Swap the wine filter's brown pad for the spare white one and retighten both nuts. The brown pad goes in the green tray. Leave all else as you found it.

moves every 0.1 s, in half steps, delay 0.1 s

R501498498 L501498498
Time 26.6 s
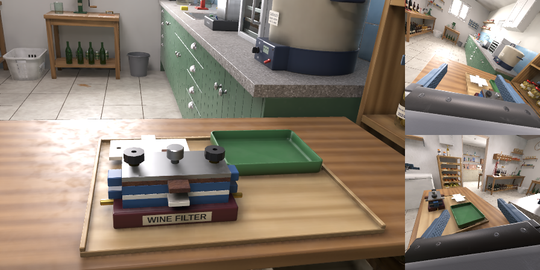C523 R602539430405507530527472592110e651578295 L432528350502507600597476500110e476577189

B495500500
B483500500
B468500500
B456500500
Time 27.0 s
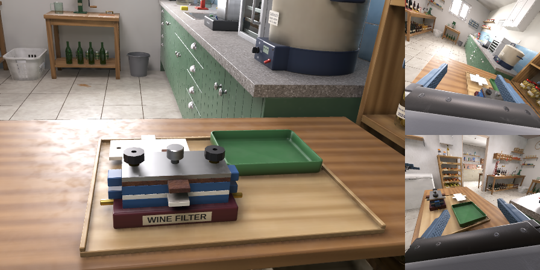C523 R603540426405507529526472592110e651578291 L433529346502508600597476500110e476577186

B448500500
B447500500
B452500500
B462500500
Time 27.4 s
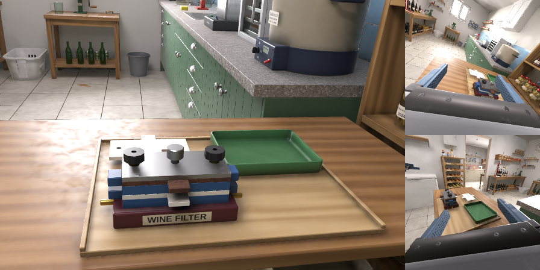C523 R605538401405507530526471592110e654578270 L435527321501507600597476500110e478577164

R499506513 L499504513 B477500500
hold
hold
hold
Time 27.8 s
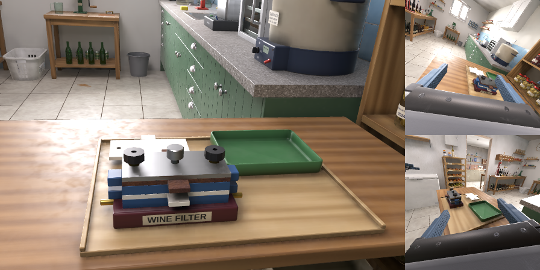C523 R606539394405507530527472592110e654578261 L436528314501507600597476500110e479577155

hold
hold
hold
R500496496
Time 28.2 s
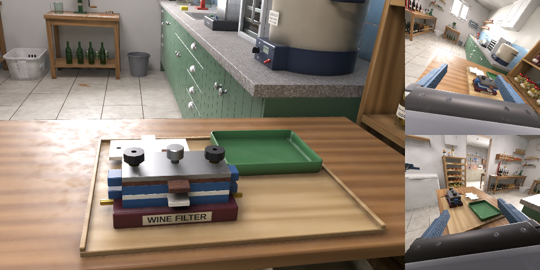C523 R606539394405507530526472592110e655578260 L436528315502507600597476500110e479577154

hold
hold
hold
L508502510494502519460
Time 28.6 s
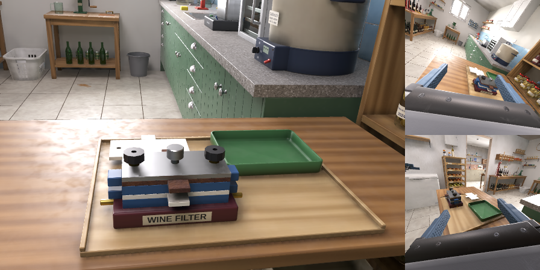C523 R606539395405507530526472592110e654578260 L436528315502507600597476500110e479577155

L517510525484506541460
L528518546475512565460
L534524560466518584460e396492560
L538528566463526591463e397494585
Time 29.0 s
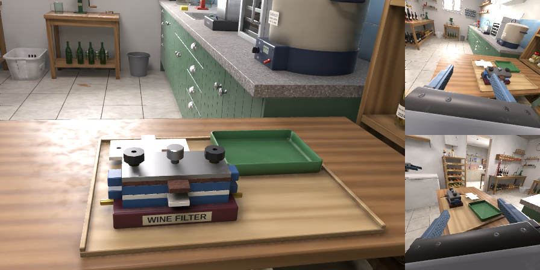C523 R606539394405507530527472592110e655578260 L440532323502522598599513495074e469576159

L537526563462532588500e385482593
L537522559465536581500e371466591
L533520552467538573500e358448589
L534520551467544568500e348428598
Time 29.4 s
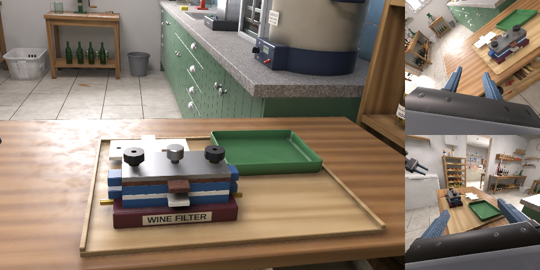C523 R606539395405507529526472592110e654578260 L448538337502549587567564463048e445572176

L535518549468548565500
L532520550468550560500
L531518547470550552500
L532514545471552548500e422424618
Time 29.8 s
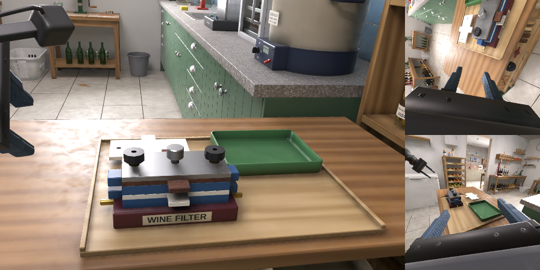C523 R606539395405507530526472592110e654578260 L455543349501569572513571431048e414554197

L531514543472554547500e447436616
L532514541472556542500e465444616
L531514543471558540500e482454617
L532514545470564537500e497462617
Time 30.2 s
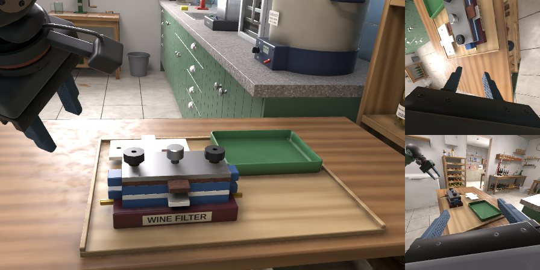C523 R606539395405507530526472592110e655578260 L461547359501583555460551424048e400539221

L535514549467570533500e511466621
L537516550466574531500e521470622
L540516556464584530500e531470629
L541516558463592527500e542470634
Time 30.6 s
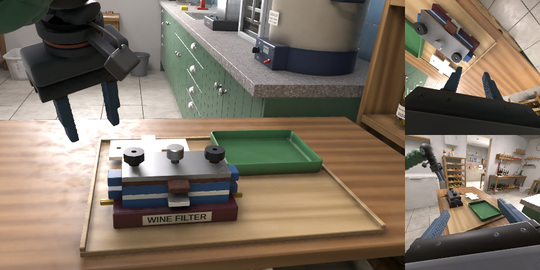C523 R606539395405507530526472592110e655578259 L468552370501595532415517450048e400531246

L541516556463592518500e549472624
L538514552466588513500
L527506537475564506500e536462589
L515502520486538502500e515460558
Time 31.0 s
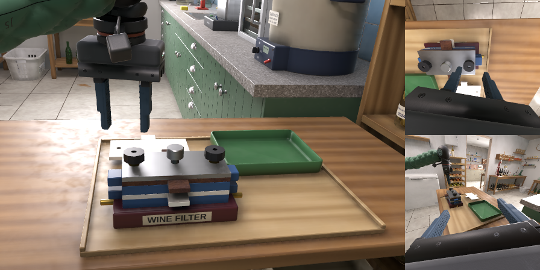C523 R606539395405507529526472592110e655578259 L476556383500600505401500512048e409523272

L506498507493518501500e509476533
Le509496515
hold
hold
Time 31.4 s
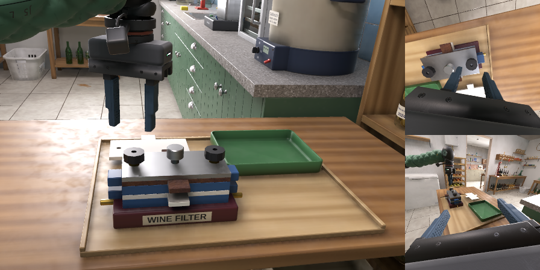C523 R606539394405507530526472592110e655578259 L477556384500600500403500524048e410517278

L503498499
hold
hold
hold
hold
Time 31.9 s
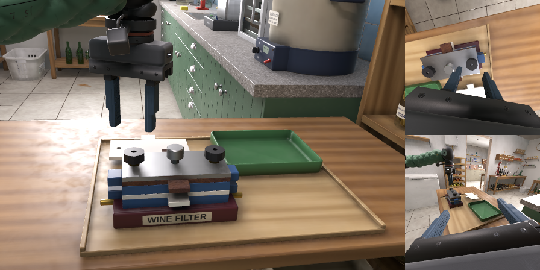C523 R606539395405507530526472592110e655578259 L477557384500600500403500523048e410518278

hold
L502494496
L502494495
hold
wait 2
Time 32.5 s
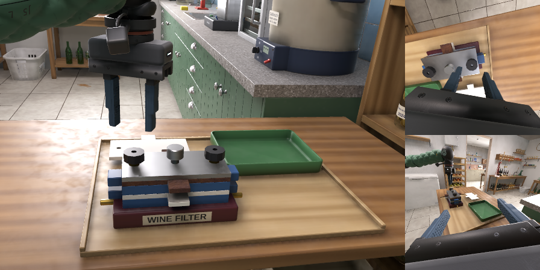C523 R606539395405507530526472592110e655578259 L477556384500600500403500523048e410518278

L504514495e501492507
L505534494e497486507
L502546495e502498505
L503550497
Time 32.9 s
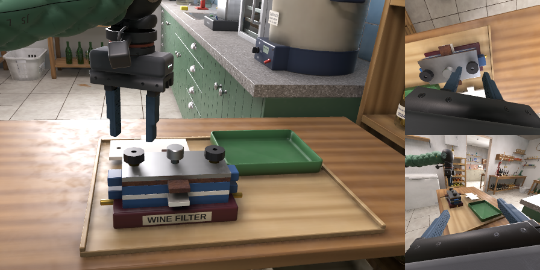C523 R606539395405507530526472592110e655578259 L478562383500600500403500523048e408516278

L503542499
L501530498
L502514496
hold
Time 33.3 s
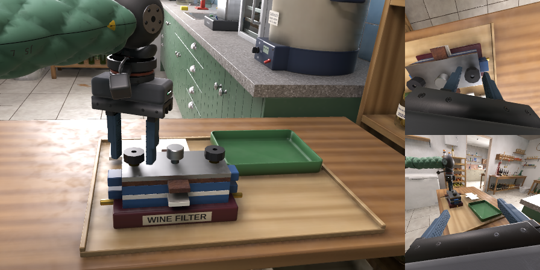C523 R606539395405507530526472592110e655578259 L477570383500600500403500523048e409518277

hold
hold
L503496499500500500460
L503498499500500500460
L503498499500500500460
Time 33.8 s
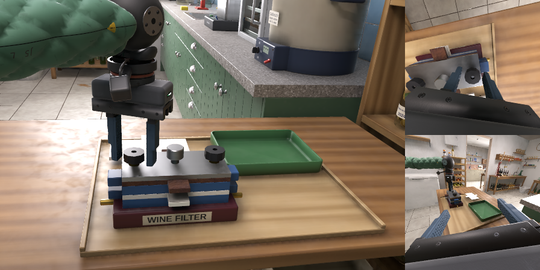C523 R606539395405507530526472592110e655578259 L478571383500600500403500523040e409518277

L503496497500500500469
hold
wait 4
L503496497500454500500
L503496499500406500500e526534501
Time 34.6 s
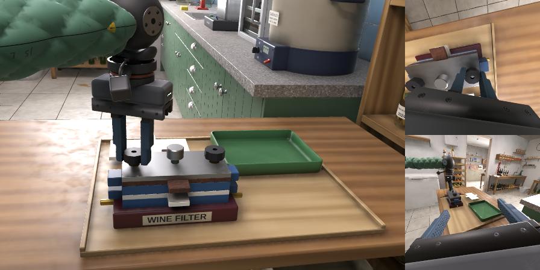C523 R606539395405507530526472592110e655578259 L477571383500600500403500523031e409518277

L503496499500388500500
L503496499500388500500
L501496498500388500500e533542500
L501496498502386501500
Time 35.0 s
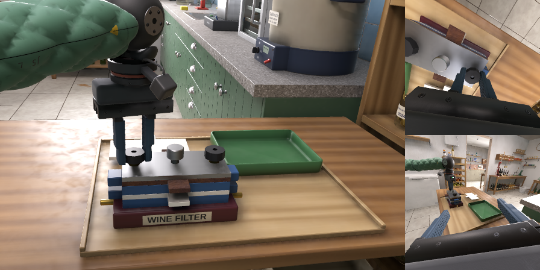C523 R606539395405507530526472592110e655578259 L478571383500600500414500449031e413524275

L501496498500384500500e538546498
L501496498500382500500
L499496497500382500500e547548499
L499496497500380500500
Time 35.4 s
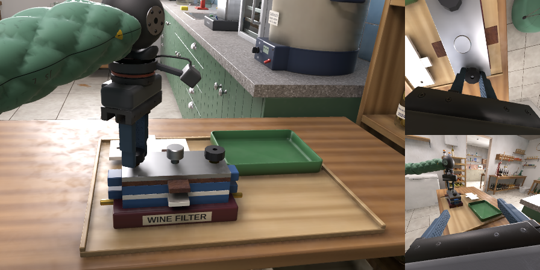C523 R606539395405507530526472592110e655578259 L478571384500600500483500402031e419534273

L500496496500380500500e555552499
L500496496500382500500
L500496496500382500500e564550500
L501496494500384500500
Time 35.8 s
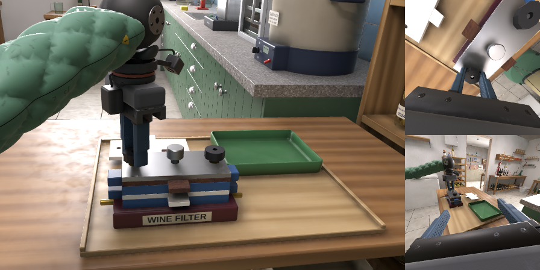C523 R606539395405507530526472592110e655578259 L478570384500600500567500426031e429545271

L501496494500382500500e574550501
L501496494500380500500
L502496495500384500500e586548504
L502496495500392500500e574536507
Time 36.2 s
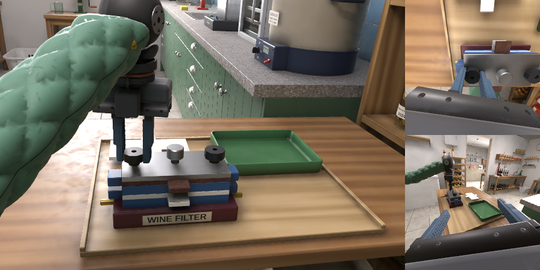C523 R606539395405507530526472592110e655578259 L477570384500600500600500507031e443556269

L503496493500394500500e542518508
L503496493500392500500e518504508
L503496493500392500500e507498510
L502496495500392500500e505496509
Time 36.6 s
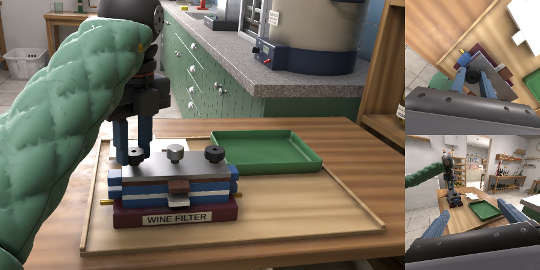C523 R606539395405507529526472592110e655578259 L477570384500600500563500577031e452561268

L504496495500394500500e505496509
L504496495500392500500e502496510
L504496495500398500500e502496510
L504496495500432500500e505496509
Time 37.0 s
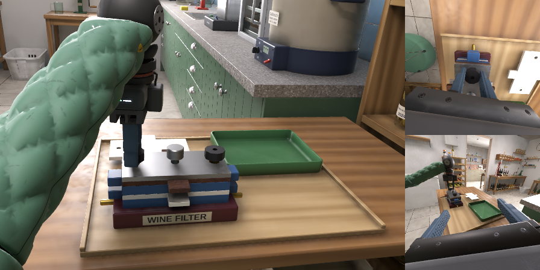C523 R606539394405507529526472592110e655578259 L477570384500600500487500599031e452561268

hold
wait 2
L501496498500500500500
hold
hold
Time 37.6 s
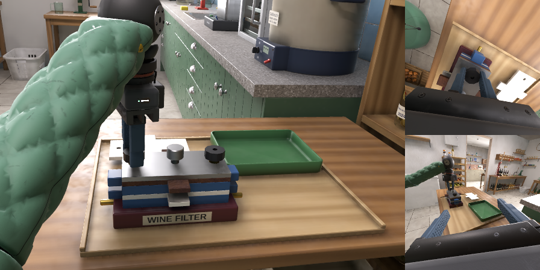C523 R606539395405507530526472592110e655578259 L477570384499600500458499591031e452561268

hold
L501498498500500500500
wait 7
L503496497500504500511e493492510
L503496497499512497500e474480510
L503496497499538497500e451466511
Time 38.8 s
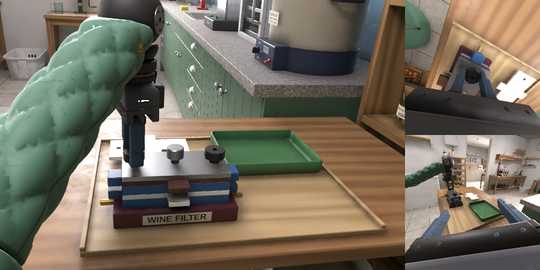C523 R606539395405507529526472592110e655578259 L477570384499600500458499591031e451561268

L503496497500564500500
L499496497500578500500
L499496497500592500500
L499498497500606500500e447454515
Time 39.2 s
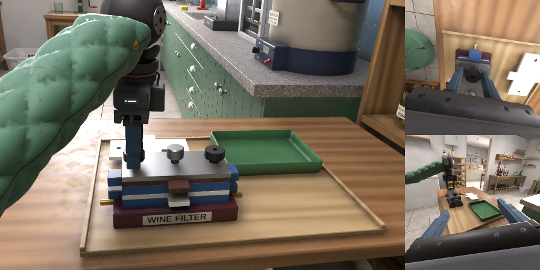C523 R606539395405507530527472592110e655578259 L478570384500600500500500600042e440553269

L499496497501612498500
L501496498499614497500
L501494498500614500500e460450519
L501496498500610500500
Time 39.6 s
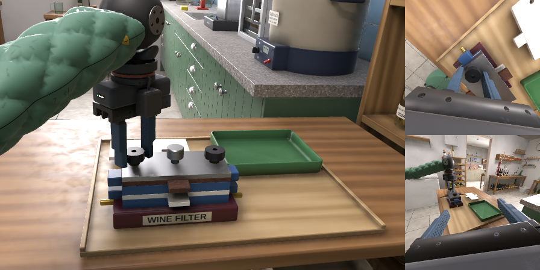C523 R606539395405507530526472592110e655578259 L478570383500600500574500567042e426542271

L501496498500610500500
L499496497501610498500e475460517
L501496498501612498500
L501496498500614500500
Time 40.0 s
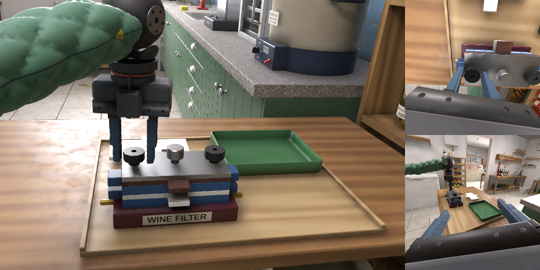C523 R606539395405507530526472592110e655578259 L478570383500600500599500490042e418532273

L501496498500610500500
L501496498500612500500e487468518
L501496498500614500500
L503496497500614500500
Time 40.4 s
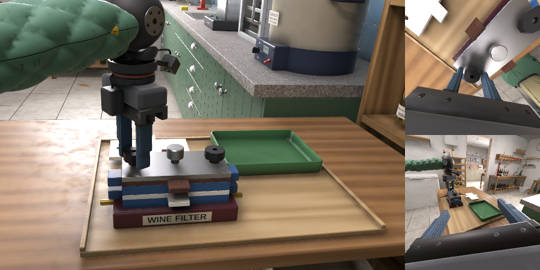C523 R606539395405507530526472592110e655578259 L477570383500600500557500418042e412523275

L501496498500614500500
L501496498498612499500e497476516
L503496499498612499500
L503496499500612500500
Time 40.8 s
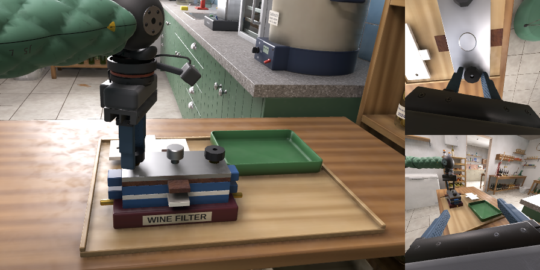C523 R606539395405507530526472592110e655578259 L477570383500600500475500403042e408516277

L501496498500612500500
L501496498500614500500
L501496498500612500500
L502496496500602500500
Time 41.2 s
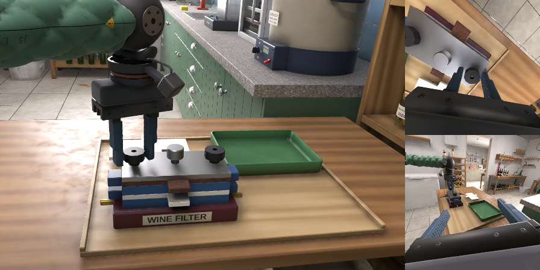C523 R606539395405507530526472592110e655578259 L478571383500600500411500455042e406509279

L502496496500562500500
hold
hold
L503496499500498500460
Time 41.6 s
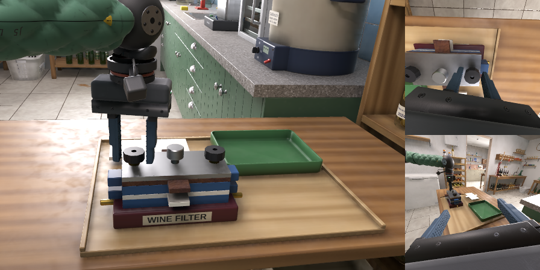C523 R606539395405507530526472592110e655578259 L478570383500600500400500502042e404505280

hold
L501496498500488500500
L501498498500450500500e514524502
L501496498500410500500
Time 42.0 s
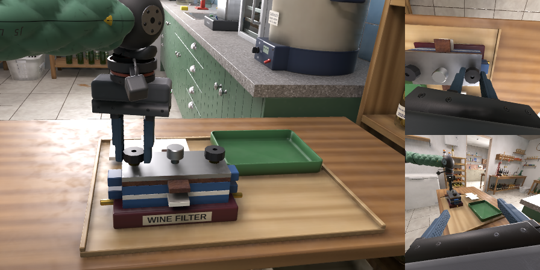C523 R606539395405507529526472592110e655578259 L478570383500600500400500498033e404506280

L501496498500390500500
L501496498500388500500
L501496498500390500500
L501496498500390500500
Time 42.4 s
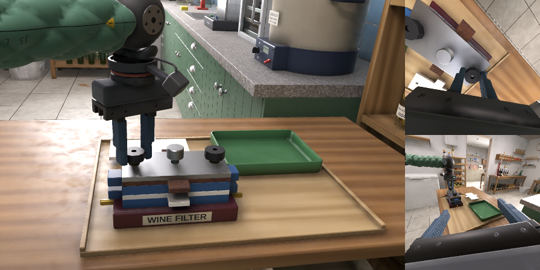C523 R606539395405507530526472592110e655578259 L478570384500600500429500430033e406512279

L501496498500388500500e525538498
L500496496500388500500
L500496496500390500500
L500496496500388500500
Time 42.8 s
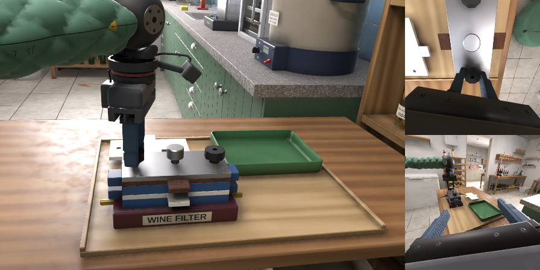C523 R606539395405507530526472592110e655578259 L478570384500600500505500400033e410518277

L500496496500388500500e529542498
L500496496500390500500
L500496496500390500500
L501496494500386500500e538544500
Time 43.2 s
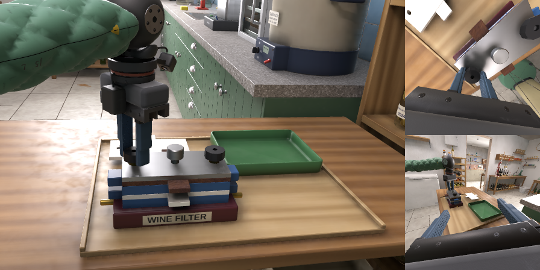C523 R606539395405507530526472592110e655578259 L478570384500600500578500438033e414526275

L501496494500384500500
L502496495500384500500
L502496495500384500500e549550498
L502496495500384500500
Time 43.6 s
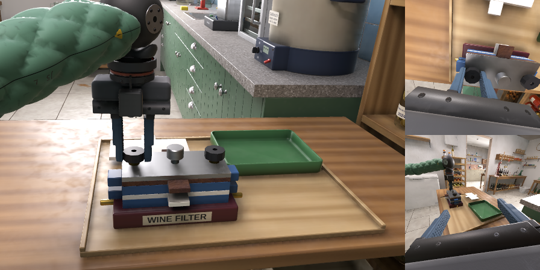C523 R606539395405507529526472592110e655578259 L477570384500600500598500521033e420535272

L502496495500384500500
L502496495500384500500e564552500
L502496495500382500500
L504496495500384500500
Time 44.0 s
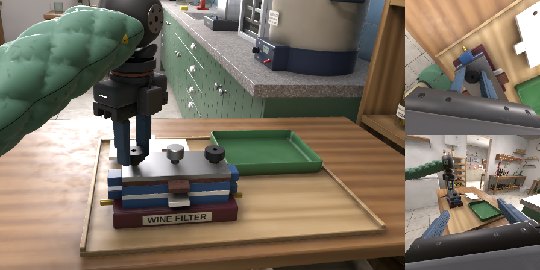C523 R606539395405507530526472592110e655578259 L477570384500600500546500589033e431547270

L504496495500382500500e580548503
L504496495500384500500
L504496495501404498500
L503498497501454498500
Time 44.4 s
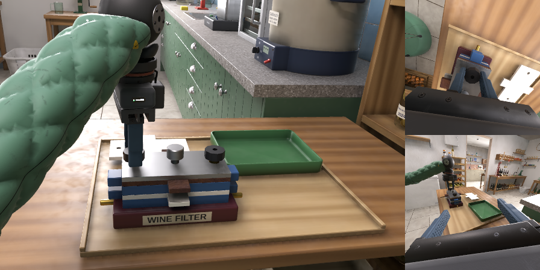C523 R606539395405507529526472592110e655578259 L477570384499600500459500591033e446557269

hold
hold
hold
L499498497500500500500
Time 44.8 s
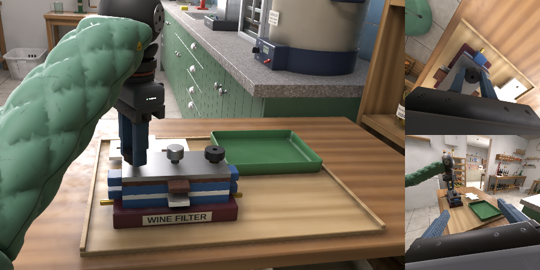C523 R606539395405507529526472592110e655578259 L477570384500600500441500581033e450560268

hold
hold
hold
L499498497500500500500
hold
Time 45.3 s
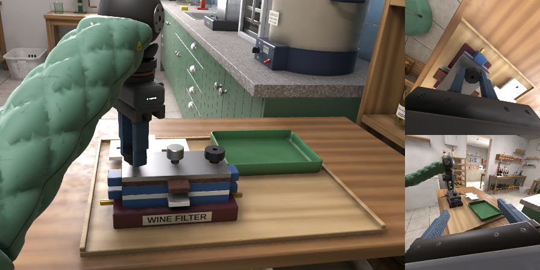C523 R606539395405507530526472592110e655578259 L477570384500600500440500580033e450560269

hold
hold
L501498498500504500510e493490510
L503496497501512498509e474480510
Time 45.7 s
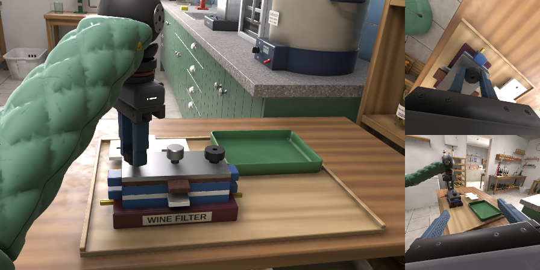C523 R606539395405507530526472592110e655578259 L477570384500600500440500580033e450560269

L503496497501540498500e450466513
L501498498500568500500
L501496498500584500500
L501496498500598500500
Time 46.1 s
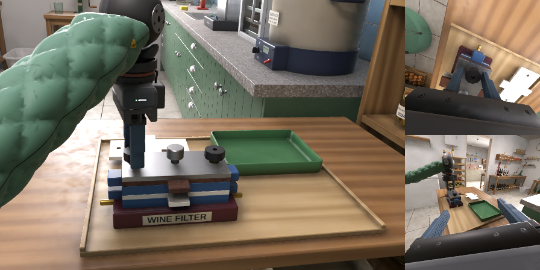C523 R606539395405507529526472592110e655578259 L478570383500600500472500596042e440554269

L501496498500612500500
L501496498501616498500e453450516
L501494498501616498500
L501496498500618500500
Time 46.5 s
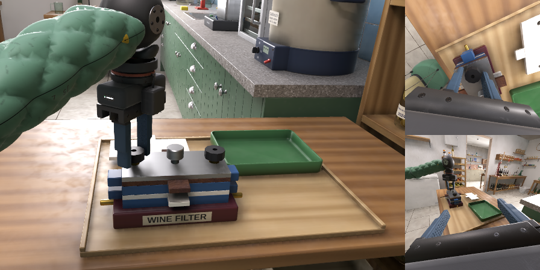C523 R606539395405507530526472592110e655578259 L478570383500600500553500585042e427543271

L499496497500618500500e468454518
L501496498501616498500
L501496498501618498500
L501496498500614500500
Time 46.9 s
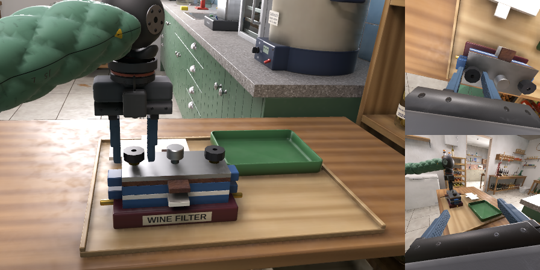C523 R606539395405507530526472592110e655578259 L478570383500600500599500511042e418532273

L501496498500612500500e486466520
L503496499500612500500
L501496498500610500500
L501494498500612500500
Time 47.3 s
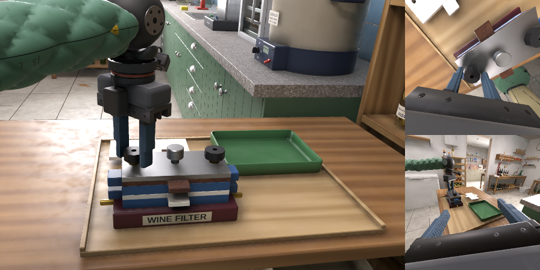C523 R606539395405507530526472592110e655578259 L478570383500600500573500432042e412524275

L501496498500610500500
L501496498500612500500e497476516
L503496499498614499500
L503496497498610499500
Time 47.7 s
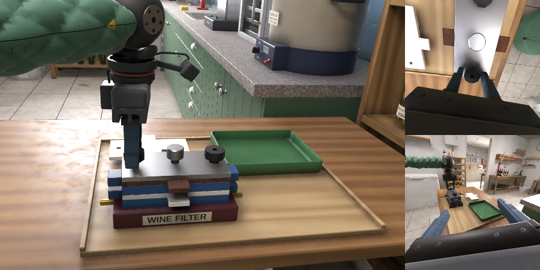C523 R606539395405507530526472592110e655578259 L478570383500600500497500400042e408516277

L501496498500610500500
L501496498500612500500
L501496498500610500500
L501496498500614500500
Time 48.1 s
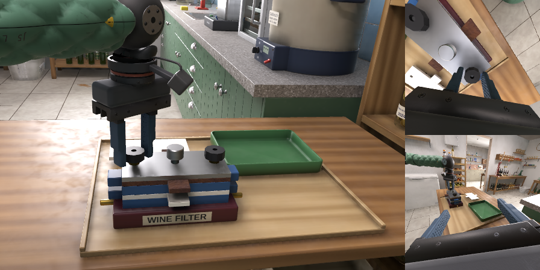C523 R606539395405507530526472592110e655578259 L478570383500600500423500436042e406509279

L502496496500610500500e502486514
L501496498500590500500
L503496499500548500500
hold
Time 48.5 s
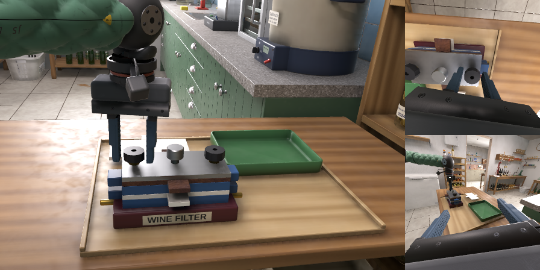C523 R606539395405507530526472592110e655578259 L477570383500600500400500502042e404504280

hold
L502498496
L502498496500498500460
L501496498500496500460
L501496498500476500460
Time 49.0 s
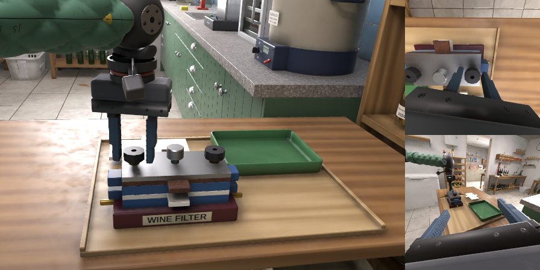C523 R606539395405507530526472592110e655578259 L478570383500600500400500504042e404504281

L501496498500432500467
L501496498500400500500
L501496498500390500500
L501496498500388500500
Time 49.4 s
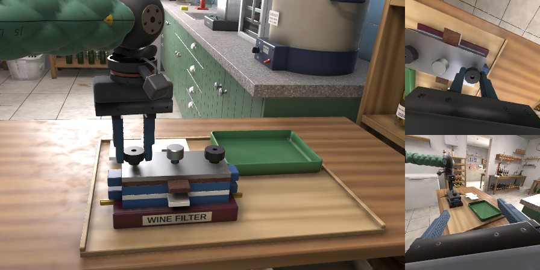C523 R606539395405507530526472592110e655578259 L478570383500600500408500460033e405507280

L501496498500388500500
L501496498500386500500e522538499
L499496497500390500500
L499496497500388500500
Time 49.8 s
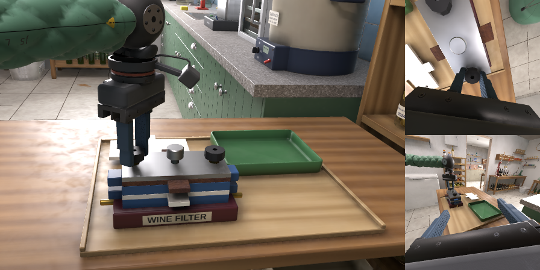C523 R606539395405507530526472592110e655578259 L478570384500600500470500405033e407513278

L500496496500388500500
L500496496500388500500
L500496496500388500500e529540498
L500496496500390500500
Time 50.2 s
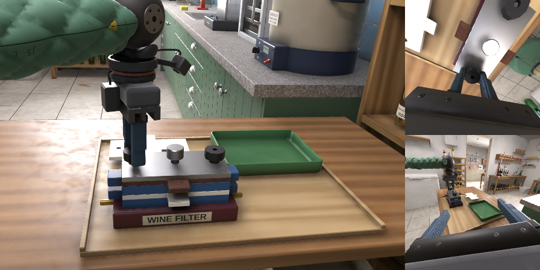C523 R606539395405507530526472592110e655578259 L478570384500600500552500415033e410519277

L500496496500388500500
L501496494500390500500
L501496494500386500500e536546499
L502496495500386500500
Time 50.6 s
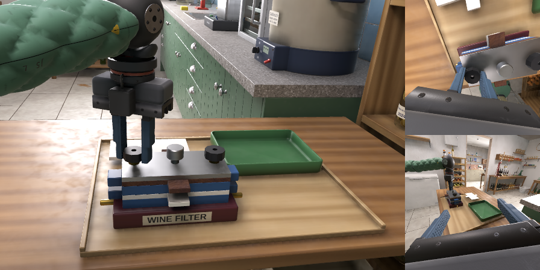C523 R606539395405507530526472592110e655578259 L478570384500600500599500483033e415527274

L502496495500384500500
L502496495500384500500e549548498
L502496495500382500500
L502496495500384500500
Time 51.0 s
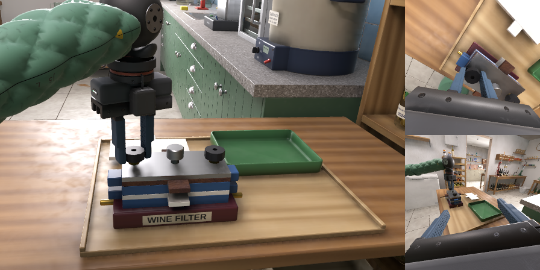C523 R606539395405507529526472592110e655578259 L477570384500600500576500565033e422537272

L504496495500384500500e561552501
L504496495500384500500
L504496495500382500500
L504496495501386498500e578548503
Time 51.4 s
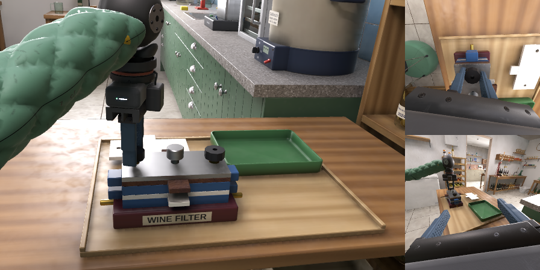C523 R606539395405507529526472592110e655578259 L477570384500600500496500600033e433549270

L503496497501416498500
L503496497501464498500
hold
hold
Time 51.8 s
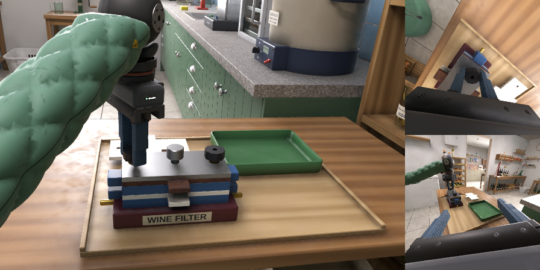C523 R606539395405507529526472592110e655578259 L477570383499600500441500581033e443556269

L499498497500500500500
hold
hold
hold
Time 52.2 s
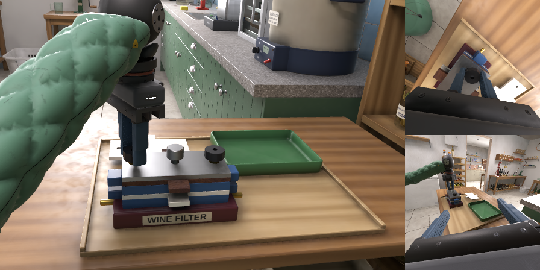C523 R606539395405507530526472592110e655578259 L477570383499600500440500580033e444556269

L499498497500500500500
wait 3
L501496498500504500510e495490511
L503496497501514498509e475478511
L503496497501542498500e454460514
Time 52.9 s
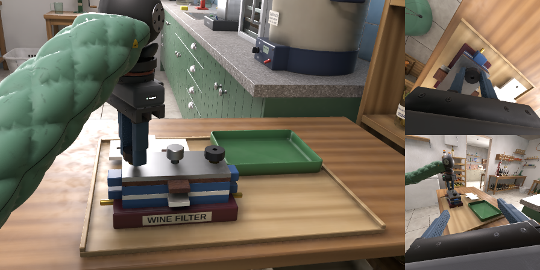C523 R606539395405507529526472592110e655578259 L477570383500600500441500581033e443555269

L501496498500572500500
L501496498500590500500
L501498498500602500500
L501496498500614500500
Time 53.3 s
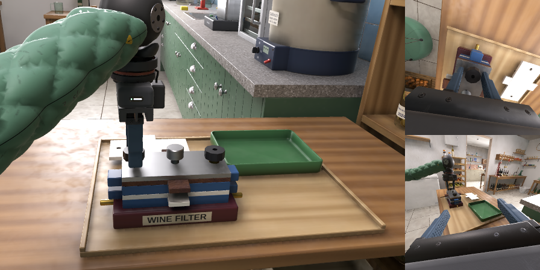C523 R606539395405507530526472592110e655578259 L478570383500600500485500599042e431547270

L501496498501616498500e463454518
L501496498501616498500
L501496498500616500500
L501496498500614500500
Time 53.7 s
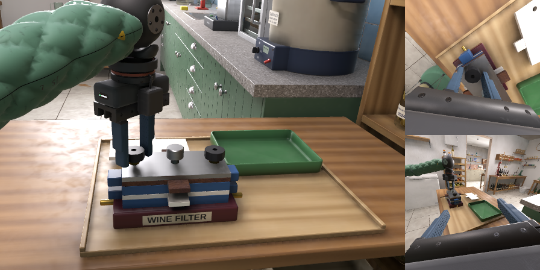C523 R606539395405507530526472592110e655578259 L478570383500600500567500574042e421536272

L501496498500614500500e481464518
L501496498500614500500
L502496496498614499500
L501496498498612499500
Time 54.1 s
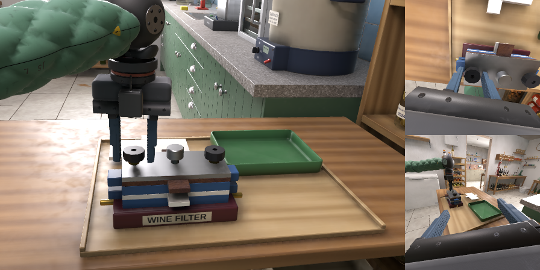C523 R606539395405507530526472592110e655578259 L478570383499600500600501496042e414526275

L501496498501614498500
L503496499501612498500
L501496498500610500500e495476515
L501496498500612500500
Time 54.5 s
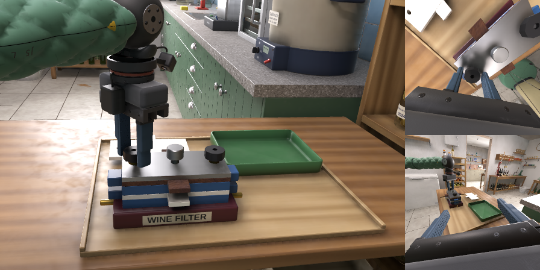C523 R606539395405507530526472592110e655578259 L478570383500600500564500423042e409518277

L502498496500614500500
L501494498500612500500
L502496496500612500500
L503496499500612500500
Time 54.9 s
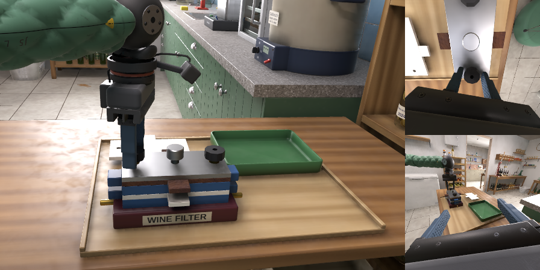C523 R606539395405507530526472592110e655578259 L477570383500600500483500401042e406511279

L503496499500612500500
L503496499500610500500
L501496498500612500500
L502498496500614500500e504486515
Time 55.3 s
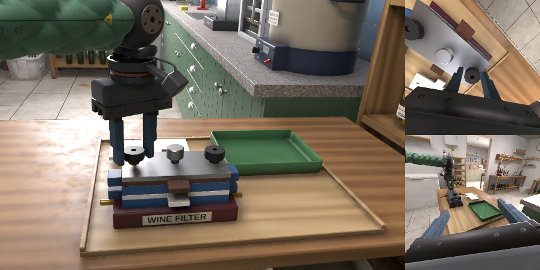C523 R606539395405507530526472592110e655578259 L478570384500600500415500447042e404505280

L501496498500586500500
L501496498500542500500
L503496499500510500500
hold
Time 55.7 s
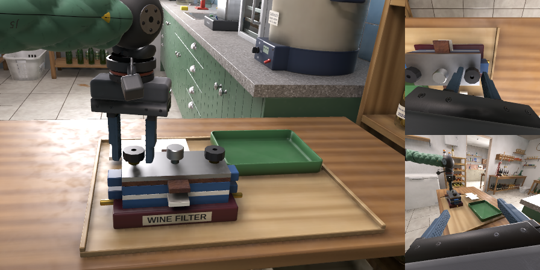C523 R606539395405507530526472592110e655578259 L477570383500600500400500506042e403502281

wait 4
L503496499
hold
hold
hold
L501496498500498500460
L501496498500488500460
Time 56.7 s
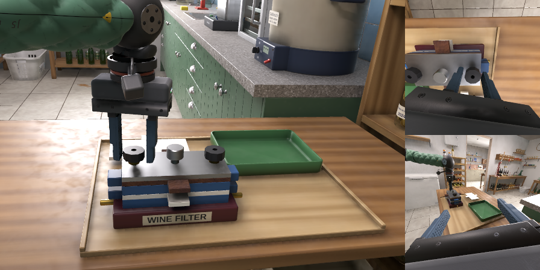C523 R606539395405507530526472592110e655578259 L478570384500600500400500506042e403502281

L502496496500450500460
L503496497500410500467
L503496497500392500500
L503496497500390500500
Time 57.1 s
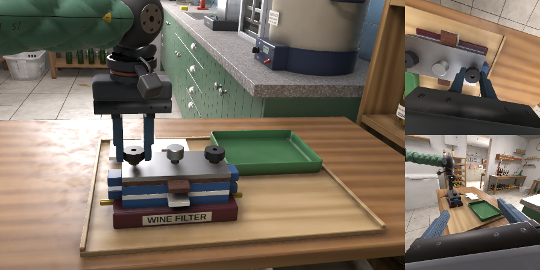C523 R606539395405507530526472592110e655578259 L478570384500600500405500469032e404504281

L503496497500386500500
L503496497500386500500e523538502
L503496497500388500500
L503496497500388500500
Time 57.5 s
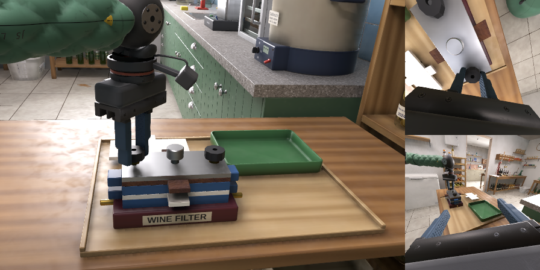C523 R606539395405507530526472592110e655578259 L477570384500600500461500408032e406509279

L503496497500388500500
L503496497500390500500
L503496497500388500500
L503496497500386500500
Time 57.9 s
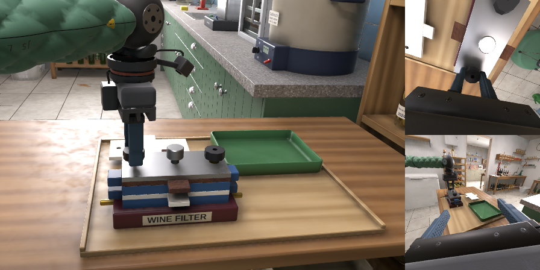C523 R606539395405507530526472592110e655578259 L477570384500600500542500409032e408516277

L503496497500386500500e531544499
L504496500500386500500
L503496499501388498500
L503496499501386498500
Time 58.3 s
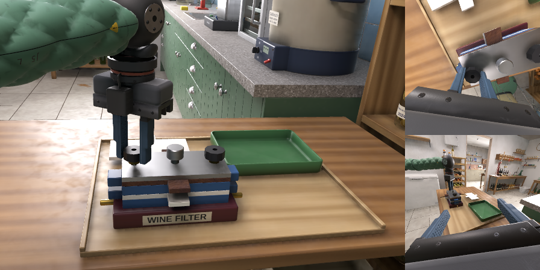C523 R606539395405507530526472592110e655578259 L477570384500600500596500472032e412523275

L503496499500386500500
L503496499500384500500e543550498
L503496499501382498500
L503496499500384500500
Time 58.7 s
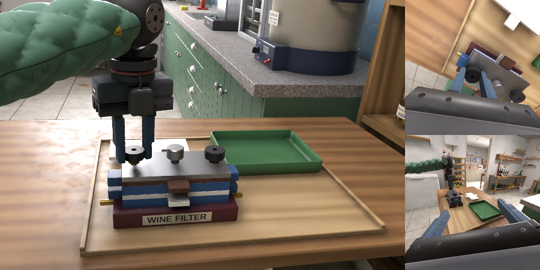C523 R606539395405507530526472592110e655578259 L478570384500600500583500556032e418532273

L503496499500382500500
L503496499500384500500e558552498
L503496499500382500500
L503496499502382501500
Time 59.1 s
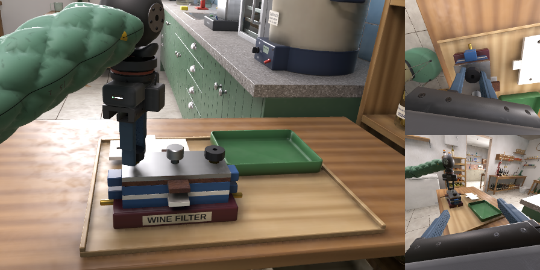C523 R606539395405507530526472592110e655578259 L478570384500600500509500600032e427543271

L503496497501398498500
L503498497501440498500
hold
hold
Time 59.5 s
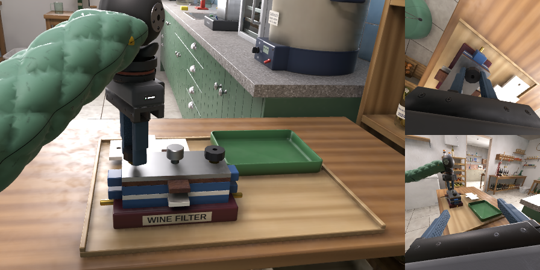C523 R606539395405507529526472592110e655578259 L478570384500600500443500582032e437551270

L501496498500500500500
hold
hold
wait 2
L503496497500504500510e496490509
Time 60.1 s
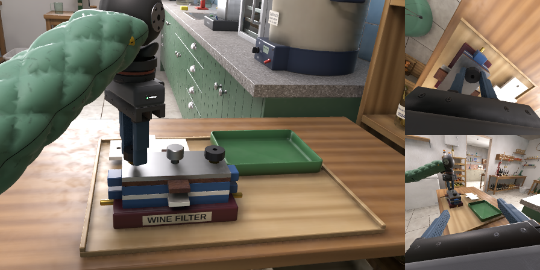C523 R606539395405507529526472592110e655578259 L478570384500600500442500581032e437551270

L503496497500512500500e479476512
L503496497500544500500e458460514
L502498496500576500500
L498496499501598498500
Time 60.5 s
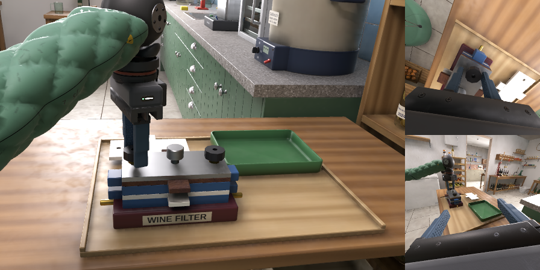C523 R606539395405507530526472592110e655578259 L478570384500600500463500593042e432547270

L501496498501608498500
L501496498500614500500
L501496498500620500500
L501496498500616500500
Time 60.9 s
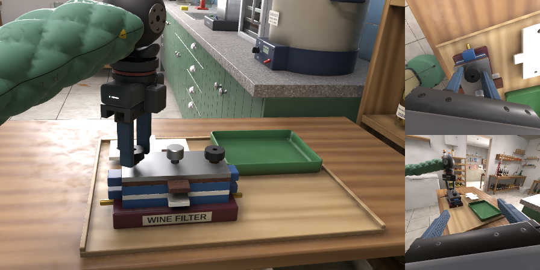C523 R606539395405507530526472592110e655578259 L478570384500600500543500590042e421536273

L499496497500614500500e480464515
L501496498501612498500
L501496498501610498500
L501496498500610500500
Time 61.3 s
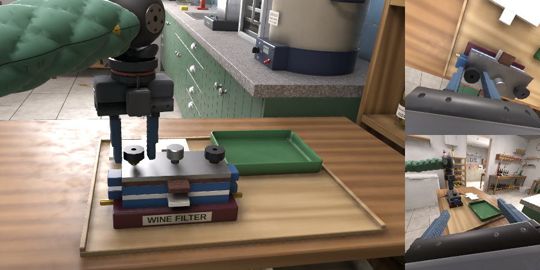C523 R606539395405507530526472592110e655578259 L478570384500600500597500525042e414526275

L501496498500612500500
L503496497500612500500
L502496496500612500500
L501496498500614500500
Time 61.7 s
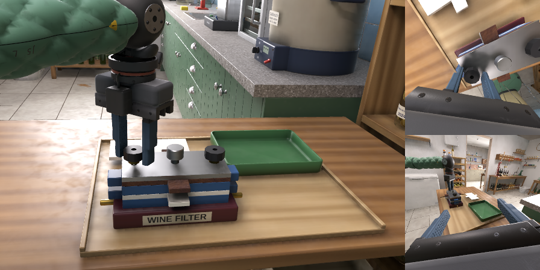C523 R606539395405507530526472592110e655578259 L478570384500600500583500444042e410518277

L501496498500612500500e499478517
L501494498500612500500
L502496496500610500500
L503496499500614500500
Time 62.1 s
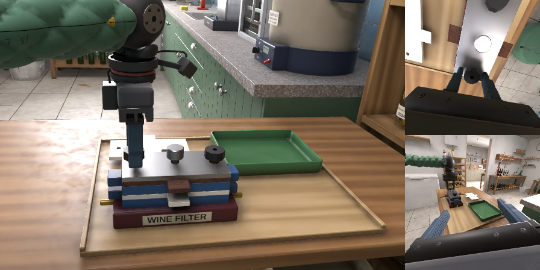C523 R606539395405507530526472592110e655578259 L478570384500600500512500401042e407511279

L503496499500612500500
L503496499500610500500
L501496498500610500500
L502496496498614499500
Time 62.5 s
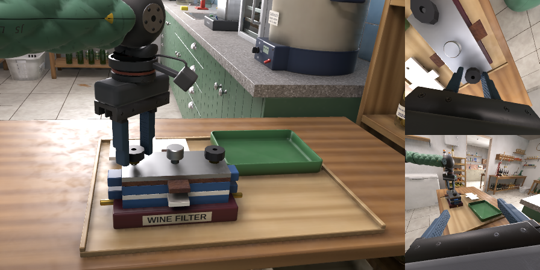C523 R606539395405507530526472592110e655578259 L478570384500600500433500426042e404505280

L501496498500612500500
L501496498500610500500
L503496499500584500500
L503496499500536500500
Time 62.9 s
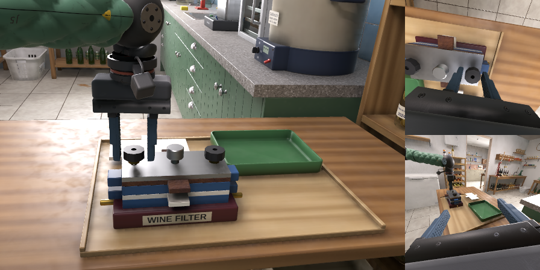C523 R606539395405507530526472592110e655578259 L478570384500600500400500498042e403500282

hold
hold
L502496496500500500460
L502498496500498500460
L503498499500488500460
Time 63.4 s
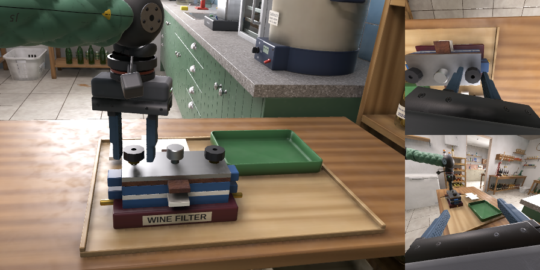C523 R606539395405507530526472592110e655578259 L478570384500600500400500507042e403499282

L503496499500450500466
L503496499502410501500e516530503
L503496499500390500500
L503496499500390500500
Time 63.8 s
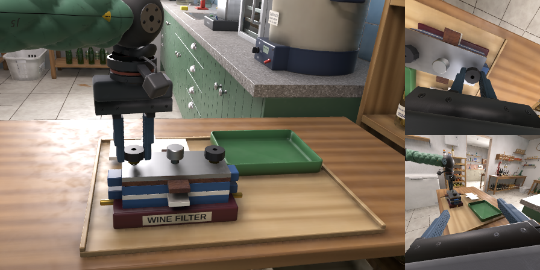C523 R606539395405507529526472592110e655578259 L478570384500600500408500460031e403501281

L503496499500388500500
L503496499500386500500
L503496499500388500500
L503496497500390500500
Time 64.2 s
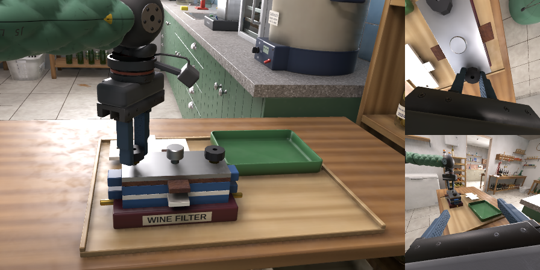C523 R606539395405507530526472592110e655578259 L478570384500600500470500405031e405507280

L503496497500390500500
L503496497500386500500
L503496497500386500500e526538501
L503496497500388500500
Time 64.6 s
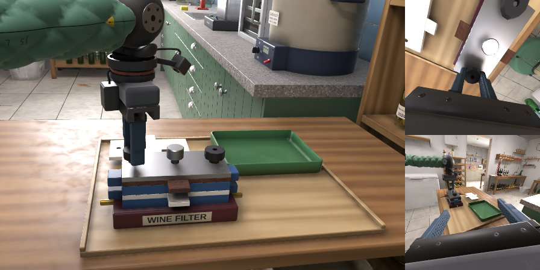C523 R606539395405507530526472592110e655578259 L478570384500600500552500415031e407512278

L503496497500390500500
L503496497500390500500
L503496497500388500500
L503496497500390500500
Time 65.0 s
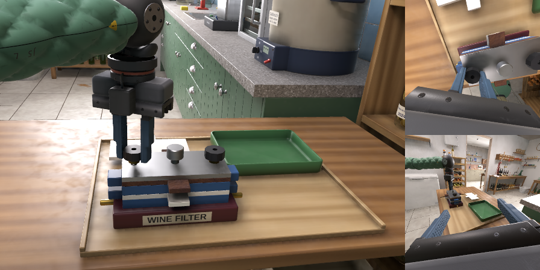C523 R606539395405507530526472592110e655577259 L478570384500600500599500483031e410519276

L503496497500388500500e535546501
L503496497501390498500
L505496498501388498500
L505494498500386500500
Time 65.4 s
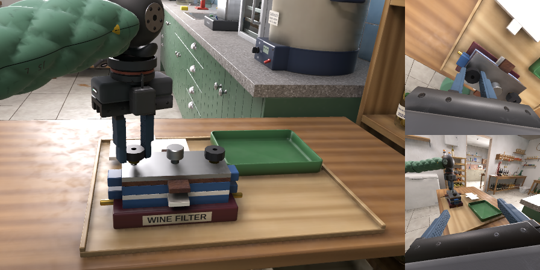C523 R606539395405507530526472592110e655578259 L478569384500600500578500563031e415528274

L503496497500386500500
L503496497500382500500e551552499
L503496497500382500500
L503496497500384500500
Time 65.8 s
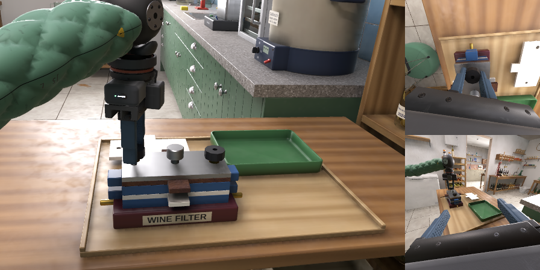C523 R606539395405507530526472592110e655578259 L478569384500600500501500600031e423538272

L503496499500392500500
L503496499500436500500
L503496497
hold
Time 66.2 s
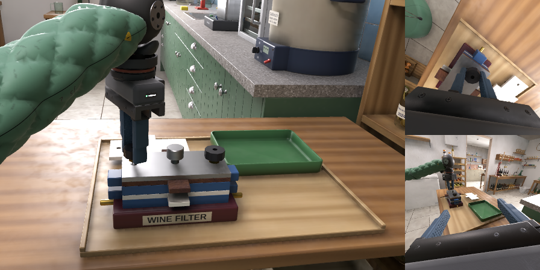C523 R606539395405507529526472592110e655578259 L478569384500600500443500582031e431546271

L503496497500500500500
hold
hold
L503482499e495484515
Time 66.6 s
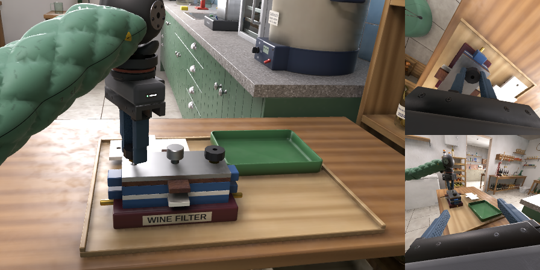C523 R606539395405507529526472592110e655578259 L478569384500600500442500582031e431546271

L507466499501506498500e481466522
L526458505501528498500e474446539
L552462515500552500500e476434557
L580476523500568500500e491428573
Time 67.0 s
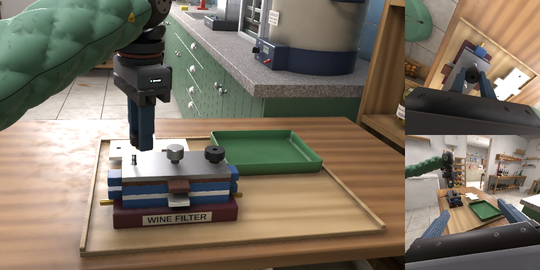C523 R606539394405507530527472592110e655577259 L482563385500600500455500589031e427540274

L603490529500578500500e524448577
L615494532500582500500
L619496534500584500500
L618494534501584498500
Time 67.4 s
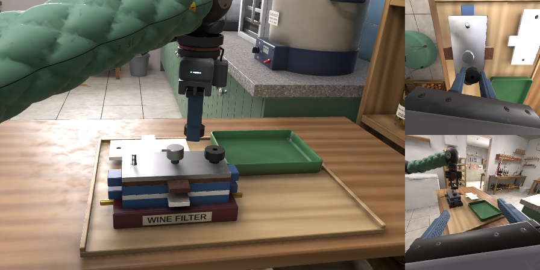C523 R606539395405507530526472592110e655578259 L504561392500600500513500599031e430528289

L615496533501582498500
L613496532501582498500
L615496533501584498500
L613496532502582501500
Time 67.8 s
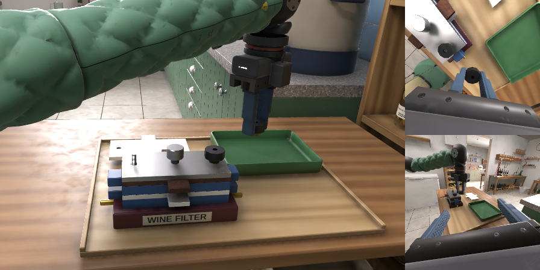C523 R606539395405507529526472592110e655578259 L530561400500600499570500571031e444522304

L612498534503584499500
L607516531501594498500
L590540525500600500500
L559572516501598498500e569500523
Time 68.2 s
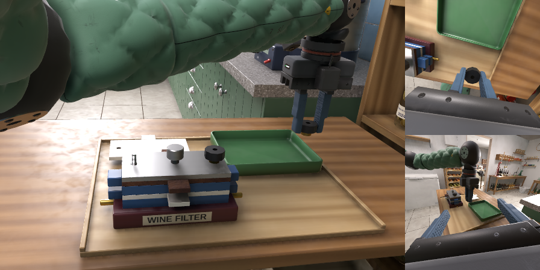C523 R606539395405507529526472592110e655578259 L554564407500600499599501511031e462515317

L532596508501592498500
L509604500501574498500
L500590500501556498500
L496560498503528499500
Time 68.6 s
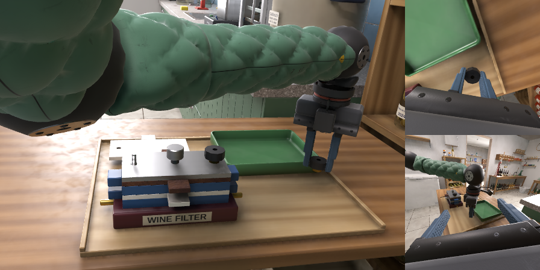C523 R606539395405507529526472592110e655578259 L561585409500600499587500451031e472516320

L497536497502508501500
L498514495
L499502497
hold
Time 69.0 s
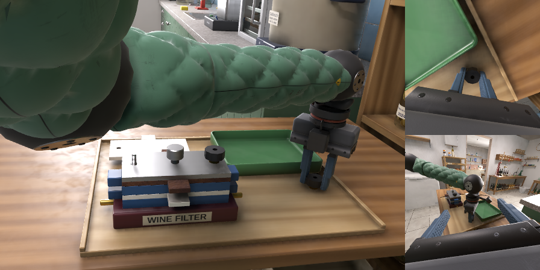C523 R606539395405507530527472592110e655578259 L561592409500600500583500444031e474519319

hold
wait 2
L497498497500500500517
hold
hold
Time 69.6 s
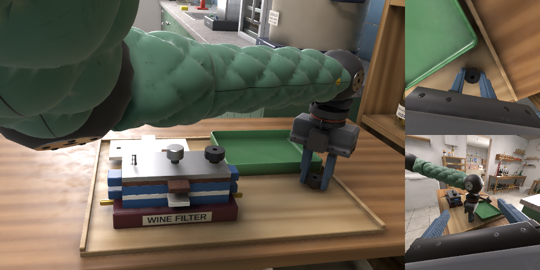C523 R606539395405507530527472592110e655578259 L561592409500600500583500444031e474519319

hold
hold
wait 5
L495496498
hold
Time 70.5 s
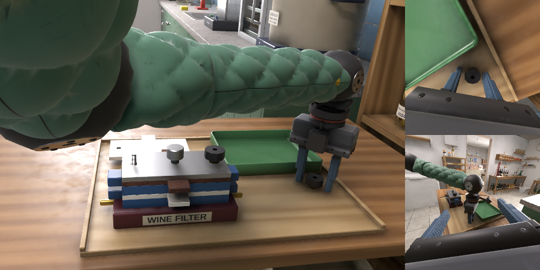C523 R606539395405507530526472592110e655578259 L561592409500600500583500444048e474519319

hold
hold
L499476497
L499452497500508500500
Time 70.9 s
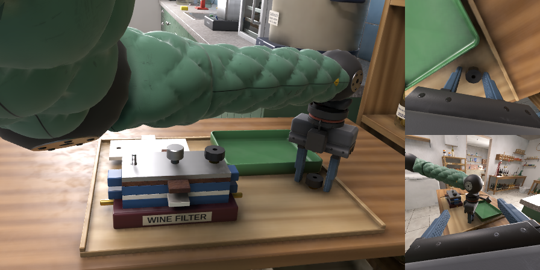C523 R606539395405507530526472592110e655578259 L561592409500600500583500444048e473519319

L498424499501542498500
L497408497501578498500
L491402496500600500500e485444524
L482408492499608502500
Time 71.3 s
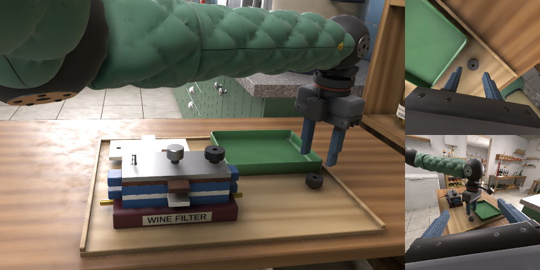C523 R606539395405507529526472592110e655578259 L560575409500600500554500416048e468511322

L469424486500608500500
L454444481498606499500
L437466474497606501500
L424480470500608500500
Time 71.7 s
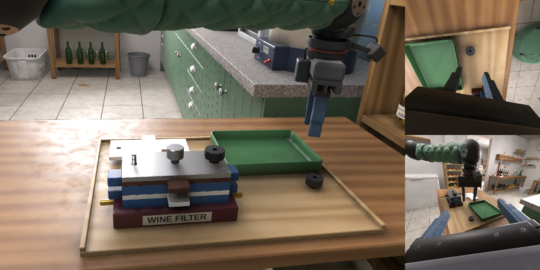C523 R606539395405507529526472592110e655578259 L552561406500600500475500403048e458499323

L413494465498608499500
L407498464498606499500
L407500462500604500500
L407498462500602500500
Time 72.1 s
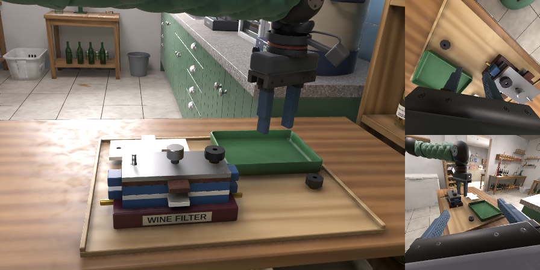C523 R606539395405507530526472592110e655578259 L533560399500600500412500452048e440492317

L409498463499602502500
L411500464499600502500
L434500472498576499500
L457500483498550499500
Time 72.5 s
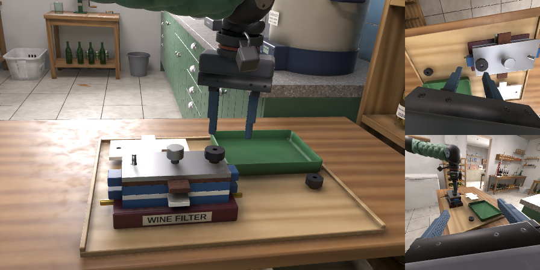C523 R606539395405507530526472592110e655578259 L514561391500600501403500524048e422486308

L480498491500528500500
hold
L501496498
hold
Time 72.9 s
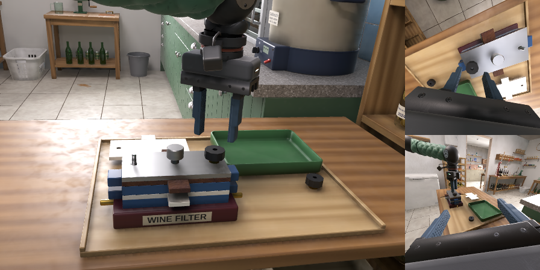C523 R606539395405507530526472592110e655578259 L510561390500600500409500541048e418484304

hold
hold
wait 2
L503498497
hold
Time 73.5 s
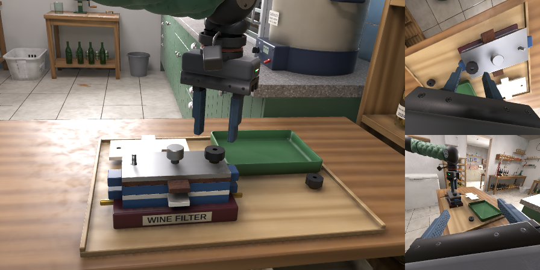C523 R606539395405507529526472592110e655578259 L510561390500600500409500541048e418484304

hold
L501496498
hold
L501498498
L501508498
L501520498
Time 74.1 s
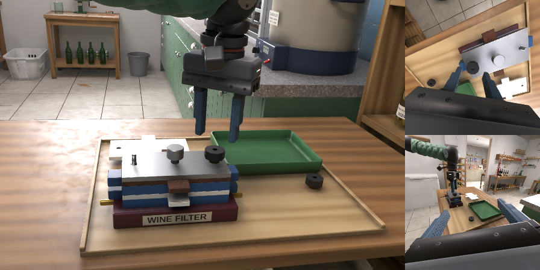C523 R606539395405507530526472592110e655578259 L510561390500600500409500541048e418485305

L501530498
L501536498
L499532497499500502500
L499522497
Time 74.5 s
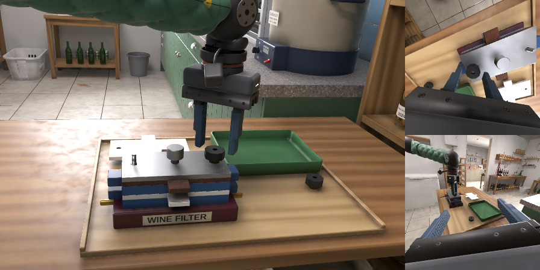C523 R606539395405507530526472592110e655578259 L510568390500600500409500541048e419488305

L501508498
hold
hold
L499496497500500500460
L499498497500500500460
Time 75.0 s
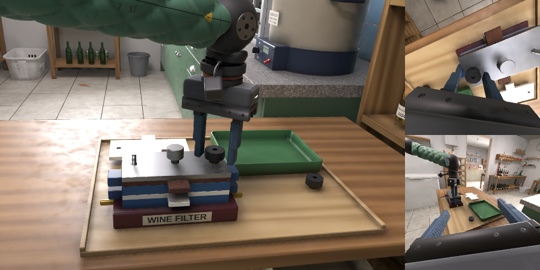C523 R606539395405507530526472592110e655578259 L510571390500600500409500541048e420489305

L501498498500500500460
L501496498500500500466
hold
hold
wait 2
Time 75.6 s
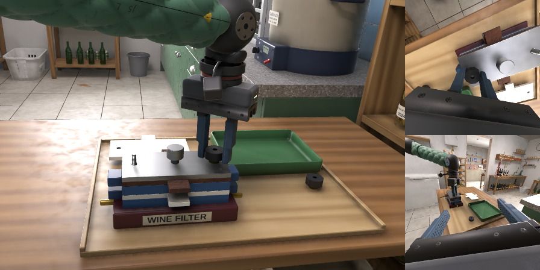C523 R606539395405507529526472592110e655578259 L510571390499600500409500541032e420489305

L502496496501456498500
L502496496501410498500
L502496496500394500500
L502496496500392500500
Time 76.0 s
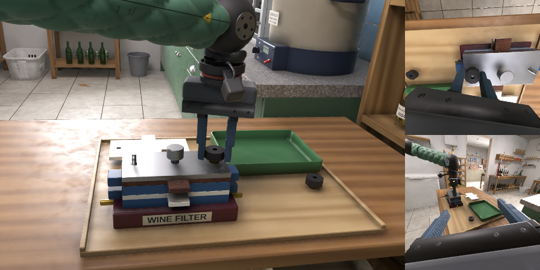C523 R606539395405507530526472592110e655578259 L510571390500600500400500499032e420491304

L502496496500390500500
L502496496500388500500
L502496496500388500500e515538496
L503496497500388500500
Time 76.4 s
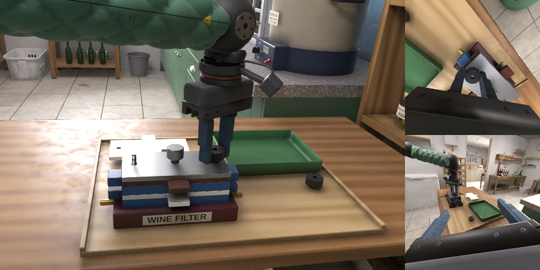C523 R606539395405507530526472592110e655578259 L510571390500600500433500425032e420495302

L503496497500386500500
L503496497500388500500
L503496497500388500500
L503496497500386500500
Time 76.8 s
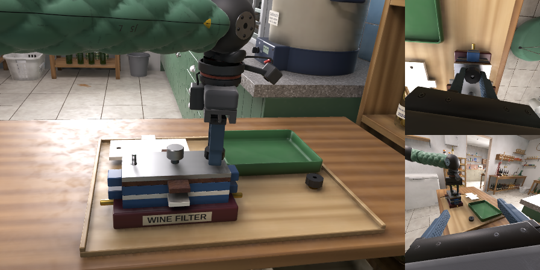C523 R606539395405507529526472592110e655578259 L510571390500600500513500401032e421502300

L503496497500388500500
L503496499500386500500
L503496499500384500500
L503496499500386500500
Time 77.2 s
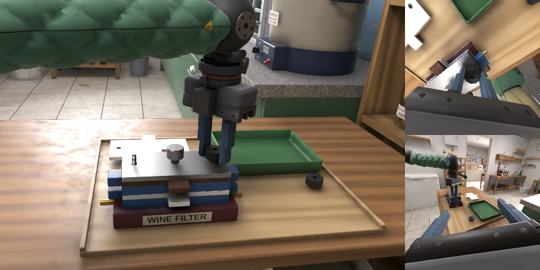C523 R606539395405507529526472592110e655578259 L510571390500600500583500444032e423508298

L503496499500386500500
L503496499500386500500
L503496499500384500500
L503496499500388500500
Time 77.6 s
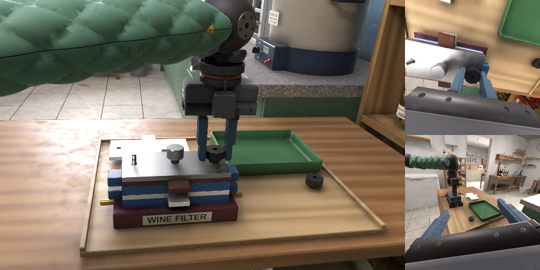C523 R606539395405507529526472592110e655578259 L510571390500600500596500527032e425515295

L501496498500388500500
L501496498500386500500
L501496498500386500500
L501496498500384500500e539548491
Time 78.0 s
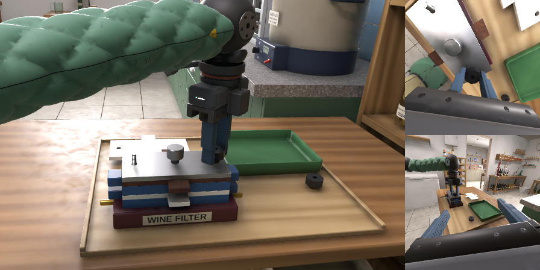C523 R606539395405507530526472592110e655578259 L510571390500600500545500589032e429523293

L501496498500382500500
L501496498500418500500
L502496496500464500500
hold
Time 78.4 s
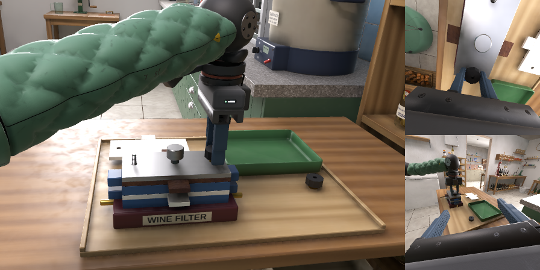C523 R606539395405507529526472592110e655578259 L510571390500600500477500597032e434532290

hold
L501496498500502500510
L501496498500512500500
L501496498500554500500
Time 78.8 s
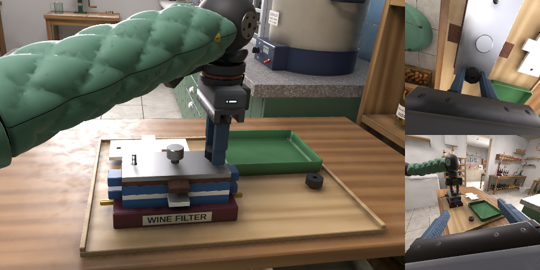C523 R606539395405507529526472592110e655578259 L510571390500600500477500597034e434532290

L501498498500594500500
L499498497500612500500
L499496497500614500500
L498496499500612500500
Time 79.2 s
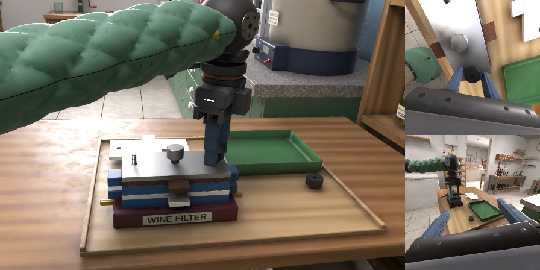C523 R606539395405507530526472592110e655578259 L510571390500600500545500589042e430525292

L499496497500612500500
L499496497500610500500
L501496498500612500500
L501496498498614499500
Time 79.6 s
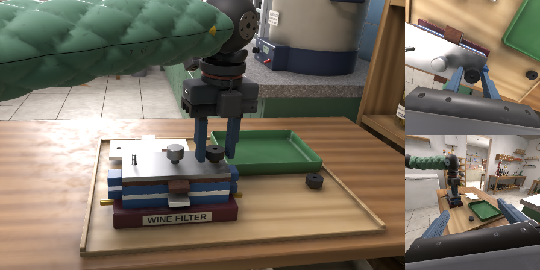C523 R606539395405507530526472592110e655578259 L510571390500600500597500525042e426517295

L501496498498612499500
L499496497501614498500
L499498497501610498500
L499496497500612500500
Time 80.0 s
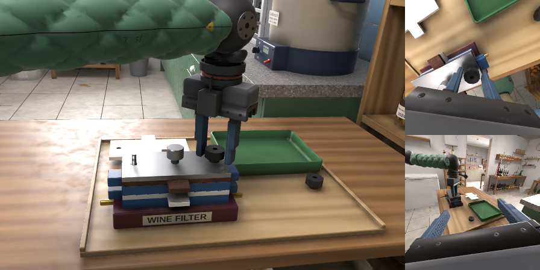C523 R606539395405507529526472592110e655578259 L510571390500600500582500443042e423509298

L501496498500612500500
L501496498500612500500
L501498498500612500500
L501496498500612500500
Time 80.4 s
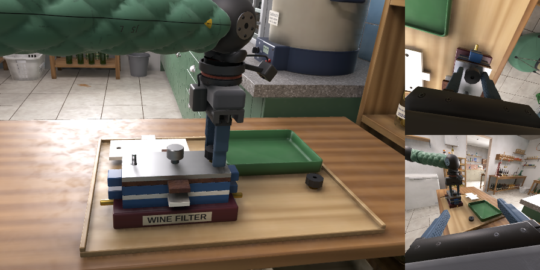C523 R606539395405507530526472592110e655578259 L510571390500600500511500401042e421502300

L501496498500612500500
L501496498500610500500
L499496497500610500500
L499496497500610500500
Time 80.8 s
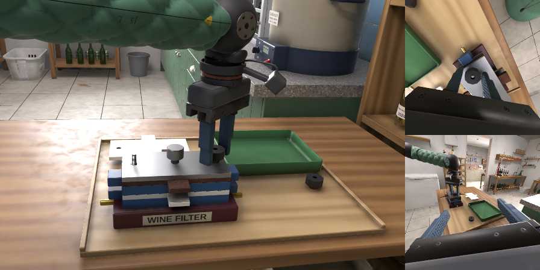C523 R606539395405507530526472592110e655578259 L510571390500600500432500427042e421497302

L501496498500608500500
L501496498500610500500
L499498497500608500500
L499496497500604500500
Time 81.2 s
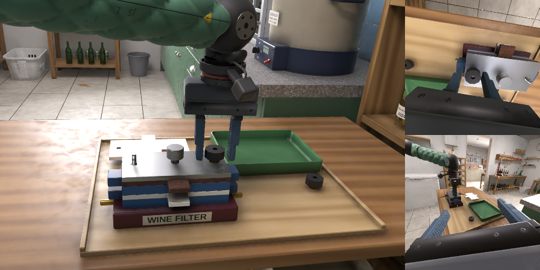C523 R606539395405507530526472592110e655578259 L510571390500600500400500500042e420492304

L501496498500576500500
L501496498500530500500
hold
hold
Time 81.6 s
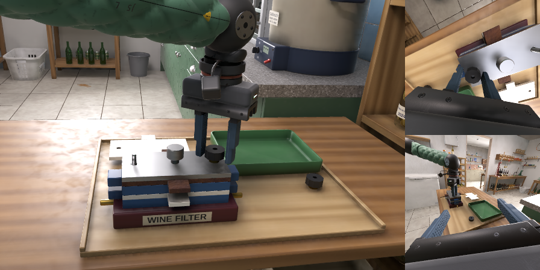C523 R606539395405507530526472592110e655578259 L510571390500600500410500543042e420489304

L501498498500498500460
L501498498500488500460
L501496498500450500460
L499496497500412500466
L502496496500398500500
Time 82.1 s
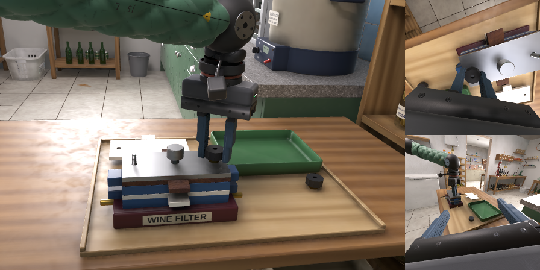C523 R606539395405507529526472592110e655578259 L510571390500600500404500527031e420490304

L502496496500394500500
L502496496500392500500
L502496496500390500500
L502496496500388500500
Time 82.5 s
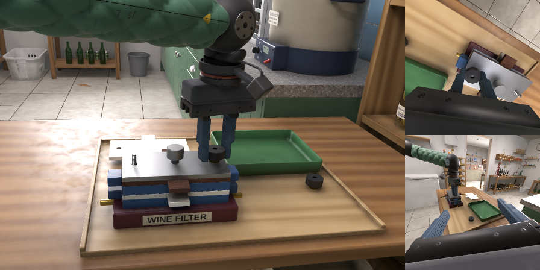C523 R606539395405507529526472592110e655578259 L510571390500600500414500450031e420494303

L503496497500386500500
L503496497500386500500
L503496497500388500500
L503496497500390500500
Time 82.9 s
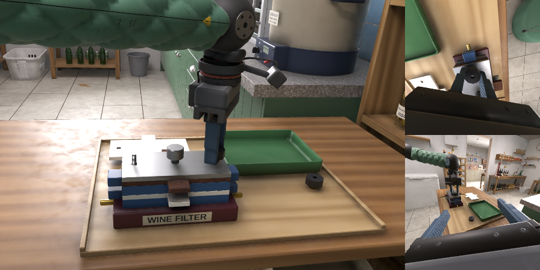C523 R606539395405507529526472592110e655578259 L510571390500600500482500402031e421499301

L503496497500390500500
L503496497500388500500
L503496499500388500500
L503496499500386500500
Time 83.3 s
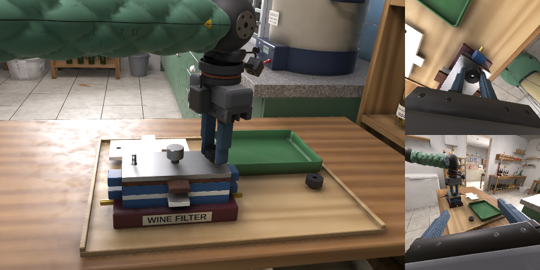C523 R606539395405507529526472592110e655578259 L510571390500600500561500421031e422505299

L503496499500390500500
L503496499501388498500e525544494
L503496499501386498500
L503496499500388500500
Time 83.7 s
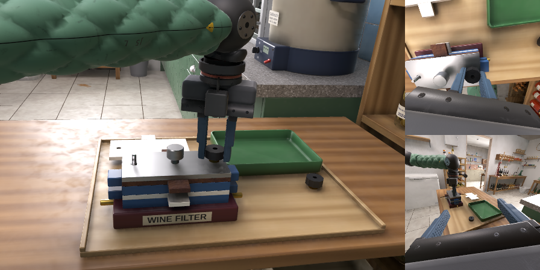C523 R606539395405507529526472592110e655578259 L510571390500600500600500494031e424513296

L503496499500386500500
L503496499500388500500
L501496498502386501500
L501496498502388501500
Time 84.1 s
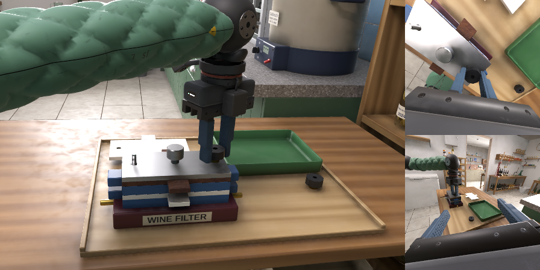C523 R606539395405507529526472592110e655578259 L510570390500600500570500572031e428521294

L501496498500386500500
L501496498500388500500
L501496498500418500500
L501496498500464500500
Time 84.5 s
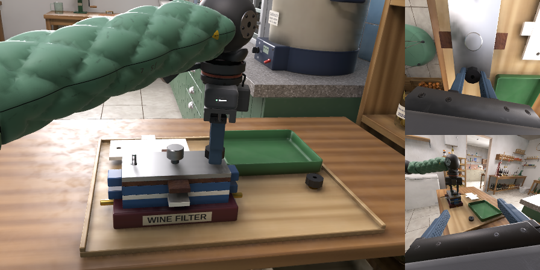C523 R606539395405507530526472592110e655578259 L510570390500600500492500600031e433529291

hold
hold
L499496497500502500511
L499496497500512500500
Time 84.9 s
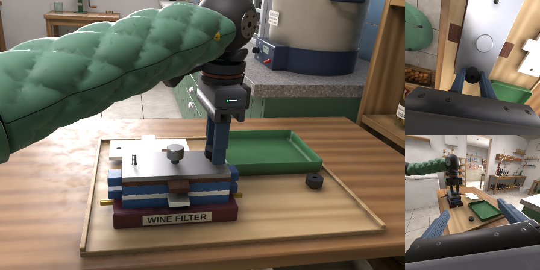C523 R606539395405507529526472592110e655578259 L510570390500600500476500597031e434531290

L501496498500550500500
L501498498500590500500
L499496497500610500500
L499496497500612500500
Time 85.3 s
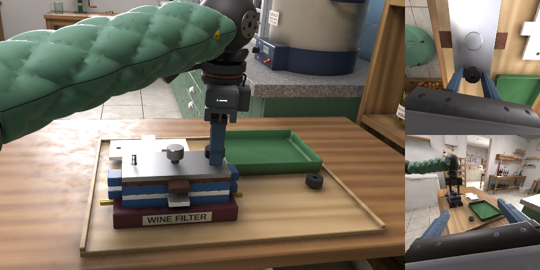C523 R606539395405507530526472592110e655578259 L510570390500600500512500599042e431527292

L499496497500612500500
L501496498501612498500
L501496498501612498500
L499496497500614500500
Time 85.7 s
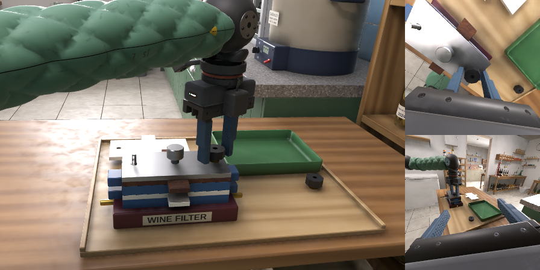C523 R606539395405507530526472592110e655578259 L510570390500600500583500556042e427518295

L499496497500614500500
L501496498500614500500
L501496498500614500500
L499496497500610500500
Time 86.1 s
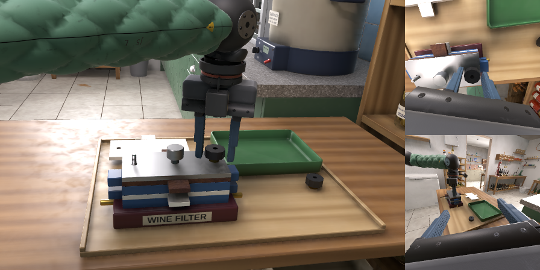C523 R606539395405507530526472592110e655578259 L510570390500600500596500474042e424510297

L499496497500610500500
L501498498500614500500
L501496498498612499500
L501496498500612500500
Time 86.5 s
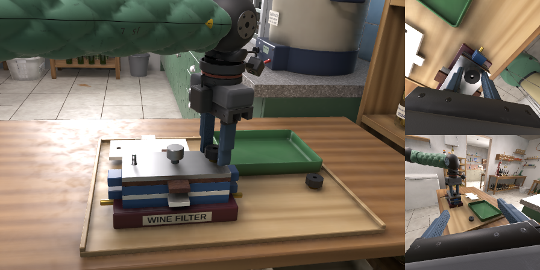C523 R606539395405507530526472592110e655578259 L510571390500600500544500410042e422504300

L501496498500614500500
L501496498500610500500
L499496497500612500500
L499496497500612500500
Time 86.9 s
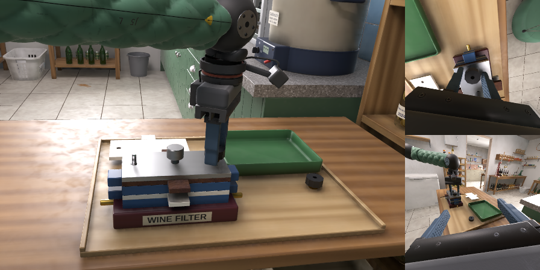C523 R606539395405507530526472592110e655578259 L510570390500600500461500408042e421498302

L501496498498614499500
L501498498500610500500
L501498498500606500500
L499498497500608500500
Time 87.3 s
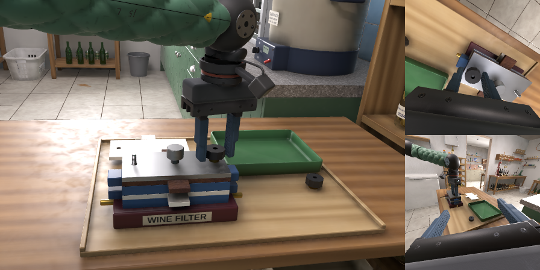C523 R606539395405507530526472592110e655578259 L510570390500600500406500467042e420492303

L500494500500608500500
L499496497500578500500
L501496498500534500500
hold
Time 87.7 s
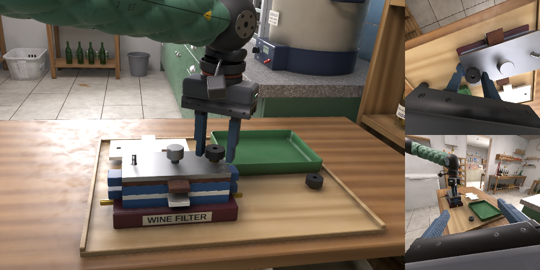C523 R606539395405507530526472592110e655578259 L510570390500600500408500540042e420488305

L501498498500500500500
hold
L500496496500500500460
L500496496500498500460
L501496498500496500460
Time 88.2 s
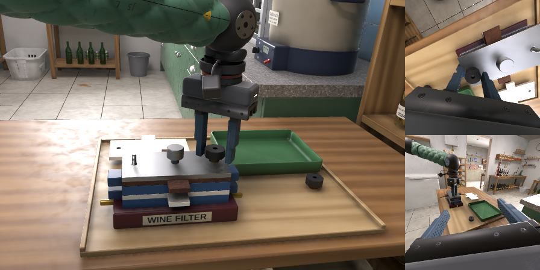C523 R606539395405507530526472592110e655578259 L510570390500600500410500543042e420488305

L501496498500468500490
L501496498500426500490
L501496498500402500490
L501496498500392500500
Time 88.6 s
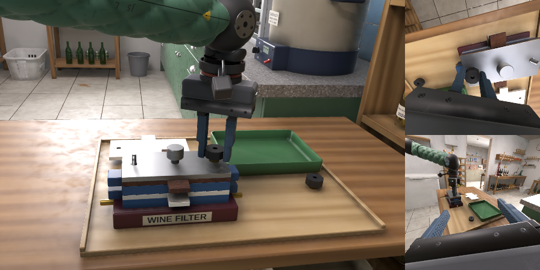C523 R606539395405507529526472592110e655578259 L510570390500600500401500517031e420490304

L501496498500394500500
L501496498500392500500
L501496498500388500500
L501496498500388500500
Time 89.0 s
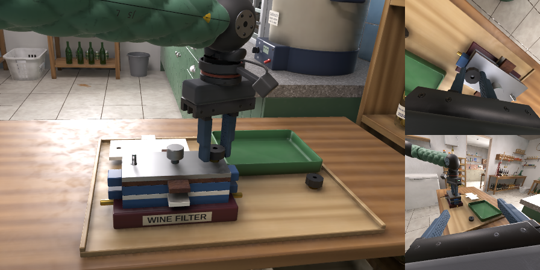C523 R606539395405507530526472592110e655578259 L510570390500600500421500439031e420495302

L501496498500388500500
L501496498500388500500
L501496498500388500500
L501496498500386500500
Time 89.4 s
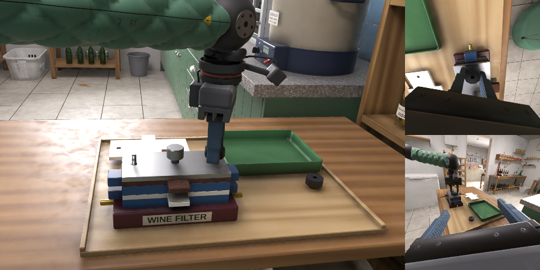C523 R606539395405507530526472592110e655578259 L510570390500600500493500400031e421500301

L501496498500388500500
L502496496500390500500
L502496496500388500500
L502496496500386500500
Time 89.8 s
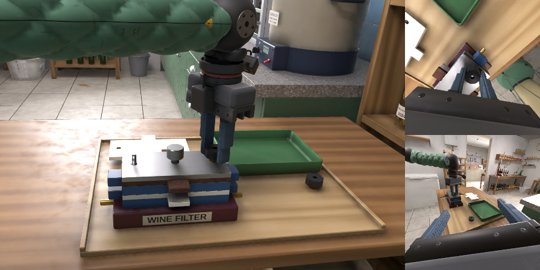C523 R606539395405507530526472592110e655578259 L510570390500600500571500429031e422506299

L502496496501386498500e523544493
L502496496501388498500
L502496496501388498500
L502496496500390500500
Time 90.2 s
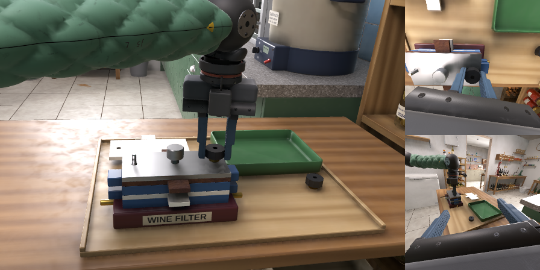C523 R606539395405507529526472592110e655578259 L510570390500600500600500508031e424514296

L503496497500388500500
L503496497501388498500
L502496496501388498500
L502496496500388500500
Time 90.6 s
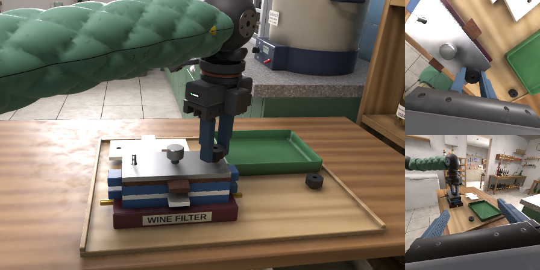C523 R606539395405507529526472592110e655578259 L510570390500600500560500580031e428521293

L503496497500386500500
L503496497501402498500
L502498496501446498500
hold
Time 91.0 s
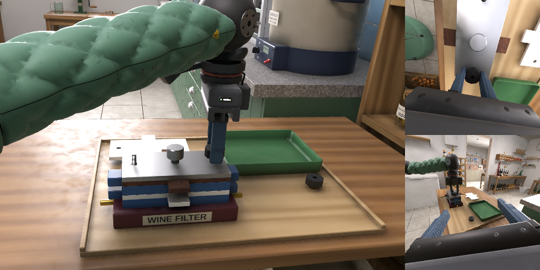C523 R606539395405507529526472592110e655578259 L510570390500600500483500599031e433530290

L501498498500498500500
hold
hold
L502498496500502500511
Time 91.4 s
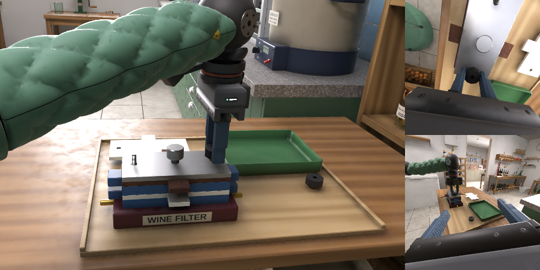C523 R606539395405507529526472592110e655578259 L510570390500600500475500597031e433530290

L502498496500512500500
L502498496500552500500
L501496498500592500500
L500494500501610498500
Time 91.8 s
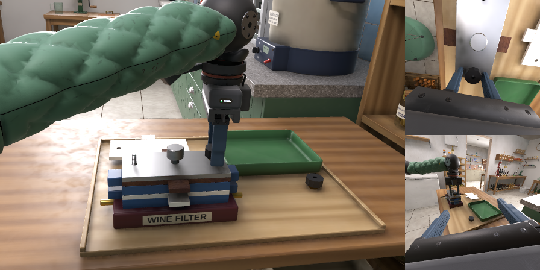C523 R606539395405507530526472592110e655578259 L510570390500600500502500600042e432529291

L501496498501612498500
L499496497500612500500
L499496497500614500500
L499498497500612500500
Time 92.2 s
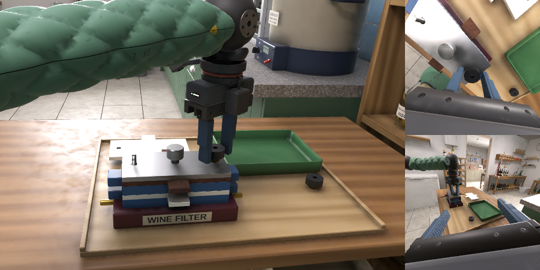C523 R606539395405507530526472592110e655578259 L510570390500600500577500564042e427520294

L501496498500612500500
L501496498500614500500
L501496498501612498500
L499496497501612498500
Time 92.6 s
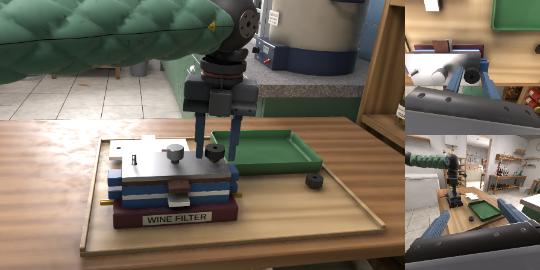C523 R606539395405507530526472592110e655578259 L510570390500600500599500484042e424512297

L499496497500610500500
L501496498500612500500
L501496498500614500500
L499496497500612500500
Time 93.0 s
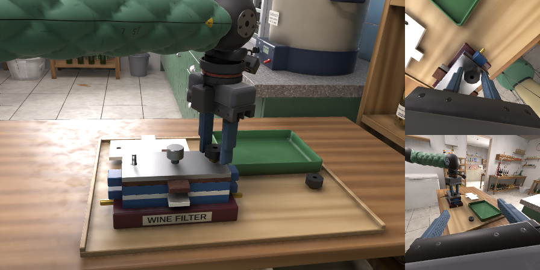C523 R606539395405507530526472592110e655578259 L510570390500600500553500415042e422505299

L500496500500612500500
L501498498500612500500
L501496498500612500500
L499496497500610500500
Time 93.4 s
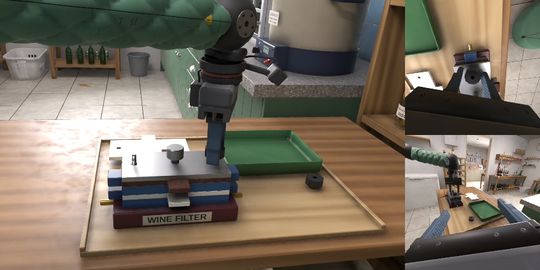C523 R606539395405507530526472592110e655578259 L510570390500600500471500404042e421499301

L501496498500610500500
L502498496500612500500
L499496497500612500500
L499496497500608500500
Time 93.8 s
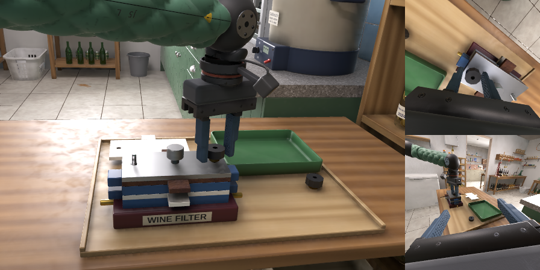C523 R606539395405507530526472592110e655578259 L510570390500600500409500458042e420494303

L499498497500608500500
L500496500500606500500
L501496498499578502500
L501496498500536500500
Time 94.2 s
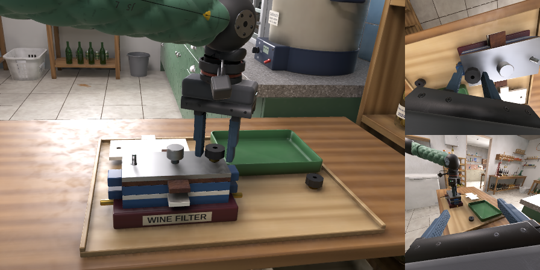C523 R606539395405507530526472592110e655578259 L510570390500600500406500535042e420489304

L501496498500508500500
hold
L499496497500500500460
L499498497500498500460
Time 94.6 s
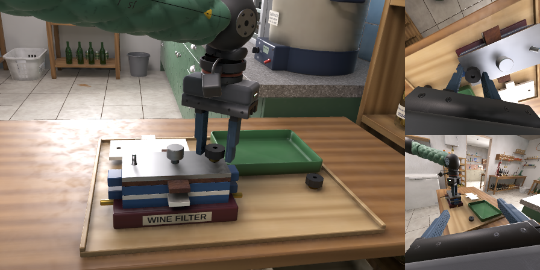C523 R606539395405507530526472592110e655578259 L510570390500600500410500543042e420488305

L502498496500494500460
L502498496500468500467
L502498496500426500500
L502498496500400500500
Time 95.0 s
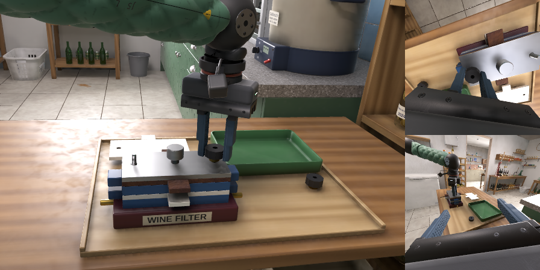C523 R606539395405507529526472592110e655578259 L510570390500600500403500526032e420489305

L502498496500392500500
L502498496500392500500
L502498496500392500500
L502498496500392500500
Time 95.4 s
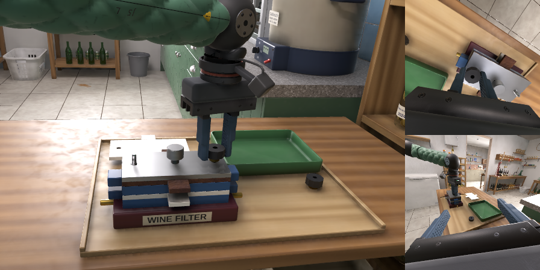C523 R606539395405507530526472592110e655578259 L510570390500600500414500449032e420493303

L502498496500388500500
L502498496500388500500
L503498497500386500500
L503498497500388500500
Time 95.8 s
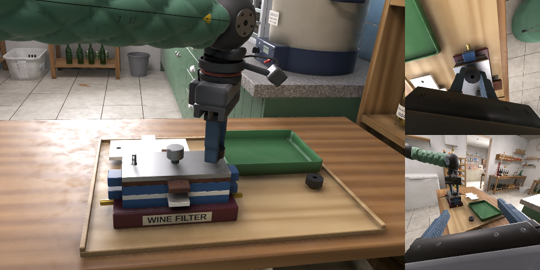C523 R606539395405507530526472592110e655578259 L510570390500600500482500402032e420498301

L503498497500388500500
L503498497500386500500
L503498499500388500500
L503498499500386500500
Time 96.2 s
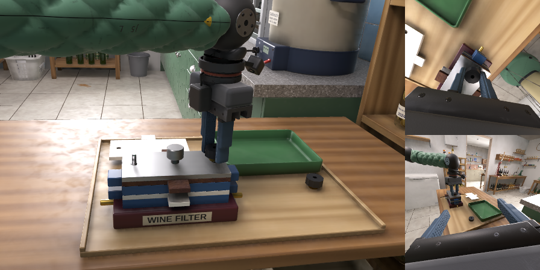C523 R606539395405507529526472592110e655578259 L510570390500600500561500421032e422504299

L503498499500386500500
L503498499500386500500
L503498499500386500500
L501498498500388500500
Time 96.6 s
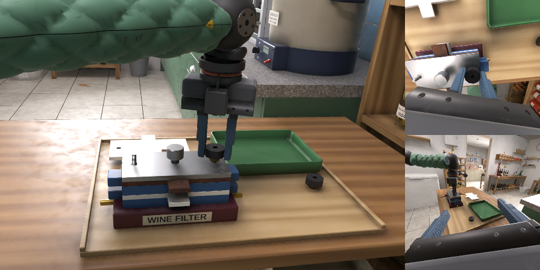C523 R606539395405507529526472592110e655578259 L510570390500600500600500494032e423510297

L501498498500386500500
L501498498500386500500
L503498499500386500500e530546492
L503498499500388500500
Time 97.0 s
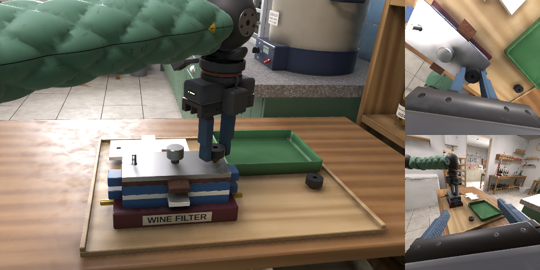C523 R606539395405507530526472592110e655578259 L510570390500600500569500572032e426518295

L501498498500390500500
L501498498500386500500
L501498498500398500500
L501498498500442500500
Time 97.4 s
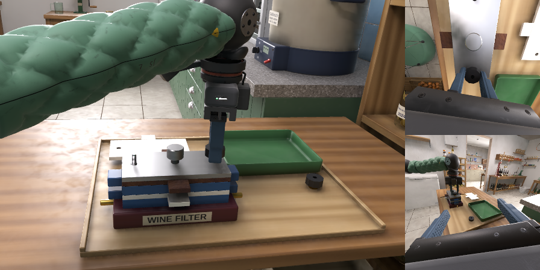C523 R606539395405507530526472592110e655578259 L510570390500600500493500600032e431527292

L501498498500480500500
hold
hold
L501498498500504500510
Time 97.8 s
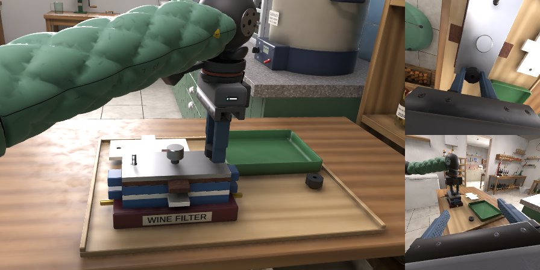C523 R606539395405507529526472592110e655578259 L510570390500600500475500597032e433530291

L501498498500512500500
L501498498500550500500
L501496498500592500500
L499494497500608500500
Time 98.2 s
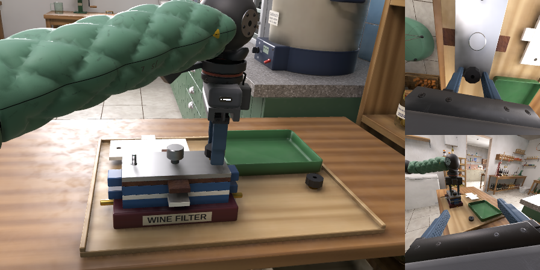C523 R606539395405507530526472592110e655578259 L510570390500600500502500600042e432528291

L499496497501612498500
L499496497500612500500
L499496497500610500500
L499496497500612500500
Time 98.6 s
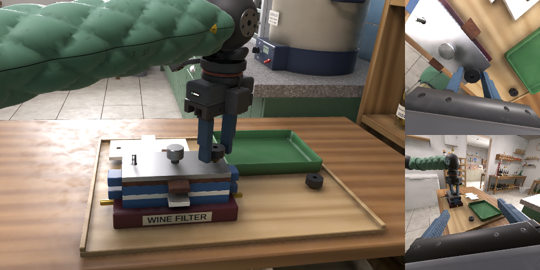C523 R606539395405507530526472592110e655578259 L510570390500600500576500564042e427519294

L499498497500614500500
L501496498500612500500
L501496498500610500500
L501496498500614500500
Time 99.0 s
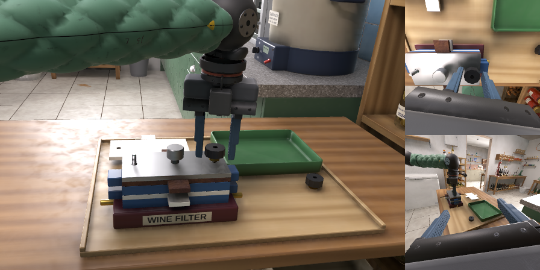C523 R606539395405507530526472592110e655578259 L510570390500600500599500485042e424511297

L499496497500612500500
L499498497498614499500
L501496498498612499500
L501496498500612500500
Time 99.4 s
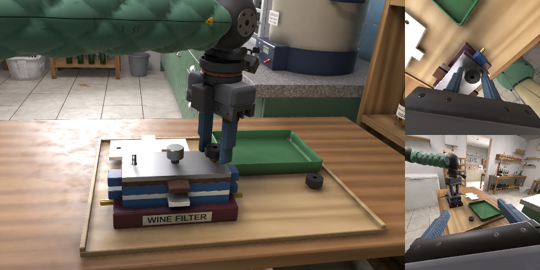C523 R606539395405507530526472592110e655578259 L510570390500600500553500415042e422504299

L501496498501612498500
L502498496500612500500
L501496498500614500500
L499496497500612500500
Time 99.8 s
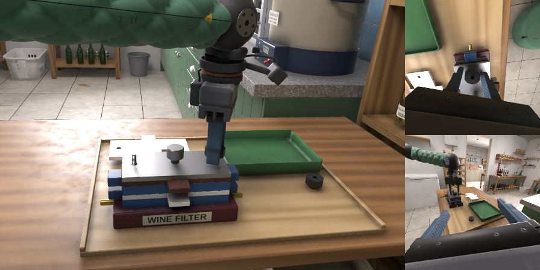C523 R606539395405507530526472592110e655578259 L510570390500600500471500404042e421498301

L499496497500608500500
L501498498500608500500
L500496500500606500500
L501496498500608500500
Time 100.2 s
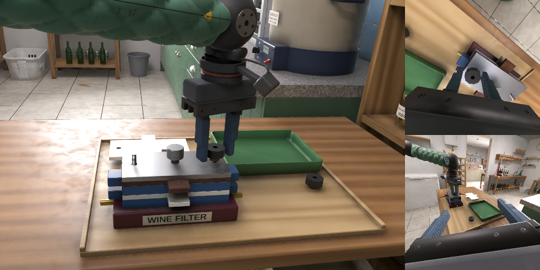C523 R606539395405507530526472592110e655578259 L510570390500600500410500457042e420493303

L499496497500606500500
L499496497500608500500
L499498497500582500500
L501496498500540500500
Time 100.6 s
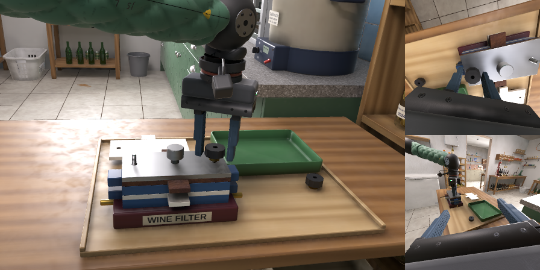C523 R606539395405507530526472592110e655578259 L510570390500600500406500533042e420489304

hold
hold
hold
L501498498500498500460
L501498498500488500460
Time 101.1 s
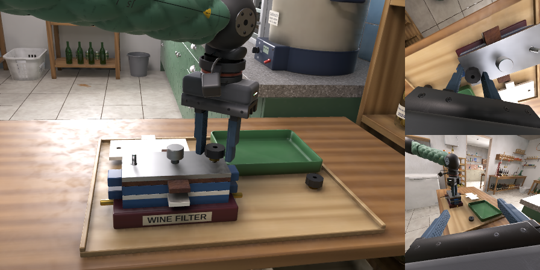C523 R606539395405507530526472592110e655578259 L510570390500600500410500543042e420488305

L499496497500452500460
L502496496500414500490
L502496496500396500490
L502496496500390500490
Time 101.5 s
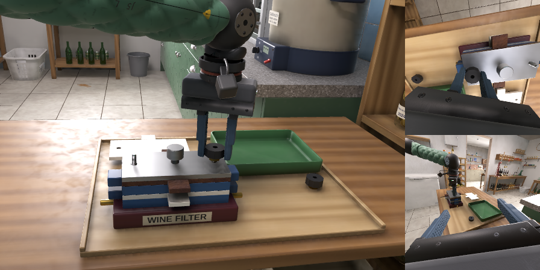C523 R606539395405507530526472592110e655578259 L510570390500600500400500510033e420490304

L502496496500392500500
L502496496500392500500
L502496496500390500500
L502496496500388500500
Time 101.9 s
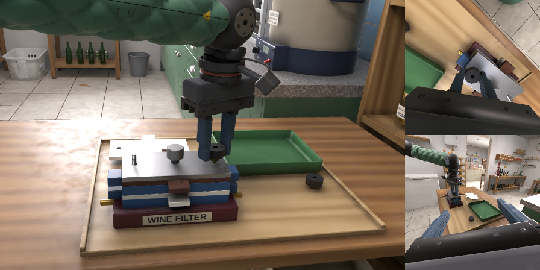C523 R606539395405507530526472592110e655578259 L510570390500600500425500434033e420494302

L503496497500390500500
L503496497500386500500
L503496497500386500500
L503496497500388500500
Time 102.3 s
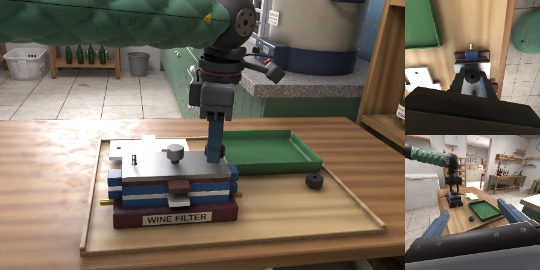C523 R606539395405507529526472592110e655578259 L510570390500600500500500400033e421500301

L503496497500388500500
L503496499500388500500
L503496499500390500500
L503496499500388500500
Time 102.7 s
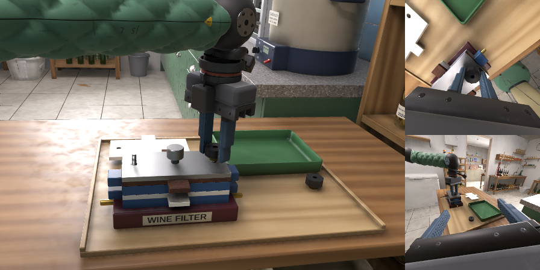C523 R606539395405507529526472592110e655578259 L510570390500600500575500434033e422506299

L503496499501386498500
L503496499501386498500
L503496499500388500500
L503496499500388500500
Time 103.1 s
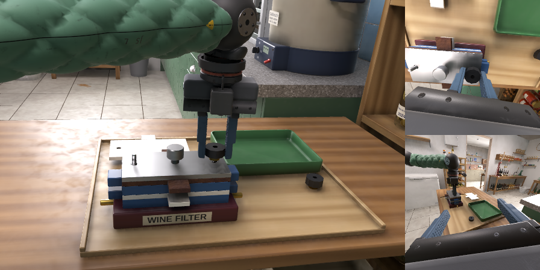C523 R606539395405507530526472592110e655578259 L510570390500600500599500514033e424512296

L501496498500388500500
L501496498502388501500
L501496498502390501500
L501494498500388500500
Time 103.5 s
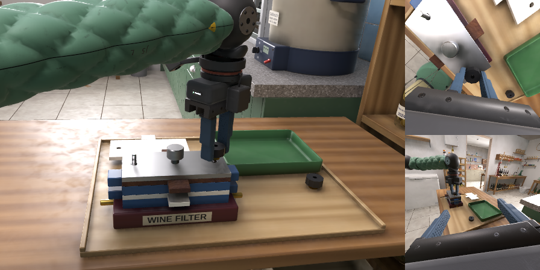C523 R606539395405507530526472592110e655578259 L510569390500600500555500584033e427520294

L501496498500388500500e536546492
L499496497500414500500
L499498497500458500500
hold
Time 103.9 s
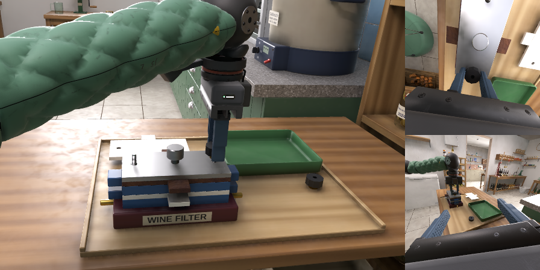C523 R606539395405507529526472592110e655578259 L510569390500600500480500598033e432529291

L501496498
L501496498500500500500
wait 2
L499482497
L503468499500504500500
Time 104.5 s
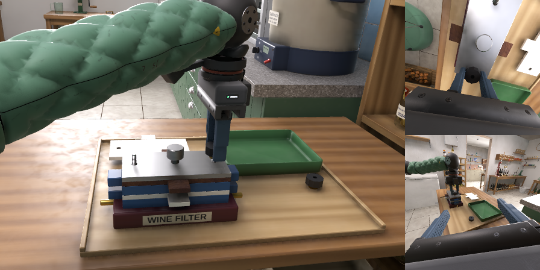C523 R606539395405507530526472592110e655578259 L510569390500600500476500597033e433529291

L520466509500518500500
L546472521500534500500
L571484537500546500500
L592496549502554501500
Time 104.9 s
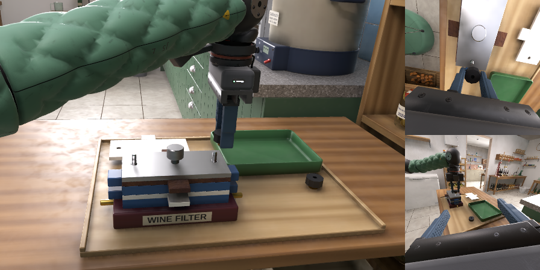C523 R606539394405507530526472592110e655578259 L515563392500600500489500599033e435526296

L596518550502566501500
L586540543500574500500
L557570528501572498500
L533594515503568499500
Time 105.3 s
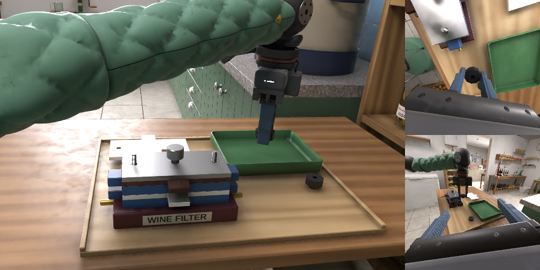C523 R606539395405507529526472592110e655578259 L534568403499600499536501593033e451521309

L509598504503552499500
L499582497501536498500
L497554497501518498500
L499532497
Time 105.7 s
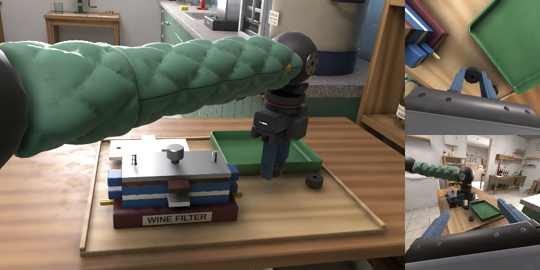C523 R606539395405507529526472592110e655578259 L539588405500600500570500571033e456524309

L499514497
hold
hold
hold
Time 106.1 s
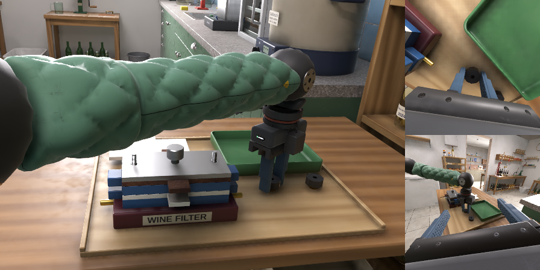C523 R606539395405507530527472592110e655578259 L539592405500600500572500569033e457525309

hold
hold
L495496498
hold
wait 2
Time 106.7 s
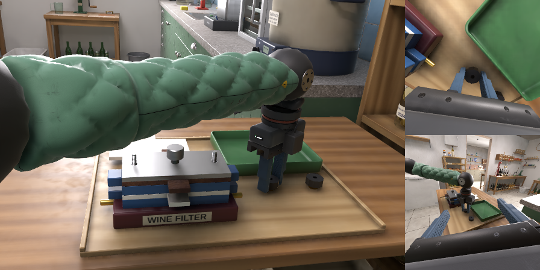C523 R606539395405507529526472592110e655578259 L539592405500600500572500569033e457525309

L499498497500500500515
hold
hold
hold
hold
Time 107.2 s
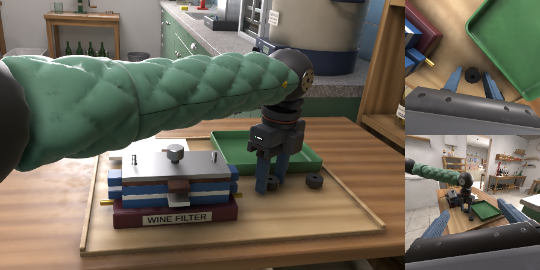C523 R606539395405507530526472592110e655578259 L539592405500600500572500569048e457525309

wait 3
L498478499
L498456499502502501500
L498428499506512501500
L498406499509524500500
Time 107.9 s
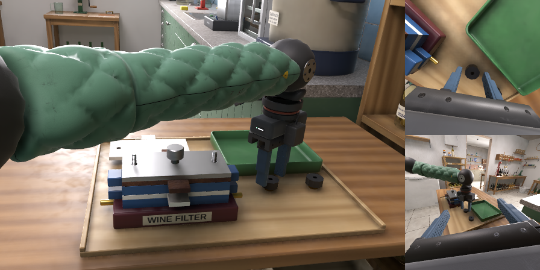C523 R606539395405507529526472592110e655578259 L539586405500600501573499568048e456524309

L494392499512530499500
L485390495515534500500
L459404484516540503500
L432428471517544506500
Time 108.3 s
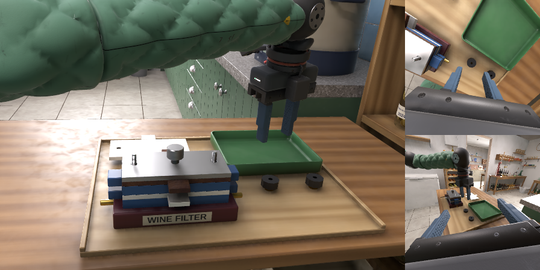C523 R606539395405507529526472592110e655578259 L536564405501599512588494548048e446514311

L409458463517542506500
L400484459515538505500
L393498456515536507500
L395502455515534507500
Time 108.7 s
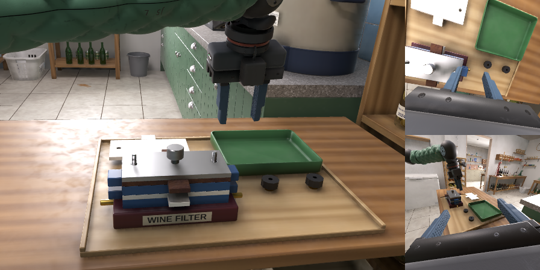C523 R606539395405507529526472592110e655578259 L516556397502597524598494517048e425507300

L407502458515530507500
L416500462512526508500
L440498473508520506500
L465498484505512504500
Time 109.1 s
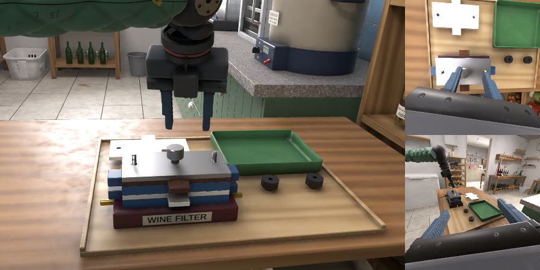C523 R606539394405507530526472592110e655578259 L497557389503594533600499495048e406503284

L486498492
hold
hold
hold
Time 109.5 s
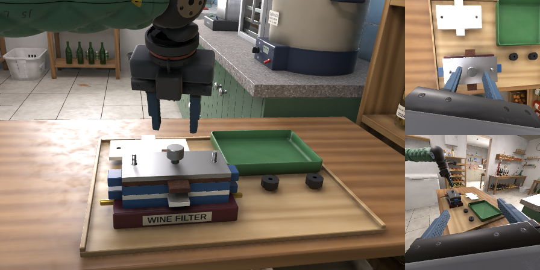C523 R606539395405507529526472592110e655578259 L493557387503594534600500492048e402502280

hold
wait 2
L505498498
hold
hold
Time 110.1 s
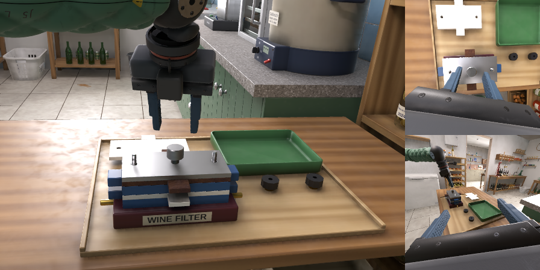C523 R606539395405507530526472592110e655578259 L494557387503594534600500492048e402502280

hold
L501510498
L501528498
L502544496
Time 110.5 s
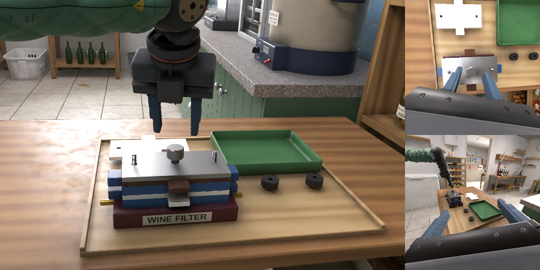C523 R606539395405507530526472592110e655578259 L494559387503594534600500492048e402502280

L501548498
L501540498
L503526497
L502512496
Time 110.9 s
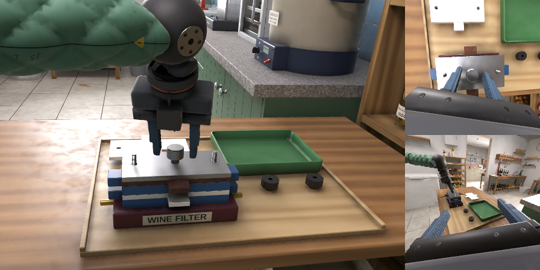C523 R606539395405507530526472592110e655578259 L494569387503594534600500492048e404506279

L501500498
hold
hold
L501496498500500500460
L501496498500500500460
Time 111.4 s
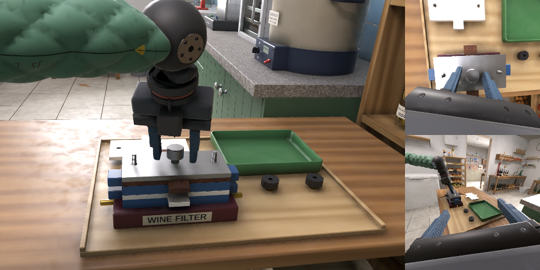C523 R606539395405507530526472592110e655578259 L494570387503594534600500492048e404507278

L501496498500500500460
L501496498502500501469
hold
L503496499500500500500
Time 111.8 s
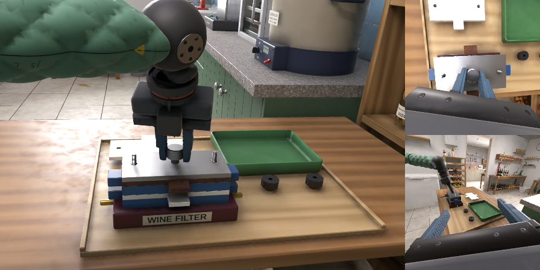C523 R606539395405507530526472592110e655578259 L494570387503594534600500492027e404507278

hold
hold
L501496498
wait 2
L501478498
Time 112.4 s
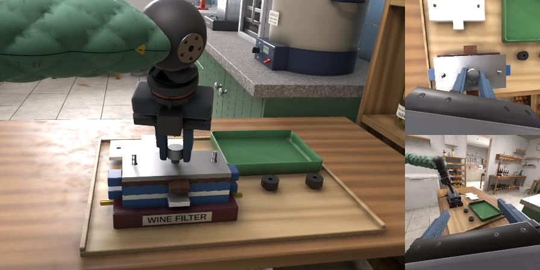C523 R606539395405507530526472592110e655578259 L494570387503594534600500492027e404507278

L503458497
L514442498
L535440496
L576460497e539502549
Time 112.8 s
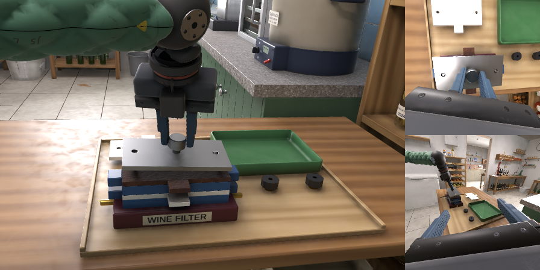C523 R606539395405507530526472592110e655578259 L495562387503594534600500492031e404505279

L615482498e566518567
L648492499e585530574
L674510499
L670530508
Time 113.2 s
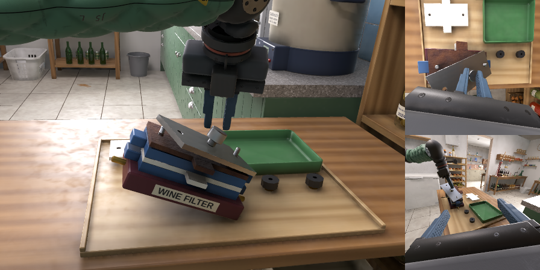C523 R604538394405507529526471592110e654577260 L515554385499594534600503494007e413505290

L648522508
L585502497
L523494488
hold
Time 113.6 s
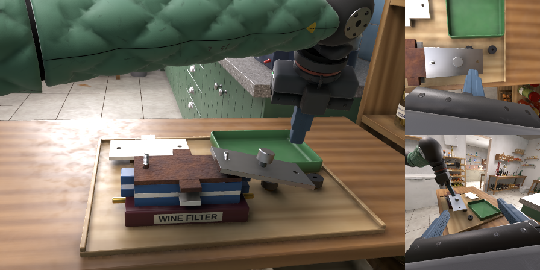C523 R607540396405507530527472592110e655578259 L543560388502594534600501492000e432513303

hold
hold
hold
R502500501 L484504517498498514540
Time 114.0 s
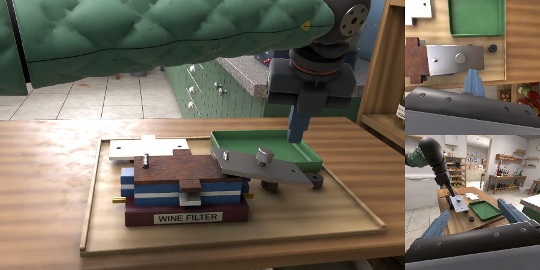C523 R606539394405507530526472592110e655578259 L541559387503594534600500492000e432513302

L463506527497494527540
L458502529496494529540
L464502521496496524531
L477498512498498514500
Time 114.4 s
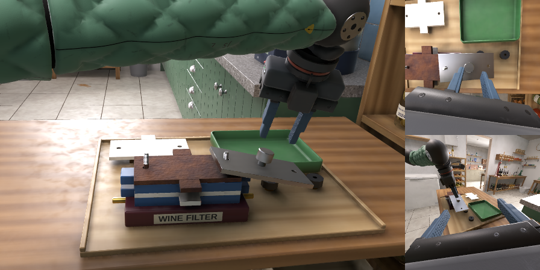C523 R606539395405507530527472592110e655578259 L534560393485594531598517495048e435509307

hold
hold
hold
hold
L499512502
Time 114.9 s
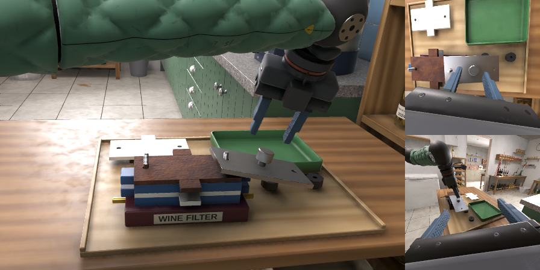C523 R606539394405507530526472592110e654578259 L533561394481593531598521495048e436508308

L498528504499498502500
L495540502498498504500
L493544501500500504500
R499496497 L493536497
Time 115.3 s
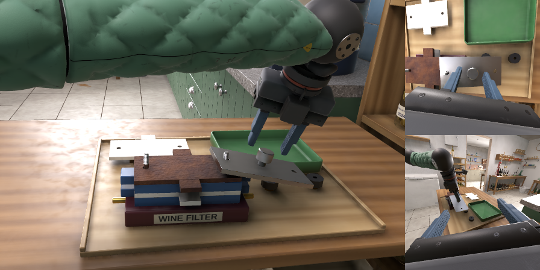C523 R606539395405507530527472592110e654578259 L532568395480593530597523496048e438510308

L494524495
L495510498
hold
hold
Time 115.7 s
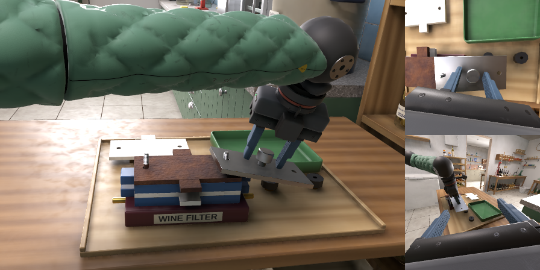C523 R606539394405507530526472592110e655578259 L531573395479593530597523496048e438512307

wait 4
L497496497
hold
hold
hold
L498498499500500500460
L498498499500500500460
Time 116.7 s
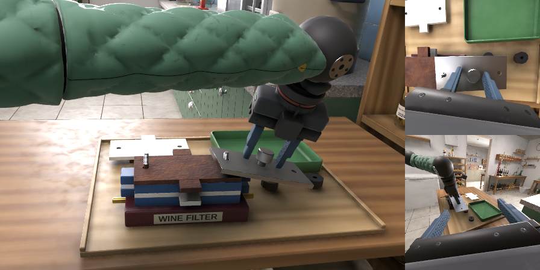C523 R606539394405507530526472592110e655578259 L531573394479593530597523496048e438512307

L499496497500500500460
L499496497500500500463
hold
hold
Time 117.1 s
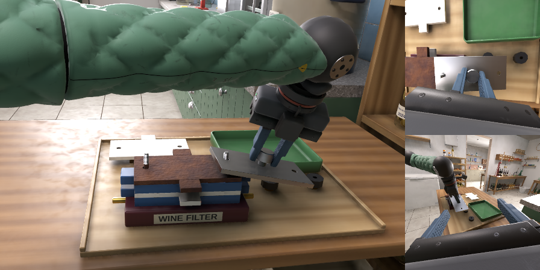C523 R606539395405507530527472592110e655578259 L531573395479593530597523496027e438512307

hold
hold
L495488498504500486500
L495478498507500475500
L493472497507500470500
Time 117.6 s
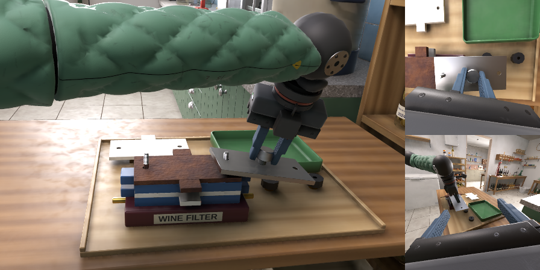C523 R606539395405507529526472592110e654578259 L531572395486594532599516496027e436512306

L493468497507500475500
L495462498505500485500
L497458497
L498458499
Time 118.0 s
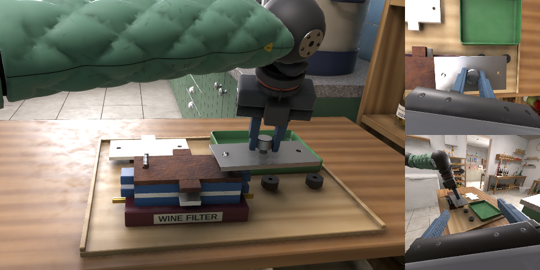C523 R606539394405507530527472592110e655578259 L531565394501594535600500496027e429514299

L499466497
L501478498
L499486497
L499492497
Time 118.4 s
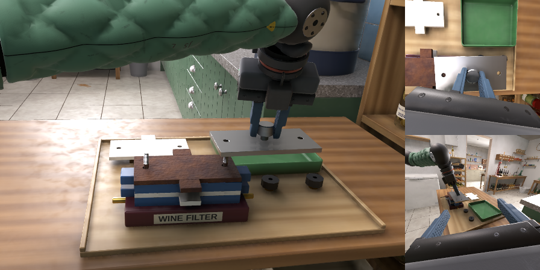C523 R606539394405507529526472592110e655578259 L530560394500594535600501496027e428511300

hold
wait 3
L502496496
hold
hold
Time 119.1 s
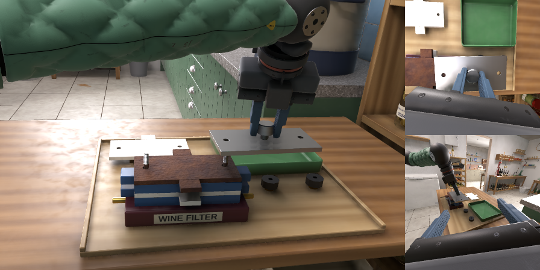C523 R606539394405507530526472592110e655578259 L531560394500594535600501496027e428511300

hold
L517494492
L537494486
L565496479
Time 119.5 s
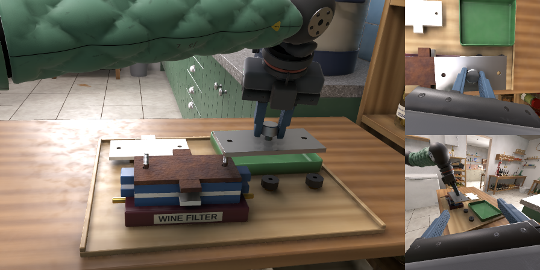C523 R606539394405507530526472592110e655578259 L533560394501594535600501496027e429511301

L585500473502502501500
L588524470
L575554475500502500500e557532515
L544580485e541538501
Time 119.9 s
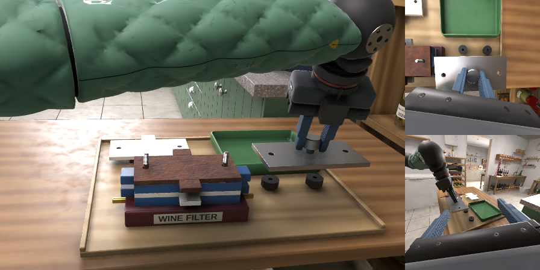C523 R606539394405507529526472592110e655578259 L550565388500593536600501495027e439516306

L518596490e529542489
L500586496e516538483
L497566497e517528488
L497542497e511518494
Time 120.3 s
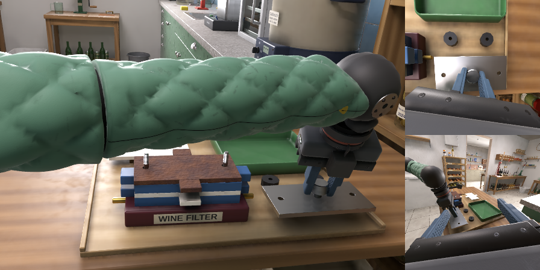C523 R606539395405507529526472592110e654578259 L555584387501594535600501495027e446524304

L497524497
L499510497
L499498497
hold
hold
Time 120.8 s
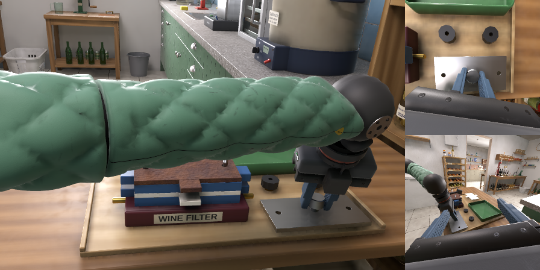C523 R606539394405507530527472592110e655578259 L555590387501594535600501495027e447526303

L499496497
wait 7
L499496497500500500521
hold
hold
hold
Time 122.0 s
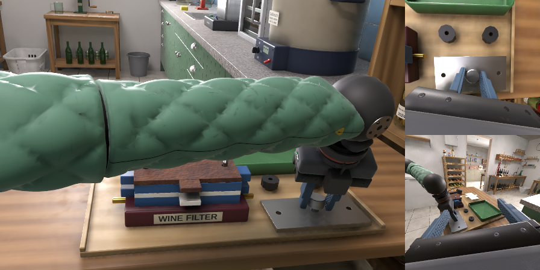C523 R606539394405507530526472592110e655578259 L555589387501594535600501495044e447526303

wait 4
L496498498
hold
hold
L496494498
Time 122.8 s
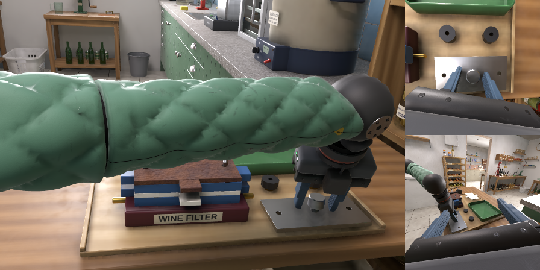C523 R606539394405507530526472592110e655578259 L555590387501594535600501495048e446526303

L496480498
L498460499
L499432497500498500500
L495410496500494500500
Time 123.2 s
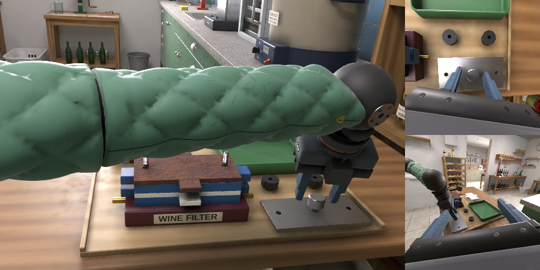C523 R606539395405507530526472592110e655578259 L555584387501594535600501495048e446525303

L485396495503492499500
L468396492503492499500
L436416486500490500500
L405448481500488500500
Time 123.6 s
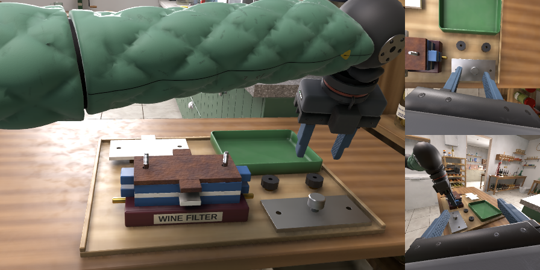C523 R606539394405507529526472592110e654578259 L550562386499593537600501501048e441518305

L390478476500490500500e420480455
L382494475500490500500e417480447
L385500476500492500500
L385502476500492500500
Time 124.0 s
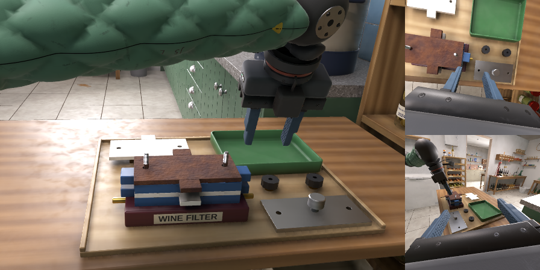C523 R606539394405507530526472592110e655578259 L526558381496593537600500509048e424513296

L394500476500492500500
L406502479500492500500
L434500485
L460498491502496501500
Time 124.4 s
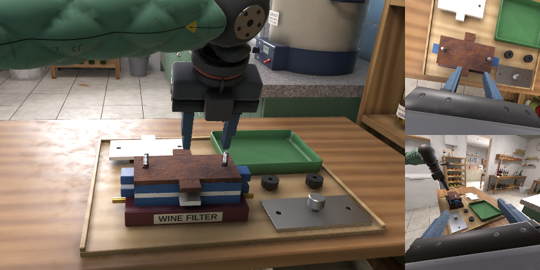C523 R606539394405507530526472592110e655578259 L504559377495593536599500514048e408509282

L485498495
hold
hold
hold
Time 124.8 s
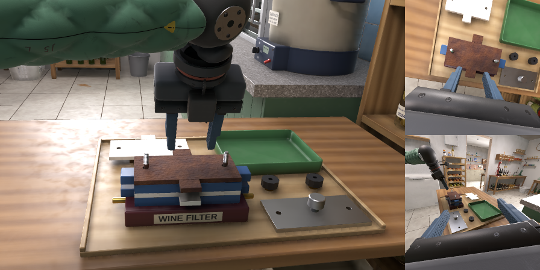C523 R606539394405507530526472592110e655578259 L500559376494593537599500515048e404508278

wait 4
L503496497
hold
hold
L501498498
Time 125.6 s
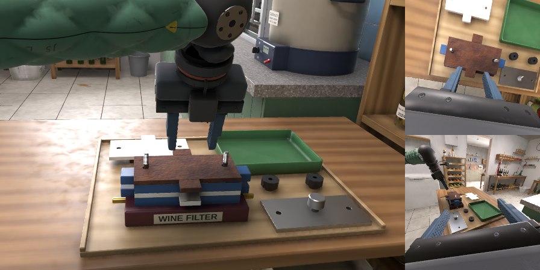C523 R606539394405507529526472592110e654578259 L500559376494593537599500516048e404508278

L501500498
L501516492
L504536486
L503556484e507520494
L505564485
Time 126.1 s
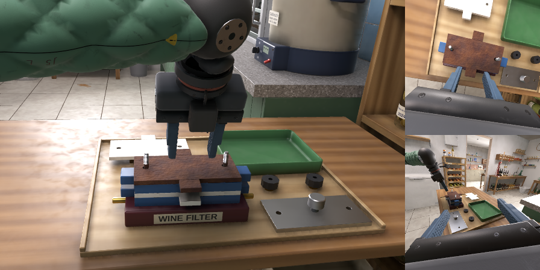C523 R606539394405507530526472592110e655578259 L501563375494593537599500516048e404510277

L503552493
L503536499
L499516502
L500504500498500499500
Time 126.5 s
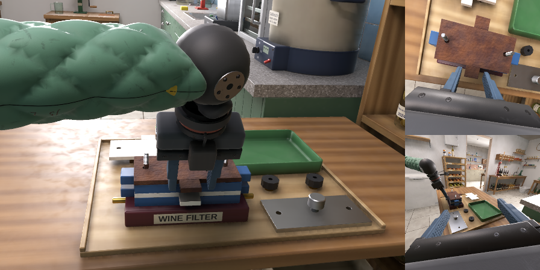C523 R606539394405507530526472592110e655578259 L501575374494593537599500516048e406514275

L501496498
hold
L501496498502500501460
L501496498502500501460
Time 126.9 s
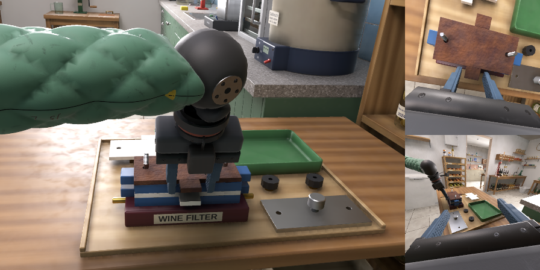C523 R606539394405507530526472592110e654578259 L501576374494593536599500516048e406514275

L501498498500500500460
L501498498500500500462
hold
hold
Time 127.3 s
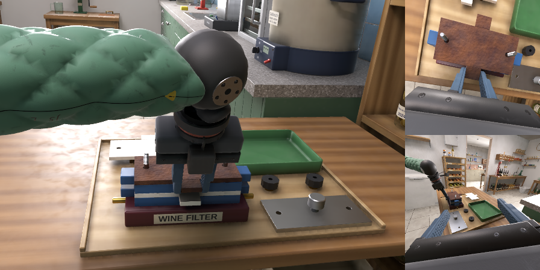C523 R606539394405507530526472592110e654578259 L501576374494593537599500515031e406514275

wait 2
L501480498
L501460498
L503444499
L506442505
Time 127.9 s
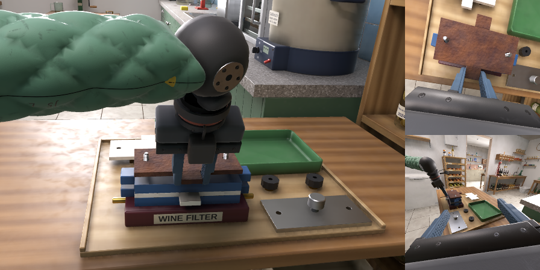C523 R606539395405507529526472592110e654578259 L501571374494593537599500515031e405513275

L529452533
L552468563e558500570
L572482583500500500500
L579492593500498500500
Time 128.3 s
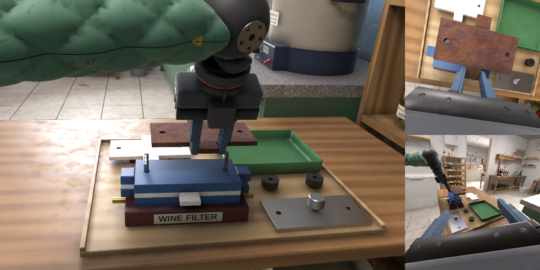C523 R606539394405507530526472592110e655578259 L508563384494593536599500516031e410511284

L580496594500498500500
L578494590
L577494592
L575498591
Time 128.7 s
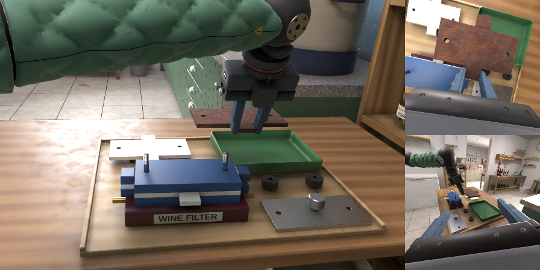C523 R606539395405507529526472592110e654578259 L526563405494593535599500516031e430512301

L575508591501498498500
L567526583
L547556556502500501500
L524578529
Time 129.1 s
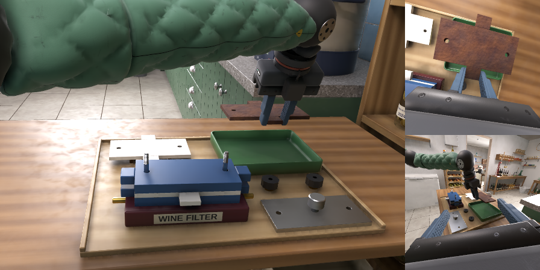C523 R606539395405507529526472592110e654578259 L541567424494594534598500517031e452512315

L507568510
L497542501
L495518496
L498506495
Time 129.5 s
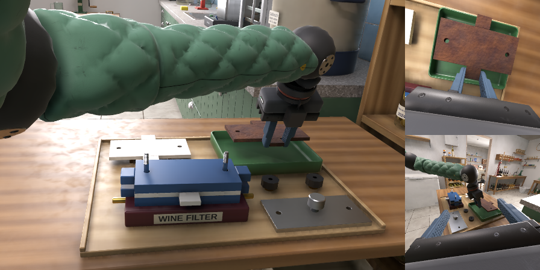C523 R606539394405507530526472592110e654578259 L543580427494594535599500517031e460517315

hold
hold
hold
hold
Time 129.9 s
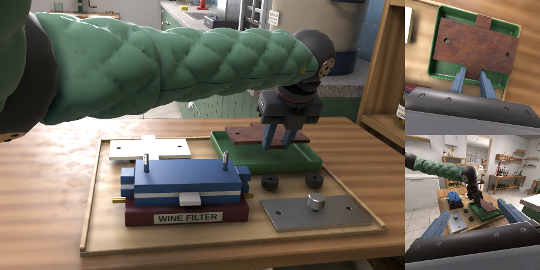C523 R606539394405507530527472592110e655578259 L544581427494593535599500517031e460517315

L495496498
hold
hold
L497496497
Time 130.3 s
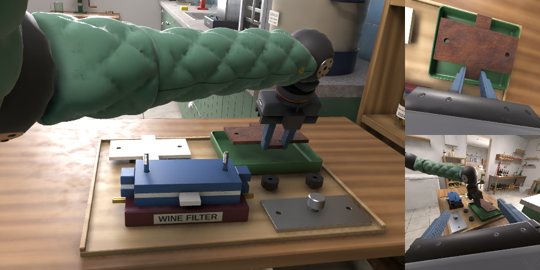C523 R606539394405507530526472592110e655578259 L543581427494593535599500517031e460517315

hold
hold
L497510501
L497526503
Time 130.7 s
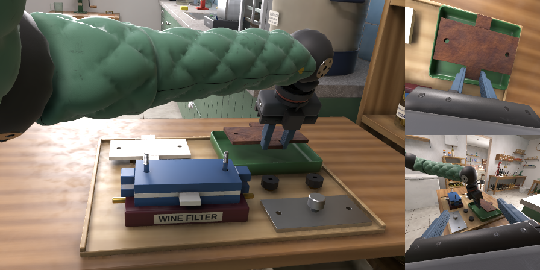C523 R606539394405507530526472592110e655578259 L543581427494593535599500517031e459517315

L497536501
L498538499
L499532497
L497518497
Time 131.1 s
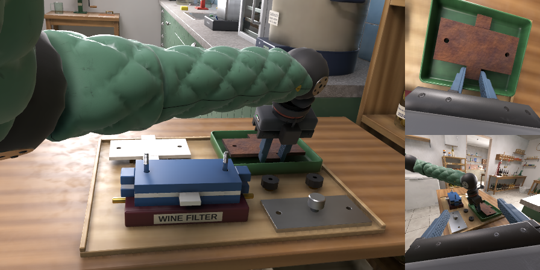C523 R606539395405507530527472592110e655578259 L543590427494594535599500517031e462520314

L497506497
hold
hold
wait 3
L501496498
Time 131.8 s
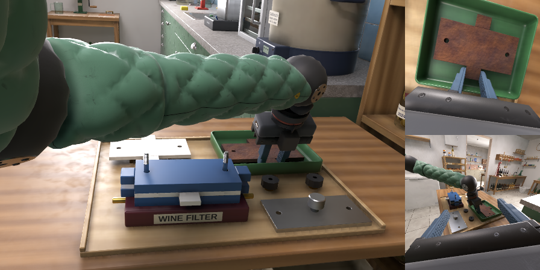C523 R606539394405507530526472592110e655578259 L542592427494593535599500517031e462521314

hold
hold
hold
L498496499501500498513
hold
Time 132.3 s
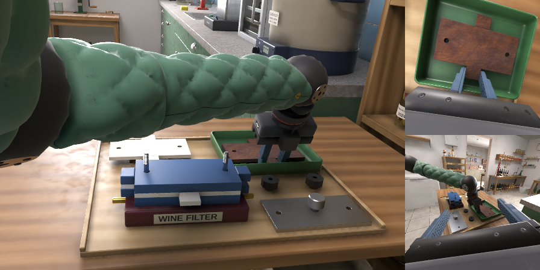C523 R606539394405507530526472592110e655578259 L543592427494593535599500517031e463521314

hold
hold
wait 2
L499474497500500500504
L495450496
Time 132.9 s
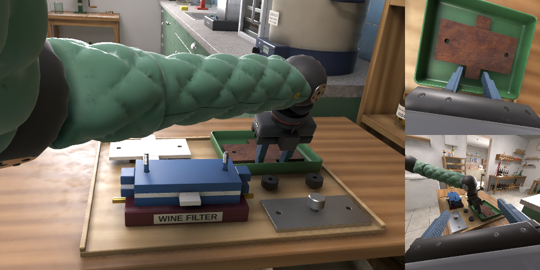C523 R606539394405507530526472592110e655578259 L543592428495593535599499517044e462521314

L482424496
L459412494
L421428495500498500500
L390464491
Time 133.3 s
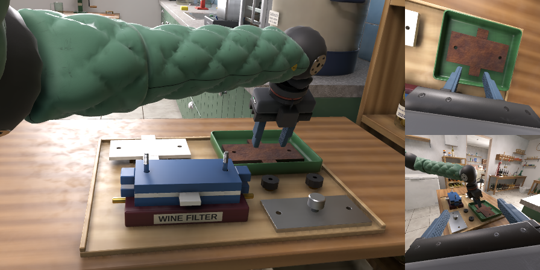C523 R606539395405507529526472592110e654578259 L539577427494593535599499517048e456516314

L375488489
L368498490
L373502490
L373500490
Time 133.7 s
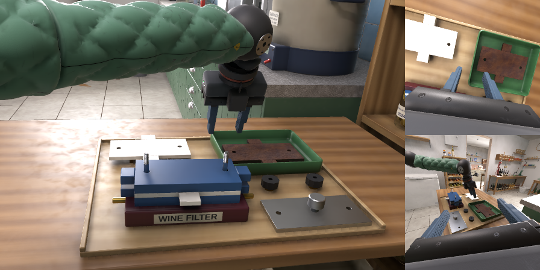C523 R606539394405507530526472592110e655578259 L513573426494593535598499518048e438513306

L379498491e444484468
L390498492
L422498493
L450500495
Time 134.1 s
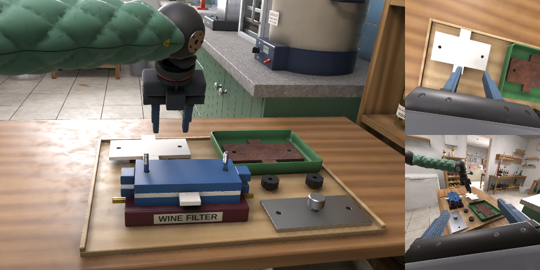C523 R606539394405507530526472592110e655578259 L486573424494593535598499518048e423509297

L479498497
hold
hold
hold
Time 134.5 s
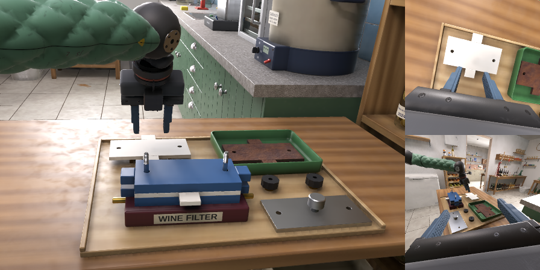C523 R606539394405507530526472592110e655578259 L479574424494593535598499518048e419509295

hold
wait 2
L503496497
hold
hold
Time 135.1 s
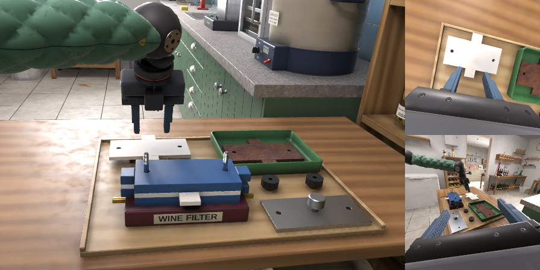C523 R606539394405507529526472592110e655578259 L480574423494593535598499518048e419509295

hold
L501516492
L503538484
L504558482501498503500
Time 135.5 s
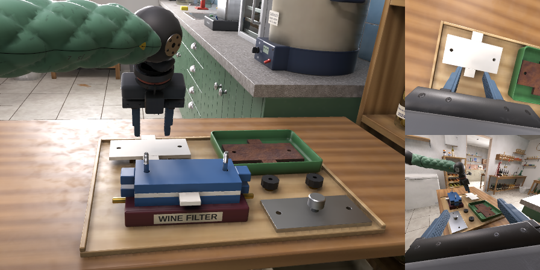C523 R606539394405507530526472592110e655578259 L480577423494593535598499518048e420509294

L502564486
L501552492
L501536498
L502516501
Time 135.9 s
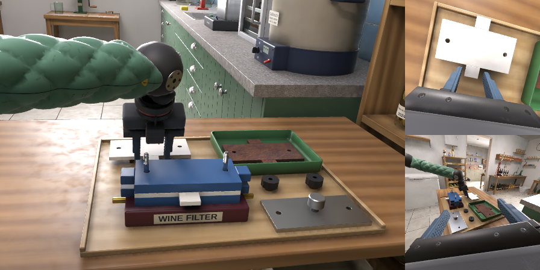C523 R606539394405507530526472592110e655578259 L480589421493593535598500519048e421515293

hold
hold
hold
hold
L500496500500500500460
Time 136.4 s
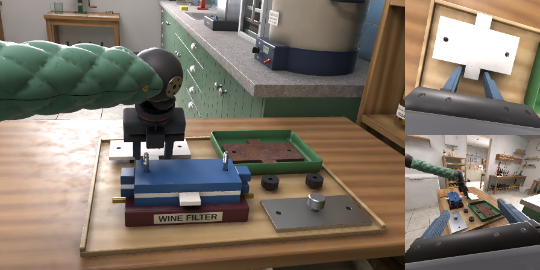C523 R606539394405507530526472592110e655578259 L480591421493593535598500519048e422516293

L501496498500500500460
L501496498500500500460
L501496498500500500468
hold
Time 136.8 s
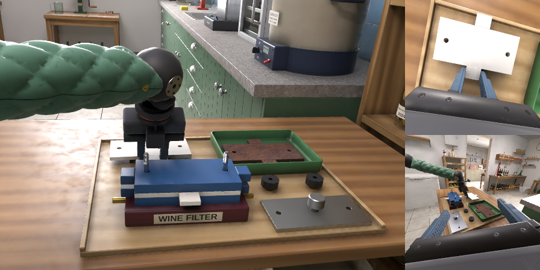C523 R606539394405507530526472592110e655578259 L480591421493593535598500519031e422516293

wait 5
L501474498
L502448496
L503416493500502500500
L508398482
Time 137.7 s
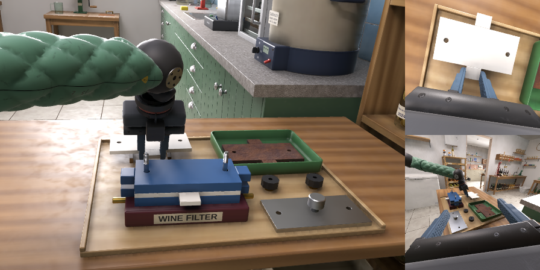C523 R606539395405507529526472592110e655578259 L480586421493593535598500519031e421514293

L517396457500502500500
L531414428500502500500
L540448406500504500500e470488475
L546478394e474500471
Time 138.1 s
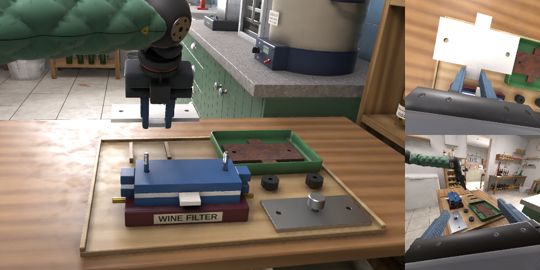C523 R606539394405507529526472592110e655578259 L484565412493593536599500517031e413507289

L552494385e479510469
L550500385
L547504396500502500500
L544510404
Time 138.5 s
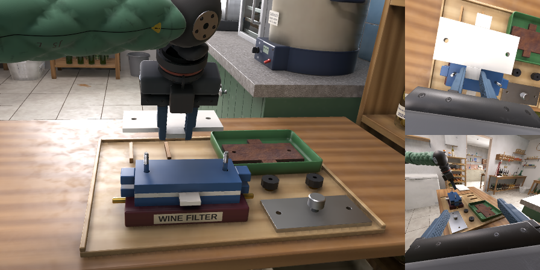C523 R606539394405507530526472592110e655577259 L494562389494593536599500516031e406507281

L530514434497502501500
L517518464
L508512488
hold
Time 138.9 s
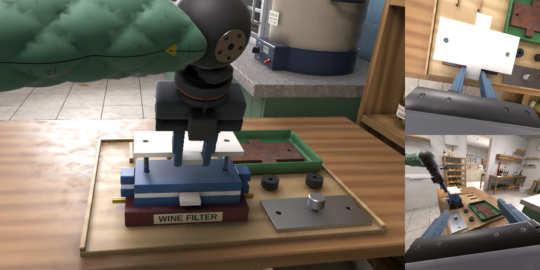C523 R606539394405507530526472592110e654577259 L501566374494593536599501514031e405510277

hold
hold
hold
L500500496
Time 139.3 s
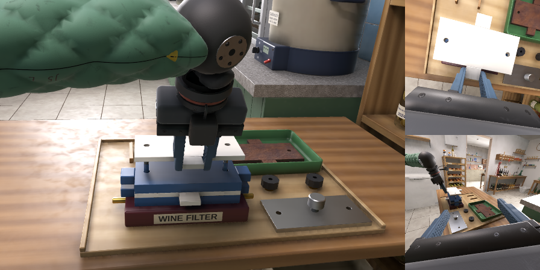C523 R606539394405507529526472592110e654577259 L501566374494593535599501514031e405511277

L500506496
L501508498
L501508498
L501506498
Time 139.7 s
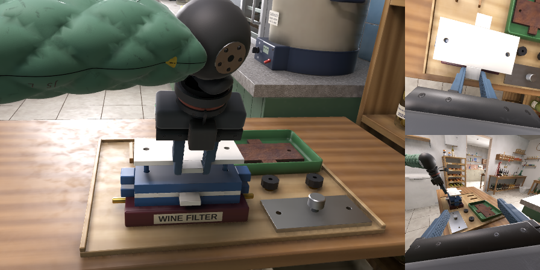C523 R606539394405507530526472592110e654577259 L501568374494593535599501514031e405511276

L502506496
L502506496
L501506498
L501506498
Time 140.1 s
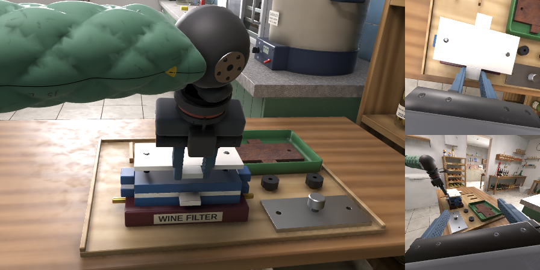C523 R606539394405507530526472592110e654577259 L501570374494593536599501514031e405512276

L501508498
L501508498
L503506499
L503506497
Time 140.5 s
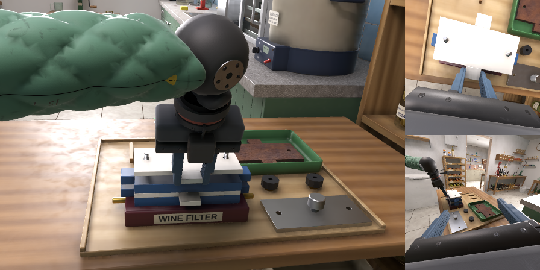C523 R606539394405507530526472592110e654577259 L501573374494593535599501514031e405513275

L502508496
L501508498
L501506498
L501506498
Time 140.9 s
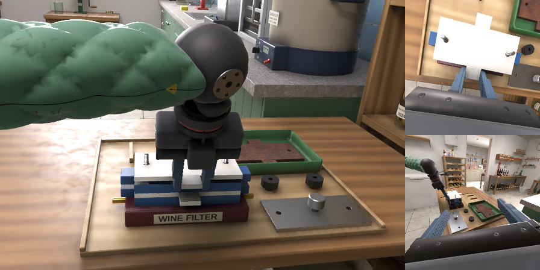C523 R606539394405507530526472592110e654577259 L501575374494593535599501514031e406514275

L502506496e504500506
L502502496
hold
L501498498500500500500
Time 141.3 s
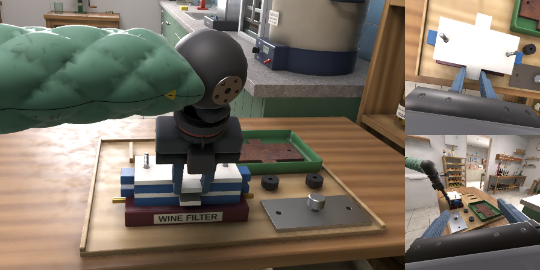C523 R606539394405507530526472592110e654577259 L501576374495593536599500514031e406514275

hold
L501496498
hold
hold
hold
L501496498500500500517
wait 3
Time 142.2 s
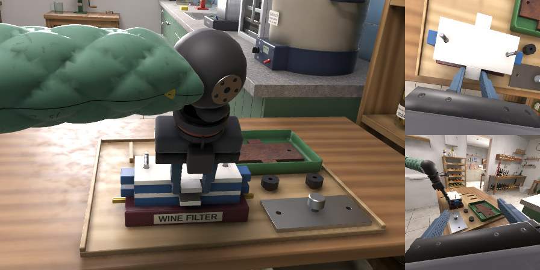C523 R606539394405507530526472592110e654577259 L501576374495593535599500514046e406514275

hold
hold
L503480497
L507458499500502500500
L532442506500506500500
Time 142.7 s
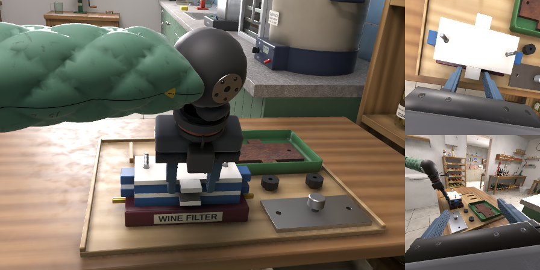C523 R606539394405507530526472592110e654578259 L501575374495593536599500514048e406514275

L564438514500508500500
L596456522500510500500
L611482526499508502500e579514578
L619494528499508502500
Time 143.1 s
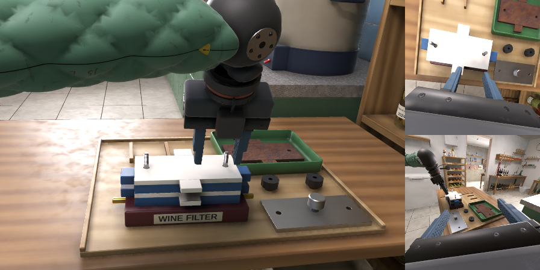C523 R606539394405507530526472592110e654577259 L513564377497593536600500509048e412513284

L618496525500508500500
L615502524499508497500
L611510522499508497500
L590534519500510500500
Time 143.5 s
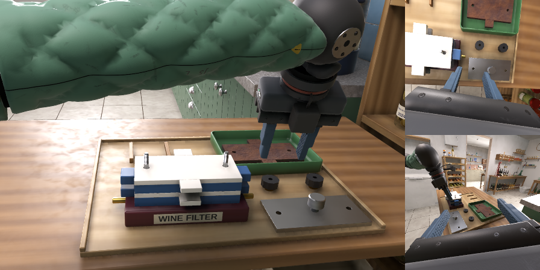C523 R606539395405507529526472592110e654578259 L539564383499594535600500503048e431517299

L570554514500510500500
L538550508501506498500
L511536501501504498500
L499516497
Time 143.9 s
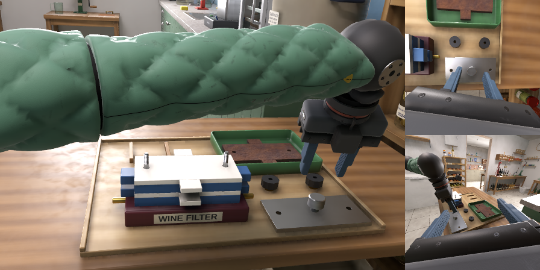C523 R606539395405507529526472592110e654578259 L555574387501594534600500497048e445522305

hold
hold
hold
hold
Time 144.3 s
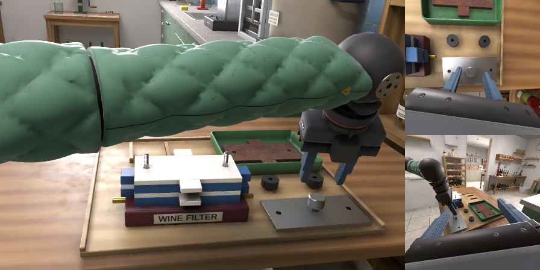C523 R606539394405507530527472592110e654578259 L555576387502594534600500496048e445523304

hold
hold
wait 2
L495498498
hold
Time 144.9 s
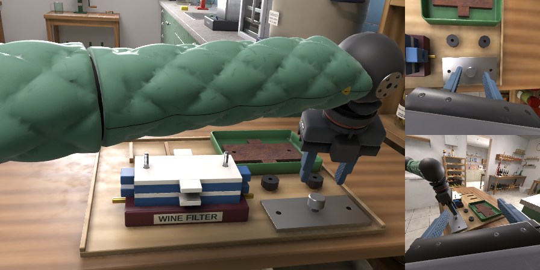C523 R606539394405507530526472592110e655578259 L555576387502594534600500496048e445523304

hold
hold
L496512498
L496528498
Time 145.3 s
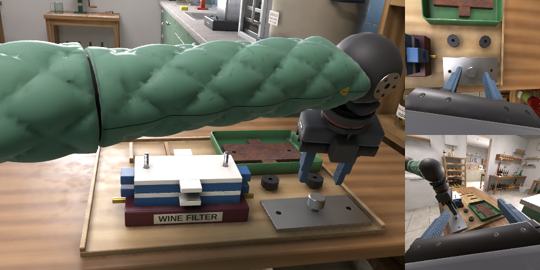C523 R606539394405507530526472592110e655578259 L555577387502594534600500496048e445523304

L497542497
L497548497e512514497
L497542497
L498526499502502501500
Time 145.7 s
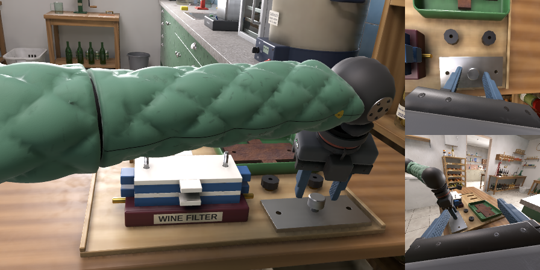C523 R606539394405507530526472592110e655578259 L554586387502594534600500496048e445526302

L499512497
L499500497500500500500
hold
hold
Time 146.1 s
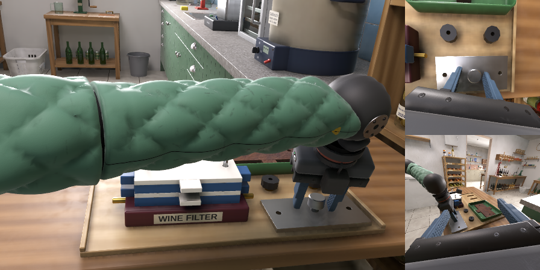C523 R606539394405507530526472592110e654578259 L554590387502594535600500495048e446527302

L499496497500500500460
L498496499500500500460
L498498499500500500460
L499498497500500500460
L497498497500500500473
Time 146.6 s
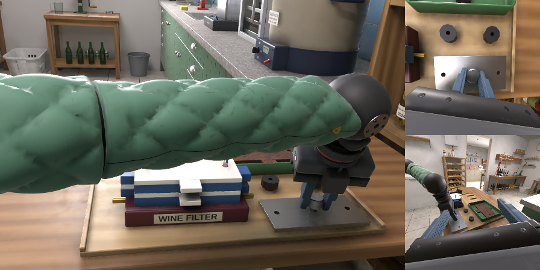C523 R606539394405507530527472592110e654578259 L554590387502594534600500495027e446527302

hold
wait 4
L498480499
L498460499
L498436499
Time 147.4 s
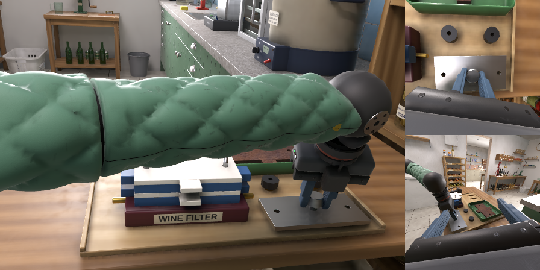C523 R606539395405507529526472592110e654578259 L554587387502594534600500495027e446527302

L497420497
L486400496
L468392498500502500500
L434408501
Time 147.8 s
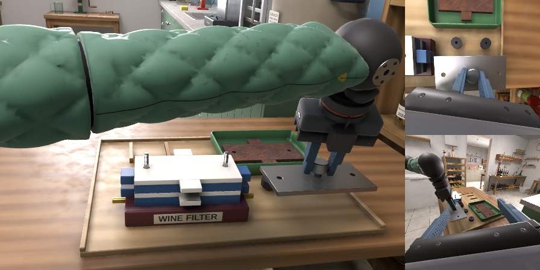C523 R606539394405507529526472592110e654578259 L552570387502594534600500495027e443521304

L403434500502502501500
L385466500
L377486501500502500500e421470455
L378494502
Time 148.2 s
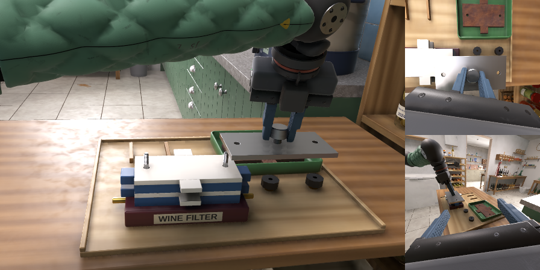C523 R606539394405507529526472592110e654578259 L531558387502594535600500493027e427512299

L378496502500502500500
L387500501
L403504500
L435508499
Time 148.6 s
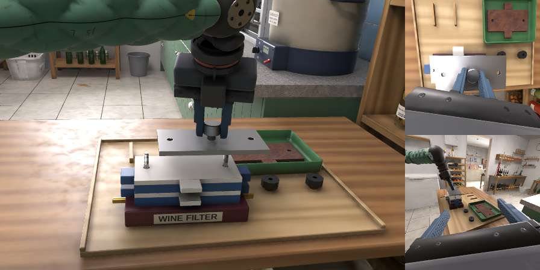C523 R606539394405507530526472592110e655578259 L506559388503594534600500492027e411507287

L465512499
L489508499
L501500498
hold
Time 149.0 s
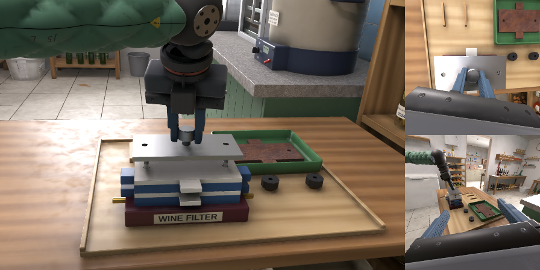C523 R605539394405507530526472592110e655577259 L498562388503594534600500492027e406506282

hold
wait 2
L503494499
L505496498
hold
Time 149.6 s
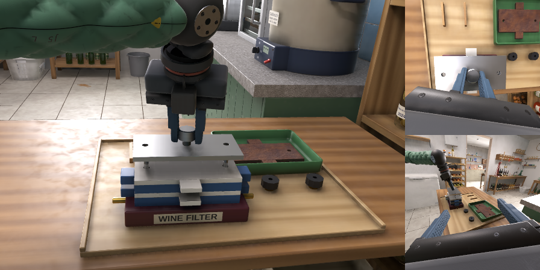C523 R605539394405507529526472592110e654578259 L498562388502594534600500492027e406506282

L503494497
hold
hold
L501498498
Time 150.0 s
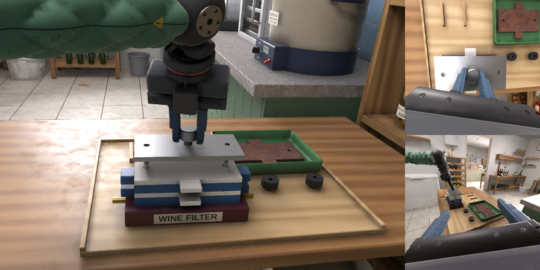C523 R606539394405507530526472592110e654578259 L499562388502594534600500492027e406506282

L501502498503502499500
L501504498
L500506496
L502506496
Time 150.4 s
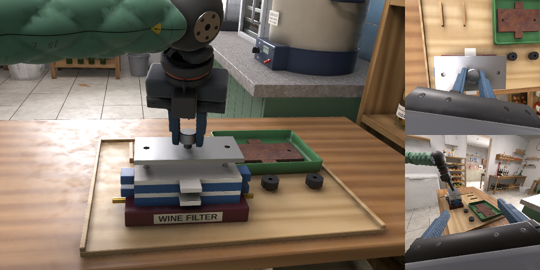C523 R606539394405507530526472592110e654578259 L499563388503593535600500491027e406507281

L501504498
L501504498
L501506498
L503504497
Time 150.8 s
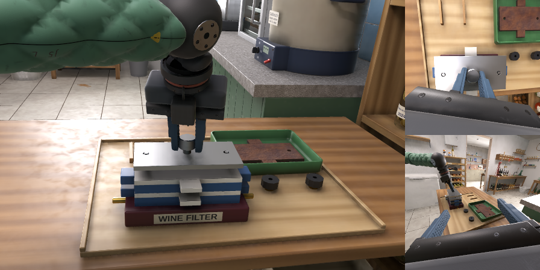C523 R606539394405507530526472592110e654578259 L499566388503594535600500491027e406508281

L503504497
L501504498
L501506498
L501506498e508500510
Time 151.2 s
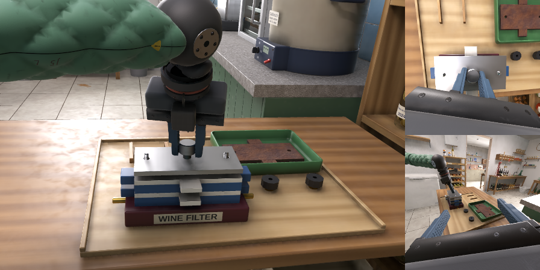C523 R606539394405507530526472592110e654578259 L499568388503593535600500491027e407509280

L502506496
L502502496
hold
L501494498
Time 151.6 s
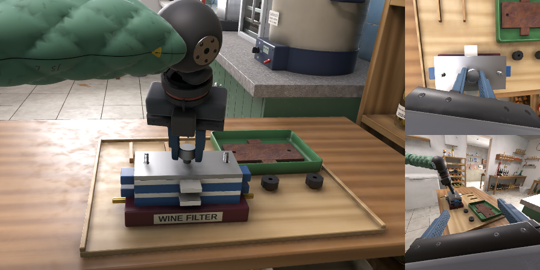C523 R606539394405507530526472592110e654578259 L499570388503594535600500491027e407508281

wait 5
L501498498500500500521
hold
hold
hold
hold
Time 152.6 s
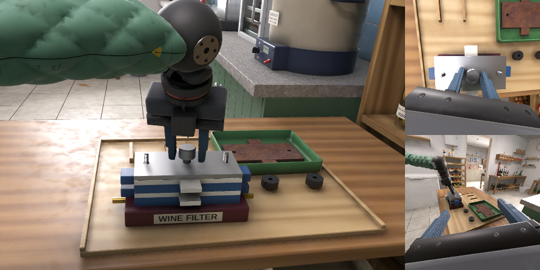C523 R606539394405507530526472592110e654577259 L499570388503594535600500491048e407508281

hold
L503474497500498500500
L511454501496496498500
L545458518490492498500
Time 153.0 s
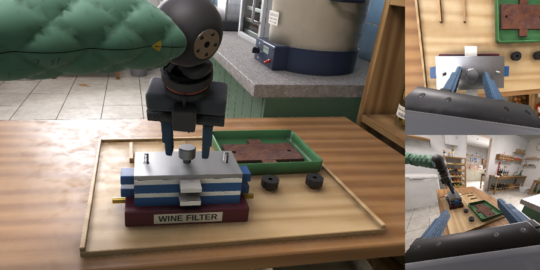C523 R606539394405507530526472592110e654578259 L499567388503594535600500492048e407508281

L585472534483486499500
L610484548479484497500
L617496551479484497500
L611514546478482499500
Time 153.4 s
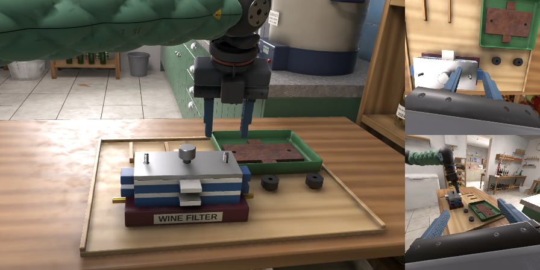C523 R606539395405507530526472592110e654577259 L517562397502597522600497503048e421509296

L603532540478480501500
L578562527478480501500
L547582513480482500500
L518572504487486500500
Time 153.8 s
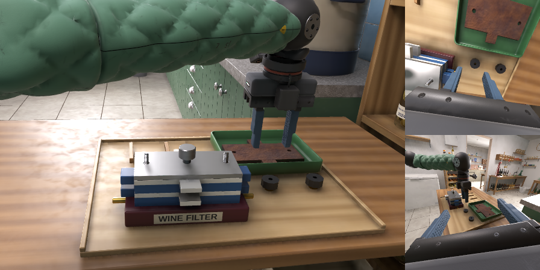C523 R606539395405507529526472592110e654578259 L537573405500600505598499518048e446513311

L503546499494492499500
L496518498
hold
L499496497
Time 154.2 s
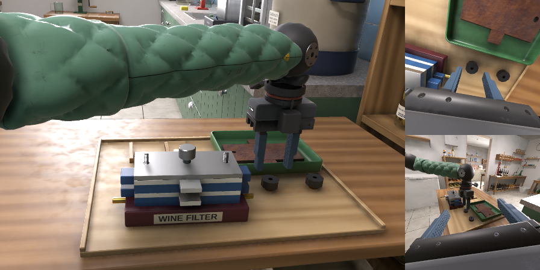C523 R606539394405507530526472592110e654578259 L539582406500600500597500523048e453518312

hold
hold
hold
hold
hold
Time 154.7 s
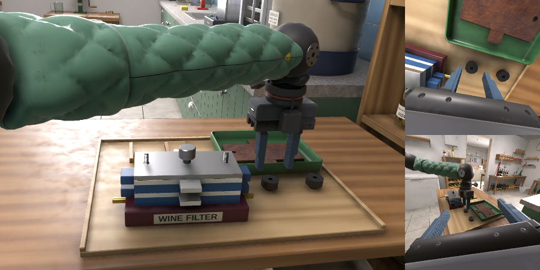C523 R606539395405507530527472592110e655578259 L539582406500600500597500523048e453518312

hold
L495496498
hold
hold
L499498497
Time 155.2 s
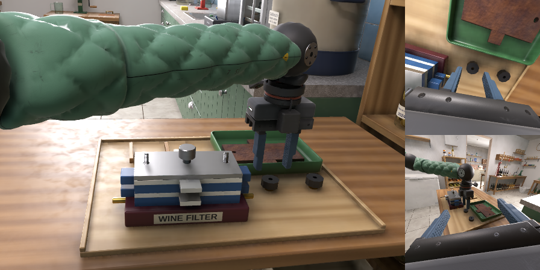C523 R606539394405507529526472592110e655578259 L538582405500600500597500523048e453518312

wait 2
L499508497
L497520497500502500500
L497532497
L498538499500502500500
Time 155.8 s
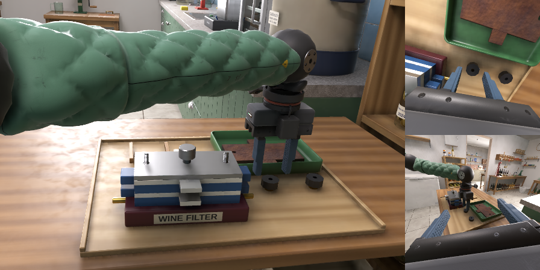C523 R606539394405507530526472592110e655578259 L538585405500600500598500522048e453519311

L499534497
L499522497
L498508499
hold
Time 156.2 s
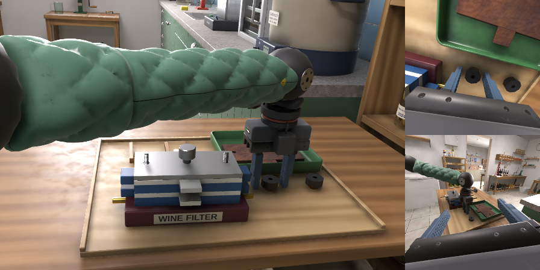C523 R606539395405507530526472592110e654578259 L538592405500600500598500521048e455521311

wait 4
L501498498
hold
L499496497
hold
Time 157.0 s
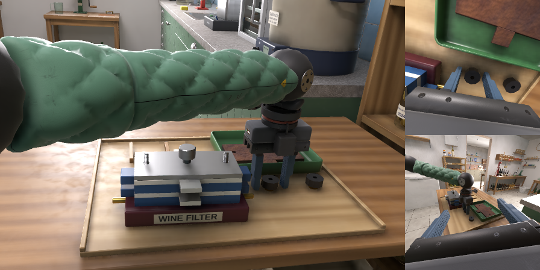C523 R606539394405507530526472592110e655578259 L539592405500600500598500521048e455521311

hold
L498498499500500500460
L498498499500500500460
L499496497500500500460
L499496497500500500490
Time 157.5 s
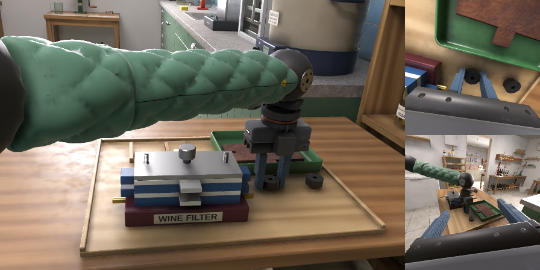C523 R606539394405507530526472592110e655578259 L539593406500600500598500521033e455521311

L499496497500500500490
L499496497500500500490
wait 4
L499476497500490500500
L499450497500476500500
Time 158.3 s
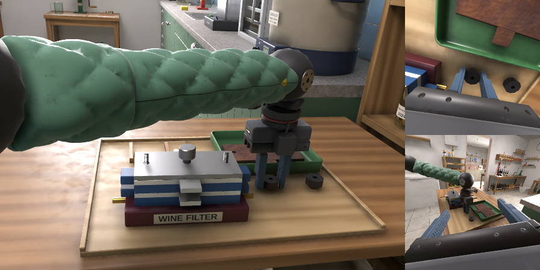C523 R606539394405507530526472592110e655578259 L539592405500600500598500522033e455521311

L495418496500448500500
L493398492500420500500
L478396486500406500500
L463412474500398500500
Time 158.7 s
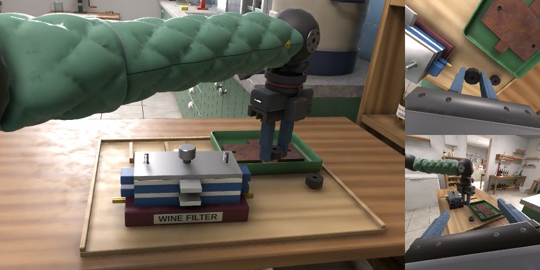C523 R606539394405507529526472592110e655578259 L538574405500600500577500564033e453519311

L443436461500396500500
L428458452498396499500
L417484445498406499500
L421504446500422500500
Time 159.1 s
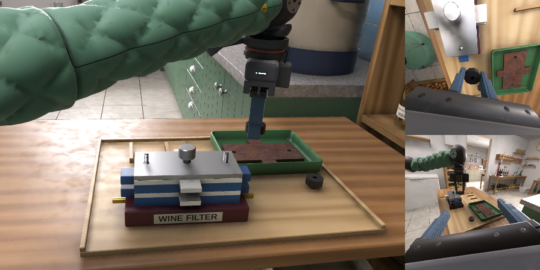C523 R606539394405507529526472592110e654578259 L525561396500600500511500599033e443522304

L444516464500446500500
L475518482498474499500
L496512494497490501500
L501504498499498502500
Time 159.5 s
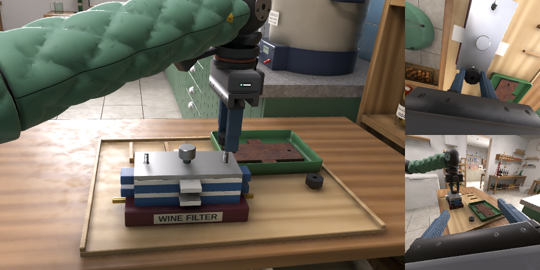C523 R606539394405507530527472592110e655578259 L515565390500600500477500597033e435527294

hold
L499496497
hold
L497500497
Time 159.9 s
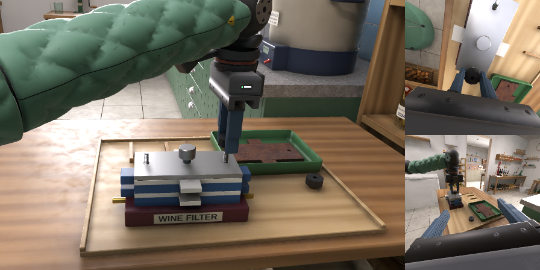C523 R606539395405507529526472592110e654578259 L515565390500600499477500597033e435528294

L496506498
L498508499
L499508497
L499508497
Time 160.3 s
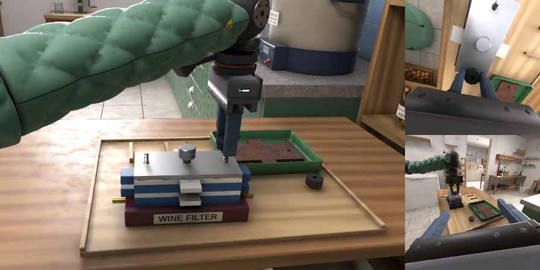C523 R606539394405507529526472592110e654578259 L514567390500600499477500597033e435528293

L499510497
L499508497
L499506497503500499500
L499502497
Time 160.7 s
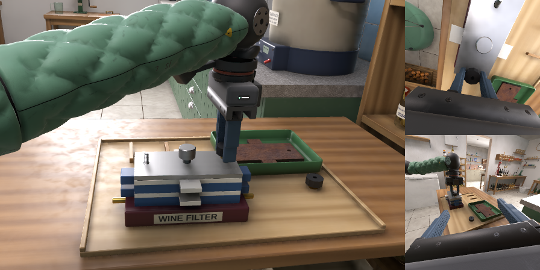C523 R606539394405507530526472592110e655578259 L514569390500600500477500597033e435529293

L499500497
hold
hold
L499498497500546500500
L499498497500594500500
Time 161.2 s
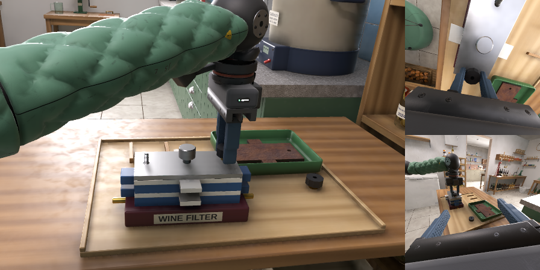C523 R606539394405507530526472592110e655578259 L515570390500600500481500598032e435529292

L499498497499612502500
L499498497499614502500
L499498497500614500500
L498496495500614500500
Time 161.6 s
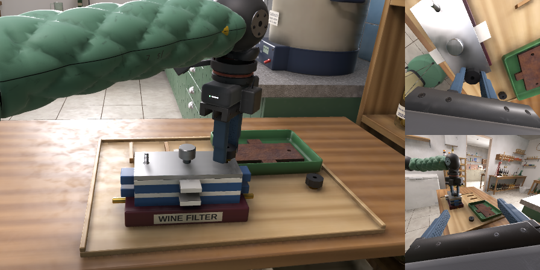C523 R606539394405507529526472592110e654578259 L515570390500600500560500580032e430521295

L498496495499612502500
L498496495499614502500
L498496495500616500500
L496496494500612500500
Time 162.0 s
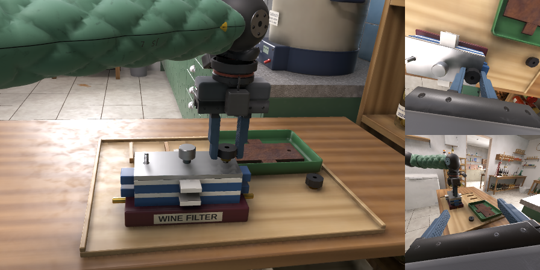C523 R606539395405507530526472592110e655578259 L515570390501600500600500507032e427513298

L496496494500612500500
L496496494500614500500
L495496496500610500500
L495496496500614500500
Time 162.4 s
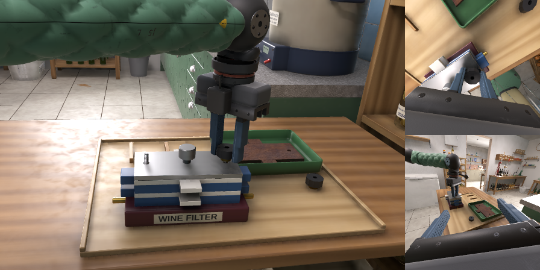C523 R606539394405507530527472592110e655578259 L515570390500600500571500430032e425506301

L495496496500614500500
L494496495500612500500
L493496497502612501500
L493496497502612501500
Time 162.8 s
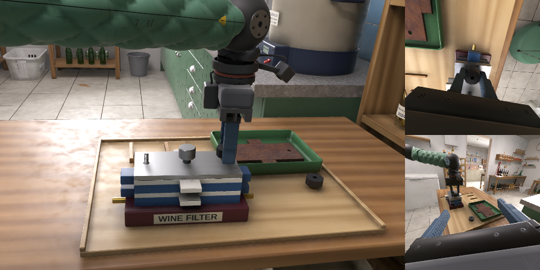C523 R606539394405507530527472592110e655578259 L515570390500600500493500400032e424500303

L493496497502612501500
L494496499502610501500
L494496499502608501500
L494496499502606501500
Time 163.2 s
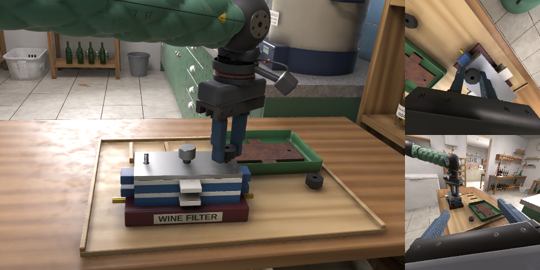C523 R606539394405507530526472592110e655578259 L515570390500600500421500438032e423494305

L494496499500608500500
L494496499500608500500
L496496500502608501500
L496496500500584500500
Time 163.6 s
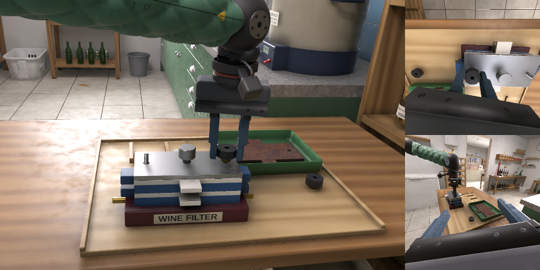C523 R606539394405507529526472592110e654578259 L515570390500600500401500515032e423489306

L496496500500540500500
hold
hold
L498496499500496500510
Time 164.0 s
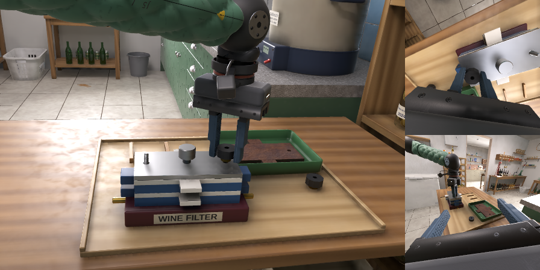C523 R606539394405507529526472592110e654578259 L515570390500600500409500542032e422487307

L500496500500488500500
L500496500500452500500
L501496498500414500500
L501496498502396501500
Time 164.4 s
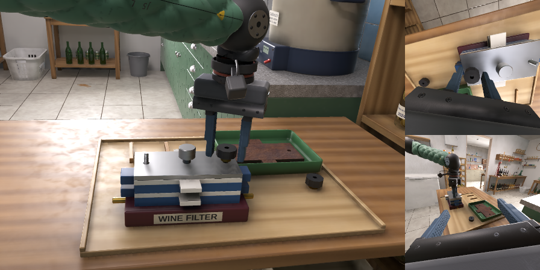C523 R606539395405507529526472592110e654578259 L515570390500600500402500517042e423488307

L501496498502392501500
L502496496501392498500
L500498496501392498500
L499496497500392500500
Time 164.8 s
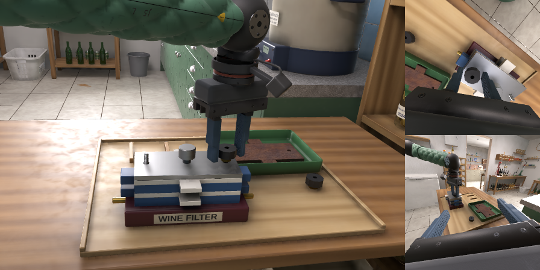C523 R606539394405507529526472592110e654578259 L515570390500600500420500440042e423493305

L501498498500390500500
L500498500500386500500
L501498498500386500500
L500498496500388500500
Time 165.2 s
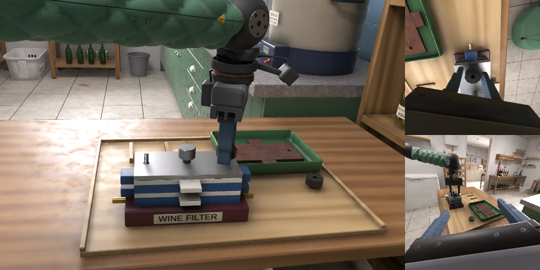C523 R606539394405507530526472592110e655578259 L515570390500600499491500400042e423498304

L501496498502388501500
L501496498500388500500
L501496498500390500500
L499498497500390500500
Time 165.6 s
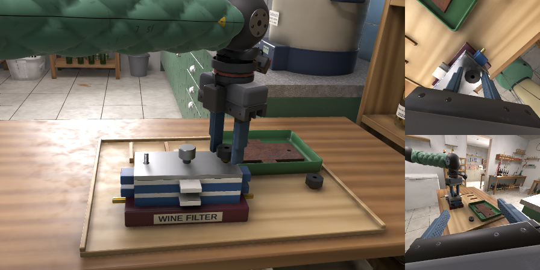C523 R606539394405507529526472592110e655578259 L515570390500600499569499427042e424504302

L501498498500386500500
L501498498500386500500
L501498498500388500500
L500498496499386502500
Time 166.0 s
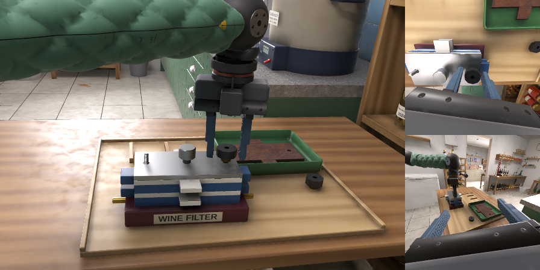C523 R606539394405507530526472592110e655578259 L515570390501600500600499504042e426511299

L499498497499388502500
L501496498502390501500
L501498498502388501500
L501498498500388500500
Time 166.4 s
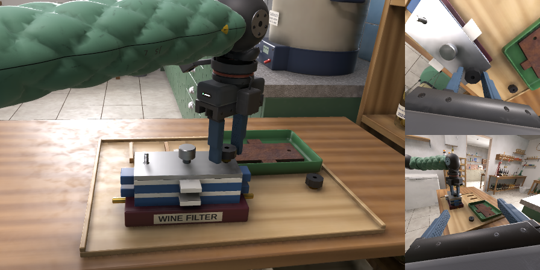C523 R606539394405507529526472592110e655578259 L515570390500600500562500578042e429518297

L499498497500390500500e533546491
L499498497500386500500
L501498498500412500500
L501496498500456500500
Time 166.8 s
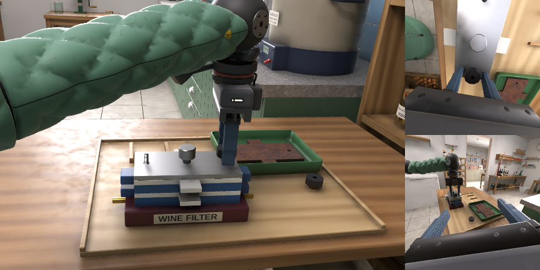C523 R606539394405507530526472592110e655578259 L515570390501600500485500599042e434527293

hold
hold
hold
L499498497500504500460
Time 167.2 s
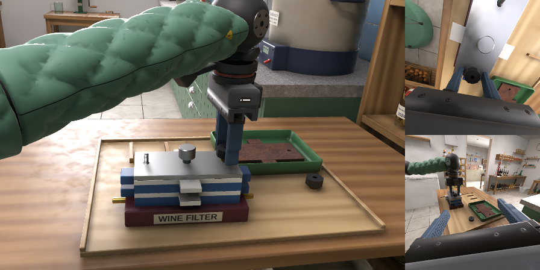C523 R606539394405507529526472592110e655578259 L515570390500600500474500597042e435529292

L499498497500512500460
L501496498500550500460
L501496498500592500490
L501496498502608501490
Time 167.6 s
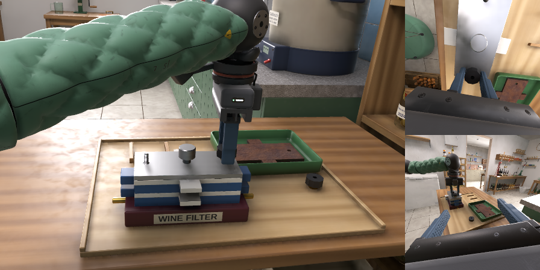C523 R606539394405507529526472592110e655578259 L515570390500600500502500600033e434527293

L499496497502610501490
L499496497500614500500
L499496497500610500500
L501496498500612500500
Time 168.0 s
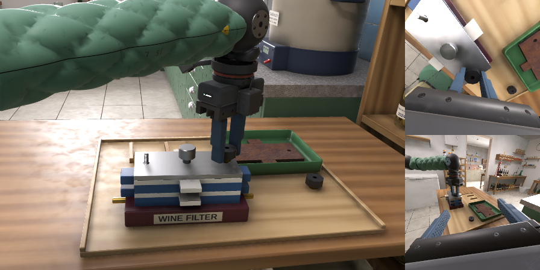C523 R606539394405507530526472592110e655578259 L515570390500600500576500565033e429519297

L499496497500610500500
L499496497500614500500
L499498497500614500500
L499498497500614500500
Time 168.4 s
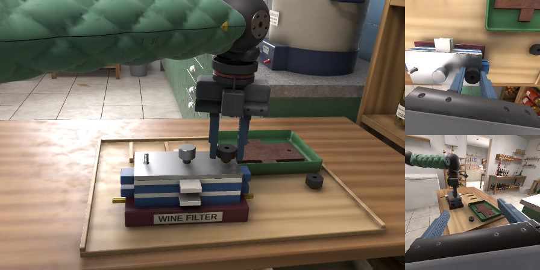C523 R606539394405507530526472592110e655578259 L515570390500600500599500486033e427511299

L499498497500612500500
L499498497500610500500
L499498497500612500500
L499498497500612500500
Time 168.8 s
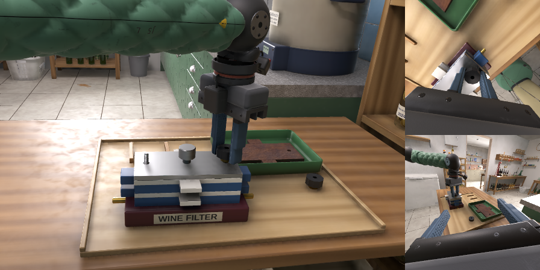C523 R606539394405507530526472592110e655578259 L515570390500600500554500416033e425504302

L499498497500612500500
L499498497500612500500
L499498497500612500500
L498498499500610500500
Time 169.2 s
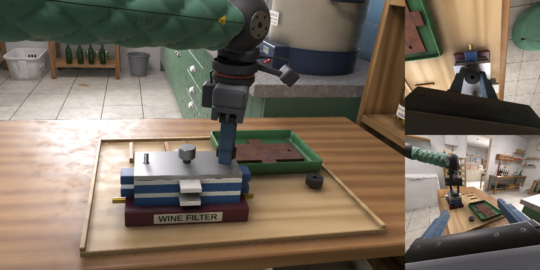C523 R606539394405507530526472592110e655578259 L515570390500600500472500404033e423498304

L498498499500608500500
L498498499500608500500
L498498499500608500500
L498498499500608500500
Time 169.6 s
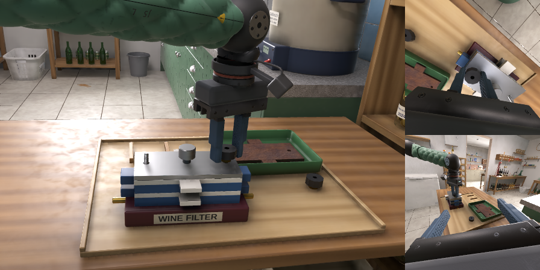C523 R606539394405507530526472592110e655578259 L515570390500600500410500456033e423493305

L498498499500606500500
L498498499500606500500
L498498499500584500500
L498498499500542500500
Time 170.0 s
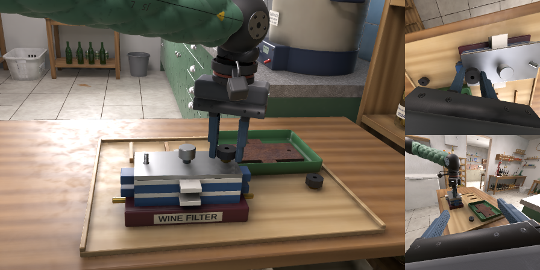C523 R606539394405507530526472592110e655578259 L515570390500600500405500532033e423488307

hold
hold
L499496497500500500500
hold
hold
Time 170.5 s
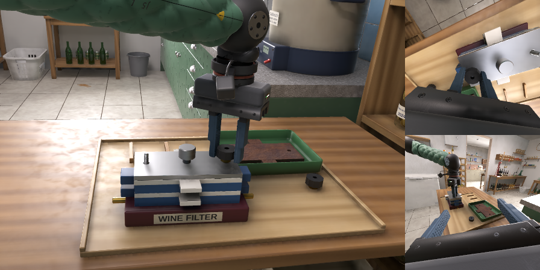C523 R606539394405507530526472592110e655578259 L515570390500600500409500542033e422487307

hold
L499498497500496500510
L498498499500486500509
L498498499500450500500
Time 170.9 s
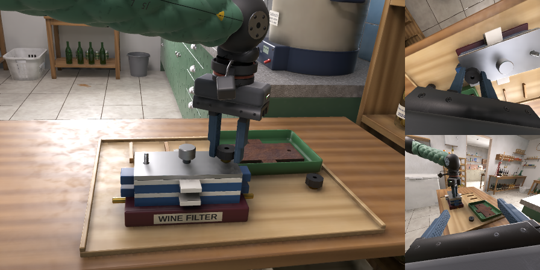C523 R606539394405507530526472592110e655578259 L515570390500600500408500540033e422487307

L501498498500414500500
L501498498500398500500
L501496498500394500500
L501496498500394500500
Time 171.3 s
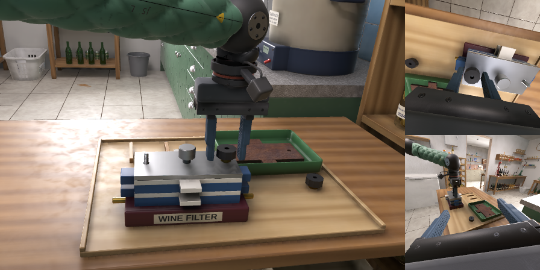C523 R606539394405507529526472592110e655578259 L515571390500600500403500477042e423491306

L500498496500392500500
L501498498500392500500
L501498498500390500500
L501496498502388501500
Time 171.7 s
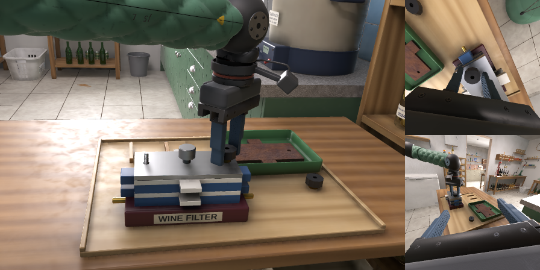C523 R606539394405507530526472592110e655578259 L515571390500600499451500413042e423495305

L499498497500390500500
L500498496500388500500
L501496498500390500500
L501498498500388500500
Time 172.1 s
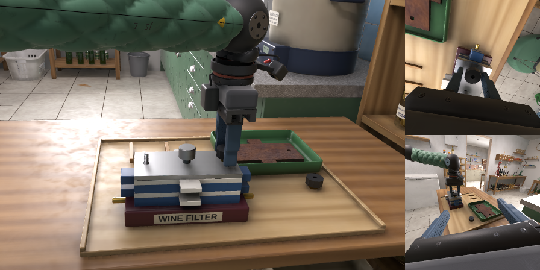C523 R606539394405507530526472592110e655578259 L515571390500600500532500405042e424501303

L501498498500386500500
L501498498502388501500
L501496498500390500500
L502498496500388500500
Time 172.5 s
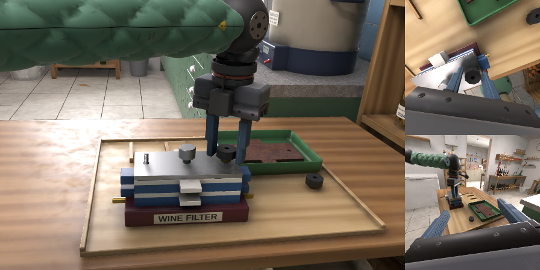C523 R606539394405507529526472592110e655578259 L515571390500600500593500462042e425507300

L501498498500386500500
L499498497499388502500
L499496497500390500500
L501496498500388500500
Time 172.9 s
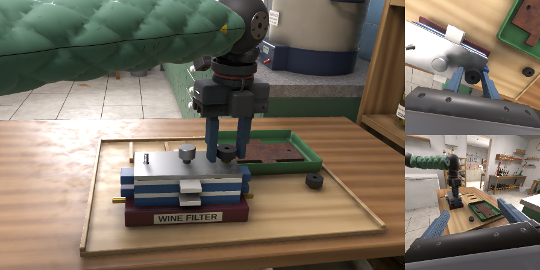C523 R606539394405507530526472592110e655578259 L515571390500600500589500545042e428514298

L501498498500388500500
L501498498499386502500
L499498497500386500500
L499498497502386501500
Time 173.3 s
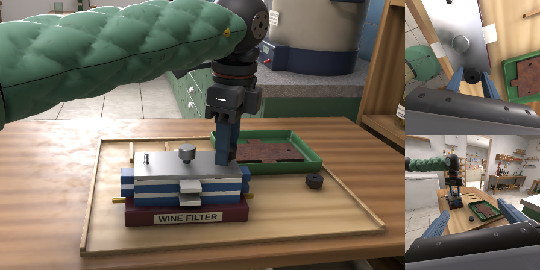C523 R606539394405507530526472592110e655578259 L515570390500600500524500597042e431522295

L501498498500414500500
L501498498500460500500
hold
hold
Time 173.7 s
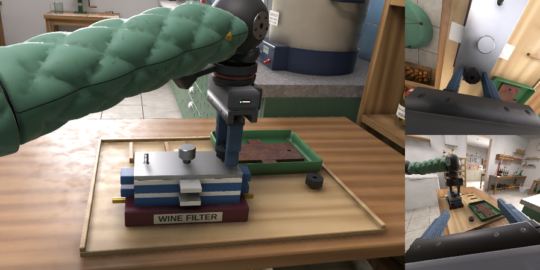C523 R606539394405507530526472592110e655578259 L515571390500600500474500597042e435529293

L499496497500504500460
L499496497500512500460
L499496497500550500464
L499498497500590500500
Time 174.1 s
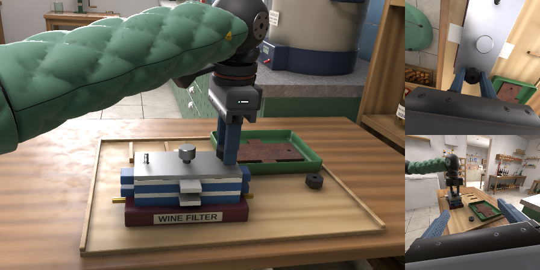C523 R606539394405507530526472592110e655578259 L515571390500600500483500598033e434528293

L499498497500612500500
L499498497500614500500
L499498497500612500500
L499498497500612500500
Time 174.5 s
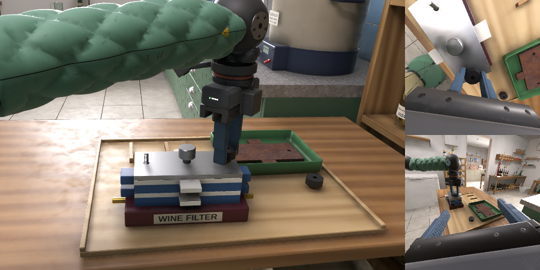C523 R606539394405507530526472592110e654578259 L515571390501600500560500580033e430520296

L499498497500612500500
L499498497502612501500
L499498497502610501500
L499498497500610500500
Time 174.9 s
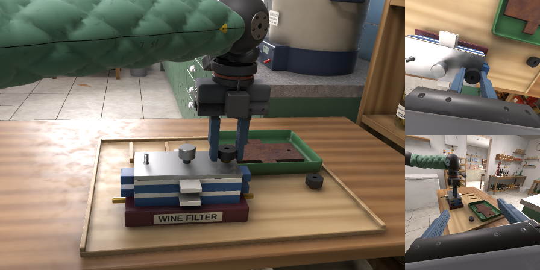C523 R606539394405507530526472592110e655578259 L515571390500600500600500506033e427512299

L499498497500612500500
L499498497500612500500
L499498497500612500500
L499498497500610500500
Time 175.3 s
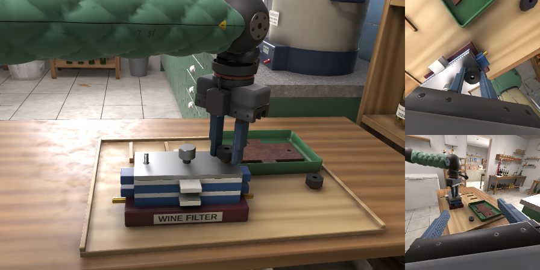C523 R606539394405507530526472592110e655578259 L515571390500600500571500429033e425505301

L499498497500612500500
L499498497500612500500
L499498497500612500500
L499498497500614500500
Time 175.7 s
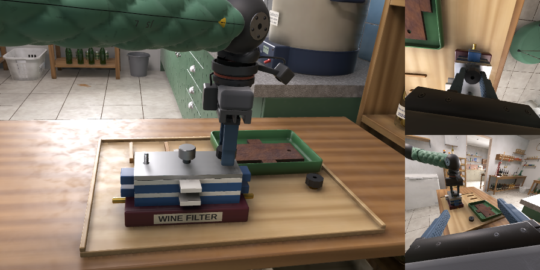C523 R606539394405507530526472592110e655578259 L515571390500600500494500400033e424499303

L499498497500612500500
L498498499500608500500
L498498499500608500500
L498498499500608500500
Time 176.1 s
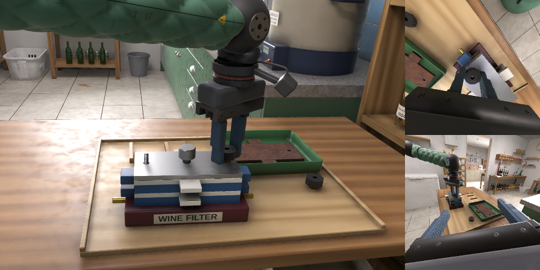C523 R606539394405507530526472592110e655578259 L515571390500600500421500439033e423494305

L498498499500606500500
L498498499500608500500
L498498499500606500500
L498496499500584500500
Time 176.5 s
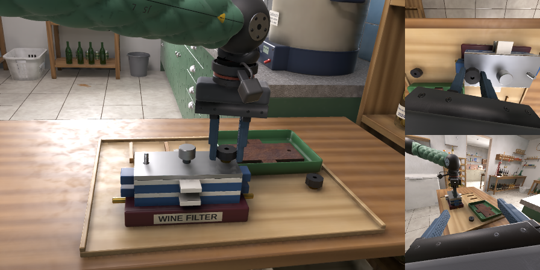C523 R606539394405507530526472592110e655578259 L515571390500600500401500515033e423489307

L498496499500540500500
hold
hold
L499496497500496500510
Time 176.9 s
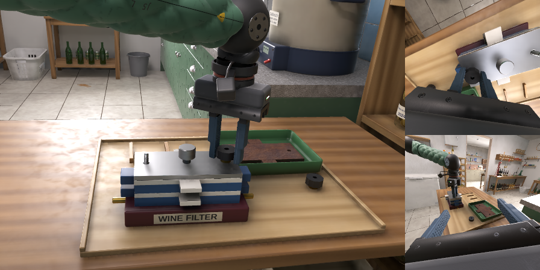C523 R606539394405507530526472592110e655578259 L515571390500600500409500542033e423487307

L499496497500486500509
L499496497500450500500
L501498498500414500500
L501498498500396500500
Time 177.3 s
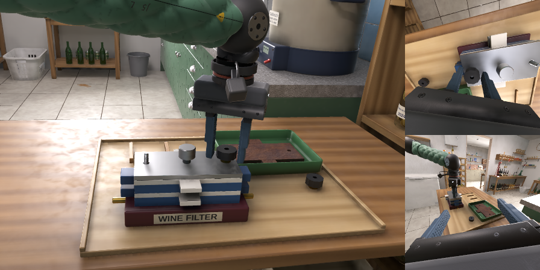C523 R606539394405507529526472592110e655578259 L515571390500600500402500517042e422488307

L501496498500392500500
L501496498500394500500
L501498498500394500500
L501498498502392501500
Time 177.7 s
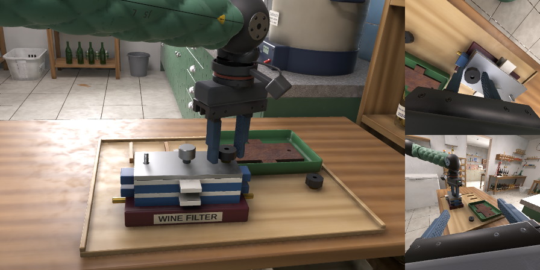C523 R606539394405507530526472592110e655578259 L515571390500600499420499440042e423493306

L499498497502390501500
L499496497500390500500
L501496498501390498500
L502498496500386500500
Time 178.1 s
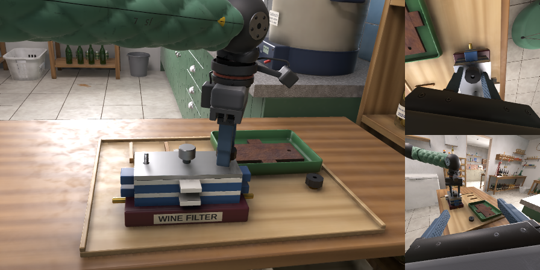C523 R606539394405507530526472592110e655578259 L515571390500600499490499400042e423498304

L499498497500388500500
L501498498500388500500
L501496498502386501500
L501498498502388501500
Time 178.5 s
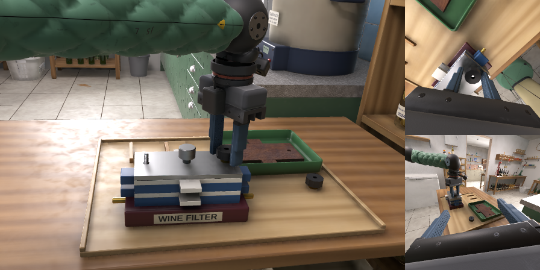C523 R606539394405507530526472592110e655578259 L515571390500600499569499427042e424504302

L501498498500388500500
L502498496500386500500
L501496498500386500500
L499498497500386500500
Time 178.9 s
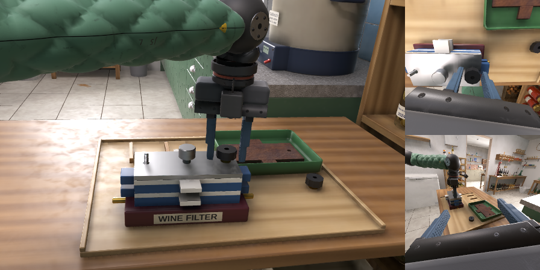C523 R606539394405507530526472592110e655578259 L515571390500600500600500505042e426510299

L499498497500390500500
L499498497500386500500
L501498498500386500500
L501498498499390502500
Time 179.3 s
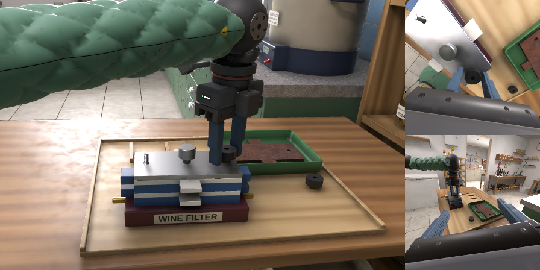C523 R606539394405507529526472592110e655578259 L515571390501600500563500578042e429518296

L501498498499386502500
L499496497502390501500
L501498498502416501500
L502498496500458500500
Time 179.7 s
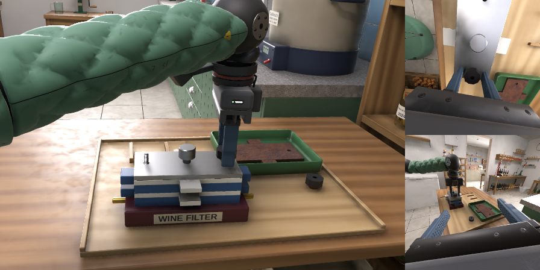C523 R606539394405507529526472592110e655578259 L515571390500600500485500599042e433526294

hold
hold
L498498499
L498498499500502500460
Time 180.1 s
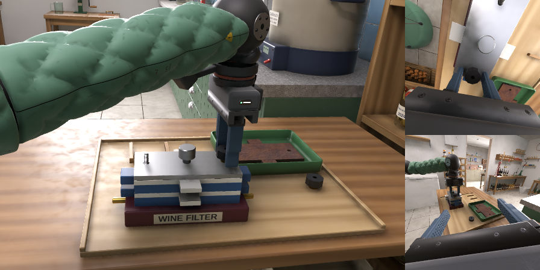C523 R606539394405507530526472592110e655578259 L515571390500600500475500597042e434528293

L499498497500504500460
L499496497500528500464
L499496497500572500500
L499496497500604500500
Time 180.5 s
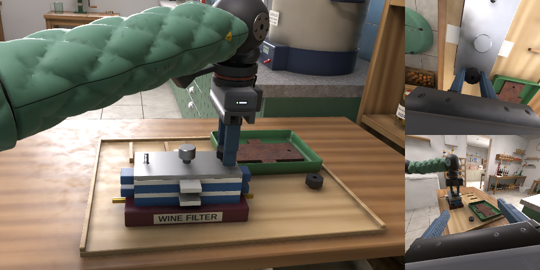C523 R606539394405507530526472592110e655578259 L515571390500600500491500600032e434527293

L499496497500614500500
L499496497500612500500
L499496497500612500500
L499496497500614500500
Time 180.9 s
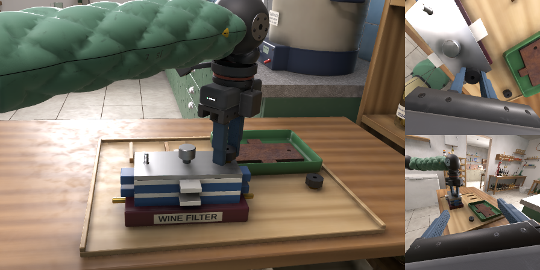C523 R606539394405507530526472592110e654578259 L515571390500600500568500574032e429519296

L499496497500616500500
L499496497500614500500
L499496497500612500500
L499496497500612500500
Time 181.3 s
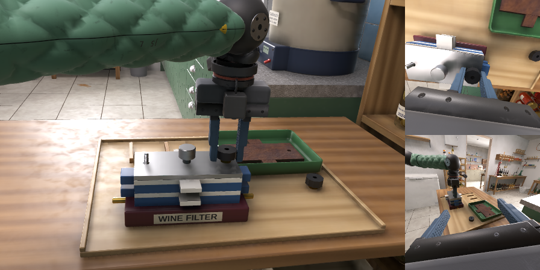C523 R606539394405507530526472592110e655578259 L515571390500600500600500497032e426511299

L499496497500614500500
L499496497500610500500
L499496497500614500500
L499496497500612500500
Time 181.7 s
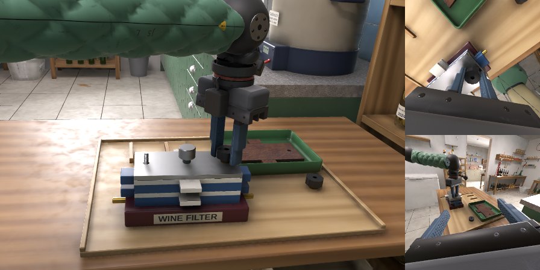C523 R606539394405507530526472592110e655578259 L515571390500600500563500422032e425504302

L499496497500612500500
L499496497500612500500
L499496497500612500500
L499496497500610500500
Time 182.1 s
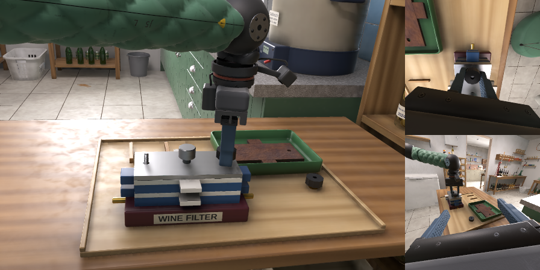C523 R606539394405507530526472592110e655578259 L515571390500600500483500402032e424498304

L499496497500610500500
L499496497500612500500
L499496497500608500500
L499496497500606500500
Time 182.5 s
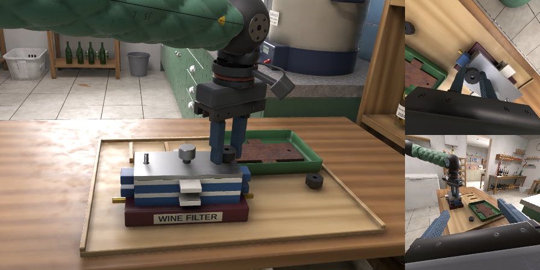C523 R606539394405507530526472592110e655578259 L515571390500600500415500447032e423493305

L499496497500606500500
L499496497500610500500
L499496497500600500500
L499496497500562500500
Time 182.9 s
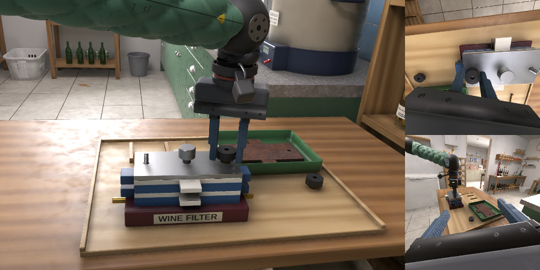C523 R606539394405507530526472592110e655578259 L515571390500600500403500524032e423488307

L499496497500522500500
hold
hold
L499496497500498500510
L499496497500488500500
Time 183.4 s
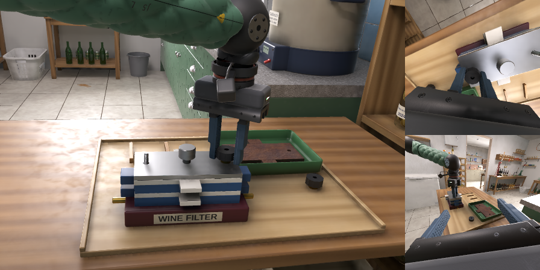C523 R606539394405507530526472592110e655578259 L515571390500600500409500542032e423487307

L499496497500452500500
L499498497500412500500
L501498498500396500500
L501496498500394500500
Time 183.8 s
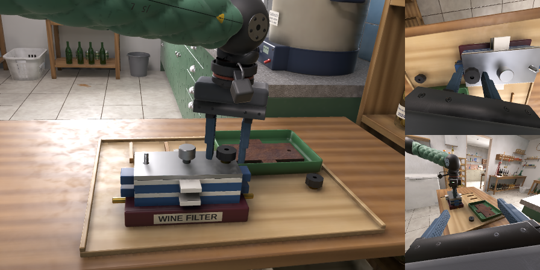C523 R606539394405507529526472592110e655578259 L515571390500600500400500507042e423489307

L501498498500392500500
L499498497500394500500
L501496498500392500500
L501496498500388500500
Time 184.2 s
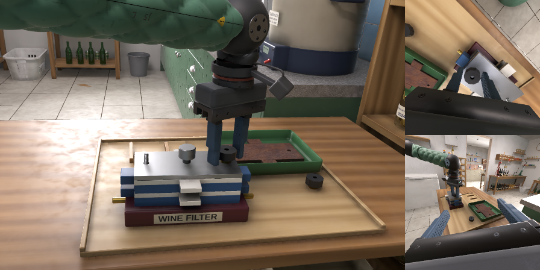C523 R606539394405507529526472592110e655578259 L515571390500600500426500433042e423494305

L499498497502390501500
L499498497502388501500
L502498496500388500500
L501496498500388500500
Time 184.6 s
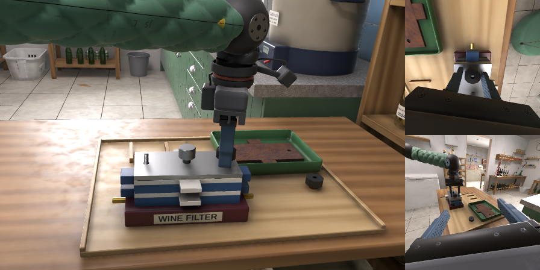C523 R606539394405507529526472592110e655578259 L515571390500600500501500400042e424499303

L501498498500386500500
L501498498500388500500
L501498498502390501500
L501496498502388501500
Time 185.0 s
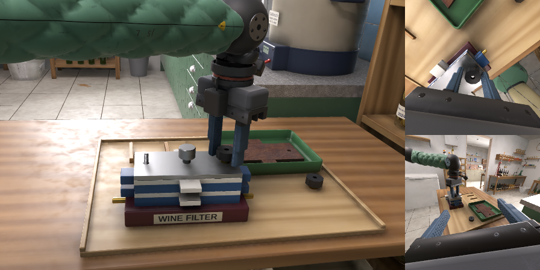C523 R606539394405507530526472592110e655578259 L515571390500600499576499435042e425505301

L500498496500390500500
L501498498500388500500
L501498498500388500500
L499496497500386500500
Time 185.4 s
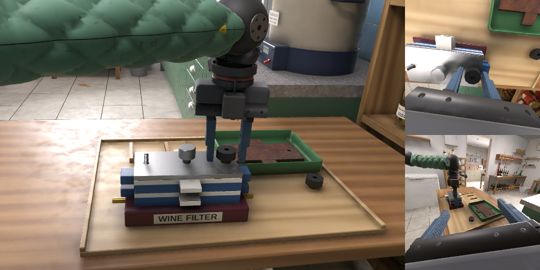C523 R606539394405507530526472592110e655578259 L515571390500600500599500514042e427512299

L499498497500386500500
L501498498500388500500
L501498498500388500500
L501498498499388502500
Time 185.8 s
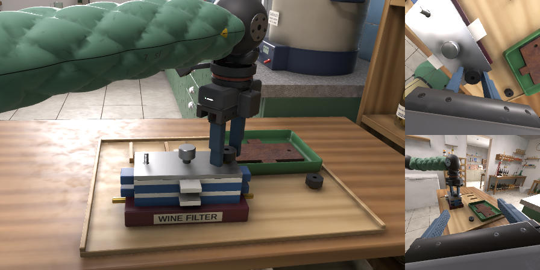C523 R606539394405507530526472592110e655578259 L515571390501600500554500584042e430520296

L499498497499390502500
L501496498502412501500
L499498497502460501500
L499496497500490500500
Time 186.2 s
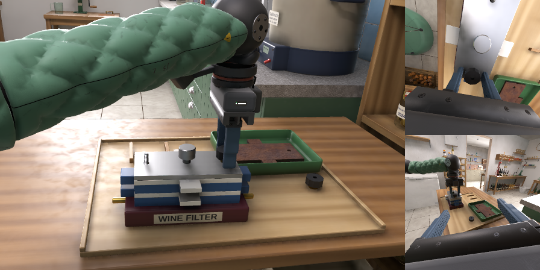C523 R606539394405507529526472592110e655578259 L515571390500600500479500598042e434528293

hold
hold
hold
L501498498500502500460
L499498497500512500460
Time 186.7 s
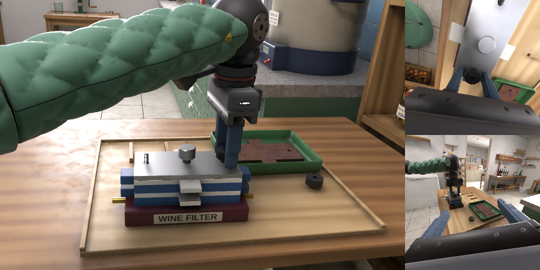C523 R606539394405507530526472592110e655578259 L515571390500600500475500597042e434528293

L499496497500552500460
L499496497500590500490
L499496497500610500490
L499496497500616500490
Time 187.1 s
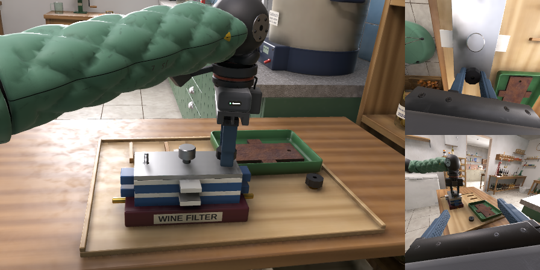C523 R606539394405507530526472592110e655578259 L515571390500600500510500599031e432524294

L499496497500616500500
L499496497500614500500
L499496497500612500500
L499496497500612500500
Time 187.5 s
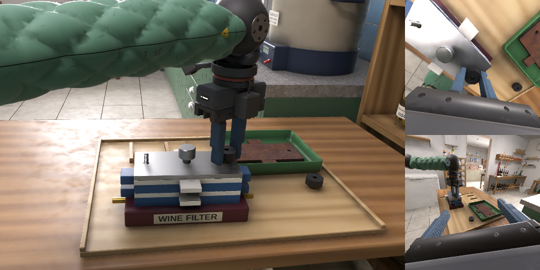C523 R606539394405507530526472592110e655578259 L515571390500600500583500556031e428516297

L499496497500614500500
L499496497500614500500
L499496497500612500500
L499496497500612500500
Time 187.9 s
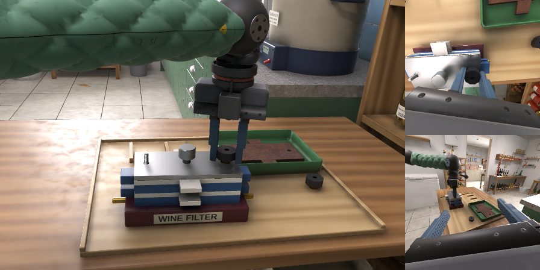C523 R606539394405507530526472592110e655578259 L515571390500600500597500475031e426508300

L499496497500614500500
L499496497500612500500
L499496497500610500500
L499496497500610500500
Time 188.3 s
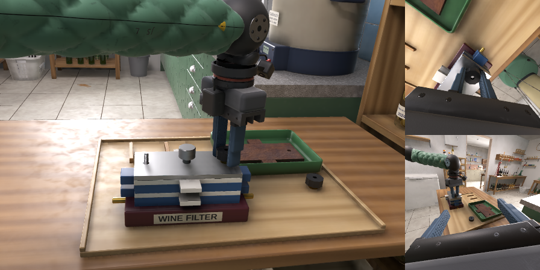C523 R606539394405507530526472592110e655578259 L515571390500600500545500411031e424502302

L499496497500590500500
L499496497500568500500
L499496497500558500500
L499496497500558500500
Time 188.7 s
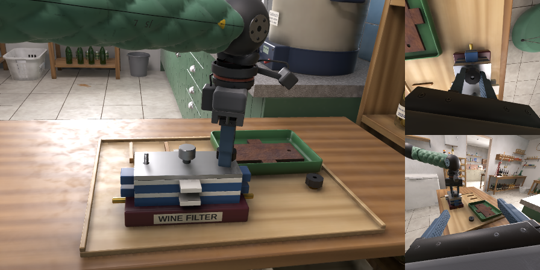C523 R606539394405507530526472592110e655578259 L515572390500600500479500402031e423497304

L499496497500558500500
L499496497500556500500
L499496497500542500500
L499496497500528500500
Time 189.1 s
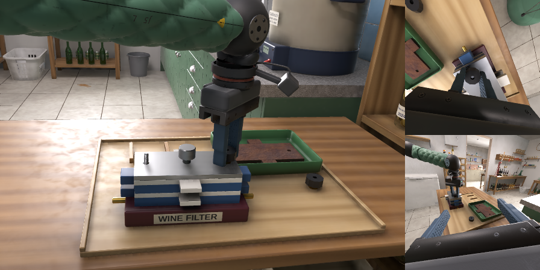C523 R606539394405507530526472592110e655578259 L515572390500600500440500420031e423495305

L499496497500488500500
L499496497500480500500
hold
hold
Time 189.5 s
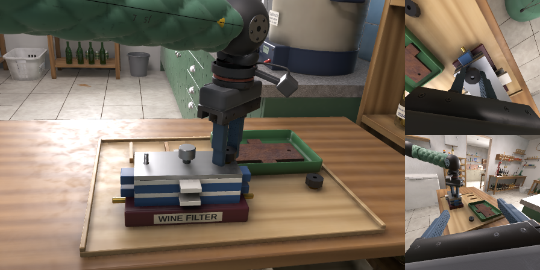C523 R606539394405507530526472592110e655578259 L515572390500600500439500421031e423495305

hold
L499496497500500500500
hold
hold
hold
L499496497500500500517
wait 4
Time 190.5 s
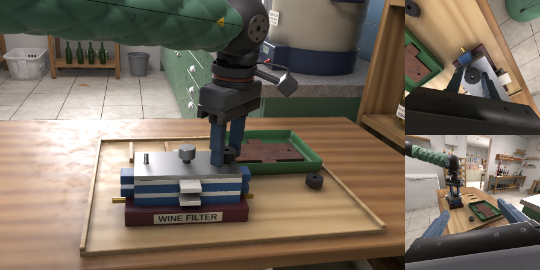C523 R606539394405507529526472592110e655578259 L515571390500600500439500421048e423494305

L501498498
hold
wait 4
L502496496500498500500
hold
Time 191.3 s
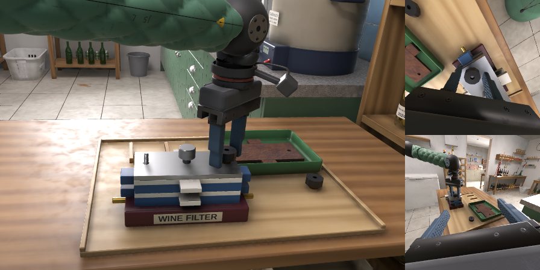C523 R606539394405507530526472592110e655578259 L515572390500600500439500421048e423495305

L501498498
hold
hold
L501476498
L504458500500492500500
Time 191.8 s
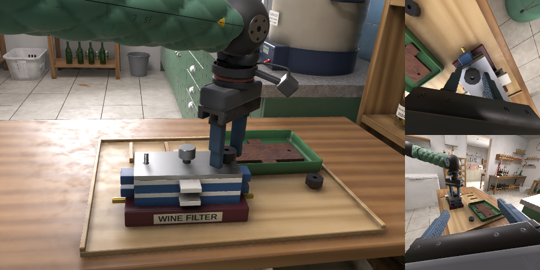C523 R606539394405507530526472592110e655578259 L515572390500600500439500420048e423495305

L531452510500456500500
L563460522500422500500
L591476537500414500500
L609490545500416500500
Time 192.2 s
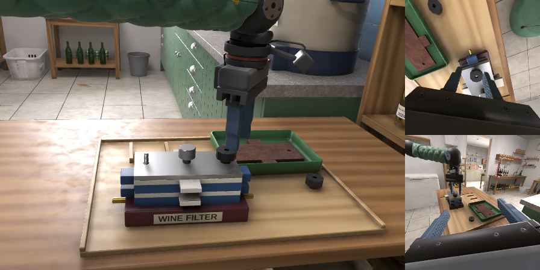C523 R606539394405507530527472592110e655578259 L521563392500600500466500406048e428494309

L614498545502414501500
L612500544502408501500
L601518539500402500500
L583540531502398501500
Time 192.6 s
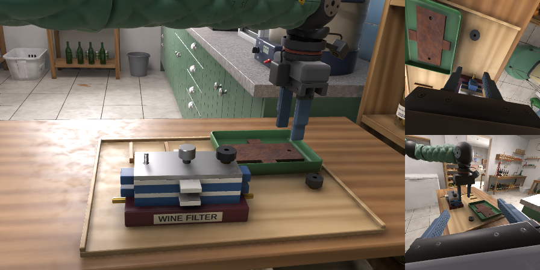C523 R606539395405507529526472592110e655578259 L546563403500600500533500405048e450499320

L558564522502400501500
L534580513502412501500
L514566504503438499500
L503540499503464499500
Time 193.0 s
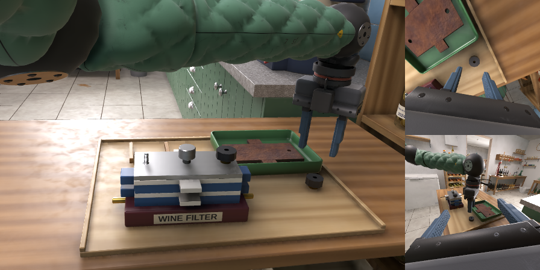C523 R606539394405507529526472592110e654578259 L560576409499600499588500452048e468509322

L496518498
L499506497500496500500
hold
hold
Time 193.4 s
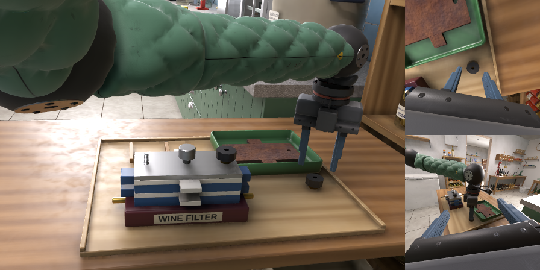C523 R606539394405507530527472592110e654578259 L561582409500600500594500467048e470512321

hold
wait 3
L496496498
L495496498
hold
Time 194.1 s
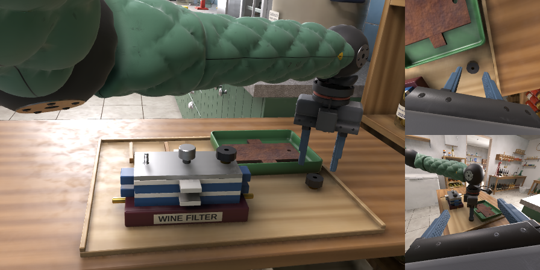C523 R606539394405507530526472592110e655578259 L561582409500600500594500466048e470512321

hold
L499496497
hold
L499502497
L499514497
L501528498
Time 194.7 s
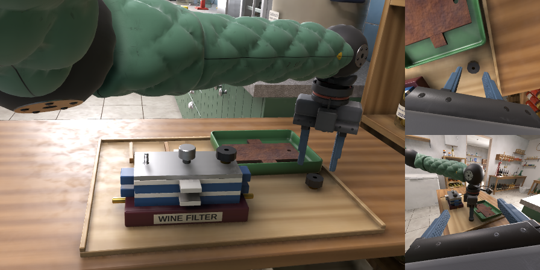C523 R606539394405507530526472592110e654578259 L561582409500600500594500466048e470512321

L501536498
L501536498
L499526497
L499514497
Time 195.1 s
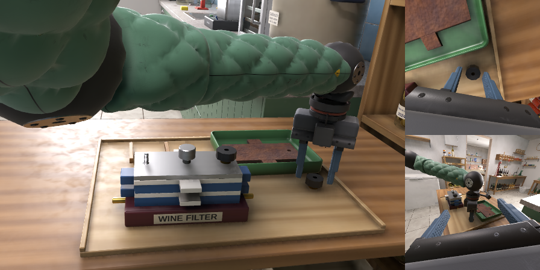C523 R606539395405507530527472592110e654578259 L561590409500600499594500466048e472515320

L497504497
hold
hold
L498496499
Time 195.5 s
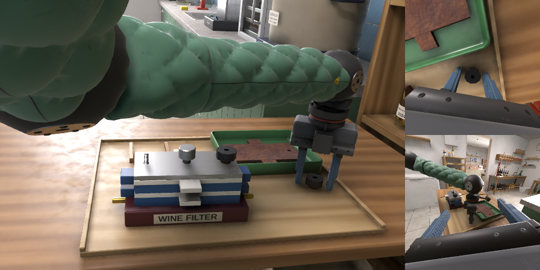C523 R606539394405507530526472592110e654578259 L561592409500600500594500466048e473516320

L498496499502500501460
L499496497502502501460
L499496497500500500460
L499496497501500498460
L499496497501500498490
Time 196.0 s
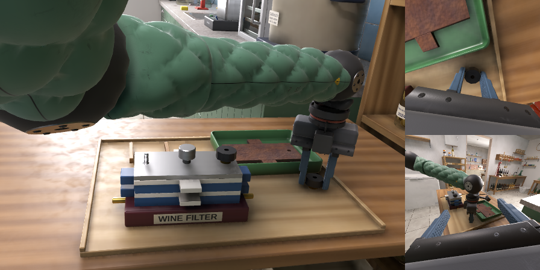C523 R606539394405507530526472592110e654578259 L561592409499600500594501466033e473516320

L497496497500500500490
L499496497500500500490
hold
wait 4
L496476498500494500500
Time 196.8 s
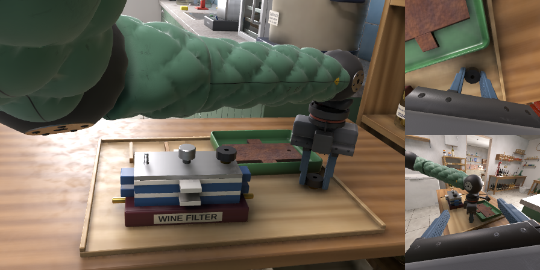C523 R606539394405507530526472592110e654578259 L561592409500600500594500466032e472516320

L496452498500484500500
L497422497500466500500e503488508
L494400495500444500500
L475394488500426500500
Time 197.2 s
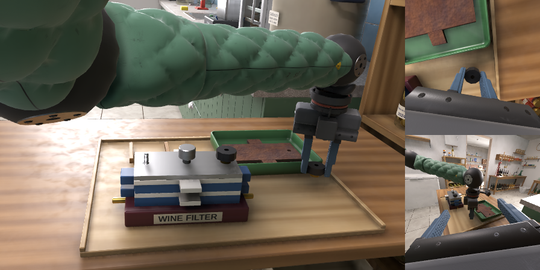C523 R606539395405507529526472592110e654578259 L561583409500600500598500479032e470514320

L451402482498416499500
L423428476498412499500
L400460468500416500500
L389484465500422500500
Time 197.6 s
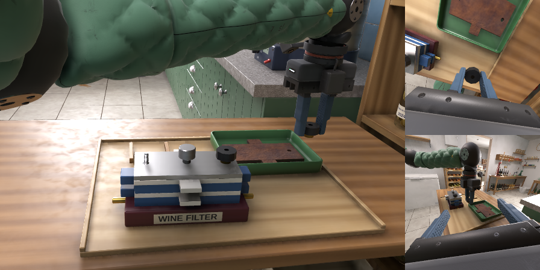C523 R606539394405507529526472592110e654578259 L551563406500600500592500539032e459512318

L389494465498430499500
L389498465498432499500
L387498464499430502500e435524444
L389498463499432502500e441524442
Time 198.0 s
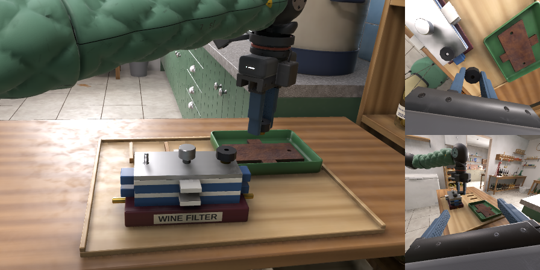C523 R606539394405507530526472592110e655578259 L526561399500600500556499583032e440516306

L388500462500432500500
L385498463500430500500
L387498464500432500500
L397502466500438500500
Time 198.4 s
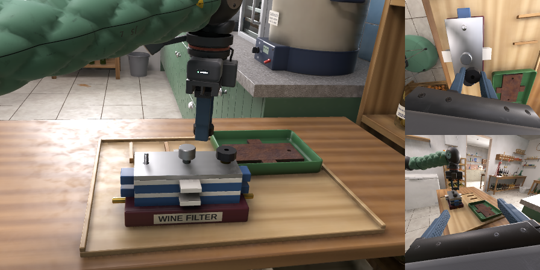C523 R606539394405507529526472592110e655578259 L502561391500600500507500600032e425521291

L410508470497448501500
L446514480497466501500
L477518492500482500500
L495512496
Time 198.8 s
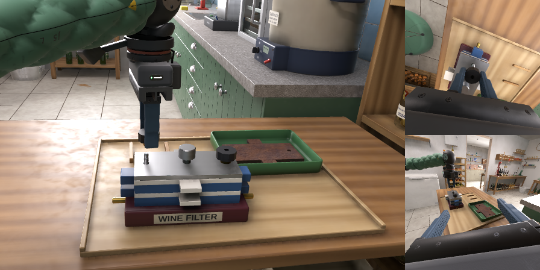C523 R605539394405507530526472592110e655578259 L483563385500600499469501595032e415522279

hold
hold
hold
hold
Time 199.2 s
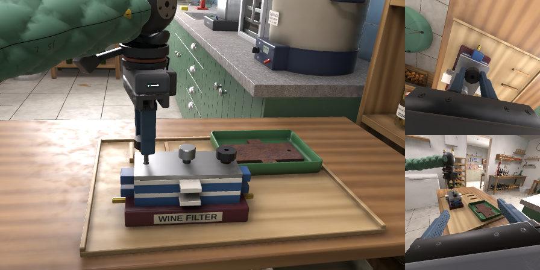C523 R606539394405507529526472592110e654577259 L482565385500600500466500594032e414523278

hold
L503496499
L506496501
hold
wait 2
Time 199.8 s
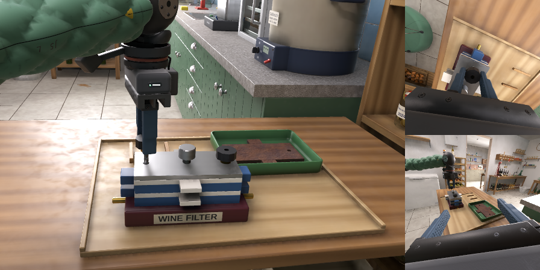C523 R606539394405507529526472592110e654578259 L482565385500600500466500594032e415523279

L501500498
L501504498
L501506498502498501500
L501508498
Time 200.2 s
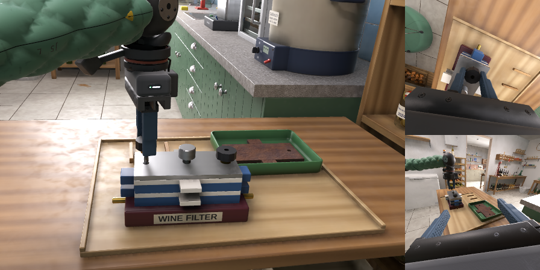C523 R606539394405507530526472592110e654578259 L482566385500600500466500594032e415523279

L502508496500500500500
L503506497
L503508499
L501508498
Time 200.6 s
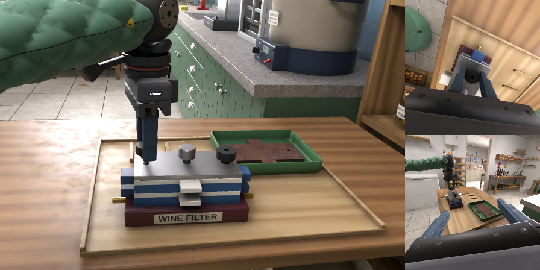C523 R606539394405507530526472592110e655578259 L482568385500600500466500594032e415524278

L501506498
hold
hold
hold
L502500496500548500500
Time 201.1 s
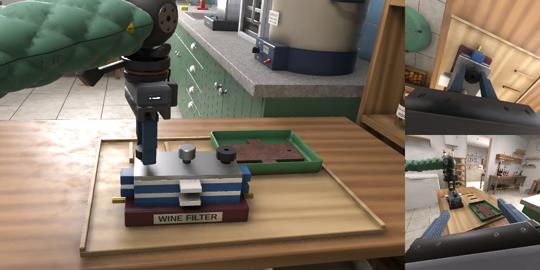C523 R606539394405507530526472592110e654577259 L482570385500600500466500594032e415524278

L502500496500594500500
L502500496500612500500
L502498496500614500500
L501498498502614501500
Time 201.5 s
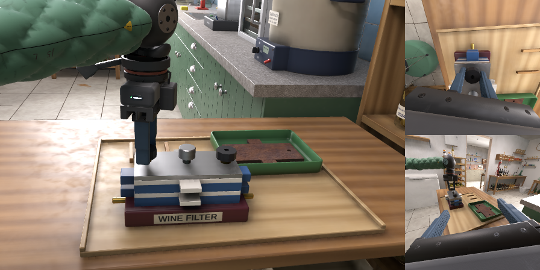C523 R605539394405507530526472592110e654577259 L482570385500600500521500598032e413519279

L501498498502612501500
L501498498500614500500
L503498499500612500500
L503498499502610501500
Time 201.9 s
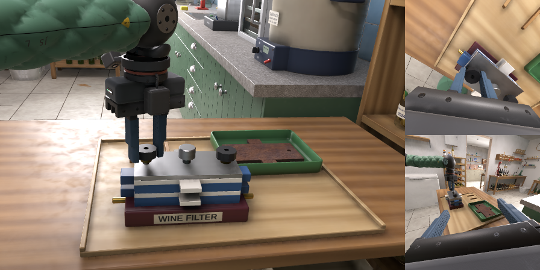C523 R606539394405507530526472592110e654578259 L482570385500600500588500548032e409512281

L503498499502612501500
L503498499500610500500
L503498499500614500500
L503498497501614498500
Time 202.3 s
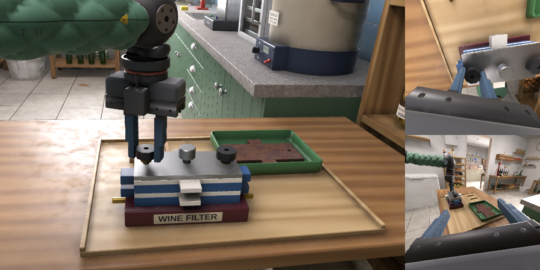C523 R605539394405507529526472592110e654577259 L482570385500600500594500467032e407506283

L503498497500612500500
L503498497500612500500
L503498497500608500500
L503498497500608500500
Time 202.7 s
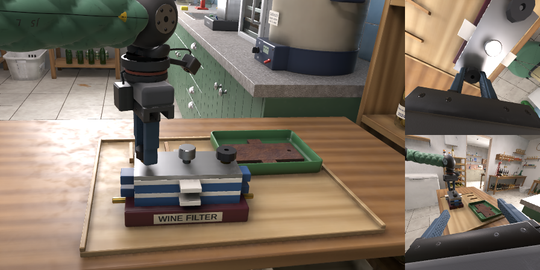C523 R605539394405507530526472592110e654577259 L482570385500600500536500407032e406501285

L503498497500606500500
L503498497500608500500
L503498497500608500500
L503498497500606500500
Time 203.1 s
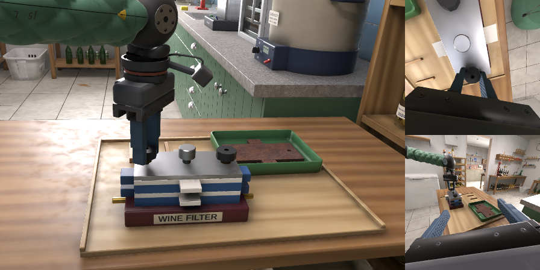C523 R605539394405507530526472592110e654578259 L482570385500600500456500410032e405496286

L503498497500608500500
L503498497500608500500
L502498496500608500500
L502498496500608500500
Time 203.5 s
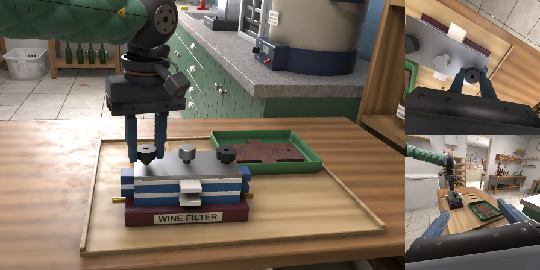C523 R605539394405507530526472592110e654578259 L482570385500600500405500470032e404492287

L502496496500590500500
L502496496500548500500
hold
hold
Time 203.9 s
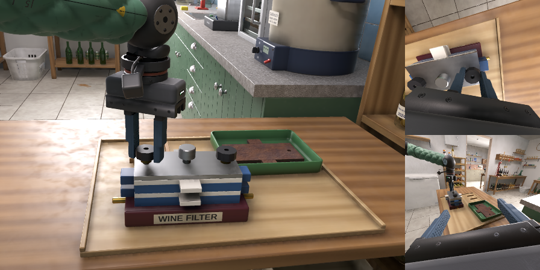C523 R606539394405507530526472592110e655578259 L482570385500600500405500530032e404489288

L502496496500500500500
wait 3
L502496496500498500510
L502496496500496500500
L502496496500488500500
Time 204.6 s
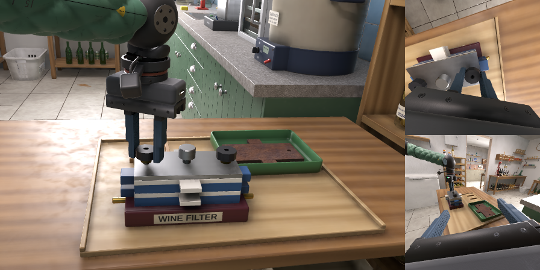C523 R606539394405507530526472592110e655578259 L482570385500600500405500531033e404489288

L501496498500450500500
L500496500500412500500
L501498498500396500500
L501498498500394500500
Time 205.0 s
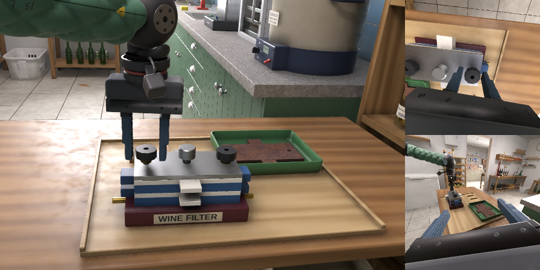C523 R606539394405507529526472592110e655578259 L482570385500600500401500486042e404491288

L501498498500392500500
L501496498500394500500
L502496496500394500500
L503496499500394500500
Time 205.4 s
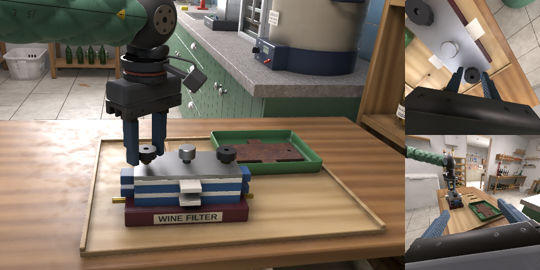C523 R606539394405507529526472592110e655578259 L482570385500600500443500418042e405495286

L503498499500394500500
L503496499500392500500
L502496496500390500500
L502498496500386500500
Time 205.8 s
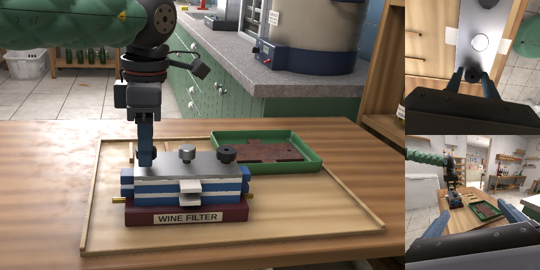C523 R606539394405507530526472592110e655578259 L482570385501600500521499402042e405500285

L503498499500388500500
L503496499500390500500
L501496498501388503500
L501498498499386502500
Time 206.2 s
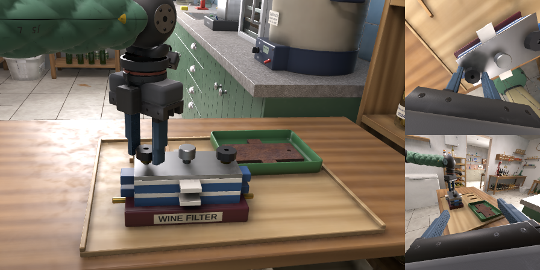C523 R606539394405507529526472592110e655578259 L482570385501600500587499451042e407505283

L501498498500388500500
L501498498502388501500
L502496496500386500500
L503496497500388500500
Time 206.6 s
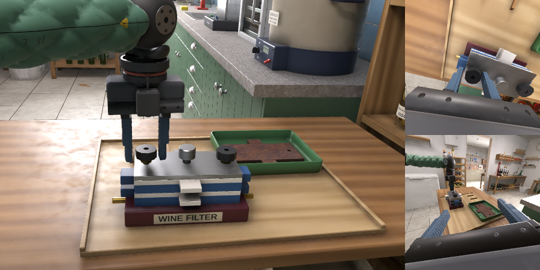C523 R606539394405507529526472592110e655578259 L482570385500600500594500534042e409511281

L503498497500388500500
L501498498500388500500
L501498498499388502500e523528504
L501496498499388502500
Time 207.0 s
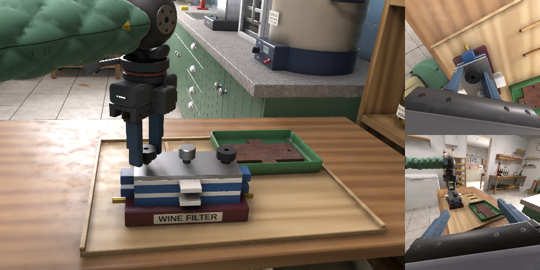C523 R606539394405507530526472592110e655578259 L482570385500600500536500593042e412518279

L503496499500388500500
L501498498500408500500
L501498498500454500500
L501496498500488500500
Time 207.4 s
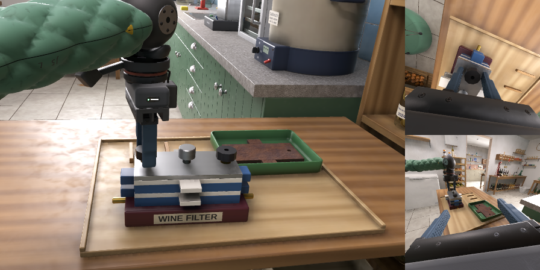C523 R606539394405507530526472592110e655578259 L482570385500600500465500594042e415525278

hold
hold
L502496496502504501460
L502496496502512501460
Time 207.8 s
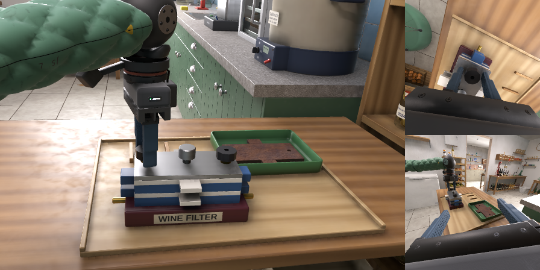C523 R606539394405507530526472592110e655578259 L482570385500600500464500593042e416525278

L501496498500550500460
L503496499500590500464
L503496497500608500500
L503496497499614502500
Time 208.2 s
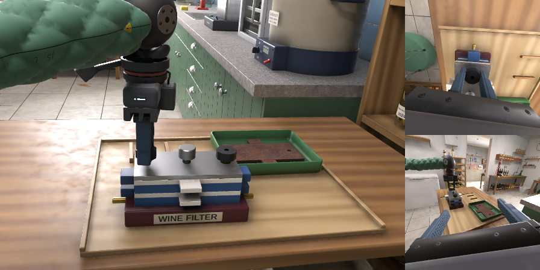C523 R605539394405507529526472592110e654578259 L482570385500600500510500600031e413522278

L502496496500614500500
L502496496500614500500
L502496496500612500500
L502496496500612500500
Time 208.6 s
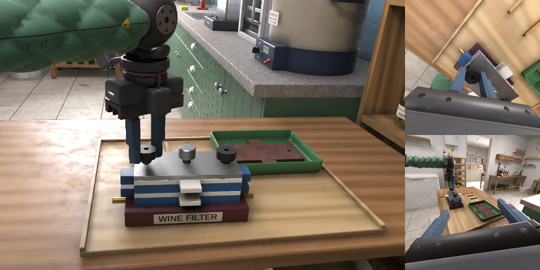C523 R606539394405507530526472592110e655578259 L482570385500600500582500558031e410514281

L502496496500612500500
L502496496500612500500
L502496496500612500500
L502496496500610500500
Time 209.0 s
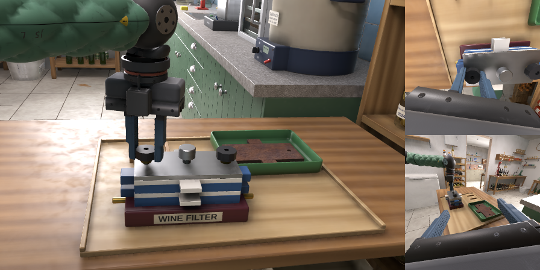C523 R606539394405507530526472592110e655578259 L482570385500600500597500475031e408508283

L500496496500610500500
L500496496500614500500
L500496496500614500500
L500496496500614500500
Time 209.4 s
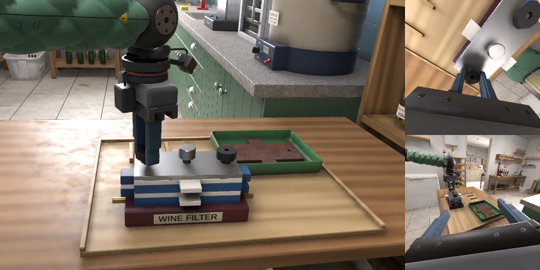C523 R606539394405507530526472592110e655578259 L482570385500600500545500411031e406502284

L499496497500610500500
L499496497500610500500
L499496497500606500500
L499496497500608500500
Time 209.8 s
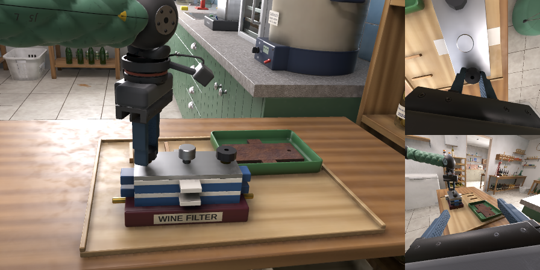C523 R606539394405507530526472592110e655578259 L482570385500600500464500407031e405498286

L499496497500608500500
L499496497500608500500
L501496498500606500500
L501496498500606500500
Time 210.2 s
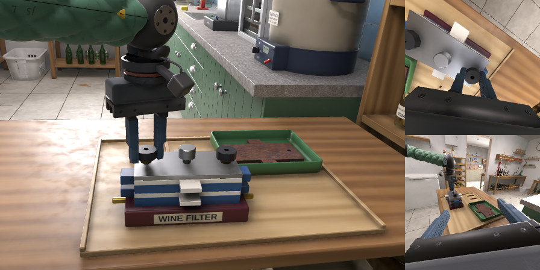C523 R606539394405507529526472592110e655578259 L482570385500600500407500463031e404493287

L501496498500606500500
L501496498500588500500
L501496498500546500500
hold
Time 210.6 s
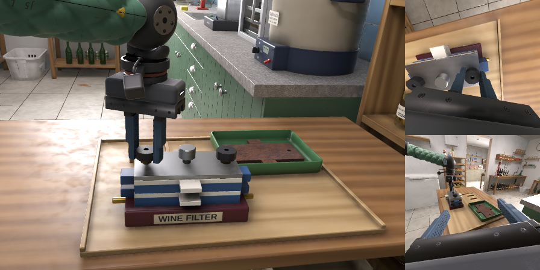C523 R605539394405507529526472592110e654578259 L482570385500600500404500529031e404490288

hold
L501496498500496500511
L501496498500488500500
L501496498500452500500
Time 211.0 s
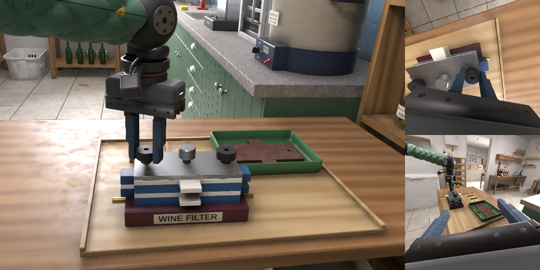C523 R606539394405507530526472592110e655578259 L482570385500600500404500529037e404490288

L501498498499414502500
L503498499499398502500
L503498499500394500500
L503496497502392501500
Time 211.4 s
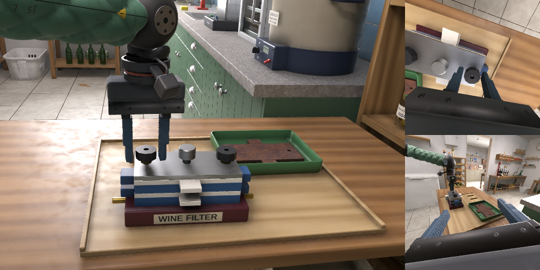C523 R606539394405507530526472592110e655578259 L482570385500600499406500466042e404493288

L502496496502392501500e512520503
L501496498500392500500
L501496498500394500500
L503498497500392500500
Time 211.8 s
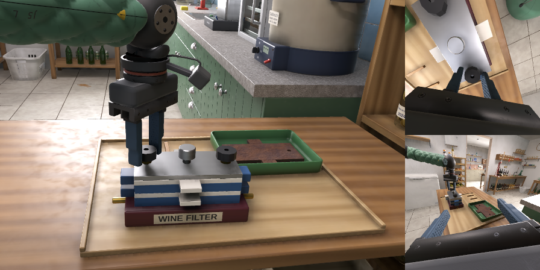C523 R606539394405507530526472592110e655577259 L482570385500600499460499408042e405496286

L503498499500390500500
L501498498500392500500
L502496496502390501500
L503496497502386501500
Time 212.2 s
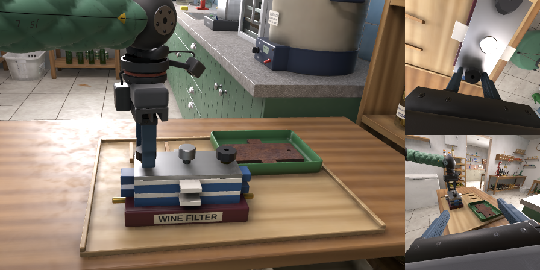C523 R606539394405507529526472592110e654577259 L482570385501600500541499409042e406501285

L503498499500386500500
L501498498500386500500
L501496498500388500500
L501496498500390500500
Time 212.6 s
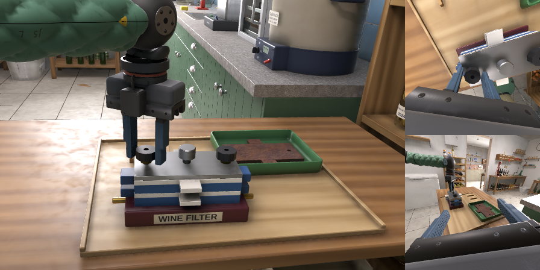C523 R606539394405507529526472592110e654577259 L482570385501600500596499472042e407507283

L501498498500388500500
L502498496499388502500
L503496499499386502500e520526505
L503496499500388500500
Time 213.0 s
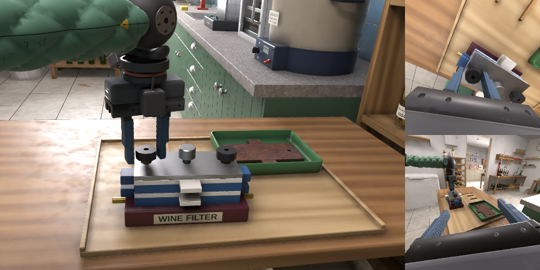C523 R606539394405507530526472592110e655577259 L482570385500600500585500553042e409513281

L501496498500388500500
L501498498500390500500
L501498498499390502500
L502498496499388502500
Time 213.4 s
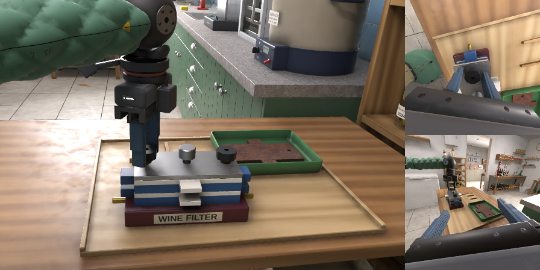C523 R606539394405507530526472592110e655578259 L482570385500600500516500599042e412519279

L503496497502408501500
L501498498502452501500
L501496498500488500500
hold
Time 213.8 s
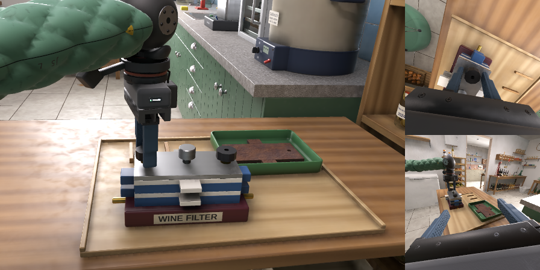C523 R606539394405507530526472592110e655578259 L482570385500600500464500593042e415525278

hold
L501498498500502500460
L501498498500512500460
L501496498500552500460
L503496499500592500462
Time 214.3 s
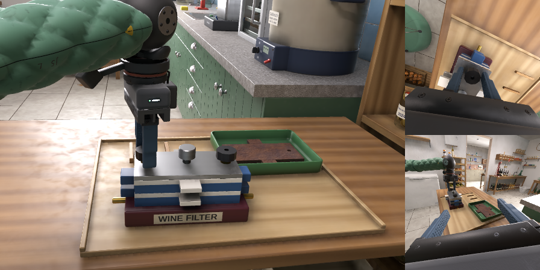C523 R606539394405507530526472592110e654578259 L482570385500600500467500594038e415524278

L503496499500610500500
L502496496502610501500
L502496496502612501500
L502496496500610500500
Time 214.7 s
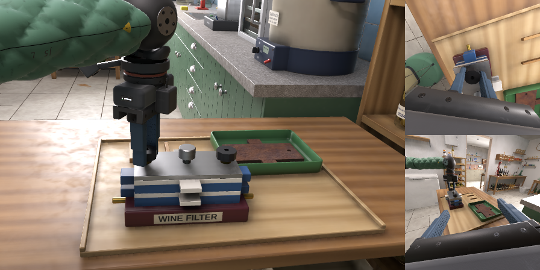C523 R605539394405507529526472592110e654578259 L482571385500600500542500591032e411517280

L502496496500612500500
L502496496500610500500
L502496496500610500500
L502496496500612500500
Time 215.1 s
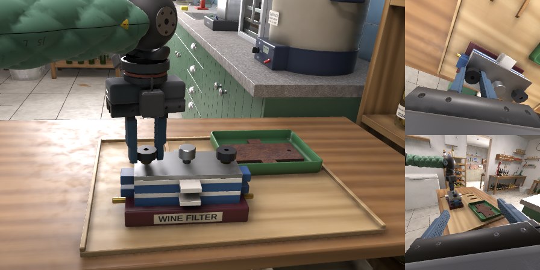C523 R606539394405507530526472592110e655578259 L482571385500600500596500528032e409511282

L502496496500612500500
L502496496500610500500
L502496496500612500500
L500496496500612500500
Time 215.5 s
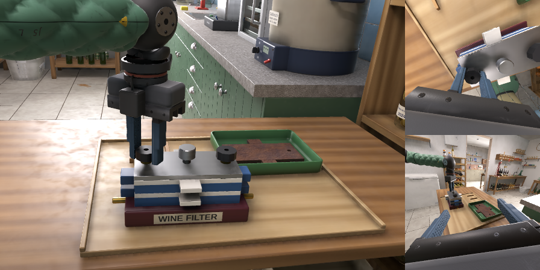C523 R606539394405507530526472592110e655578259 L482571385500600500584500446032e407505283

L500496496500610500500
L500496496500610500500
L499496497500608500500
L499498497500608500500
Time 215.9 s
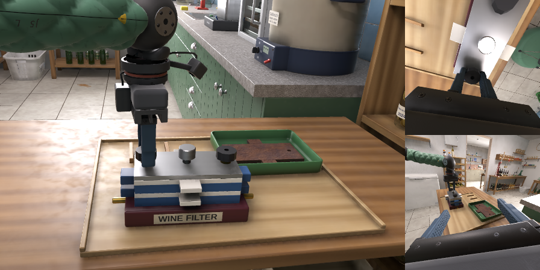C523 R606539394405507530526472592110e655578259 L482571385501600500517500401032e405500285

L499498497500606500500
L501498498500608500500
L501498498500606500500
L501498498500606500500
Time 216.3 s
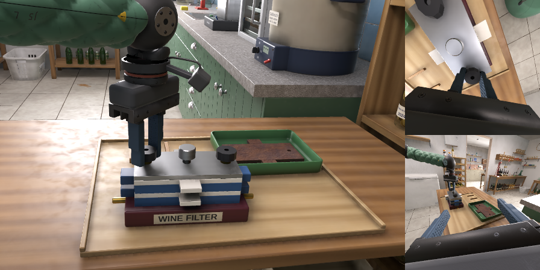C523 R606539394405507530526472592110e655578259 L482571385500600499439500420032e405495287

L499498497500606500500
L501498498500608500500
L501498498500606500500
L501498498500590500500
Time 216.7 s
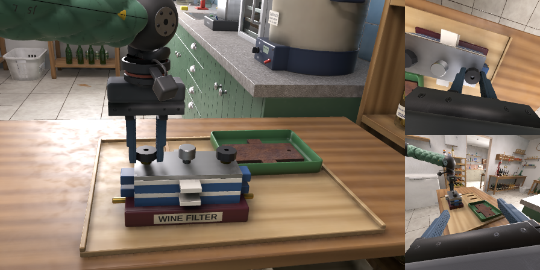C523 R606539394405507529526472592110e654578259 L482571385500600499401500489032e404492288

L501498498500548500500
hold
hold
L501498498500498500510
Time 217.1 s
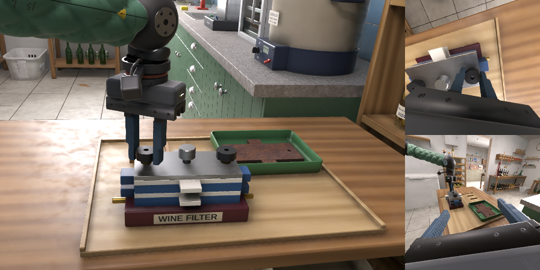C523 R606539394405507530526472592110e654578259 L482571385500600500405500531032e404490288

L501498498500488500500
L501498498500450500500
L503496499500412500500
L503496499500394500500
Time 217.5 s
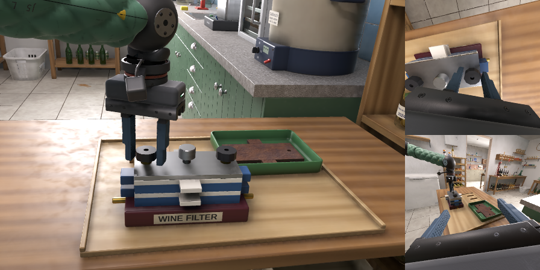C523 R606539394405507530526472592110e655578259 L482571385500600499401500516042e404491288

L501496498502394501500
L502496496502392501500e510516502
L502496496500394500500
L501498498500392500500
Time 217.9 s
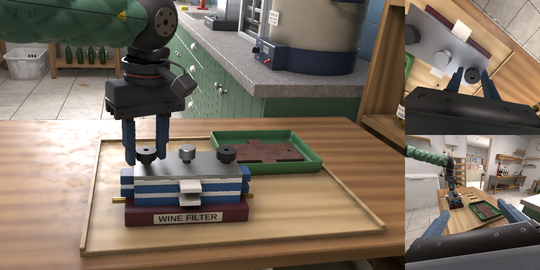C523 R606539394405507530526472592110e655577259 L482571385500600500420500440042e404494287

L503498499500392500500
L503496499500396500500
L503496499500394500500
L502498496502392501500
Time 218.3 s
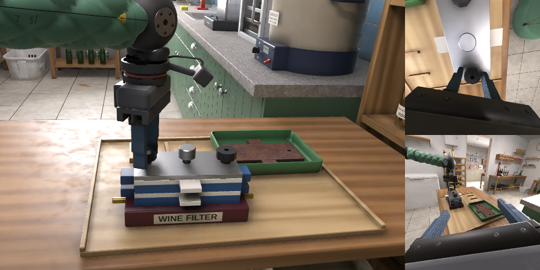C523 R606539394405507530526472592110e654577259 L482571385500600499490499401042e405498286

L502498496502392501500
L503496499500390500500
L503498499500390500500
L501496498500386500500
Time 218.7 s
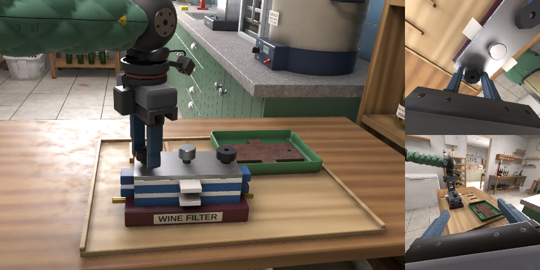C523 R606539394405507530526472592110e654577259 L482571385501600500566499425042e406503284

L501496498500388500500
L501496498500386500500
L502498496499388502500
L501498498499388502500
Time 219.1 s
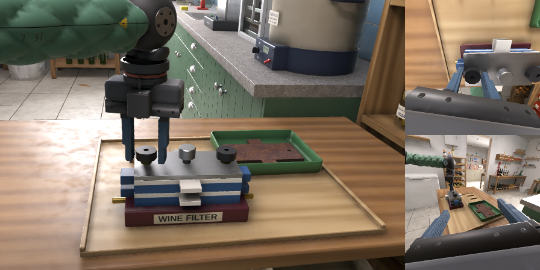C523 R606539394405507530526472592110e654577259 L482571385501600500600499501042e408509282

L503498499502390501500
L503496499502388501500
L502496496500388500500
L501498498500390500500
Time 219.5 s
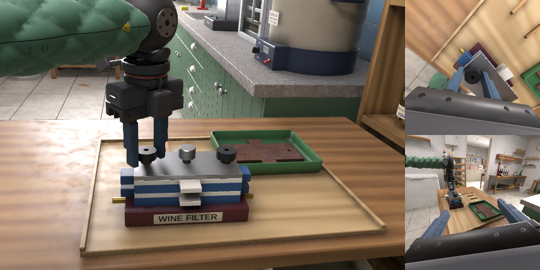C523 R606539394405507529526472592110e654577259 L482571385500600500565500576042e411516280

L501498498500388500500
L502498496500388500500
L501496498499406502500
L501496498499448502500
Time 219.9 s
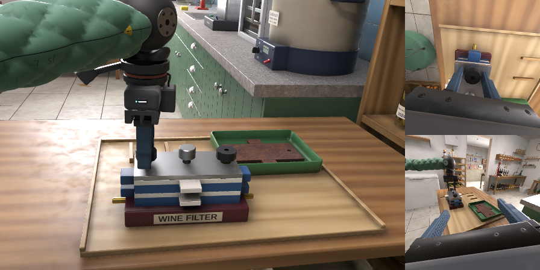C523 R606539394405507530526472592110e654577259 L482571385500600500486500599042e414523278

hold
hold
hold
L501498498500502500460
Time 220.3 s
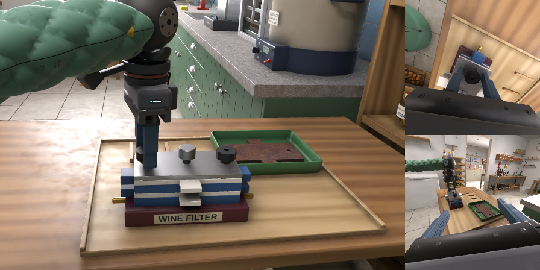C523 R606539394405507530526472592110e654577259 L482571385500600500464500593042e416525278

L501498498500512500500
L503496499500550500500
L503496499500590500500
L501496498500610500500
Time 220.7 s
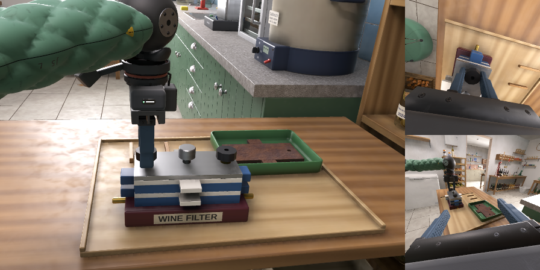C523 R606539394405507529526472592110e654577259 L482571385500600500489500599033e415524278

L502496496500612500500
L502496496500612500500
L502496496500612500500
L502496496500612500500
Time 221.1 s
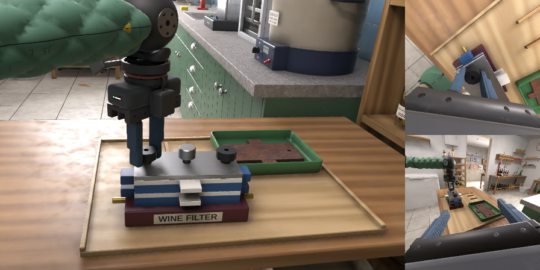C523 R606539395405507530526472592110e654577259 L482571385500600500568500573033e411516280

L502496496500612500500
L502496496500612500500
L502496496500610500500
L502496496500614500500
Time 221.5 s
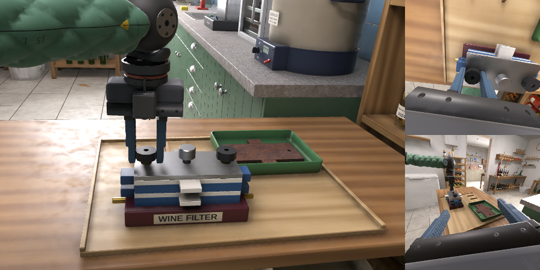C523 R606539394405507530526472592110e654577259 L482571385500600500600500497033e408509282

L502496496500612500500
L502496496500614500500
L502496496500612500500
L500496496500610500500
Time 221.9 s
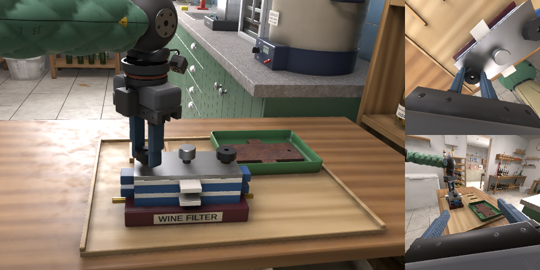C523 R606539394405507530526472592110e654577259 L482571385500600500563500423033e406504284

L499496497500610500500
L499496497500606500500
L499496497500606500500
L501496498500606500500
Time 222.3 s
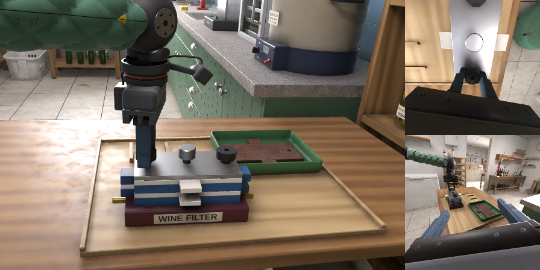C523 R606539394405507530526472592110e654577259 L482571385501600500486500401033e405499285

L501496498500606500500
L501496498500608500500
L499496497500608500500
L501496498500608500500
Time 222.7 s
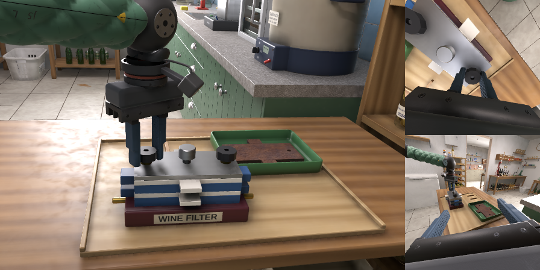C523 R605539394405507529526472592110e654577259 L482571385500600500419500442033e405495287

L501496498500608500500
L501496498502608501500
L501496498502592501500
L501496498500548500500
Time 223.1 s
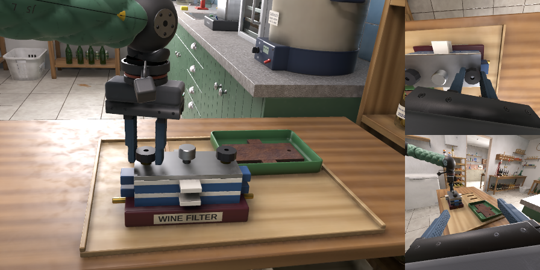C523 R605539394405507529526472592110e654577259 L482571385500600499402500518033e404491288

hold
hold
L501496498500498500510
L501496498500488500509
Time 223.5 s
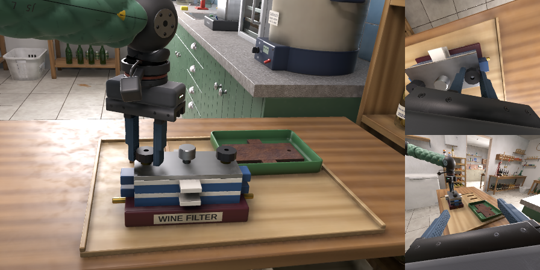C523 R606539394405507530526472592110e654577259 L482571385500600499405500531033e404490288

L501496498500452500500
L501496498500414500500
L502498496500396500500e512516508
L503498499500394500500
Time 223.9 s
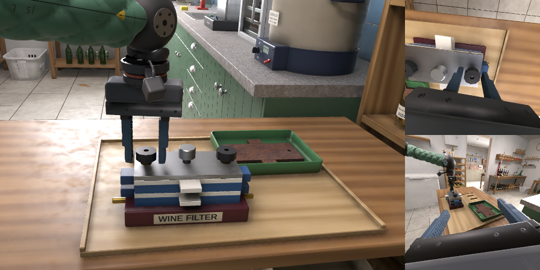C523 R606539394405507529526472592110e654577259 L482571385500600499401500486042e404491288

L503496499500394500500
L502496496500394500500
L502496496500394500500
L501498498500392500500
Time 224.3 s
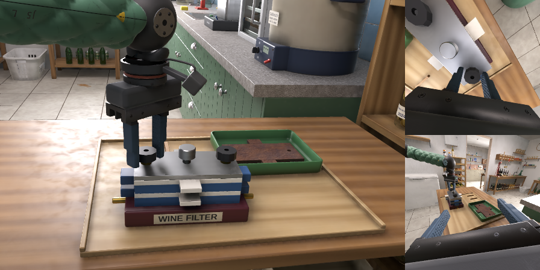C523 R606539394405507529526472592110e655578259 L482571385501600499442500418042e405495287

L503498499499392502500
L503498499499394502500
L503496499502394501500
L502496496502390501500
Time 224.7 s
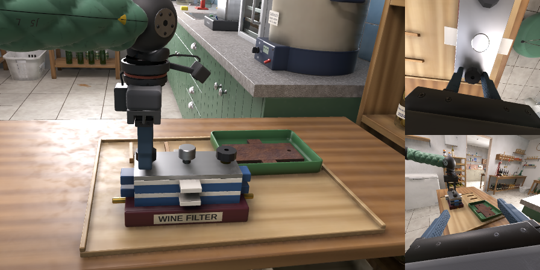C523 R606539394405507530526472592110e655578259 L482571385500600499520499402042e406499285

L502496496500388500500
L503498499500386500500
L503498499500388500500
L501498498500390500500
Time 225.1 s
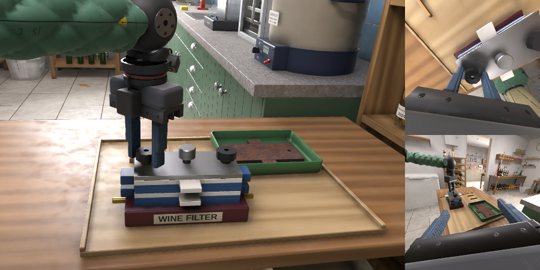C523 R606539394405507530526472592110e655578259 L482571385500600500586500450042e407504284

L501496498502386501500
L501496498501386503500
L501496498500388500500
L502498496500388500500
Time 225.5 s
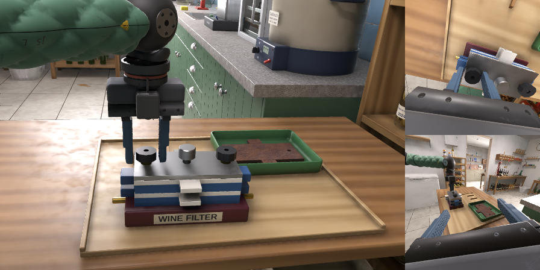C523 R606539394405507530526472592110e655578259 L482571385500600500595500532042e408510282

L502498496500388500500
L503498499500388500500
L501496498500388500500
L503496499500386500500
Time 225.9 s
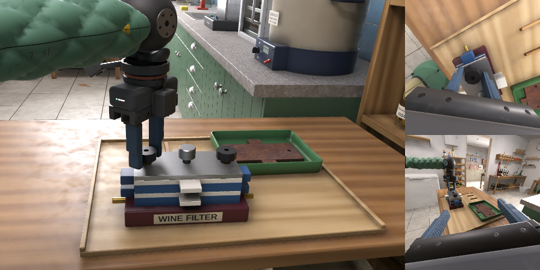C523 R606539394405507530526472592110e655577259 L482571385500600500538500592042e411517280

L501498498499388502500
L501498498500404500500
L501498498500450500500
hold
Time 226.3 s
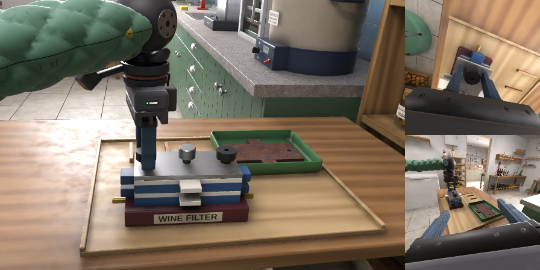C523 R606539394405507529526472592110e654578259 L482571385500600500466500594042e415524278

hold
hold
L502496496500502500460
L502496496500512500460
L501496498502550501460
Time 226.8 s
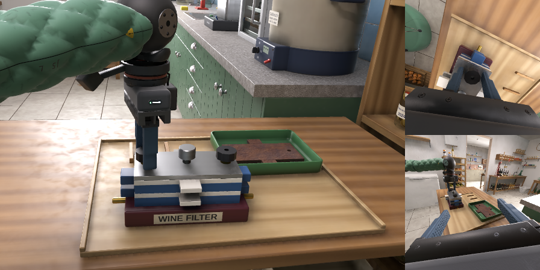C523 R606539394405507530526472592110e654577259 L482571385500600500465500593040e415525278

L501496498502590501500
L501496498500610500500
L501496498500614500500
L501496498502614501500
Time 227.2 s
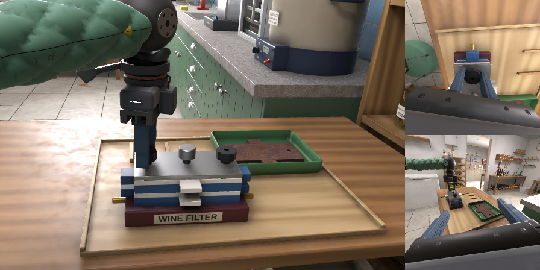C523 R606539394405507530526472592110e654577259 L482571385500600500521500598033e413519279

L502496496502612501500
L502496496500612500500
L502496496500614500500
L502496496500610500500
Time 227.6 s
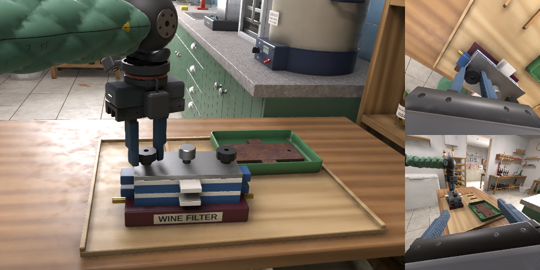C523 R606539395405507530526472592110e654577259 L482571385500600500588500547033e409512281

L502496496500612500500
L502496496500614500500
L502496496500612500500
L502496496500608500500
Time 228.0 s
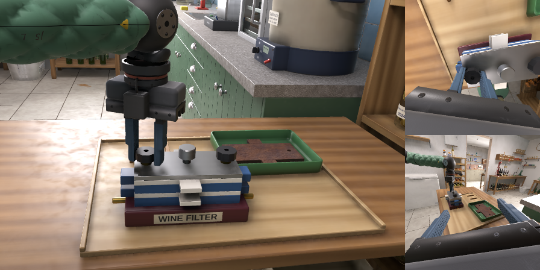C523 R606539394405507530526472592110e654578259 L482571385500600500593500464033e407506283

L502496496500608500500
L501496498500608500500
L501496498500604500500
L501496498500590500500
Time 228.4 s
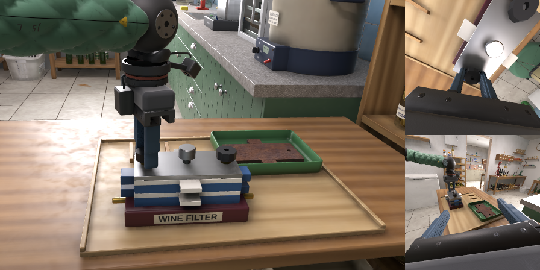C523 R606539394405507530526472592110e654578259 L482571385500600500537500407033e406501285

L501496498500570500500
L501496498500560500500
L501496498500556500500
L501496498500556500500
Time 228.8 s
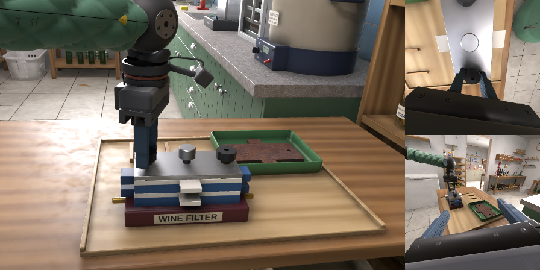C523 R606539394405507530526472592110e654578259 L482571385500600500480500402033e405498286

L501496498500556500500
L501496498500556500500
L501494498500558500500
L501494498500546500500
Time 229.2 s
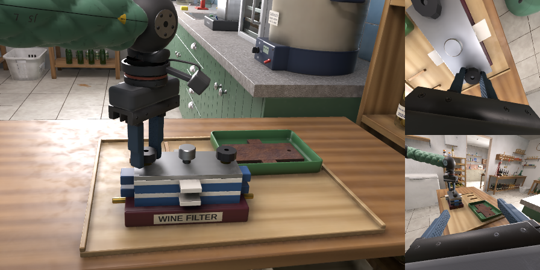C523 R606539394405507530526472592110e654578259 L482571385500600500441500419033e405496286

L501496498500492500500
hold
hold
hold
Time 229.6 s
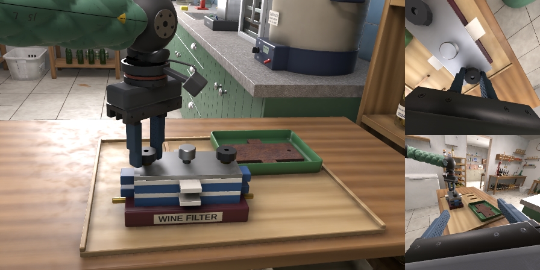C523 R606539394405507530526472592110e654578259 L482571385500600500435500424033e405495287

hold
L502496496500498500515
hold
hold
hold
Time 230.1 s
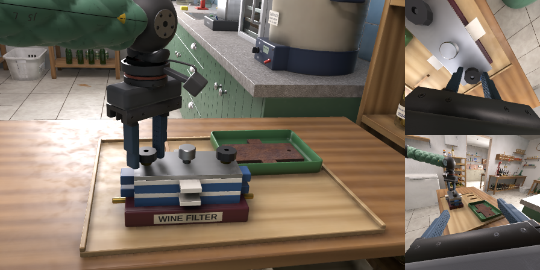C523 R606539394405507530526472592110e655578259 L482571385500600500435500424048e405495286

hold
hold
L503476499502500501540
L500448500504500502540
L493416497516500503540
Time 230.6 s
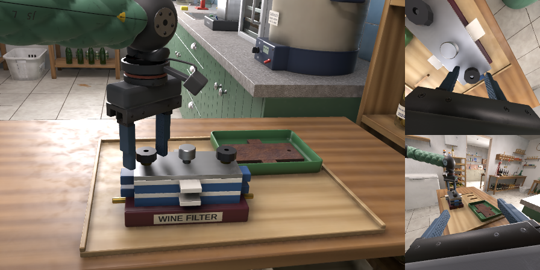C523 R605539394405507529526472592110e654578259 L482570385500600500435500424069e404495286

L483392490531500505522
L467392476534500507500
L453402468534500507500
L460434471524500504500
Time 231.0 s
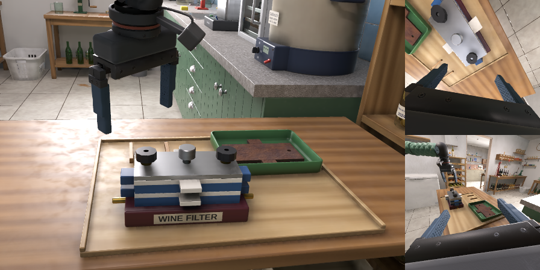C523 R606539394405507529526472592110e654578259 L478549383496598519435512425110e395486278

L475462482514500502500
L492482494
L498494499502500501500
L503496499
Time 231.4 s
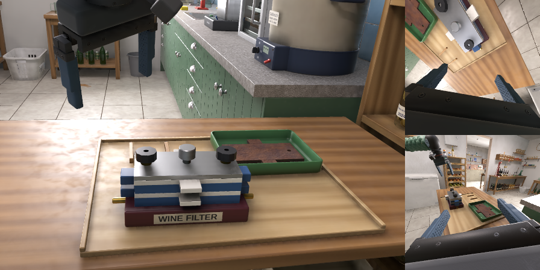C523 R605539394405507530526472592110e655577259 L471539379495595532435521427110e388481269

hold
hold
hold
L502496496
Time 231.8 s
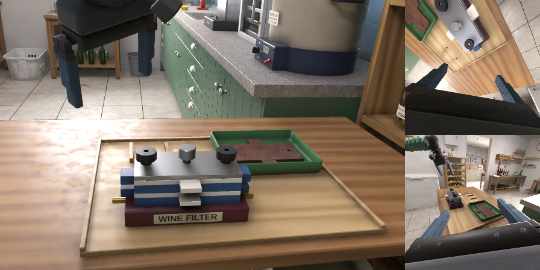C523 R605539394405507529526472592110e654577259 L471539379494595532435521427110e388481269

hold
L503498497
hold
hold
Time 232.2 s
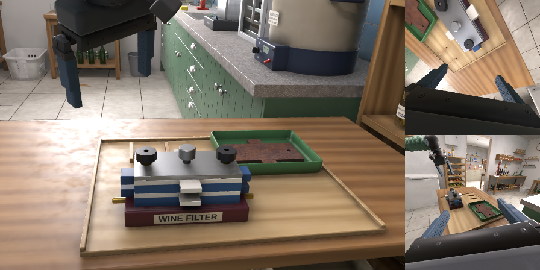C523 R605539394405507529526472592110e654577259 L471539378494595532435521427110e388481269

hold
hold
hold
hold
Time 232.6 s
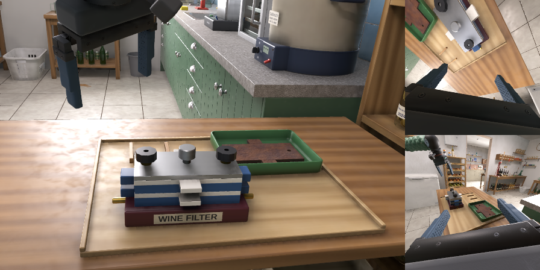C523 R605539394405507530526472592110e654577259 L471539378494595532435521427110e388481269

hold
hold
hold
hold
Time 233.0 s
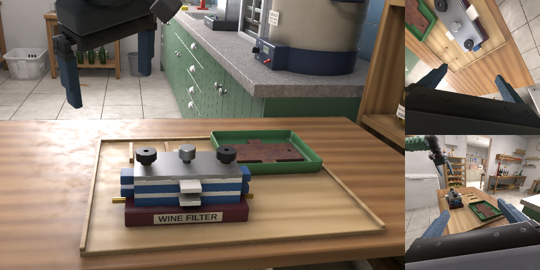C523 R605539394405507530526472592110e654577259 L471539378494595532435521427110e388481269

done
